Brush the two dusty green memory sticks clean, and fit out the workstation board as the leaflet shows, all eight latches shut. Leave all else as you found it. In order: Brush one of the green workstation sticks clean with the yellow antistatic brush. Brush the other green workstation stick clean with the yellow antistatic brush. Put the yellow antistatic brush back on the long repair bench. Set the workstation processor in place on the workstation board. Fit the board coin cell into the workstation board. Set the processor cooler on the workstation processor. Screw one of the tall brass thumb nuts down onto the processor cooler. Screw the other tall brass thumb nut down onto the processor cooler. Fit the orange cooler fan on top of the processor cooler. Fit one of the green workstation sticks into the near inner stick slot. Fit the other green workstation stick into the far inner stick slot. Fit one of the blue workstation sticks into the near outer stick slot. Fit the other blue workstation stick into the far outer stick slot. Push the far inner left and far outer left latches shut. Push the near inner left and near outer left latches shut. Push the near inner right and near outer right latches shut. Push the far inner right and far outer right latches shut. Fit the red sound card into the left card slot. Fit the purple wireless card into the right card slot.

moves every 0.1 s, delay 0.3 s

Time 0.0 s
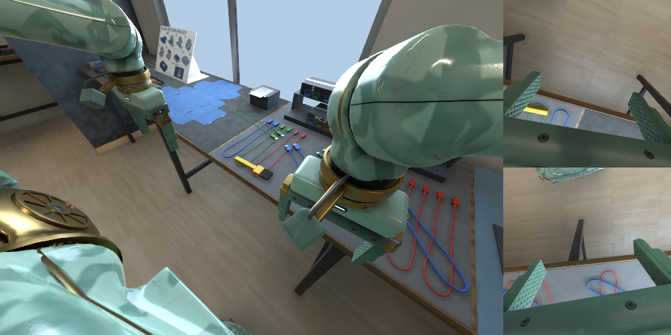C546 R526567277499600499418500557110e590500244 L441566339499600500418499557110e393491289 E535545

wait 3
Re500499500 Le499498503
R500501500e499497500 Le498496505
Re499496500 Le497495506
Re499496500 L500501499e497495506
Re499495500 Le497494507
Re499495500 Le497493507
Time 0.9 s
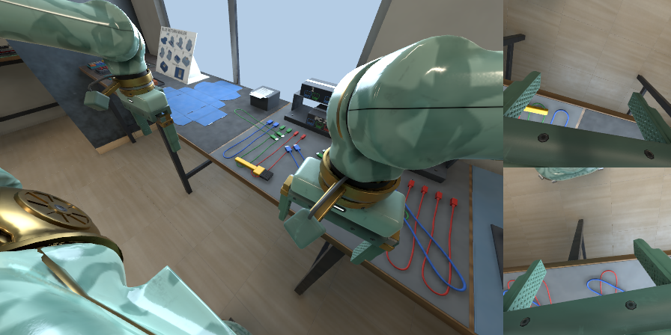C546 R526569278499600500418500557110e590501245 L442568340499600500418499557110e393492291 E535545

Re499494499 Le497493508
Re498494499 Le497493508
Re498494499 Le497493508
Re498493499 Le497494508
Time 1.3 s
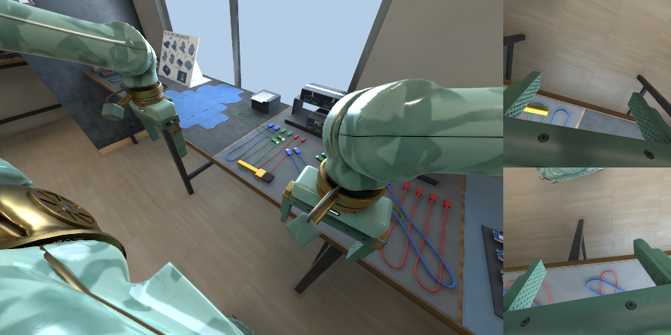C546 R528576281499600499418500557110e592505248 L444574342499600500418499557110e394496296 E535545

Re498493499 Le497494508
Re498493499 Le497494508
R501500499e498493498 Le497495507
Re498493498 L500500500e497496506
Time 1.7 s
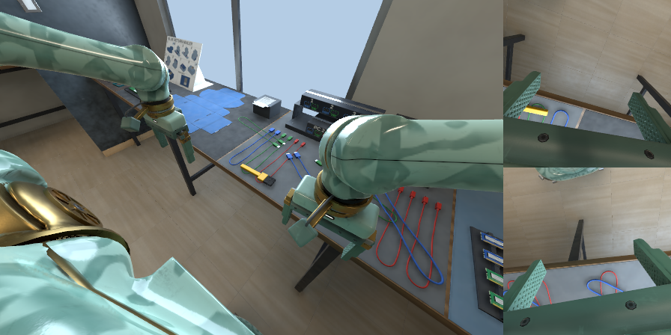C546 R530584284499600499418500557110e593510250 L446582345499600499418499557110e394500302 E535545

Re497494499 Le498496506
R500499500e497494499 L500499500e498496505
Re497494499 Le498496504
Re497494499 Le499496504
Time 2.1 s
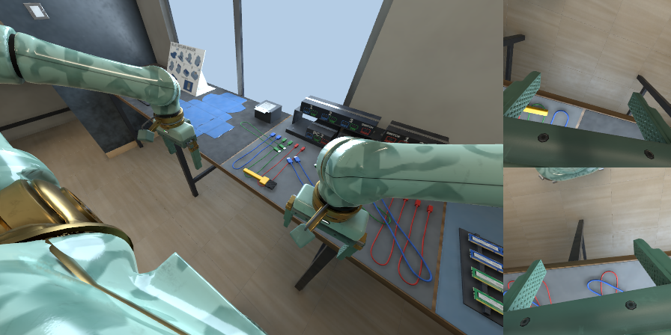C546 R533594287499600499418500557110e594518253 L448593349499600499418499557110e396508309 E535545

R500499500e497494499 L500499500e499495504
Re497495499 Le500494504
Re498496499 L500499500e501494503
Re499497499 Le501495502
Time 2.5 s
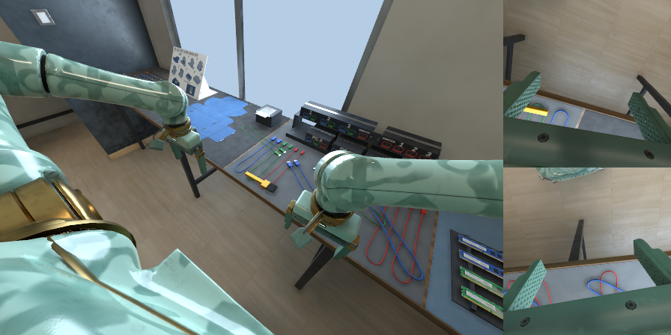C546 R534602289499600499418500557110e594522255 L450600351499600499418499557110e397514314 E535545

R501499499 L501498500
Re499497499 Le500497500
L500499499
R499498500
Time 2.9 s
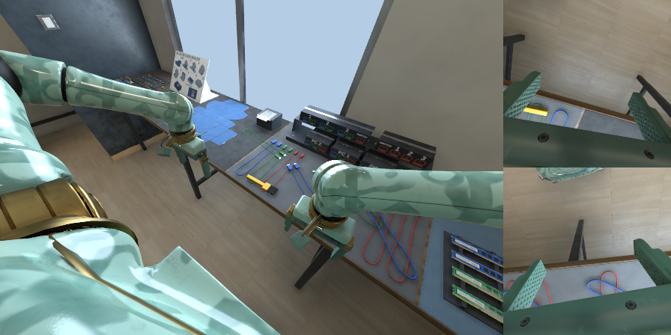C546 R536609292499600499418500557110e595528257 L451607353499600500418499557110e399519317 E535545

hold
hold
hold
hold
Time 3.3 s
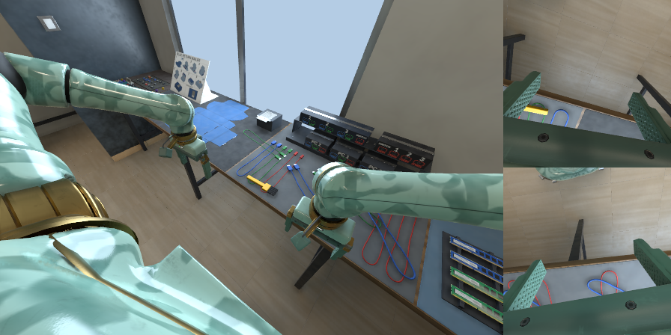C546 R536610292499600500418500557110e595529257 L452608353499600500418499557110e399519318 E535545

R501499499500499500500
R502498498500495502500e506506496
R505497497500490504500e514513491
R509496495500485505500e521520485
R515496493501480507500e526526479
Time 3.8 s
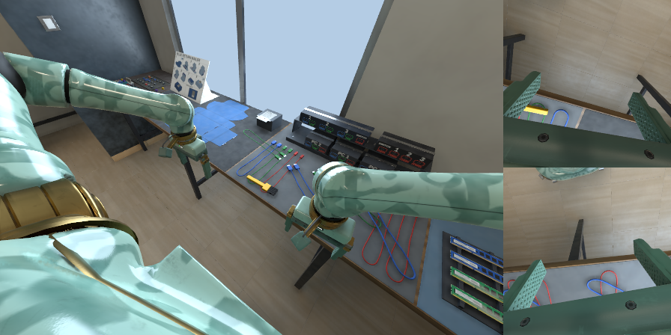C546 R536610292499600500418500557110e595528257 L452608353499600500418499557110e399519318 E535545

R522496491502476507500e530530471
R531497489503472507500e532535463
R541499487505471505500e531536455
R549502482507471502500e529534449
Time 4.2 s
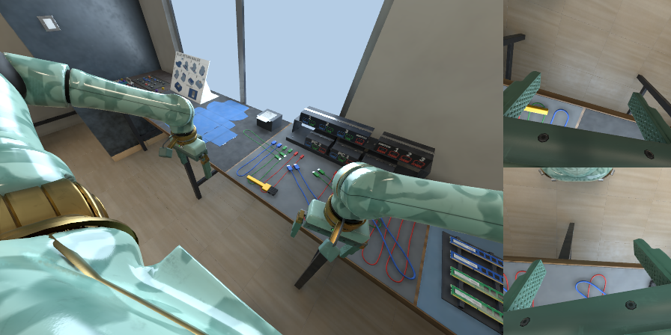C546 R540608290491600499408492538110e603536250 L452608353499600500418499557110e399519318 E535545

R555504477507471500500e525531444
R559506472505471497500e520526442
R561507468504472494500e514519442
R558506464503475492500e510513445
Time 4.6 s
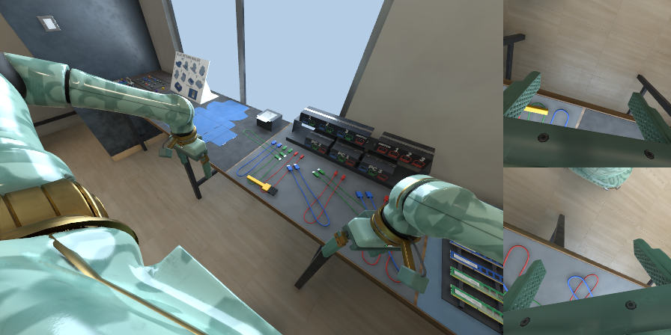C546 R560608283483599502402484490110e617551231 L451608353499600500418499557110e399519318 E535545

R552504464501478491500e507507450
R544503467499481491500e504503459
R534501474498485492500e501500471
R522500482498490495500e500500481
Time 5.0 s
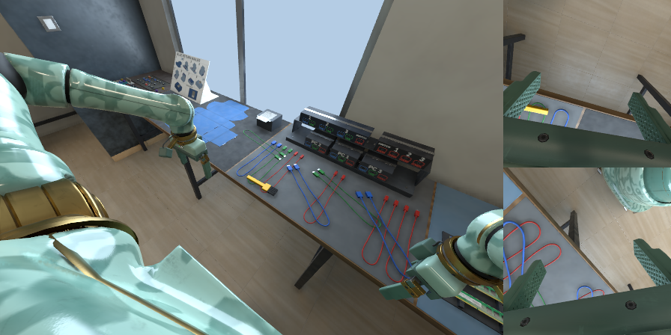C546 R582611272489599503411492456110e624560206 L452608353499600500418499557110e399520318 E535545

R511500490498495497500
hold
hold
hold
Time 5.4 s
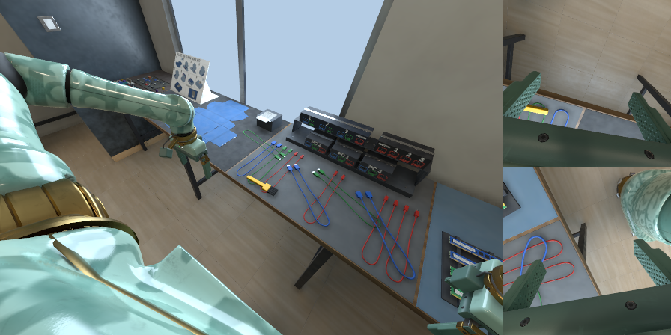C546 R598612260499600501423500436110e625561192 L452609353499600500418499557110e399520318 E535545

hold
hold
R500499500 L498499502
L495499505501501499500
L491500507501503498500
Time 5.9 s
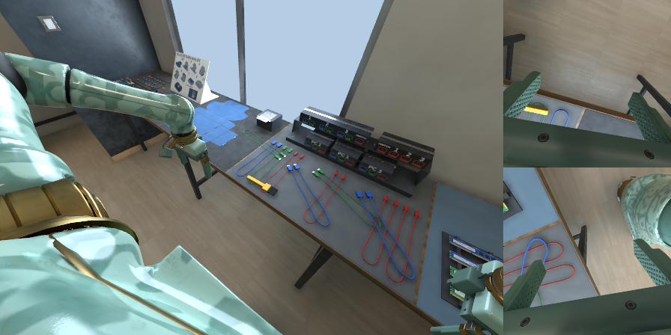C546 R599612259500600500424500436110e625561192 L452609353499600500418499557110e399520318 E535545

L488501510501505498500e488515492
L487503512501506497500e488520492
L487505512500507497500e488525492
L489508512500510496500e491529492
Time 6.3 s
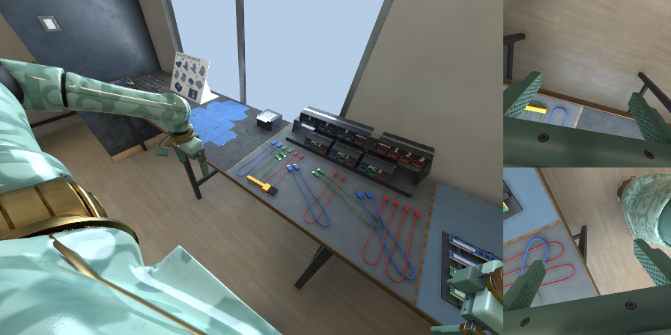C546 R599612259500600500423500436110e625561192 L449609355500600500419500559110e397522316 E535545

L494512511500513495500
Re501500500 L501516510500516495500e498539498
L509518510499519494500e504543501
L519518510499523493500e512542507
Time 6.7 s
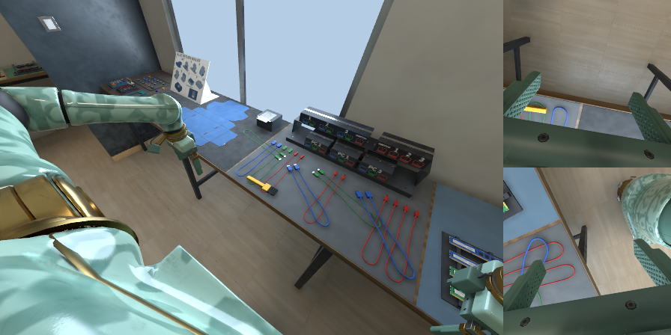C546 R599612259500600500423500436110e625561192 L444612361507600500429505570110e392532313 E535545

L528517508500525494500e519538511
L537515508501527494500e526533516
L544510509502530494500e532529519
L548504509503531495500e536524520
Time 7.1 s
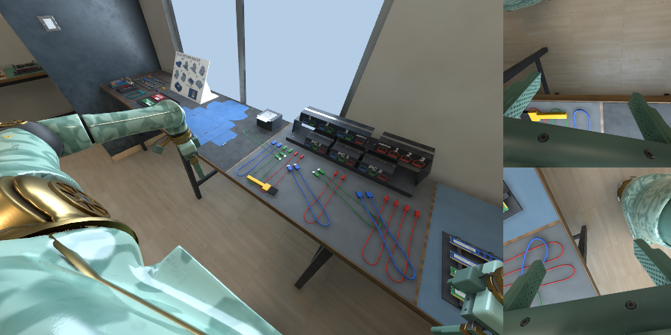C546 R599611259500600500423500436110e625561192 L449619365516599494454512588110e394549313 E535545

L550499509504532496500e539517521
L550494509505532496500e540510521
L547490509506529497500e539503520
L542487508506526499500e535498517
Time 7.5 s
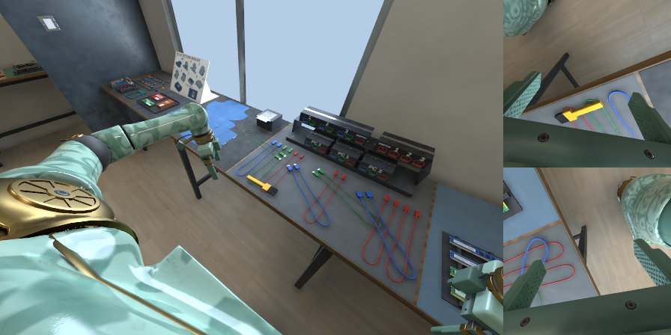C546 R599611259500600500423500436110e625561192 L469623369520597488499513599110e407563321 E535545

L536485506506523500500e531496514
L529486505506519500500e526495511
L522488504505515500500e520494508
L514492503503510500500
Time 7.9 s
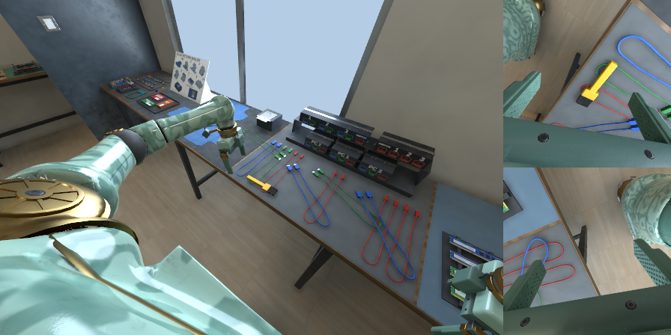C546 R599611259500600500423500436110e625561192 L488619373517598487541505591110e424565330 E535545

L507495501
L502498500501501500500
hold
hold
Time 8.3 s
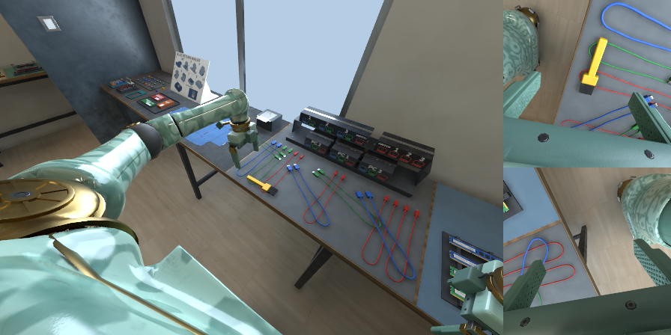C546 R599612259500600500423500436110e625561192 L497615375514598489558500581110e433563334 E535545

hold
L500516500500500500479
L500533500500500500460
L500541499500499500472
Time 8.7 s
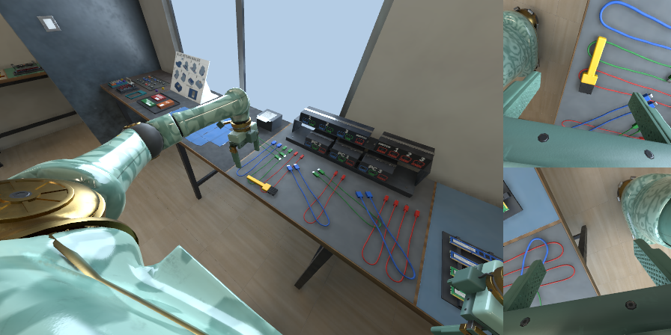C546 R599611259500600500423500436110e625561192 L497615375514598490558500581110e434563334 E535545

L499540500500499500476
L499539500
L500536500
L500522499
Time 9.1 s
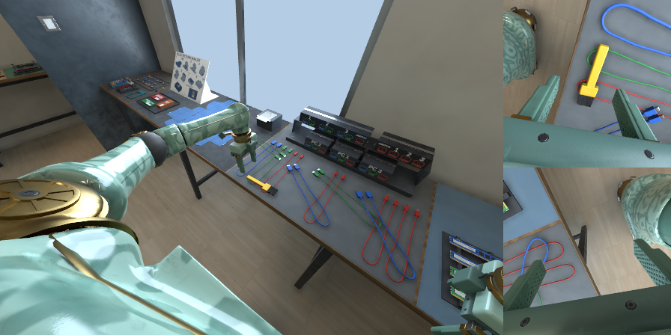C546 R599611259500600500423500436110e625561192 L497629374514598490558500582052e435568332 E535545

hold
hold
L500499500
L502500500
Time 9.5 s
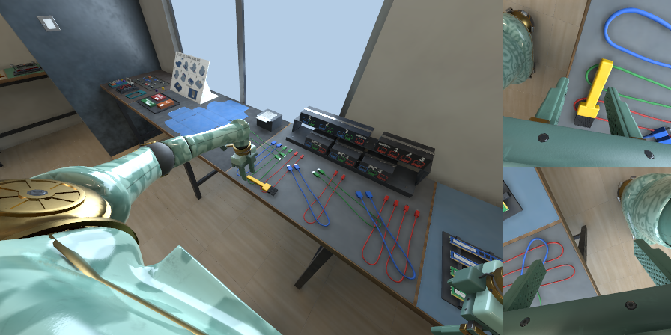C546 R599611259500600500423500436110e625561192 L497641374514598490558500581046e439574330 E535545

L509504498
L516508495500501500500
L520510494
L521510494500501500500
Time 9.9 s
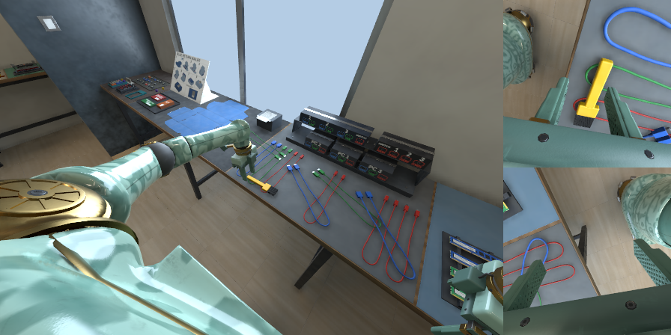C546 R599611259500600500423500436110e625561192 L498641374514598490558500582046e439574330 E535545

L521511494500502500500
L518511495
L512512497
L505513498
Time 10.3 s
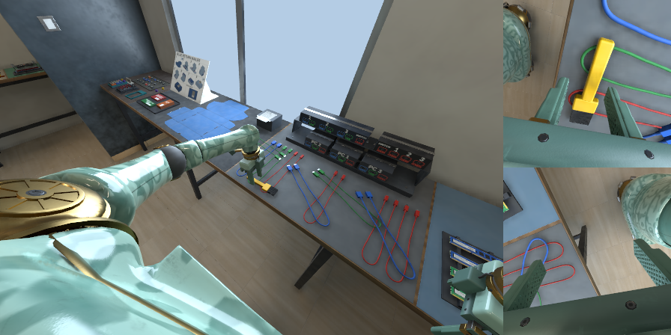C546 R599611259500600500423500436110e625561192 L505645372514598489559500581046e446576329 E535545

L501510499
L500505500
hold
hold
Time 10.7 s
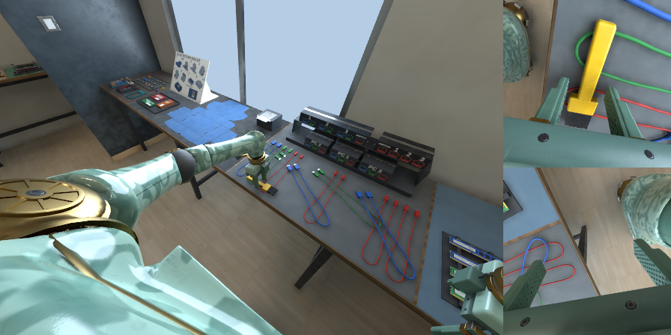C546 R599611259500600500423500436110e625561192 L510651371514598489560501580046e452578328 E535545

L500500499500500500460
L500500499500500500460
L500500500500500500466
L500500501
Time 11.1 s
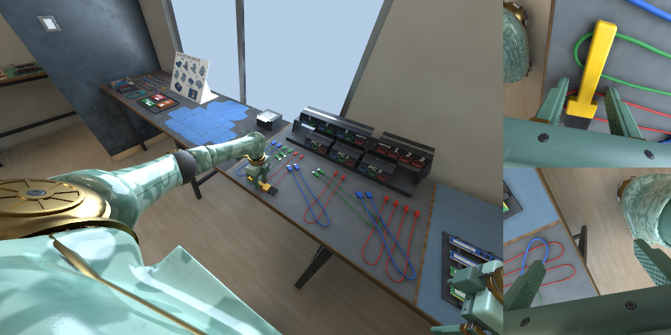C546 R599611259500600500423500436110e625561192 L510652371514598489560500580046e453579328 E535545

hold
hold
L499494499
L499487498
L497478494
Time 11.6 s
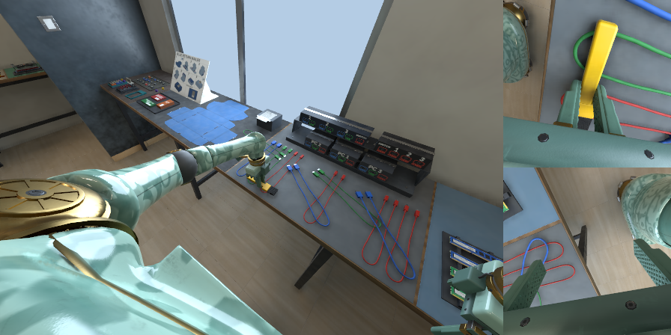C546 R599612259500600500423500436110e625561192 L511652371514598489560501580017e453579328 E535545

L494472488
L489471477
L485472468
L482472464
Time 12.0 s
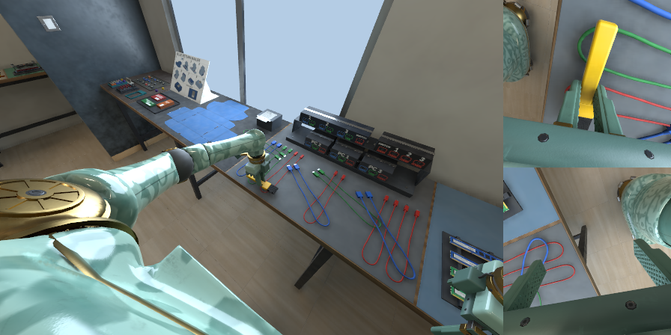C546 R599611259500600500423500436110e625561192 L510647370514599490560500580017e449578329 E535545

L482472463
L483473463
L484475465
L489484478
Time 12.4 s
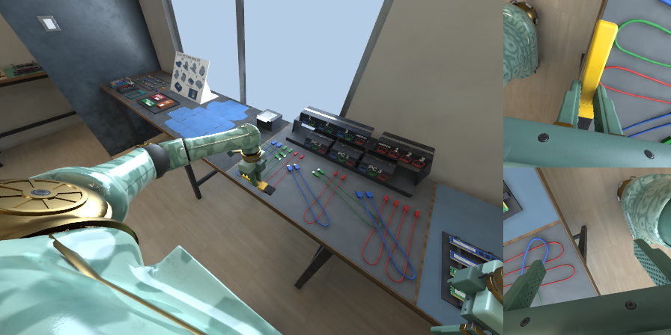C546 R599611259500600500423500436110e625561192 L505636360514599490560499580017e433574329 E535545

L496494491
hold
hold
hold
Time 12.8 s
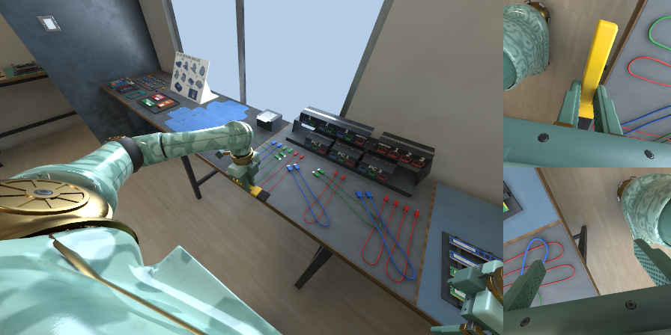C546 R599611259500600500423500436110e625561192 L498625345514598490560499580017e422568328 E535545

B502495494
B505486482
B509476469
B513466457
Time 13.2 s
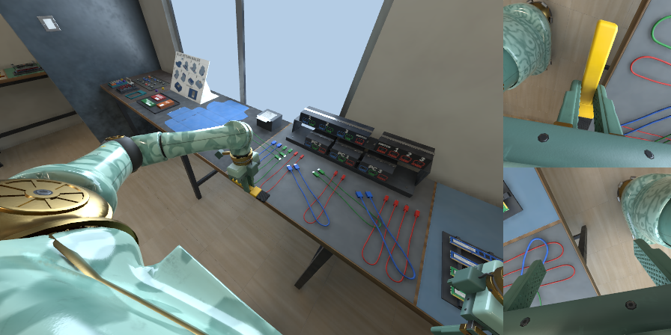C546 R599611259500600500423500436110e625561192 L498625344514598489560500580017e422568327 E535545

B515458447
B517452438
B518446432
B519442427
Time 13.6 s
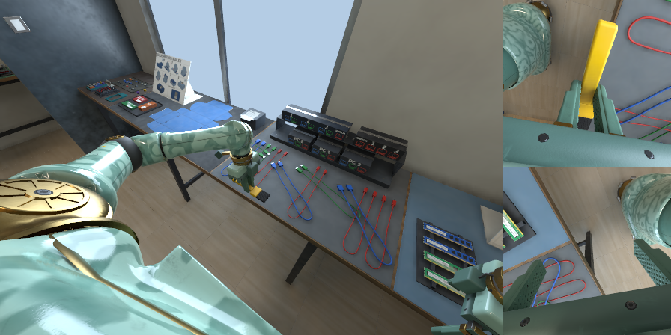C546 R599611259500600500423500436110e627561189 L498625344514598489560500580017e427568328 E535545

B520440424
B520439422
B520439424
B519443429
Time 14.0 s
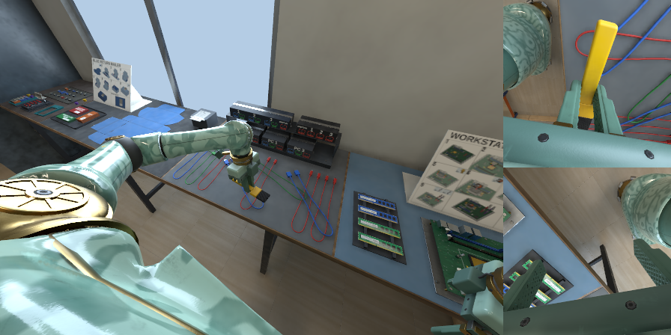C546 R599611259500600500423500436110e625561191 L498625344514598489560500580017e422568327 E535545

B518448435
B516455442
B513463452
B510472464
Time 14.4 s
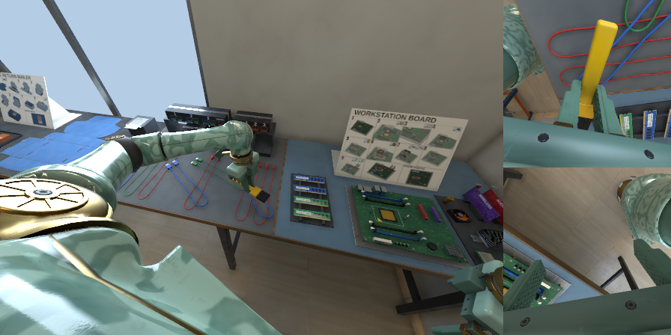C546 R598612259500600500423500436110e624561192 L498625344514598489560501580017e421568328 E535545

B507481476
B503491489
hold
hold
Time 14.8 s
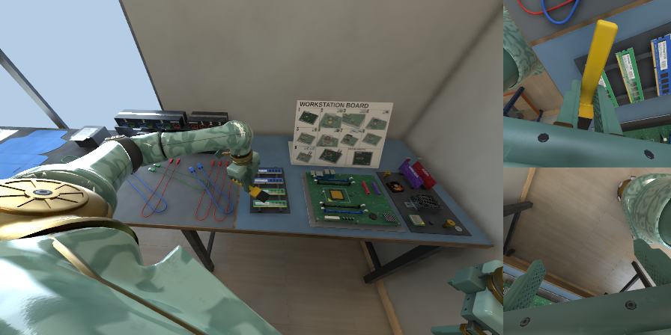C546 R598612259500600500423500436110e624561192 L498624345514598489560501580017e421568328 E535545

hold
hold
hold
hold
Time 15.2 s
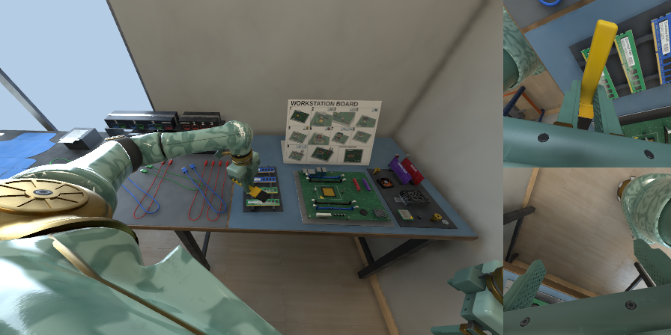C546 R599611259500600500423500436110e625561192 L498625344514598489560500580017e422568327 E535545

hold
L508503490503491509500
L516507479505482518500
L520508474507479522500
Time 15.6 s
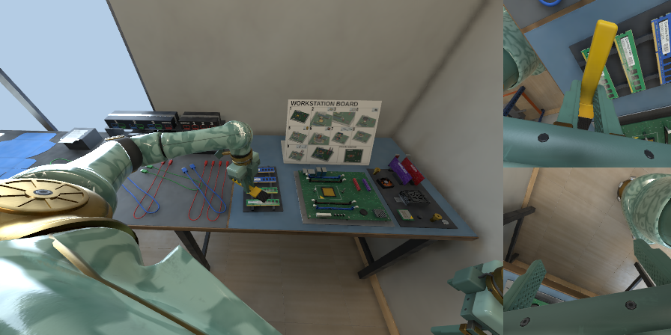C546 R599611259500600500423500436110e625561192 L498625344514598489560500580017e422568328 E535545

L519507473506478522500
L518506474506478521500
L518506474506478522500
L519506473507478522500
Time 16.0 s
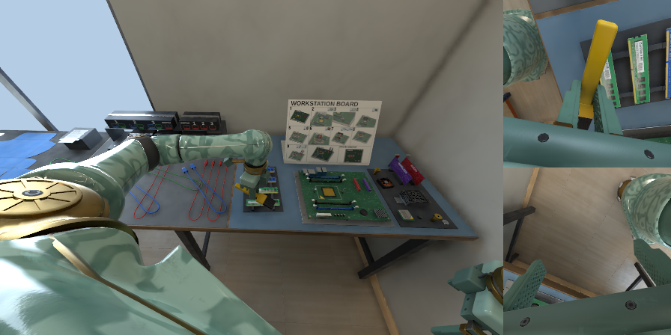C546 R599612259500600500423500436110e625561192 L503627337494600497541505591017e435569331 E535545

L518504474507479520500
L511502484504487512500
L503500494501495504500
L499500499
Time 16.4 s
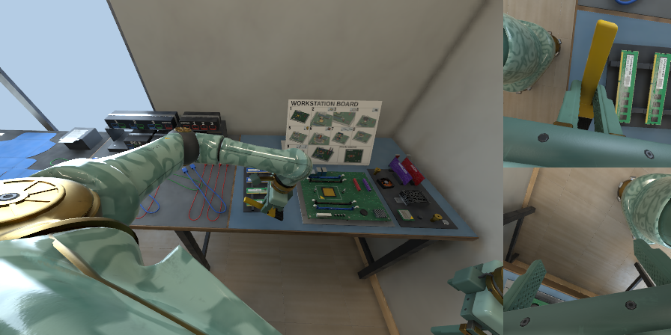C546 R599611259500600500423500436110e625561192 L510630328467594499513505599017e461566334 E535545

hold
L500500502
L496500512
L491501524500501500500
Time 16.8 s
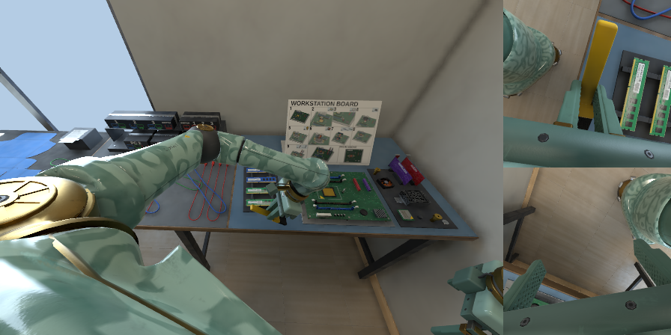C546 R599611259500600500423500436110e625561192 L514631322453588498496500600017e471564333 E535545

L489502530
L489502532
L489502531501501500500
L490502530e492505500
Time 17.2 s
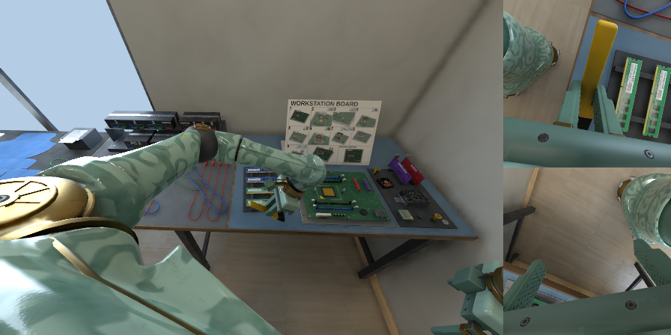C546 R599611259500600500423500436110e625561192 L513631328453588498497501600017e468564333 E535545

L492504523e495507498
L494506515
L497503508
hold
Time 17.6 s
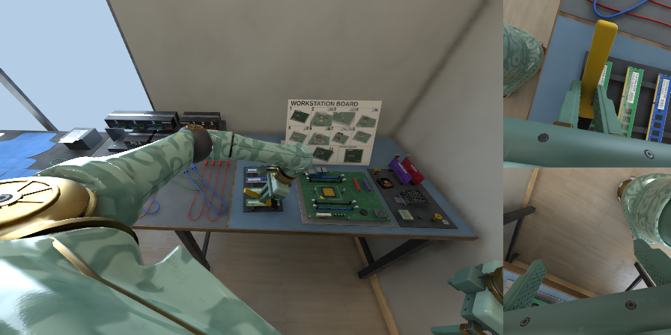C546 R599611259500600500423500436110e625561192 L508632341453588499498500600017e464565334 E535545

hold
hold
hold
hold
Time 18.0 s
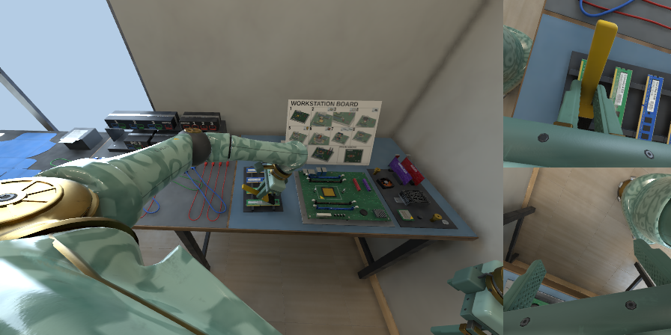C546 R599612259500600500423500436110e625561192 L507634345453588499498500600017e464566333 E535545

L500501499
L500502500500501501500
L500502500
L500501500500500500500
L500501499
L499502499
L500502499
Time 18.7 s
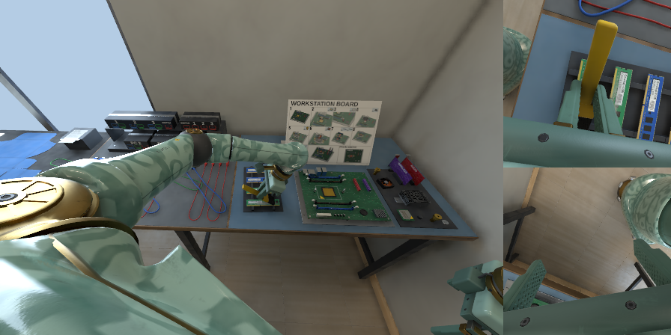C546 R599612259500600500423500436110e625561192 L507635345452588499499500600017e464567333 E535545

L500501500
L500501500
L500502500
L500502500
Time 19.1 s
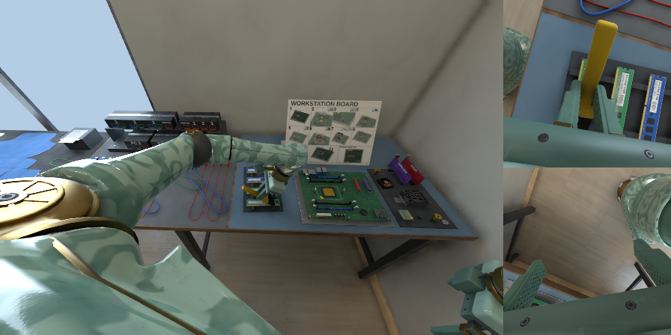C546 R599612259500600500423500436110e625561192 L507636345452588499499500600017e464567333 E535545

hold
hold
L499501499
hold
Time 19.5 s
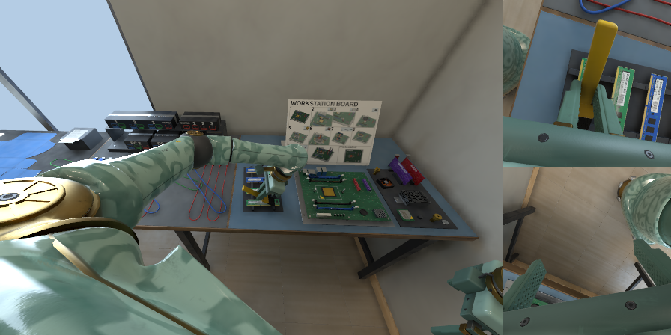C546 R599612259500600500423500436110e625561192 L507636345452588499499500600017e464568332 E535545

L500499500
L500499500
hold
hold
hold
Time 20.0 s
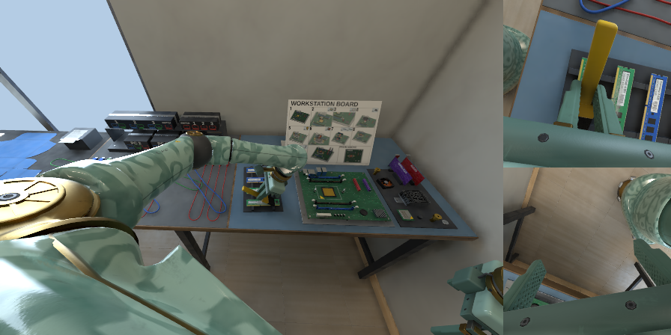C546 R599612259500600500423500436110e625561192 L507636345453588499499500600017e464568333 E535545

hold
L500501499
L500502499
L494502499
L487502499
L477502500
L469502500
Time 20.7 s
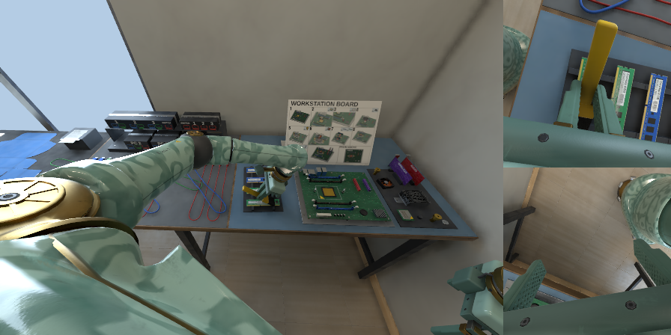C546 R599612259500600500423500436110e625561192 L507637345453588500499500600017e464568332 E535545

L464501499
L465501499
L470501500
L476501500
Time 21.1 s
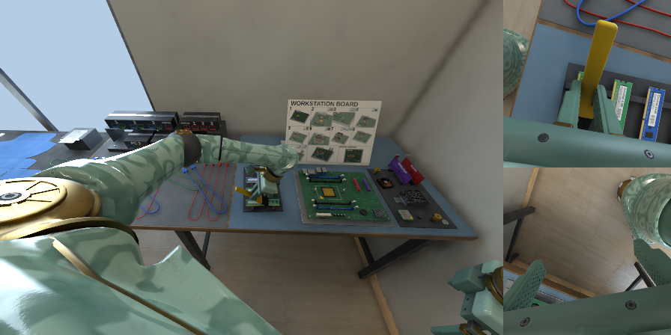C546 R599612259500600500423500436110e625561192 L499637345454589500499500600017e455568334 E535545

L485501499
hold
hold
hold
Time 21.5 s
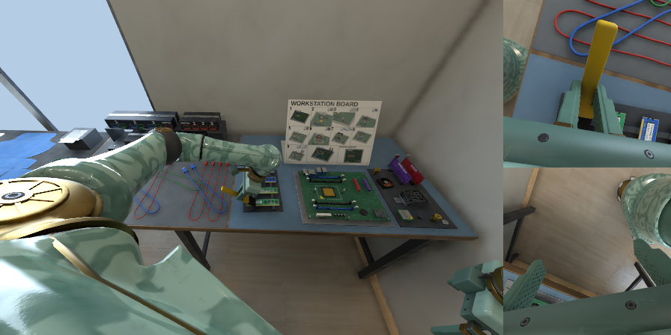C546 R599612259500600500423500436110e625561192 L488637345454589500499500600017e444566334 E535545

L498498500
L500496500
L519495500
L540497500
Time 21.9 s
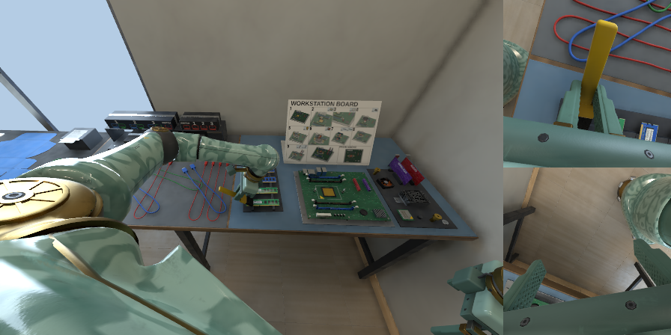C546 R599612259500600500423500436110e625561192 L485637345453588499499500600017e443566334 E535545

L550498500
L548499500
L530502500
L511505499
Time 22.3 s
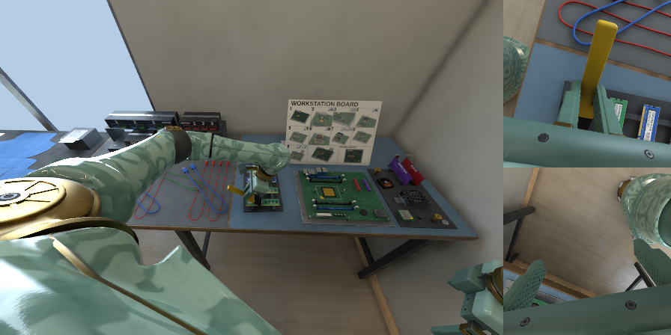C546 R599612259500600500423500436110e625561192 L496635345452588499498501600017e451566335 E535545

L501505499
L499503500
L493502500
L486502500500500501500
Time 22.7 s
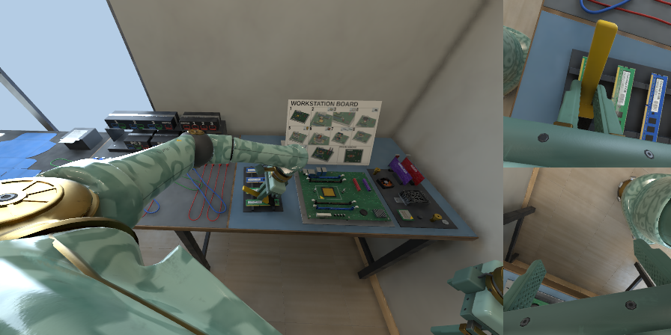C546 R599612259500600500423500436110e625561192 L507636345452588499499500600017e465567333 E535545

L476502500
L468502500e472502502
L465502499
L465502499
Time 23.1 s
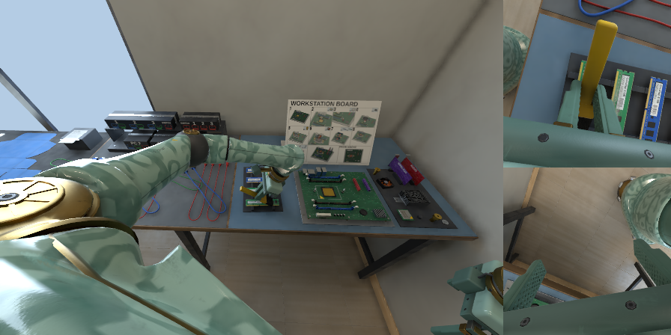C546 R599612259500600500423500436110e625561192 L504637345453589500499500600017e462567333 E535545

L469502500
L474501500
L483498500
L495495499
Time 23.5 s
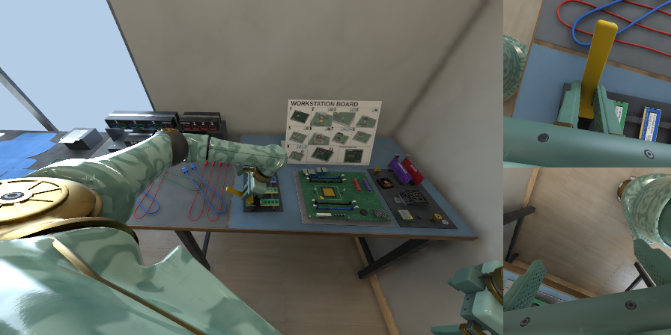C546 R599612259500600500423500436110e625561192 L490637345454589500499500600017e449567334 E535545

L518495500
L540497500
L549498500
L548499500
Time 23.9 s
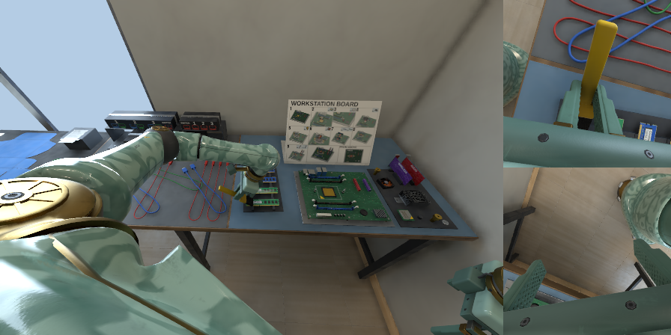C546 R599612259500600500423500436110e625561192 L486636345452588499499500600017e444566334 E535545

L530502499
L511505499
L501505500
L499503500
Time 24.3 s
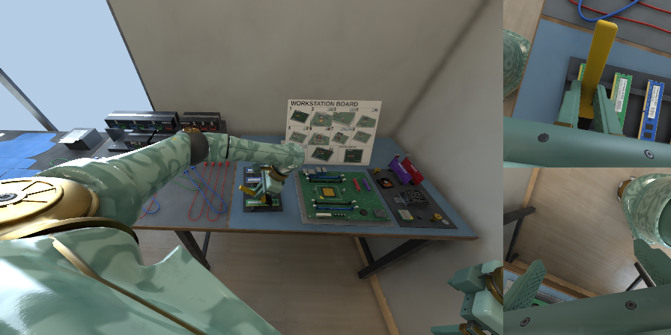C546 R599612259500600500423500436110e625561192 L506635345452587499499500600017e462566334 E535545

L493502500
L486502500
L475502500
L468502500
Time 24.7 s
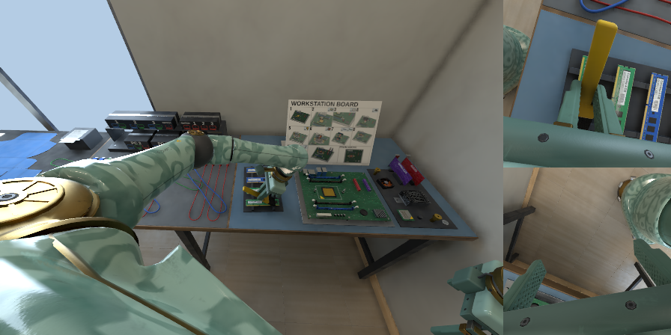C546 R599612259500600500423500436110e625561192 L507637345453588500499500600017e465568333 E535545

L464502499e468502501
L465502499
L469502500
L474501500
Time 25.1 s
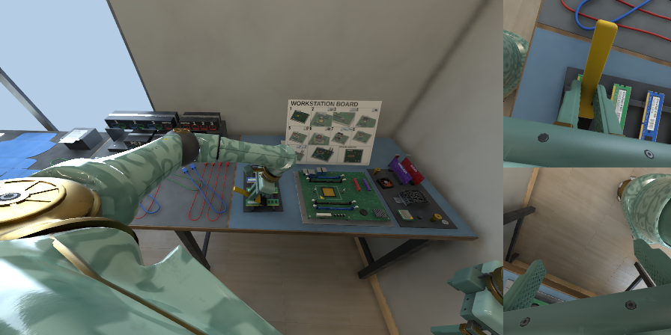C546 R599612259500600500423500436110e625561192 L497637345454589500499500600017e456567334 E535545

L483498499
L494495501
L511495510
L526497518
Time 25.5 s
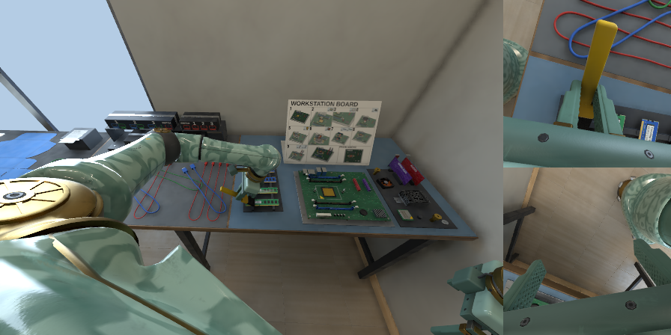C546 R599612259500600500423500436110e625561192 L487637345454589499499500600017e444567334 E535545

L533499522
L534498523
L533498524
L531500522
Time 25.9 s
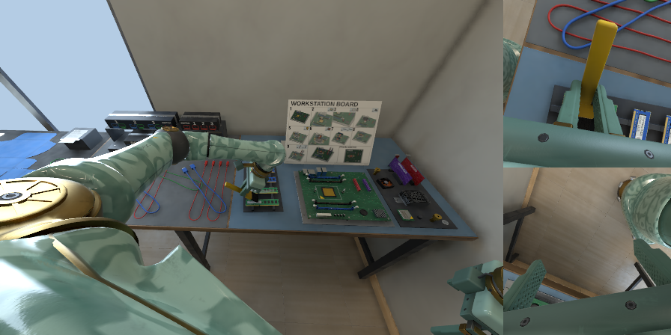C546 R599612259500600500423500436110e625561192 L492636350452588499498501600017e449566335 E535545

L520503513
L508505504
L501505500
L499502500
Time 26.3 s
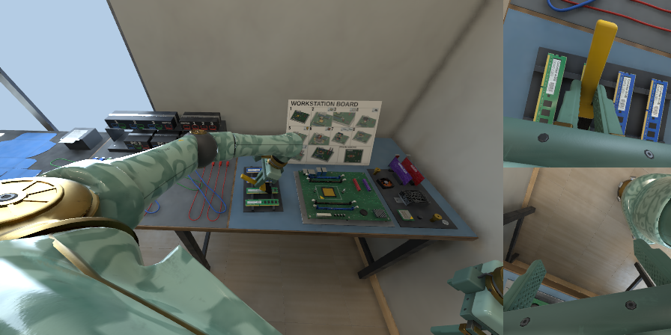C546 R599612259500600500423500436110e625561192 L506635360452588498498501600017e467567332 E535545

L493502500
L486502500
L476502499
L468502499
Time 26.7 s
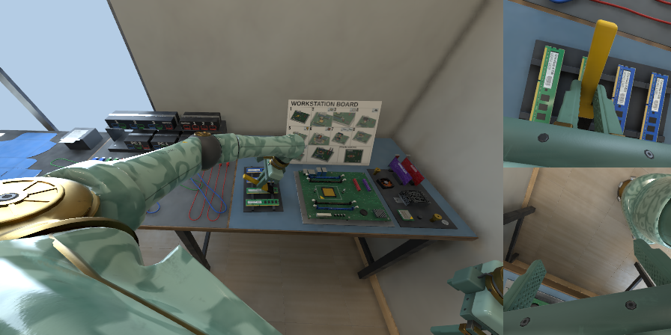C546 R599612259500600500423500436110e625561192 L507637360453588499499500600017e470568331 E535545

L465502499
L466502499
L469502500
L474502500
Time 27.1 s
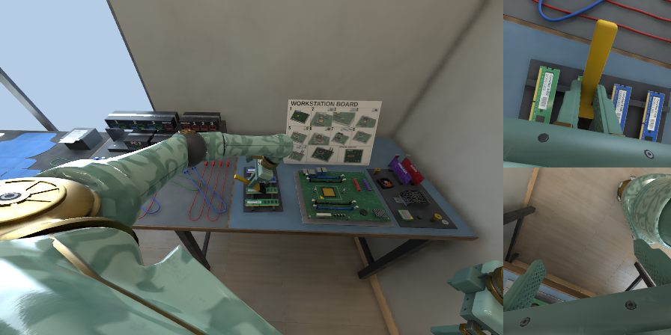C546 R599612259500600500423500436110e625561192 L497637360453588500499500600017e460568333 E535545

L483502499
hold
hold
hold
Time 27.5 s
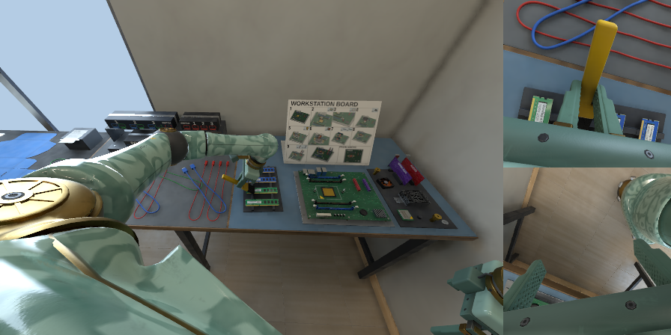C546 R599612259500600500423500436110e625561192 L486637360454589499499500600017e448567334 E535545

L497498500
L500495500
L519495500
L540497499
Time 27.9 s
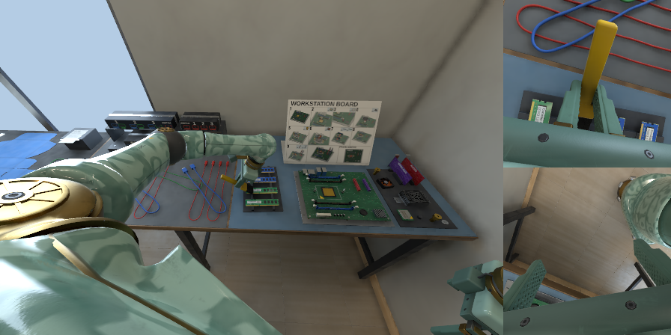C546 R599612259500600500423500436110e625561192 L485637360453588499499500600017e447567334 E535545

L549498500
L547499500
L530502499
L512505500
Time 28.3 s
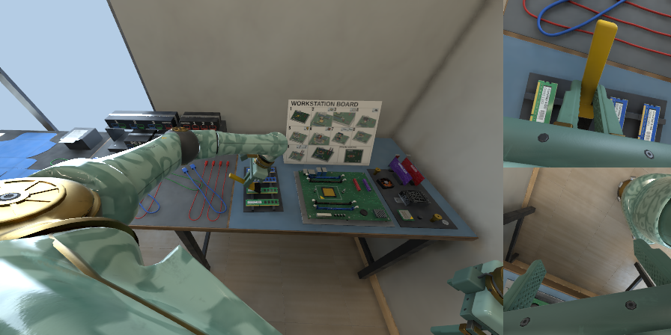C546 R599612259500600500423500436110e625561192 L496635360452588499498500600017e456566334 E535545

L501505500
L498503500
L493502500
L486502500
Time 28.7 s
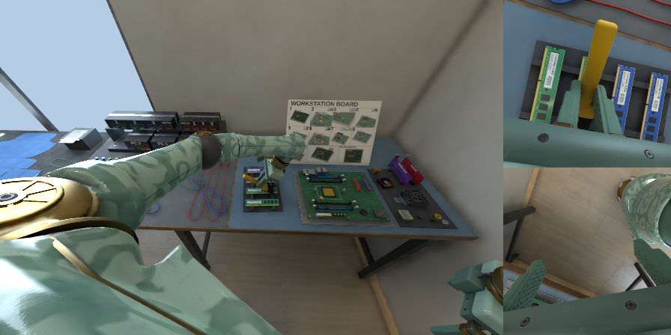C546 R599612259500600500423500436110e625561192 L507637360452588499499500600017e470567331 E535545

L476502500
L468502499
L464502499
L465502499
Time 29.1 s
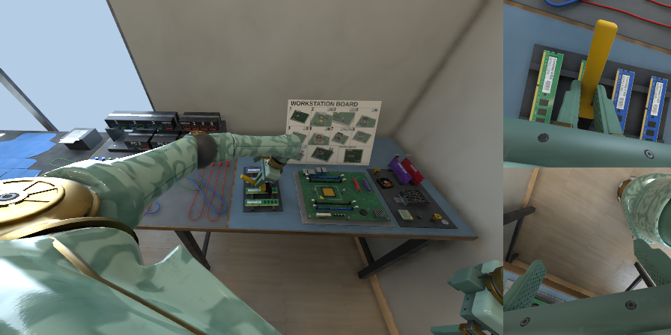C546 R599612259500600500423500436110e625561192 L504637360453588500499500600017e467568332 E535545

L469502500
L474501500
L483498500
L495495499
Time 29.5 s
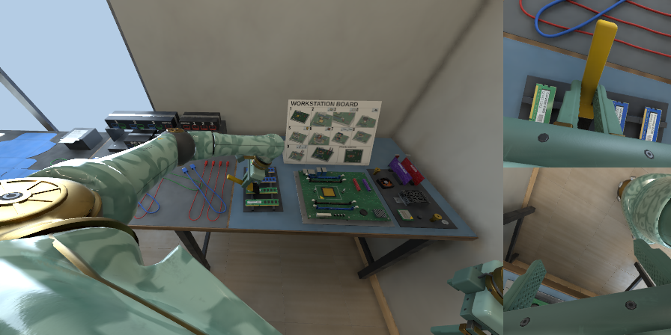C546 R599612259500600500423500436110e625561192 L490637360454589500499500600017e453567334 E535545

L519495500
L540497500
L550498500
L547499500
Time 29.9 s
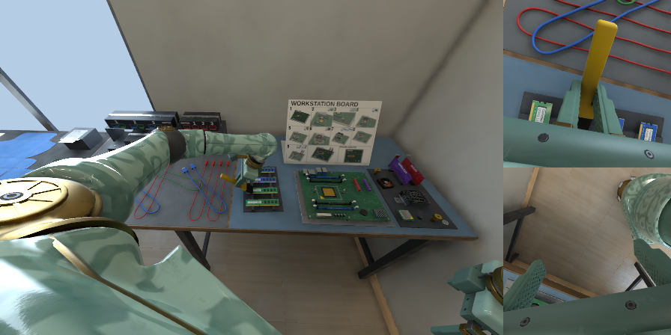C546 R599612259500600500423500436110e625561192 L486636360452588499499500600017e448566334 E535545

L530502499
L512505499
L501505500
L498502500
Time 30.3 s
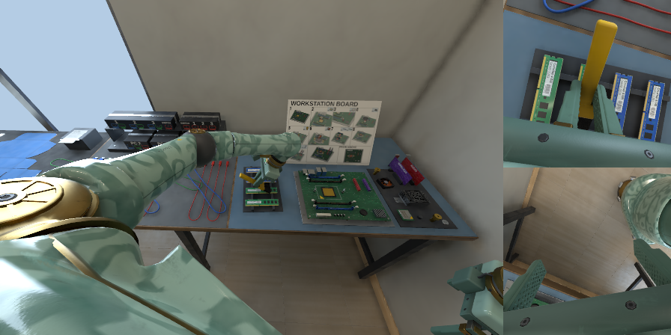C546 R599612259500600500423500436110e624561192 L505635360452587499499501600017e466567333 E535545

L493502500
L486502500
L476502500
L468502500
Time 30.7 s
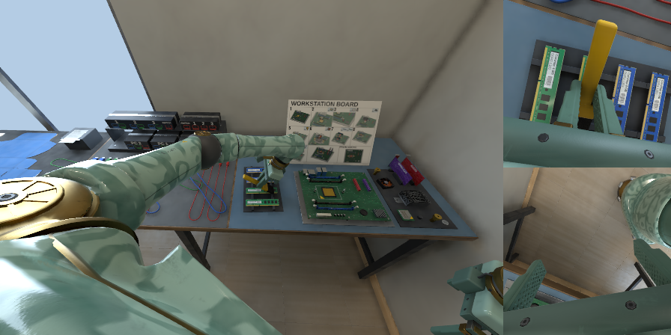C546 R599612259500600500423500436110e625561192 L507637360453588500499500600017e470567332 E535545

L464502500
L464502499
L468502499e472502500
L474501500
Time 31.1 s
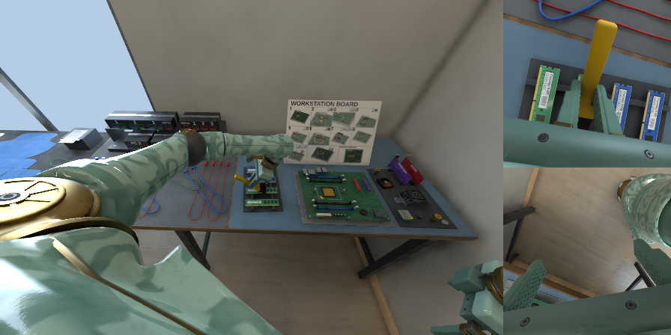C546 R599612259500600500423500436110e625561192 L499637360453588500499500600017e461567334 E535545

L483498500
L494495497
L508493484
L519493470
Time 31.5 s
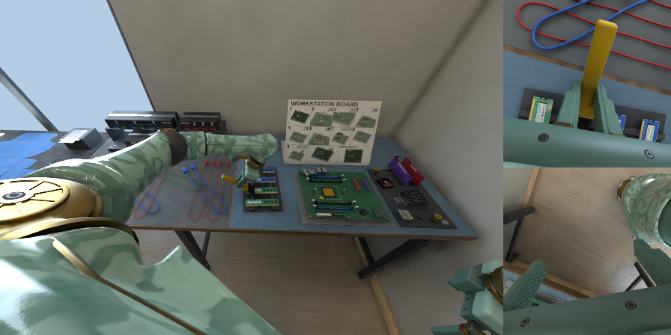C546 R599612259500600500423500436110e625561192 L486637360453588499499500600017e448567334 E535545

L524494463
L525494462
L524494462
L523494463
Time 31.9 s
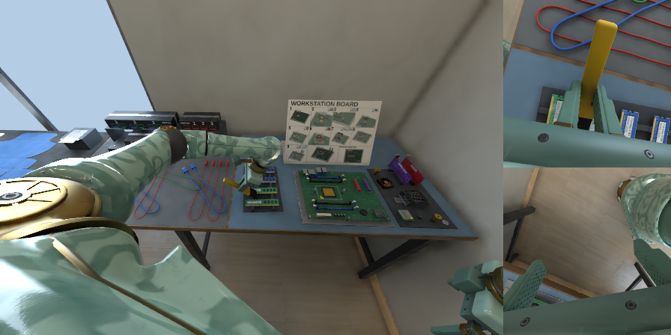C546 R599612259500600500423500436110e625561192 L489635354452588500499500600017e448566335 E535545

L524494462
L524494463
L524495462e526500496
L523495465e525501495
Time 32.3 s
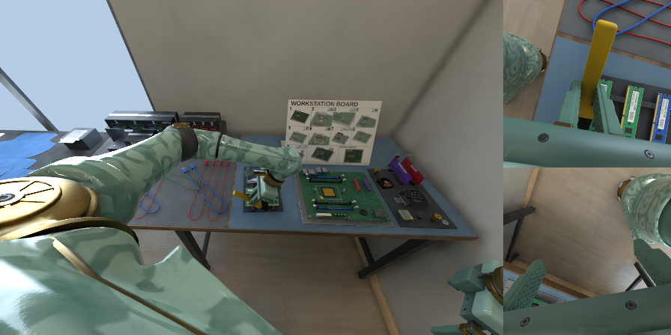C546 R599612259500600500423500436110e625561192 L501632336452588500499499600017e456564335 E535545

L514497478
hold
hold
hold
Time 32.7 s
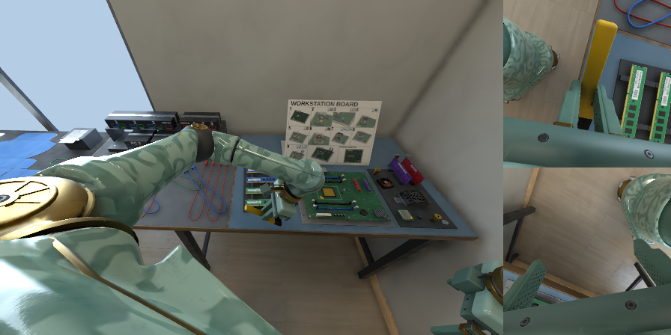C546 R599612259500600500423500436110e625561192 L510630322452588500499499600017e467564334 E535545

L500488500
L500478499
L499483499
L499494500
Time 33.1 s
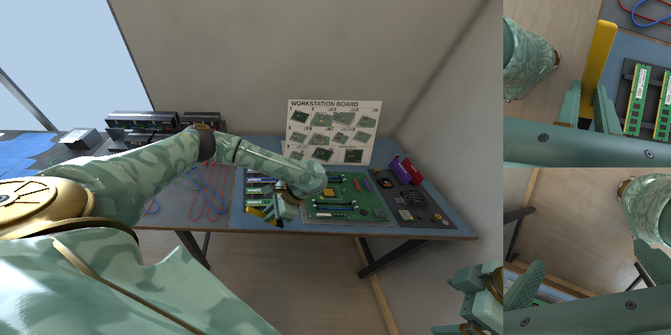C546 R599612259500600500423500436110e625561192 L511630320452588499499500600017e468563333 E535545

hold
hold
B500500501
B502504508
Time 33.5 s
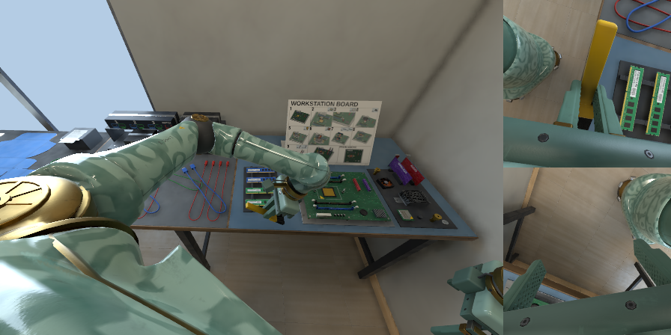C546 R599612259500600500423500436110e625561192 L511624320452588499499500600017e468558335 E535545

B506510521
B509517536
B512523550
B515529562
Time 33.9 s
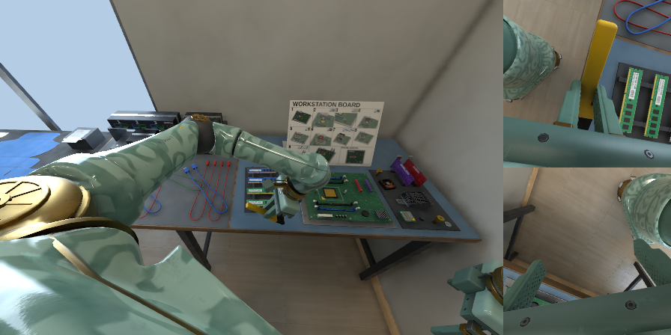C546 R598612260500600500423500436110e624561191 L511624320452588500499500600017e469559336 E535545

B516532568
B517533571
L499499499 B517533572
B516532568
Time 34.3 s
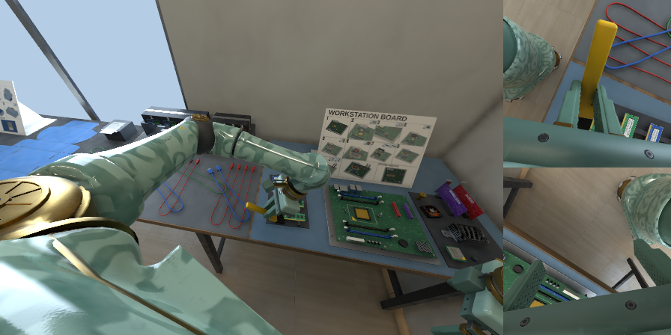C546 R599612259500600500423500436110e625561187 L511624320452588499499500600017e472558334 E535545

B515529562
B512524551
B509518539
B506511524
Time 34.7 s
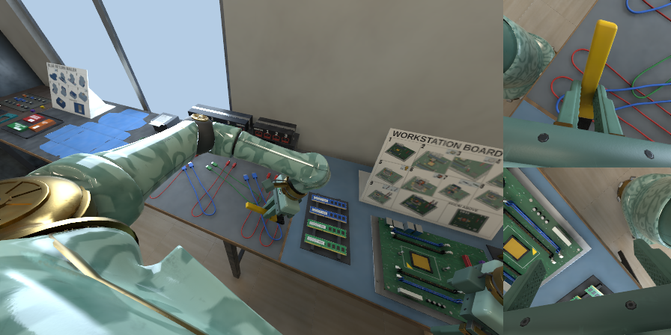C546 R598612259500600500423500436110e624561192 L511624320452588499499500600017e468558335 E535545

hold
hold
hold
hold
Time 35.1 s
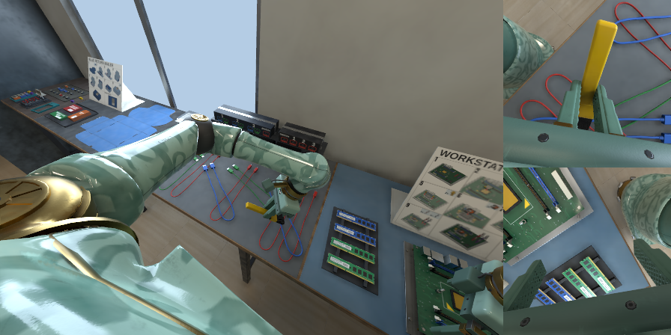C546 R599612259500600499423500436110e625561191 L511624320453588499499500600017e469558335 E535545

hold
L479504510499503496500
L459509519498505492500
L449511522498506491500
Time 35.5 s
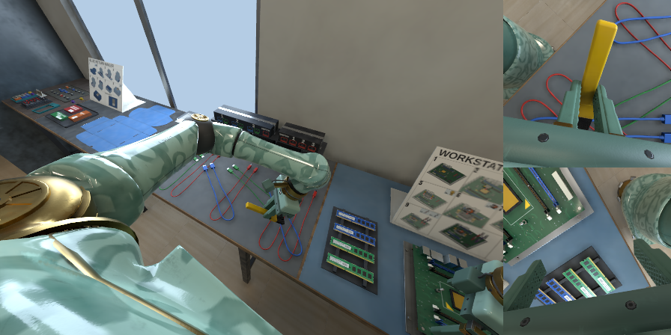C546 R599612259500600500423500436110e625561192 L511624320452588499499500600017e468558335 E535545

L448511523498507491500
L450511523498507491500e429509486
L452511522498506491500
L451511522499506491500
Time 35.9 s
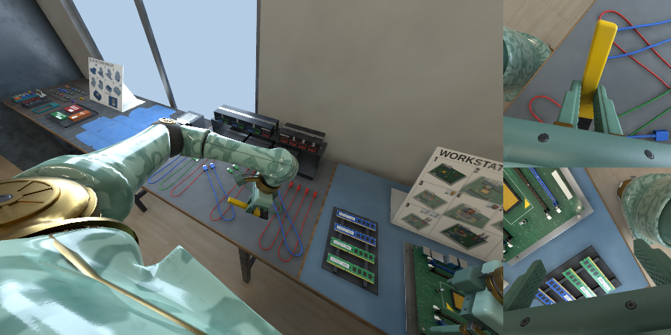C546 R599612259500600500423500436110e625561192 L495628327463593500506502600017e449562336 E535545

L451510523499507490500
L451510523498507490500
L450510523498507491500
L451510522499507491500
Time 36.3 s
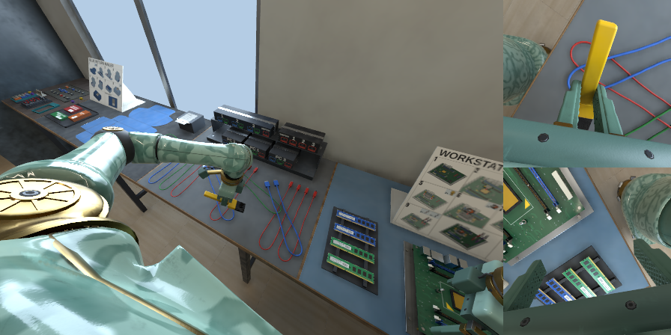C546 R599612259500600500423500436110e625561192 L473632337476597500516504599017e420563329 E535545

L452510521498506490500
L452510522498506490500
L452509522498507490500
L451509522499507490500
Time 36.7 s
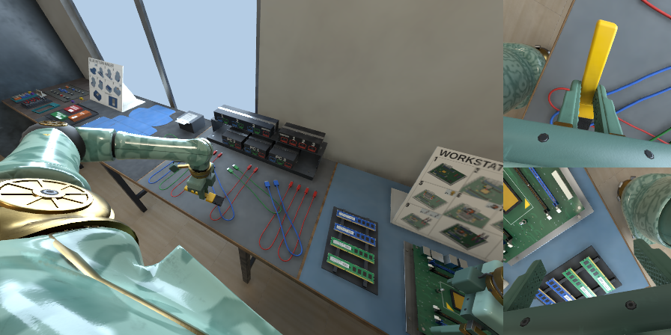C546 R599612259500600500423500436110e625561192 L452637347489599499526504596017e400553319 E535545

L451509523499507490500
L452510522499507491500
L456511520499507492500
L468516514499505494500
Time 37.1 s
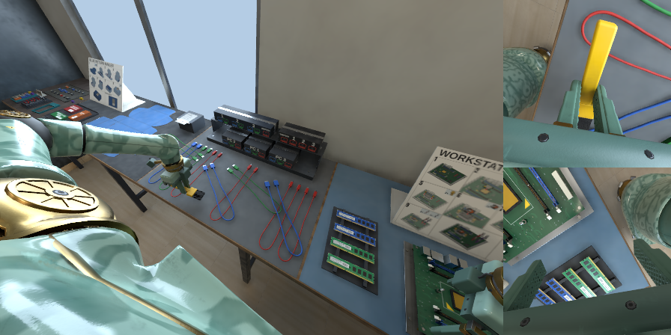C546 R599612259500600500423500436110e625561192 L433641355502600496535503594017e392545313 E535545

L479520509500503496500
L491515504
hold
hold
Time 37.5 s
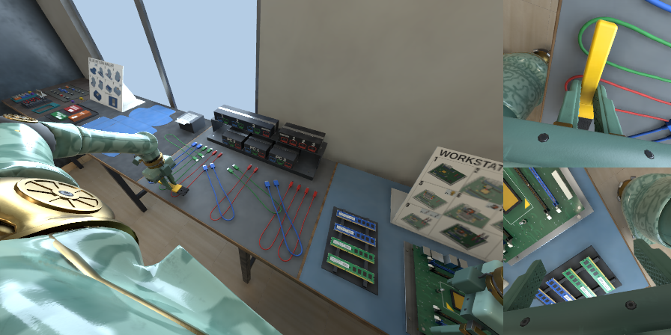C546 R599612259500600500423500436110e625561192 L414648364515599492543501590017e393547313 E535545

hold
hold
hold
L500501500
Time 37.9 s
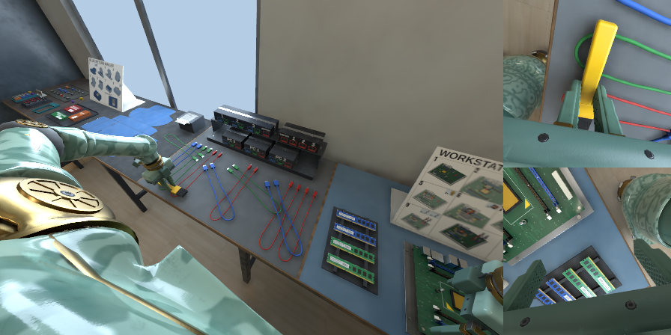C546 R599612259500600500423500436110e625561192 L412650364515599493544500590017e394550314 E535545

L500503499
L500504499
L500504500
L500503500
L500499499
hold
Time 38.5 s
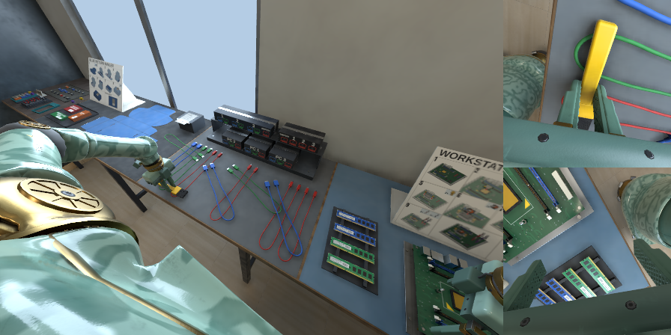C546 R599612259500600500423500436110e625561192 L412651364515599493544500590017e394550314 E535545

hold
L500500500
hold
hold
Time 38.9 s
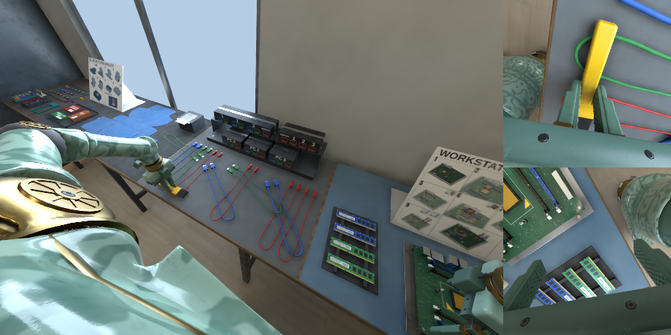C546 R599612259500600500423500436110e625561192 L412652364515599493544500590017e394550314 E535545

L500499500500500500527
hold
hold
hold
hold
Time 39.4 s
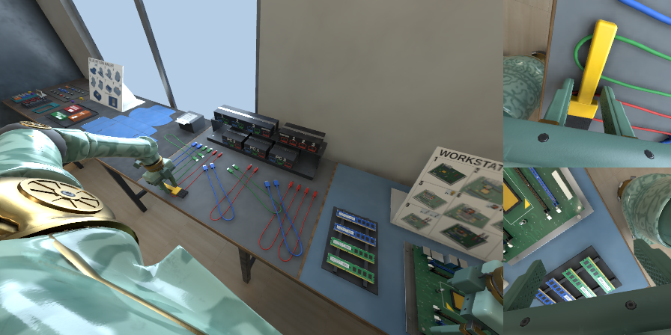C546 R599612259500600500423500436110e625561192 L413652364515599493544500590034e394551314 E535545

hold
L503488498
L509477496500501500500
L524476489
L539482482
L548485479
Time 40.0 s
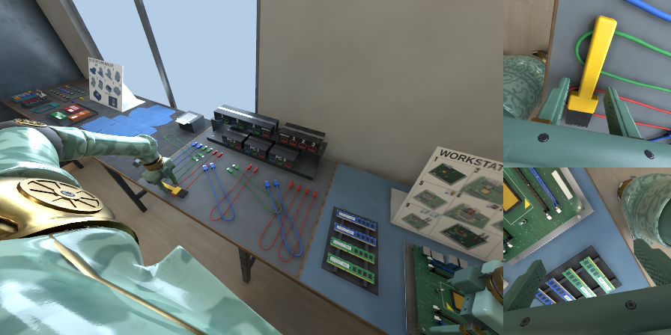C546 R599612259500600500423500436110e625561192 L413650364515599493544500590044e394549314 E535545

L550486479
L550487479
L550487478
L550487478
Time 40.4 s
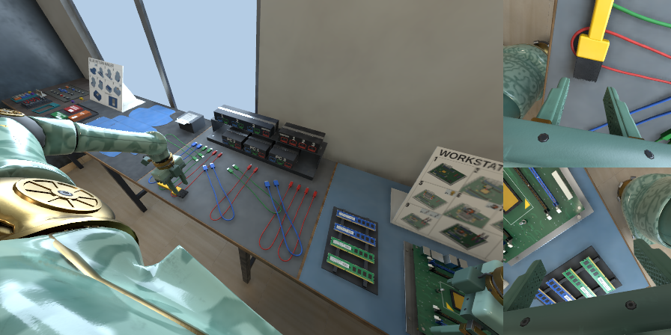C546 R599612259500600500423500436110e625561192 L428641358515599493544500590044e391543312 E535545

L550487478
L550487479
L550487479499500500500
L550487479
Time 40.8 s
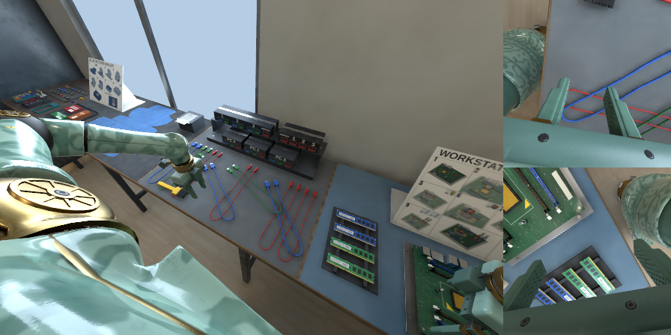C546 R599612259500600500423500436110e625561192 L452635348515599493545499590044e393545314 E535545

L550487479
L550487478e529520517
L546488479
L529492487
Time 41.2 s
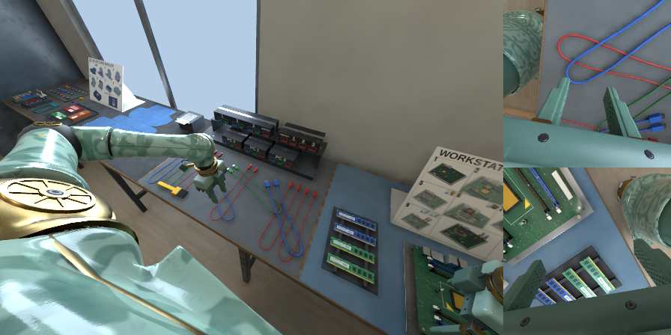C546 R599612259500600500423500436110e625561192 L474630339515599493545500590044e399553318 E535545

L509498495
hold
hold
L500500500
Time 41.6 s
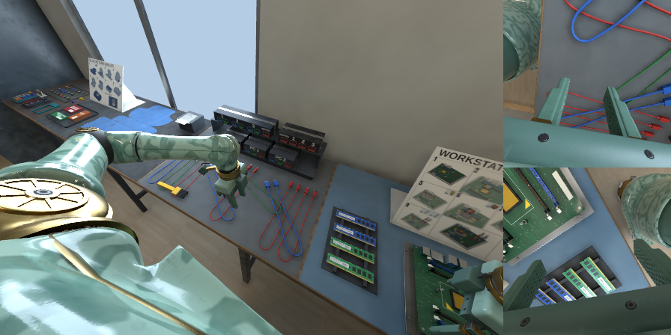C546 R599612259500600500423500436110e624561192 L489626332515599493544500590044e410560325 E535545

hold
B500498501
B500493505
B499485510
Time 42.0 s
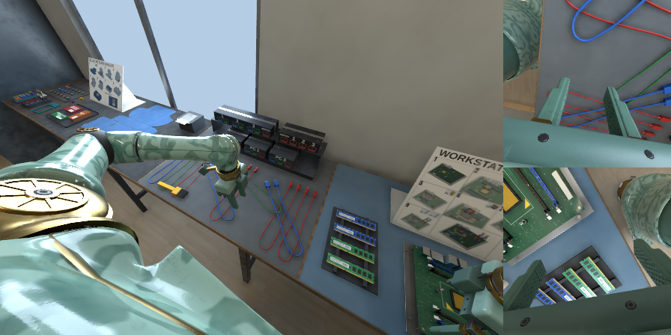C546 R599612259500600500423500436110e625561192 L490626332515599493544500590044e411561325 E535545

B499476514
B499468519
B499462523
B498456527
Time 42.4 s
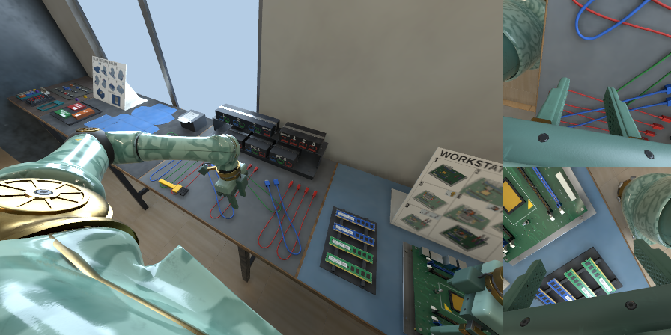C546 R599612259500600499423500436110e625561191 L490626332515599493544500590044e411561324 E535545

B498451530
B499447532
B499444534
B499444534
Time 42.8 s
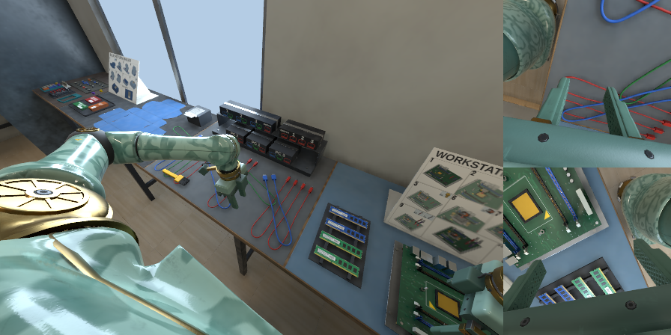C546 R599612259500600500423500436110e623561192 L490626332515599493544500590044e410561327 E535545

B499444535
B499445534
B499447532
B499451530
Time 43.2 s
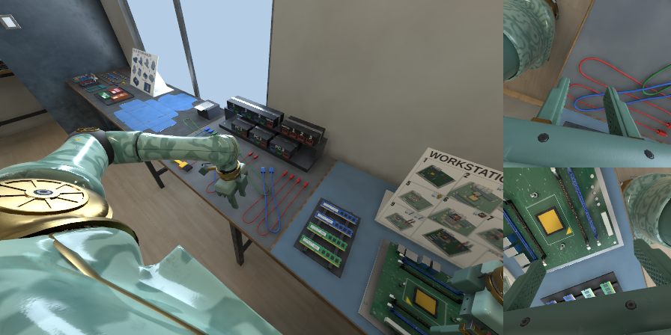C546 R599612259500600500423500436110e622561192 L490626332515599493544500590044e410561328 E535545

B499455528
B498461524
B498468519
B499475515
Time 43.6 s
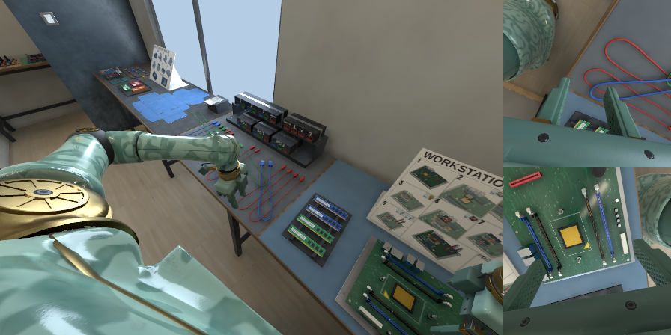C546 R599612260500600500423500436110e624561192 L490626332515599493544500590044e411561325 E535545

B500484510
B500492505
hold
hold
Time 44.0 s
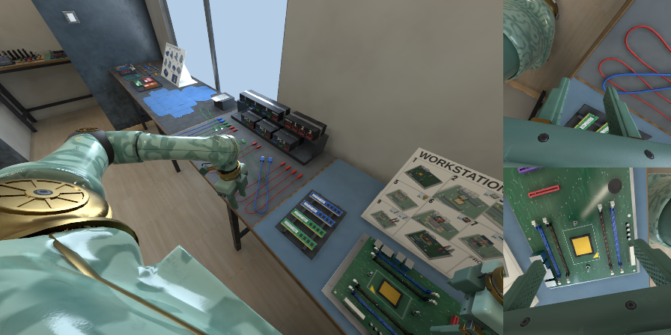C546 R599612260500600500423500436110e624561192 L490626332515599493544500590044e410561326 E535545

hold
hold
hold
hold
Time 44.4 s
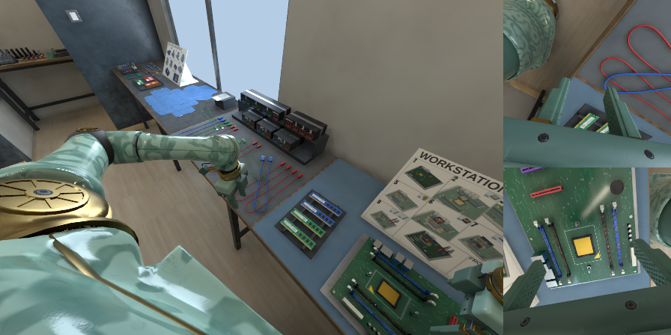C546 R599612259500600500423500436110e625561192 L490626332515599493544500590044e411561325 E535545

hold
E492501
E473503
E444506
E412510
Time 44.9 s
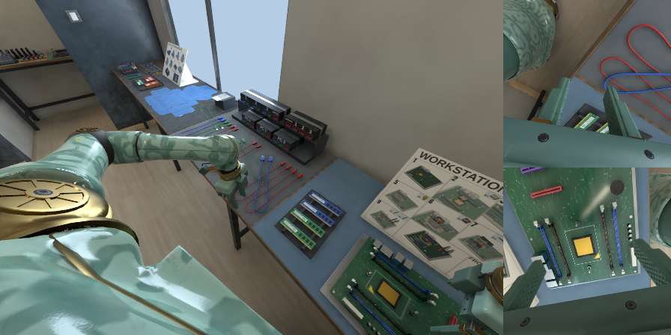C546 R599612259500600500423500436110e625561192 L490626332515599493544500590044e411561325 E535545

E383513
E360516
E346517
E340518
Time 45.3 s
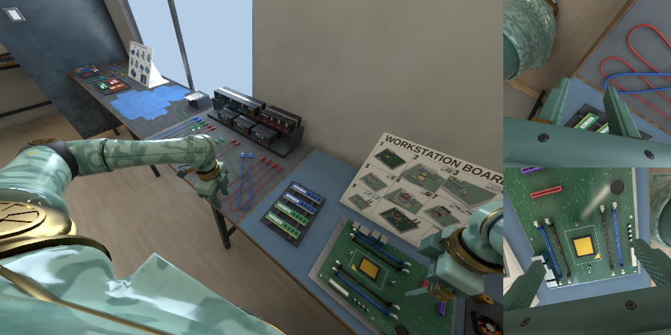C547 R591611278500600500437500422110e629560216 L470625329516599496527500596044e394560306 E524547

E345518
E359516
E381514
E411510
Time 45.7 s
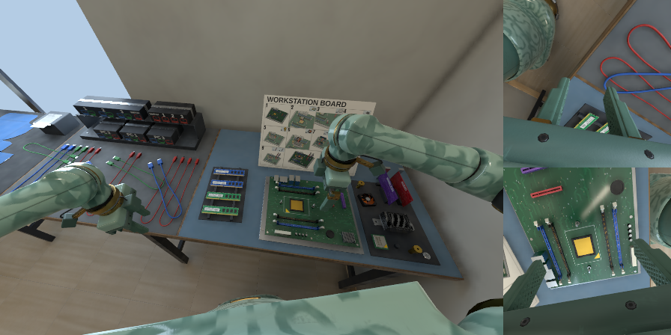C551 R544610322500600500495500400110e611559295 L416624292516599506465500594044e368559229 E488551

E444506
hold
hold
hold
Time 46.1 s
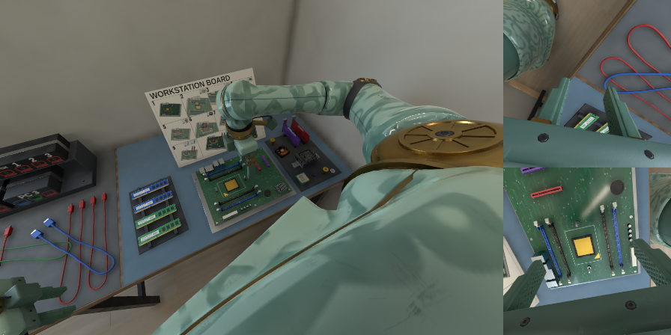C555 R488608332500600500548500412110e560558345 L396623240510599513421500561044e387557161 E456554

hold
hold
hold
R520509505500499500490
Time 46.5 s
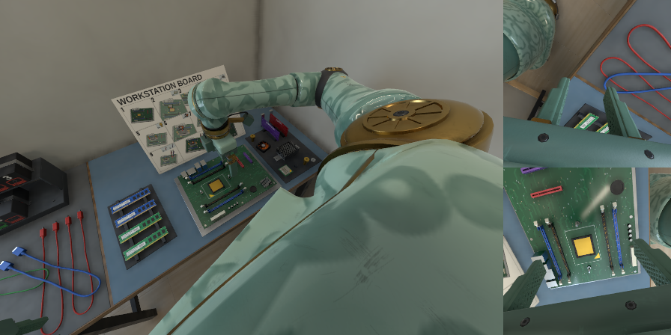C555 R478608331500600500556500417110e548557350 L395622230509599514415500553044e395557150 E451555

R539518511500499500481
R547522513500499500500
R546522513500499500490
R545522513500499500500
R546521513500498500490
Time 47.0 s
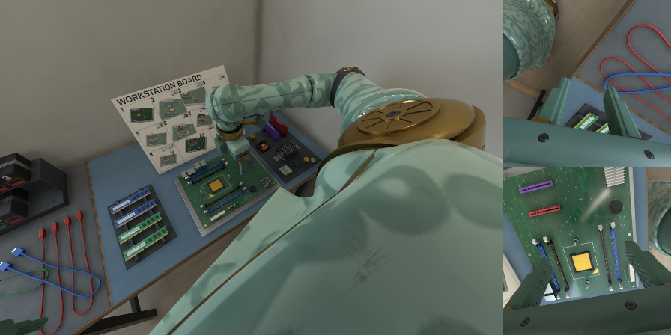C555 R489613334500600500557500418091e558557349 L395622230509599514415500553044e395557150 E451555

R547521513
R547522513500499500490
R546522513500499500500
R545522513500499500493
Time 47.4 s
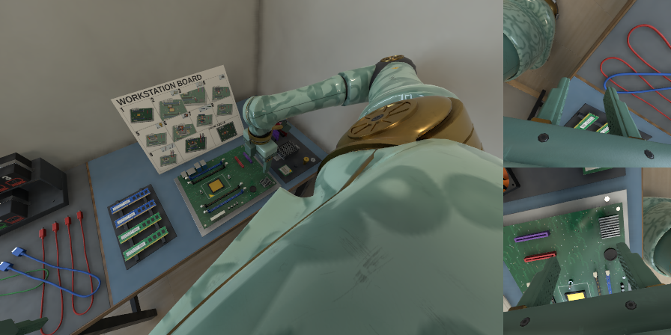C555 R506622339500600500559500419071e577549343 L395622230509599514415500553044e395557150 E451555

R541523512500499500500
R535522510500499500500
R521514506
hold
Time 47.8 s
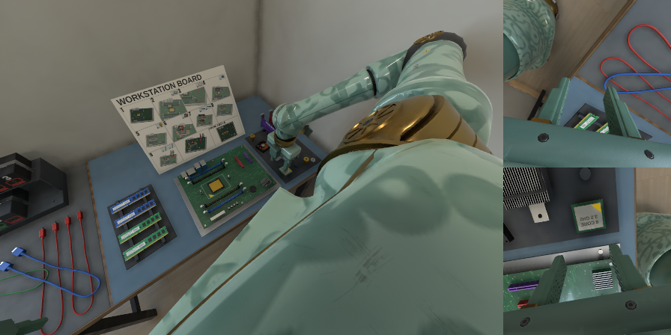C555 R528633345500600500560500420054e587537339 L395622230509599514415500553044e395557150 E451555

hold
hold
hold
hold
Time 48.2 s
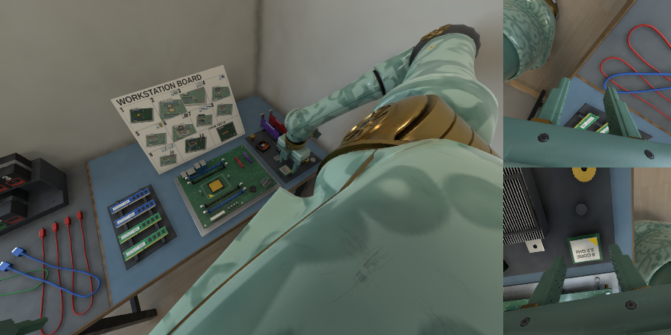C555 R536638348500600500561500421054e589534337 L395622230509599514415500553044e395557150 E451555

R498506500500503500489
R497513500500505500487
R498515501500504500500
R499512501500502500500
R500507500
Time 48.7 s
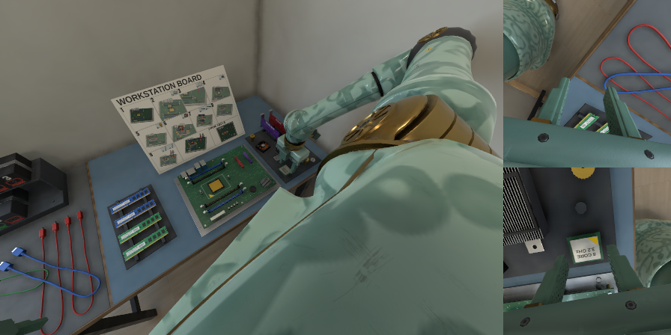C555 R535640348500600500559500419041e588535338 L395622230509599514415500553044e395557150 E451555

hold
hold
hold
R500500500
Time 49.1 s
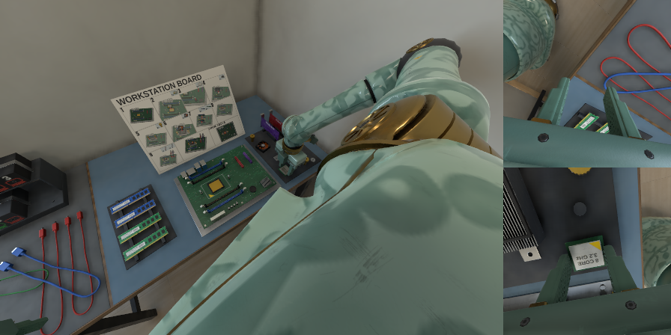C555 R535644348500600500556500417041e587539338 L395622230509599514415500553044e395557150 E451555

R500502500
R500503500
R500503500
R500502500
R500500500
hold
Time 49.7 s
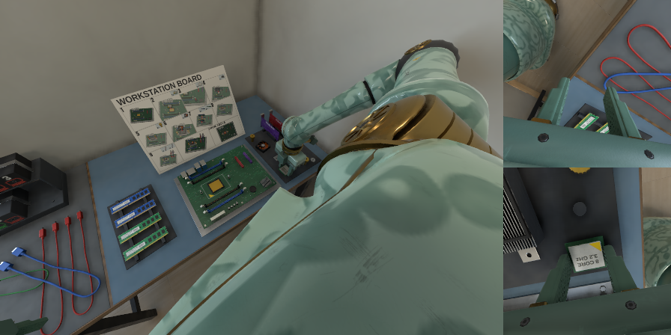C555 R535645348500600500556500417041e586540339 L395622230509599514415500553044e395557150 E451555

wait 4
R500500500500501501500
R500500500500501501495
hold
hold
R501500500500500500495
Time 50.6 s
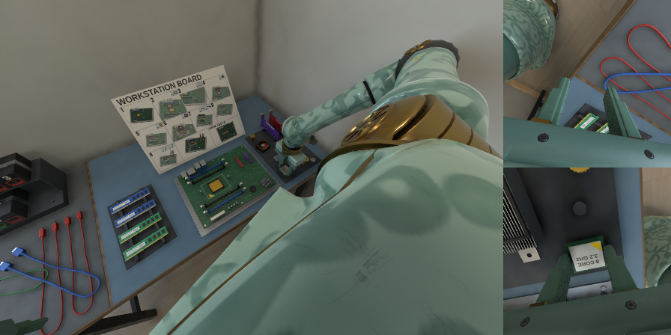C555 R534645348500600500556500417041e586540339 L395622230509599514415500553044e395557150 E451555

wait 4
R500496499
R500489499
R499478499
R497470498500502500500
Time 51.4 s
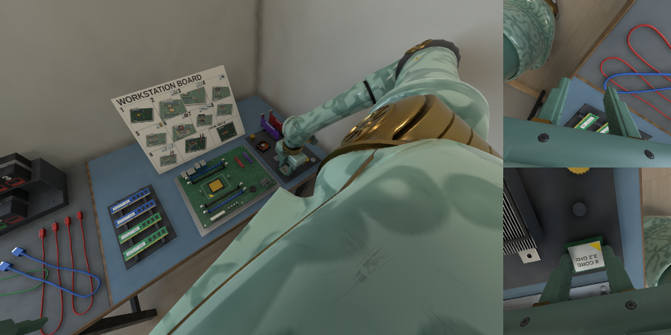C555 R535645348499600500556500417037e587540339 L395622230509599514415500553044e395557150 E451555

R485474495500510500500
R470483492500519500500
R459493488500526500500
R453497487500531500500
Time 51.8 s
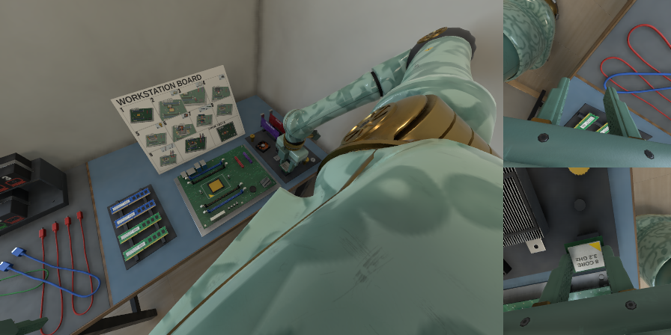C555 R534639347499600500555500417037e588534337 L395622230509599514415500553044e395557150 E451555

R451498486500533500500
R451499487500532500500
R450499486500533501500
R450499486501533501500
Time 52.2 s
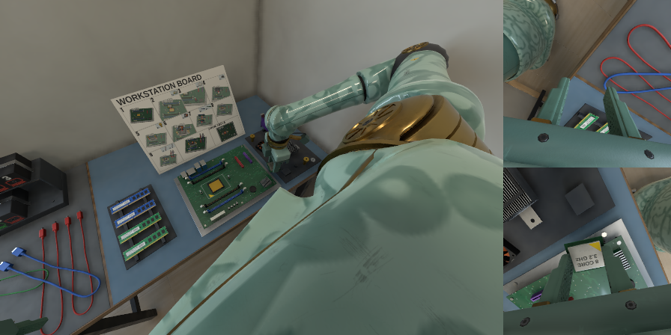C555 R518632343500600500521500402037e583544341 L395622230509599514415500553044e395557150 E451555

R451499486501533501500
R451499485500533501500
R451499486500533501500
R453500487500532500500
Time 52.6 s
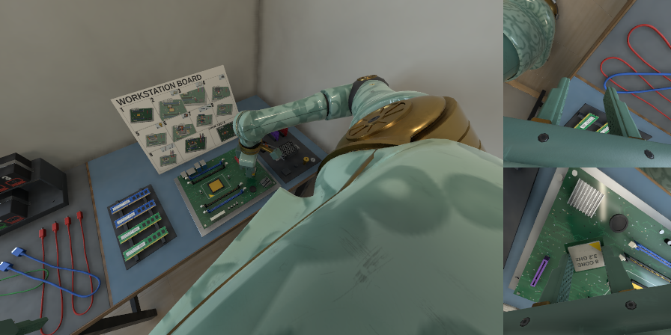C555 R497632337500600500473500404037e567561344 L395622230509599514415500553044e395557150 E451555

R459503488500529500500
R468508490500523501500
R481515494500513501500
R493519498
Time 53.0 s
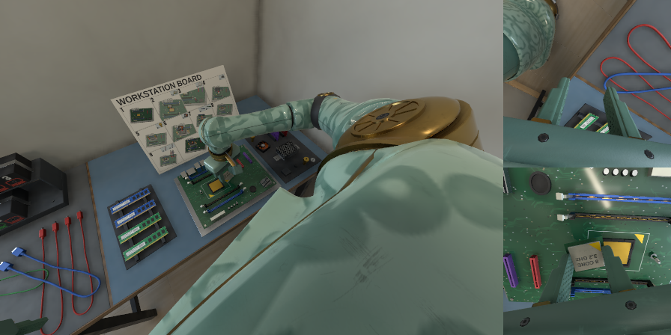C555 R475632331500600500431500428037e546571344 L395622230509599514415500553044e395557150 E451555

R500514500
R501506500
hold
hold
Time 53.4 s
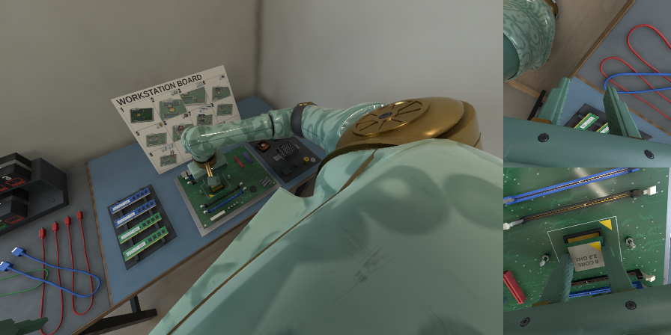C555 R466638328500600500417500444037e537576342 L395622230509599514415500553044e395557150 E451555

hold
R501501501500501500500
R501502501500501501500
R501503501
R501504500
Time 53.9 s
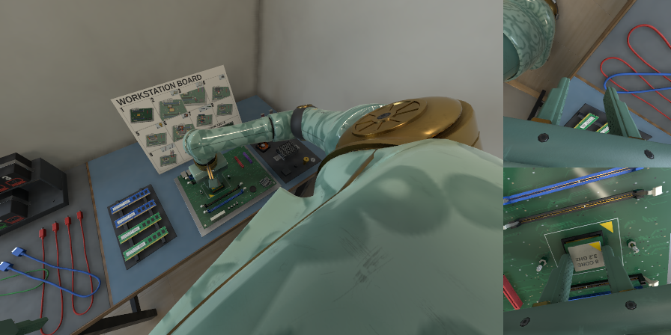C555 R466639328500600500417500444037e537577341 L395622230509599514415500553044e395557150 E451555

R500504500
R500503500
hold
R501501499
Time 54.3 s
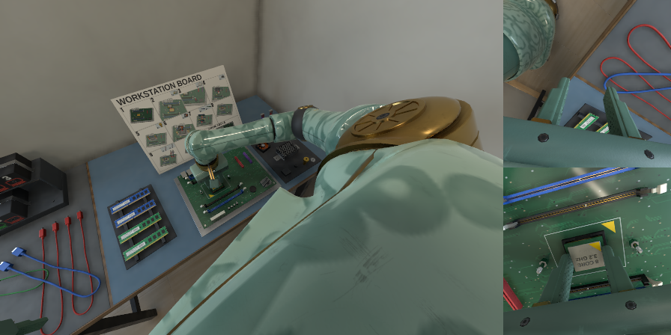C555 R466641328499600500417499444037e538577341 L395622230509599514415500553044e395557150 E451555

hold
hold
R500500500499500500511
hold
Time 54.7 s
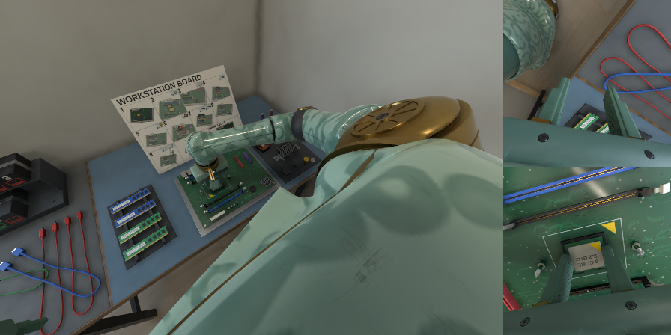C555 R466642328499600500417499444037e538578340 L395622230509599514415500553044e395557150 E451555

R501501500
hold
hold
hold
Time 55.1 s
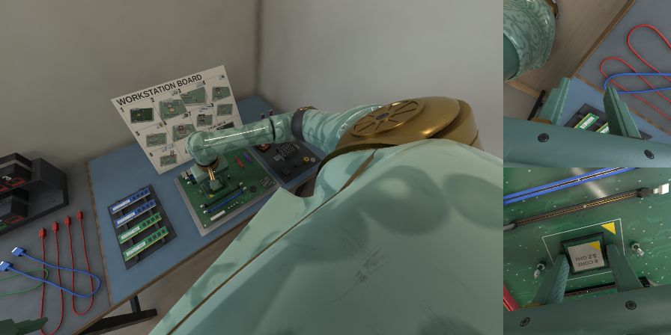C555 R466642328499600499417499444048e538578341 L395622230509599514415500553044e395557150 E451555

R501490500
R503479500
R510474503500503500500
R522477507500507500497
R537486512500511500500
R548496516500514499500
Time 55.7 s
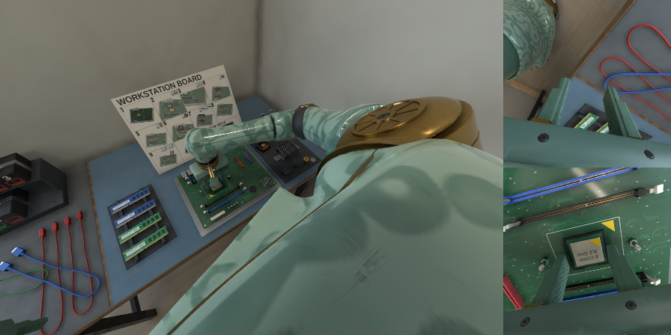C555 R467638328499600499417499444048e539576342 L395622230509599514415500553044e395557150 E451555

R554501517500515499500
R555501518500516500500
R555501518500516500500
R554501518500516500496
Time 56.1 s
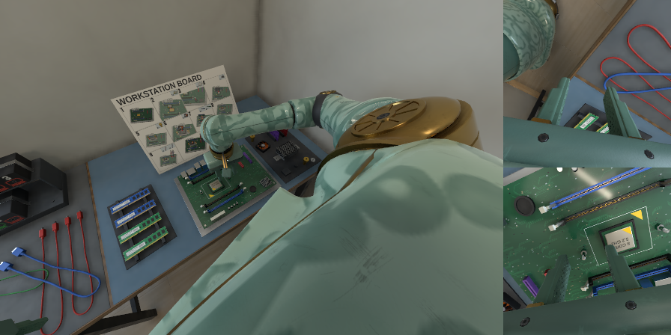C555 R478631332499600500411499455045e553568345 L395622230509599514415500553044e395557150 E451555

R554502517499516499500
R554501517499516499500
R554501517500515500500
R555501518500516500497
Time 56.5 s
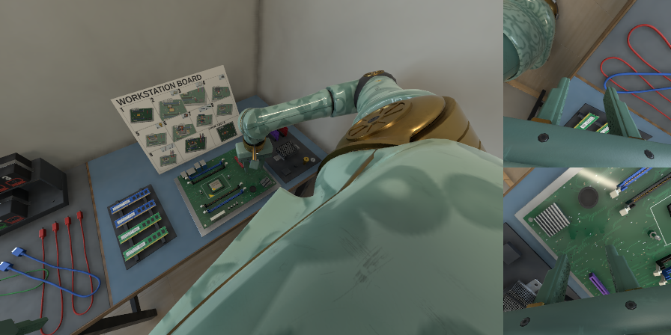C555 R505632341499600500402499481041e574554343 L395622230509599514415500553044e395557150 E451555

R555501518500516500500
R555501518500516500500
R555501518500516499500
R554501518500516499496
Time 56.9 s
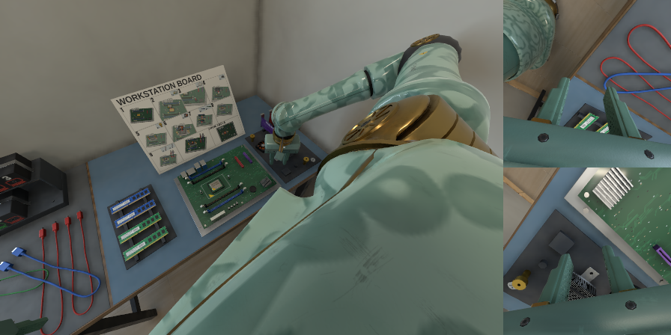C555 R528633349500600500400500504038e587536338 L395622230509599514415500553044e395557150 E451555

R553503517500516500500
R548505516500515500500e504491494
R537513512500511500500e503503498
R523519508500506500500e501512502
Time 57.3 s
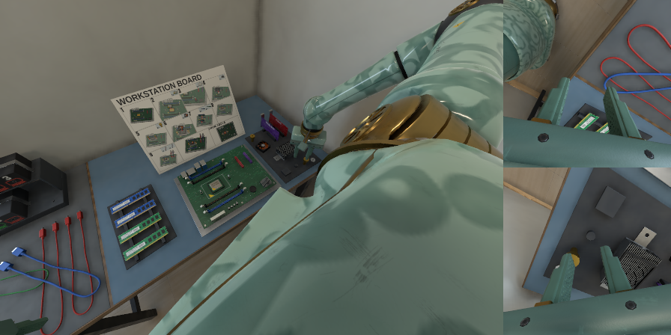C555 R552634357500600500404500528034e591522334 L395622230509599514415500553044e395557150 E451555

R511514503
hold
hold
hold
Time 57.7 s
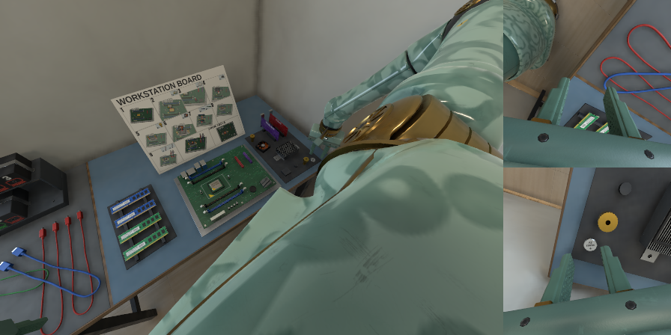C555 R568639363500600500410500544034e592522333 L395622230509599514415500553044e395557150 E451555

R500500500
hold
R498504500
R495511501
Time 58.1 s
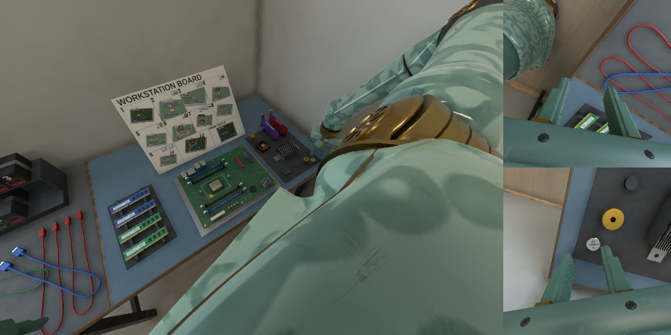C555 R569640363500600500410500544034e592523333 L395623230509599514415500553044e395557150 E451555

R494515502
R496515502501501500500
R498511501
hold
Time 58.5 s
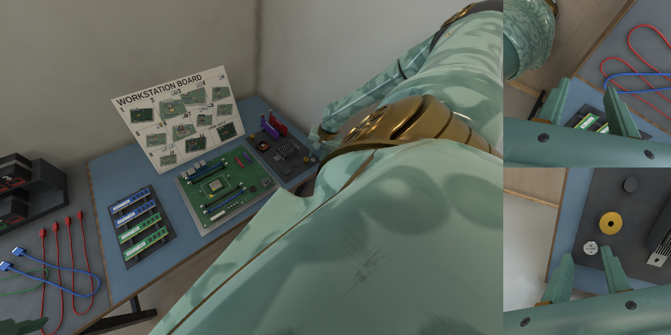C555 R568643363500600500410500544034e592525334 L395623230509599514415500553044e395557151 E451555

hold
hold
hold
hold
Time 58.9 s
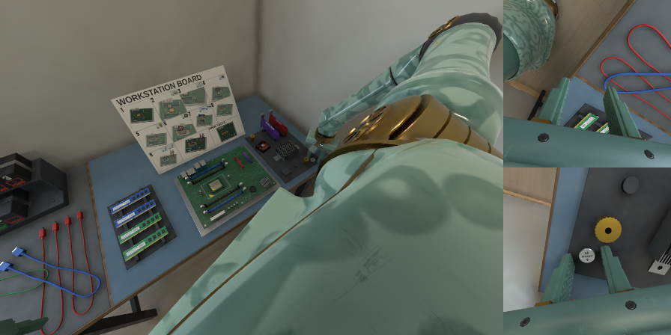C555 R567647363500600500410500544034e591529335 L395623230509599514415500553044e395557150 E451555

R499501500
R499502499
R500503499
R501503500
R500503500
R500504500
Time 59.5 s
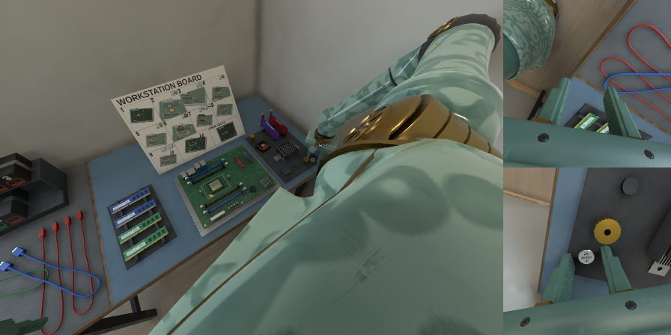C555 R566648363500600500411500545034e591530335 L395623230509599514415500553044e395557150 E451555

R500500500
hold
hold
hold
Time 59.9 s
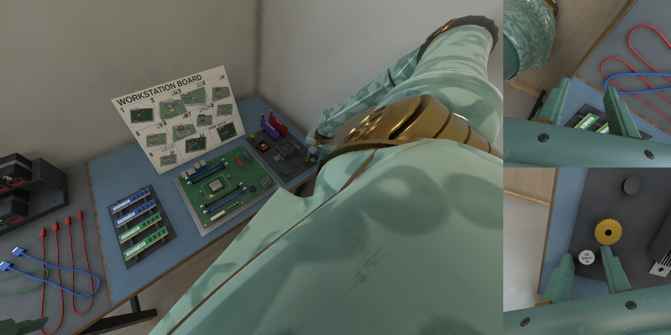C555 R566648364500600500410500545034e591530336 L395623230509599514415500553044e395557151 E451555

hold
hold
hold
R500500500500499500496
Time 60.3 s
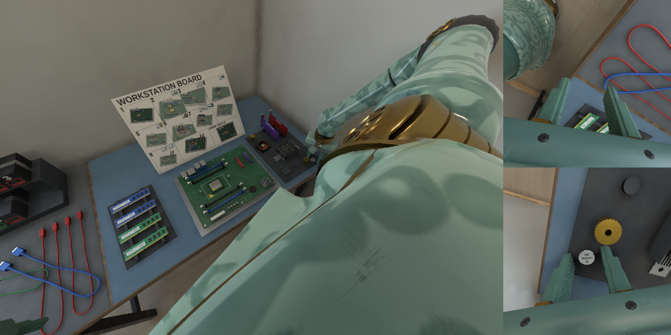C555 R566648363500600500410500545034e591530336 L395623230509599514415500553044e395557150 E451555

hold
R500500500500500500496
hold
R500499500500500500496
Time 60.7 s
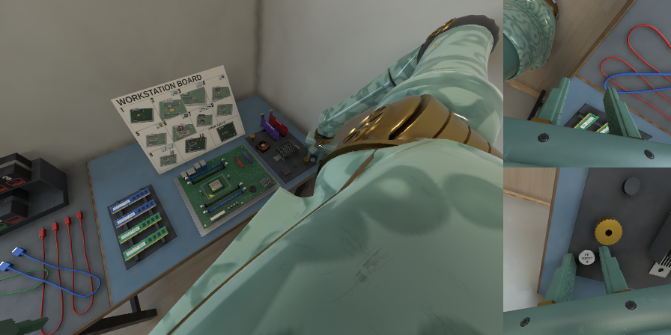C555 R566648363500600500410500544030e591530336 L395623230509599514415500553044e395557150 E451555

hold
R500500500500500500496
hold
R500500499500500500496
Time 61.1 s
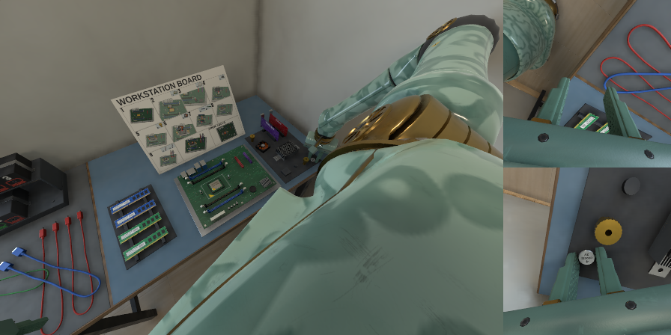C555 R566648363500600500410500544022e591530336 L395623230509599514415500553044e395557150 E451555

hold
R500500500500500500496
hold
hold
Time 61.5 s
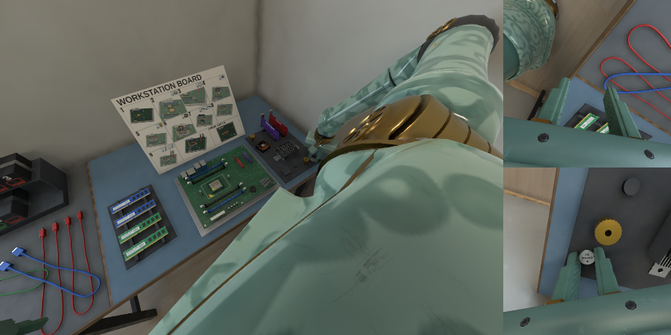C555 R566648363500600500410500544019e591530336 L395623230509599514415500553044e395557150 E451555

R501495500
R501488500
R500477499
R497470497500498500500
R488475492500488500500
R479485487499476500500
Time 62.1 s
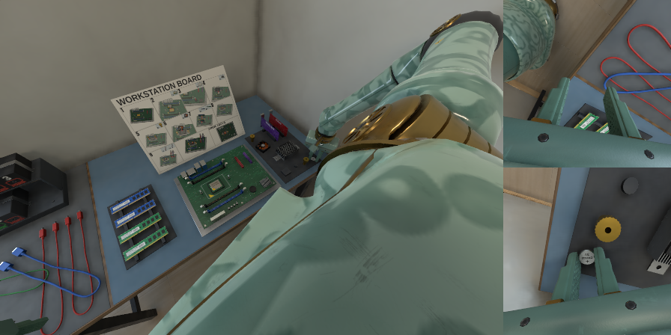C555 R567646363500600500410500544018e591528335 L395623230509599514415500553044e395557150 E451555

R474493485499468500500
R471497483500465500500
R469498481500464500500
R469498481500464500500
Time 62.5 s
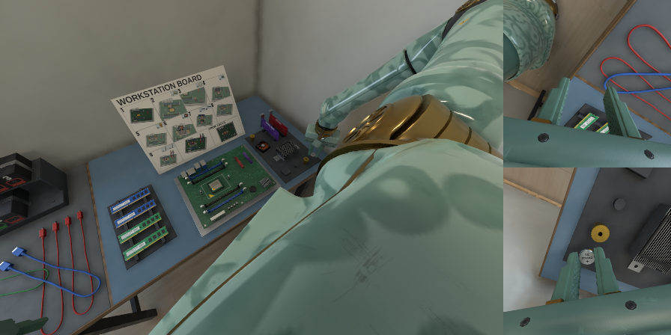C555 R562636360500600500404500527018e592521333 L395623230509599514415500553044e395557151 E451555

R469498481500464500500
R469499481499464500500
R469498481500464500500
R469498481500465500500
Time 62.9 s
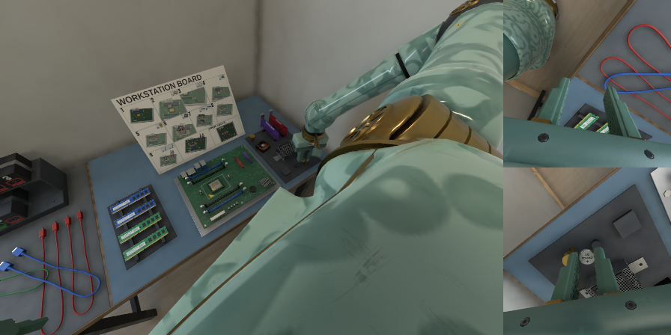C555 R550635353500600500402500480018e591523334 L395623230509599514415500553044e395557150 E451555

R468498481500464500500
R468499481500464500500
R469498482500465500500
R469498481500464500500
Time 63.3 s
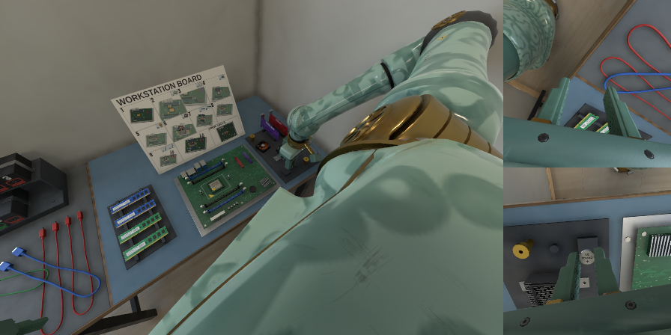C555 R535634344500600500431500428018e589530337 L395623230509599514415500553044e395557150 E451555

R469498481500464500500
R468498481500464500500
R470499482500465499500e478528507
R471500482500464499500
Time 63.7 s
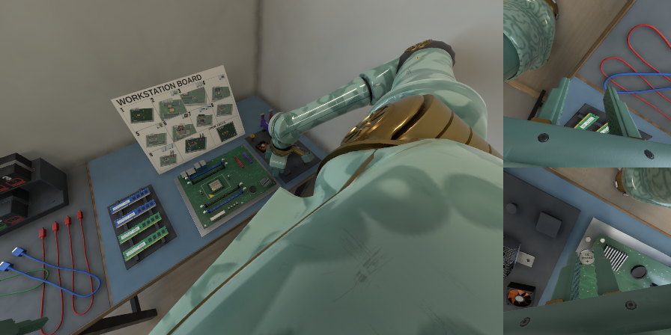C555 R521633336500600500479500402018e585542340 L395623230509599514415500553044e395557150 E451555

R474503484500468500500
R478507486500474500500
R486514492500484500500
R494520496
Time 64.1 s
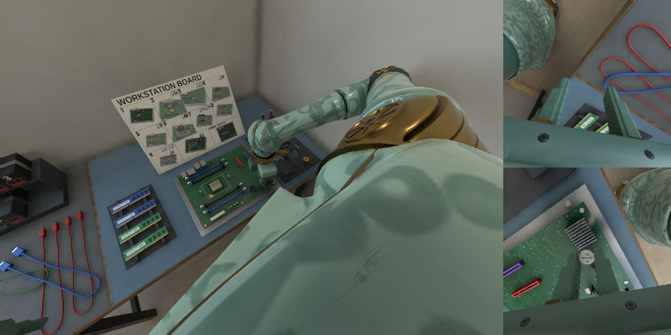C555 R508633328500600500533500406018e576555342 L395623230509599514415500553044e395557150 E451555

R499514498
R500504499
hold
R500500500500500500500
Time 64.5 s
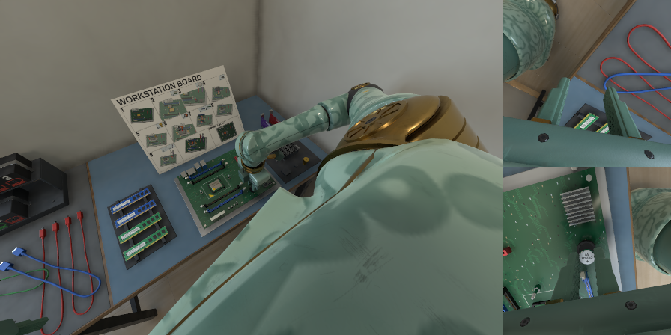C555 R502639324501600500556500417018e569563342 L395623230509599514415500553044e395557150 E451555

hold
R500501500
R499503501499500501500
R499504501
R500504500
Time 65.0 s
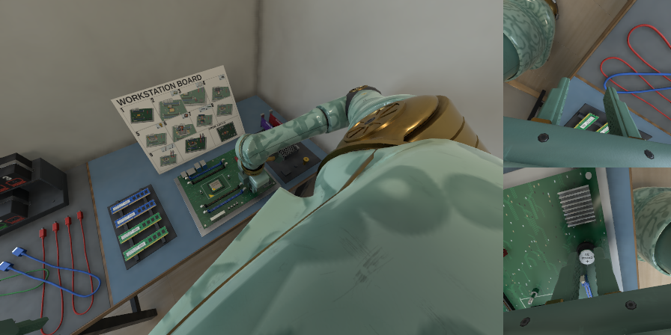C555 R501640324500600500556500417018e569564342 L395623230509599514415500553044e395557150 E451555

hold
R500502500
R500502500
R500502500
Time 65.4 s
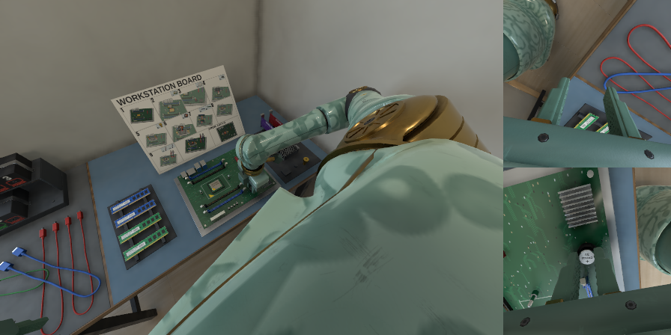C555 R501641324499600499556500417018e569565342 L395623230509599514415500553044e395557150 E451555

hold
hold
R500500500
hold
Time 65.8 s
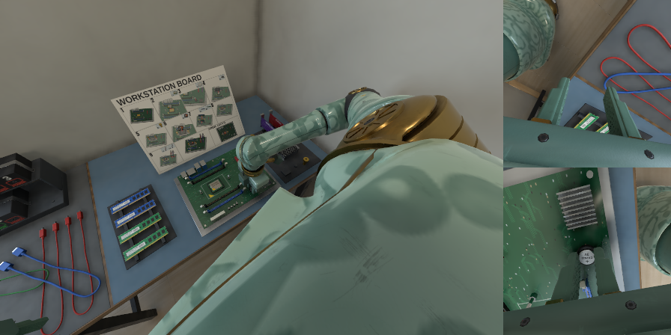C555 R501642324499600499556500417018e569565341 L395623230509599514415500553044e395557150 E451555

hold
hold
R500500500500500500512
hold
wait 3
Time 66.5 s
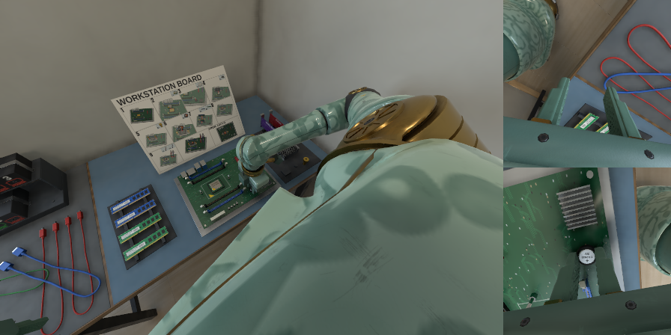C555 R501642324499600499556500417031e569565341 L395623230509599514415500553044e395557150 E451555

hold
R501495500
R501491500500500500470
hold
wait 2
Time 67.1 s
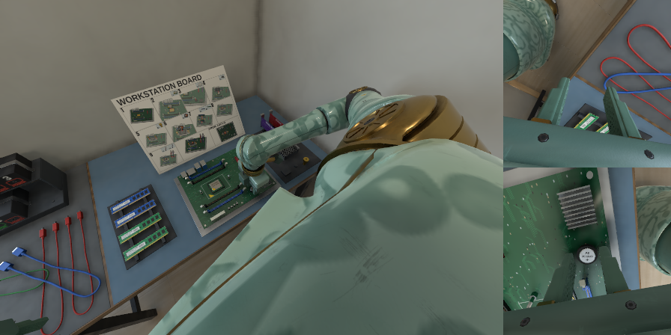C555 R501641324499600499556500417030e569565342 L395623230509599514415500553044e395557150 E451555

hold
hold
hold
R500502500
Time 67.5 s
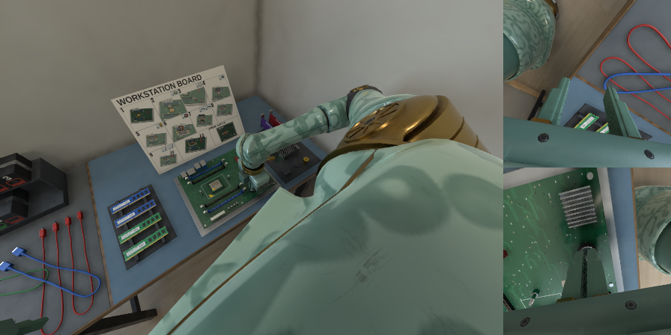C555 R501640324499600499556500417000e569564342 L395623230509599514415500553044e395557150 E451555

R500504500
R500505499
R500505500
R500505500
R500506500
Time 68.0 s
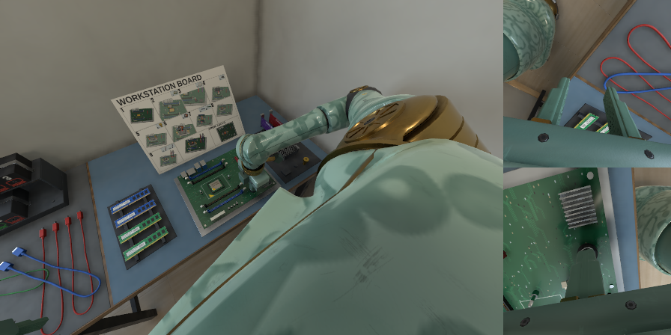C555 R501641325499600499556499417000e569564342 L395623230509599514415500553044e395557150 E451555

hold
hold
hold
R500497500
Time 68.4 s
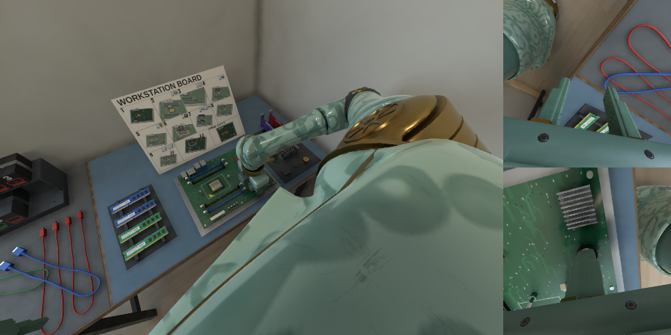C555 R501642325499600499556500417000e569565342 L395623230509599514415500553044e395557151 E451555

R501486501500500500510
R504475505500500500506
R509472509500500500507
R518481522
R528493535500500500525
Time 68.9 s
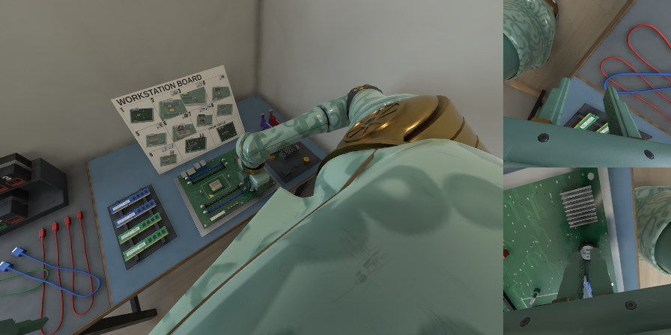C555 R502638325500600499556500417007e569564342 L395623230509599514415500553044e395557150 E451555

R533500541
R535502544500500500515
R534502543
R534502543500500500516
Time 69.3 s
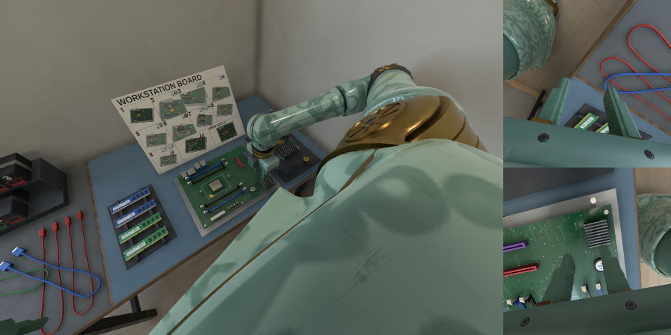C555 R509632334500600499556500417032e577552342 L395623230509599514415500553044e395557150 E451555

R535502544
R534502543501500500515
R534502543
R532502539
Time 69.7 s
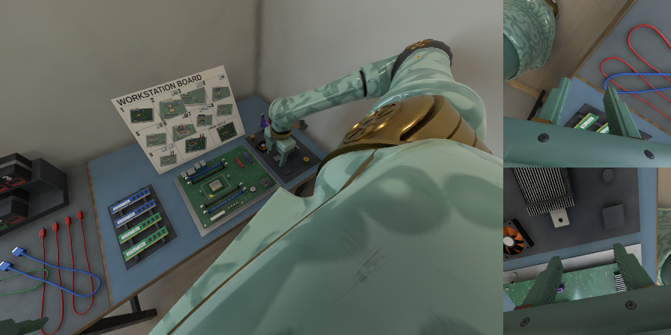C555 R525633355499600499556499417063e585540340 L395623230509599514415500553044e395557150 E451555

R521501525
R507500509
hold
hold
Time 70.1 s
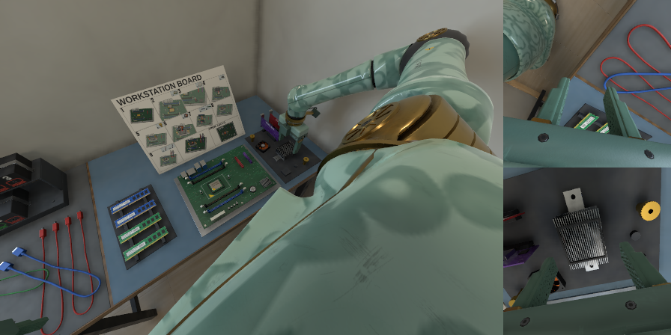C555 R538634371499600500556500417078e587536339 L395623230509599514415500553044e395557150 E451555

R500500499
R500502499
R499511499500500499500
R498520498
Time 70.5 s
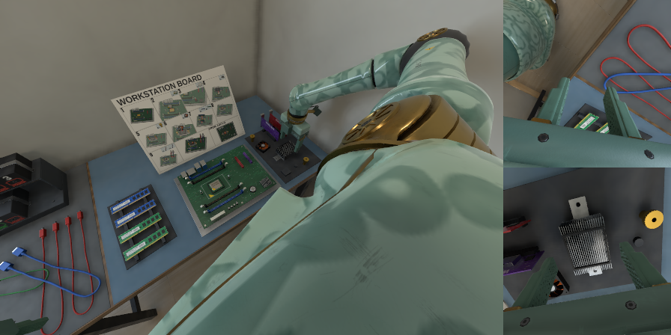C555 R540634374499600500556500417078e587536339 L395623230509599514415500553044e395557150 E451555

R498522499
R499519500
R500512500
R500506499
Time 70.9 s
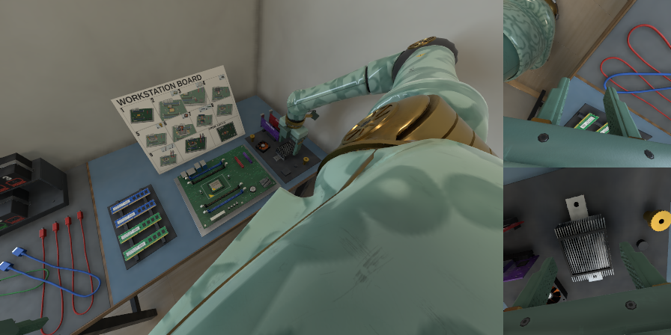C555 R539639373500600500556500417078e586539339 L395623230509599514415500553044e395557150 E451555

hold
hold
hold
R501500500500500500491
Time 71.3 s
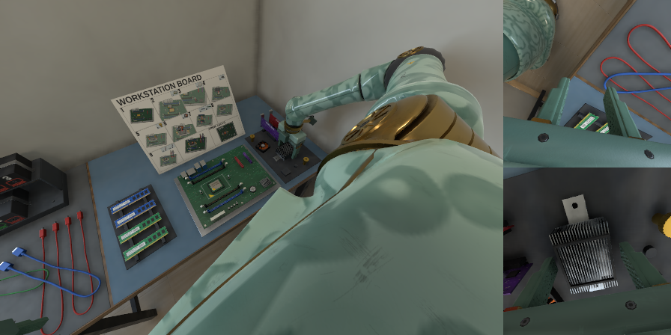C555 R539645373500600500556500417078e584543340 L395623230509599514415500553044e395557150 E451555

hold
R500500500
R500499500500500500491
hold
R500499500500500500491
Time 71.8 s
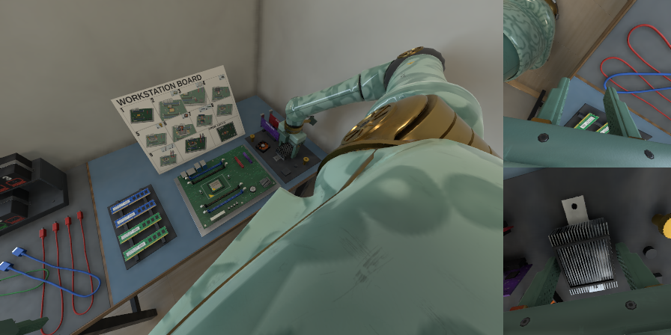C555 R539645373500600500556500417069e584543340 L395623230509599514415500553044e395557150 E451555

hold
hold
hold
R500500500500500500491
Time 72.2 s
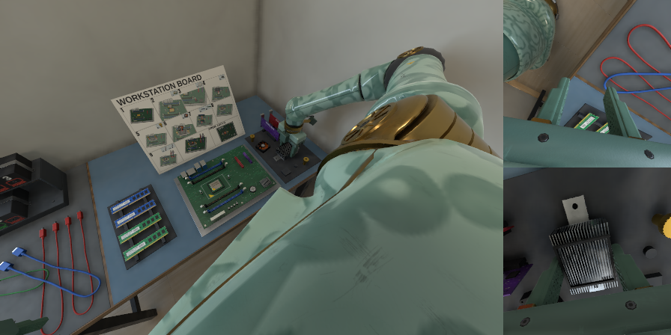C555 R539645373500600500556500417058e584543340 L395623230509599514415500553044e395557150 E451555

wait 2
R500495500
R500490500
R500487500
R500484499
R500475500
R499466499
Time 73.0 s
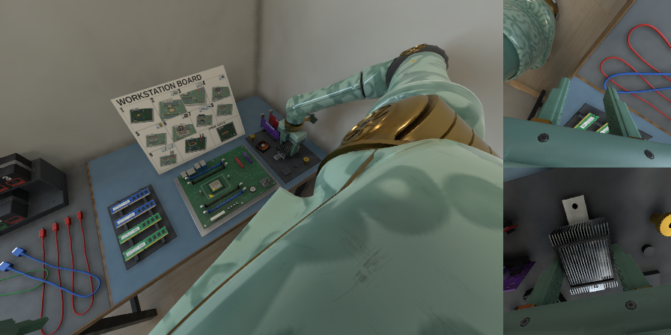C555 R539643373500600500556500417058e584542340 L395623230509599514415500553044e395557150 E451555

R497463497
R492466494
R481476488500500500500
R470487482
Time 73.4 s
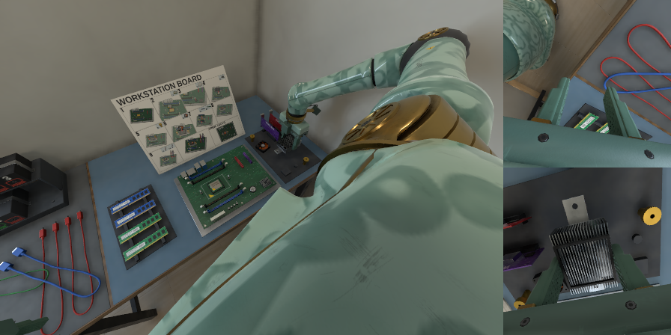C555 R539631373500600500556500417058e587536338 L395623230509599514415500553044e395557150 E451555

R461497476
R457502473
R455504472
R455504473
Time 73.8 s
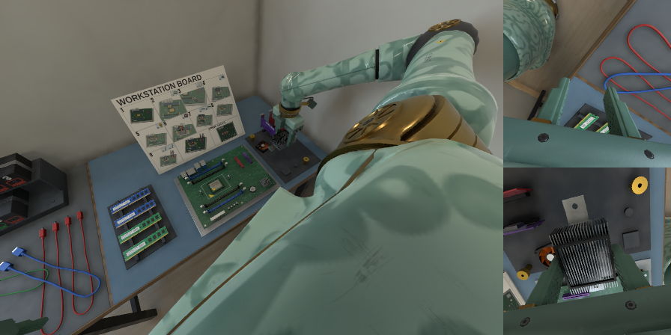C555 R529623367501600500556500417058e587533338 L395623230509599514415500553044e395557150 E451555

R454503472e471533510
R454503472e467531509
R454504472501500500500e463531508
R455504472
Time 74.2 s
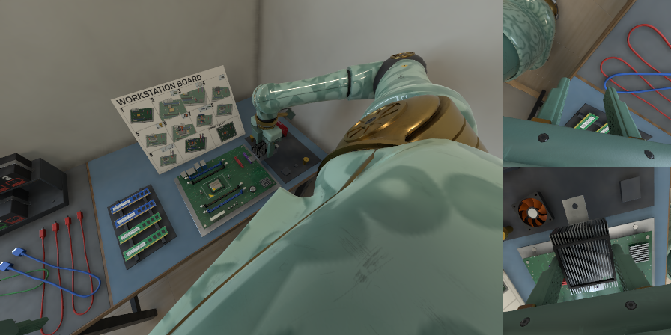C555 R510625355501600500556500417058e579547342 L395623230509599514415500553044e395557150 E451555

R455503472
R455503472
R455504472
R458505474
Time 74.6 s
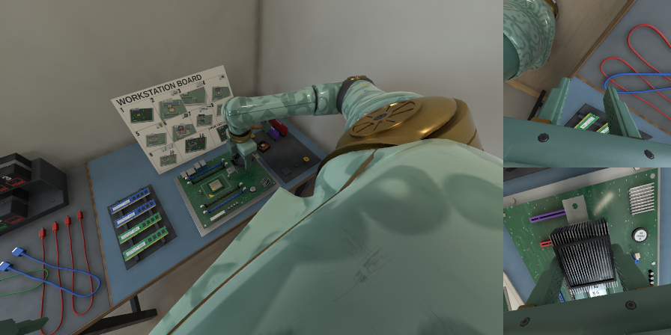C555 R490626343501600501556500417058e564560346 L395622230509599514415500553044e395557150 E451555

R466509478
R475512484
R487508492
hold
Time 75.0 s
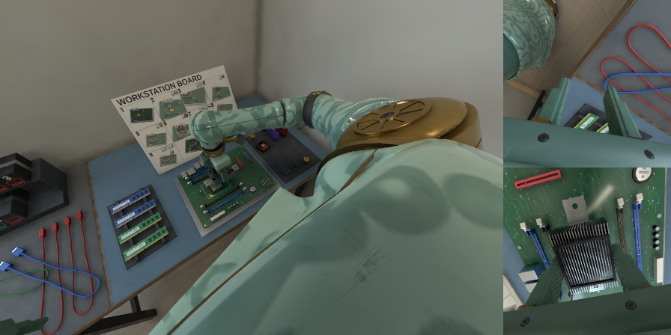C555 R471629331501600500556500417058e544570345 L395623230509599514415500553044e395557150 E451555

hold
hold
hold
hold
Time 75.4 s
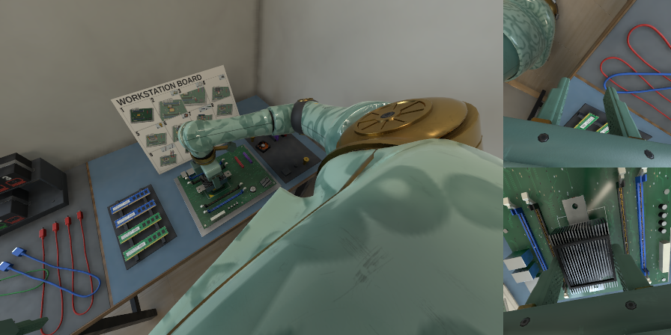C555 R466632328501600500556500417058e537573343 L395623230509599514415500553044e395557150 E451555

R501500499
R500502499
R500503499
R500504499
R501504499
R501504500
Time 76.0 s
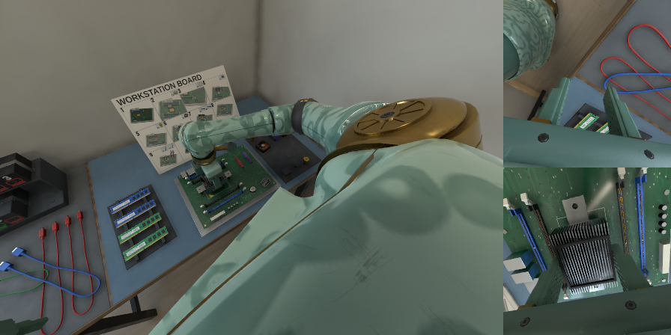C555 R466633328501600500556500417058e537574343 L395623230509599514415500553044e395557150 E451555

R500504500
R500503499
R500503499
R500504500
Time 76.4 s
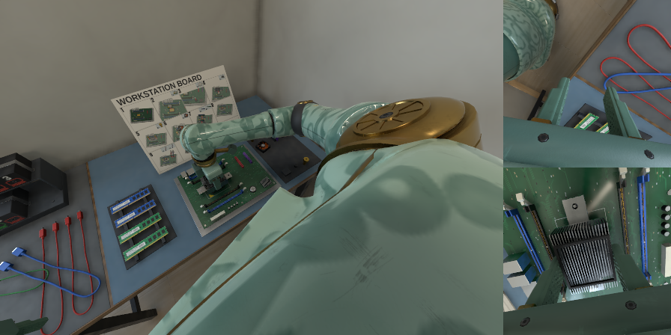C555 R466635328501600500556500417058e537575342 L395623230509599514415500553044e395557150 E451555

R500503500
R501502500
R501502500
hold
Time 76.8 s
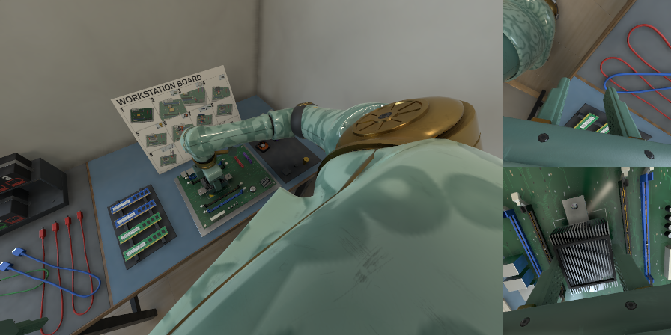C555 R466637328501600500556500417058e537576342 L395623230509599514415500553044e395557150 E451555

R500500499
hold
hold
hold
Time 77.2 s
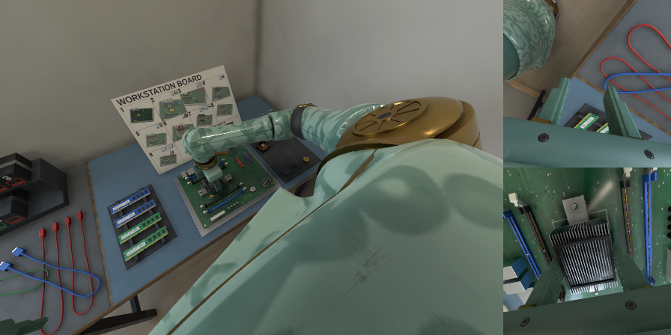C555 R466638328500600500556500417058e537576342 L395623230509599514415500553044e395557150 E451555

R501501500500500500515
hold
hold
hold
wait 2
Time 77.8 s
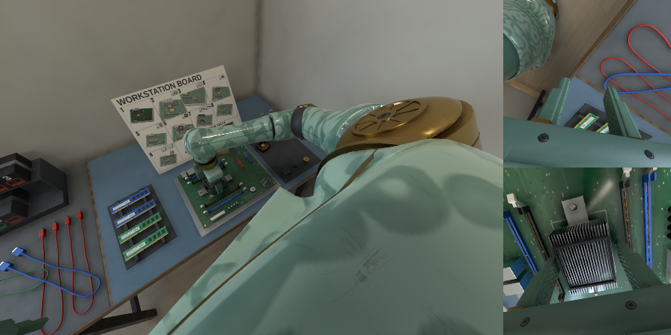C555 R466638328500600500556500417073e538576341 L395623230509599514415500553044e395557150 E451555

R500488500
R501478501500499500497
R511476503500498500500
R523481507500496500496
R537489512499494500500
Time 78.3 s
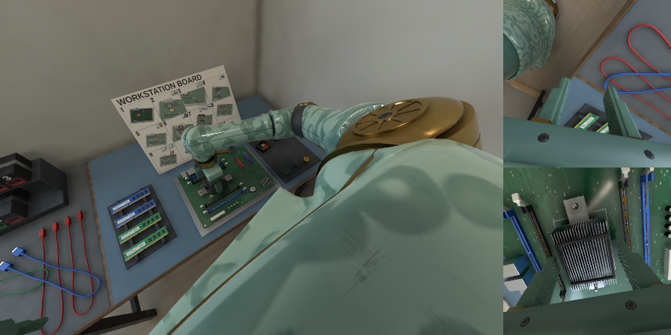C555 R466635328500600500556500417073e537575342 L395623230509599514415500553044e395557150 E451555

R547497515499492499495
R552501516500491499500
R552502517500492500496
R552501517500492500500
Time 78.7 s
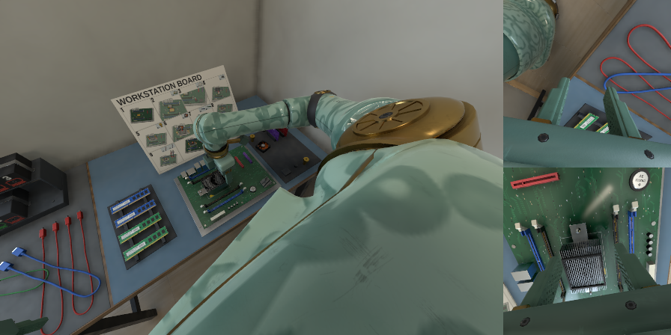C555 R478629332500600500562500421060e547569345 L395623230509599514415500553044e395557150 E451555

R551501517500491500496
R551501517500491499500
R551501517500492499495
R552501517499492500500
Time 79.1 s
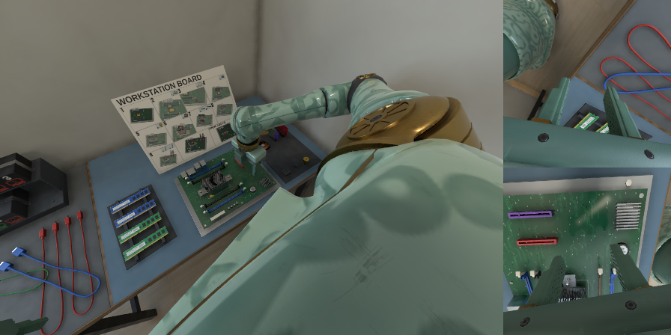C555 R500629340500600500571500430052e569558344 L395622230509599514415500553044e395557150 E451555

R552501517499491500496
R552501517500491500500
R551501517500491500495
R551501516500492500500
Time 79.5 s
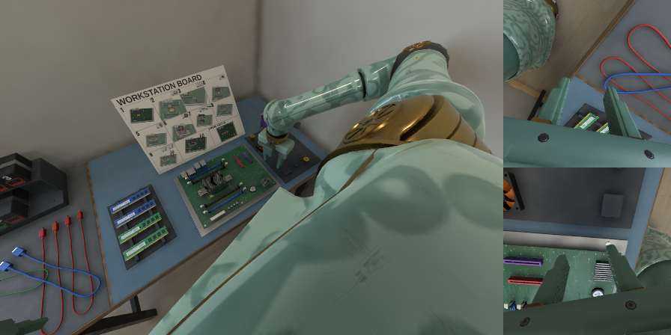C555 R523630347500600500580500440043e584541340 L395623230509599514415500553044e395557150 E451555

R550502516500492500500
R543507514500493499500
R532511511500494499500
R518509506
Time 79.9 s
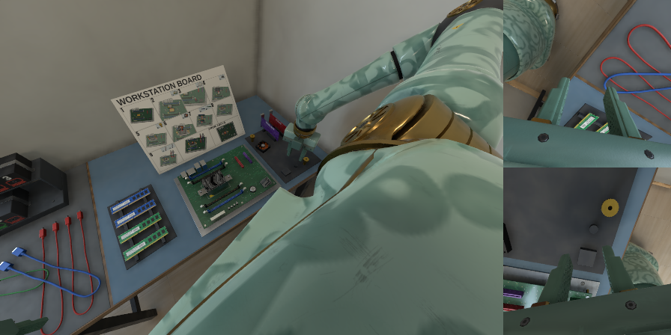C555 R545631355500600500587500450039e591524335 L395623230509599514415500553044e395557150 E451555

R506503502500499500497
hold
hold
hold
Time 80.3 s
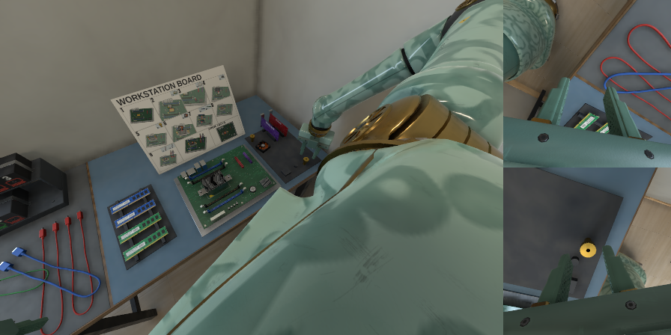C555 R556634358500600500590500456039e592521333 L395622230509599514415500553044e395557150 E451555

hold
R499506498
R499513497
R500515498
R500512499
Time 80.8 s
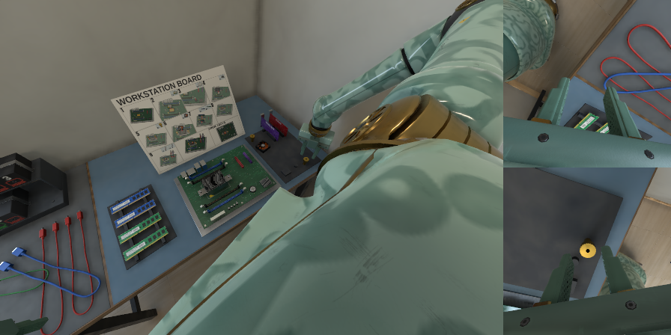C555 R556634359500600500590500456036e592521333 L395622230509599514415500553044e395557150 E451555

R500508500
R500504500
R500502500
hold
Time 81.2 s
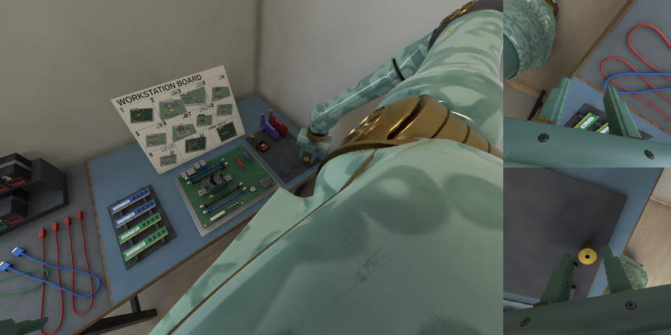C555 R556640358500600500590500456036e591525335 L395622230509599514415500553044e395557150 E451555

hold
R500499500500500500465
hold
hold
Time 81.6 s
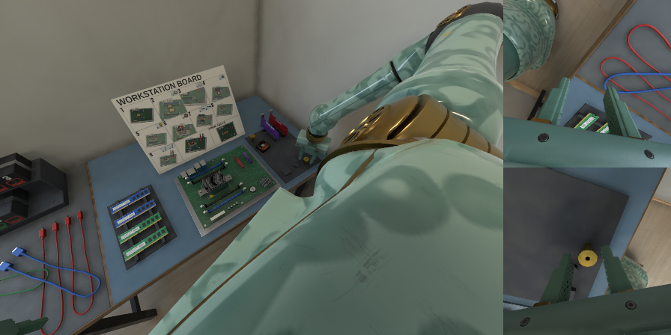C555 R556641358500600500590500456036e591526335 L395622230509599514415500553044e395557150 E451555

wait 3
R501495500
R501490500
R500487499
R498487498500498500500
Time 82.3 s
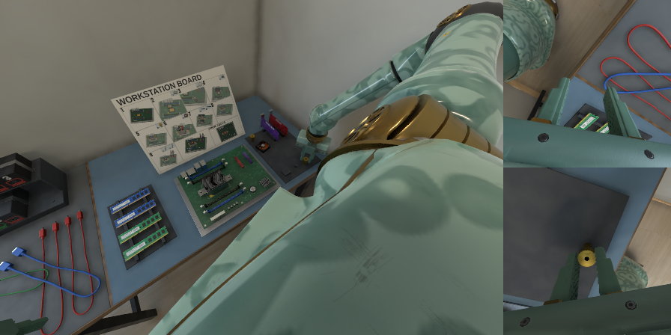C555 R556641358500600500590500456021e591526335 L395622230509599514415500553044e395557150 E451555

R491485497500491500500
R480483494500482500500
R469486491500472500500
R461490489500465500500
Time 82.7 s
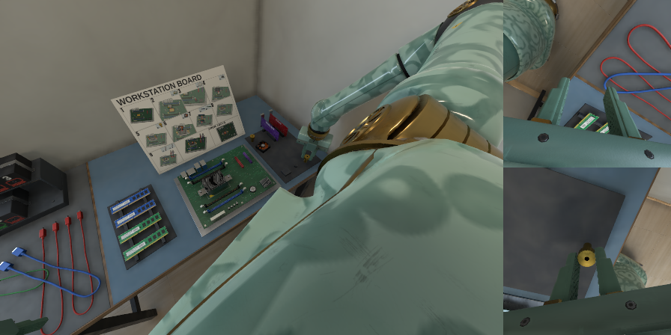C555 R556636358500600500590500457021e591522334 L395622230509599514415500553044e395557150 E451555

R457493489500462500500
R457493488500462500500
R457493488500462500500
R457493488500462500500
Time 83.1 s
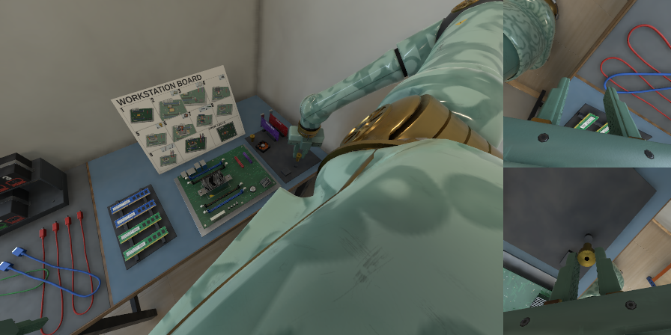C555 R546631355500600500599500487021e591523335 L395623230509599514415500553044e395557150 E451555

R457493488500462500500
R457493488500462500500
R458494488500462500500
R458494488500462500500e473533509
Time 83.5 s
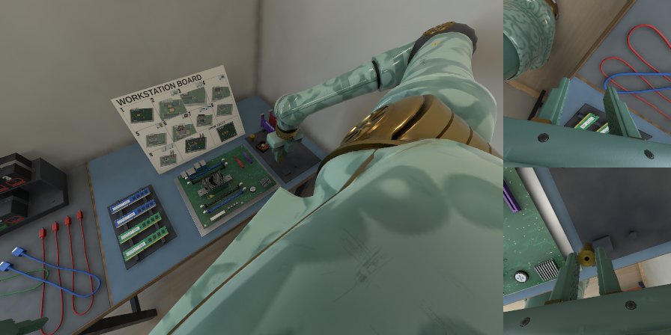C555 R525628349500600500587500550021e587535339 L395622230509599514415500553044e395557150 E451555

R457493488500462500500e466529510
R457493488500462500500e464529508
R458493488500462500500e462527506
R459494488500462500500
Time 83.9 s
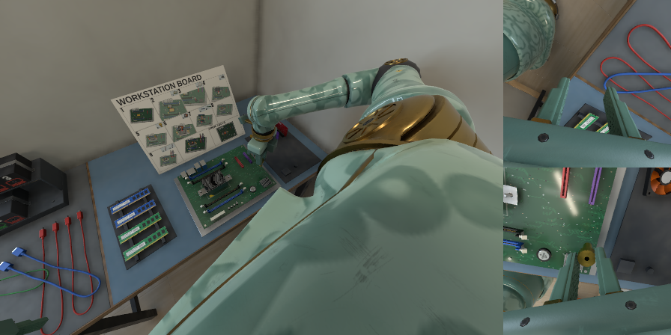C555 R507625344500600500545500589021e577551343 L395623230509599514415500553044e395557150 E451555

R463497490500464500500
R469502491500470500500
R480512494500482500500
R491519497500494500500
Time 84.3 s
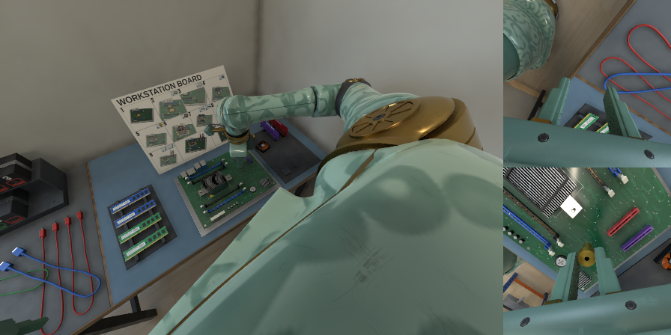C555 R488622339500600500489500599021e560563346 L395623230509599514415500553044e395557150 E451555

R498514499
hold
hold
hold
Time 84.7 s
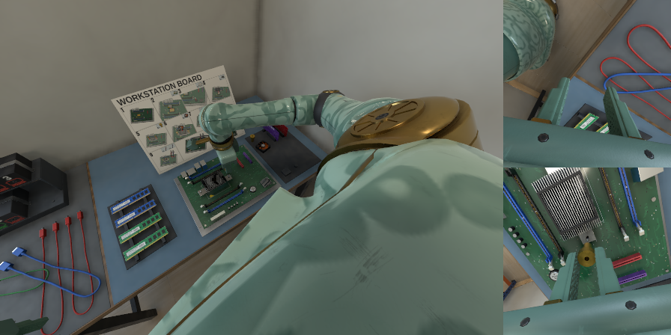C555 R479627336500600500460500592021e551569345 L395623230509599514415500553044e395557150 E451555

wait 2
R500501500
R500502501499500500500
R501503502
R501504501
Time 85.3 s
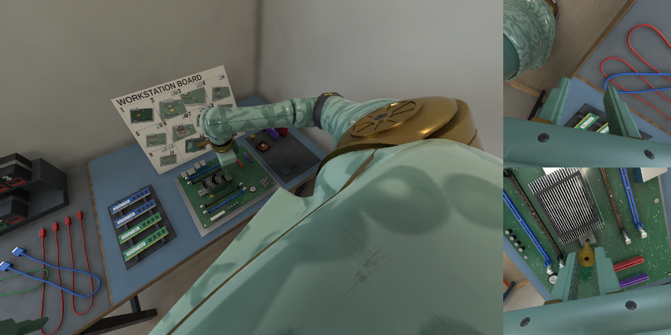C555 R479628336500600500461500592021e551570344 L395623230509599514415500553044e395557150 E451555

R500505500
R500505499
R500505500
R500504500
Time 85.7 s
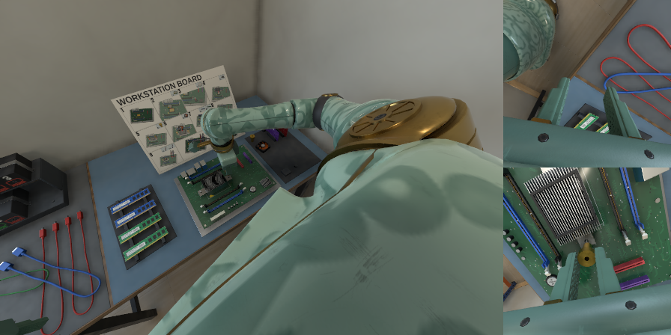C555 R479630337500600499461501592021e551570344 L395623230509599514415500553044e395557150 E451555

R500504500
R500503500
R500502500
R500502500
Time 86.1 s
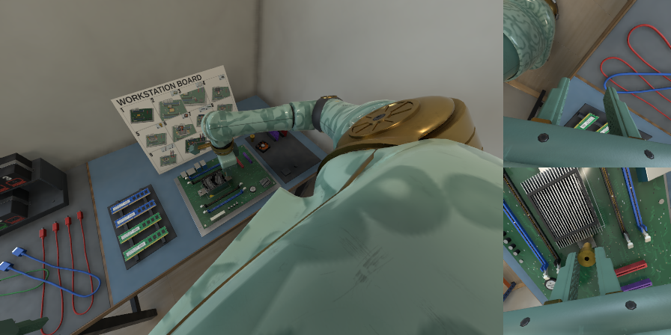C555 R479632337500600499461501592021e551571343 L395623230509599514415500553044e395557150 E451555

R500502500
R500500500
hold
hold
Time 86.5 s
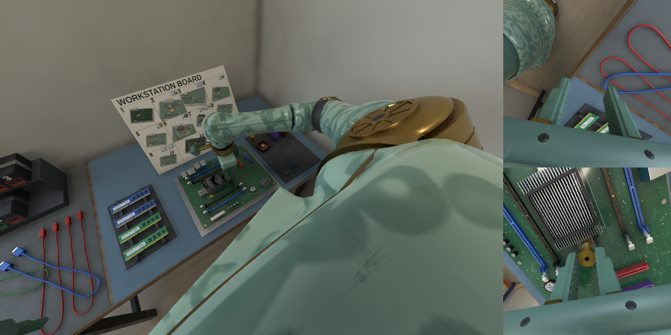C555 R479633337500600499461501592021e551572343 L395623230509599514415500553044e395557150 E451555

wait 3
R500500500500522500500
R500500500500545500500
R500500500501553500500
R500500500501555500500
R500500500500555500500
R500500500500555500500
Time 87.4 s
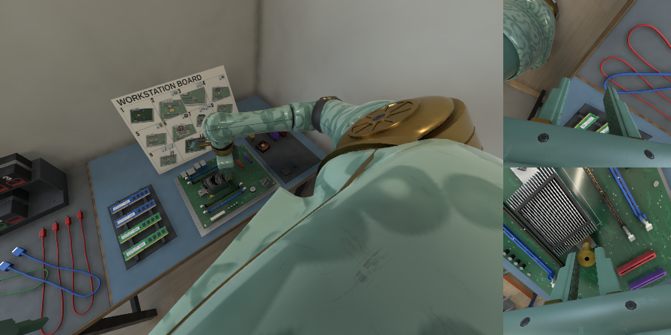C555 R479633337500600499492501600021e551572343 L395623230509599514415500553044e395557150 E451555

R500500500501554500500
R500500500501555500500
R500500500500554500500
R500500500500554500500
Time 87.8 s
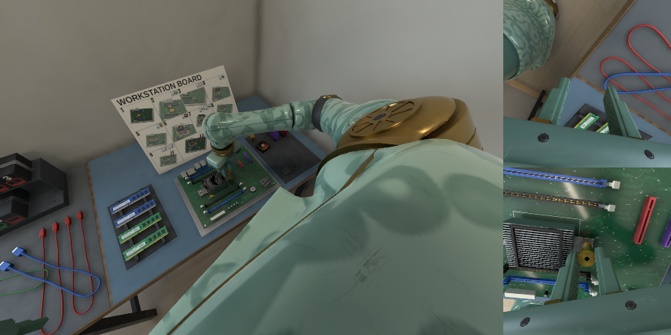C555 R479633336500600499567501575021e551571344 L395623230509599514415500553044e395557151 E451555

R500500500500554500500e500502499
R501500500500554500500
R501500500500555500500
R501500500500555500500
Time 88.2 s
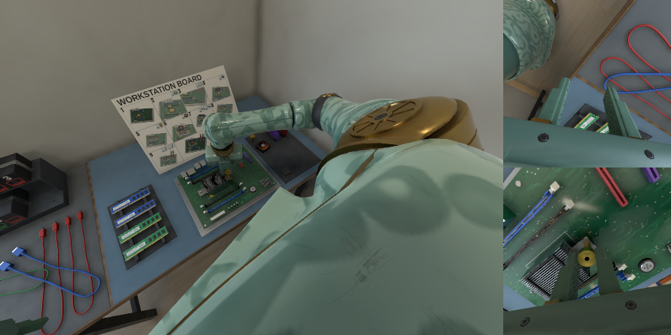C555 R478633336500600499600500502021e551570344 L395623230509599514415500553044e395557150 E451555

R501500500500555500500
R501500500500554500500
R501500500500554500500
R501500500500555500500
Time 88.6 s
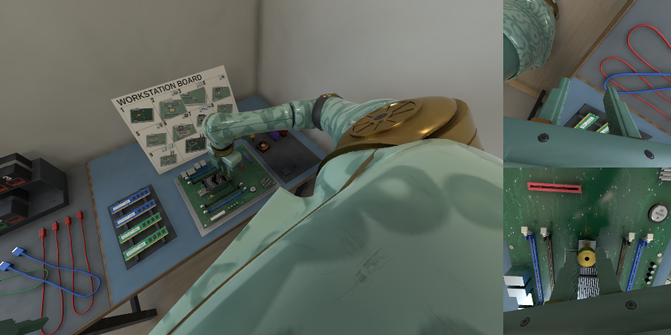C555 R478633336499600499570500429021e551570344 L395623230509599514415500553044e395557150 E451555

R501500500500555500500
R501500500500555500500
R501500500500555500500
R501500500500555500500
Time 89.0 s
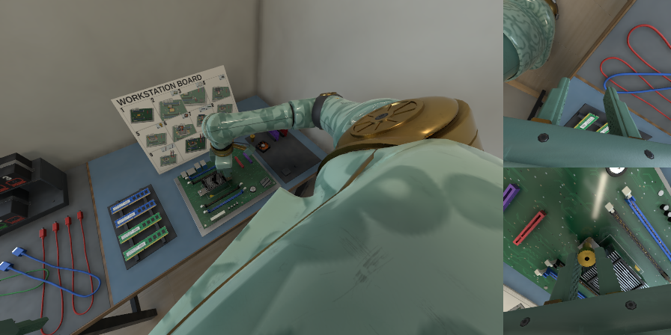C555 R478633337500600499497499400021e551570344 L395623230509599514415500553044e395557150 E451555

R501500500500555500500
R501500500500554500500e501502499
R501500500500554500500
R501500499500555500500
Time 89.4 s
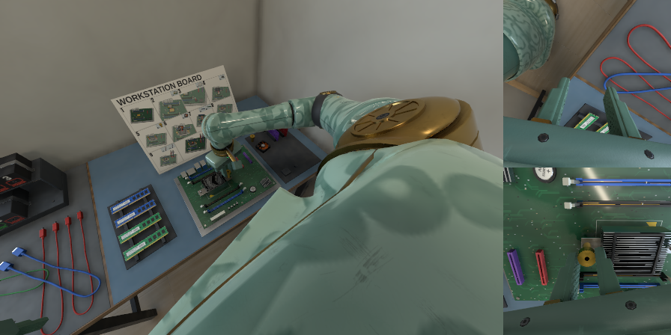C555 R478633337500600499432499426021e550569345 L395623230509599514415500553044e395557150 E451555

R501500499500555500500
R501500499500551500500
R501500499500532500500
R500500500500511500500
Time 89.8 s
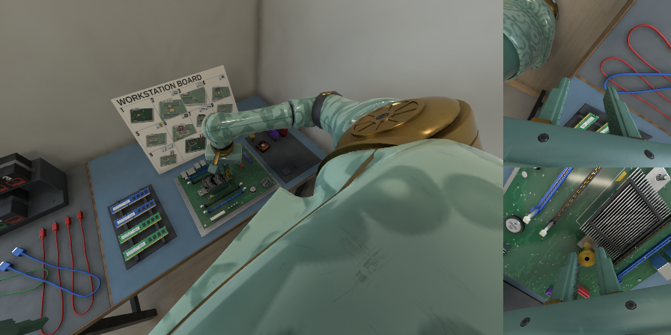C555 R478633337500600499400500509021e550569345 L395623230509599514415500553044e395557150 E451555

hold
hold
R500500500500500500510
R500500500500500500508
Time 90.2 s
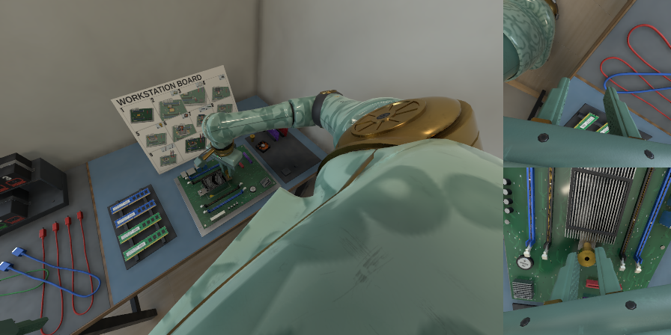C555 R479633337500600499416501555021e550569345 L395623230509599514415500553044e395557150 E451555

hold
hold
R500500499500487500500
R500499499500465500500
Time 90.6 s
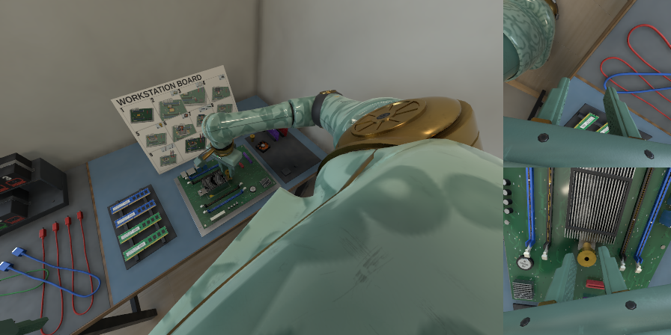C555 R479633337500600499416501555029e550569345 L395623230509599514415500553044e395557150 E451555

R501499499500450500500
R501499500500445500500
R500500500500444500500
R500500500500444500500
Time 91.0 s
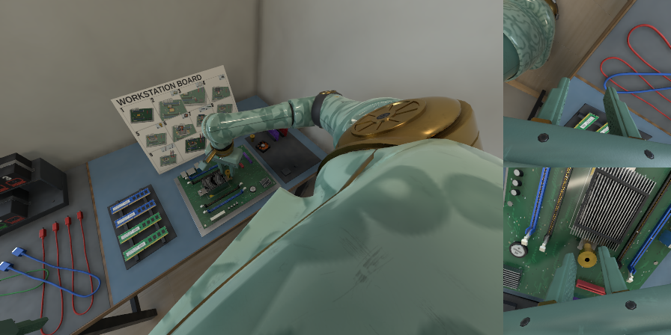C555 R478633336500600499403500524029e550569345 L395623230509599514415500553044e395557150 E451555

R500500500500445500500
R500500500500444500500e501504498
R501500500500445500500
R501500499500445500500
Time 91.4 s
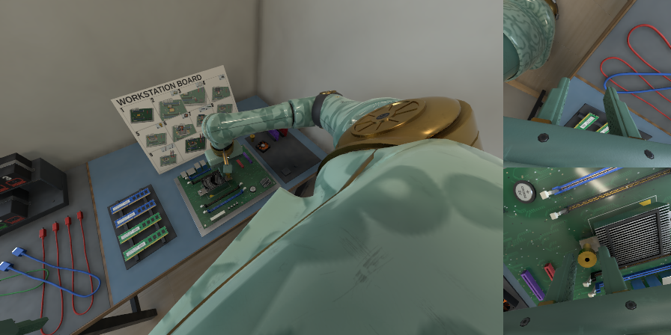C555 R479633336500600499411500454029e550569345 L395623230509599514415500553044e395557150 E451555

R500499500500445500500
R500499500500445500500
R500499500500445500500
R500500500500444500500
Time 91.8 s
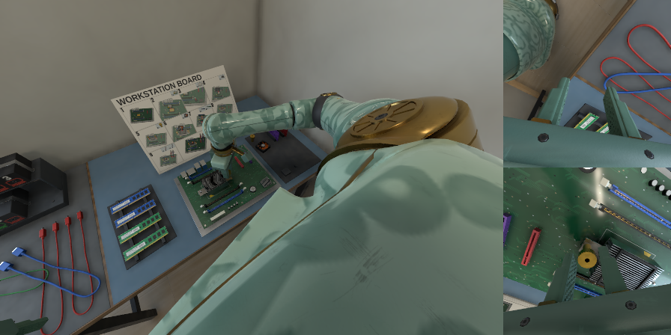C555 R479633336500600499485499401029e551570344 L395622230509599514415500553044e395557150 E451555

R500500500500444500500
R500500500500445500500
R500499500500444500500
R501499499500444500500
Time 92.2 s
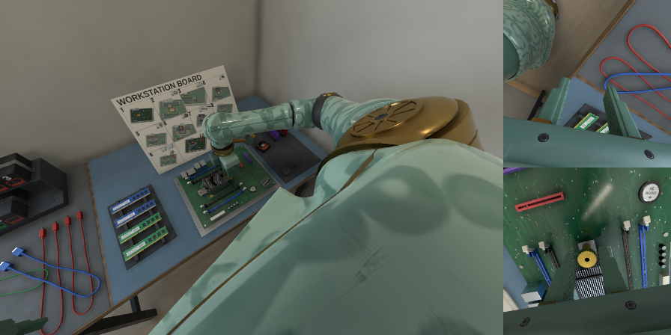C555 R478633337500600499563499422029e551570344 L395622230509599514415500553044e395557150 E451555

R501500499500445500500e501504497
R501500500500445500500
R500500500500445500500
R500500500500444501500
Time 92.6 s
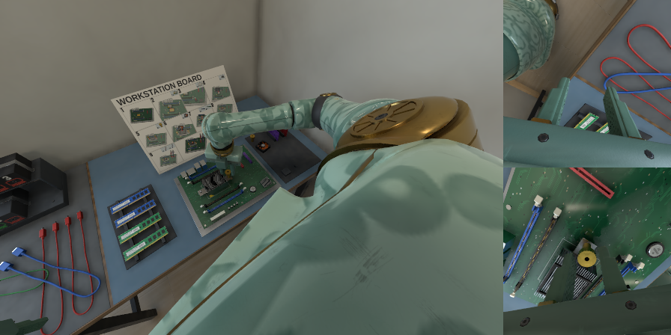C555 R479633336500600499600500494029e550570344 L395622230509599514415500553044e395557150 E451555

R500500500500444501500
R500499500500444500500
R500499500500444500500
R500500500500444500500
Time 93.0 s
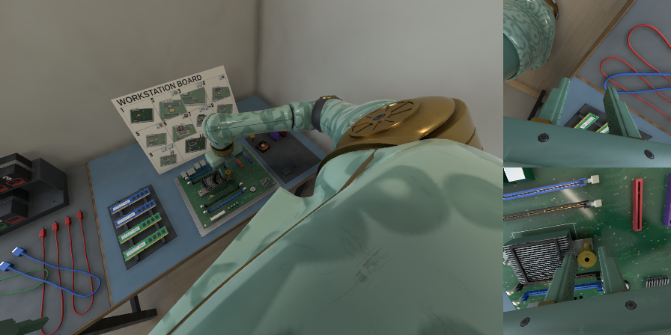C555 R479634336500600499579501561029e551571343 L395623230509599514415500553044e395557150 E451555

R501500500500444500500
R501500499500445500500
R500499499500457500500
R500499500500478500500
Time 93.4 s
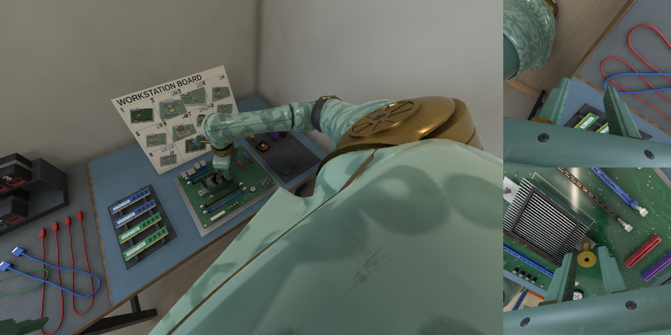C555 R478634337500600499497501600029e551572343 L395623230509599514415500553044e395557150 E451555

R500500500500507500483
R500500500500535500500e501502499
R500500500500550500500
R500500500500556500500
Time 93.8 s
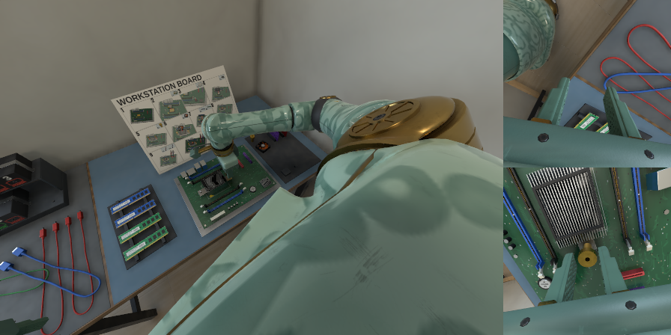C555 R478633336500600499450501587029e550572343 L395623230509599514415500553044e395557150 E451555

R500500500500556500500
R500500500500556500500
R500500500500556500500
R501500500501555500500
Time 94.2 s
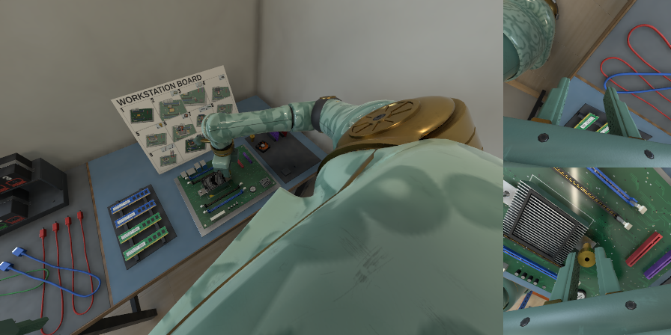C555 R478634337500600499522501598021e550572343 L395623230509599514415500553044e395557151 E451555

R501500500501555500500
R501500500500556500500
R501500500500556500500e500502499
R500500500500556500500
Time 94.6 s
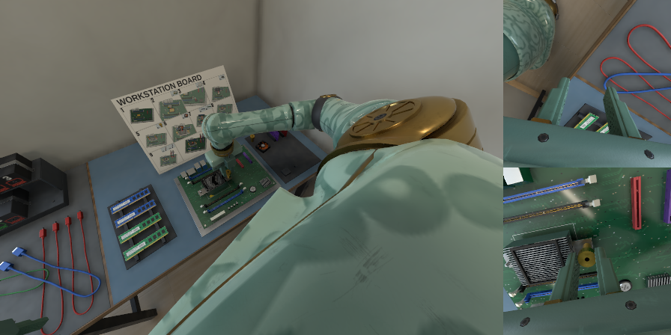C555 R479634336500600499587501550021e551571344 L395623230509599514415500553044e395557150 E451555

R500500500500555500500
R501500500500556500500
R501500500500556500500
R501500500500556500500
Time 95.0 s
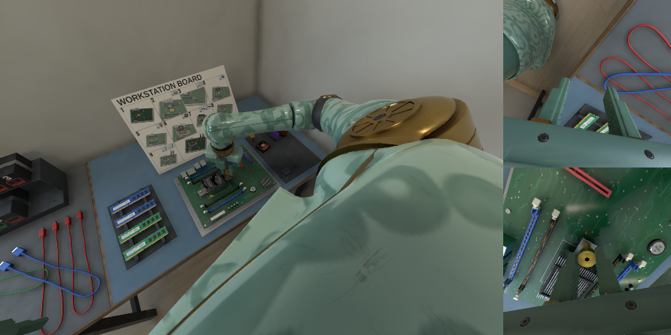C555 R478633336500600499595500469021e551571344 L395623230509599514415500553044e395557150 E451555

R501500500500556500500
R501500500500556500500
R501500500500556500500
R501500500500555500500
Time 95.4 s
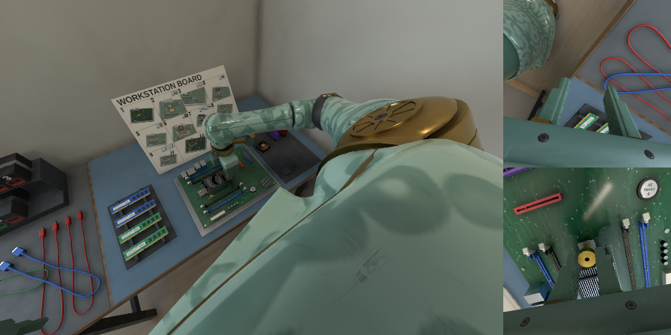C555 R479633337500600499542499409021e551570344 L395623230509599514415500553044e395557150 E451555

R501500500500555500500
R501500500500555500500
R501500500500556500500
R501500500500556500500
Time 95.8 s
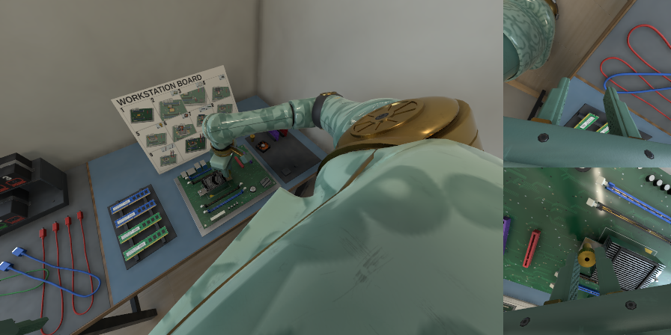C555 R479634337500600499461499408021e551570345 L395623230509599514415500553044e395557150 E451555

R501500500500556500500e500502499
R501500500500555500500
R501500499500556500500
R501500499500556500500
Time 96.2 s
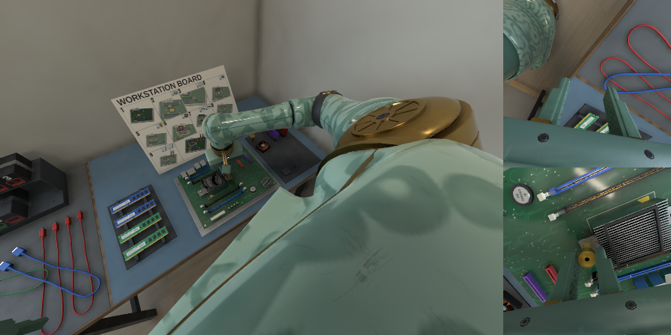C555 R479634337500600499406500467021e550569345 L395623230509599514415500553044e395557150 E451555

R501500500500543500500
R501500500500521500500
hold
R501500500500501500500
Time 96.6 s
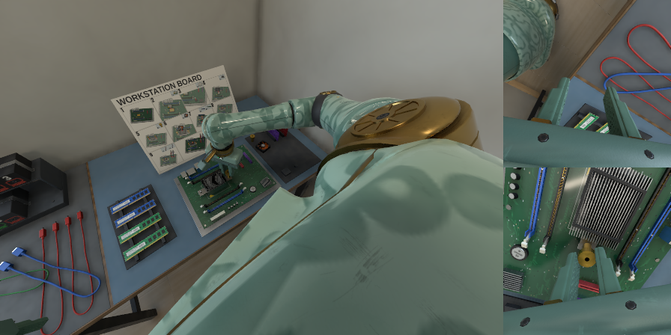C555 R479634336500600499411500546021e550569345 L395623230509599514415500553044e395557150 E451555

hold
hold
R501500500500499500510
R501500500500499500508
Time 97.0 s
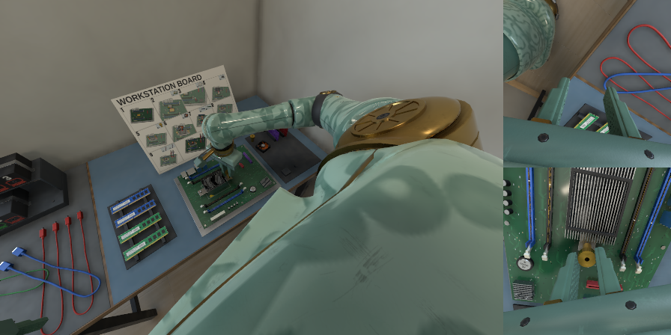C555 R479634337500600499417500555021e550569345 L395623230509599514415500553044e395557150 E451555

R500499499
hold
R499499499500487500500
R500500500500465500500
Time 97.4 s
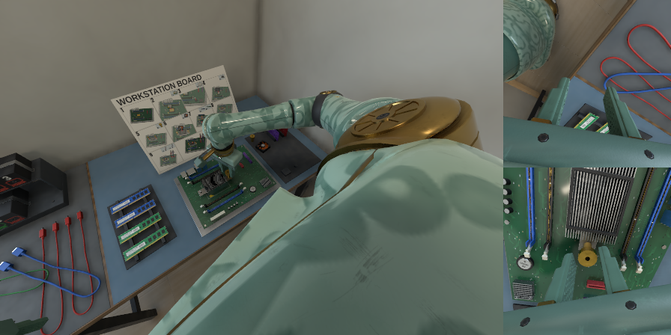C555 R479634337500600499416501555029e550569345 L395623230509599514415500553044e395557150 E451555

R500500500500450500500
R500500500500445500500
R500499500500444500500
R501499500500444500500
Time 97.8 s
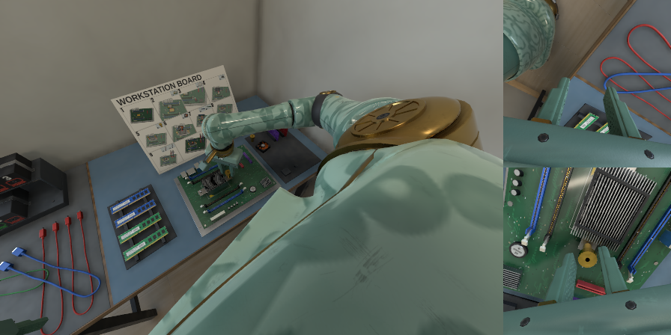C555 R479634336500600499403500524029e550569345 L395623230509599514415500553044e395557150 E451555

R501500500500445500500
R500500500500445500500e500504498
R500500500500445500500
R500500499500445500500
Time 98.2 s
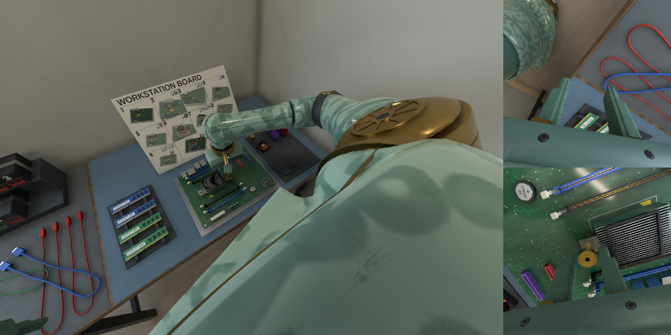C555 R479633336500600499417499445029e550569345 L395623230509599514415500553044e395557150 E451555

R500499500500445500500
R500499500500443500500
R500500500500444500500
R501500500500445500500
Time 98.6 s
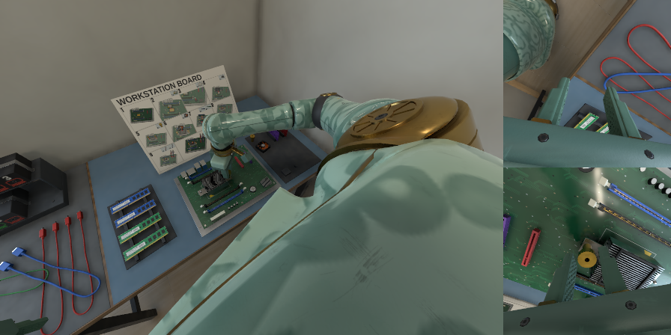C555 R479634336500600499484499401029e551570344 L395622230509599514415500553044e395557150 E451555

R501500500500445500500
R500499500500444500500
R500499499500444500500
R500499499500444500500
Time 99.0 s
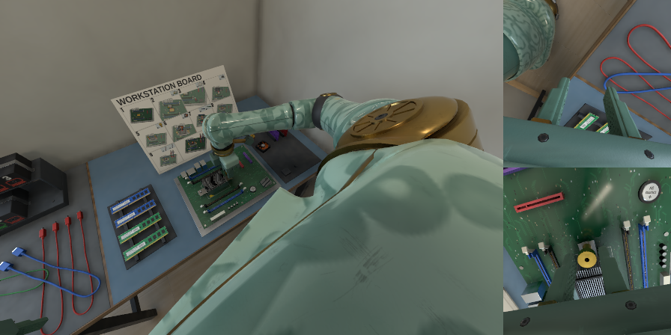C555 R479633337500600499562499422029e551570344 L395622230509599514415500553044e395557150 E451555

R500500500500444500500e501504497
R500500500500445500500
R501500500500444500500
R500500500500445501500
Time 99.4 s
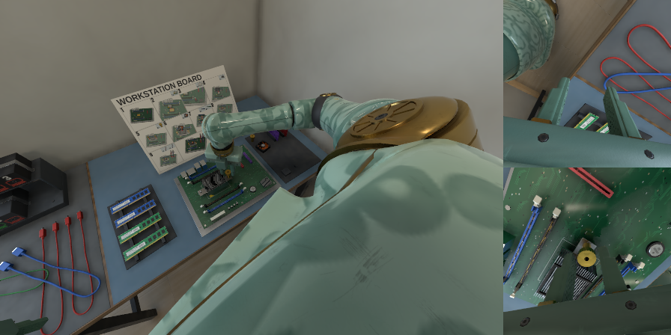C555 R478633336500600499600500493029e550570344 L395622230509599514415500553044e395557150 E451555

R500500500500445501500
R501499500500445500500
R501499500500444500500
R500500500500444500500
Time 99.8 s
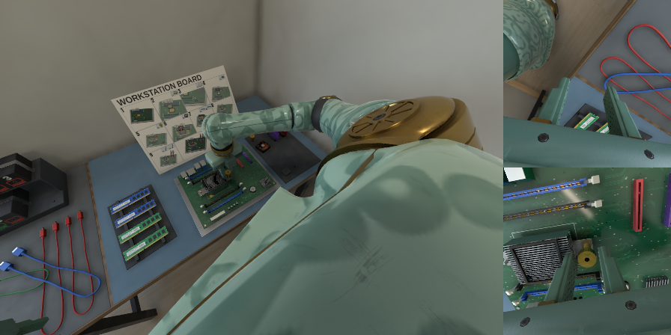C555 R478634337500600499579501561029e551572343 L395623230509599514415500553044e395557150 E451555

R500500500500445500500
R500500499500444500500
R500499499500457501500
R500499500500479500500
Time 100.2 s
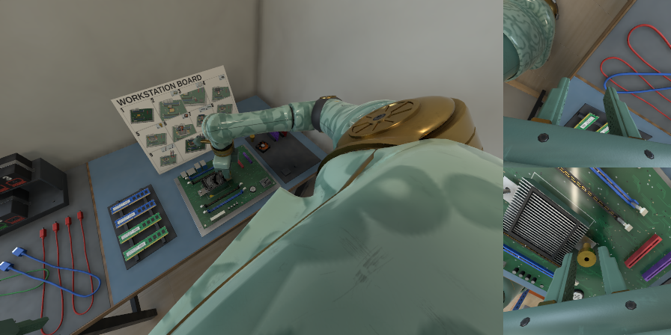C555 R479634337500600499498501600029e551572343 L395623230509599514415500553044e395557150 E451555

R501500500500507500483
R500500500500534500500e501503499
R500500500500551500500
R500500500500555500500
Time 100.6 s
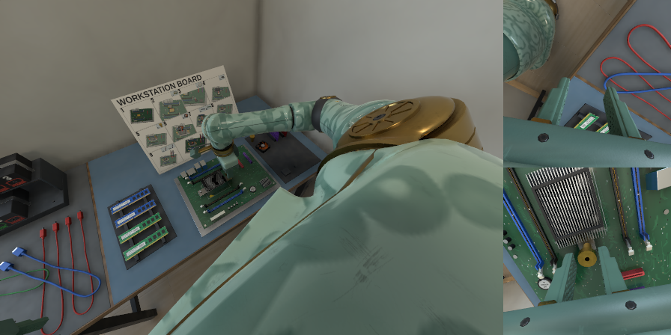C555 R478634337500600499451501587029e551572343 L395623230509599514415500553044e395557150 E451555

R501499500500555500500
R501499500500556500500
R501499500500556500500
R501499500500556500500
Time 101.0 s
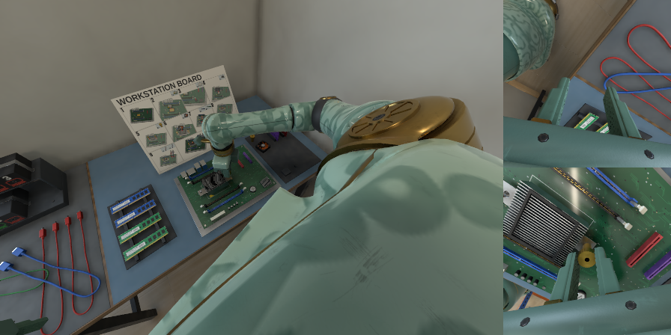C555 R478634336500600499512501599021e551572343 L395622230509599514415500553044e395557150 E451555

R501499500500556500500
R501499500500555500500
R501499500500555500500
R501499500500555500500
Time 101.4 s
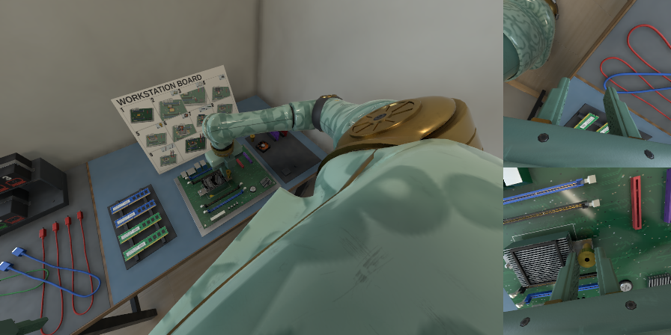C555 R479634336500600499582501558021e551571344 L395622230509599514415500553044e395557150 E451555

R501499500500555500500e500502499
R501499500500555500500
R501499500500556500500
R501499500500556500500
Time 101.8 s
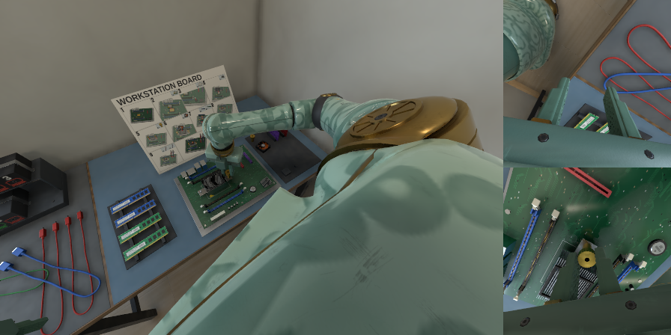C555 R479634336500600499598500479021e551570344 L395623230509599514415500553044e395557150 E451555

R501499500500556500500
R501499500500556500500
R501499500500556500500
R501499500500556500500
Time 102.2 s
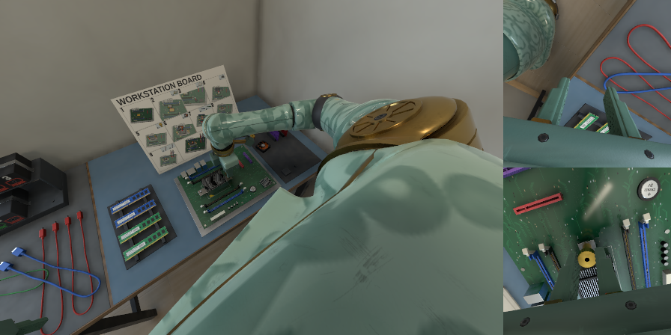C555 R479634336500600499551499414021e551571344 L395622230509599514415500553044e395557150 E451555

R501499500500556500500
R501499500500556500500
R501499500500556500500
R501499500499556500500
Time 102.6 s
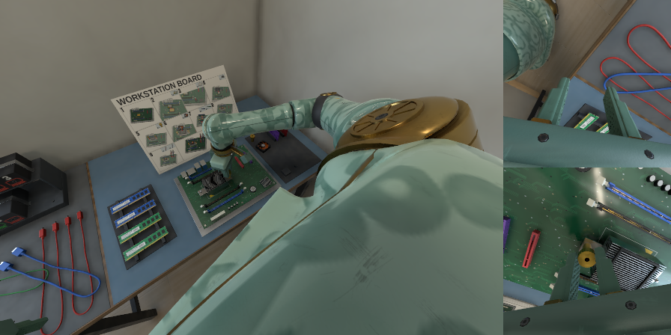C555 R479634336500600499461499408021e551570344 L395622230509599514415500553044e395557150 E451555

R501499500500555500500
R501499500500555500500
R501499500500556500500e500502498
R501499500500556500500
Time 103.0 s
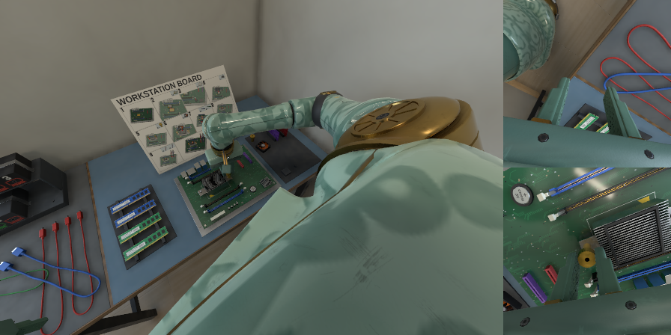C555 R479634336500600499406499467021e551569345 L395622230509599514415500553044e395557150 E451555

R501499500500543500500
R501499500500521500500
hold
hold
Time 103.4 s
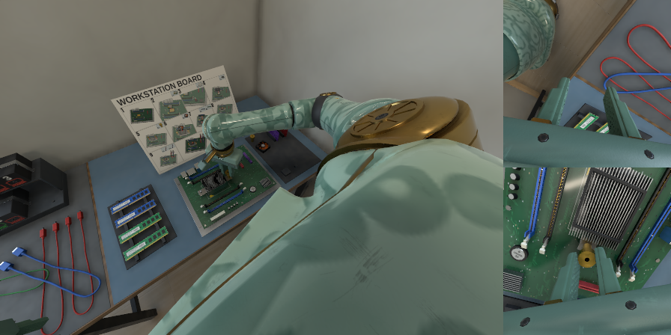C555 R478634337500600499411500546021e551570344 L395623230509599514415500553044e395557150 E451555

R501499500500500500510
R501499500500500500509
hold
hold
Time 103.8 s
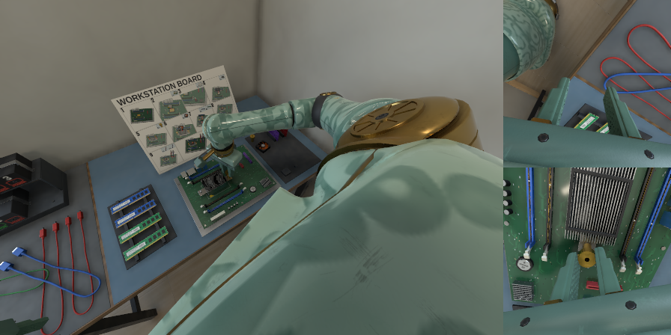C555 R479634337500600499416500555021e551570345 L395623230509599514415500553044e395557150 E451555

R500500499500496500500
R500500499500476500500
R500499499500455500500
R500499500500446500500
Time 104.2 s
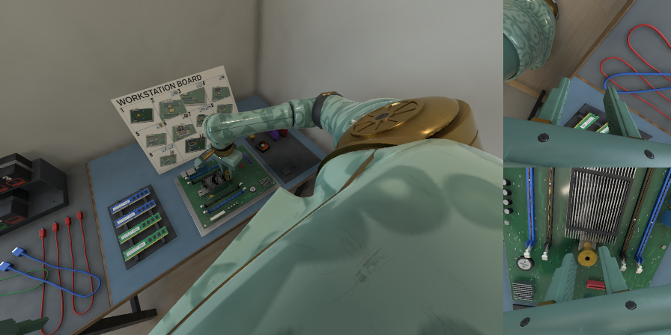C555 R479634337500600499416500555030e551569345 L395623230509599514415500553044e395557150 E451555

R500499500500444500500
R500500500500445500500
R500500500500445500500
R501500500500444500500
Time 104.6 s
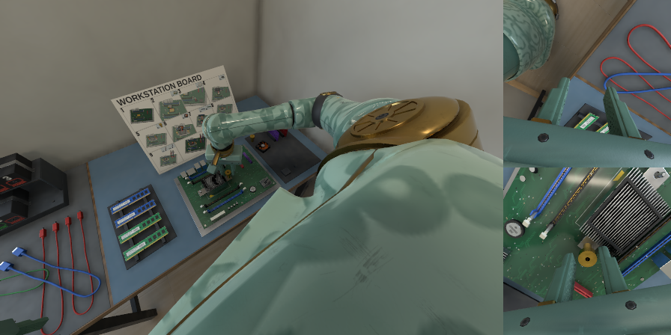C555 R479634337500600499400500493030e550570345 L395623230509599514415500553044e395557150 E451555

R501499500500445500500
R500499500500444500500
R500499500500445500500
R500500500500444500500e500504498
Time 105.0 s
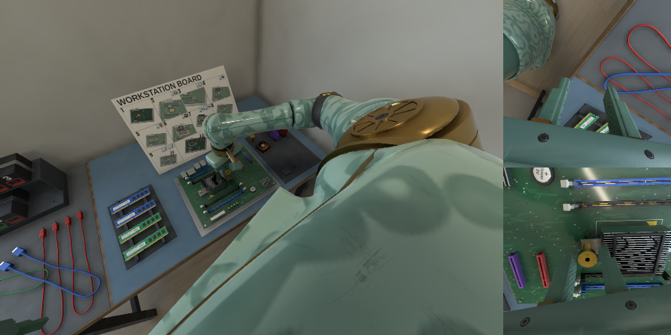C555 R479634337500600499438499421030e551570345 L395623230509599514415500553044e395557150 E451555

R500500500500444500500
R500500499500445500500
R501500499500445500500
R501500500500445500500
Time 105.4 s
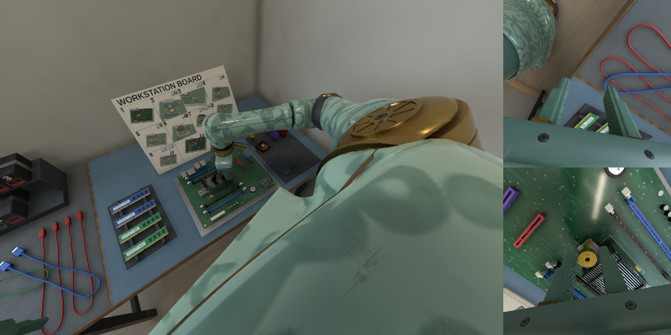C555 R479634337500600499516499401030e551570344 L395623230509599514415500553044e395557150 E451555

R500499500500444500500
R500499500500444500500
R500500500500444500500
R501500500500445500500
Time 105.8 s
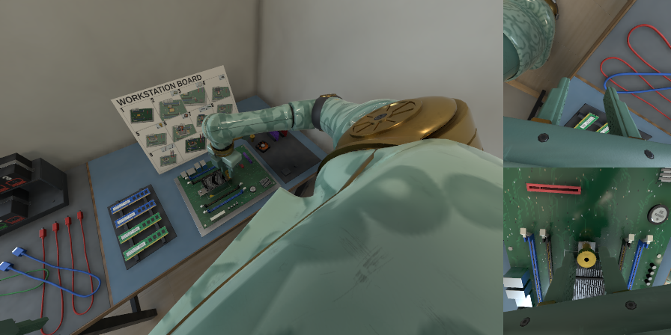C555 R479634337500600499583499445030e551571344 L395623230509599514415500553044e395557150 E451555

R501499500500444501500
R500499500500445501500
R500500500500444500500e500504498
R500500500500444500500
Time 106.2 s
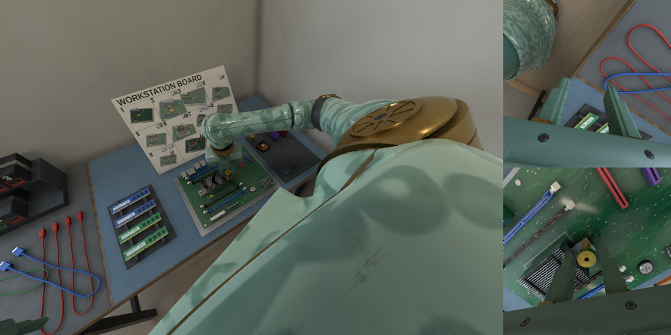C555 R479634337500600499597500524030e550571344 L395623230509599514415500553044e395557150 E451555

R500500499500445500500
R500499499500445500500
R500499500500445500500
R500500500500444500500
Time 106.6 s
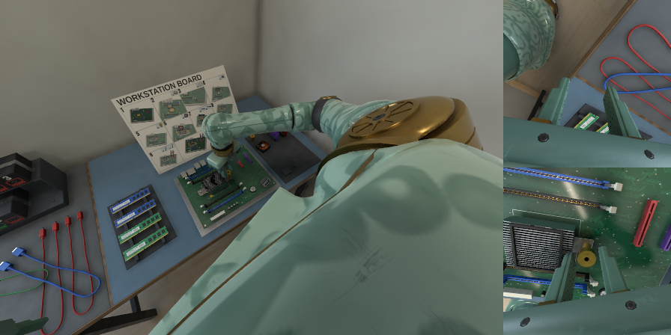C555 R479634337500600499547501588030e551572343 L395623230509599514415500553044e395557150 E451555

R501500500500449500500
R501500500499468500500
R500499500499492500483
R500499500500521500500
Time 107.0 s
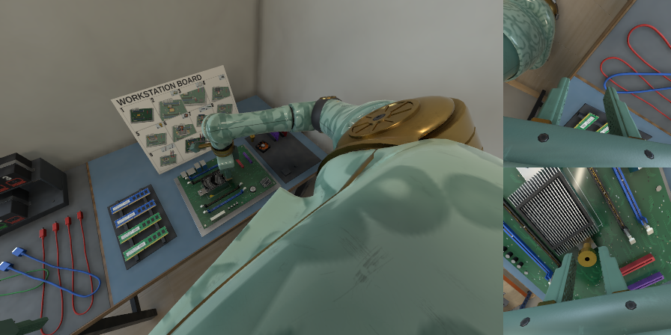C555 R479634336500600499477501597030e551572343 L395623230509599514415500553044e395557150 E451555

R500499499500544500500
R500499499500554500500e500502499
R500499500501556500500
R500499500501555500500
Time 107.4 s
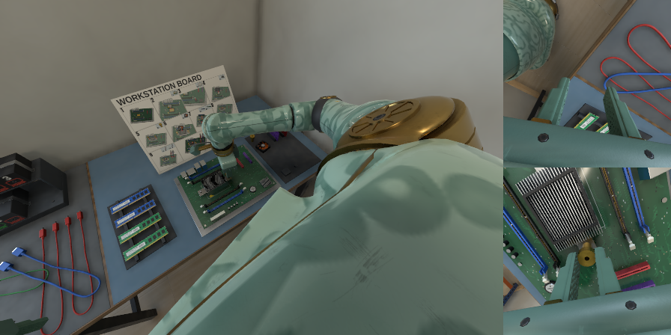C555 R479634336500600499471501596021e551572343 L395623230509599514415500553044e395557150 E451555

R500499500501556500500
R500500500501556500500
R500500500500556500500
R500500500500555499500
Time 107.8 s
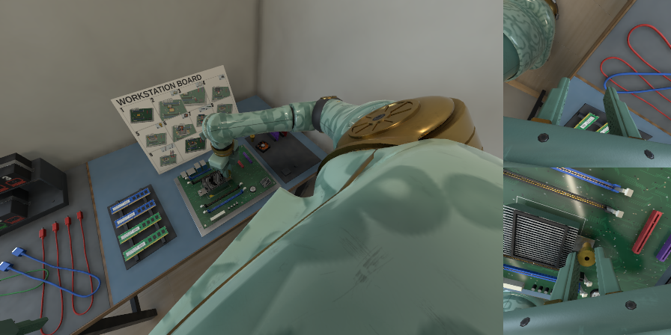C555 R479634336500600498551501586021e551572343 L395622230509599514415500553044e395557150 E451555

R500499501500555499500
R501500501500555499500
R501500501501556499500
R501500501501556499500
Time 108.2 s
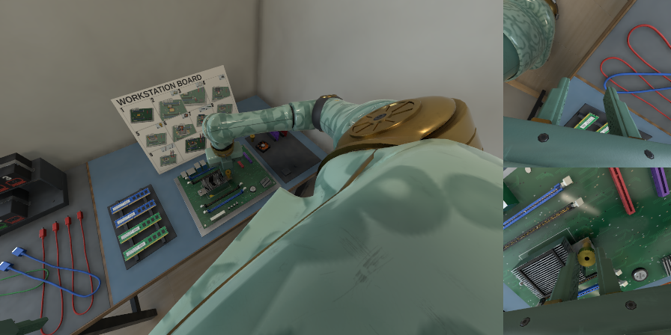C555 R479634336500600498598501521021e551571344 L395622230509599514415500553044e395557150 E451555

R501499501500556499500e500501499
R501500500500555500500
R501500500500556500500
R501500500500556499500
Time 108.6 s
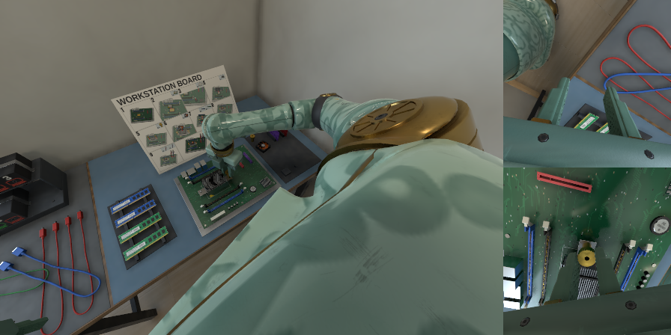C555 R478634336500600499581500442021e551570344 L395623230509599514415500553044e395557150 E451555

R502499500500555499490
R502500500500556500500
R502500500500556500500
R502500500500555500500
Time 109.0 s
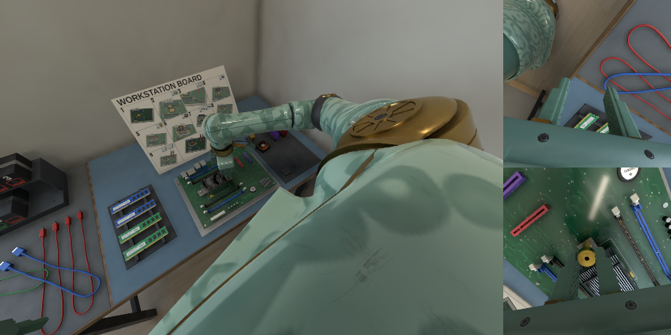C555 R478634336500600499511499401021e550571344 L395623230509599514415500553044e395557150 E451555

R502499499500555499500
R501500499500555499500
R501500499500555500500
R501500499500555500500
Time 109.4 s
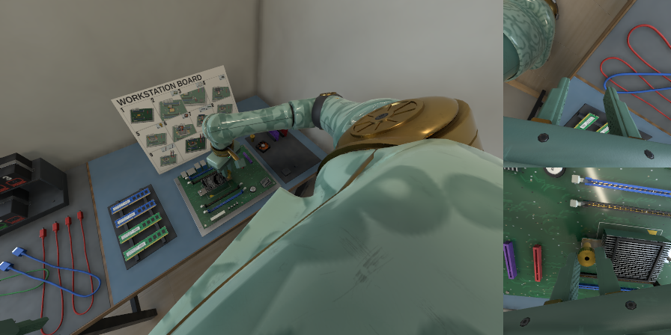C555 R478634337500600499434499425020e551570344 L395623230509599514415500553044e395557150 E451555

R501499499500555500500e500502499
R501500499500556500500
R501500499500552500500
R501500499500532500500
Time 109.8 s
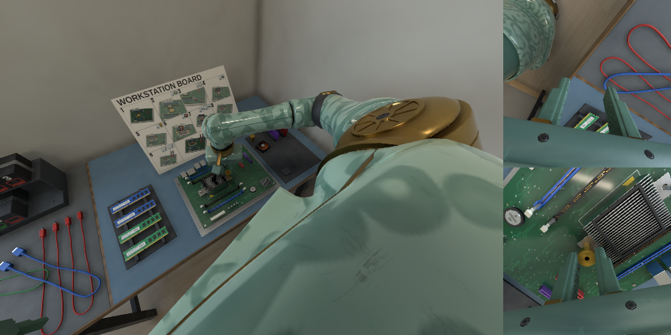C555 R478634337500600499401500487020e550569345 L395623230509599514415500553044e395557150 E451555

hold
hold
R500499499500500500500
hold
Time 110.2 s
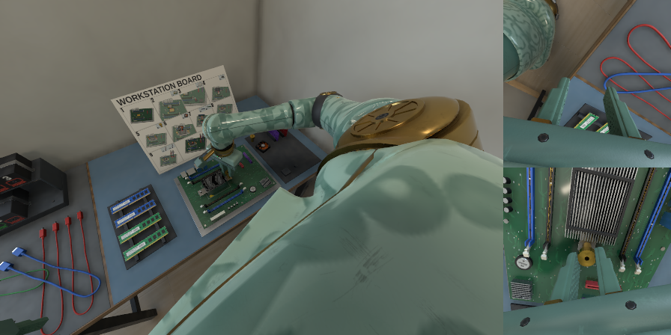C555 R479634337500600499415500553020e551569345 L395623230509599514415500553044e395557150 E451555

hold
R500499499500500500510
R500499499500500500509
R501500500500496500500
R501500500500478500500
R500499500500459500500
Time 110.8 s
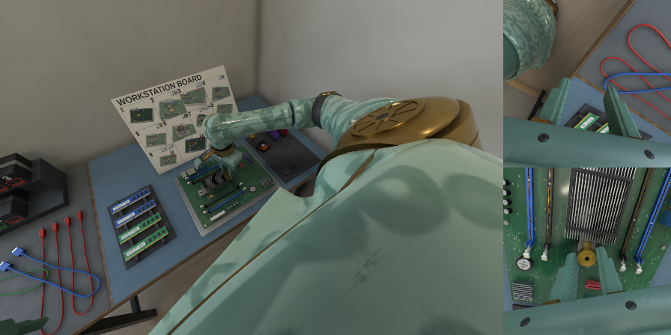C555 R478634336500600499416500555030e550569345 L395623230509599514415500553044e395557150 E451555

R500499500500451500500
R500499500500450500500
R501500500500449500500
R500500500500449500500
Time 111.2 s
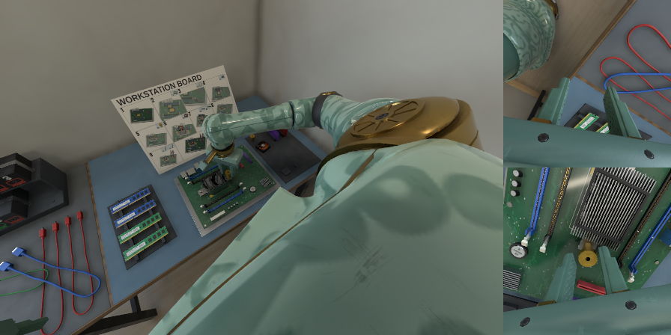C555 R479634336500600499403500526029e550569345 L395623230509599514415500553044e395557150 E451555

R500500500500449500500
R500499500500449500500
R501499499500450500500
R500499499500449500500e500504498
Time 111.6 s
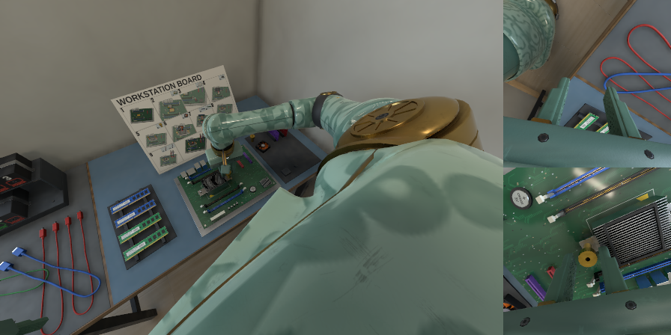C555 R479634336500600499412499453029e551570345 L395623230509599514415500553044e395557150 E451555

R500500500500449500500
R500500500500449500500
R501500500500450500500
R501500500500450500500
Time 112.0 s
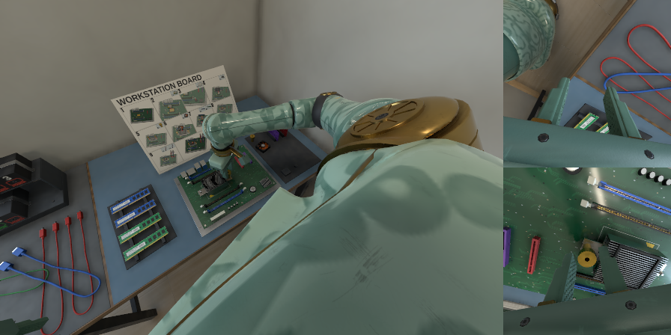C555 R479633336500600499468499405029e551570344 L395623230509599514415500553044e395557150 E451555

R500500500500449500500
R500499500500449500500
R500499500500450500500
R501499500500452500500
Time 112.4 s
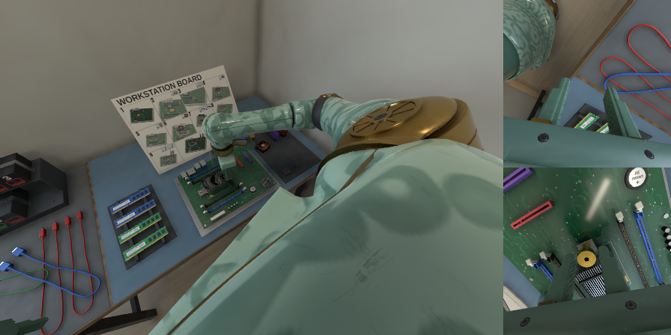C555 R479634336500600499542499409029e551571344 L395623230509599514415500553044e395557150 E451555

R500500499500470500500
R500500500500492500483
R500500500500520500500
R501499500500541500500
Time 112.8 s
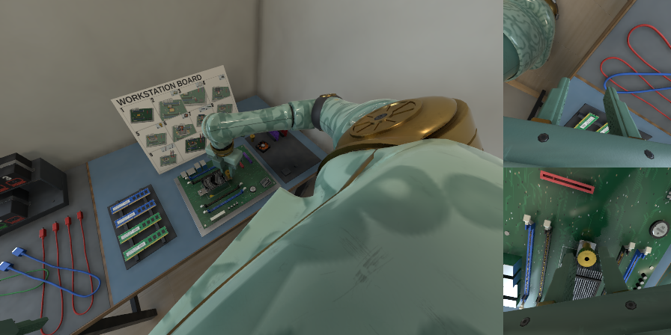C555 R479633336500600499592499461029e550571344 L395623230509599514415500553044e395557150 E451555

R501499500500549500500
R501499500501551500500e501502499
R501499500501551500500
R501499500500551500500
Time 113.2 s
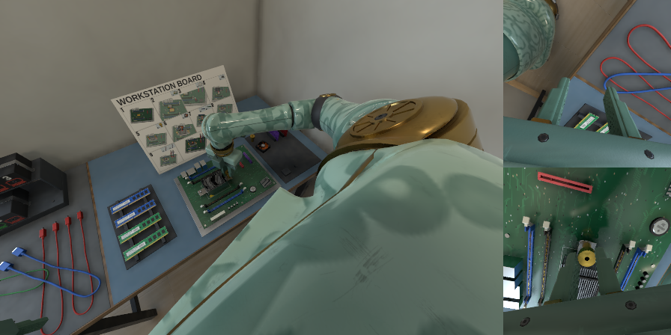C555 R479634336500600498582499443021e550570344 L395623230509599514415500553044e395557150 E451555

R501499500500550500500
R501499500500551500500
R501499499500552500500
R501499499500551499500
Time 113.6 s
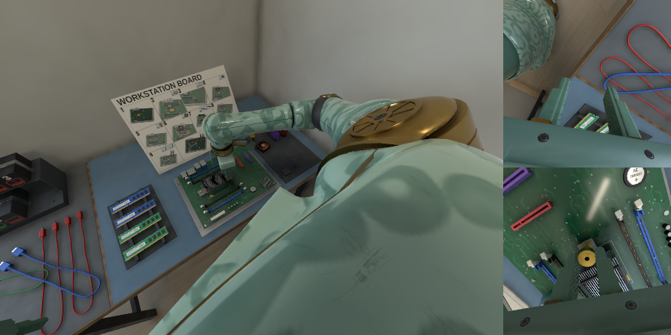C555 R479633336500600499521499402021e551571344 L395622230509599514415500553044e395557150 E451555

R501499499500551499500
R501499499500551500500
R501499499500550500500
R501499499500551499500
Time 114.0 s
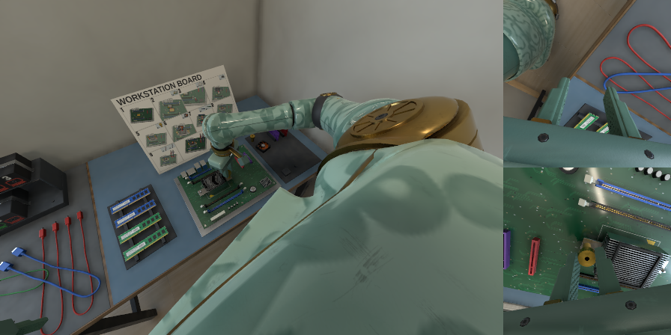C555 R479634336500600499456499410021e551570344 L395622230509599514415500553044e395557150 E451555

R501499499500552499500
R500500500501549500500e501502499
R500500500500491500500
hold
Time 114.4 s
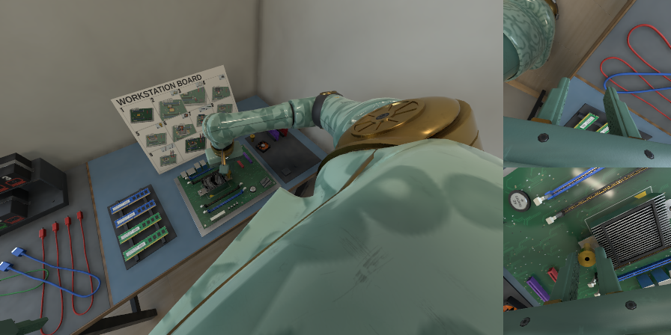C555 R479634336500600498403500474021e550569345 L395622230509599514415500553044e395557150 E451555

hold
hold
R501500499500500500500
R501500499500500500510
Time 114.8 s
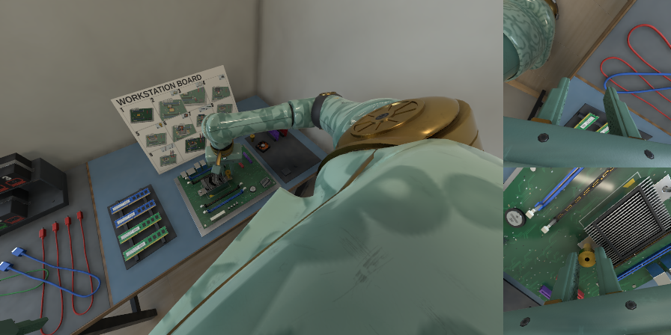C555 R478633336500600499401500487021e550570345 L395622230509599514415500553044e395557150 E451555

hold
hold
R500499500
hold
hold
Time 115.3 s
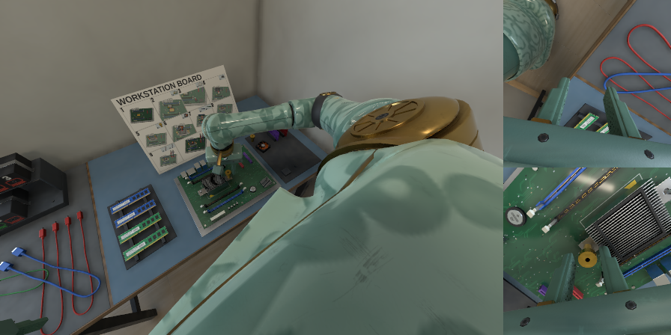C555 R479634336500600499401500485031e550570345 L395622230509599514415500553044e395557150 E451555

hold
R501488502500499500500
R503478507500496500500
R510485523500482500500
R517498539500468500503
R521505547500462500500
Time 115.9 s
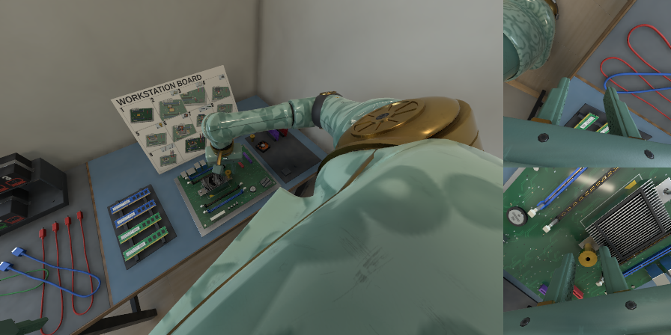C555 R479632336500600498401500484031e550569345 L395622230509599514415500553044e395557150 E451555

R521506550500461500500
R521506549500460500500
R521506549501460500500
R521505549501461500500
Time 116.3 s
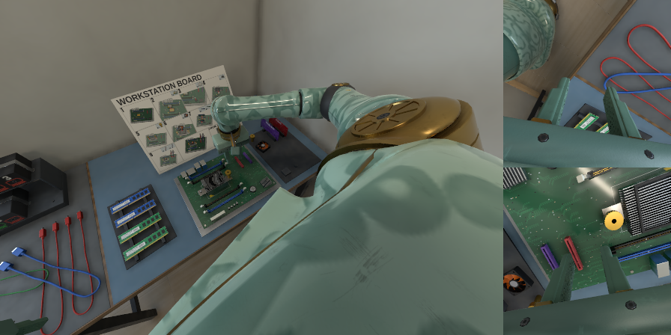C555 R485629351500600499415500448034e556564346 L395622230509599514415500553044e395557150 E451555

R521505550501461500500
R521506550501460500503
R520506546501462500500
R512503528501476500500
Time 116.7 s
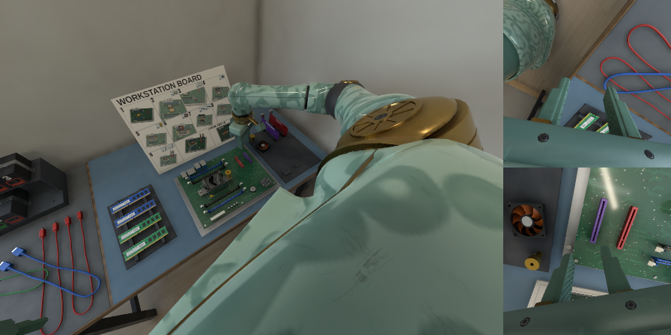C555 R494632372500600499458499409034e559563346 L395622230509599514415500553044e395557150 E451555

R504500510
hold
hold
hold
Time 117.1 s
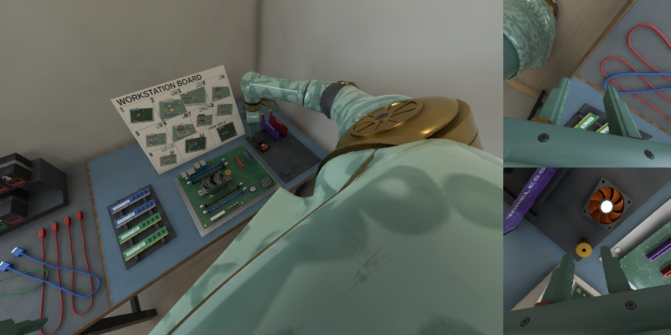C555 R501634390500600499506499400034e557564346 L395622229509599514415500553044e395557150 E451555

hold
R500507500
R499513501
R499514501500499501500
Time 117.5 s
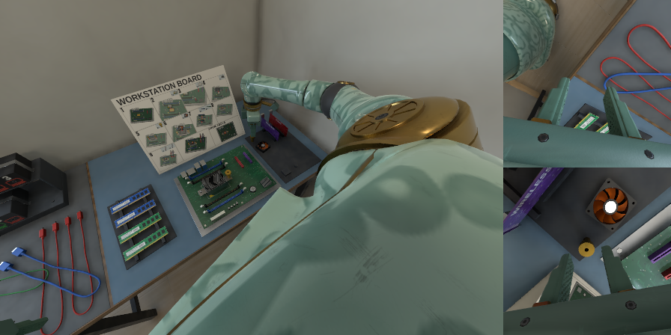C555 R501634391500600500507500400037e557564346 L395622230509599514415500553044e395557150 E451555

R500512500
R500508499
R500505500
hold
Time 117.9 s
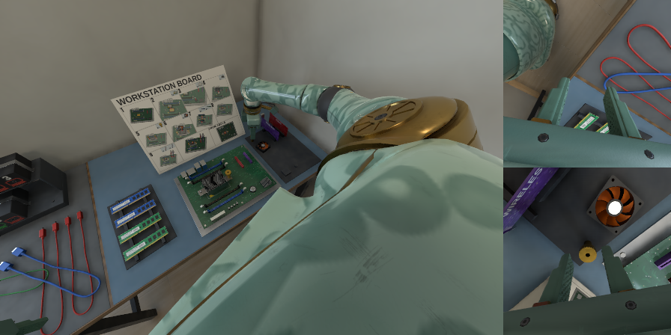C555 R501639391500600500507500400037e555566346 L395622230509599514415500553044e395557150 E451555

hold
R500499499500501500464
hold
hold
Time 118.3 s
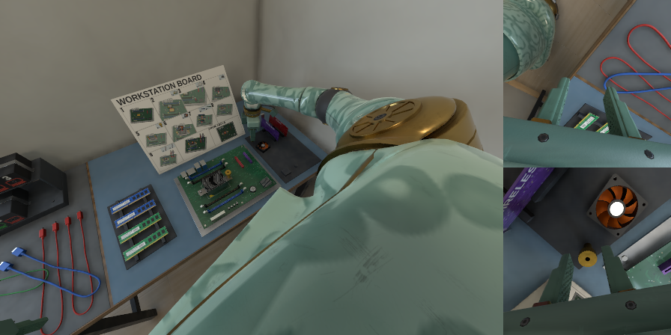C555 R501641391500600500508500400037e554567345 L395622230509599514415500553044e395557150 E451555

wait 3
R501495500
R501490500
R500487500
R500485500
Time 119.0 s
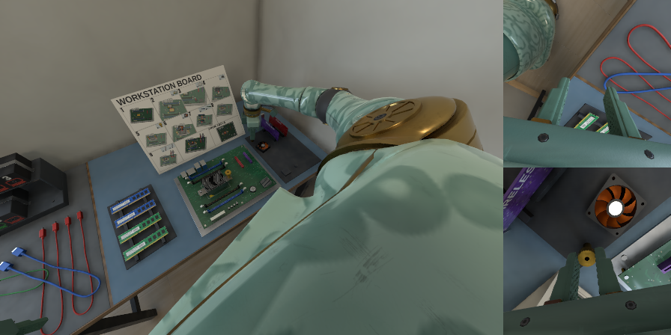C555 R501641391500600500507500400021e554567345 L395622230509599514415500553044e395557150 E451555

R500475500
R500466498500498500500
R496469492500490500500
R492478486500481499500
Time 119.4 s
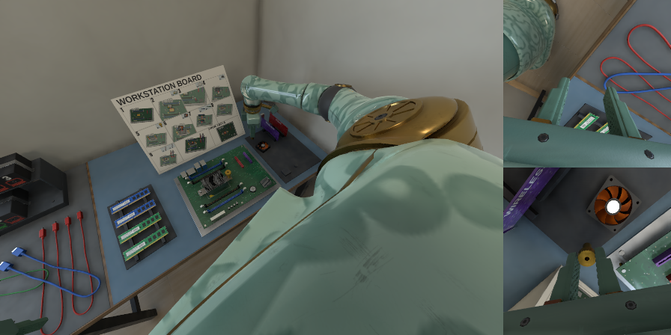C555 R501636391500600500507500400021e556565346 L395622230509599514415500553044e395557150 E451555

R487487481499472499500
R485493477499465500500
R484498475500461500500
R484499474500460500500
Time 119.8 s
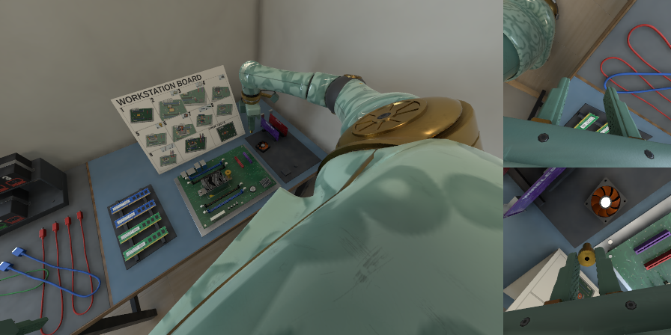C555 R499624388500600500521501402021e559560347 L395622230509599514415500553044e395557150 E451555

R483499474500461500500
R482500473500461500500
R483500473500461499500
R484499474500461499500
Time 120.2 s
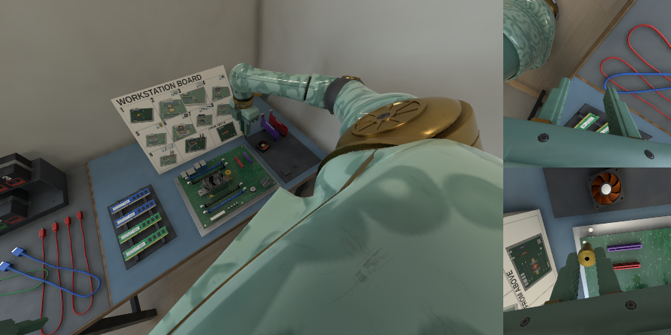C555 R492622378500600500570500429021e558561347 L395622230509599514415500553044e395557150 E451555

R483499474499461500500
R483499475499461500500
R482500474500461500500
R483499474500462500500
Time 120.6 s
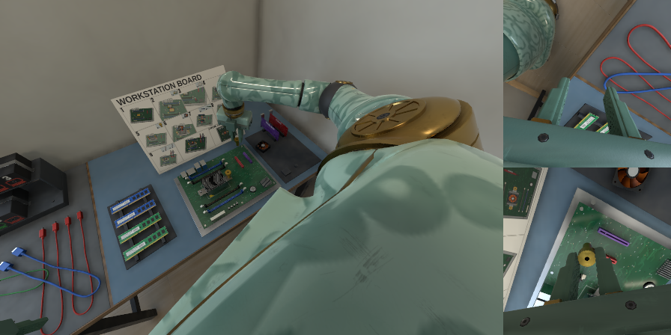C555 R485622366500600500598500480021e555564346 L395622230509599514415500553044e395557150 E451555

R483499473500461500500
R483499474500461500500
R483500474500461500500
R484500474500462500500
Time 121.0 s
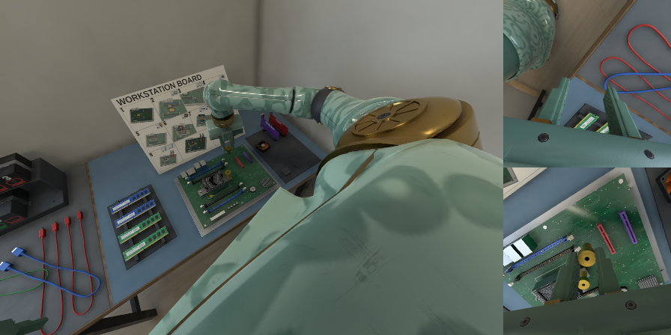C555 R478622356500600500595500530021e550567346 L395622230509599514415500553044e395557150 E451555

R483499474500461500500
R483499474500460499500
R483499474500461499500
R483499474500461500500
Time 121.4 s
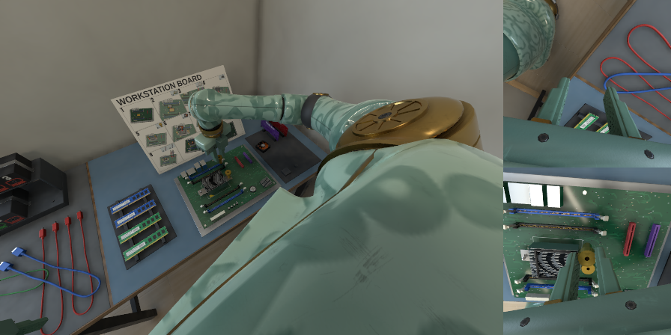C555 R470622344500600500557500582021e543571345 L395622230509599514415500553044e395557150 E451555

R484500474500461500500e481512491
R484501475500462500500
R485502476500462500500
R487505480500464500500
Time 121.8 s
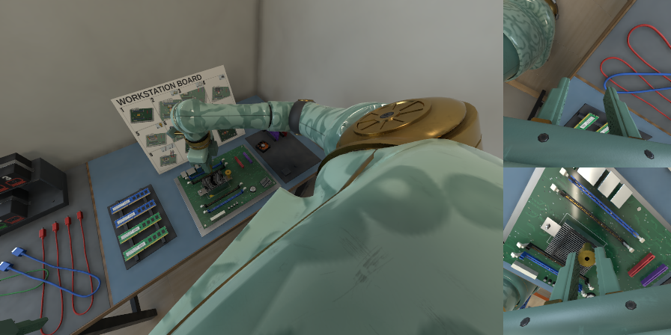C555 R463622332500600500500500600021e534574343 L395622230509599514415500553044e395557150 E451555

R491512486500477500500
R495518491
R498513496
hold
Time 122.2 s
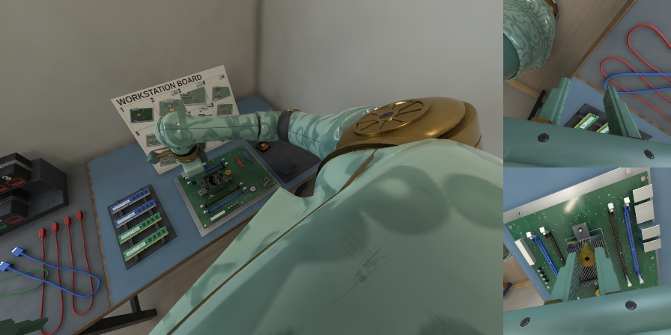C555 R456623322500600500447499585021e527579338 L395622230509599514415500553044e395557150 E451555

hold
hold
hold
R501500500
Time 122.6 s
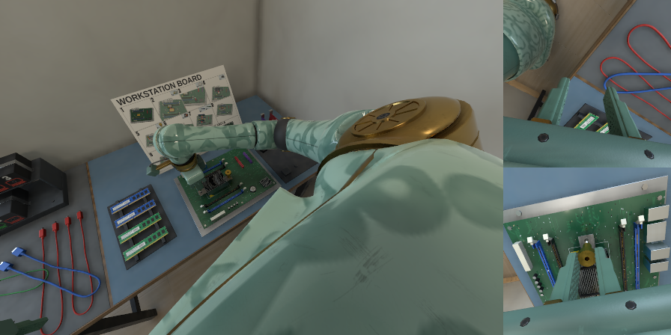C555 R455628320500600500441500581021e525582336 L395622230509599514415500553044e395557150 E451555

R501502500499500499500
R500503500
R500504500499500499500
R501505500
R501505500
R501504500
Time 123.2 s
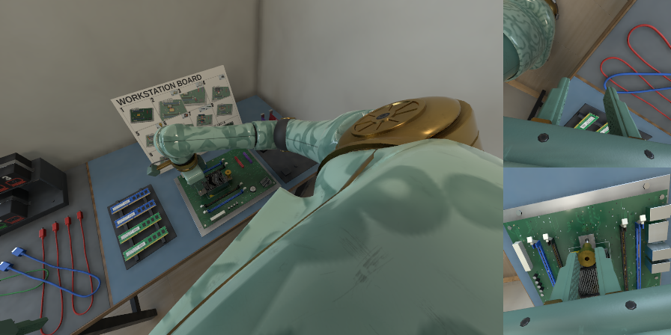C555 R455629320500600499441501581021e525582335 L395622230509599514415500553044e395557150 E451555

R500504500
R500504500
R500503500
R501502499
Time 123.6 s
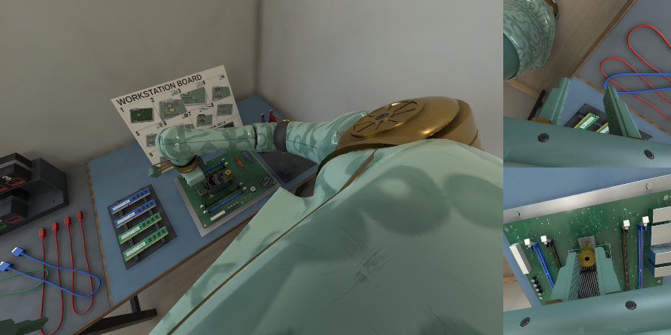C555 R455631320501600499441501581021e526583335 L395622230509599514415500553044e395557150 E451555

R501502500
R501499500
hold
hold
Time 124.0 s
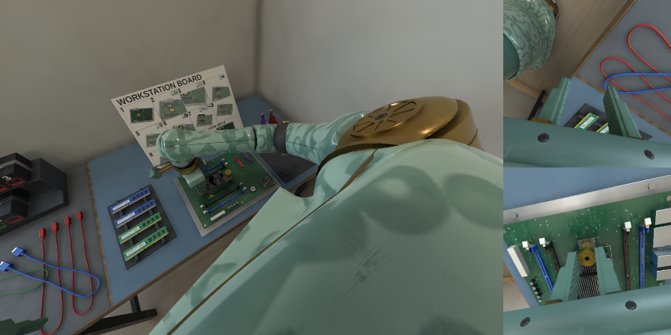C555 R455633320501600499441501581021e526584334 L395622230509599514415500553044e395557150 E451555

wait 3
R501500500500522500500
R501501500500545500500
R501501499501554500500
R501501499501553500500e500500500
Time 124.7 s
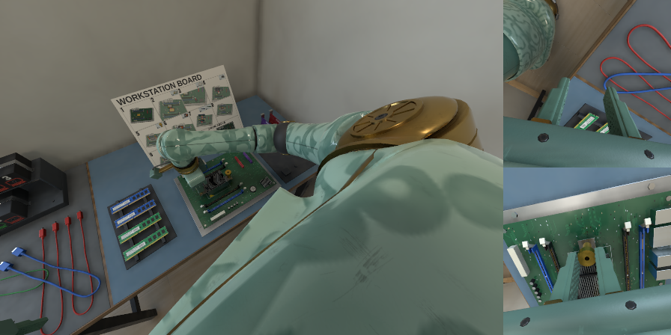C555 R455633320501600499441501581021e526584334 L395622230509599514415500553044e395557150 E451555

R501501499501554500500
R501502499501554499500
R501502499500554499500
R501502499500554500500e500501500
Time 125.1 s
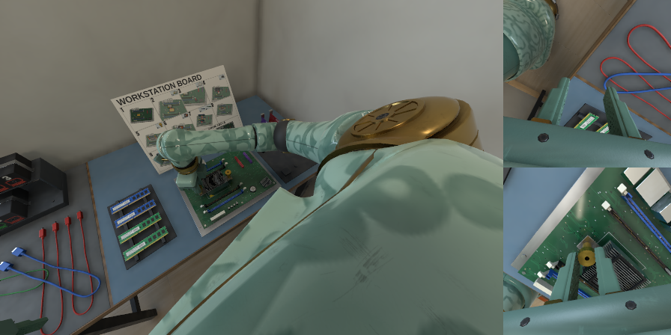C555 R455633320500600499510501600021e526583335 L395622230509599514415500553044e395557150 E451555

R501502499501555499500
R501502499501554499500
R501502499500555500500
R501502499500554500500e500501499
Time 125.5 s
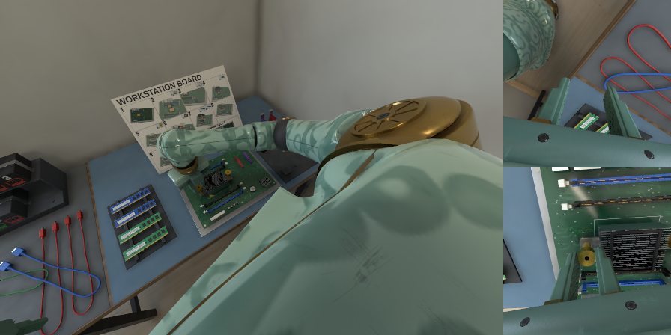C555 R455633320500600499579501561021e526582336 L395622230509599514415500553044e395557150 E451555

R501502500500554499500
R500502500500555499500
R500502500500554500500
R501502500500554500500e500500499
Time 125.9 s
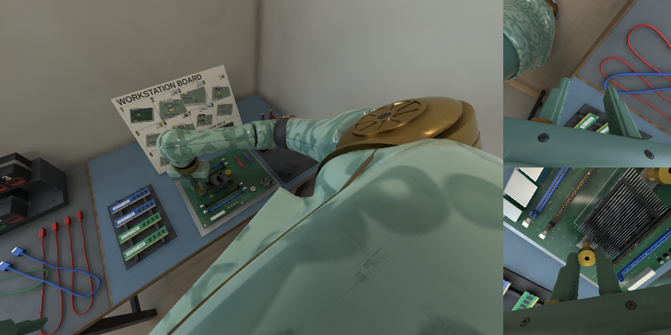C555 R455633320500600499599500486021e526581336 L395622230509599514415500553044e395557150 E451555

R501502500500555499500
R501502500501555499500
R501502500501555500500
R501502500500555500500e500501500
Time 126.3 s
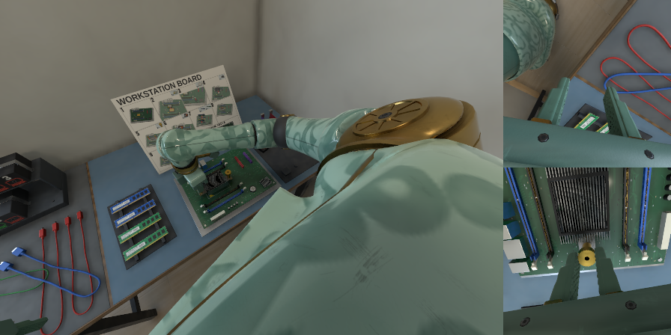C555 R455633320500600499558499419021e525581337 L395622230509599514415500553044e395557150 E451555

R501502500500553500500
R501502500501554499500
R501502500501554499500
R501502500501555500500e500500500
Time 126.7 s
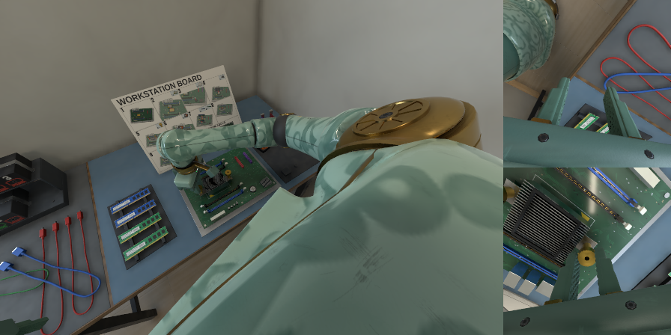C555 R455633320500600499480499402021e525580337 L395623230509599514415500553044e395557150 E451555

R501502500501554500500
R501502500500554500500
R501502500500554500500
R501502500500551499500e500501499
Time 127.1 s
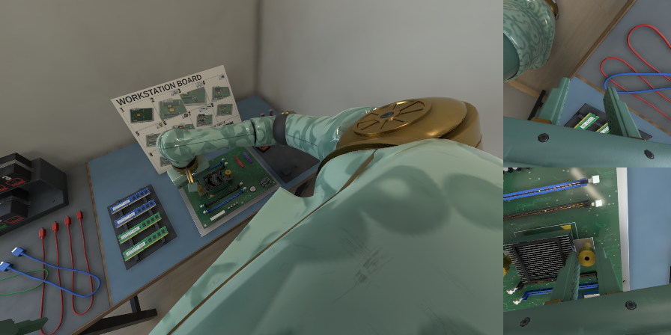C555 R455633320501600499415500447021e525579338 L395622230509599514415500553044e395557150 E451555

R501502500500532499500
R501502500500512500500
hold
hold
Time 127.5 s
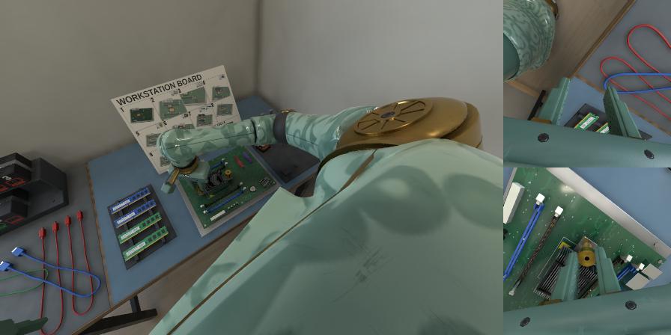C555 R455633320501600499403501522021e525579338 L395622230509599514415500553044e395557150 E451555

R500500500500500500500
hold
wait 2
R500500500500500500510
R500500500500500500509
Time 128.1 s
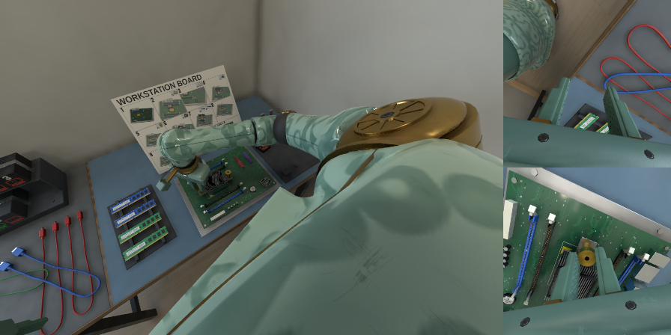C555 R455633320500600498406501533021e525579338 L395622230509599514415500553044e395557150 E451555

hold
hold
R501499500500498500500
R501500500500480500500
R501500499500457500500
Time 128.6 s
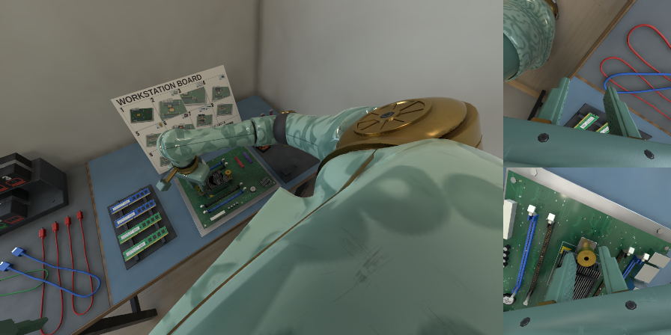C555 R455633320500600498406501533030e525579338 L395622230509599514415500553044e395557150 E451555

R501501499500445500500
R500500499500444500500
R500500500500445500500e499504497
R500500500500445500500
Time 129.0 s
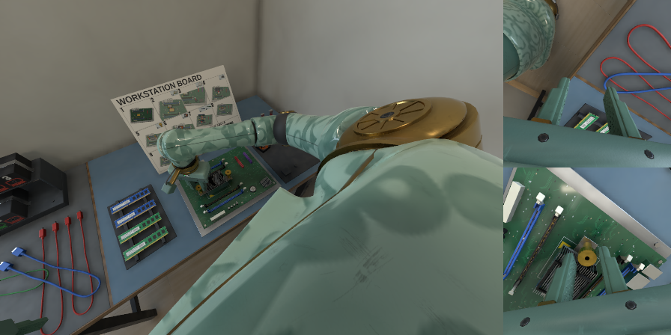C555 R455633320500600499401501513030e525579338 L395622230509599514415500553044e395557150 E451555

R501500500499445500500
R500499500499445500500
R500499500500444500500e499503497
R500499499500444500500
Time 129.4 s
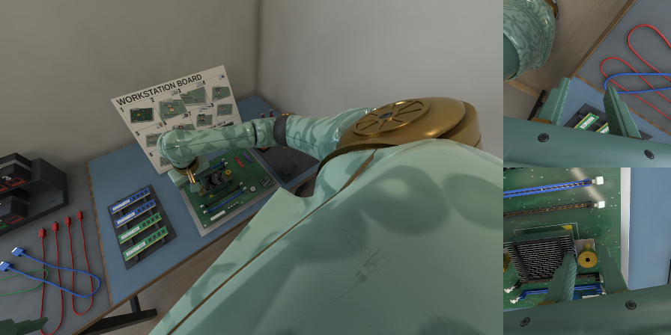C555 R455633320501600499424500436030e525580337 L395622230509599514415500553044e395557150 E451555

R501500499500445500500
R500500500500445500500
R500500500500445500500
R500500500499444500500e500504497
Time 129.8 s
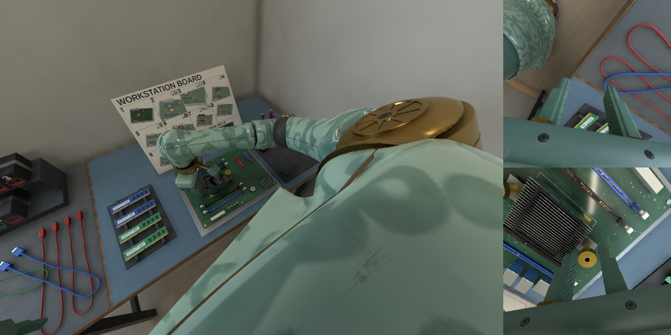C555 R455633320501600499506499400030e525581337 L395622230509599514415500553044e395557150 E451555

R500500500499445500500
R501500499500444500500
R500499500500445500500
R500499500500446500500e500503498
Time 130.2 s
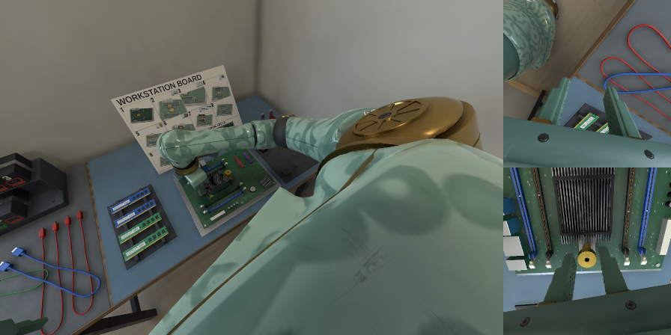C555 R455633320501600499577499437030e525581336 L395622230509599514415500553044e395557150 E451555

R500499500499445500500
R501500500499444500500
R501500500500445501500
R501500500500445501500e501503497
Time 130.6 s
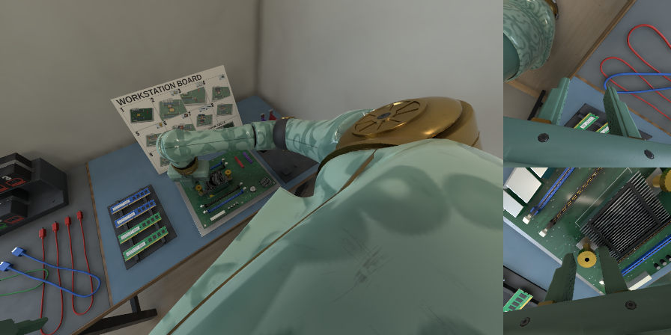C555 R455633320501600499599499514030e525582335 L395622230509599514415500553044e395557150 E451555

R500499500499445500500
R500500500499445500500
R500500500500444500500
R501500500500445500500e500503497
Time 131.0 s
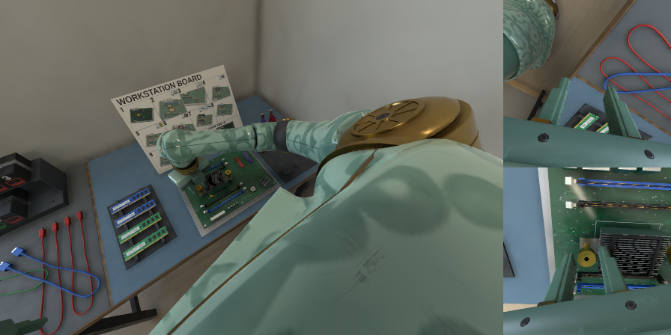C555 R455633320501600499556501583030e526583335 L395622230509599514415500553044e395557150 E451555

R500499500500444500500
R500499499499447500500
R500500499499463500500
R500500500500486500483
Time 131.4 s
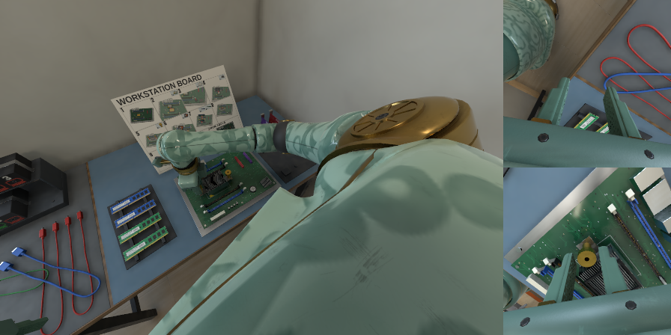C555 R455633320501600499477501597030e526584334 L395622230509599514415500553044e395557150 E451555

R500500500500515500500
R500499500500540500500e501501500
R501499499501553500500
R501499500501556500500
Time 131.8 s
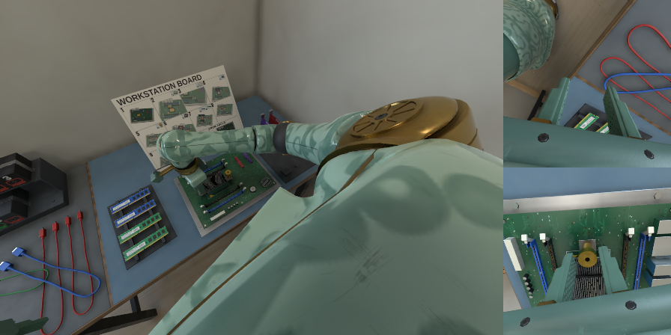C555 R455633320501600499431502573024e525584334 L395623230509599514415500553044e395557150 E451555

R500499500501557500500
R500499500501556500500e500500500
R500499500501555500500
R501499500501555500500
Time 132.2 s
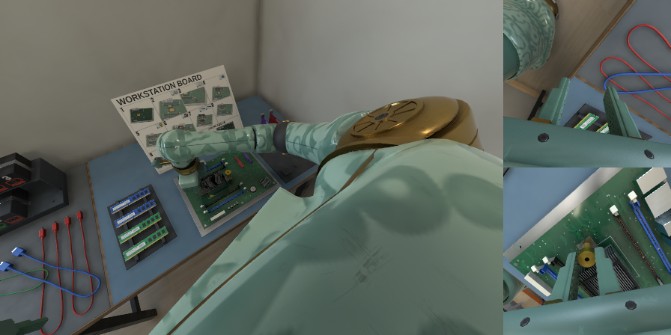C555 R455633320501600499494501600021e526583334 L395622230509599514415500553044e395557150 E451555

R501499500501556500500
R501499500501556499500
R501499500501556499500e499500500
R501499500501556499500
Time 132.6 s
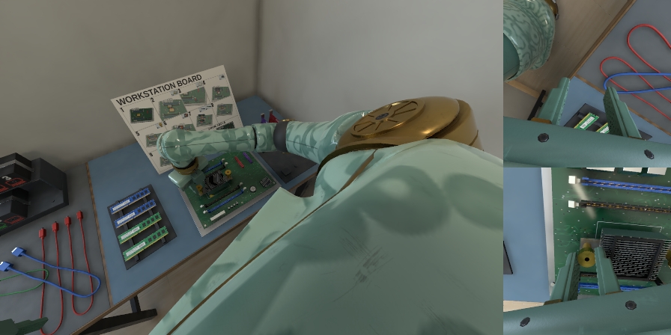C555 R455633320501600498569501572021e526583335 L395622230509599514415500553044e395557150 E451555

R501499500501556499500
R501499500501556499500
R501499500501555499500
R501499500501556499500e499499500
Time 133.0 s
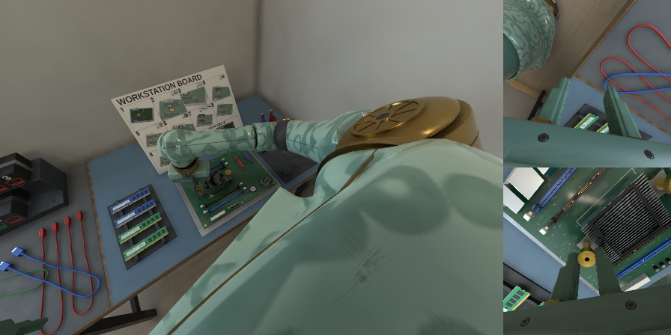C555 R455633320500600498600500508021e526582335 L395622230509599514415500553044e395557150 E451555

R501499500500556500500
R501499500500555500500
R501499500501555500500
R501499500501556499500
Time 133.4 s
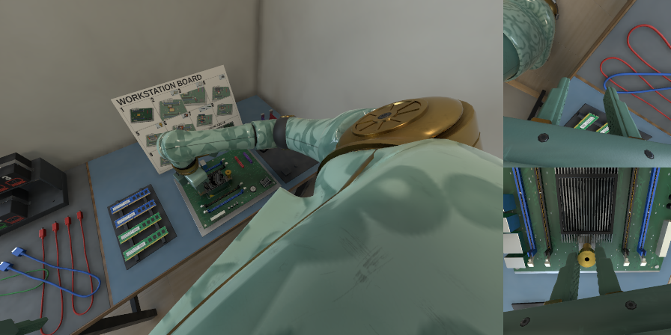C555 R455633320501600499565499424021e525581336 L395622230509599514415500553044e395557150 E451555

R501499500501556499500e500500500
R501499500501555500500
R501499500501555500500
R501499500501556500500
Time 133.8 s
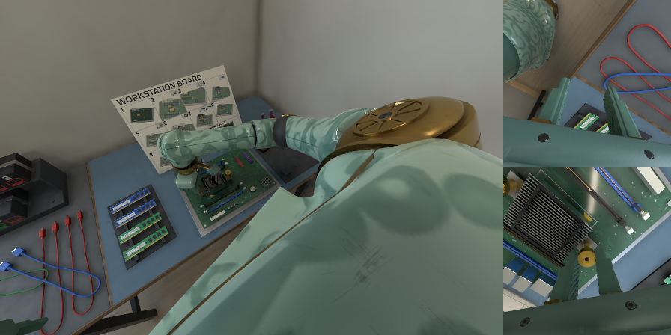C555 R455633320500600499499499400021e525580337 L395623230509599514415500553044e395557150 E451555

R501499500501555500500
R501499499501555499500e500500501
R501499499500556499500
R501499499500554500500
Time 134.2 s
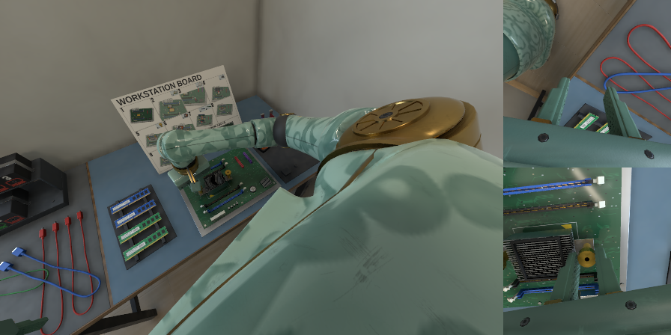C555 R455633320500600499425499434021e525580337 L395622230509599514415500553044e395557150 E451555

R501499499500537500500
R501499499500516500500
hold
hold
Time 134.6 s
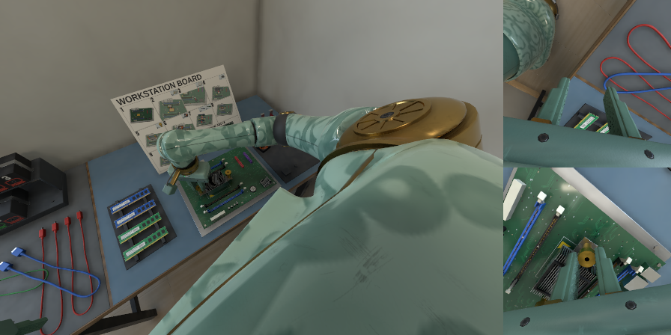C555 R455633320501600499402501519021e525579338 L395622229509599514415500553044e395557150 E451555

R501499499500499500510
R501499499500499500509
hold
hold
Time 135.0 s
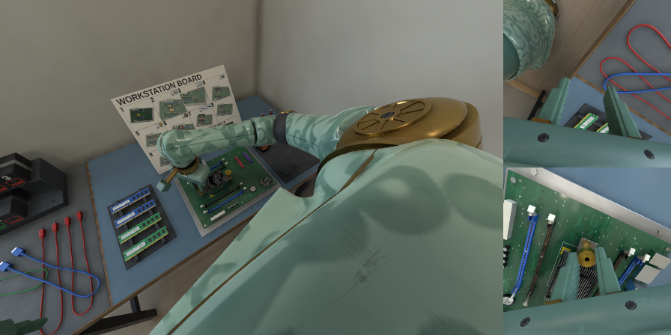C555 R455633320501600499406501533021e525579338 L395622229509599514415500553044e395557150 E451555

R500500501500491500500
R500500500500469500500
R500499500500451500500e500503497
R500499500500444500500
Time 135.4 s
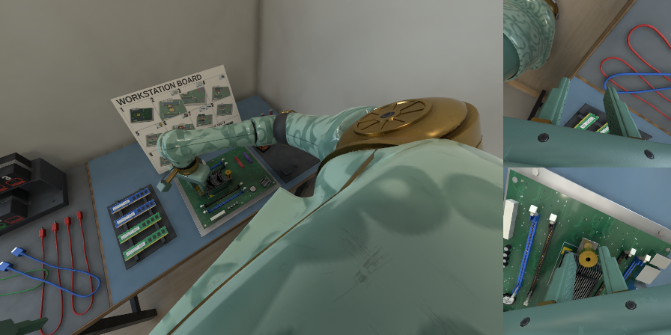C555 R455633320501600499405501532030e525579338 L395622230509599514415500553044e395557150 E451555

R501500500499445500500
R500500499499444500500
R500500500500444500500
R500500500500445500500e500504497
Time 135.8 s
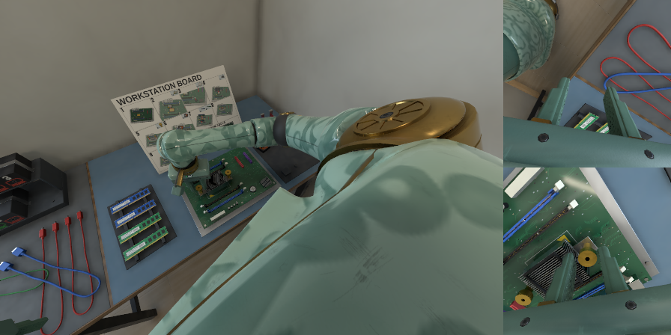C555 R455633320501600499404500472030e525580337 L395622230509599514415500553044e395557150 E451555

R501499500500445500500
R501499499500445500500
R500499500500444500500
R500500500499444500500e500503498
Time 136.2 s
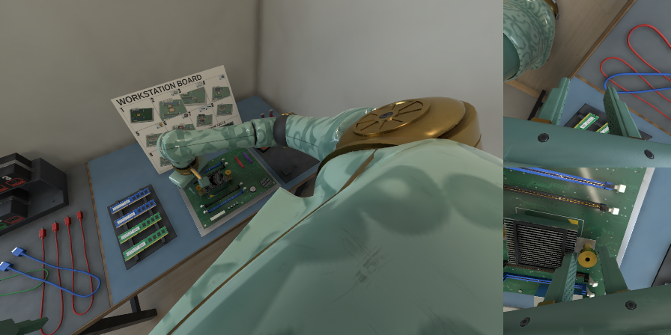C555 R455633320501600499447499415030e525580337 L395622230509599514415500553044e395557150 E451555

R500500500499444500500
R500500499500444500500
R500500500500445500500
R501500500500445500500e500503497
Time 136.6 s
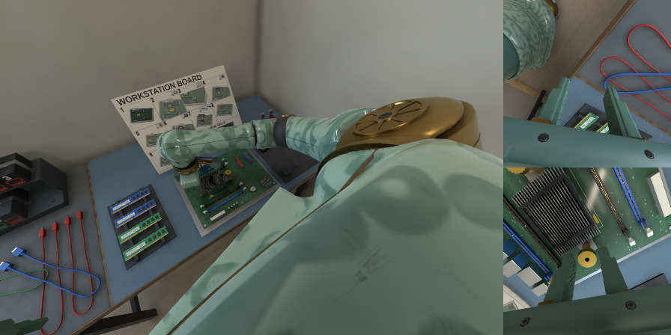C555 R455633320501600499536499407030e525581336 L395622230509599514415500553044e395557150 E451555

R501499500499445500500
R500499499499444500500
R500499500500445500500
R500500500500444501500e501504498
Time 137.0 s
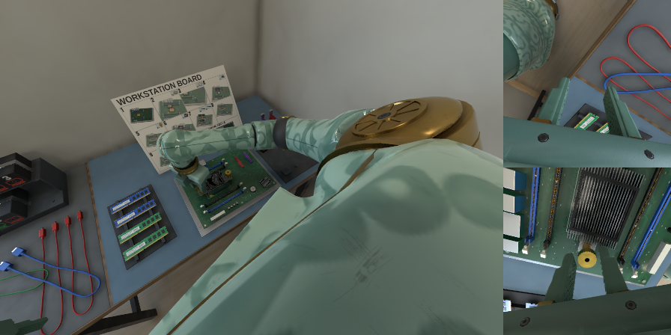C555 R455633320501600499589499454030e525582336 L395622230509599514415500553044e395557150 E451555

R500500500499445501500
R501500500499445500500
R501499500500444500500
R500500500500444500500e500503497
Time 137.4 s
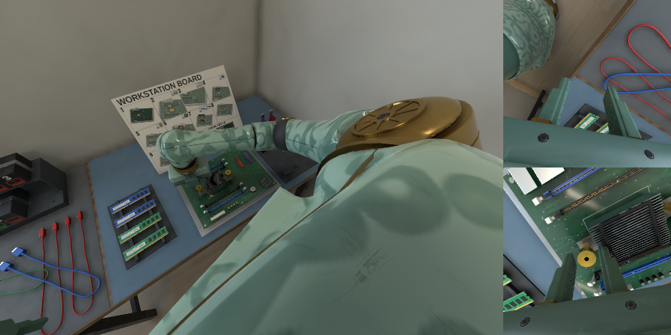C555 R455633320501600499594499534030e525582335 L395622230509599514415500553044e395557150 E451555

R500500500500445500500
R501500500499444500500
R500499500499444500500
R500499500500445500500e500503497
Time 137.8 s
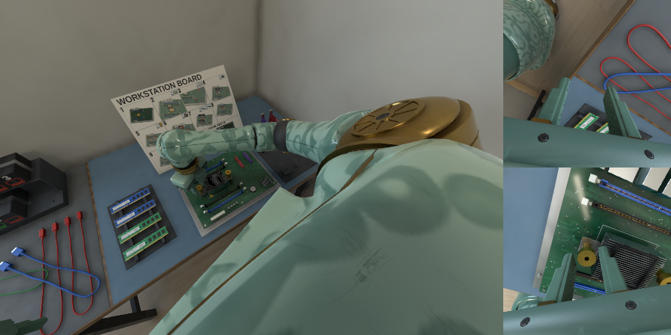C555 R455633320501600499529501596030e525583335 L395622230509599514415500553044e395557150 E451555

R500499499500453500500
R500500499499474500500
R500500500500501500483
R501500500500529500500
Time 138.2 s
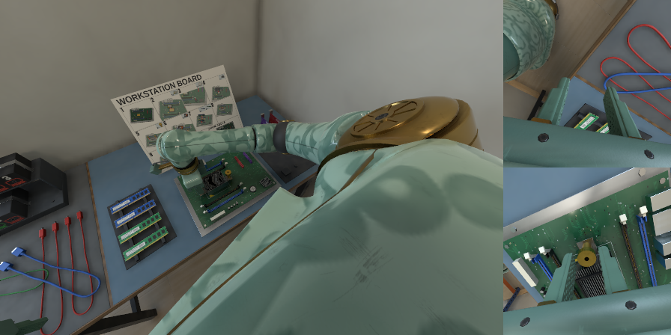C555 R455633320501600499449501586030e525584334 L395622230509599514415500553044e395557150 E451555

R501499500500548500500
R501499500501554500500e501500500
R501499500501557500500
R501499500501556500490
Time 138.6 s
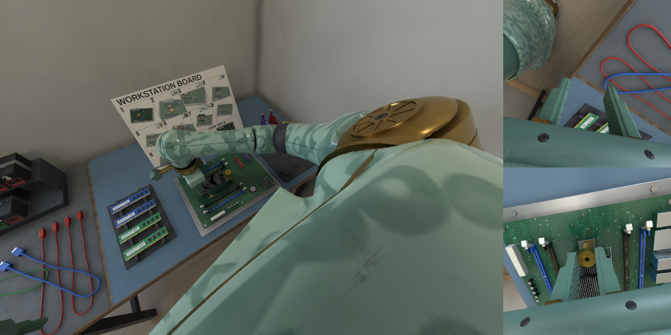C555 R455633320501600499446502584021e525584334 L395622230509599514415500553044e395557150 E451555

R501499500501555500500
R501499500501556500500
R501499500501556499500e499500500
R501499500501556499500
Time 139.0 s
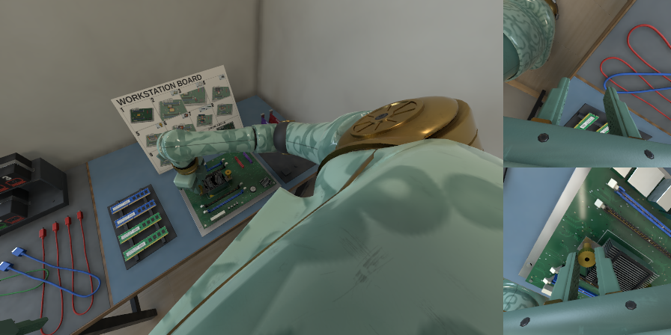C555 R455633320501600498525502597020e526583334 L395622230509599514415500553044e395557150 E451555

R501499500501555499500
R501500500501555499500
R501500500501556499500
R501500500501555499500e498499500
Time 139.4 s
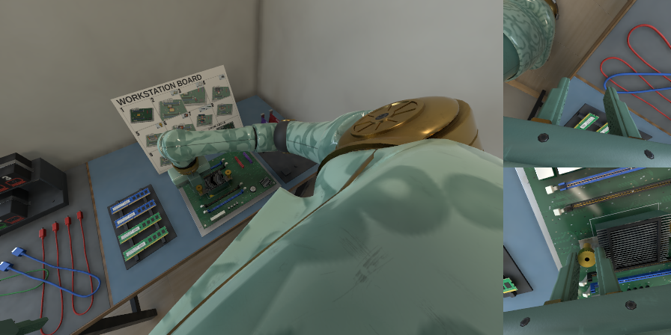C555 R455633320500600498588501547020e526583335 L395622230509599514415500553044e395557150 E451555

R501499500501555499500
R501500500501556499500
R501500500500556499500
R501500500500556499500e499500501
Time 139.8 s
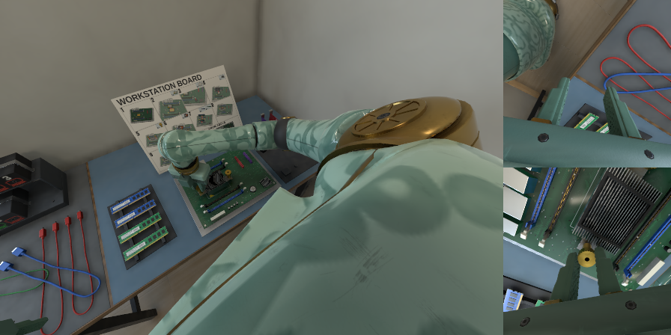C555 R455633320500600498597500477020e526582336 L395622230509599514415500553044e395557150 E451555

R501500500500556499500
R501500500500556499500
R501500500500556500500
R501500500500556500500e500499500
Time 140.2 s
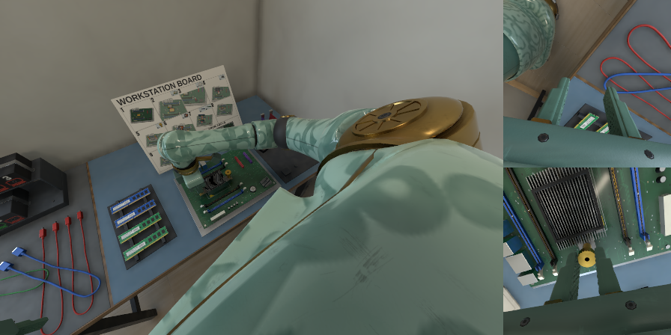C555 R455633320500600499540499408020e526581336 L395622230509599514415500553044e395557150 E451555

R501500500501555499500
R501500500501555499500
R501500500501556500500
R501499500501556500500e500500500
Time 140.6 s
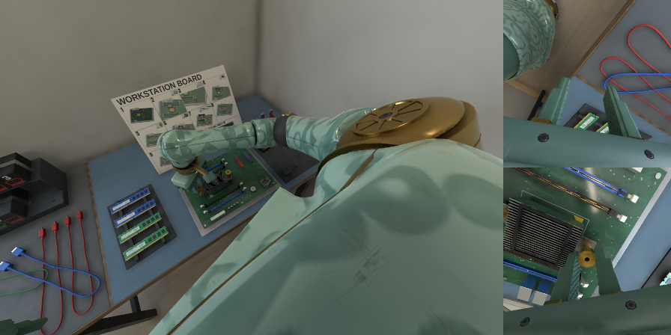C555 R455633320500600499458499409020e526580337 L395622230509599514415500553044e395557150 E451555

R501499500501556499500
R501500500501555499500
R501500500501547499500
R501500500500526500500
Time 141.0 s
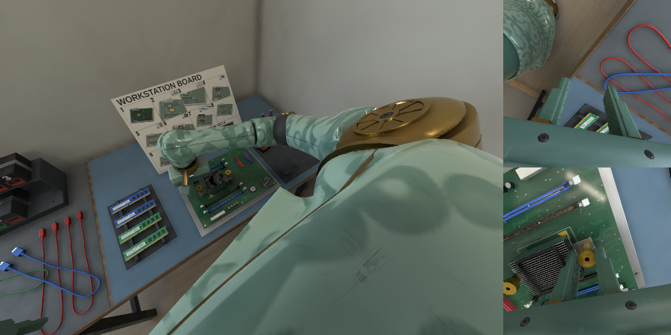C555 R455633320500600499405500470020e525580337 L395622230509599514415500553044e395557150 E451555

R501499500500508500500
hold
hold
R501499500500500500510
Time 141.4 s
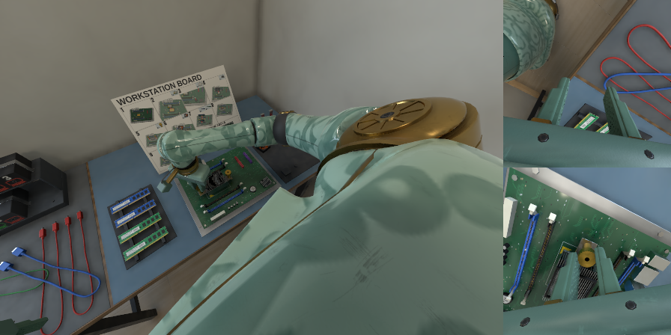C555 R455633320500600499405501532020e525579338 L395622230509599514415500553044e395557150 E451555

R501499500500500500509
hold
R500500499
R500500499500490500500
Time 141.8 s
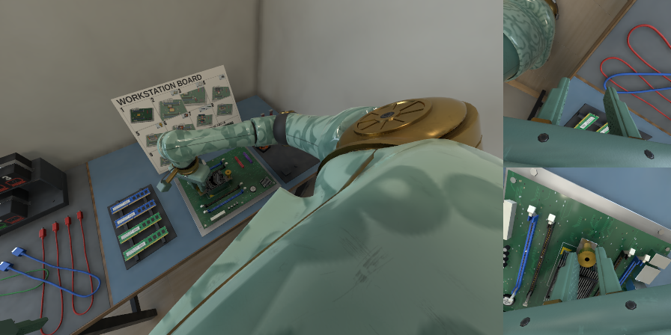C555 R455633320501600499406501533031e525579338 L395622230509599514415500553044e395557150 E451555

R500499500500468500500
R501499500500450500500e500503497
R501499500500445500500
R500500499500445500500
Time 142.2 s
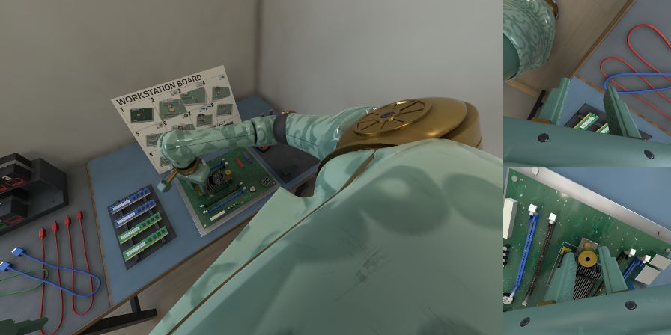C555 R455633320501600499405501532029e525579338 L395622230509599514415500553044e395557150 E451555

R500500500500445500500
R500500500499444499500e499503498
R500499500499445499500
R500499500500445500500
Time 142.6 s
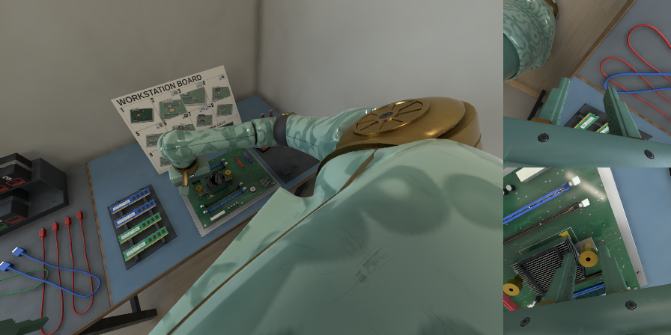C555 R455633320500600499412500453029e525580337 L395623230509599514415500553044e395557150 E451555

R500499500500444501500
R501500500499445500500e501504498
R501500500499444500500
R500500499500445500500
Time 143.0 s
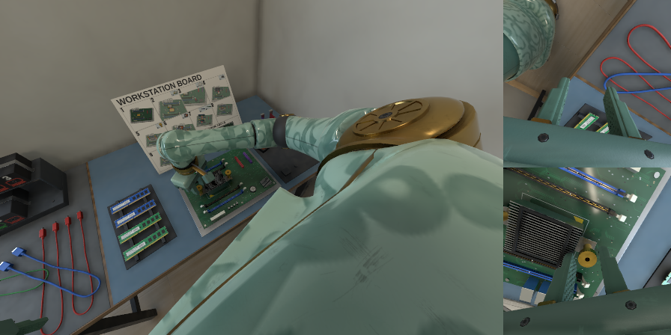C555 R455633320501600499475499403029e525580337 L395622230509599514415500553044e395557150 E451555

R500500499500445500500
R500500500500444500500
R500499500500444500500e500503497
R500499500500445500500
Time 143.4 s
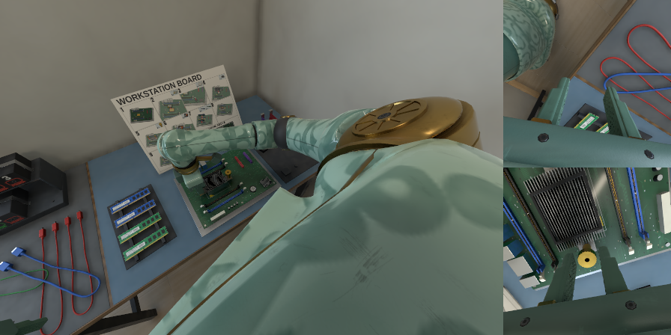C555 R455633320501600499554499416029e526581336 L395622230509599514415500553044e395557150 E451555

R501500500499445500500
R501500500499445500500
R500500500500445500500e500503498
R500499500500445500500
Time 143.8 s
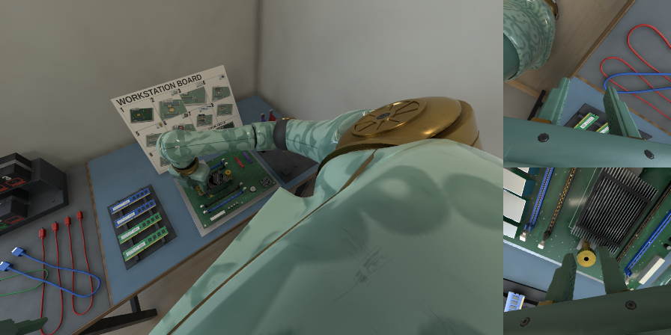C555 R455633320501600499599499484029e525582335 L395622230509599514415500553044e395557150 E451555

R500499499499444500500
R501500500499445500500
R501500500500446500500e501503497
R501500500500444500500
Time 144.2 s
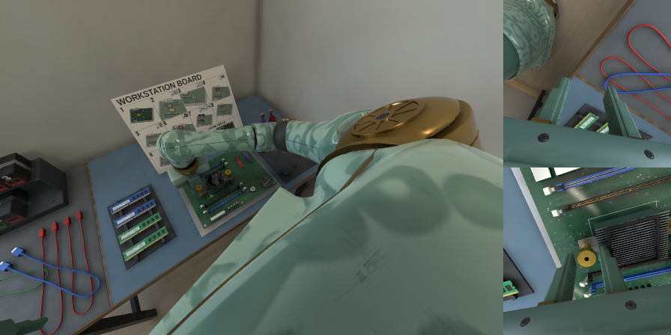C555 R455633320501600499579500562029e525583335 L395622230509599514415500553044e395557150 E451555

R500499500499445500500
R500499500499445500500
R500499500499445500500e501503497
R500500500500453500500
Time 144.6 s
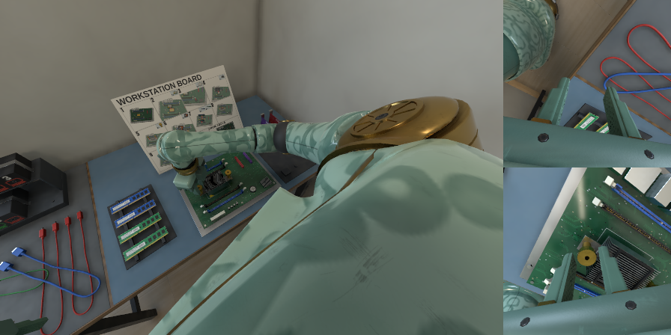C555 R455633320501600499508501600029e526583334 L395622230509599514415500553044e395557150 E451555

R500500500500475500500
R500500499500501500483
R500500500500529500500
R501500499500548500500
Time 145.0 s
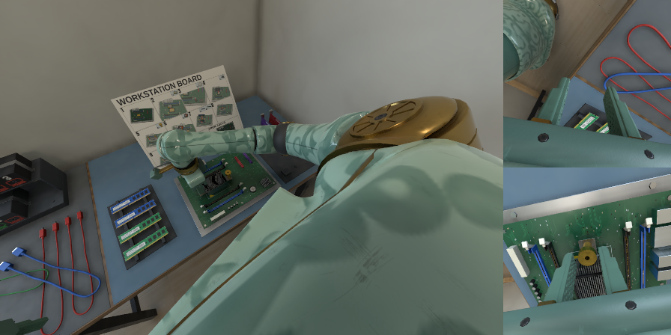C555 R455633320501600499436501577029e525584334 L395623230509599514415500553044e395557150 E451555

R501500499501555500500
R501500499501555500500e501501500
R501500500501555501500
R501500500501556500500
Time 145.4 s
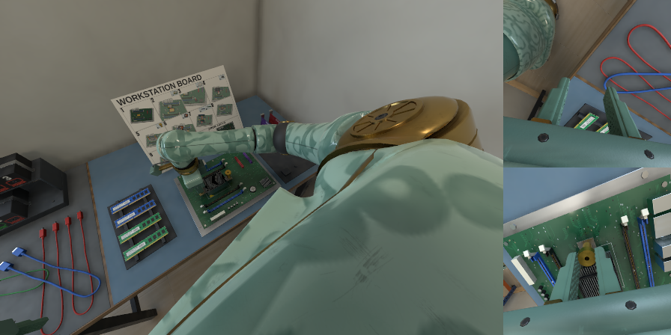C555 R455633320501600499464502593021e525584334 L395623230509599514415500553044e395557150 E451555

R501500500501556500500
R501500500501555500500
R501500500501556499500e499500500
R501500500501556499500
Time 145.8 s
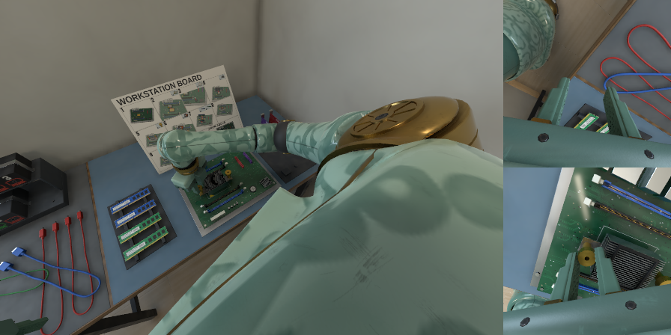C555 R455633320501600499535501594021e526583335 L395622230509599514415500553044e395557150 E451555

R501500500501555499500
R501500500501555499500
R501500500501555499500e499499500
R501500500501557499500
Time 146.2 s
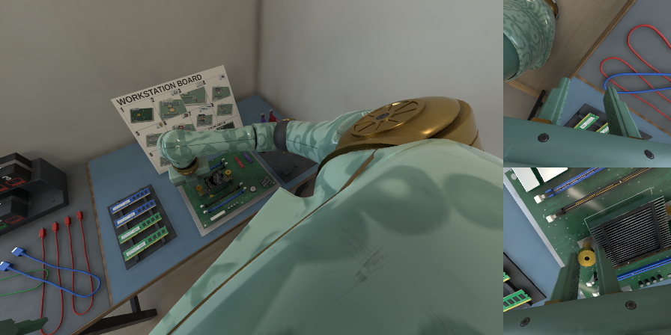C555 R455633320500600499596500528021e526583335 L395622230509599514415500553044e395557150 E451555

R501500500501556500500
R502500500500556500500
R502500500500555500500e500500501
R502500500501555500500
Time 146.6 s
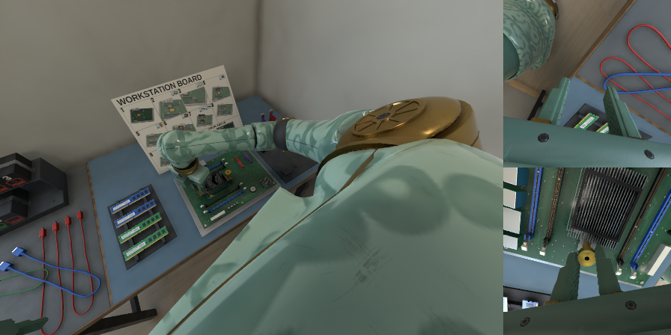C555 R455633320501600499585499448021e525582336 L395623230509599514415500553044e395557150 E451555

R502500500501555500500
R502500500500555499500
R502500500500555499500e500499500
R502500500501555499500
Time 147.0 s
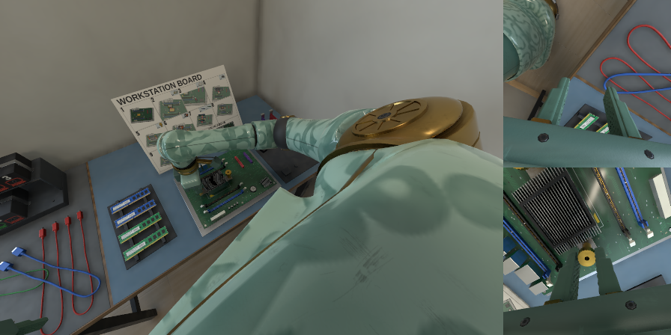C555 R455633320500600499519499402021e526581336 L395622230509599514415500553044e395557150 E451555

R502500500501556500500
R502500499501555500500
R502500499500555499500e500500500
R502500499500557499500
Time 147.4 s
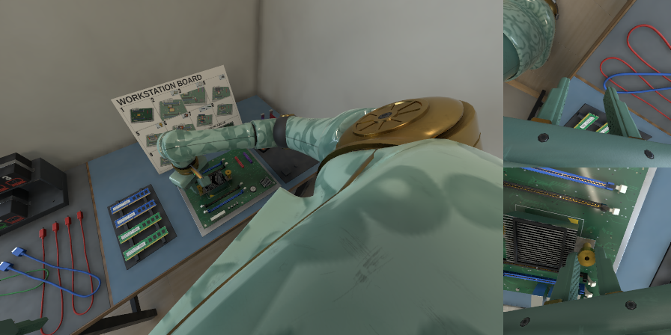C555 R455633320501600499449499414021e525580337 L395622230509599514415500553044e395557150 E451555

R502500499500556499500
R501500499501547500500
R501500499500526500500
hold
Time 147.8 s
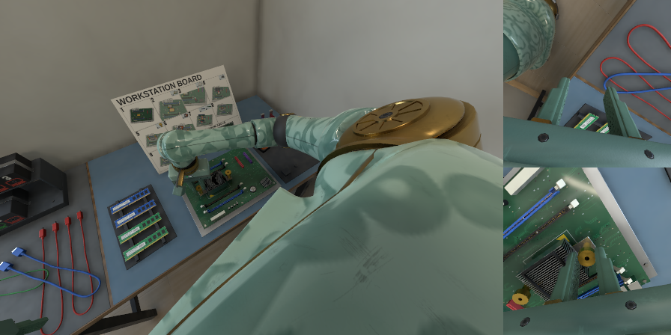C555 R455633320500600499402500479021e525580337 L395623230509599514415500553044e395557150 E451555

hold
R501500499500500499510
R501500499500500499509
hold
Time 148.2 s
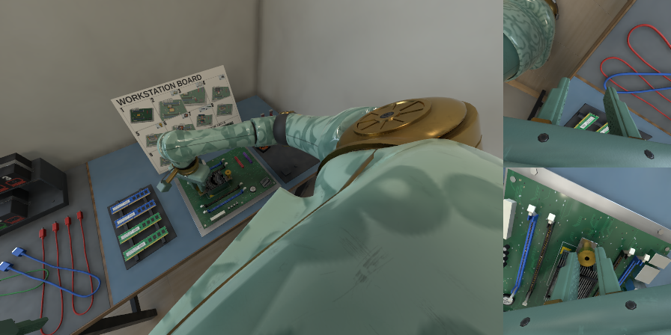C555 R455634320500600499405501533021e525579338 L395623230509599514415500553044e395557150 E451555

hold
R500499500500498500500
R500499500500482500500
R501499500499460500500e502503498
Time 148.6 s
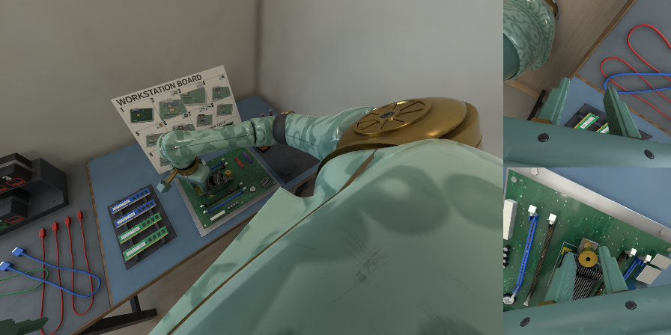C555 R455634320501600499406501533029e525579338 L395622230509599514415500553044e395557150 E451555

R501499500499449500500
R500499499499448500500
R500499500500449500500
R500500500500448500500
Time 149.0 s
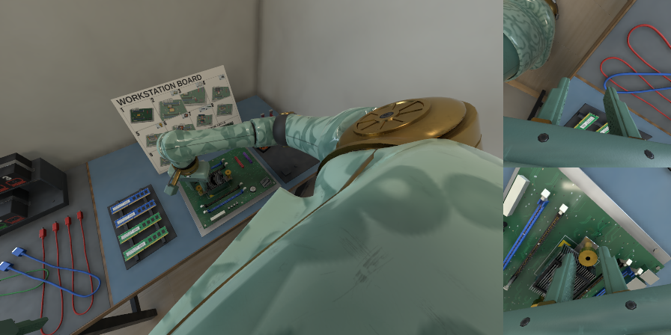C555 R455633320501600499400501505030e525579338 L395623230509599514415500553044e395557150 E451555

R500500500499448500500e501504498
R500500500499449500500
R501500500499448500500
R500499500500448500500
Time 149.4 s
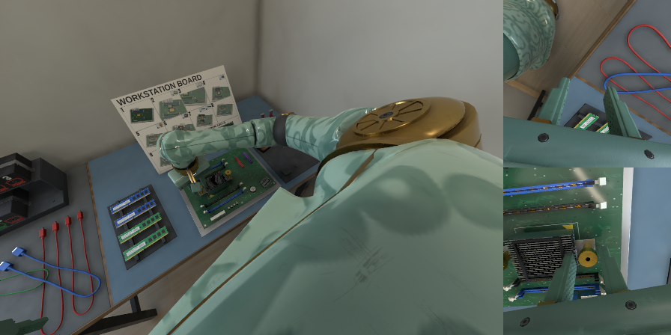C555 R455633320501600499432500427030e525580337 L395623230509599514415500553044e395557150 E451555

R500499500500448500500
R500499499500448500500e500504497
R501500499499448500500
R501500500499449500500
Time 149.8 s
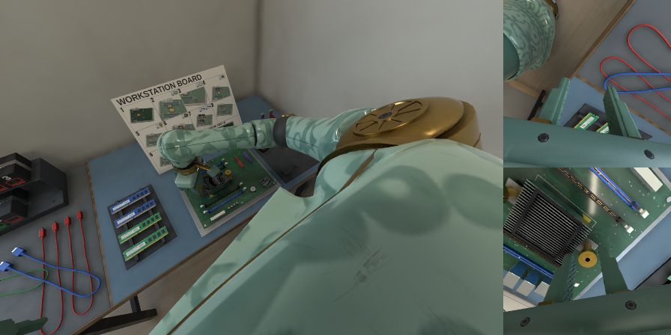C555 R455633320501600499502499400030e525580337 L395622230509599514415500553044e395557150 E451555

R500500501500449500500
R500500500500448500500
R500500499500449500500e500503497
R500499500499451500500
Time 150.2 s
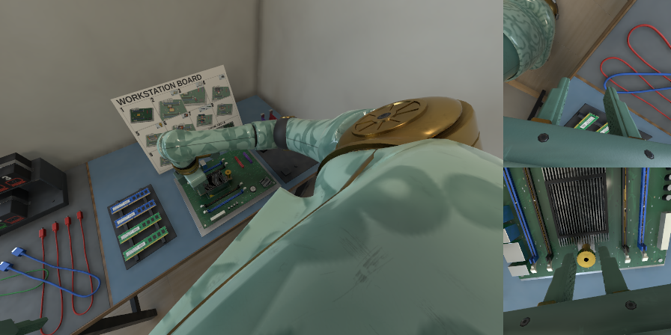C555 R455633320501600499572498430030e526581336 L395622230509599514415500553044e395557150 E451555

R500499500499466500500
R501500500500487500483
R501500500501515500500
R501500500501538500500
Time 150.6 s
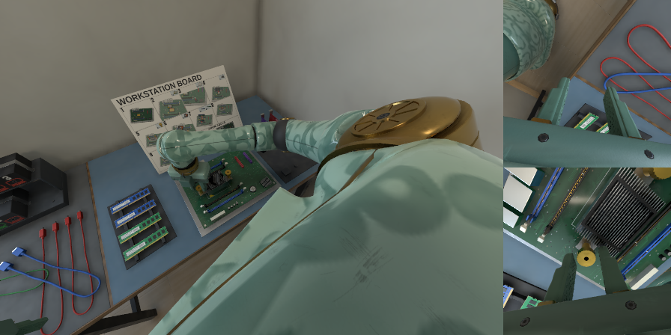C555 R455633320501600499600499496030e525582335 L395622230509599514415500553044e395557150 E451555

R501500500500550500500e501501500
R501500500500552500500
R501500500501552500500
R501500500501552500500
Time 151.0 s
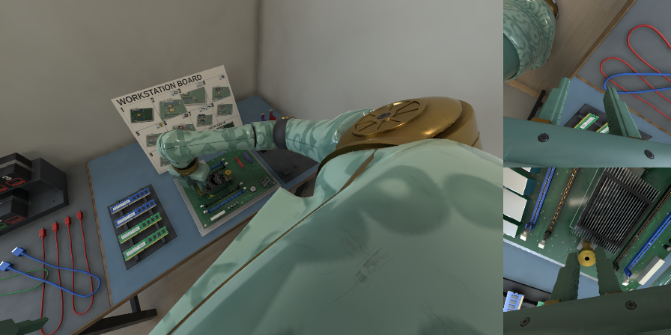C555 R455633320501600499597499475021e525582336 L395622230509599514415500553044e395557150 E451555

R501500500501553500500
R501500500501552500500e501500500
R502500500501551500500
R502500500501551500500
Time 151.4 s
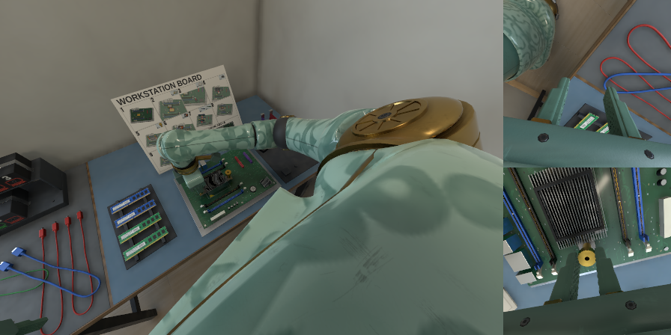C555 R455633320501600499552498414021e525581336 L395622230509599514415500553044e395557150 E451555

R502500500501552499500
R502500500501553499500e499499500
R501500500501553499500
R501500500501551499500
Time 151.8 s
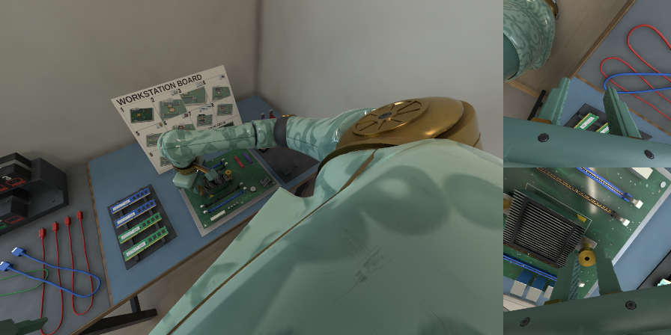C555 R455633320500600499468499405021e526581337 L395622230509599514415500553044e395557150 E451555

R500499500500487501500
hold
hold
hold
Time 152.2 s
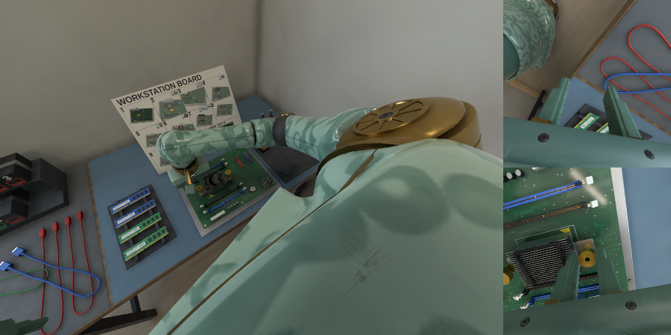C555 R455633320501600499416500445021e525580337 L395623230509599514415500553044e395557151 E451555

hold
R500499500500500500510
hold
hold
hold
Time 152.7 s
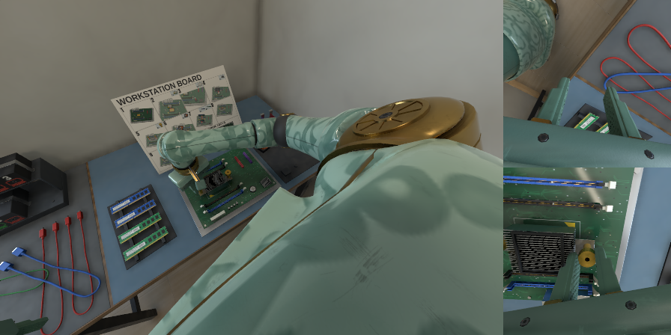C555 R455633320500600499436500423021e525580337 L395622230509599514415500553044e395557150 E451555

R501500500
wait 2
R503490503500502500500
R508482508500505500505
R520486520500515500500
R532495531500526500508e535492510
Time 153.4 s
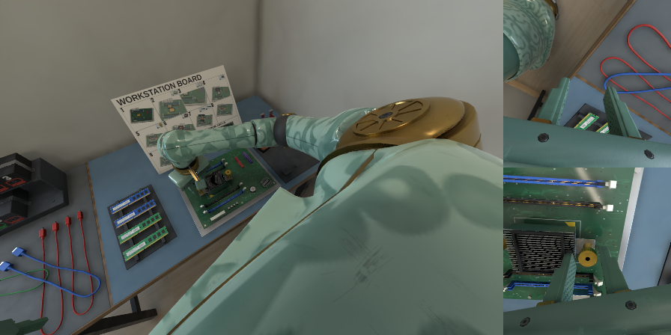C555 R455633320501600499436499423031e525580337 L395623230509599514415500553044e395557150 E451555

R538499537500531500500
R539501539500531500506
R539501539500531500500
R539501539500530500505
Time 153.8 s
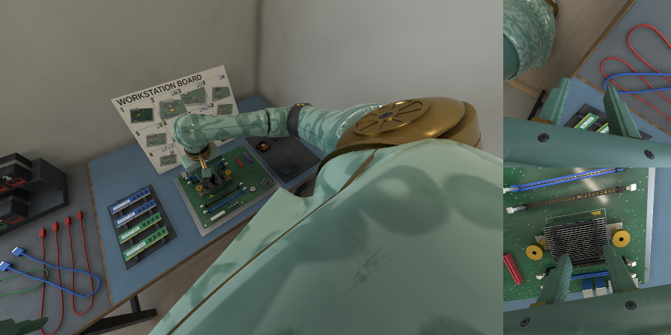C555 R465628330500600499417500444041e534576342 L395623230509599514415500553044e395557150 E451555

R539501539500530500500
R539502540500531500505
R538501540500531500500
R538501539501531500505
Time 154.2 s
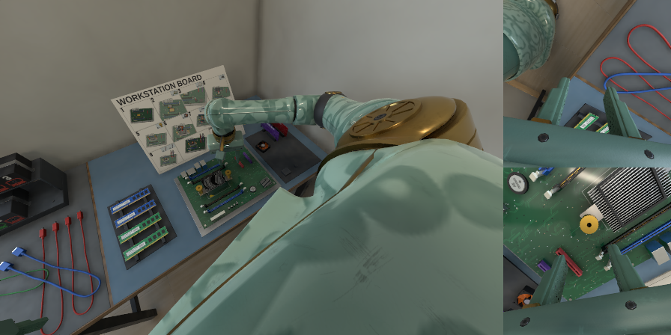C555 R482629348500600499401500487052e552569345 L395623230509599514415500553044e395557150 E451555

R539501539501531499500
R538501538500530500505
R535504536500530500500
R531508531501527500500
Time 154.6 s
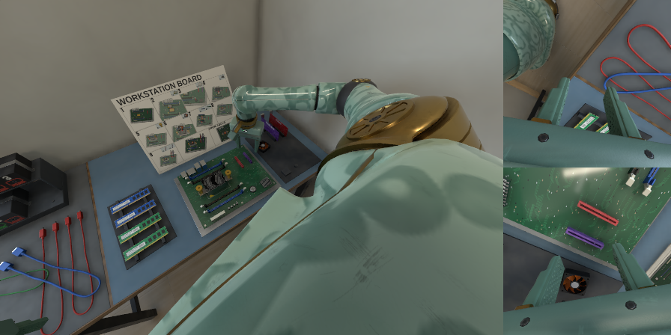C555 R496630363499600499404500528062e565561345 L395623230509599514415500553044e395557150 E451555

R520517520501516500500
R510523511
R503517503
R501506500
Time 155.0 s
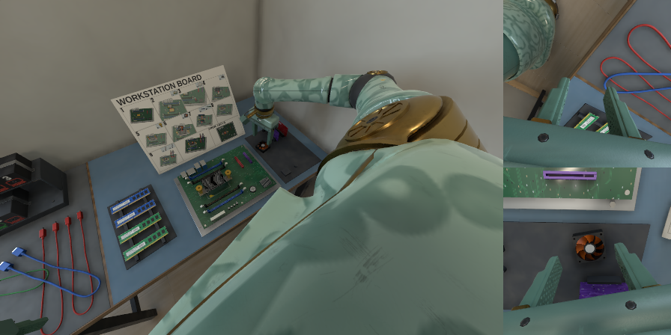C555 R512633380500600500428500569067e572556344 L395622230509599514415500553044e395557150 E451555

hold
hold
hold
hold
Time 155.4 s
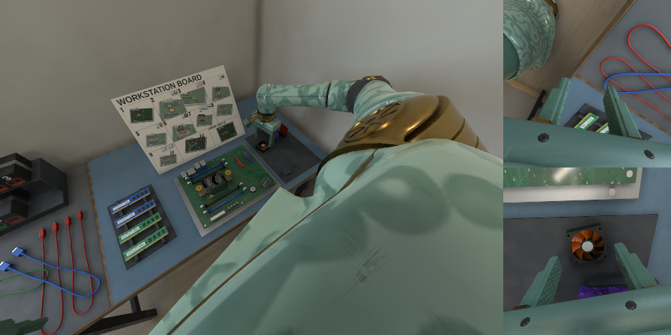C555 R514639381500600500429500570067e571559343 L395622230509599514415500553044e395557150 E451555

R499508500500501499500
R497516500
R498518500
R499515499
R500510499
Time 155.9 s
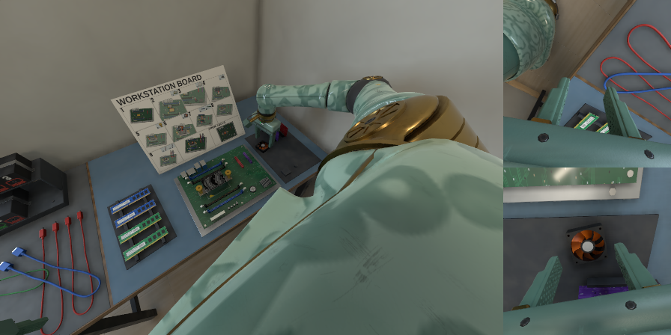C555 R514639381500600500429500570067e570560343 L395623230509599514415500553044e395557150 E451555

R500505500
hold
hold
R500499500500500500494
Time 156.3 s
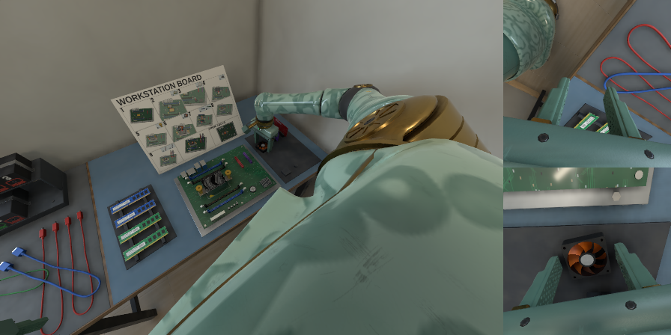C555 R513646381501600500429501571067e568564343 L395622230509599514415500553044e395557150 E451555

hold
R500499500500500500494
hold
R500500499500500501494
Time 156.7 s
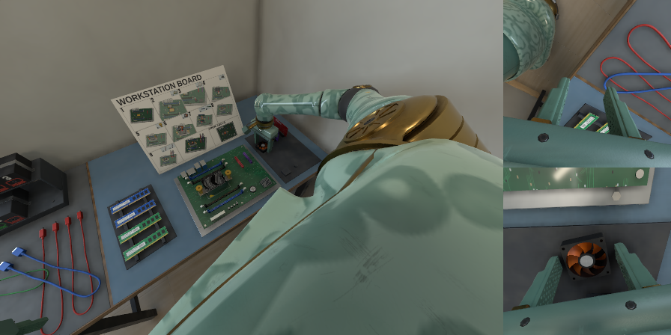C555 R513647381501600500429501571060e568564343 L395623230509599514415500553044e395557150 E451555

hold
R501500499500500500494
hold
R500500500500500500494
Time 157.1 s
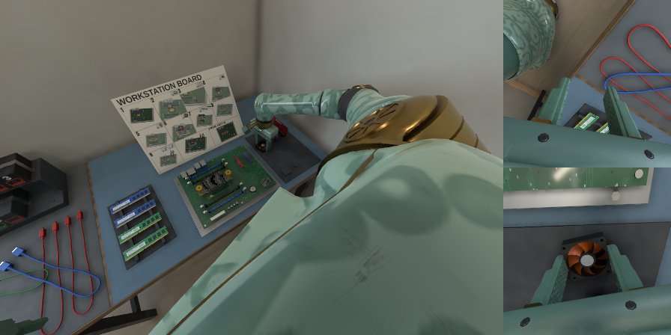C555 R513647381500600500429500571050e568564343 L395623230509599514415500553044e395557150 E451555

hold
hold
R501493500
R501485500
R501474500
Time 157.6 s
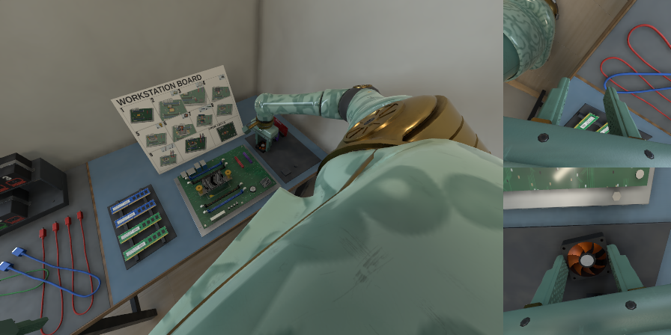C555 R513647381500600500429500571049e568564343 L395623230509599514415500553044e395557150 E451555

R499466498
R495466493500497500500
R489471487500493500500
R480481477499483499500
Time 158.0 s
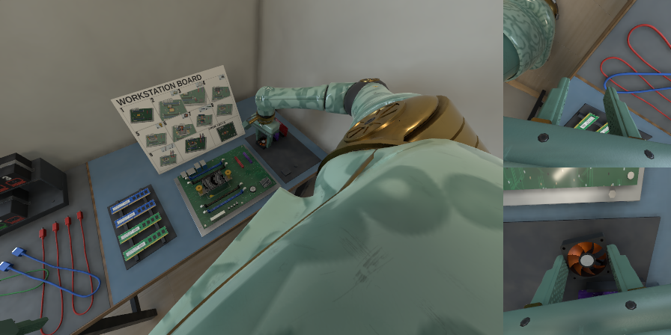C555 R513641381500600500429500571049e570560343 L395622230509599514415500553044e395557150 E451555

R471490468499474499500
R467497463500471500500
R465499460500470500500
R465500460500470500500
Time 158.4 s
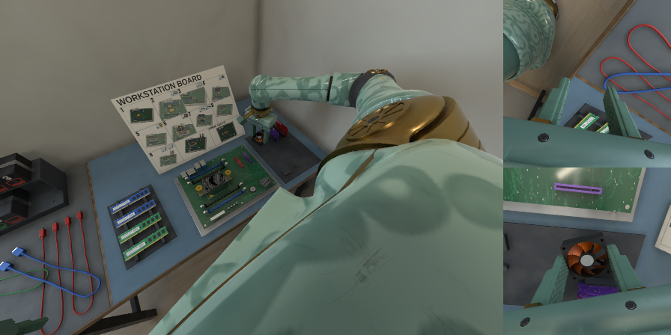C555 R508629375500600500421500561049e571556344 L395622230509599514415500553044e395557150 E451555

R464500460500470500500
R464499460499470500500
R465499460499470500500e469521498
R465500460500470500500
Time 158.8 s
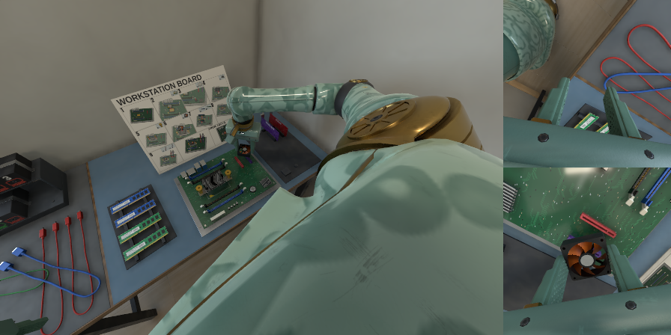C555 R492628357500600501401500515049e564562345 L395622230509599514415500553044e395557150 E451555

R465500460500471500500
R466501462500472500500
R472503468500476500500
R483503481500486500500
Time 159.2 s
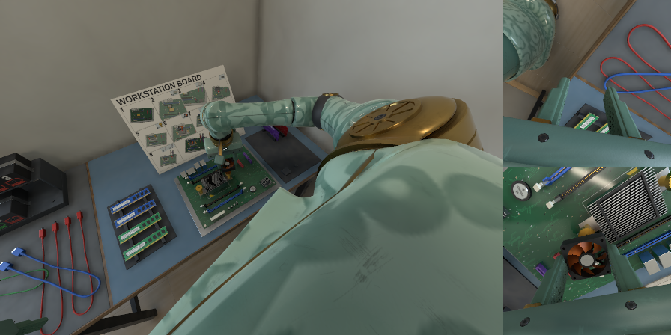C555 R476627339500600500405500469049e551570344 L395622230509599514415500553044e395557150 E451555

R495501494
R500500499499500501500
hold
R500499500500500500500
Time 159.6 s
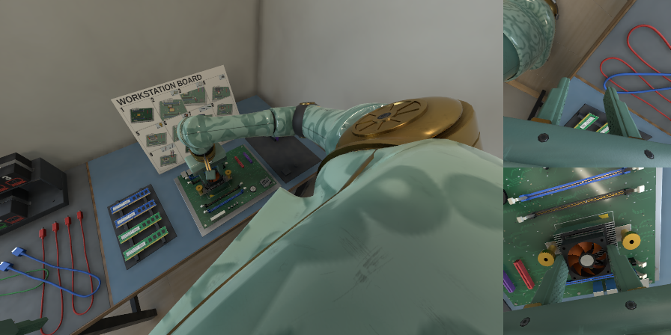C555 R466628328500600501417501444049e538575342 L395622230509599514415500553044e395557150 E451555

hold
hold
R501501501
R501503501
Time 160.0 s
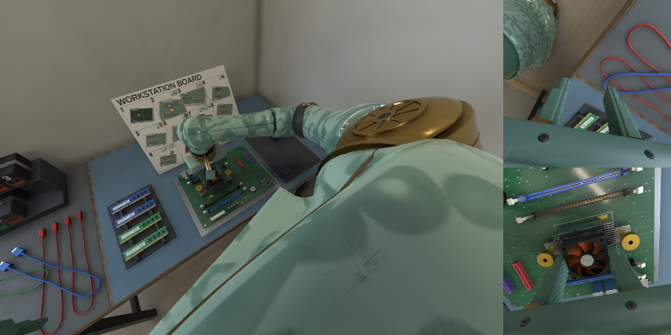C555 R466629328500600500417500444049e538575342 L395622230509599514415500553044e395557150 E451555

R501505501
R500505500
R500504500
R500503500
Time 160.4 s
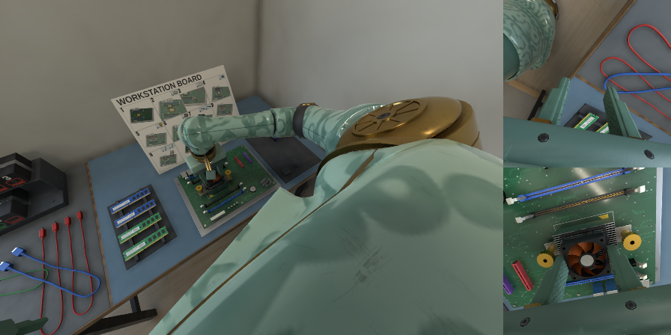C555 R467629328500600500417500444049e538576342 L395622230509599514415500553044e395557150 E451555

R501503500
R501502499
R500502500
R500502501
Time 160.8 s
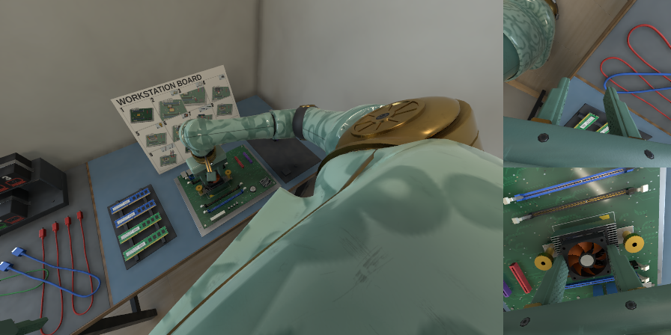C555 R466631329500600500417500444049e538576341 L395622230509599514415500553044e395557150 E451555

hold
R500500500
hold
hold
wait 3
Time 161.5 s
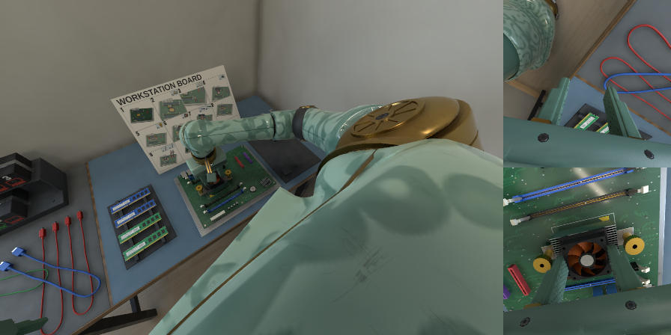C555 R466632328500600500417500444049e538577341 L395622230509599514415500553044e395557150 E451555

R501503501
R501505501
R501508501
R501511501
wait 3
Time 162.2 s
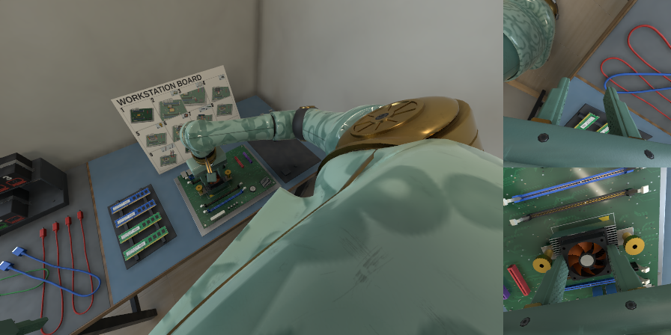C555 R466632329499600500417500444049e538577341 L395622230509599514415500553044e395557151 E451555

R501507501
R501504501
R501503501
R501503501500500500513
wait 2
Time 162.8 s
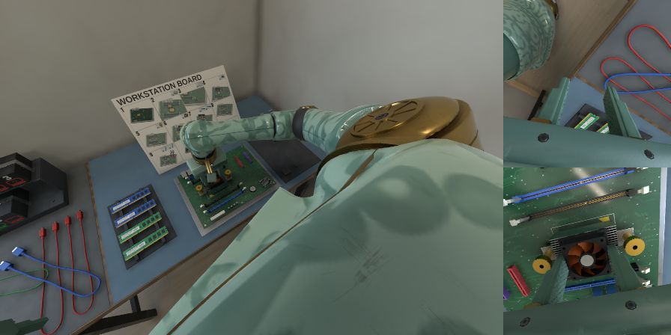C555 R466632328500600500417500444049e538577341 L395622230509599514415500553044e395557151 E451555

hold
hold
hold
hold
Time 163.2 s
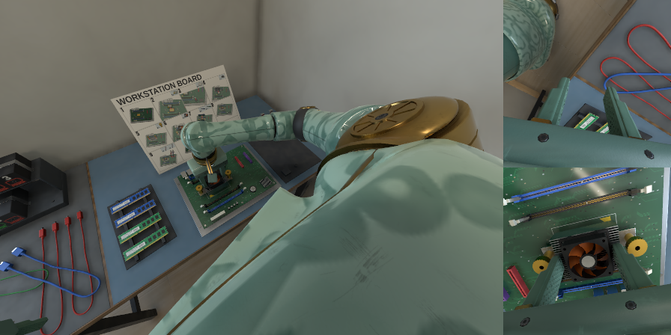C555 R467633328500600500417500444062e539577341 L395622229509599514415500553044e395557150 E451555

R500487500 L510506519499504501500
R500476500 L520511538497508502500
R500482500 L524513547496509503500
L524513548497509504500
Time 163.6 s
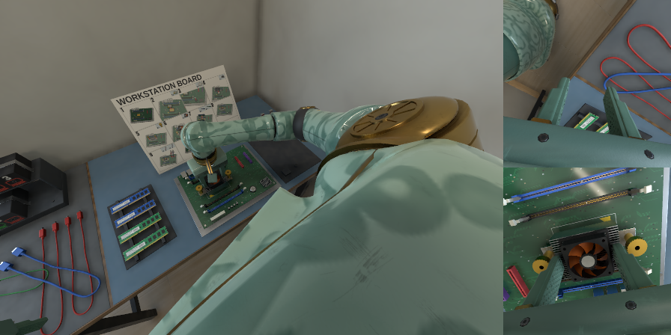C555 R467633328500600500417500444062e539577341 L395622230509599514415500553044e395557150 E451555

L523513546497510504500
L524513546497510503503
L523513546497509503500
L523513546497509503500
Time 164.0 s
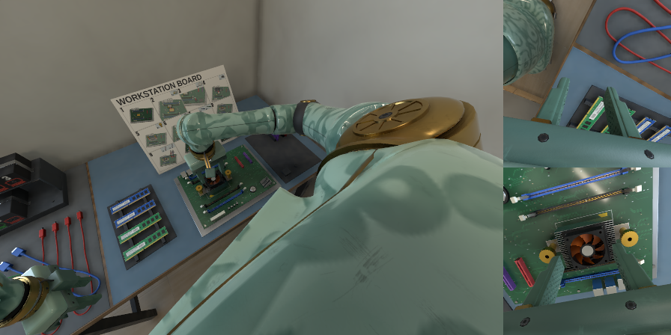C555 R467627328500600500417500444062e538574343 L406629250506600508424499565044e392568171 E451555

L523512546497509503500
L523512543498509503503
L514507526499506502500
L505502508500502501500
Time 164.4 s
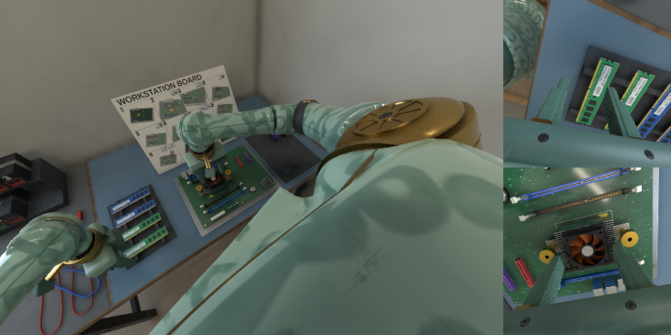C555 R467627328500600500417500444062e538574343 L415635270502600502434500575047e396574196 E451555

hold
hold
hold
hold
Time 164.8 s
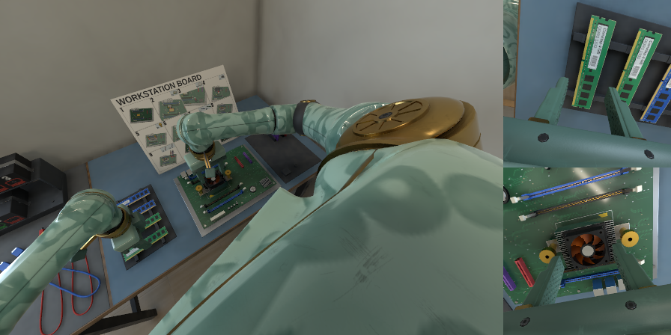C555 R466627328500600500417500444062e538574343 L420637280500600499439500580047e401576210 E451555

L503509503
L505519506
L504521505
L502517503
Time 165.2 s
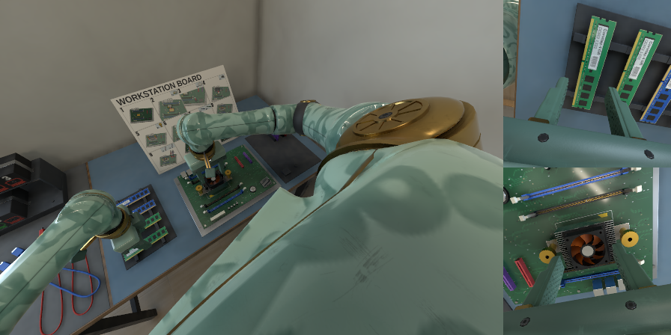C555 R466627328500600500417500444062e538574343 L420637280500600500439500579047e401576210 E451555

L501511500
L501505500
hold
L500500500
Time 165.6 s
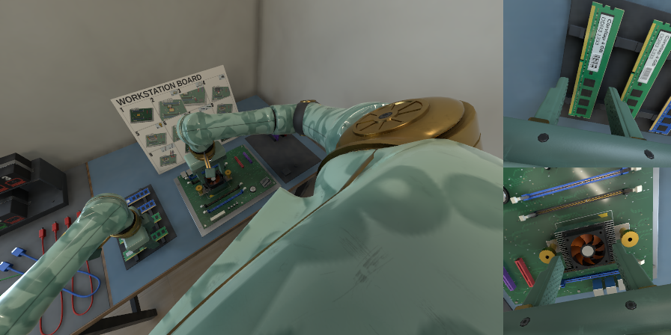C555 R466627328500600500417500444062e538574343 L422646282500600500439500580047e405580212 E451555

L500500499500500500496
hold
L501499500500500500496
hold
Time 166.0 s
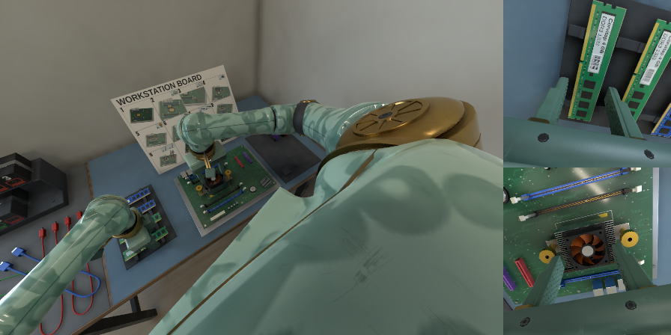C555 R466627328500600500417500444062e538574343 L422647282500600500439500579047e405580212 E451555

L500499500500500500496
hold
L500500500500500500496
hold
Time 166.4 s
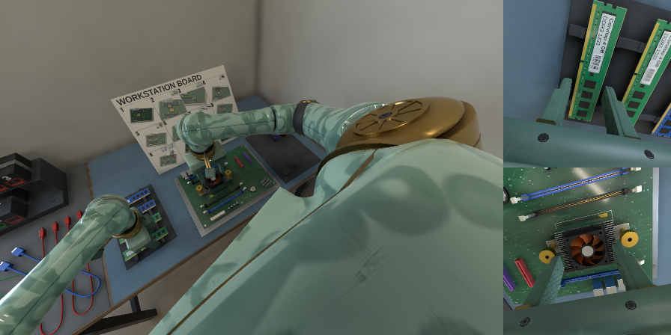C555 R466627328500600500417500444062e538574343 L422647282500600500439500579034e405580212 E451555

L500500500500500500496
hold
hold
hold
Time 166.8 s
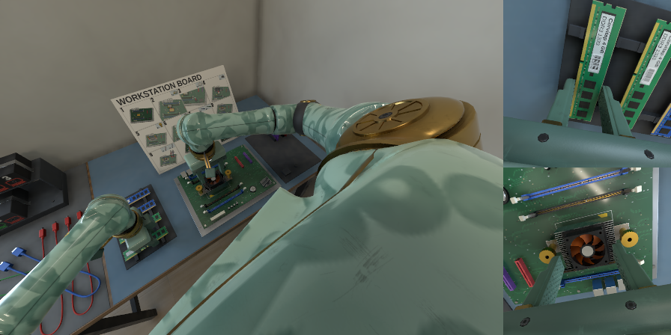C555 R466627328500600500417500444062e538574343 L422647282500600500439500579029e405580212 E451555

R498496495496485497497 L501494499500500500496
R496491490492469495500 L501486499
R495489488489463496500 L500476499
R495490488487463499497e487501498 L501469499501501500500
R494490488487464501500e488504496 L504471499505507500500
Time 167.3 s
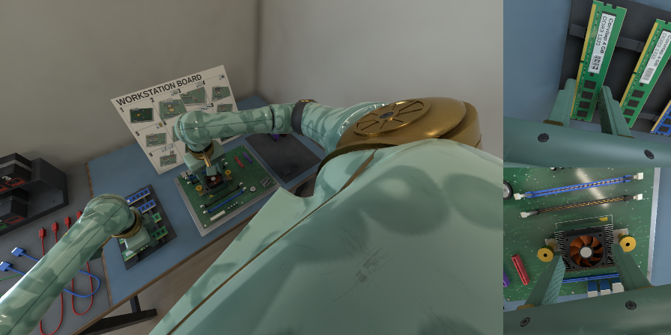C555 R466625327502600496427499432059e537574343 L422645282500600500439500579029e405580212 E451555

R494490488487465503500e489504496 L508477500509514500500
R494489487486465506500 L510482501513520499500
R494489487485466509496 L511484502515524499500
R493489487485466512500 L512485502517526500500
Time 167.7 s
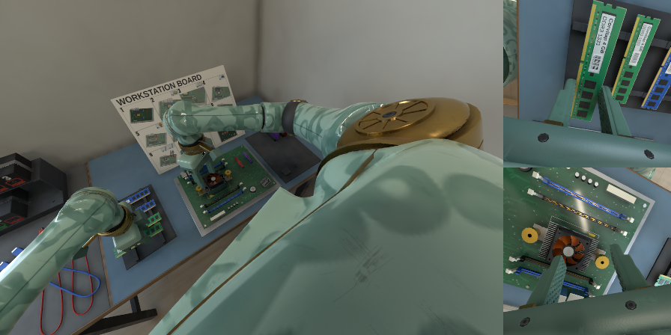C555 R463621322509598481473484405056e531574342 L423633282500600505445495583029e401576211 E451555

R493490488486467514500e496510492 L513485501517525500500
R493490488487468516500e497513490 L514485501517526499500
R492489488488469519496e497514490 L514486500517526499500
R492489488489470521500e498514489 L514486500517525500500
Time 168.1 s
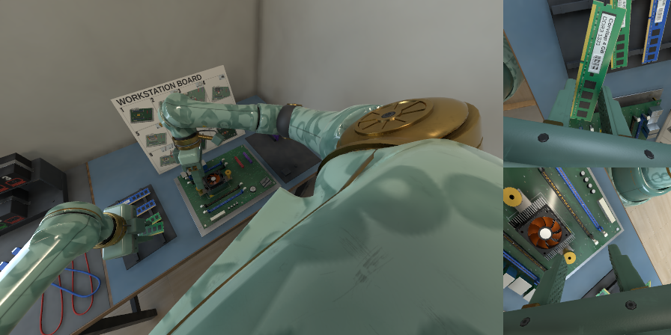C555 R461617317509593464526463411052e528575341 L428626282506596527477475594029e399577202 E451555

R492489488490471523500e499515488 L514485500518526500500
R492489488492472525500e499517486 L514485500517526499500
R491489488494473526496e498518483 L515485499517526499500
R491489489496474528500e498519481 L515484499517526500500
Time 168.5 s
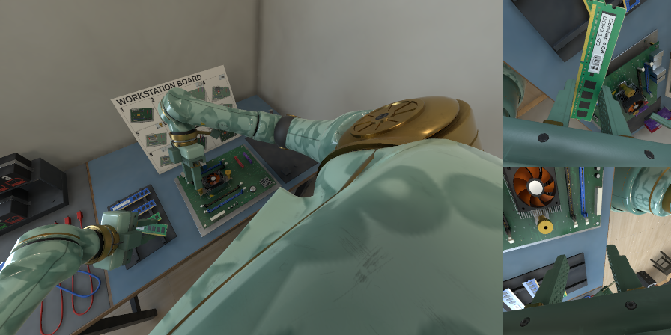C555 R457612312502587450572465440048e526581336 L434620283521587545512452587029e398579191 E451555

R491489489498475529500e499518481 L514486498516524500500
R491490489501475530500e499517481 L509491498511515500500
R491489490503476531496e500514483 L503496499
R490490490505477531500e499515481
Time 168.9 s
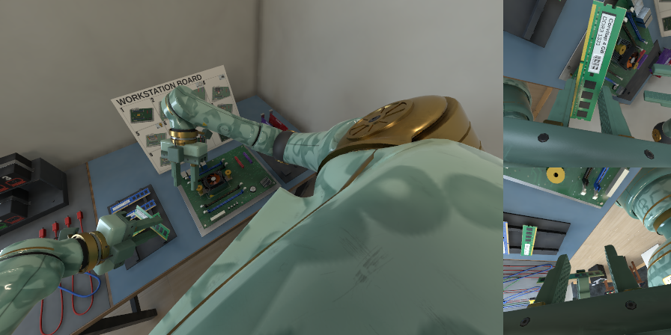C555 R454608307491581442596491472044e526589329 L439614283539576553538435566029e398580184 E451555

R490490490508478531500e495517475
R490491490511479531500e496515475
R490492490513480530496e496514475
R490494490516480529500e495513473
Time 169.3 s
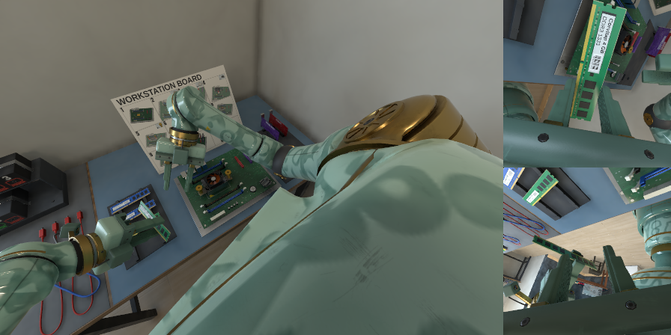C555 R449603303473575439590542512040e525595322 L442612282546571554546429554029e399580183 E451555

R489497489516482526500e495512473
R487505486511489516500
R487513484504496506500
R491510489
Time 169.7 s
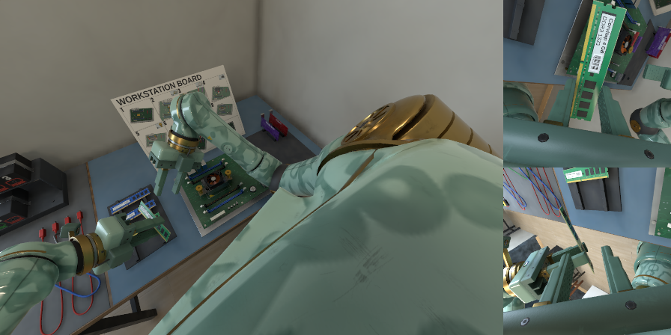C555 R445600299458572444556569546036e523602310 L442612282546571554546429554029e399580183 E451555

R497503496
hold
hold
R496505494500500500489
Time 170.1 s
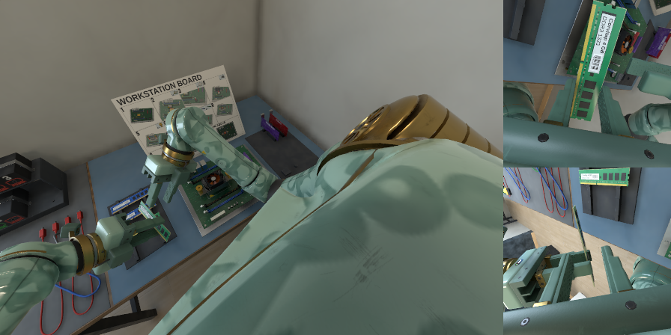C555 R440603294454571446546571554036e520605300 L442612282546571554546429554029e399580183 E451555

R491509489500500500484
R490511488
R491510490e493503479
R493510491499500501500e494503480
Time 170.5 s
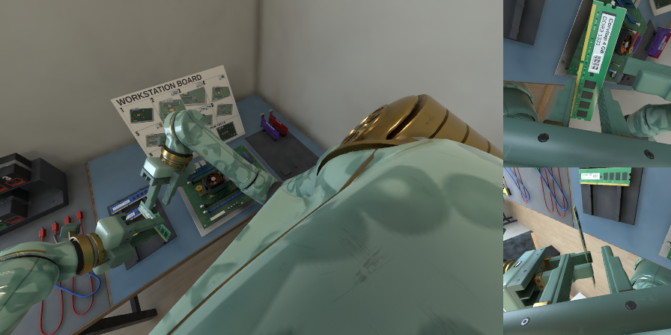C555 R439605292455571446546571554022e519605299 L442612282546571554546429554029e399580183 E451555

R494509492
R496506495
hold
hold
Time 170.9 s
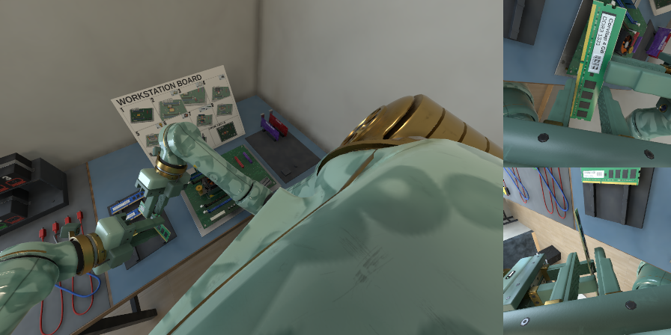C555 R435609288454570445546571553020e516606291 L442612282546571554546429554029e399580183 E451555

R501499500500500500480
hold
hold
hold
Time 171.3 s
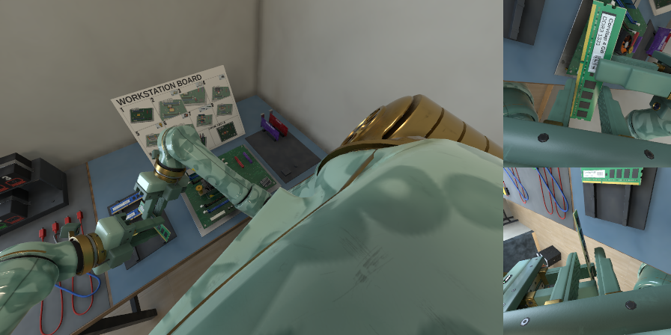C555 R434610287454570445546571553020e516607288 L442612282546571554546429554029e399580183 E451555

hold
hold
L501500500500500499517
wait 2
L500499500
L497494496
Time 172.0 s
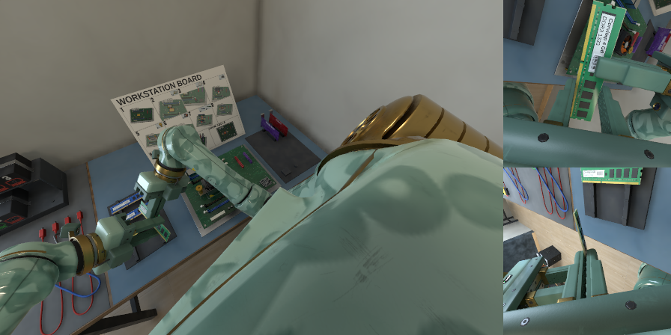C555 R434610287454570445546571553002e516607289 L442612282546571554546429554029e399580183 E451555

L491485489
L486484487499499501500
L484490491497497501500
R507502504505494500500 L484500498493490500500
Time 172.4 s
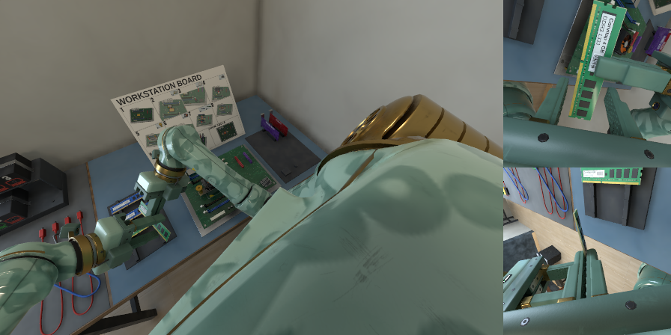C555 R434610287454570445546571553002e516607289 L441611282546570554545429554046e398580182 E451555

R519505512512484499500 L483510504487481500500
R527508518517476499500e515491548 L482517508483475500500
R529509520518474498500e518486555 L482521511482473500500e501502524
R530509521518473498500e518482553 L481524512481472501500
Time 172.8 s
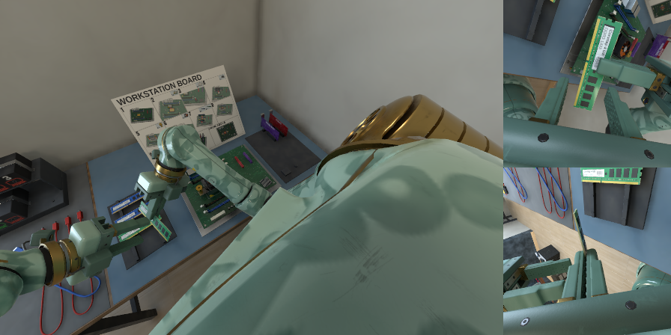C555 R435611287456571446544570556002e517607290 L435608278542573554542432560046e395575179 E451555

R530508521517473498500e518479547 L481525512481472501500
R530508522518473498500e517478542 L481524512482472501500
R529508522518474498500e516478536 L483524512482473501500
R529508521518474498500e516479531 L483524511482473501500
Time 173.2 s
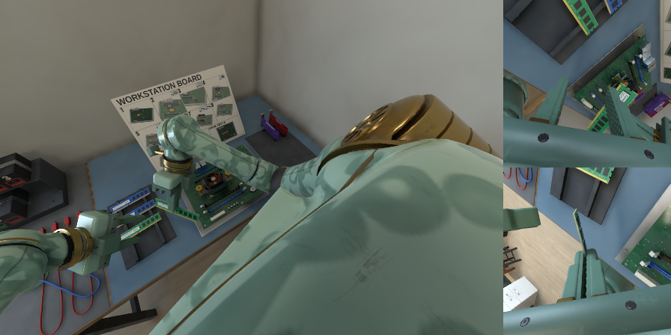C555 R447614295476586454518550584002e523601311 L427616282522587545513452587046e395575188 E451555

R527507521518474498500e516480526 L484523510482473501500
R525508521518474498500e515484519 L484523510482472501500
R523509520518473499500e515488514 L484523511482472500500
R519512516514479499500e515494507 L489517508487479500500
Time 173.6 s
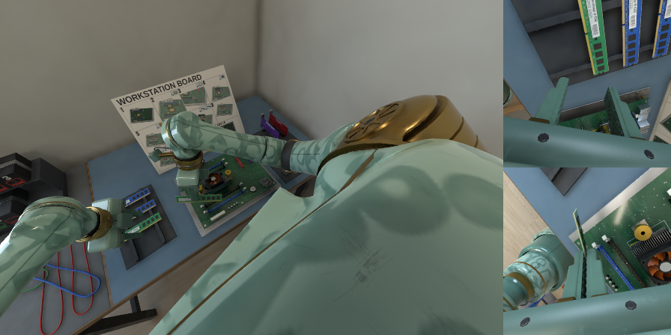C555 R460618305493596473482525595002e531592327 L419627287506597525475477594046e397574204 E451555

R515516512508487499500 L495507503494490501500
R510520507504494499500
R504524502 L500499499500500500500
R501520500
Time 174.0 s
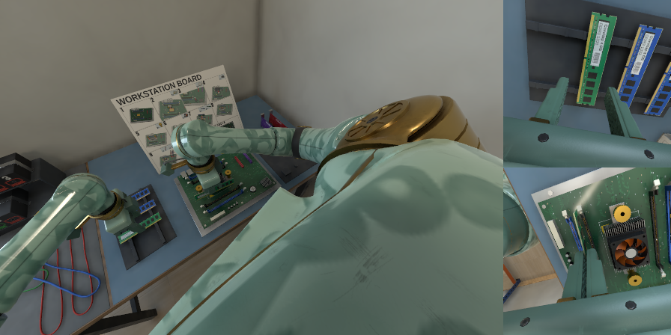C555 R470623313499600497448502586002e537587333 L412637291501600501442499581046e403572219 E451555

R500509500
hold
hold
hold
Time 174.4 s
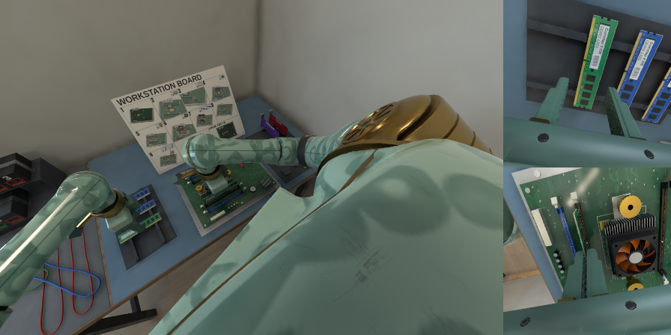C555 R472632315501600500444500583002e542592328 L412637292500600500440500580046e404572220 E451555

hold
R500501500
R501503499499501500500
R501505499
R500505500499500500500
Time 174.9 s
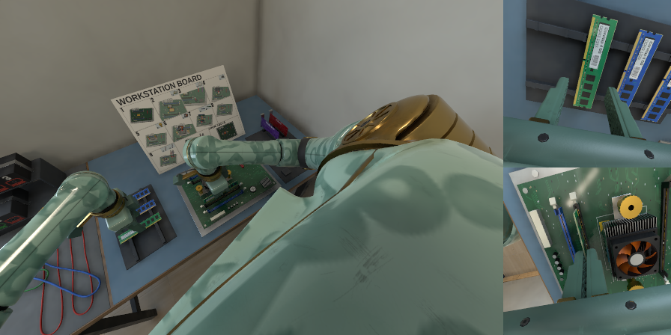C555 R472633315500600500444500583002e542592327 L412637292500600500440500580046e404572220 E451555

R500505500
R500505500
R500505499
R500505499
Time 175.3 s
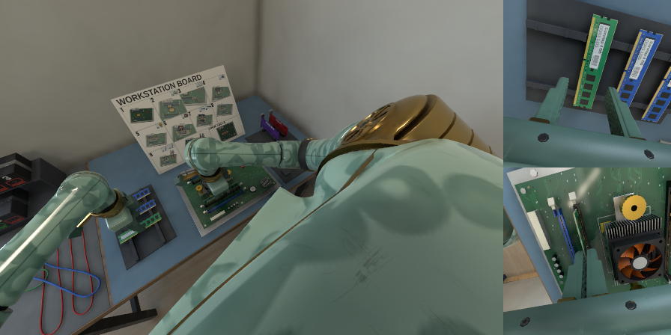C555 R472635315501600499444501583002e542593326 L412637292500600500440500580046e404572220 E451555

R500504499
R500503500
R500503500
R500502500e501504496
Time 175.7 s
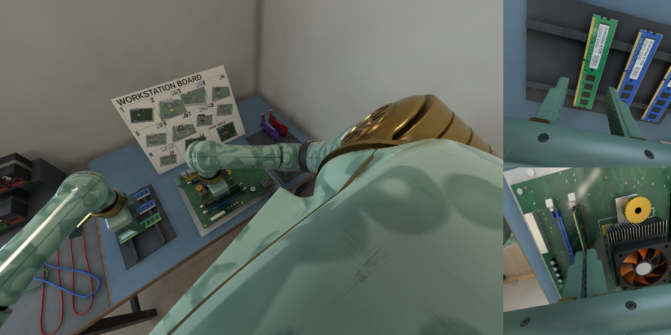C555 R472637315501600499444501583002e543594325 L412637292500600500440500580046e404572220 E451555

R501502500
R501502499
R500503499
R500504499
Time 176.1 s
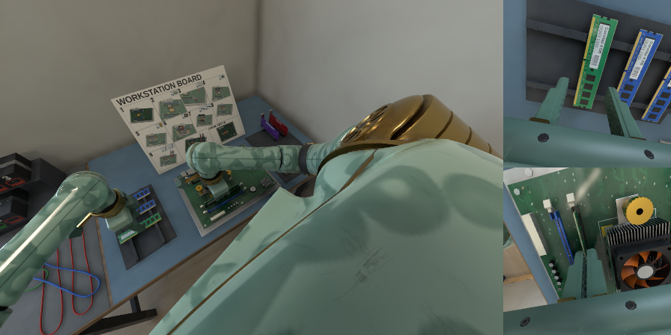C555 R472638315500600499444501583002e543595324 L412637292500600500440500580046e404572220 E451555

R500500500500500500500
hold
hold
hold
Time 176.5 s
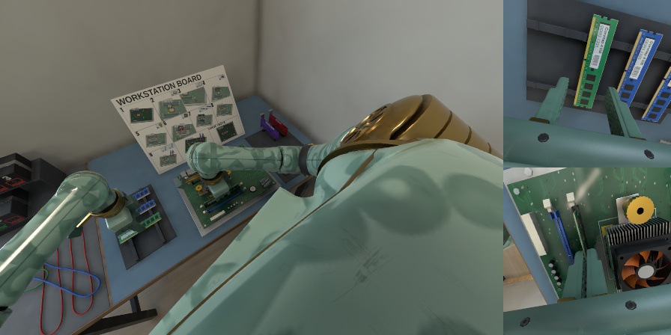C555 R472638315500600499444501583002e543595324 L412637292500600500440500580046e403572221 E451555

hold
hold
R500500499500500500510
hold
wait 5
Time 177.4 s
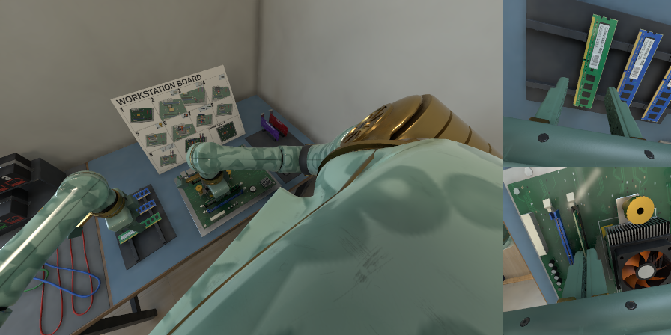C555 R472638315500600499444501583011e543595324 L412637292500600500440500580046e404572220 E451555

hold
L502509503
L504519506
L504521505
L502517502
R500499500 L500511500
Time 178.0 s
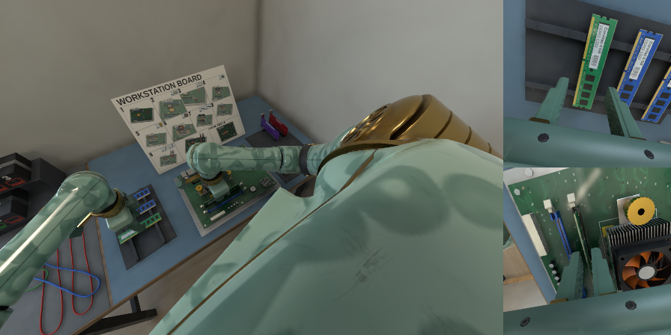C555 R472639315500600499444501583012e543595324 L412638292500600500440500580046e404573221 E451555

L501506500
hold
hold
L500499499500500500496
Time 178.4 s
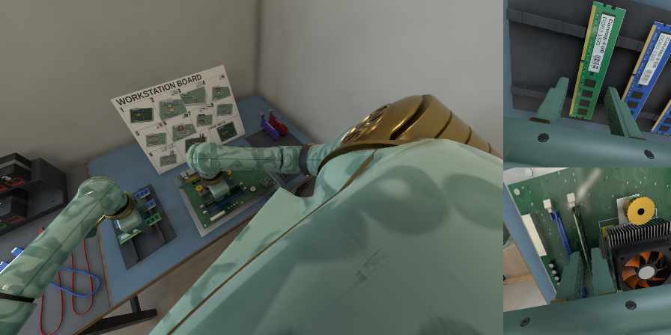C555 R472639315500600499444501583012e543595324 L413646293500600500440501580046e408576223 E451555

hold
L500499500500500500496
hold
L500500500500500500496
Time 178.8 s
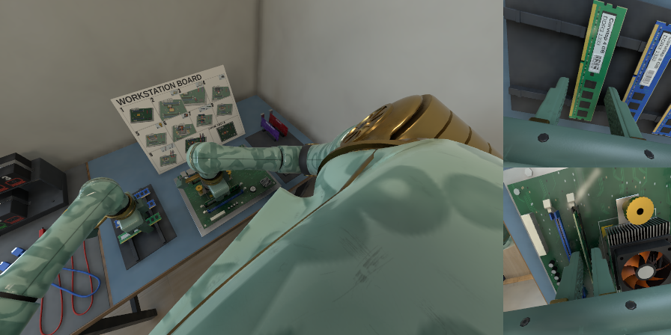C555 R472638315500600499444501583012e543595324 L413647294500600500440500580042e408576223 E451555

hold
L500499500500500500496
L501499500
L501499500500500500496
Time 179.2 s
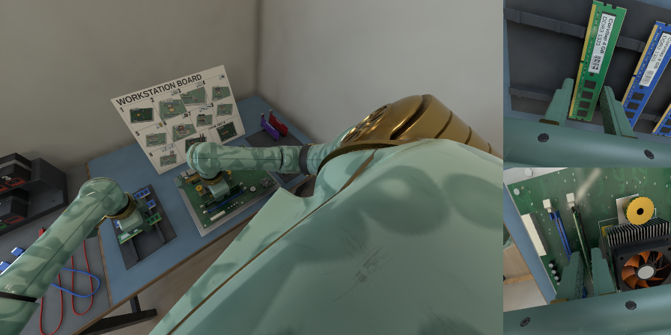C555 R472638315500600499444501583012e543595324 L413647294500600500440500580034e408576223 E451555

L500500499
hold
hold
L500500500500500500496
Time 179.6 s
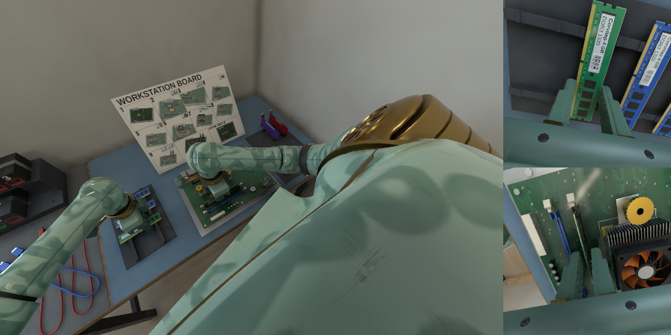C555 R472638315500600499444501583012e543595324 L413646294500600500440501580029e408576223 E451555

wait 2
R501493500 L500494500
R501485500 L501487499
R500476499 L501476499
R498471498499502500503 L502469499501501500500
R492470494493511500500 L505470497505507500500
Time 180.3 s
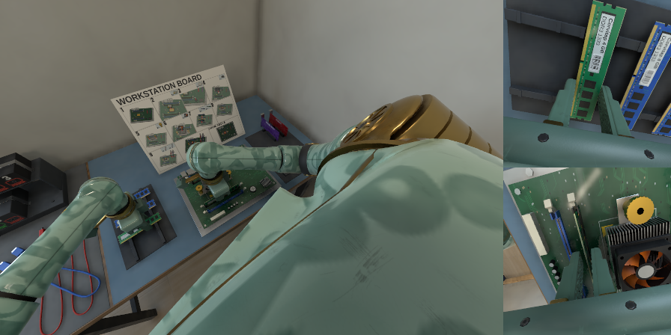C555 R472637315500600499444501583012e543595324 L413646294501600500440501580029e408576223 E451555

R486474489486520501506 L511477495509514500500
R481475486482526501500 L515481494513520500500
R480476485481528501504e490495504 L517484494515524499500
R479476485481528501500e492499500 L518486494517525499500
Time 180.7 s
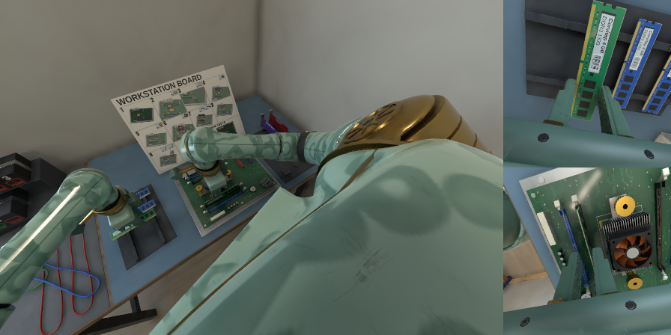C555 R471626314500600495450504586015e540589331 L414634293500600503443497582029e403572220 E451555

R478477485481528502504 L519486493517525499500
R477476485481528502500 L520485492517526500500
R478476486481528502505 L520486492517526500500
R477476487481528502500 L520486492517525499500
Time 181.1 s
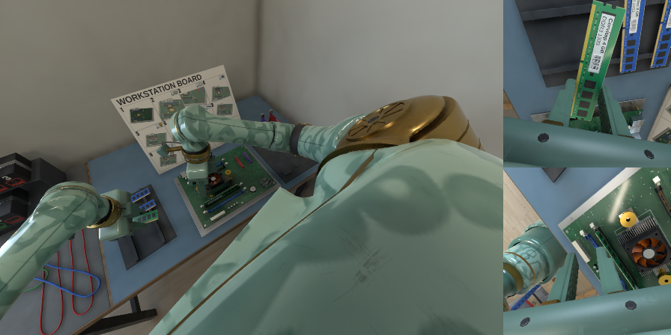C555 R463617309493596473482526595024e535586334 L420628291504598521469481593029e399574208 E451555

R477478487481528502503e499511490 L521486492517525499500
R477481487482527502500e499514486 L521485492517526499500
R479487486484523502500e498515483 L521485491517526499500
R480499484490514501500e494515482 L522484490517526500500
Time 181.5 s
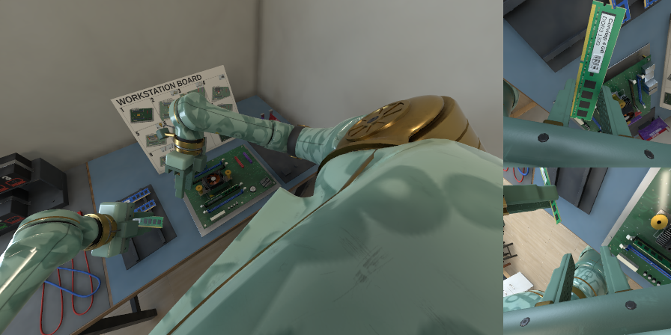C555 R454607303475585453520552583033e534587332 L428622288517590541504458590029e398578195 E451555

R483511484 L520486490516524500500
R490510489500501500500 L512491494510515500500
hold
R501500500
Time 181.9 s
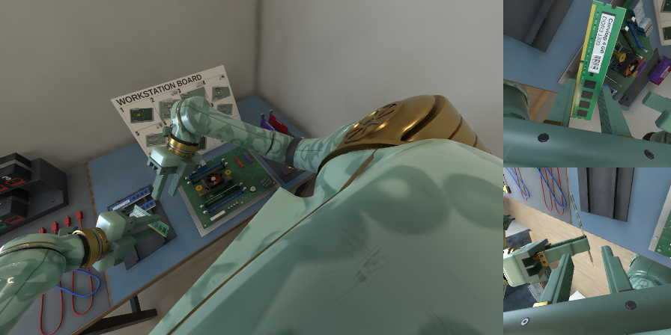C555 R443600296455571446546570554036e533593326 L439614284539576553538435565029e398579185 E451555

L501500500500500500500
R499501499500500500490
R495505495
R492509491499499501494 L500499500
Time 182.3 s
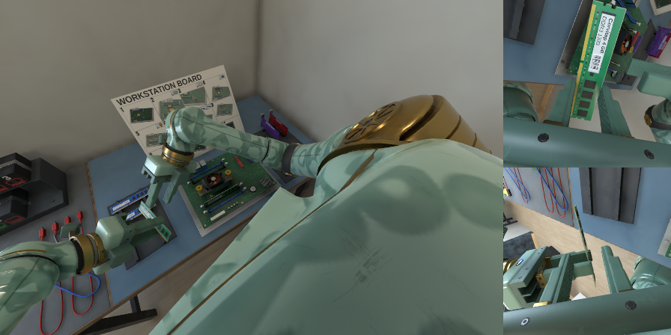C555 R440603293454571447546570554036e531595323 L442612282546571554546429554029e398579183 E451555

R491511489
R492511489
R493511490
R494509492
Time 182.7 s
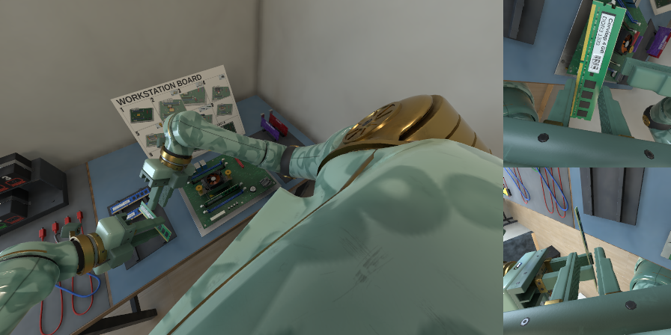C555 R438605292454570446546571553020e529596321 L442612282546571554546429554029e398579183 E451555

R496505495
hold
hold
R500499500500500500480
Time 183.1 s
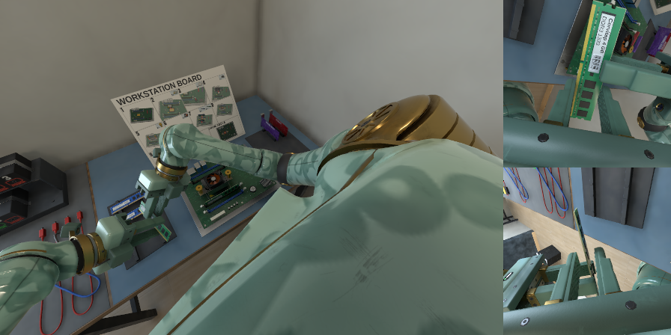C555 R435609288454570445545571553020e527599317 L442612282546571554546429554029e398579183 E451555

hold
hold
hold
hold
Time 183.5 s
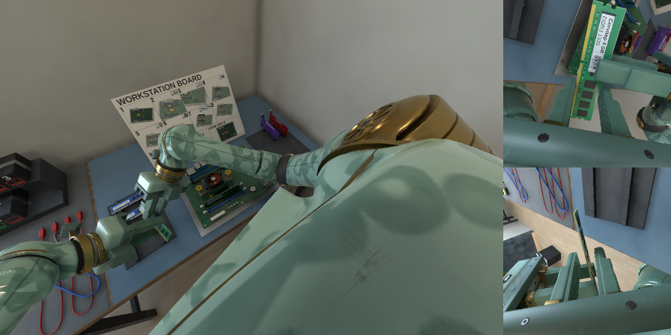C555 R434610287454570446545571553011e527599317 L442612282546571554546429554029e398579183 E451555

hold
hold
L500500500500500500517
R501500500
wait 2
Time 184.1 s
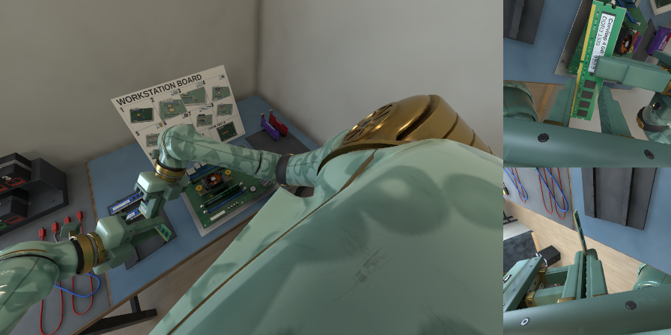C555 R434610287454570446545571554002e527599317 L442612282546571554546429554032e398579183 E451555

L500498498
L495491493
L489483487
L485482482
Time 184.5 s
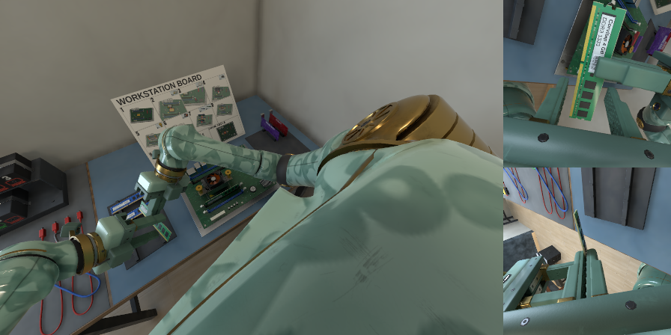C555 R435610287454570445545571553002e527599317 L442612282546571554546429554046e398579183 E451555

R501500502500502499500 L482485478
R505502513500512494500e507500502 L477489474
R510505525500523489500e513499506 L474493471
R513506531499528486500e515496509 L471497467
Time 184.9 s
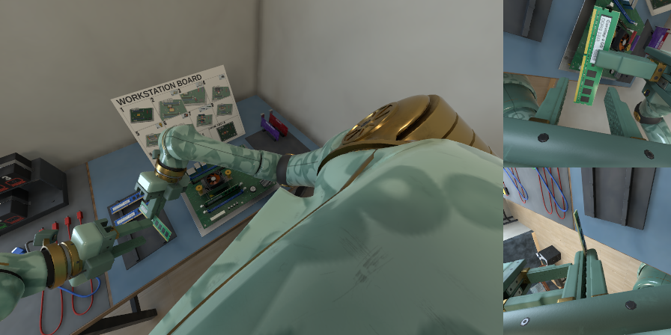C555 R435610287454570446546571553002e527599317 L437606276546571554546429554046e395575178 E451555

R514506531499528485500e513494511 L471499468
R515506533499528485500e511492512 L480500479
R514506532500528485500e508492512 L494500493
R515506533500529485500
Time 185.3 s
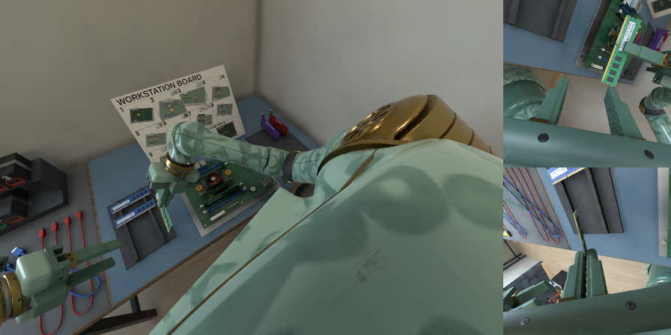C555 R439613298451578461572562533002e532598319 L425603263546571554546429554046e394567163 E451555

R516507532499529485500 L501500500
R516506530499528486500
R516505531499529485500
R516506530499528485500e497488513
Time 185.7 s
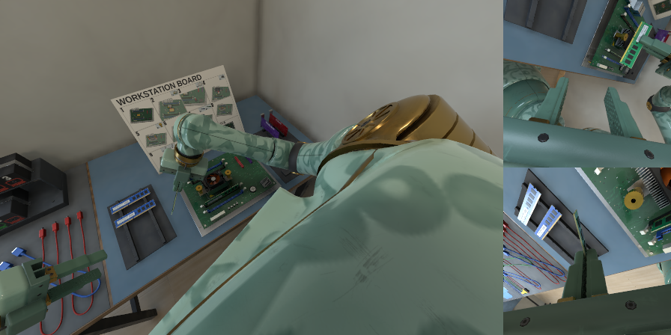C555 R445616312457588480590543497002e535595324 L421603259546571554546429554046e394564157 E451555

R516506530499528486500e496489512
R517505529500528486500e496487513
R517505529500529485500e495485513
R516507526499529485500
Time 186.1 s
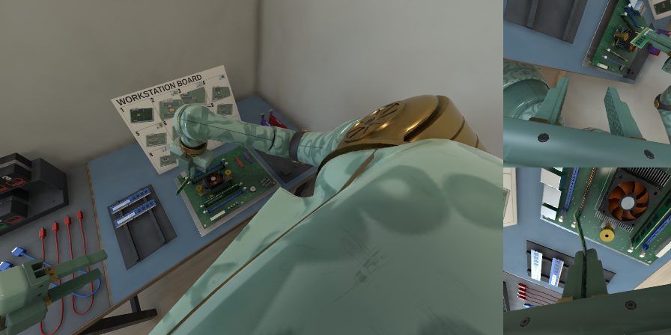C555 R452619325472596493588522458002e536589330 L422603259546571554546429554046e395564157 E451555

R514509523499527486500
R511513518500518491500
R508517513500509496500
R504522506
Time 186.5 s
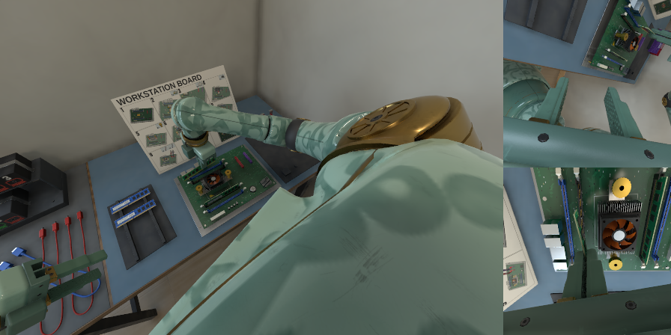C555 R459622337493600500566504425002e534583336 L422603259546571554546429554046e394564158 E451555

R501523501
R500515500
hold
R500500500500500500500
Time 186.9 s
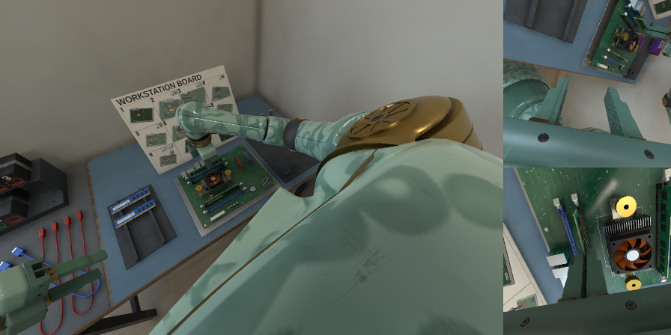C555 R461630342500600500556500417002e533583336 L422603259546571554546429554046e394564158 E451555

hold
R500499499
hold
R500501499
R499503500499500500500
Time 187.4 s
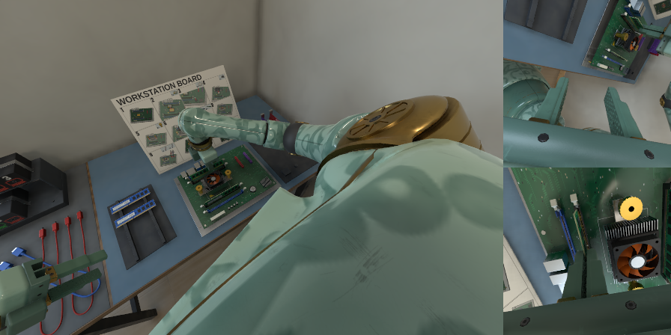C555 R462633342500600500556500417002e533585334 L422603259546571554546429554046e394564158 E451555

R499505500
R500505500
R501505499
R500504499
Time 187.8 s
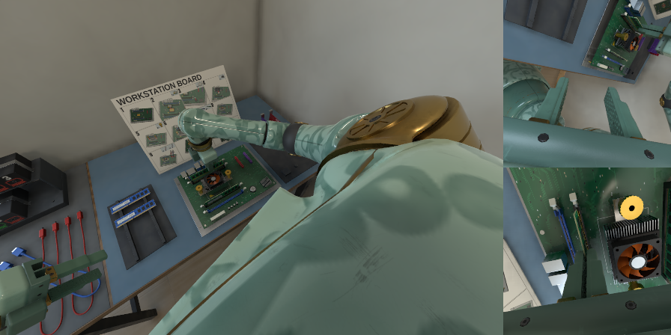C555 R461634342500600499556499417002e533585334 L422603259546571554546429554046e394564158 E451555

R500504500
R500505500
R500504500
R500503500
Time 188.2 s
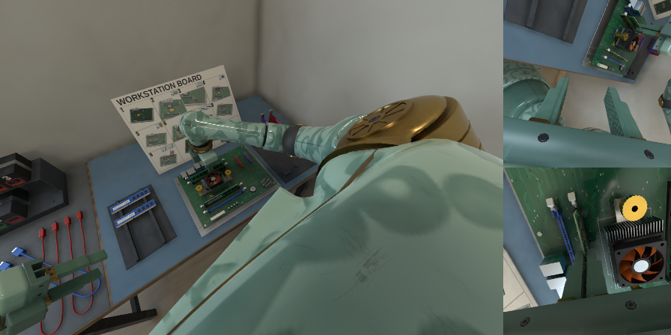C555 R461636341500600499556499417002e533586333 L422603259546571554546429554046e394564158 E451555

R500503500
R500503499
R500502499e499504496
R500502499
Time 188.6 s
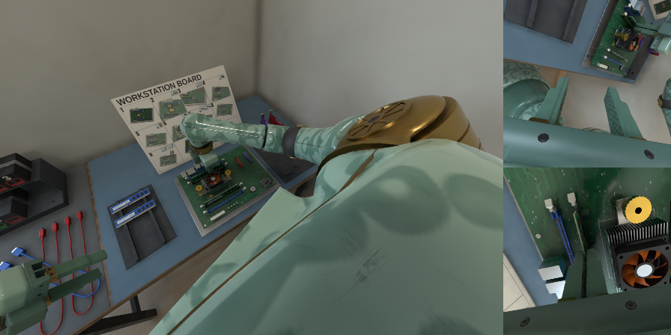C555 R461638342500600499556499417002e533587333 L421603259546571554546429554046e394564158 E451555

R500503499
hold
R500503499
R500504499
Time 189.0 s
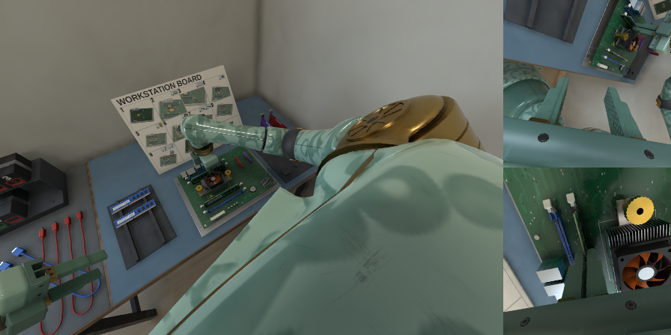C555 R461639341500600499556499417002e533588332 L422603259546571554546429554046e394564158 E451555

R500500500500500500500
hold
hold
hold
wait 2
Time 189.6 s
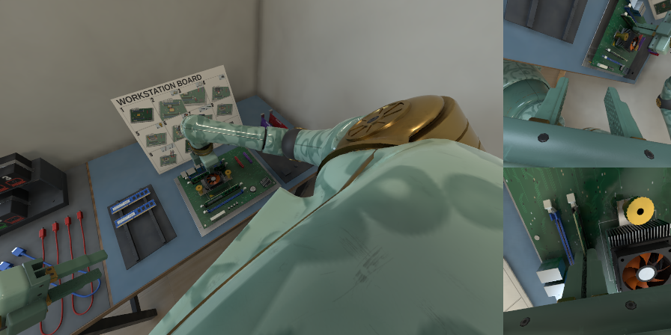C555 R461639342500600499556499417002e533588332 L422603259546571554546429554046e394564158 E451555

R500500499500500500510
hold
hold
hold
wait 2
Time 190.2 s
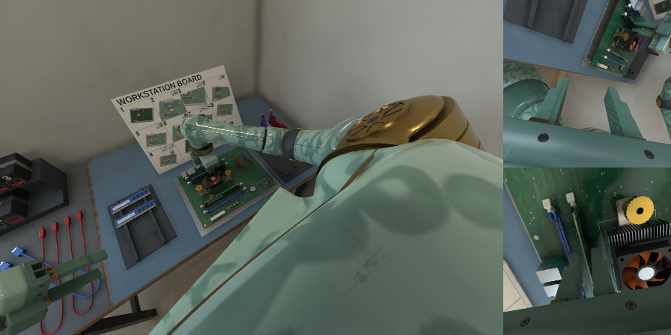C555 R461639341500600499556499417012e533588332 L422603259546571554546429554046e394564158 E451555

R500493500
R500484500
R501475500
R503469498
R513469489
R521473482
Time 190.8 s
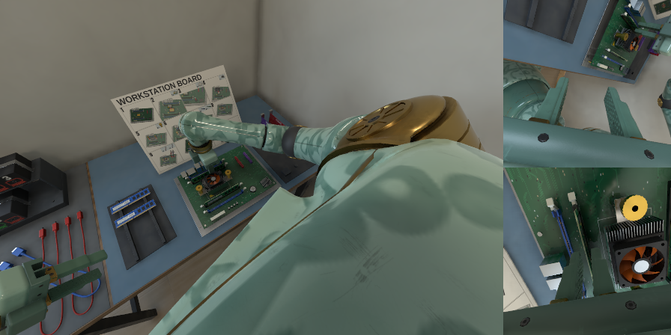C555 R461634341500600499556499417012e533587333 L422603259546571554546429554046e395564158 E451555

R517484486
R507494495499500500500
hold
hold
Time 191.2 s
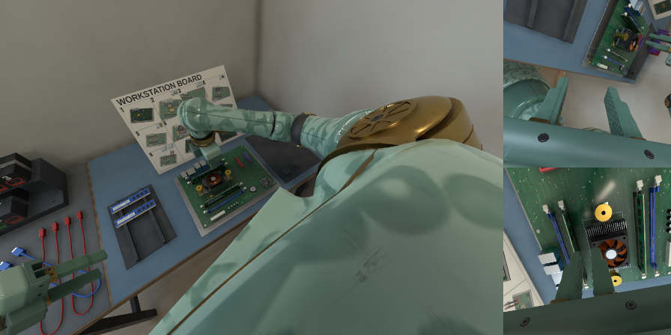C555 R467622337500600500556500417012e537581338 L421603259546571554546429554046e394564158 E451555

B500500499
B500501492
B499502480
B498503466
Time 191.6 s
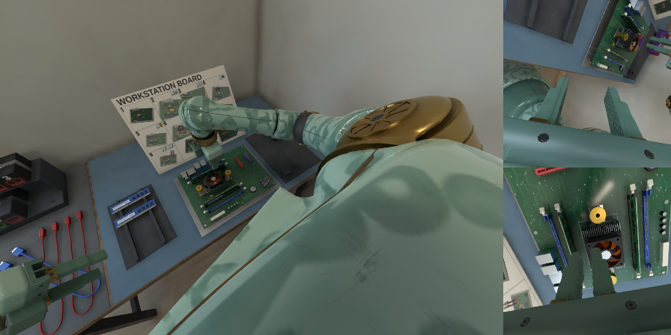C555 R468622336500600499556499417012e539580339 L422604259546571554546429554046e395564158 E451555

B497504452
B496505441
B496506434
B496507429
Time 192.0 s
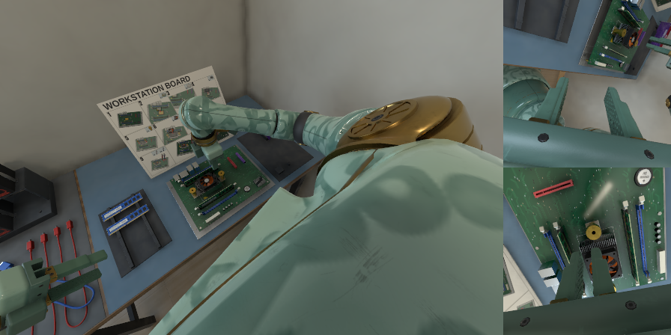C555 R468622336500600499556499417012e537580340 L422604259546571554546429554046e396564156 E451555

B496507427
B496507428
B497506433
B497505440
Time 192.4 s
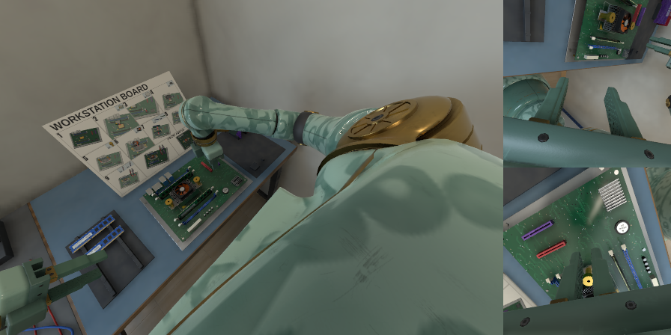C555 R468622336500600499556499417012e539580339 L422603259546571554546429554046e394564158 E451555

B497504450
B498503464
B499502478
B500501491
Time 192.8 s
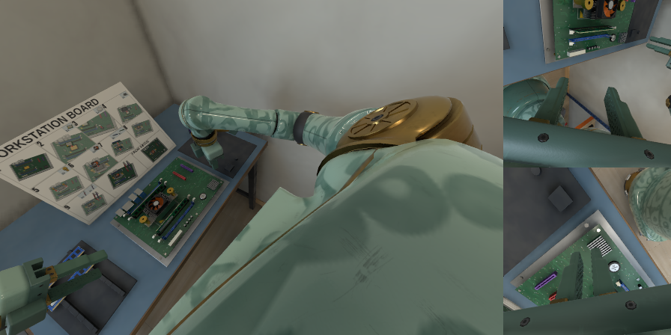C555 R468622336500600499556499417012e537580340 L422604259546571553546429554046e396564156 E451555

hold
hold
hold
hold
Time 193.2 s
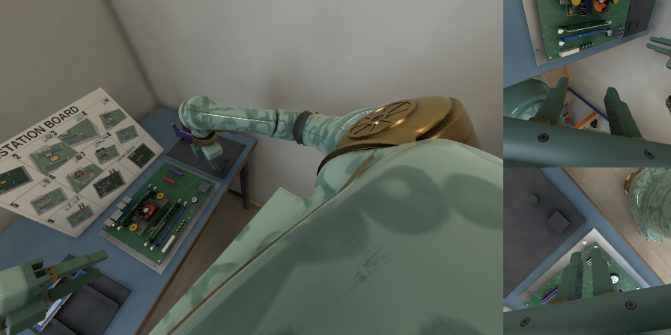C555 R468622336500600499556499417012e539580339 L422603259546571553546429554046e395564158 E451555

E508500
E527499
E556498
E587497
E616496
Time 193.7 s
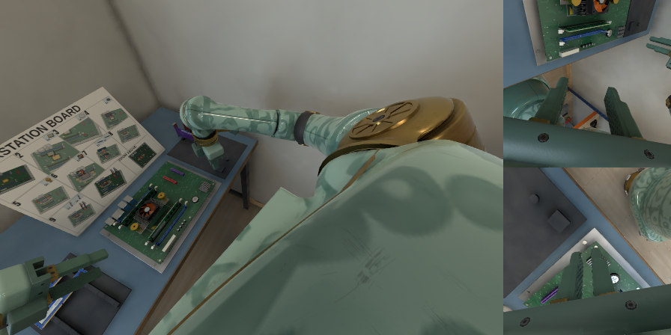C555 R469622337500600499554499416012e541580338 L422603261547571553547429553046e393564159 E452555

E639495
E654495
E660494
E657494
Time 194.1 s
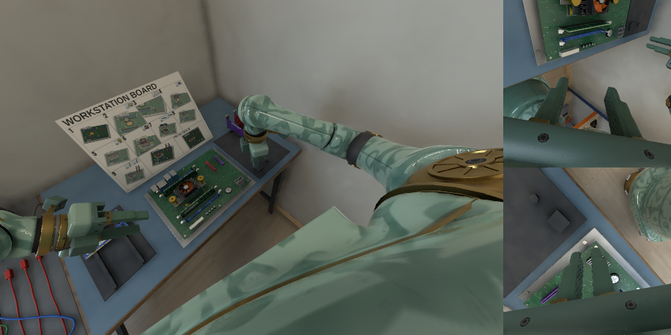C554 R511622340499600499519499402012e578580315 L439604287563571532563429532046e375565204 E473554

E645495
E626496
E598497
E565498
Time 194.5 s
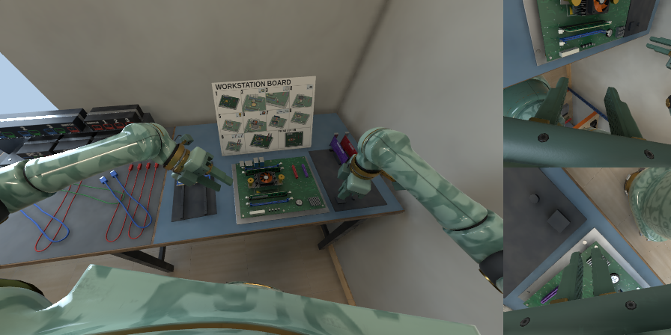C553 R578623309499600500454499411012e615581247 L489604313569571485569429485046e386565288 E512553

hold
hold
hold
hold
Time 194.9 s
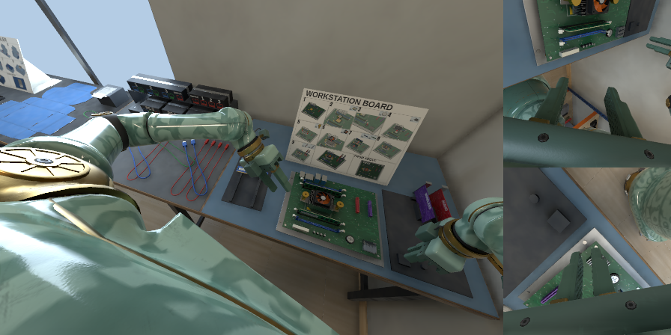C552 R604623271499600500422499438012e612581200 L523605310557571459558429459046e420565329 E536552

hold
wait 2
L497509513498486507500
L495519527496472514500
L493522533495466516500
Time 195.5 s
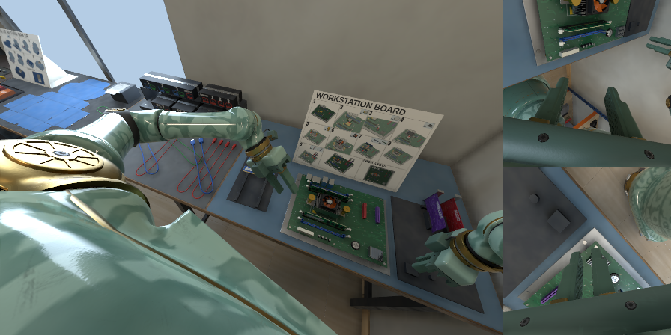C552 R605623268499600500420499440012e611581196 L526605310556571457556429457046e423565331 E538552

L492522533495466516500
L492522532495466517500
L492522531495465517500
L491522532495465517500
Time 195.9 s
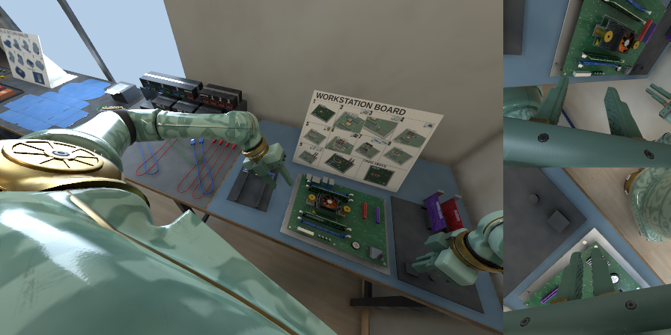C552 R605623268499600500420499440012e612581196 L524611319556578472577439483046e421564331 E538552

L490522531495466516500
L490522530495466516500
L490522529495465517500
L489521529495465517500
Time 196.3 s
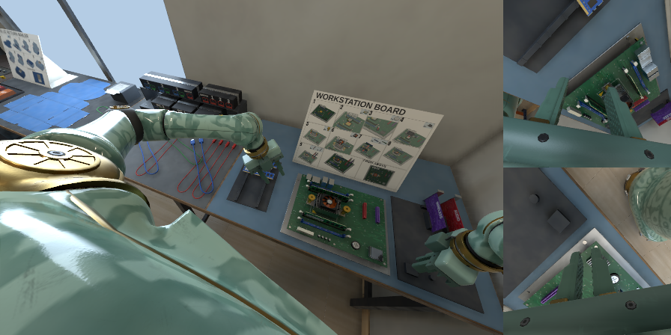C552 R605623268499600500420499440012e611581196 L520622335542591493586463536046e424565332 E538552

L489521529495466517500
L489521529495466517500
L490519525495468516500
L494511515497479510500
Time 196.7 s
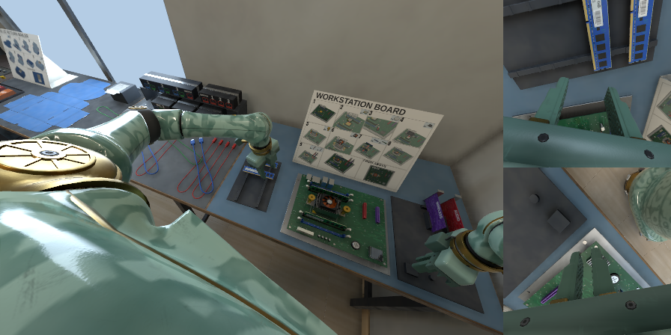C552 R605623268499600500420499440012e611581197 L515632347519598502562487577046e433566335 E538552

L498503505
hold
hold
L501509498501501500500
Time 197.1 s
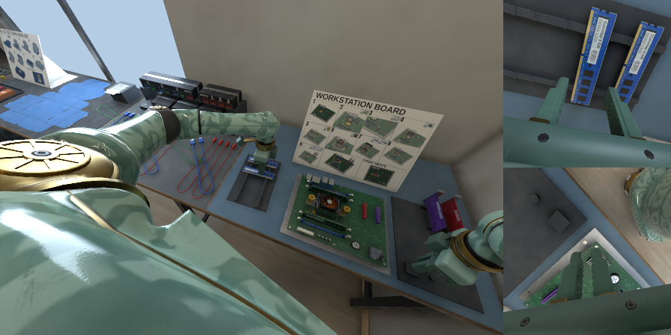C552 R605623268499600500420499440012e611581196 L512638356500600499532500595046e444567336 E538552

L502519497501502500500
L501520497
L500516499
L500511500
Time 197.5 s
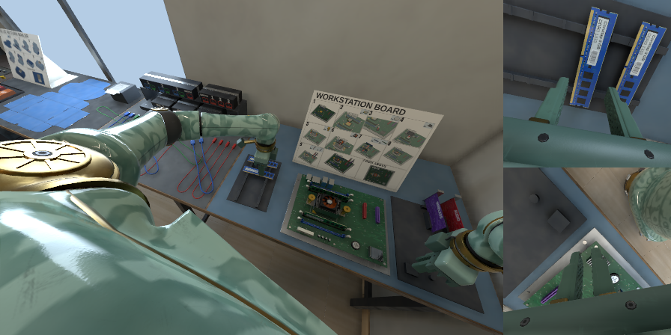C552 R605623268499600500420499440012e611581196 L512641356500600500532500595046e444568336 E538552

L500505500
L500502499
hold
hold
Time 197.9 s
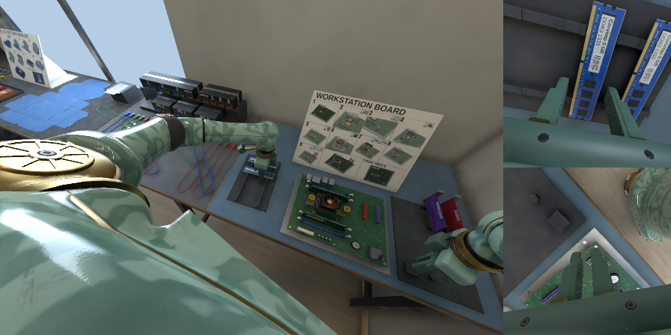C552 R605623268499600500420499440012e611581196 L512647356500600501533499594046e446572334 E538552

L500499500500500500496
hold
L500499500500500500496
hold
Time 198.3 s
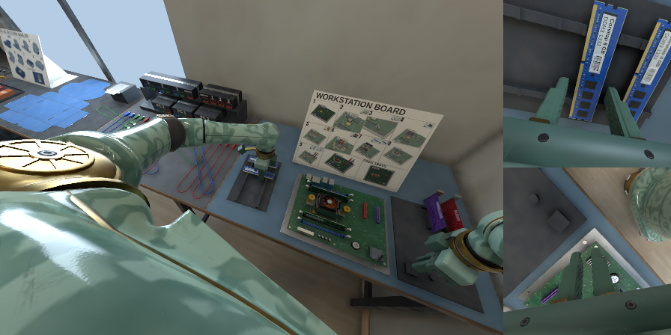C552 R605623268499600500420499440012e611581196 L512648355500600501533499594046e446572334 E538552

L500500499500500500496
hold
L499500500500500500496
L499499500
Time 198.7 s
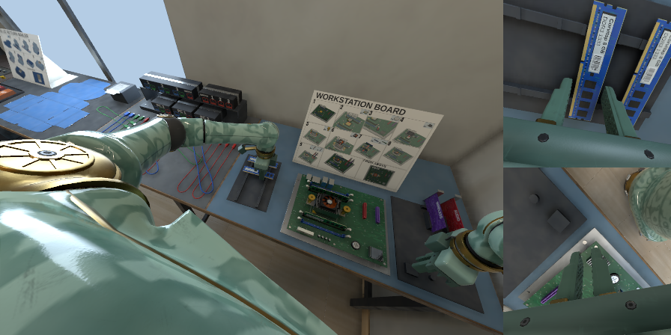C552 R605623268499600500420499440012e611581196 L512648355500600501533499594038e446572334 E538552

L500499500500500500496
hold
L500500500500500500496
hold
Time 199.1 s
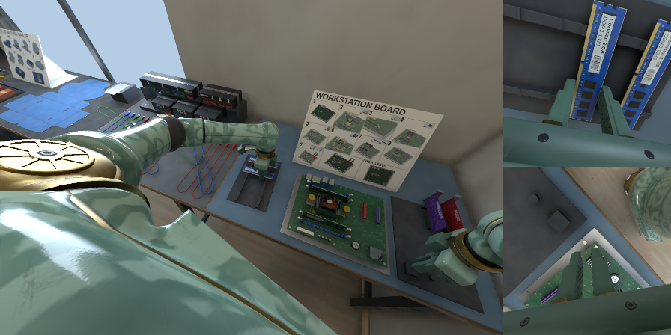C552 R605623268499600500420499440012e611581196 L512648355500600500533500594030e446572334 E538552

hold
R492495505506489500503 L499494499
R484490511511478500505 L499486499
R480487513514473500500 L500474499
R480487513514473500503 L502467496500502499500
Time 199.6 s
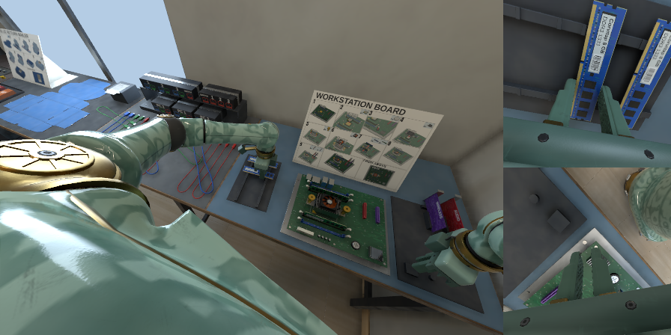C552 R605623268499600501421500439015e611581196 L512648355500600500533500594029e446572334 E538552

R480487513514473500500e488514496 L508469487501511495500
R480488512513474500503 L515477477503520491500
R479487512514474499500 L520484469504526488500
R479487512514474500500 L522487465504529486500
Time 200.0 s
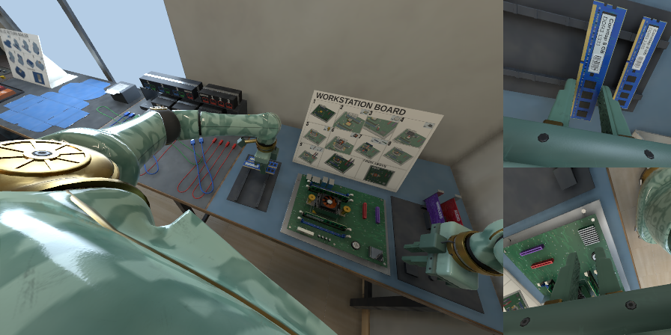C552 R596617274495598520451515414020e608585194 L513636354502600501536498593029e444568336 E538552

R479487512514473500500 L523488463504530485500
R478487512514473500505e489511502 L523488462504531485500
R478487511513474500500e488511504 L522488462504530485500
R478486510514473500503e490509506 L523488462504530485500
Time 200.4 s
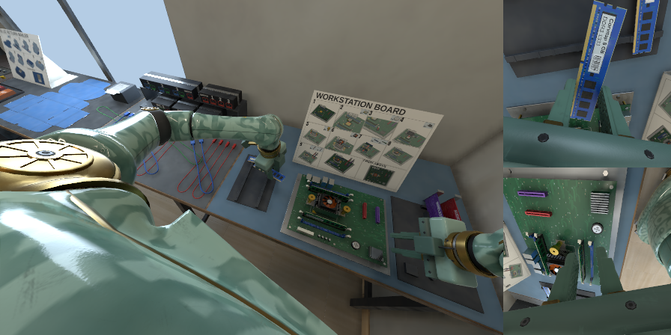C552 R588612279484592536486534407023e604590193 L522629341521598502568484572029e439568336 E538552

R479487510514473500500e491507507 L523488461504530485500
R479488510514474500503e492506510 L522488461504530485500
R478488510514474500500e492505512 L521487461504530485500
R477489509513474500500e491505514 L521487460504530485500
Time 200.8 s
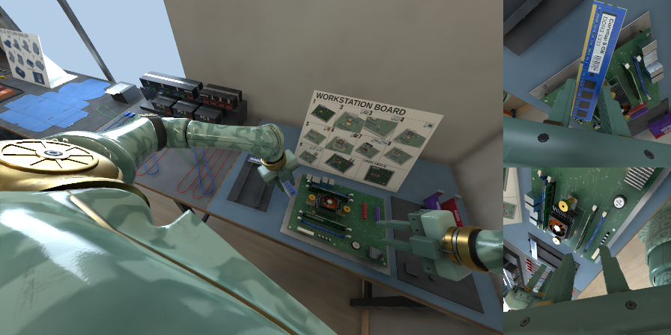C552 R579607283469584544518551416031e600594195 L531625326539592495585466539029e437571333 E538552

R479492509512476499500e491505515 L521487460504530485500
R480497510510481500500e490506515 L520487460504531485500
R481506511506489500500e486508513 L519487461504530485500
R483512511 L518488463504528486500
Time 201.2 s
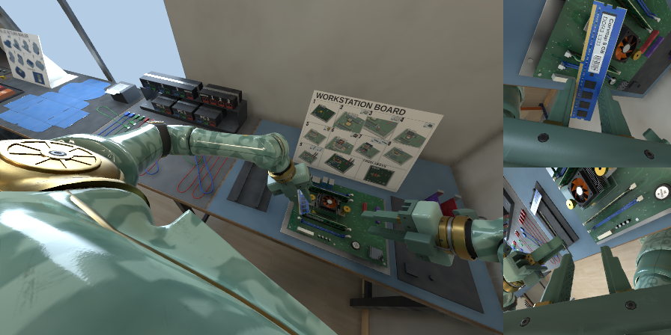C552 R569601288450574545549567444034e596596200 L541619307554581477582443492029e440575332 E538552

R489510507 L511492476503518491500
hold
hold
hold
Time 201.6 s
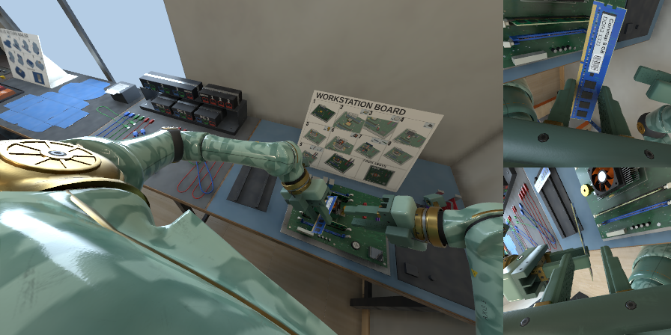C552 R561604293444571543557571457034e591599205 L549614291556571458558430458029e447578330 E538552

hold
R493507505500500501486
R485514510501501501500
R483516512
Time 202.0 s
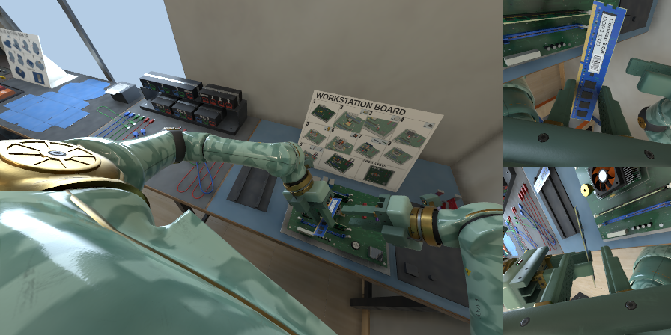C552 R561604293444571543556571457034e589600206 L550614290556571457556430457029e449579330 E538552

R486515510
R493509505
hold
hold
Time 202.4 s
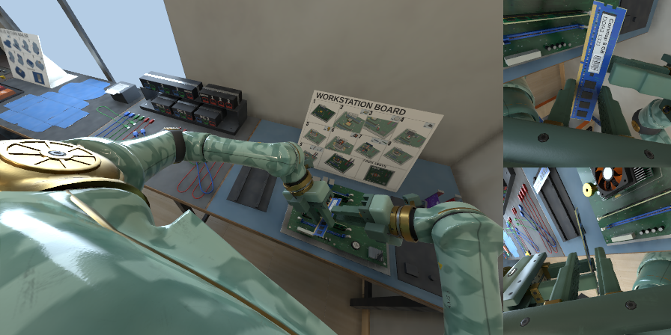C552 R555610297444570544555571457020e584602207 L550614290556571457556430457029e449579330 E538552

R499499500500500500480
R499500500
hold
hold
hold
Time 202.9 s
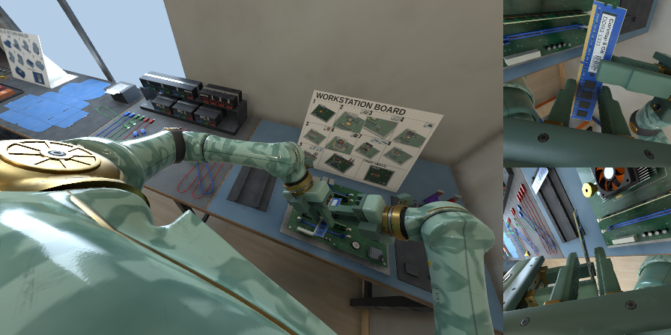C552 R554612298444570544555571457020e582603208 L550614290556571457556430457029e449579330 E538552

hold
L500500500500500499517
hold
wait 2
L495494502
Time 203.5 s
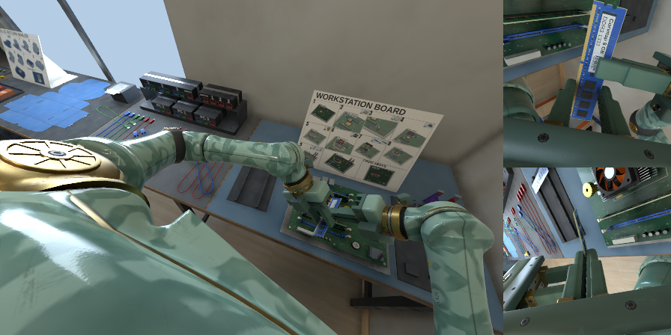C552 R554612298444570544556571457002e582603208 L550614290556571457556429457038e449579330 E538552

L488485508
L483482516500498501500
L483487522499495503500
R508499493e502500494 L484497529498488506500
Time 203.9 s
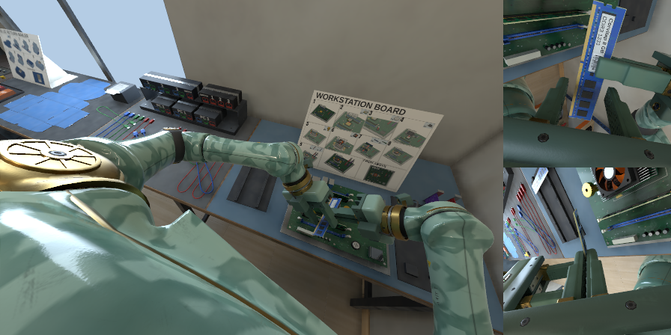C552 R554612298444570544555571457002e582603208 L549613291556571457556429457046e448578331 E538552

R523499482e510499483 L485507537496477511500
R533500474e517496474 L485515543495470515500
R536500472e519493472 L486519546495468516500
R536500472e518492472 L485521548495467516500
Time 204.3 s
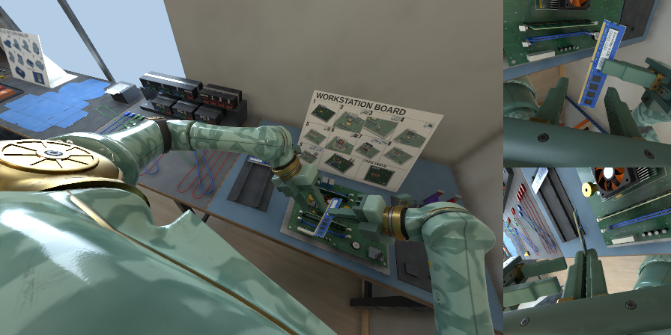C552 R555612297444570544555571457002e582603207 L542608300557573461563431463046e440572333 E538552

R536499472e516491473 L484522549495467516500
R528499478 L483522549495467517500
R513500490 L483521547496467517500
L483521547496467516500
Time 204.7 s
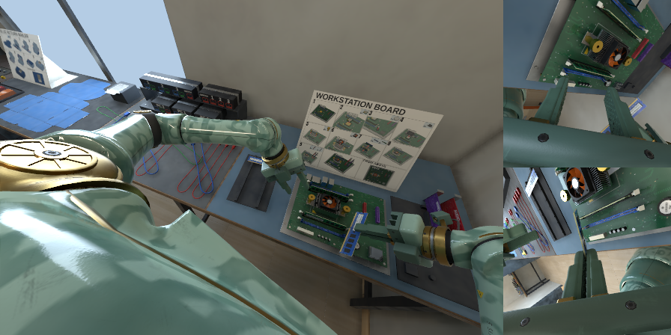C552 R570612285444570544555572457002e589601196 L535616320552583481585447504046e434568334 E538552

L483521547495467516500
L482521547495467516500
L482521545495467516500
L482520545496467516500
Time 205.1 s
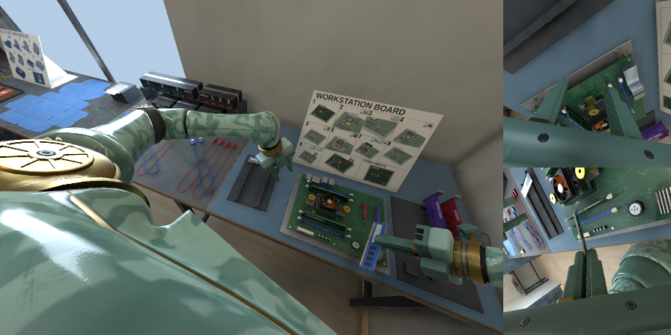C552 R578612280444570544555572457002e592599190 L529624339538592496584468544046e437566336 E538552

L483520544495467517500
L486515534496474513500
L494506515499488506500
R499499499
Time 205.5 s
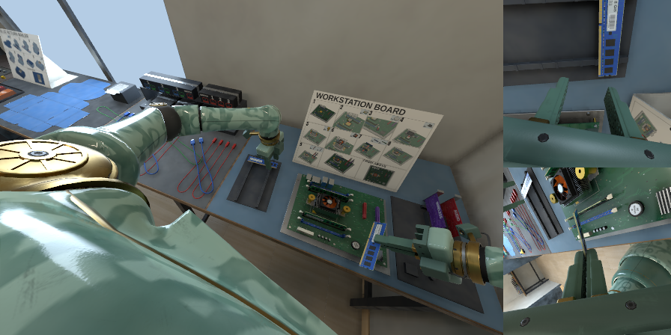C552 R578612280444570544555571457002e593599190 L520635361512599502552492585046e446566337 E538552

L500499499
hold
hold
L501509499500501500500
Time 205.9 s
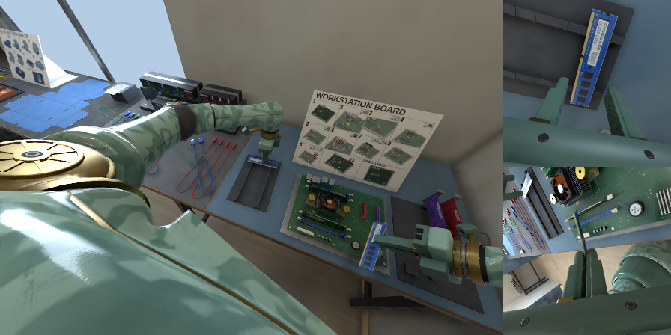C552 R578612280444570544555571457002e593599190 L516639370500600500531500595046e454566338 E538552

L502518498500502500500
L503520498500502500500
L501517499
L500511499
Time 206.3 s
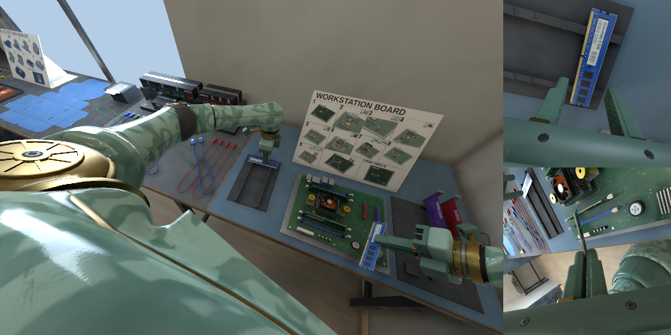C552 R578612280444570544555571457002e593599190 L517640370500600500532500595046e455566337 E538552

L500505500
hold
hold
L499499500500500500496
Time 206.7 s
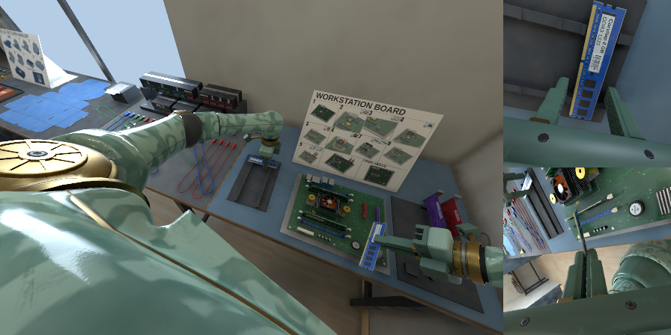C552 R578612280444570544555571457002e593599190 L517648370500600500533500594046e457570336 E538552

hold
L500500499500500500496
hold
L500500500500500500496
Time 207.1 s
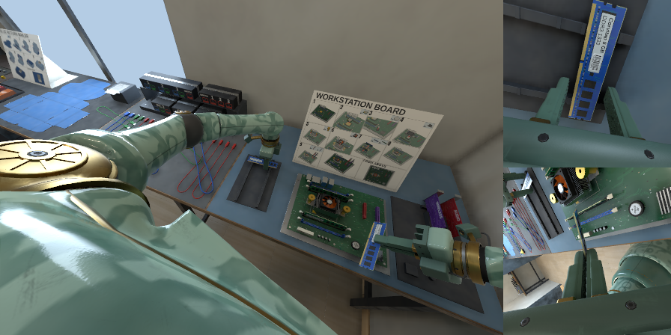C552 R578612280444570544555571457002e593599190 L517648370500600500533500594042e458570336 E538552

hold
L500499500500500500496
hold
L500499499500500500496
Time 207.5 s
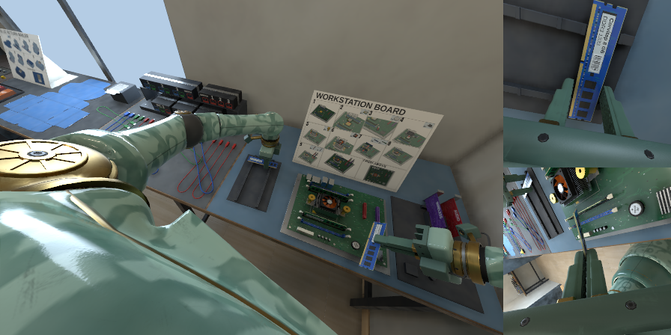C552 R578612280444570544555571457002e593599190 L517648370500600500533500594034e458570335 E538552

hold
L499500500500500500496
hold
hold
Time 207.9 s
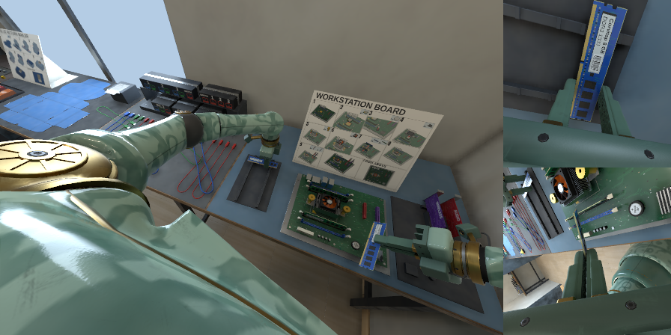C552 R578612280444570544555571457002e593599190 L517648370500600500533500594029e458570336 E538552

L500494499
L499487498
L496479493
L491475487
L486474479500500500500
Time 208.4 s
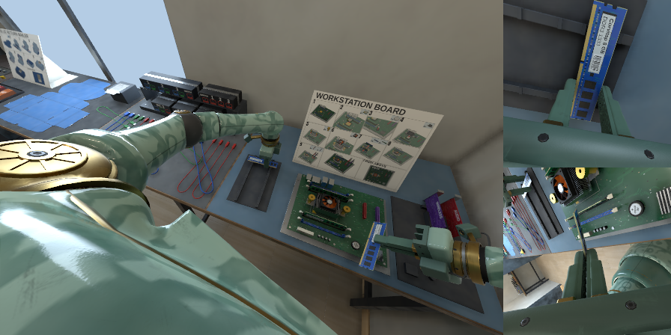C552 R578612280444570544555571457002e593599190 L517646369500600500533500594029e458570336 E538552

L483474472
L481475469
L480476468
L480475467
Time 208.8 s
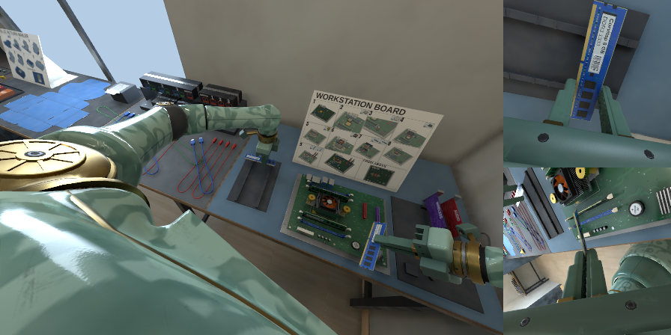C552 R578612280444570544555571457002e593599190 L513636363500600501533499594029e448566338 E538552

L481476469
L488485480
hold
hold
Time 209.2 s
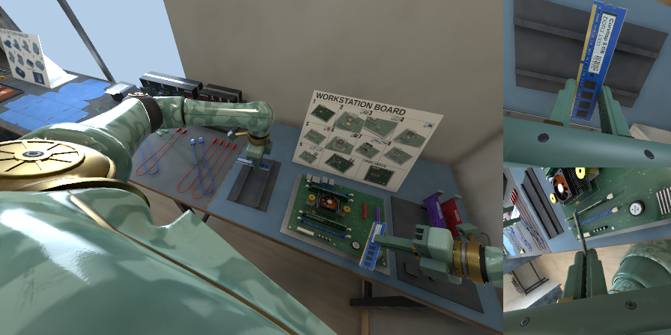C552 R578612280444570544555571457002e593599190 L506627351501600501533499594029e435560338 E538552

hold
hold
B500499506
B500498517
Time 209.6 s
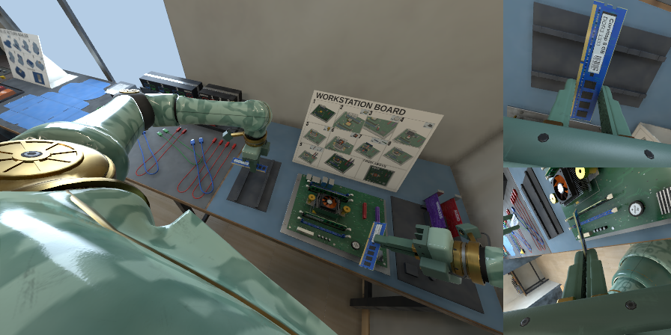C552 R578612280444570544555571457002e592599190 L503623346500600500533500594029e432558338 E538552

B500497530
B500495542
B501494552
B501493561
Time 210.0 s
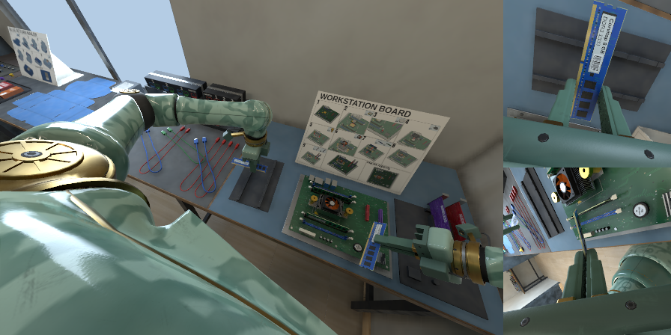C552 R578612280444570544555571457002e592599190 L503623346500600500533500594029e432558338 E538552

B501492568
B501492573
B501492576
B501491578
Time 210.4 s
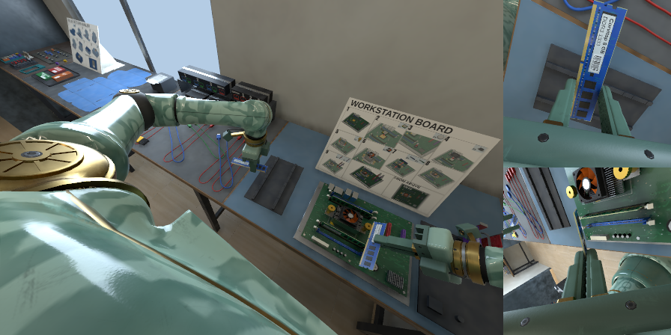C552 R578612280444570544555571457002e591599188 L503623346500600500533500594029e434558340 E538552

B501491577
B501492572
B500493567
B500493561
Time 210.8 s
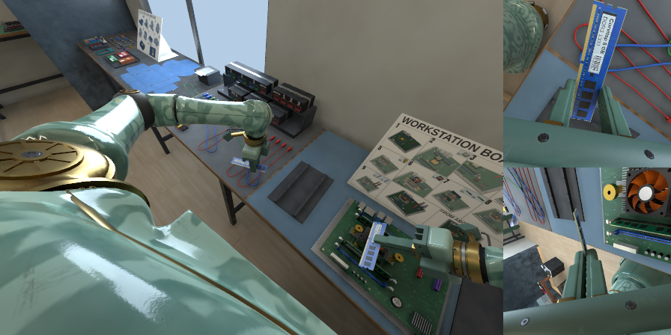C552 R578612280444570544555571457002e591599187 L503623346500600500533500594029e435558340 E538552

B501494552
B501495541
B500497530
B500498517
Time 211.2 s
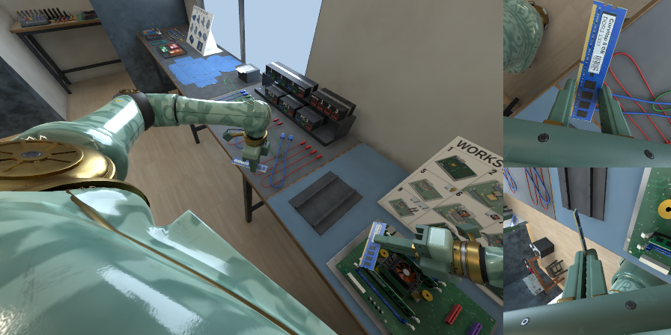C552 R578612280444570544555571457002e592599189 L503623346500600500533500594029e434558339 E538552

hold
hold
hold
hold
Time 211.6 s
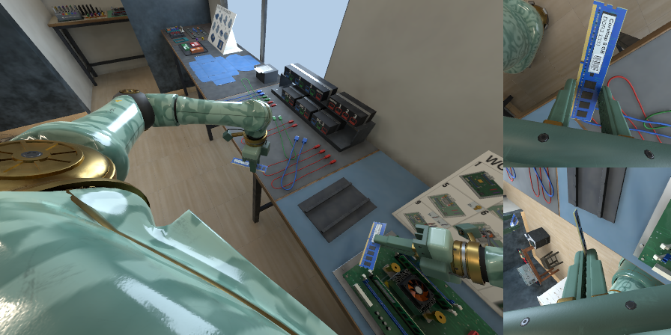C552 R578612280444570544555571457002e593599190 L503623346500600500533500594029e432558338 E538552

hold
E496500
E481500
E457500
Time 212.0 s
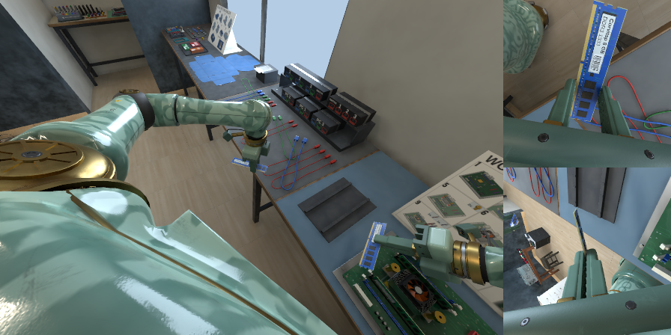C552 R578612280444570544555571457002e593599190 L503623346500600500533500594029e432558338 E538552

E427500
E398501
E371501
E352501
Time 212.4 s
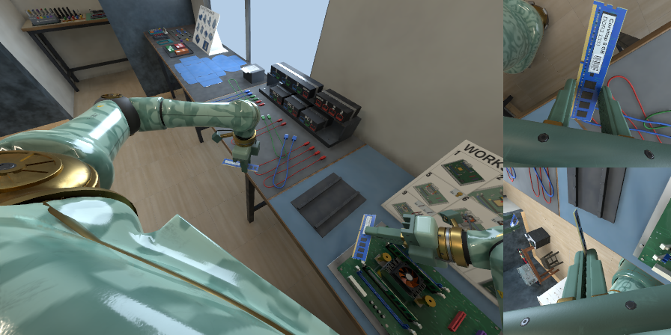C552 R574612285441570540558571461002e595599197 L495623346500600500527500596029e425558333 E534552

E338501
E332501
E334501
E343501
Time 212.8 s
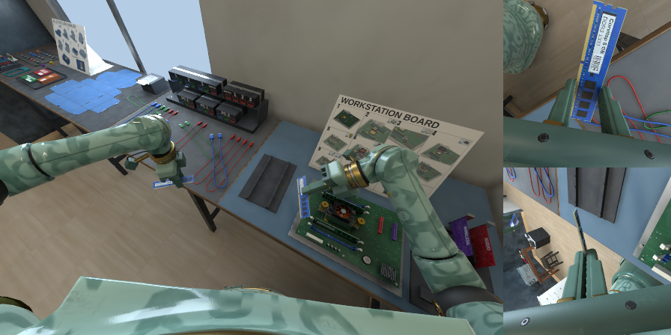C552 R539612313429570507570571493002e599599246 L440623329500600500478500597029e384558284 E505552

E360501
E382501
E410501
E443501
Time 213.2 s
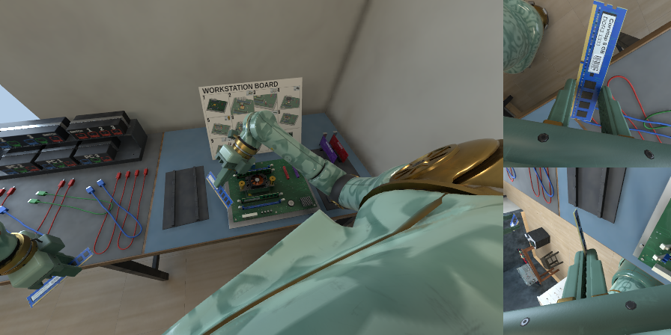C553 R467612315445570454554571545002e558599311 L387623256500600500415500552029e380558185 E460552

hold
hold
hold
hold
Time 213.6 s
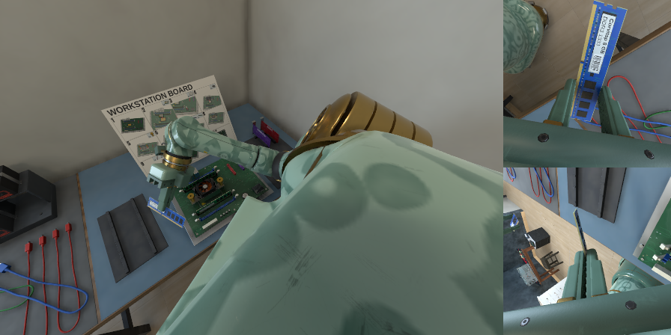C553 R439612298465570438534571561002e525599326 L385623214500600500402500519029e403557145 E439553

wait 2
R502500501501498500500
R511504504508489501500
R521508507516480501500
R525509509519476501500
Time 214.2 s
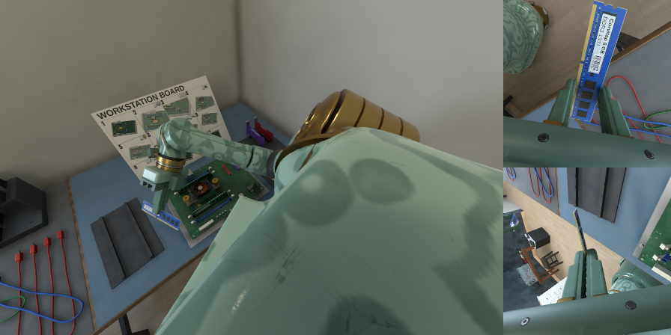C553 R436612295468570436531571563002e521599327 L385623210500600500401500515029e407557141 E437553

R525509511520475502500
R525509511520474502500e501489512
R525509511520474501500e501491510
R524509512520475501500
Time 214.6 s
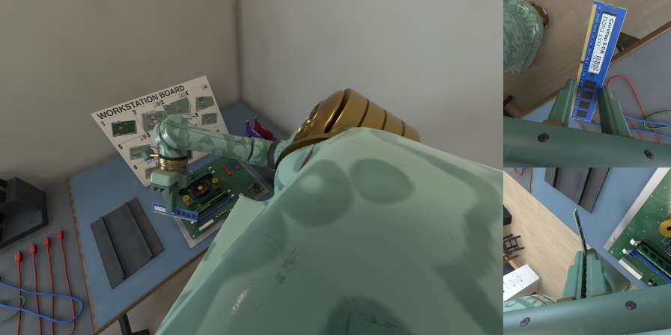C553 R443614298481581445512558581002e522595333 L385623210500600500401500515029e407557141 E437553

R523509512520475501500
R522509512520474501500
R520510511519476501500
R518512510516479501500e509497503
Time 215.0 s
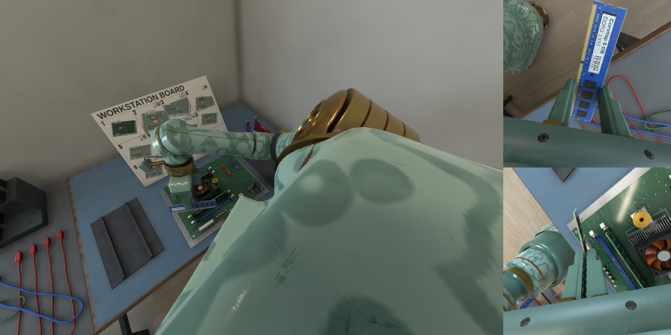C553 R454619303495594467477531592002e523590338 L385623210500600500401500515029e407557141 E437553

R514514508512484501500e511499501
R509518505507491501500e511507493
R504521501e511513487
R501515500e506509490
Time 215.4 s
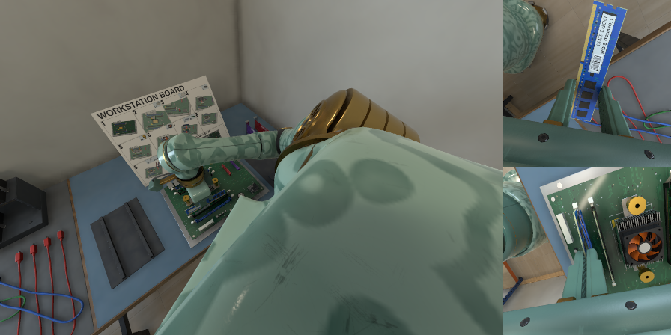C553 R463624308500600496442503581002e526588340 L385623210500600500401500515029e407557141 E437553

Re502503496
hold
hold
hold
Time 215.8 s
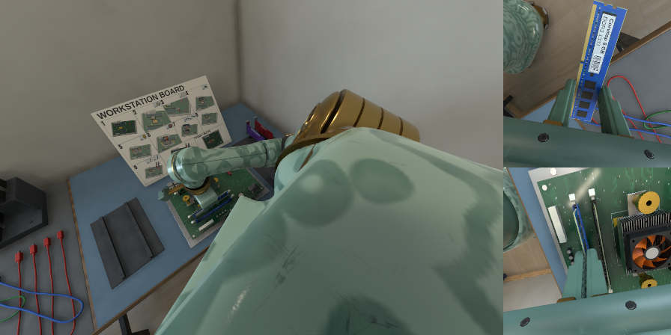C553 R465631309500600500438500578002e530592336 L385623210500600500401500515029e407557141 E437553

hold
R502501499
R503503499499501499500
R503504499
R502505500
R501505500
R500505499
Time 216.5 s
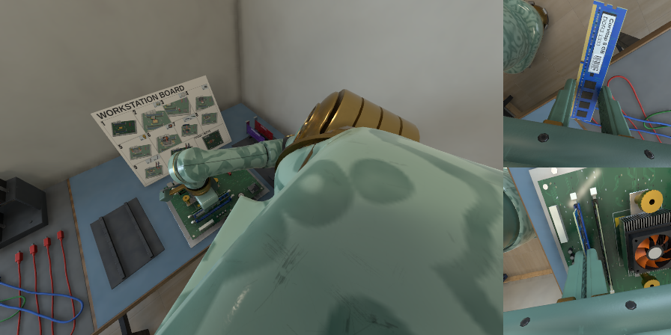C553 R466632309500600499439501579002e531592336 L385623210500600500401500515029e407557141 E437553

R500506499
R500506500
R500505500
R501505500
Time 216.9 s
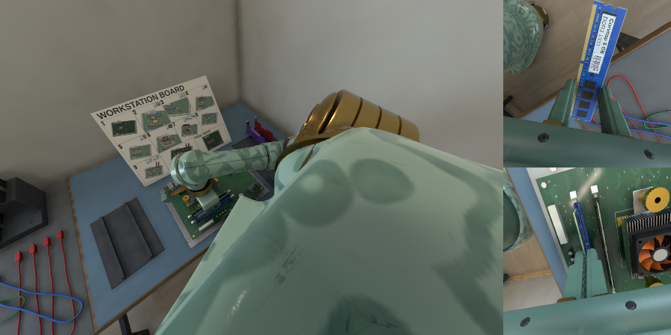C553 R466634309501600499439501579002e532593335 L385623210500600500401500515029e407557141 E437553

R501505500
R501505499e503504494
R500504499
R500503499
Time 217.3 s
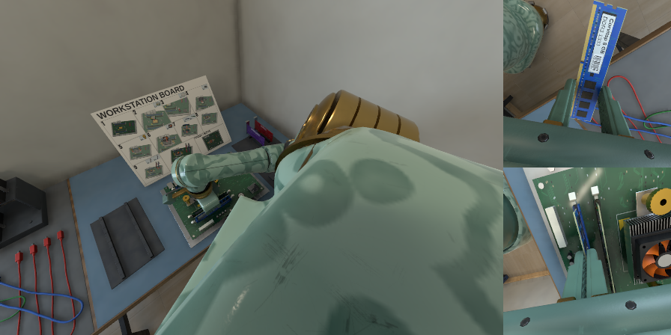C553 R466637309500600499439501579002e533594333 L385623210500600500401500515029e407557141 E437553

R501503500
R501502500
R501502500
R500503499
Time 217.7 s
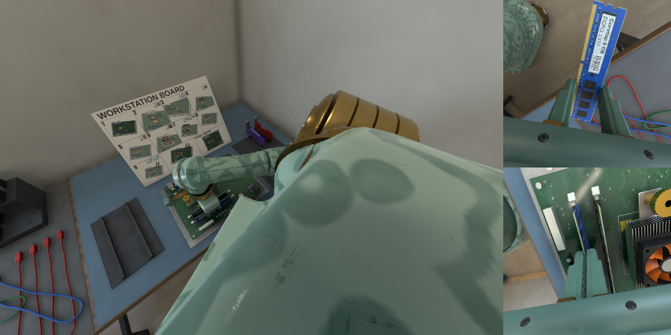C553 R466639309500600499439501579002e533595332 L385623210500600500401500515029e407557141 E437553

R501504499
R500500500500500500500
hold
hold
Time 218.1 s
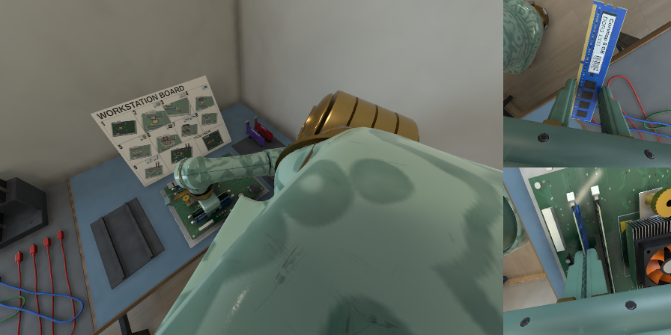C553 R466639309500600499439501579002e534596331 L385623210500600500401500515029e407557141 E437553

hold
hold
hold
R501500499500500500510
hold
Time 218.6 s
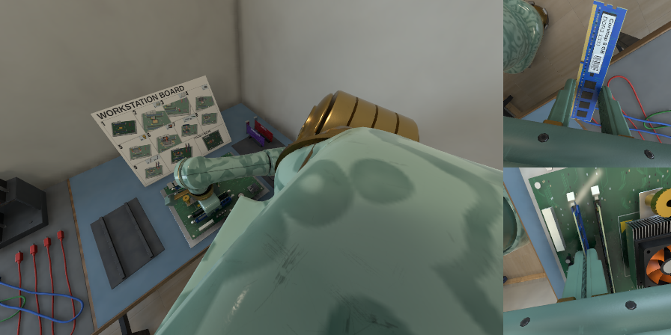C553 R466639309500600498439501579002e534596331 L385623210500600500401500515029e407557141 E437553

hold
R500499500
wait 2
R500493500 L510498514506512503500
R499486500500501499500 L520496527511525506500
R495478496497505499500 L525494533513530507500
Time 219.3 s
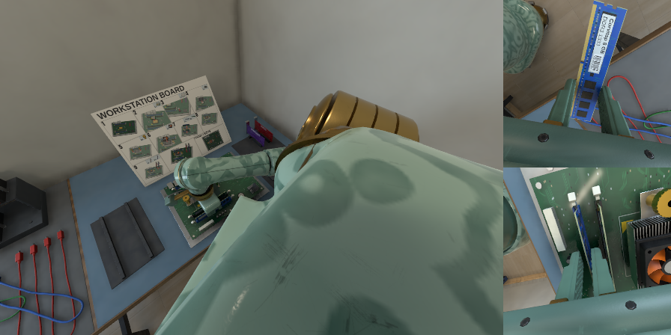C553 R466639309500600498439501579012e534596331 L385623210500600500401500515029e407557141 E437553

R487474490492510499506 L524494533514530507500
R478472483486518499500 L524495533514530507500
R471471479482524498505 L524494532514529507500
R467470477480527498500e472497501 L526494533514529507500
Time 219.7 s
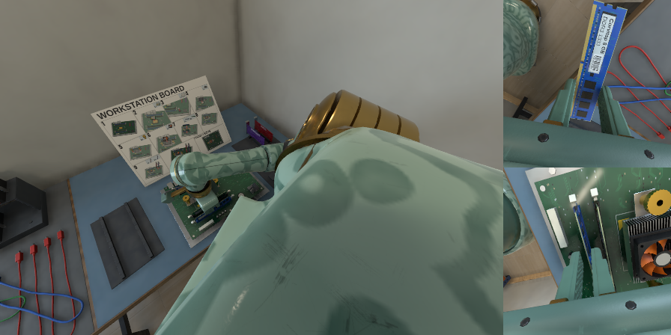C553 R465634308500600497441503581012e531593335 L392621219495599513410490542029e408560141 E437553

R465470476479527498504e476500496 L526494533514529507500
R465470475479527499500e479501494 L527494533514530507500
R465470476479527499505e481503492 L527493532514530507500
R465470477480526499500e483506489 L527494531514529507500
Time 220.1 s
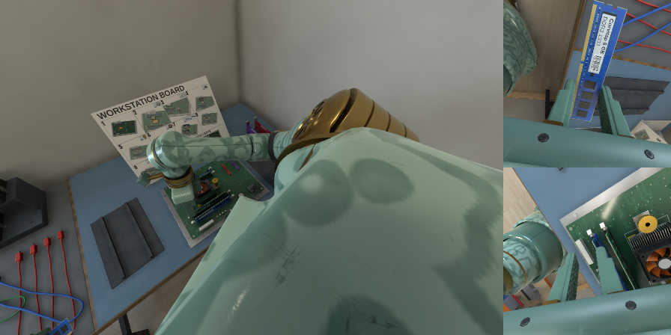C553 R455623301499597477465521591024e519590338 L401619231496594533434473570029e410565142 E437553

R464470478480526499504 L527493531514529507500
R466475478481525499500 L527493530514529507500
R470483478483522499500 L527493530514529507500
R477498478490514500500 L528494530513529507500
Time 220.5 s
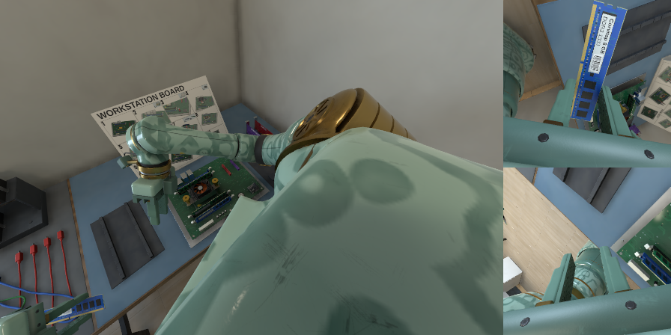C553 R440610291487586451503550586033e510591334 L413617246506586551472452583029e410570146 E437553

R484511479 L527494527513528507500
R492511487e496510483 L516496516508517504500
L505498505503506501500
R501501499500500500500 L501499500
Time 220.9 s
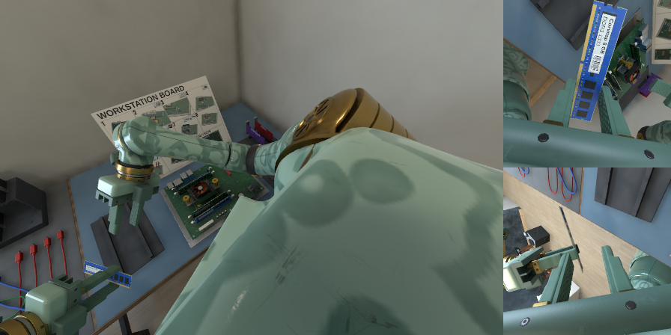C553 R426601281470572437531570565037e505595327 L424614259523575562514435574029e410575154 E437553

hold
R500501499500500500484
R496507492
R492513484499500500500
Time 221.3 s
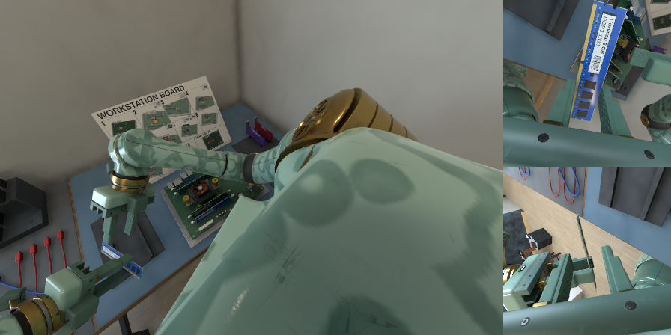C553 R423604277469571437532570563037e504597323 L430613265532570563531429563029e410576158 E437553

R491515482
R493514485
R497509492
hold
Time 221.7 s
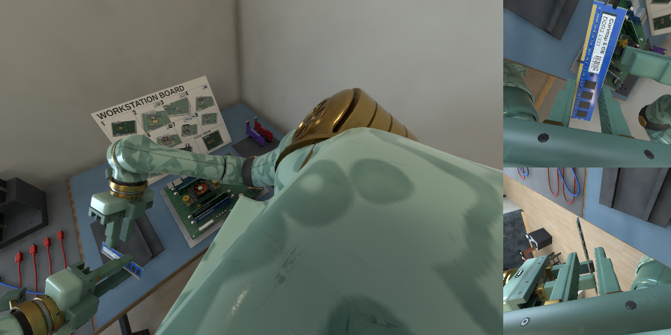C553 R421607274469571437532570563021e502599319 L430613265532571563531429563029e410576158 E437553

hold
R500499500500500500480
hold
hold
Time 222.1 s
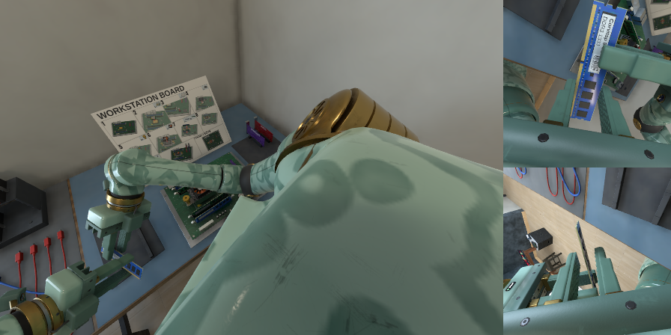C553 R419611269469571436532571563021e502601315 L430613265532571563531429563029e410576158 E437553

hold
hold
hold
L501499500500500500517
hold
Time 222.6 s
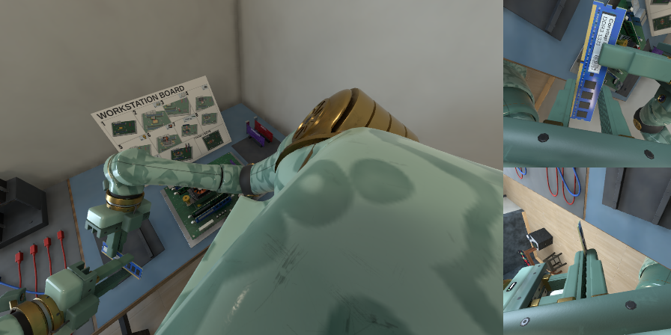C553 R419611269469571436533571562002e502601315 L430613265532571563531429563029e410576158 E437553

hold
L500500500
L498496496
L494487488
L491481481
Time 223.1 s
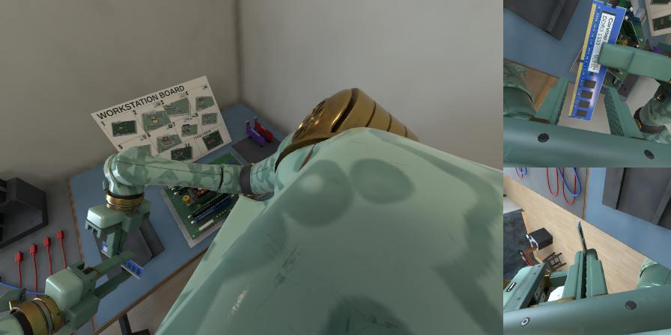C553 R419611269469571436532571563002e502601316 L430613265532571563531429563046e410576158 E437553

L489482476
R504501509501507497500 L487486472500501500500
R509504527501519491500e517501510 L483491467
R513505540501528487500e523500515 L481495463
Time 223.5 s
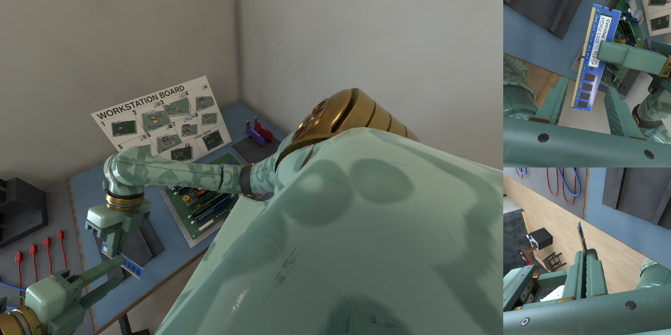C553 R419611269469570436532571563002e502601315 L428609260532571563531429563046e409573153 E437553

R515506544501531485500e523497519 L479498459
R515507544502531485500e520494520 L483499466
R515506543502530485500e517492519 L492500484
R516506544502531485500e515490519 L498500497
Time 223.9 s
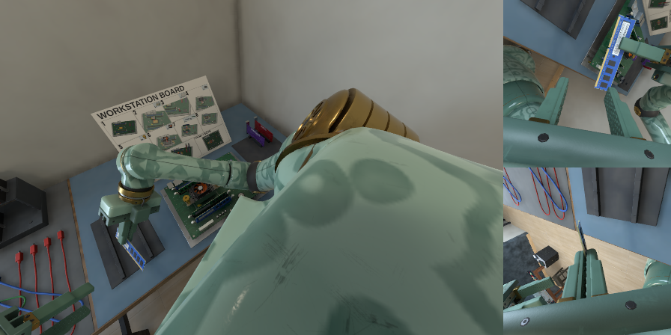C553 R422613279463575445554565553002e508601319 L421604247532571563532429563046e411566140 E437553

R516507545502531485500e513489519
R517507544502531485500e511488519
R517506543502530485500e508486519
R517505542501530485500e506485519
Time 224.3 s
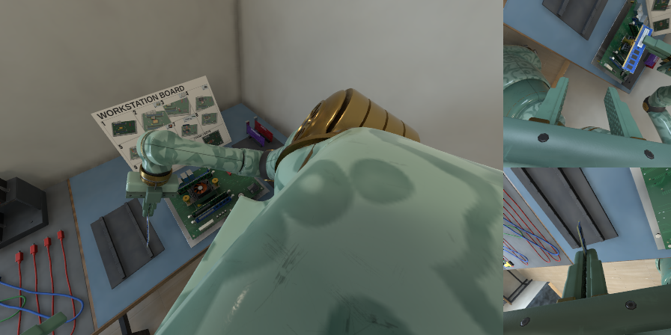C553 R428616298460585466585548522002e516598328 L416604238532570563532429563046e414562133 E437553

R518505543501531485500e505484519
R519506543502531485500e504483518
R519505543502531485500e502482517
R518506541502531485500
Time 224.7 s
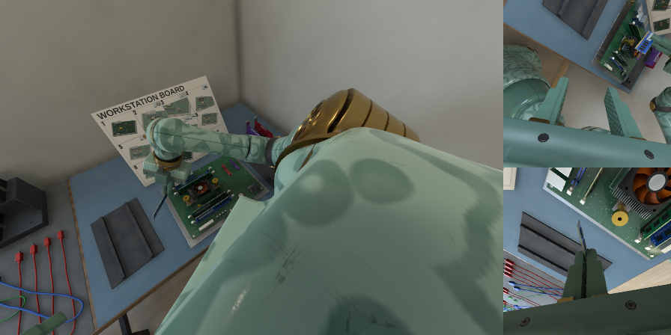C553 R436619317469594484594528481002e520592336 L416604238532571563532429563046e414562133 E437553

R518507538502531485500
R515510531502525488500
R511514523501516493500
R506520514500508497500
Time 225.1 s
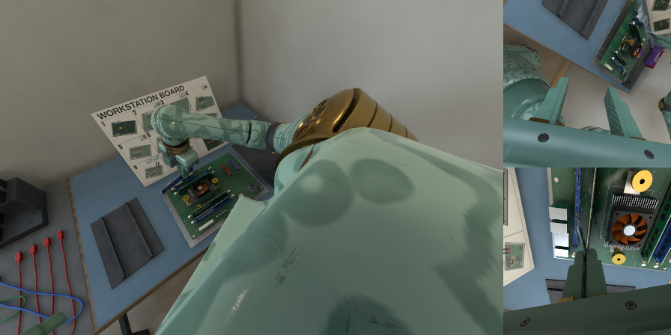C553 R444621335487599497580508440002e521584343 L416604238532571563532429563046e414562133 E437553

R503525506
R501521501e500512490
R500510500501500500500
hold
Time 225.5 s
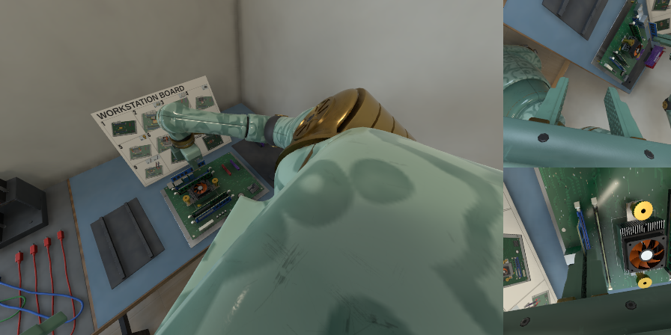C553 R448628346499600500562500421002e521582345 L416604238532571563532429563046e414562133 E437553

hold
hold
hold
hold
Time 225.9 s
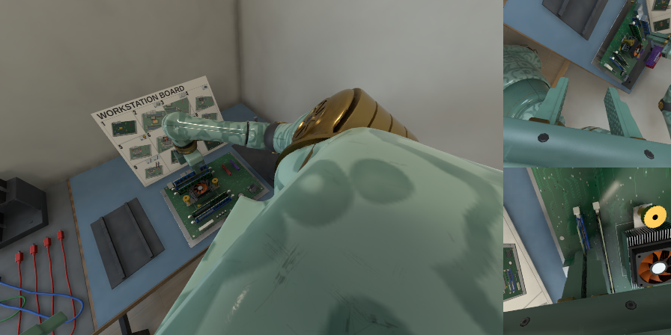C553 R449634346500600500561500421002e521585342 L416604238532571563532429563046e414562133 E437553

R500498500
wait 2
R501500499
hold
R500501499499500500500
R498502499
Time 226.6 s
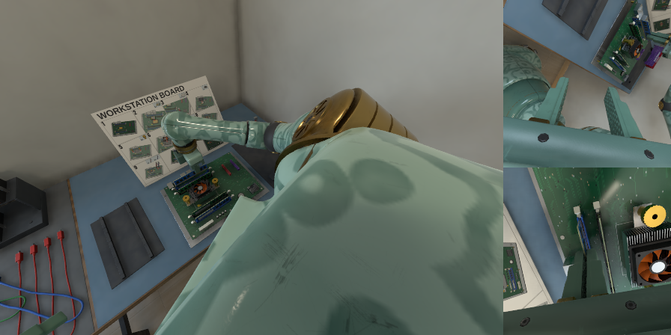C553 R449633346500600500561500421002e521585342 L416604238532571563532429563046e414562133 E437553

R498503499499500500500
R499504500
R500505500
R500505499
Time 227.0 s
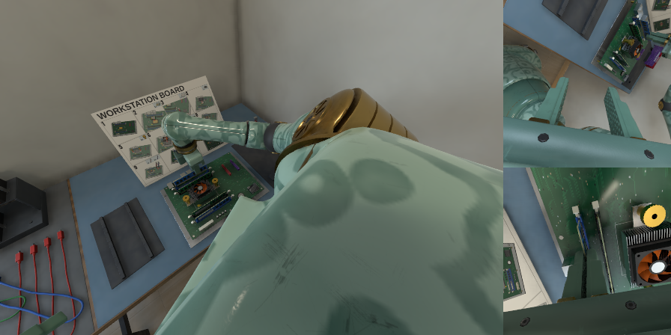C553 R448634346500600499561500421002e520585342 L416604238532571563532429563046e414562133 E437553

R500505499
R501505500
R501505500
R500505500
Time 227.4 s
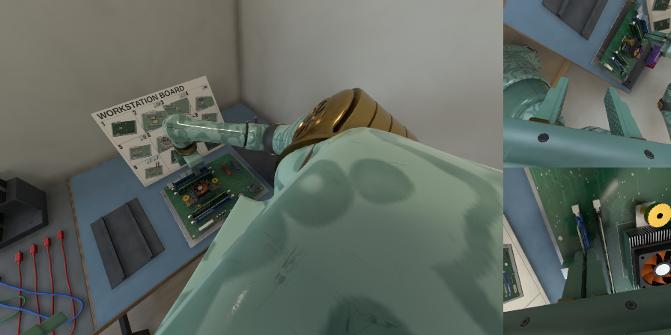C553 R448636346500600499561499421002e520586341 L416604238532571563532429563046e414562133 E437553

R500504500
R500503500
R500503499
R501502499
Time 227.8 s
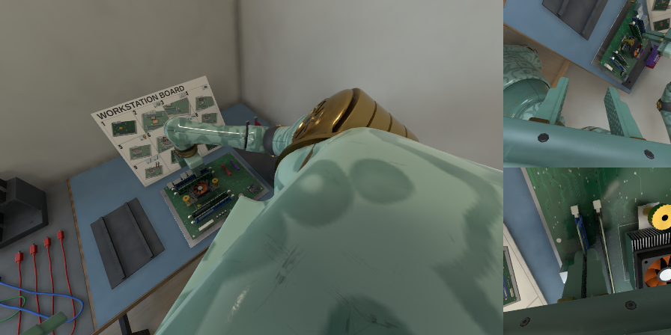C553 R448638346500600499561499421002e520587340 L416604238532571563532429563046e414562133 E437553

R501502499
R500503499
R500503499
R500505499
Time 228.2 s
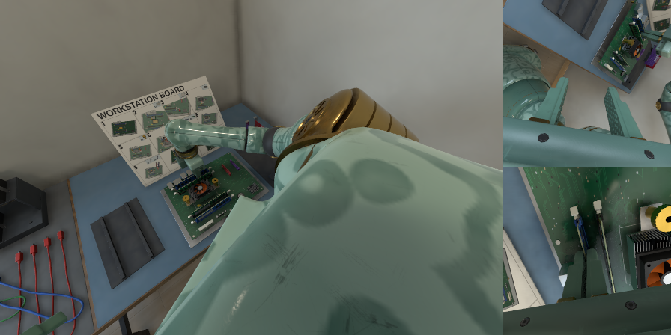C553 R448640346500600499561499421002e520588340 L416604238532571563532429563046e414562133 E437553

R500500500
hold
hold
hold
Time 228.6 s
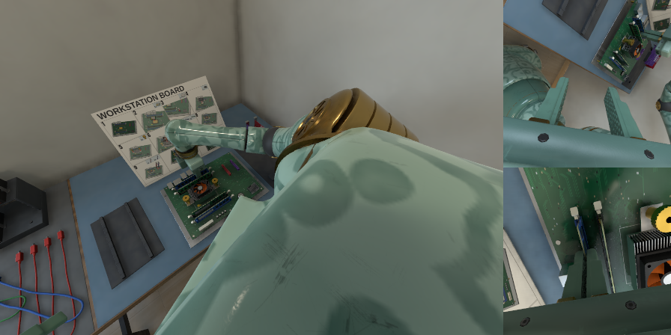C553 R448640346500600499561499421002e520588340 L416604238532571563532429563046e414562133 E437553

hold
hold
R500500500500500500510
R500500499
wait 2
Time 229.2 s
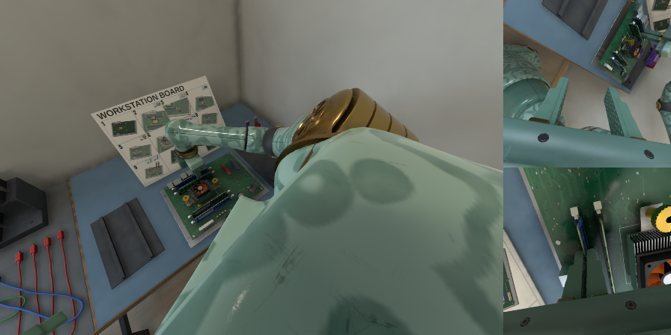C553 R448640346500600499561499421002e520587340 L416604238532571563532429563046e414562133 E437553

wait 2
R501492500
R499484499
R489483490
R478486479
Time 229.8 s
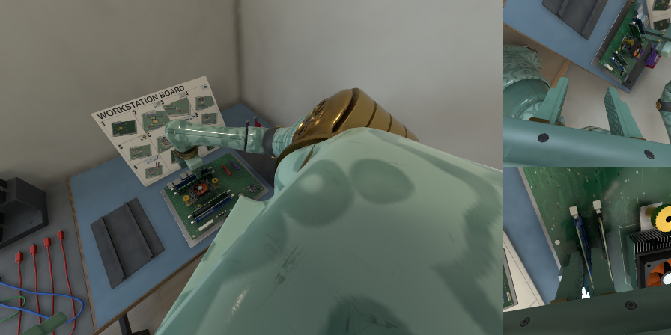C553 R448640346500600499561499421012e520588340 L416604238532571563532429563046e414562133 E437553

R467492469
R462498464
R463503464e462507478
R468506469501500501500e468507477
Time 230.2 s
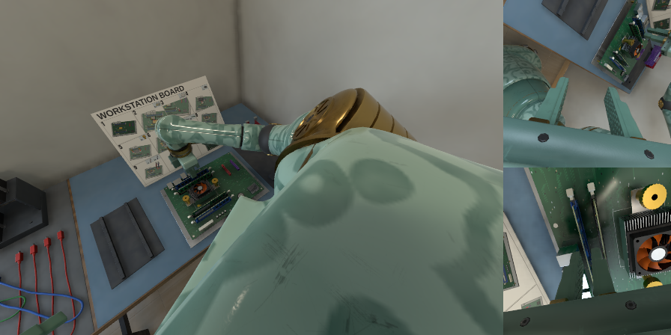C553 R443634341500600499561499421012e515586341 L416604238532571563532429563046e414562133 E437553

R479513480
R490519491
R501515500
R506506504
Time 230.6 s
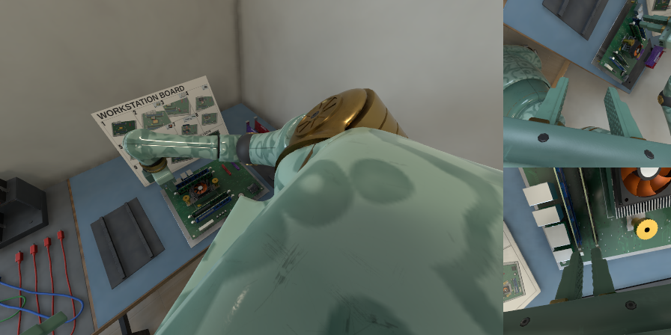C553 R428635327500600500561499421012e500588333 L416604238532571563532429563046e414562133 E437553

R508501506
R508500506
R507501505
hold
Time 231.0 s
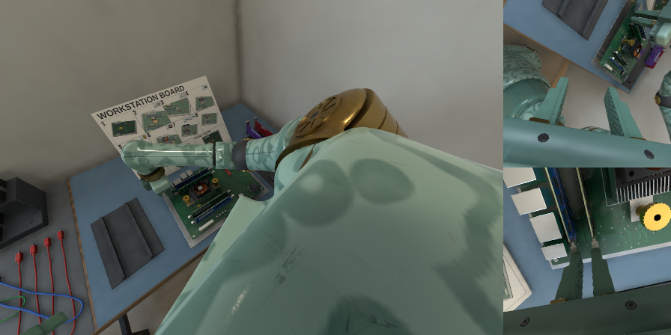C553 R426640325500600500561500421012e499590330 L416604238532571563532429563046e414562133 E437553

hold
hold
R497501495
R495501486
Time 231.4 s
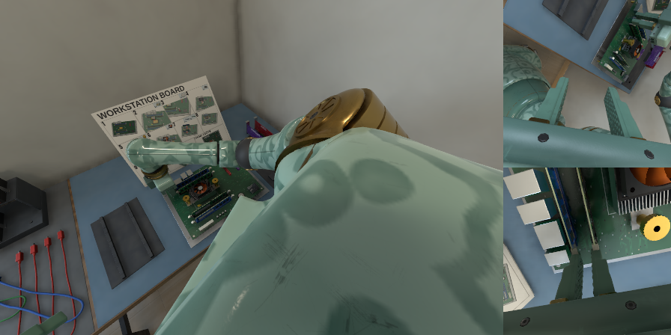C553 R428640326499600500561500421012e501590331 L416604238532571563532429563046e414562133 E437553

R506500474
R522499463
R531500459
R533500458e521512494
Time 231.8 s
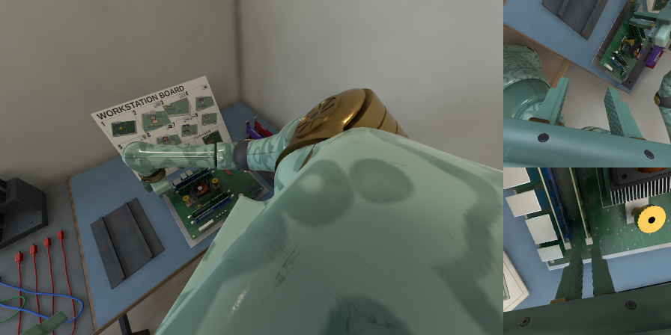C553 R427641322500600500561500421012e499590329 L416604238532571563532429563046e414562133 E437553

R532501460e519511494
R529500465e516508496
R522500480e513504499
R514500496
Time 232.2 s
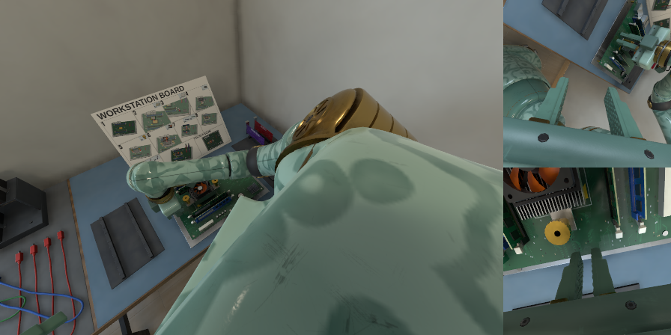C553 R438640307499600500561501421012e507595328 L416604238532571563532429563046e414562133 E437553

R510500504
R508500505
R506501504
hold
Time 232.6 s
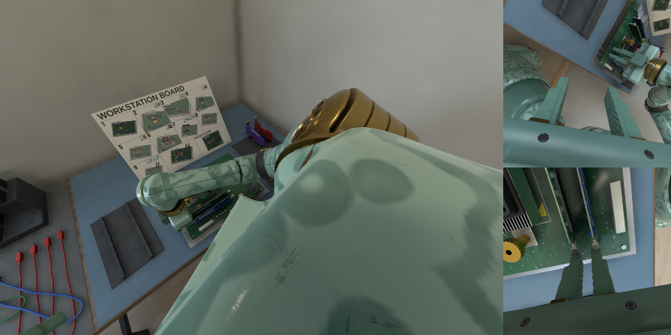C553 R448640299499600500561500421012e513597327 L416604238532571563532429563046e414562133 E437553

R501500501
hold
R500499500
R496495497
R493489495
R499482499
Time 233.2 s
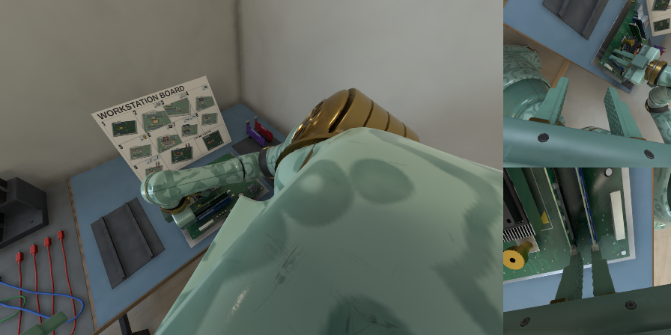C553 R449640300500600500561500421012e515597329 L416604238532571563532429563046e414562133 E437553

R510479508
R526485520e524489520
R540494530e544489521
R546500534e554486519
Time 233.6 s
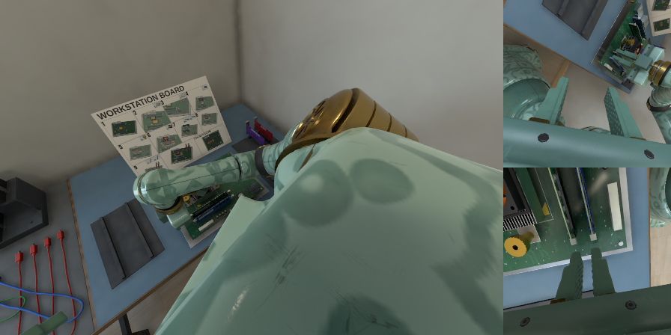C553 R448637298500600500561500421012e512595330 L416604238532571563532429563046e414562133 E437553

R546500536e556480518
R546500536e556474516
R545501534500499499500e554469514
R539505530e545470509
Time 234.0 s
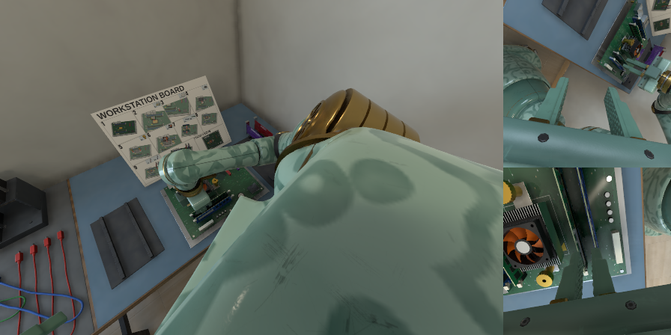C553 R462632310499600500561500421012e528590339 L416604238532571563532429563046e414562133 E437553

R531510524e535476504
R517517513e519493497
R505521504
R497515497
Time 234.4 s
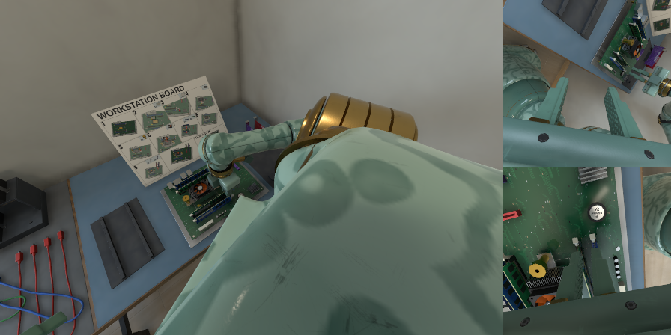C553 R481633325499600500562500421012e551577344 L416604238532571563532429563046e414562133 E437553

R494505495
R493501494500500500503
R492501493
R493501495
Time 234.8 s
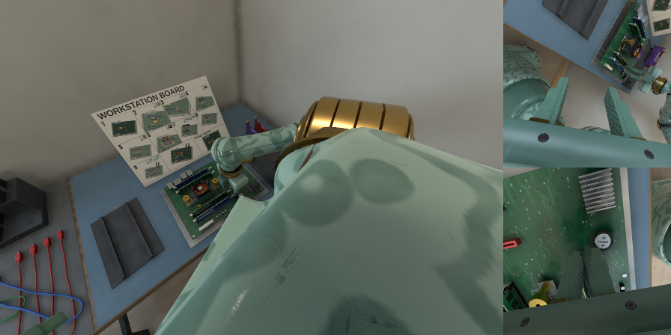C553 R485640328500600500562500421012e556578342 L416604238532571563532429563046e414562133 E437553

hold
hold
hold
hold
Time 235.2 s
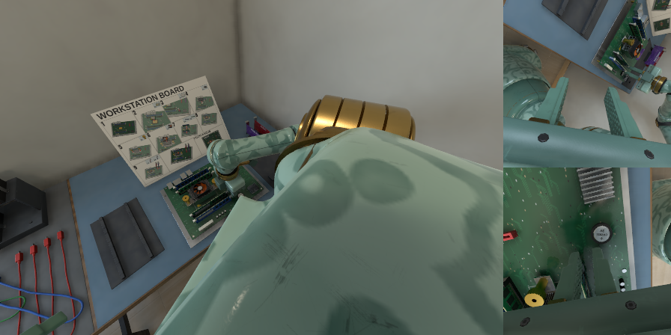C553 R483640326501600500562500421015e553580342 L416604238532571563532429563046e414562133 E437553

hold
R501500503
R504500512
R493500526
R479500536
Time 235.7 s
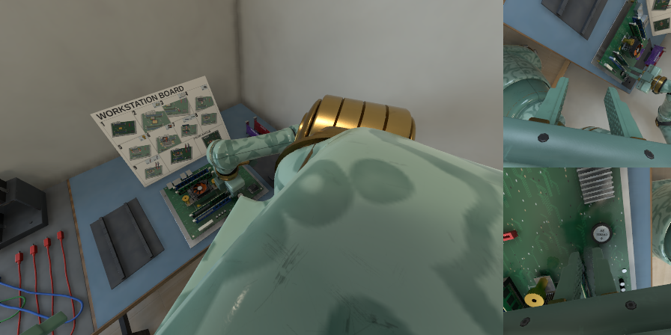C553 R483640326501600500562500421015e552580342 L416604238532571563532429563046e413562133 E437553

R470499541e474511502
R468499541e471512501
R468499539e469510501
R471498534e469507501
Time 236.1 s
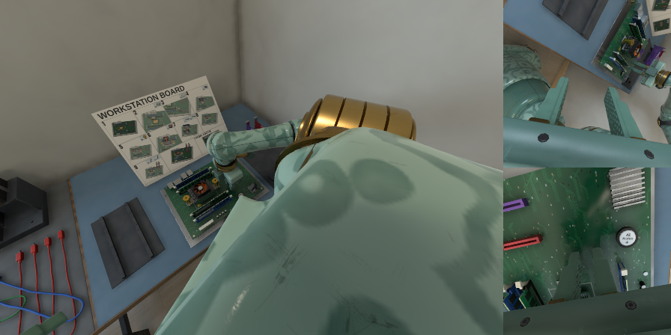C553 R479641336500600500562500421015e551578344 L416604238532571563532429563046e414562133 E437553

R480499519
R487499504
R492499496
R492500493
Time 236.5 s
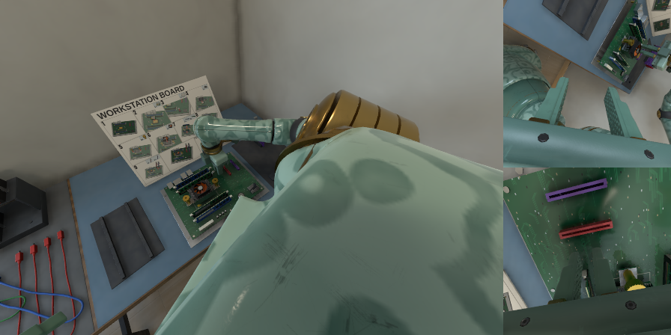C553 R466641353500600499562499422015e538582344 L416604238532571563532429563046e414562133 E437553

R494501495
hold
hold
hold
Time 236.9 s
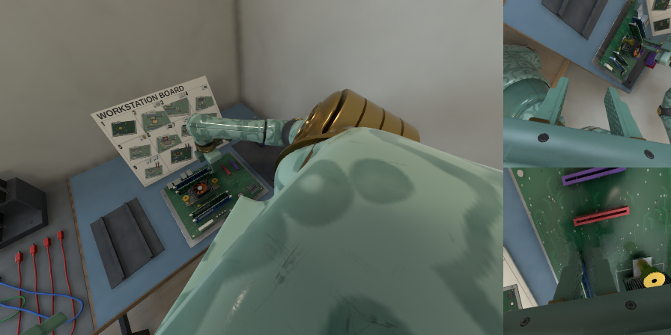C553 R462640353500600500562500422015e533584344 L416604238532571563532429563046e414562133 E437553

R503494501
R509487506500502501500
R518482515500509500500
R525482523500517500500
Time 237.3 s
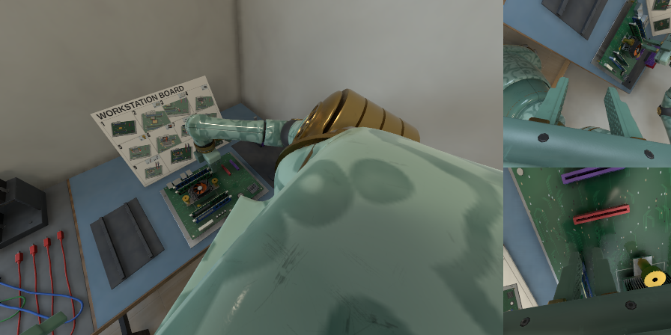C553 R462640353500600500562500421015e533584344 L416604238532571563532429563046e414562133 E437553

R532486531500525500500e527478509
R537491536500531500503e530477506
R539493538499533500500e529475506
R540493539500532500505e526474505
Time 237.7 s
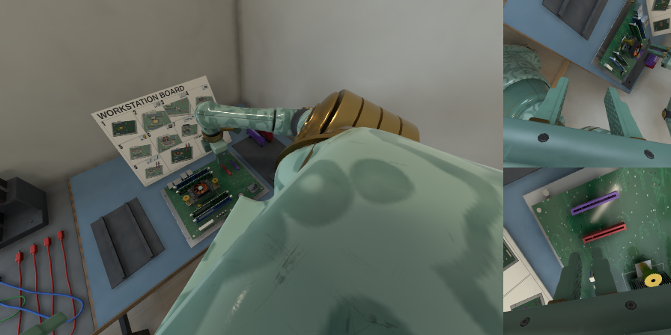C553 R470633361500600500547500412015e540577348 L416604238532571563532429563046e414562133 E437553

R540493540500533500500e523474504
R540493539500533500500e520475503
R539494539500532500500e516479502
R539493539500532500503e512483501
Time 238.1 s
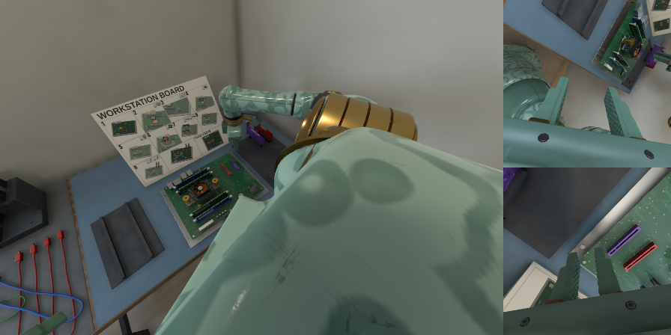C553 R487630378500600500499500400020e552567350 L416604238532571563532429563046e414562133 E437553

R540493539500532500500e508487501
R539494538500532500500
R536498535501529499500
R529503529501523499500
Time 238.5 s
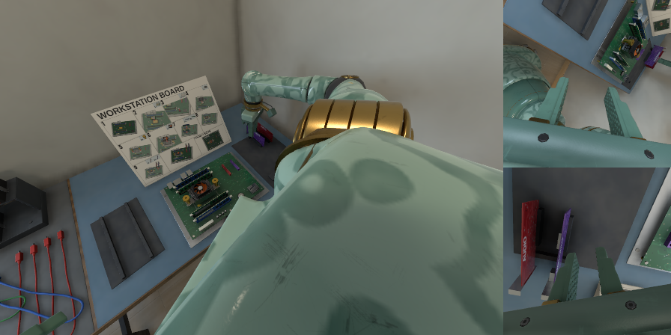C553 R504627395499600499452499412023e559558351 L416604238532571563532429563046e414562133 E437553

R517503517500514499500
hold
hold
R499500499501499500500
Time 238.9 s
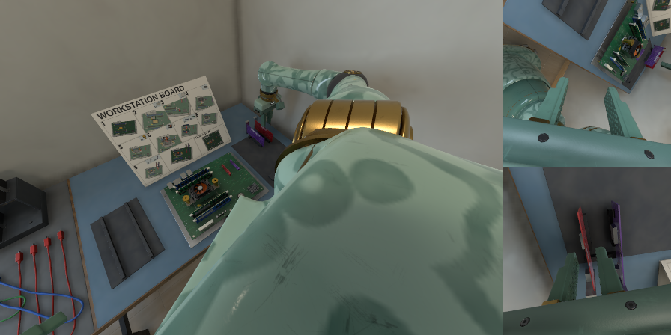C553 R518627408500600499422499437023e560555352 L416604238532571563532429563046e414562133 E437553

hold
hold
hold
hold
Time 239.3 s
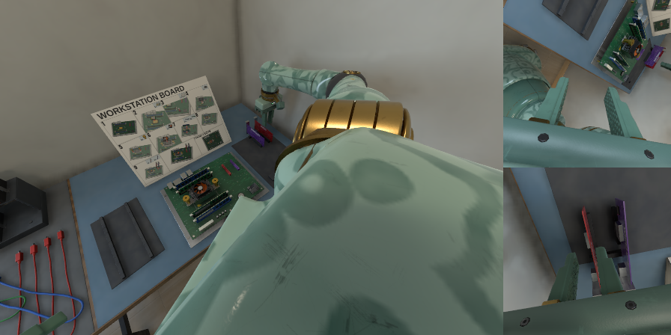C553 R519627409500600500421500438023e559555352 L416604238532571563532429563046e414562133 E437553

R500509497
R499517494500501500500
R499519495
R500517498
R500511500
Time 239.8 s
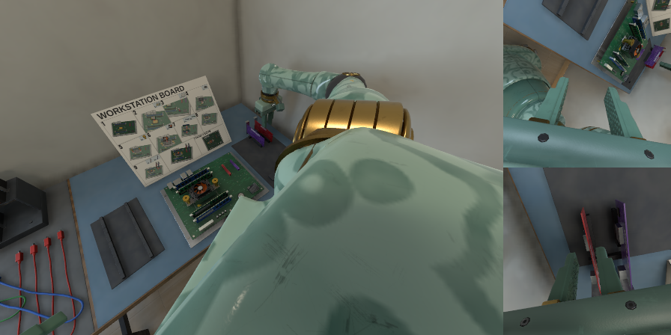C553 R519630408500600500421500438023e559556352 L416604238532571563532429563046e414562133 E437553

R500505500
hold
hold
hold
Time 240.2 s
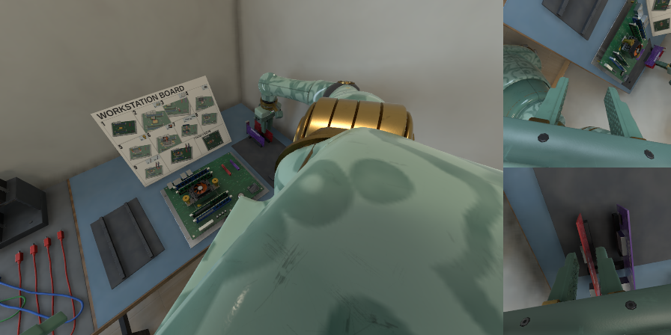C553 R518636407500600500421500439023e558561350 L416604238532571563532429563046e414562133 E437553

R500500500500500500477
hold
hold
hold
hold
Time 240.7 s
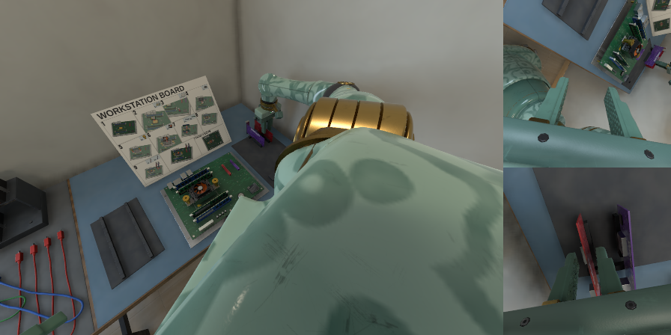C553 R518637407500600500421500439021e558561350 L416604238532571563532429563046e414562133 E437553

hold
R500492500
R500484500
R500481500
R501480499
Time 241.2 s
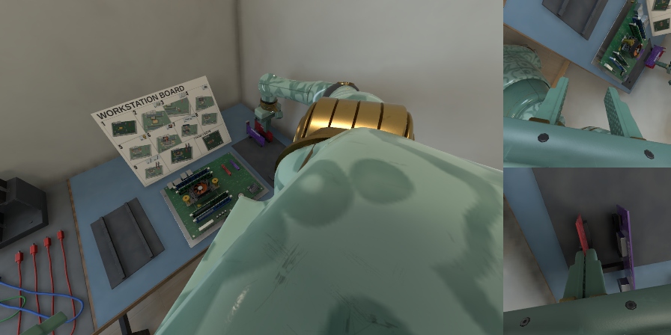C553 R518637407500600500421500439000e558561350 L416604238532571563532429563046e414562133 E437553

R501472499
R499464498e508482501
R493466492e508490498
R487472484
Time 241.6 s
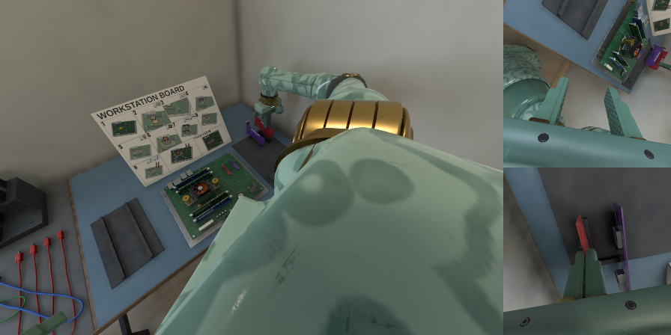C553 R518629407500600500421500439000e560555351 L416604238532571563532429563046e414562133 E437553

R479484473
R471493464
R466499459
R464502456500500500500
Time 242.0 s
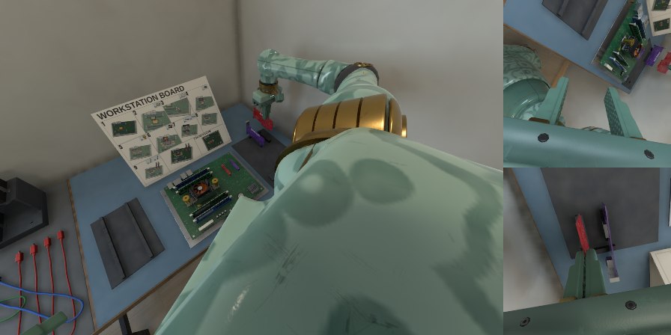C553 R516617405500600500421500439000e563551351 L416604238532571563532429563046e414562133 E437553

R464503456
R464503456
R464502457
R465502457e455437516
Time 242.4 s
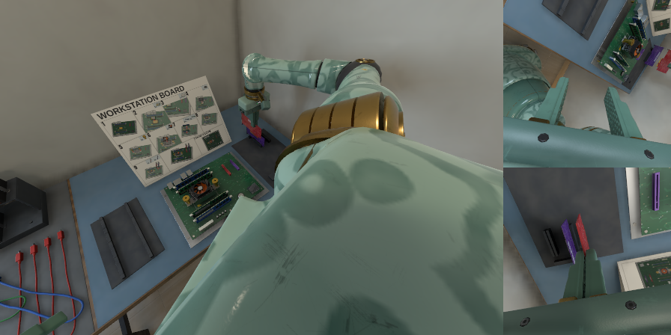C553 R502614387501600501421501439000e563548352 L416604238532571563532429563046e414562133 E437553

R467503459500500500500e451454510
R468506461e451471506
R474511468
R482516477
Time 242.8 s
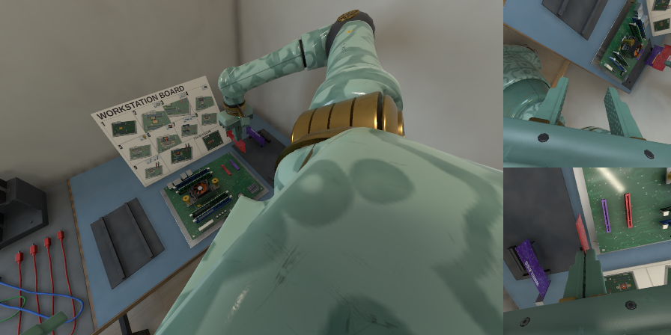C553 R486615369501600501421501439000e549527358 L416604238532571563532429563046e414562133 E437553

R491522489499500501500
R496524497
R499516501
R500505501
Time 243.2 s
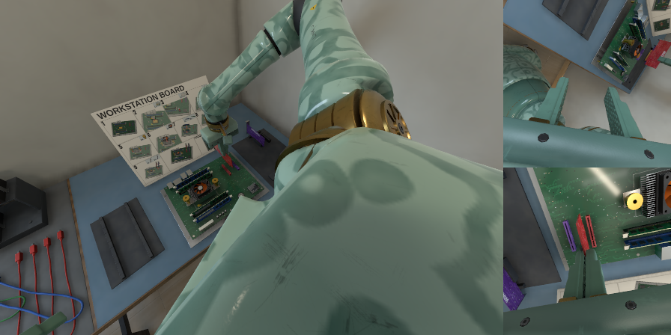C553 R476620355502600501421502439000e530518360 L416604238532571563532429563046e414562133 E437553

hold
hold
R501500501
R501501503499500501500
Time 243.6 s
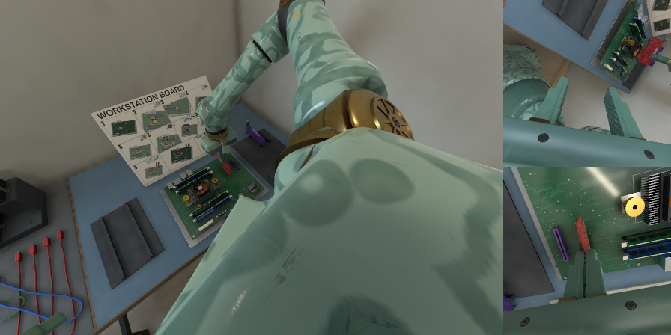C553 R474627354501600500421501439000e525521360 L416604238532571563532429563046e414562133 E437553

R501502504
R501503503
R501504501500500501500
R501505500
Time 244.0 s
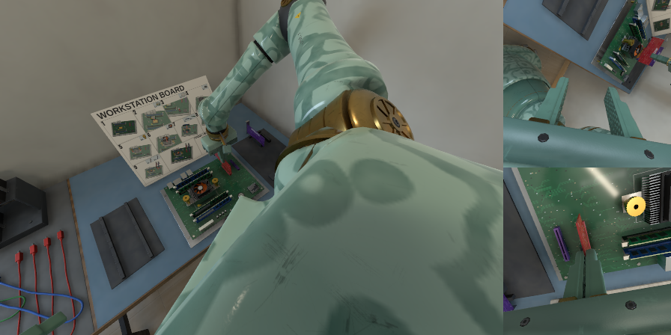C553 R475627355500600500421500439000e526521361 L416604238532571563532429563046e414562133 E437553

R501505500e492498499
R500504500e490495499
R500502500
R500502500
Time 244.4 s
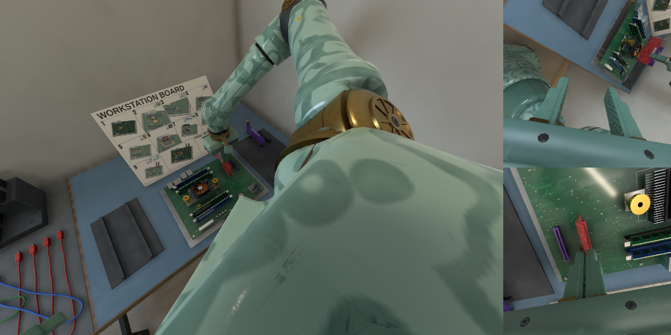C553 R475628356499600499421499439000e526522361 L416604238532571563532429563046e414562133 E437553

hold
R500500500
hold
hold
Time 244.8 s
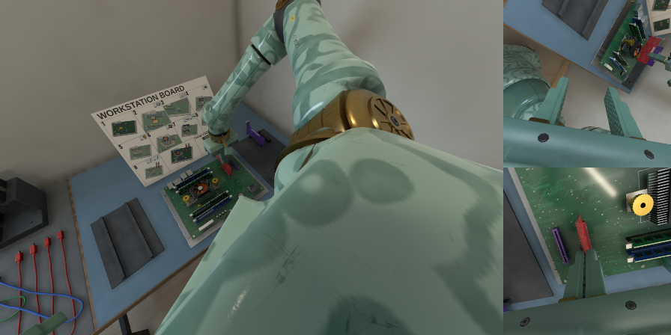C553 R475631356499600499421499439000e523521361 L416604238532571563532429563046e414562133 E437553

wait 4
R500502500
R500504500
R500506500
R501509500
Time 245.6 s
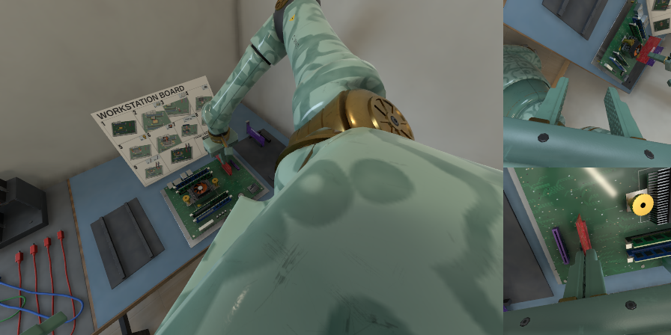C553 R475631356499600499421499439000e523521361 L416604238532571563532429563046e414562133 E437553

R501511500
R501513500
hold
hold
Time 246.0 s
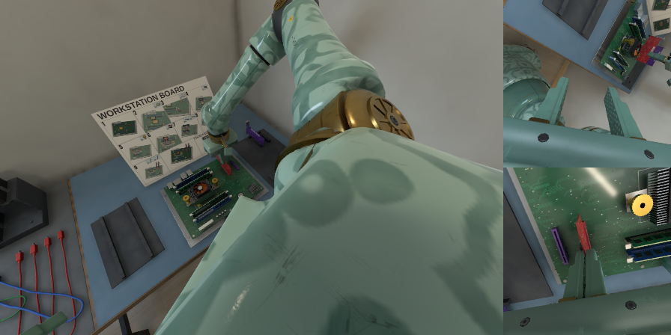C553 R474631356499600500421499439000e522522361 L416604238532571563532429563046e414562133 E437553

hold
hold
R501507500
R501503500
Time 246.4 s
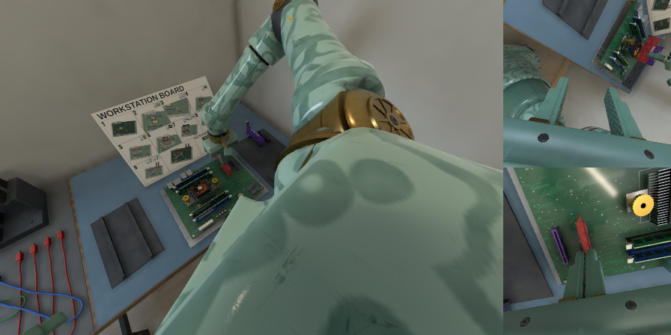C553 R474631356499600500421499439000e522522361 L416604238532571563532429563046e414562133 E437553

R500502500
R500502500500500500520
hold
hold
hold
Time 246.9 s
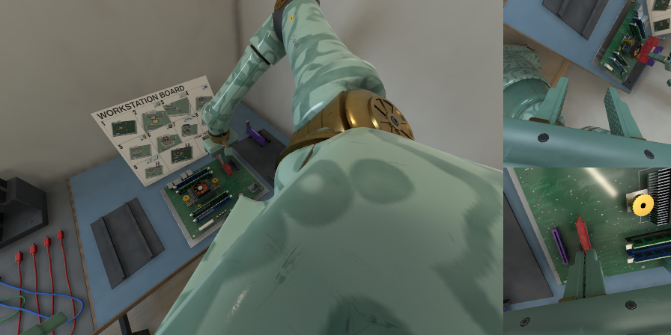C553 R475631356499600500421499439000e523521361 L416604238532571563532429563046e414562133 E437553

hold
hold
hold
R500492500
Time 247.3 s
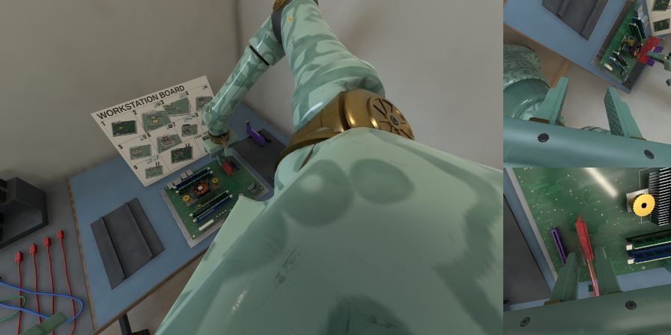C553 R475631356500600500421499439020e522522360 L416604238532571563532429563046e414562133 E437553

R501484501
R504478504
R509476510
R517485522
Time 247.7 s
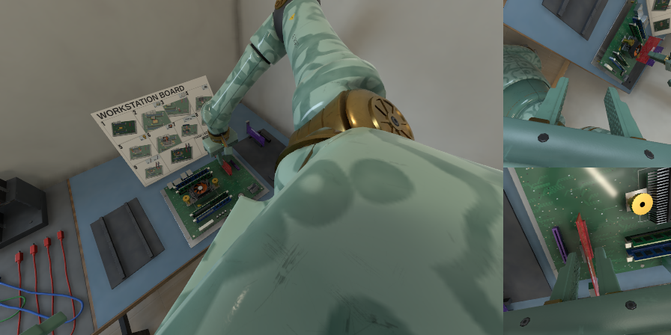C553 R475630356500600500421499439020e523521360 L416604238532571563532429563046e414562133 E437553

R526496534e538512499
R531503542e539520498
R532505543500500499503e536521496
R533505543501500499500
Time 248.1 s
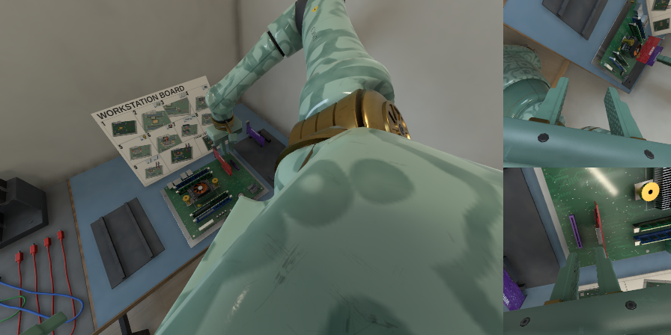C553 R480622363499600499421499439020e533519360 L416604238532571563532429563046e414562133 E437553

R533504543
R533504544
R531505543
R530507540
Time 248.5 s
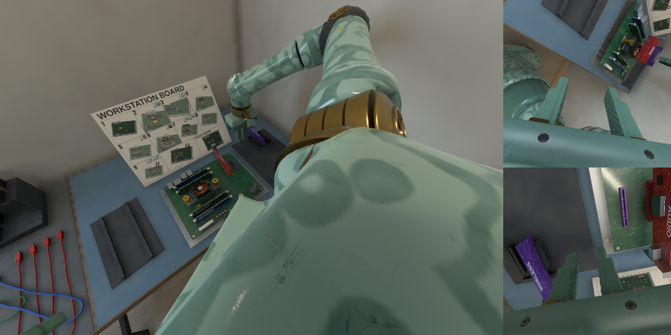C553 R494623381499600499421499439023e549528359 L416604238532571563532429563046e414562133 E437553

R525507535
R515505522
hold
hold
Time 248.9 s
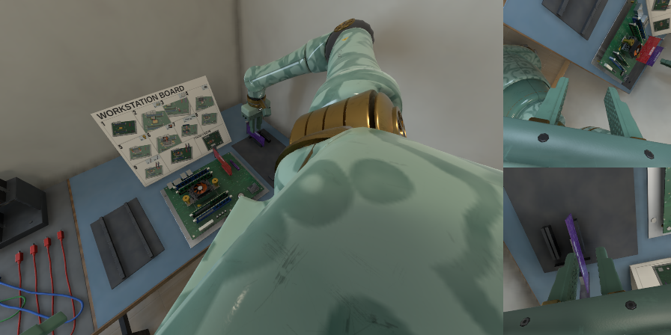C553 R507626398499600499421499439023e553533357 L416604238532571563532429563046e414562133 E437553

hold
hold
hold
R499509496
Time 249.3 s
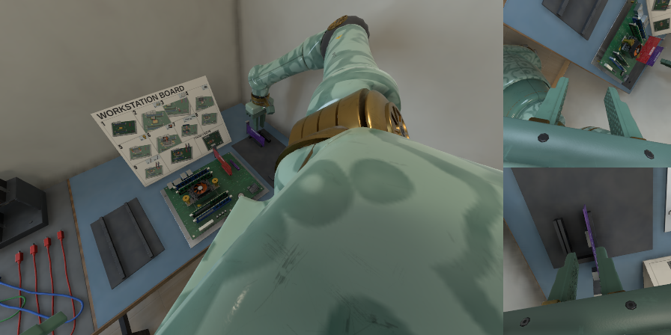C553 R509627402500600500421500439023e550532358 L416604238532571563532429563046e414562133 E437553

R498517492
R499520493
R499517497
R500511499
R500505500
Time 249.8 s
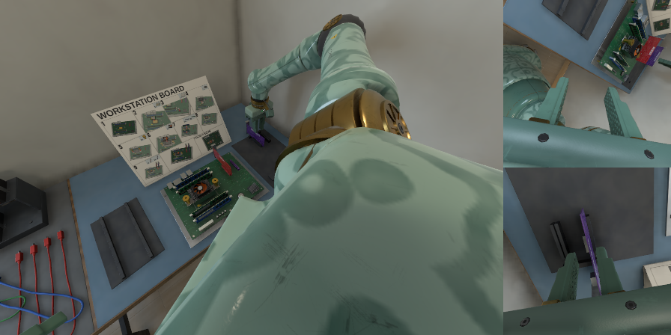C553 R509631401500600500421500439023e548531359 L416604238532571563532429563046e414562133 E437553

hold
hold
hold
R501500500500500500477
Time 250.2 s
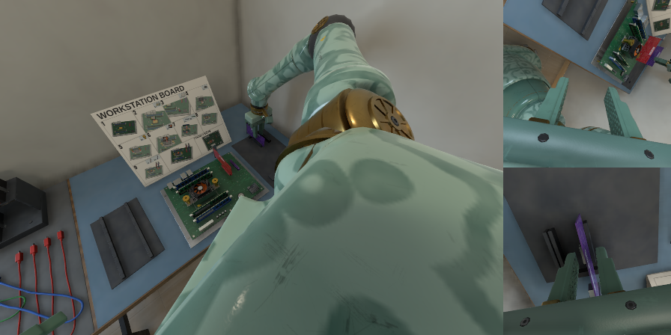C553 R509636400500600500421500439023e544531360 L416604238532571563532429563046e414562133 E437553

hold
hold
hold
hold
hold
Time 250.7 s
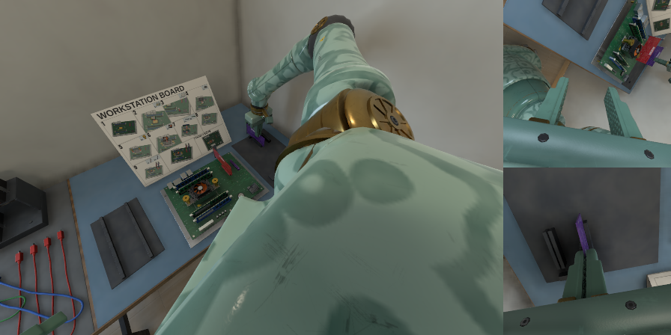C553 R509636400500600500421500439001e544532360 L416604238532571563532429563046e414562133 E437553

R500492500
R500485500
R501481500
R500481498
R495482490
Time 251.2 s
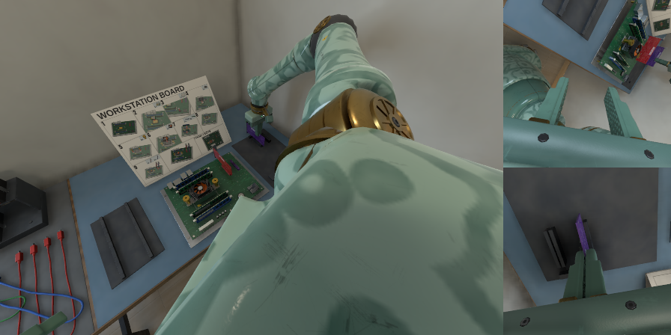C553 R509634400500600500421500439000e545531360 L416604238532571563532429563046e414562133 E437553

R488485481e523519492
R480491471e514516495
R475495463500500499500e501502500
R472498459
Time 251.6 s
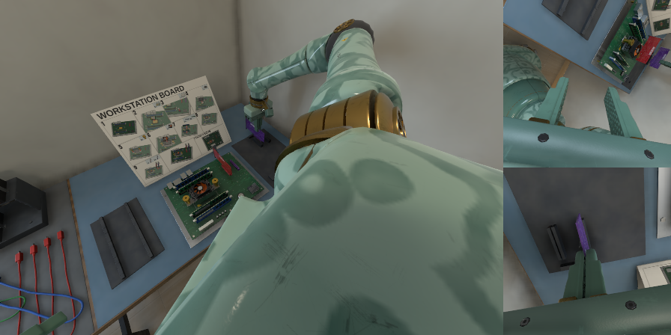C553 R507627397500600500421500439000e553533357 L416604238532571563532429563046e414562133 E437553

R472499459500500500500
R473500458
R473500458
R475503462499500500500
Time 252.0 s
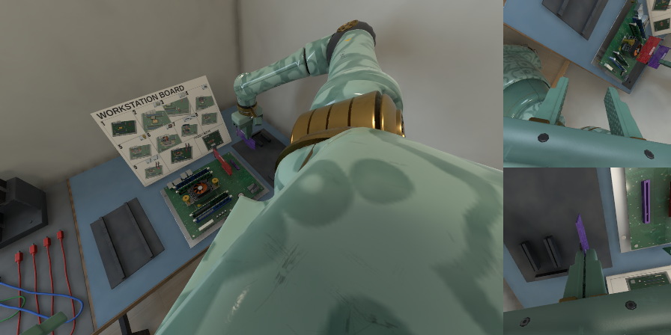C553 R497625383501600501421501439000e554533357 L416604238532571563532429563046e414562133 E437553

R479506469
R488505481
R496501494
hold
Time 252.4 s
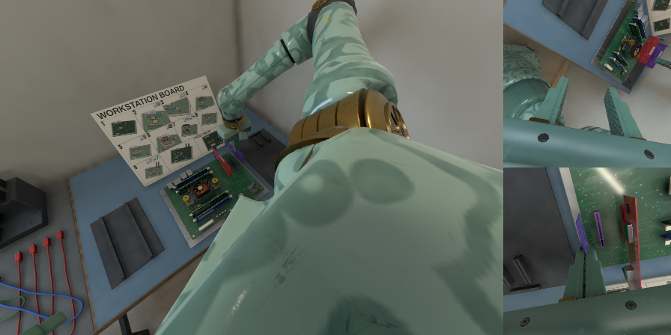C553 R485626365501600501421502439000e541523360 L416604238532571563532429563046e414562133 E437553

hold
hold
R500501500500500501500
R500504501499500502500
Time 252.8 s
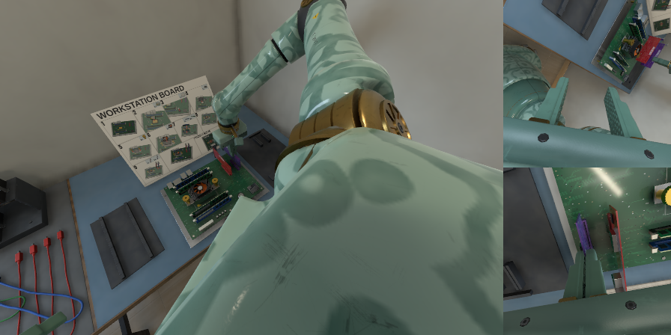C553 R483626362501600500421501439000e535521360 L416604238532571563532429563046e414562133 E437553

R501505501
R500505500
R500505499
R500504500
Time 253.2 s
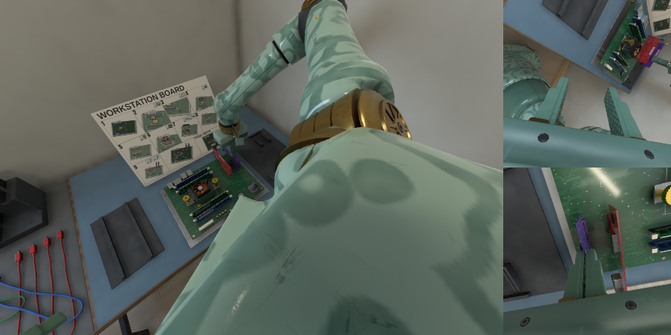C553 R483628362499600499421499439000e536522360 L416604238532571563532429563046e414562133 E437553

R500503500
R500503500
R500502500
R500502500
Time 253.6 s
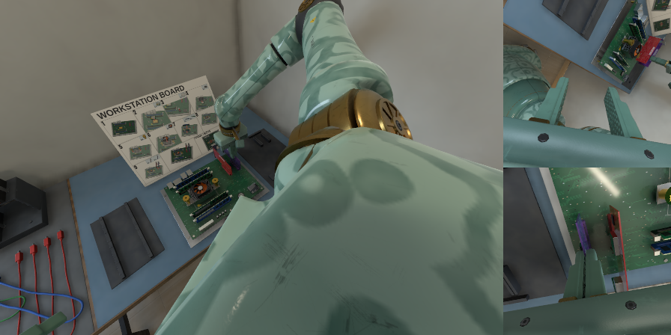C553 R483629362499600499421499439000e535523361 L416604238532571563532429563046e414562133 E437553

hold
hold
hold
R501503500
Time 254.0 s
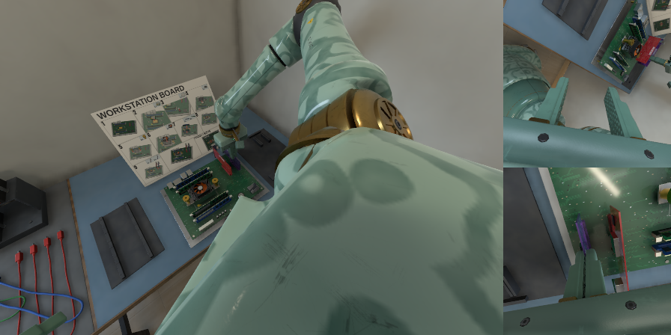C553 R483630362499600499421499439000e534523361 L416604238532571563532429563046e414562133 E437553

R501505500
R501507500
R501509500
R501511500
R501512500
R500512500
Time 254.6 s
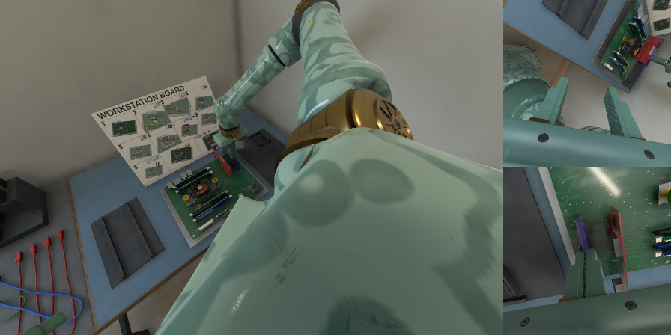C553 R483631363499600500421499439000e533523361 L416604238532571563532429563046e414562133 E437553

hold
hold
R501507500
R501503500
R500502500
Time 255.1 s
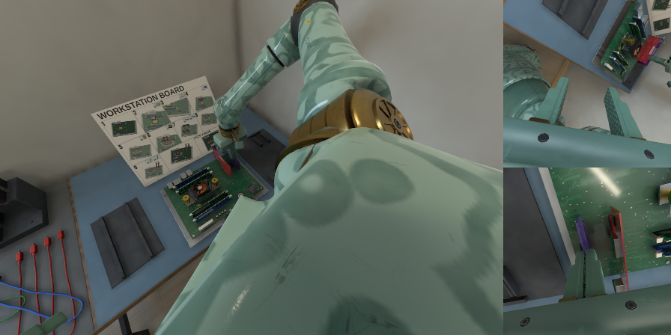C553 R482631363500600500421500439000e532523362 L416604238532571563532429563046e413562133 E437553

R500502500500500500520
hold
hold
hold
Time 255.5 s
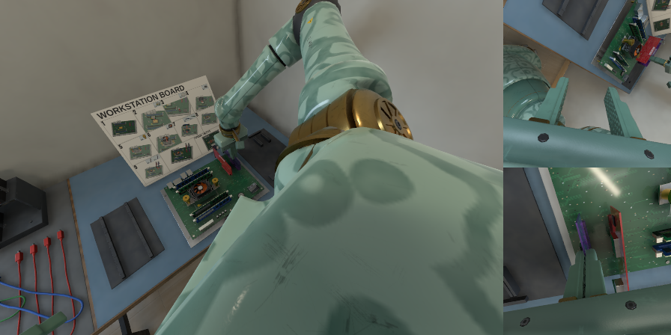C553 R483631362499600500421499439000e533523361 L416604238532571563532429563046e414562133 E437553

hold
hold
hold
R500492500
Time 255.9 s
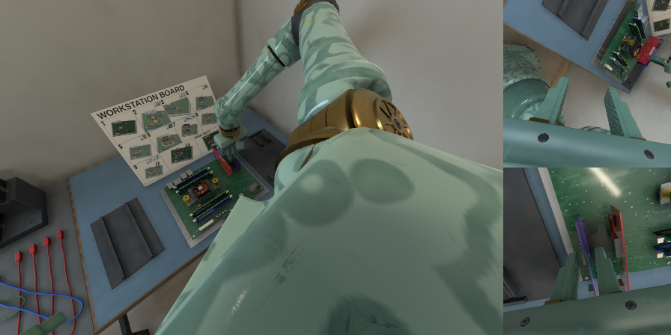C553 R483631362500600500421500439020e533523361 L416604238532571563532429563046e414562132 E437553

R501484499500500500503e514499499
R502477495e519496497
R503473489500500500519e519493496
R503474475e519495496
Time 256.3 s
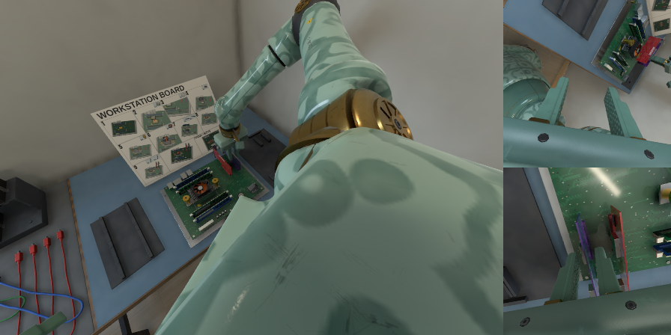C553 R483630362499600500421499439020e534523361 L416604238532571563532429563046e414562132 E437553

R503474462500500500519e512492496
R506477456e507488497
R506478455500500499519e500487497
R506478454e494483497
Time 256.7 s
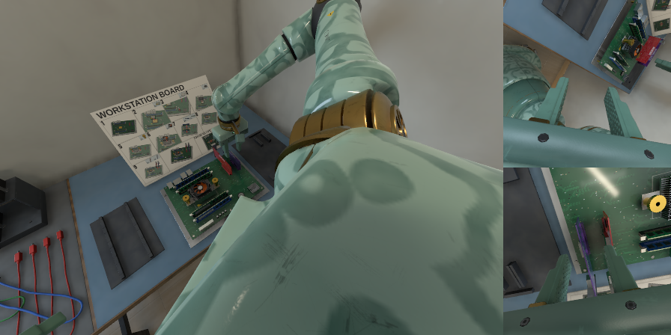C553 R484619357499600500421499439042e543521359 L416604238532571563532429563046e414562132 E437553

R506480457500500499500e491482497
R503487473e491487498
R502496490e495496499
hold
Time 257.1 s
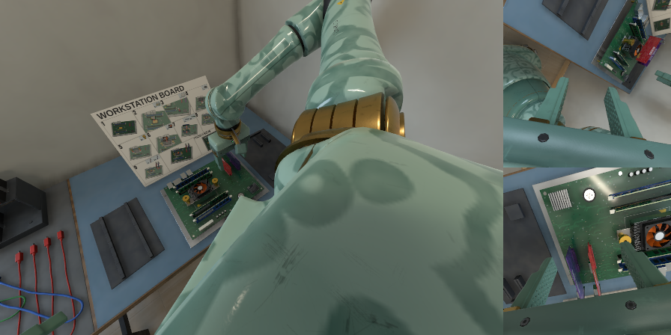C553 R485610337500600500421500439080e543516358 L416604238532571563532429563046e414562133 E437553

hold
hold
hold
hold
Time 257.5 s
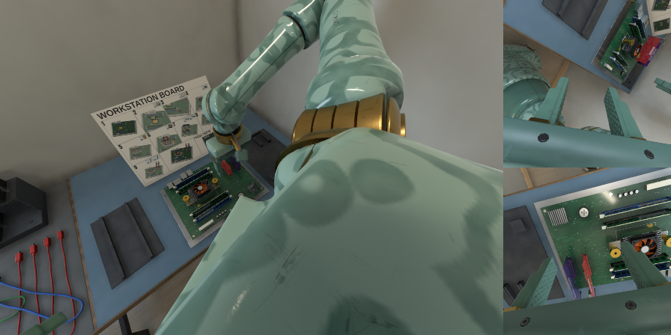C553 R486606331500600500421500439080e541512357 L416604238532571563532429563046e414562133 E437553

hold
hold
hold
hold
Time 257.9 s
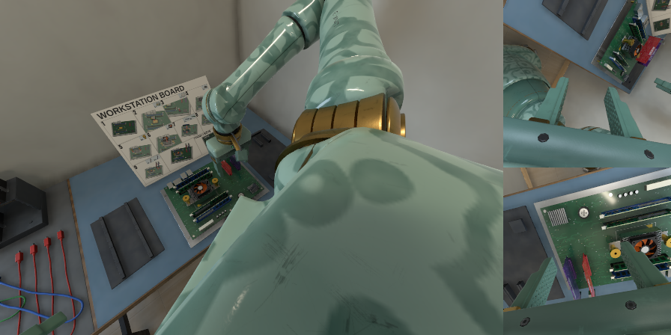C553 R486606331500600500421500439080e541512357 L416604238532571563532429563046e414562133 E437553

hold
hold
hold
hold
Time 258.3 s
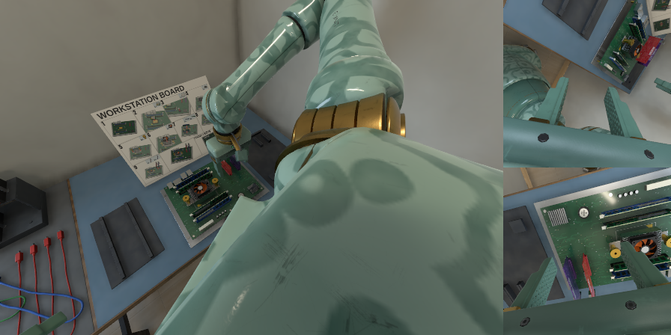C553 R486606331500600500421500439080e541512357 L416604238532571563532429563046e414562133 E437553

hold
hold
hold
hold
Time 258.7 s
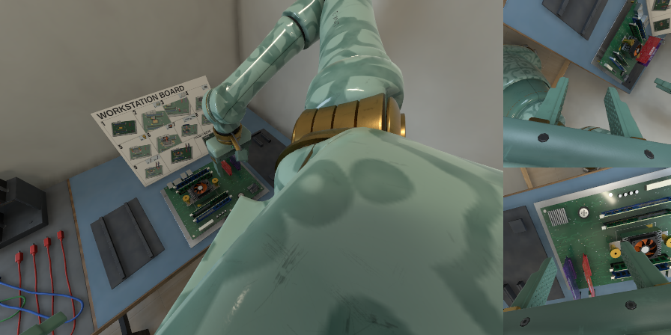C553 R486606331500600500421500439080e541512357 L416604238532571563532429563046e414562133 E437553

done
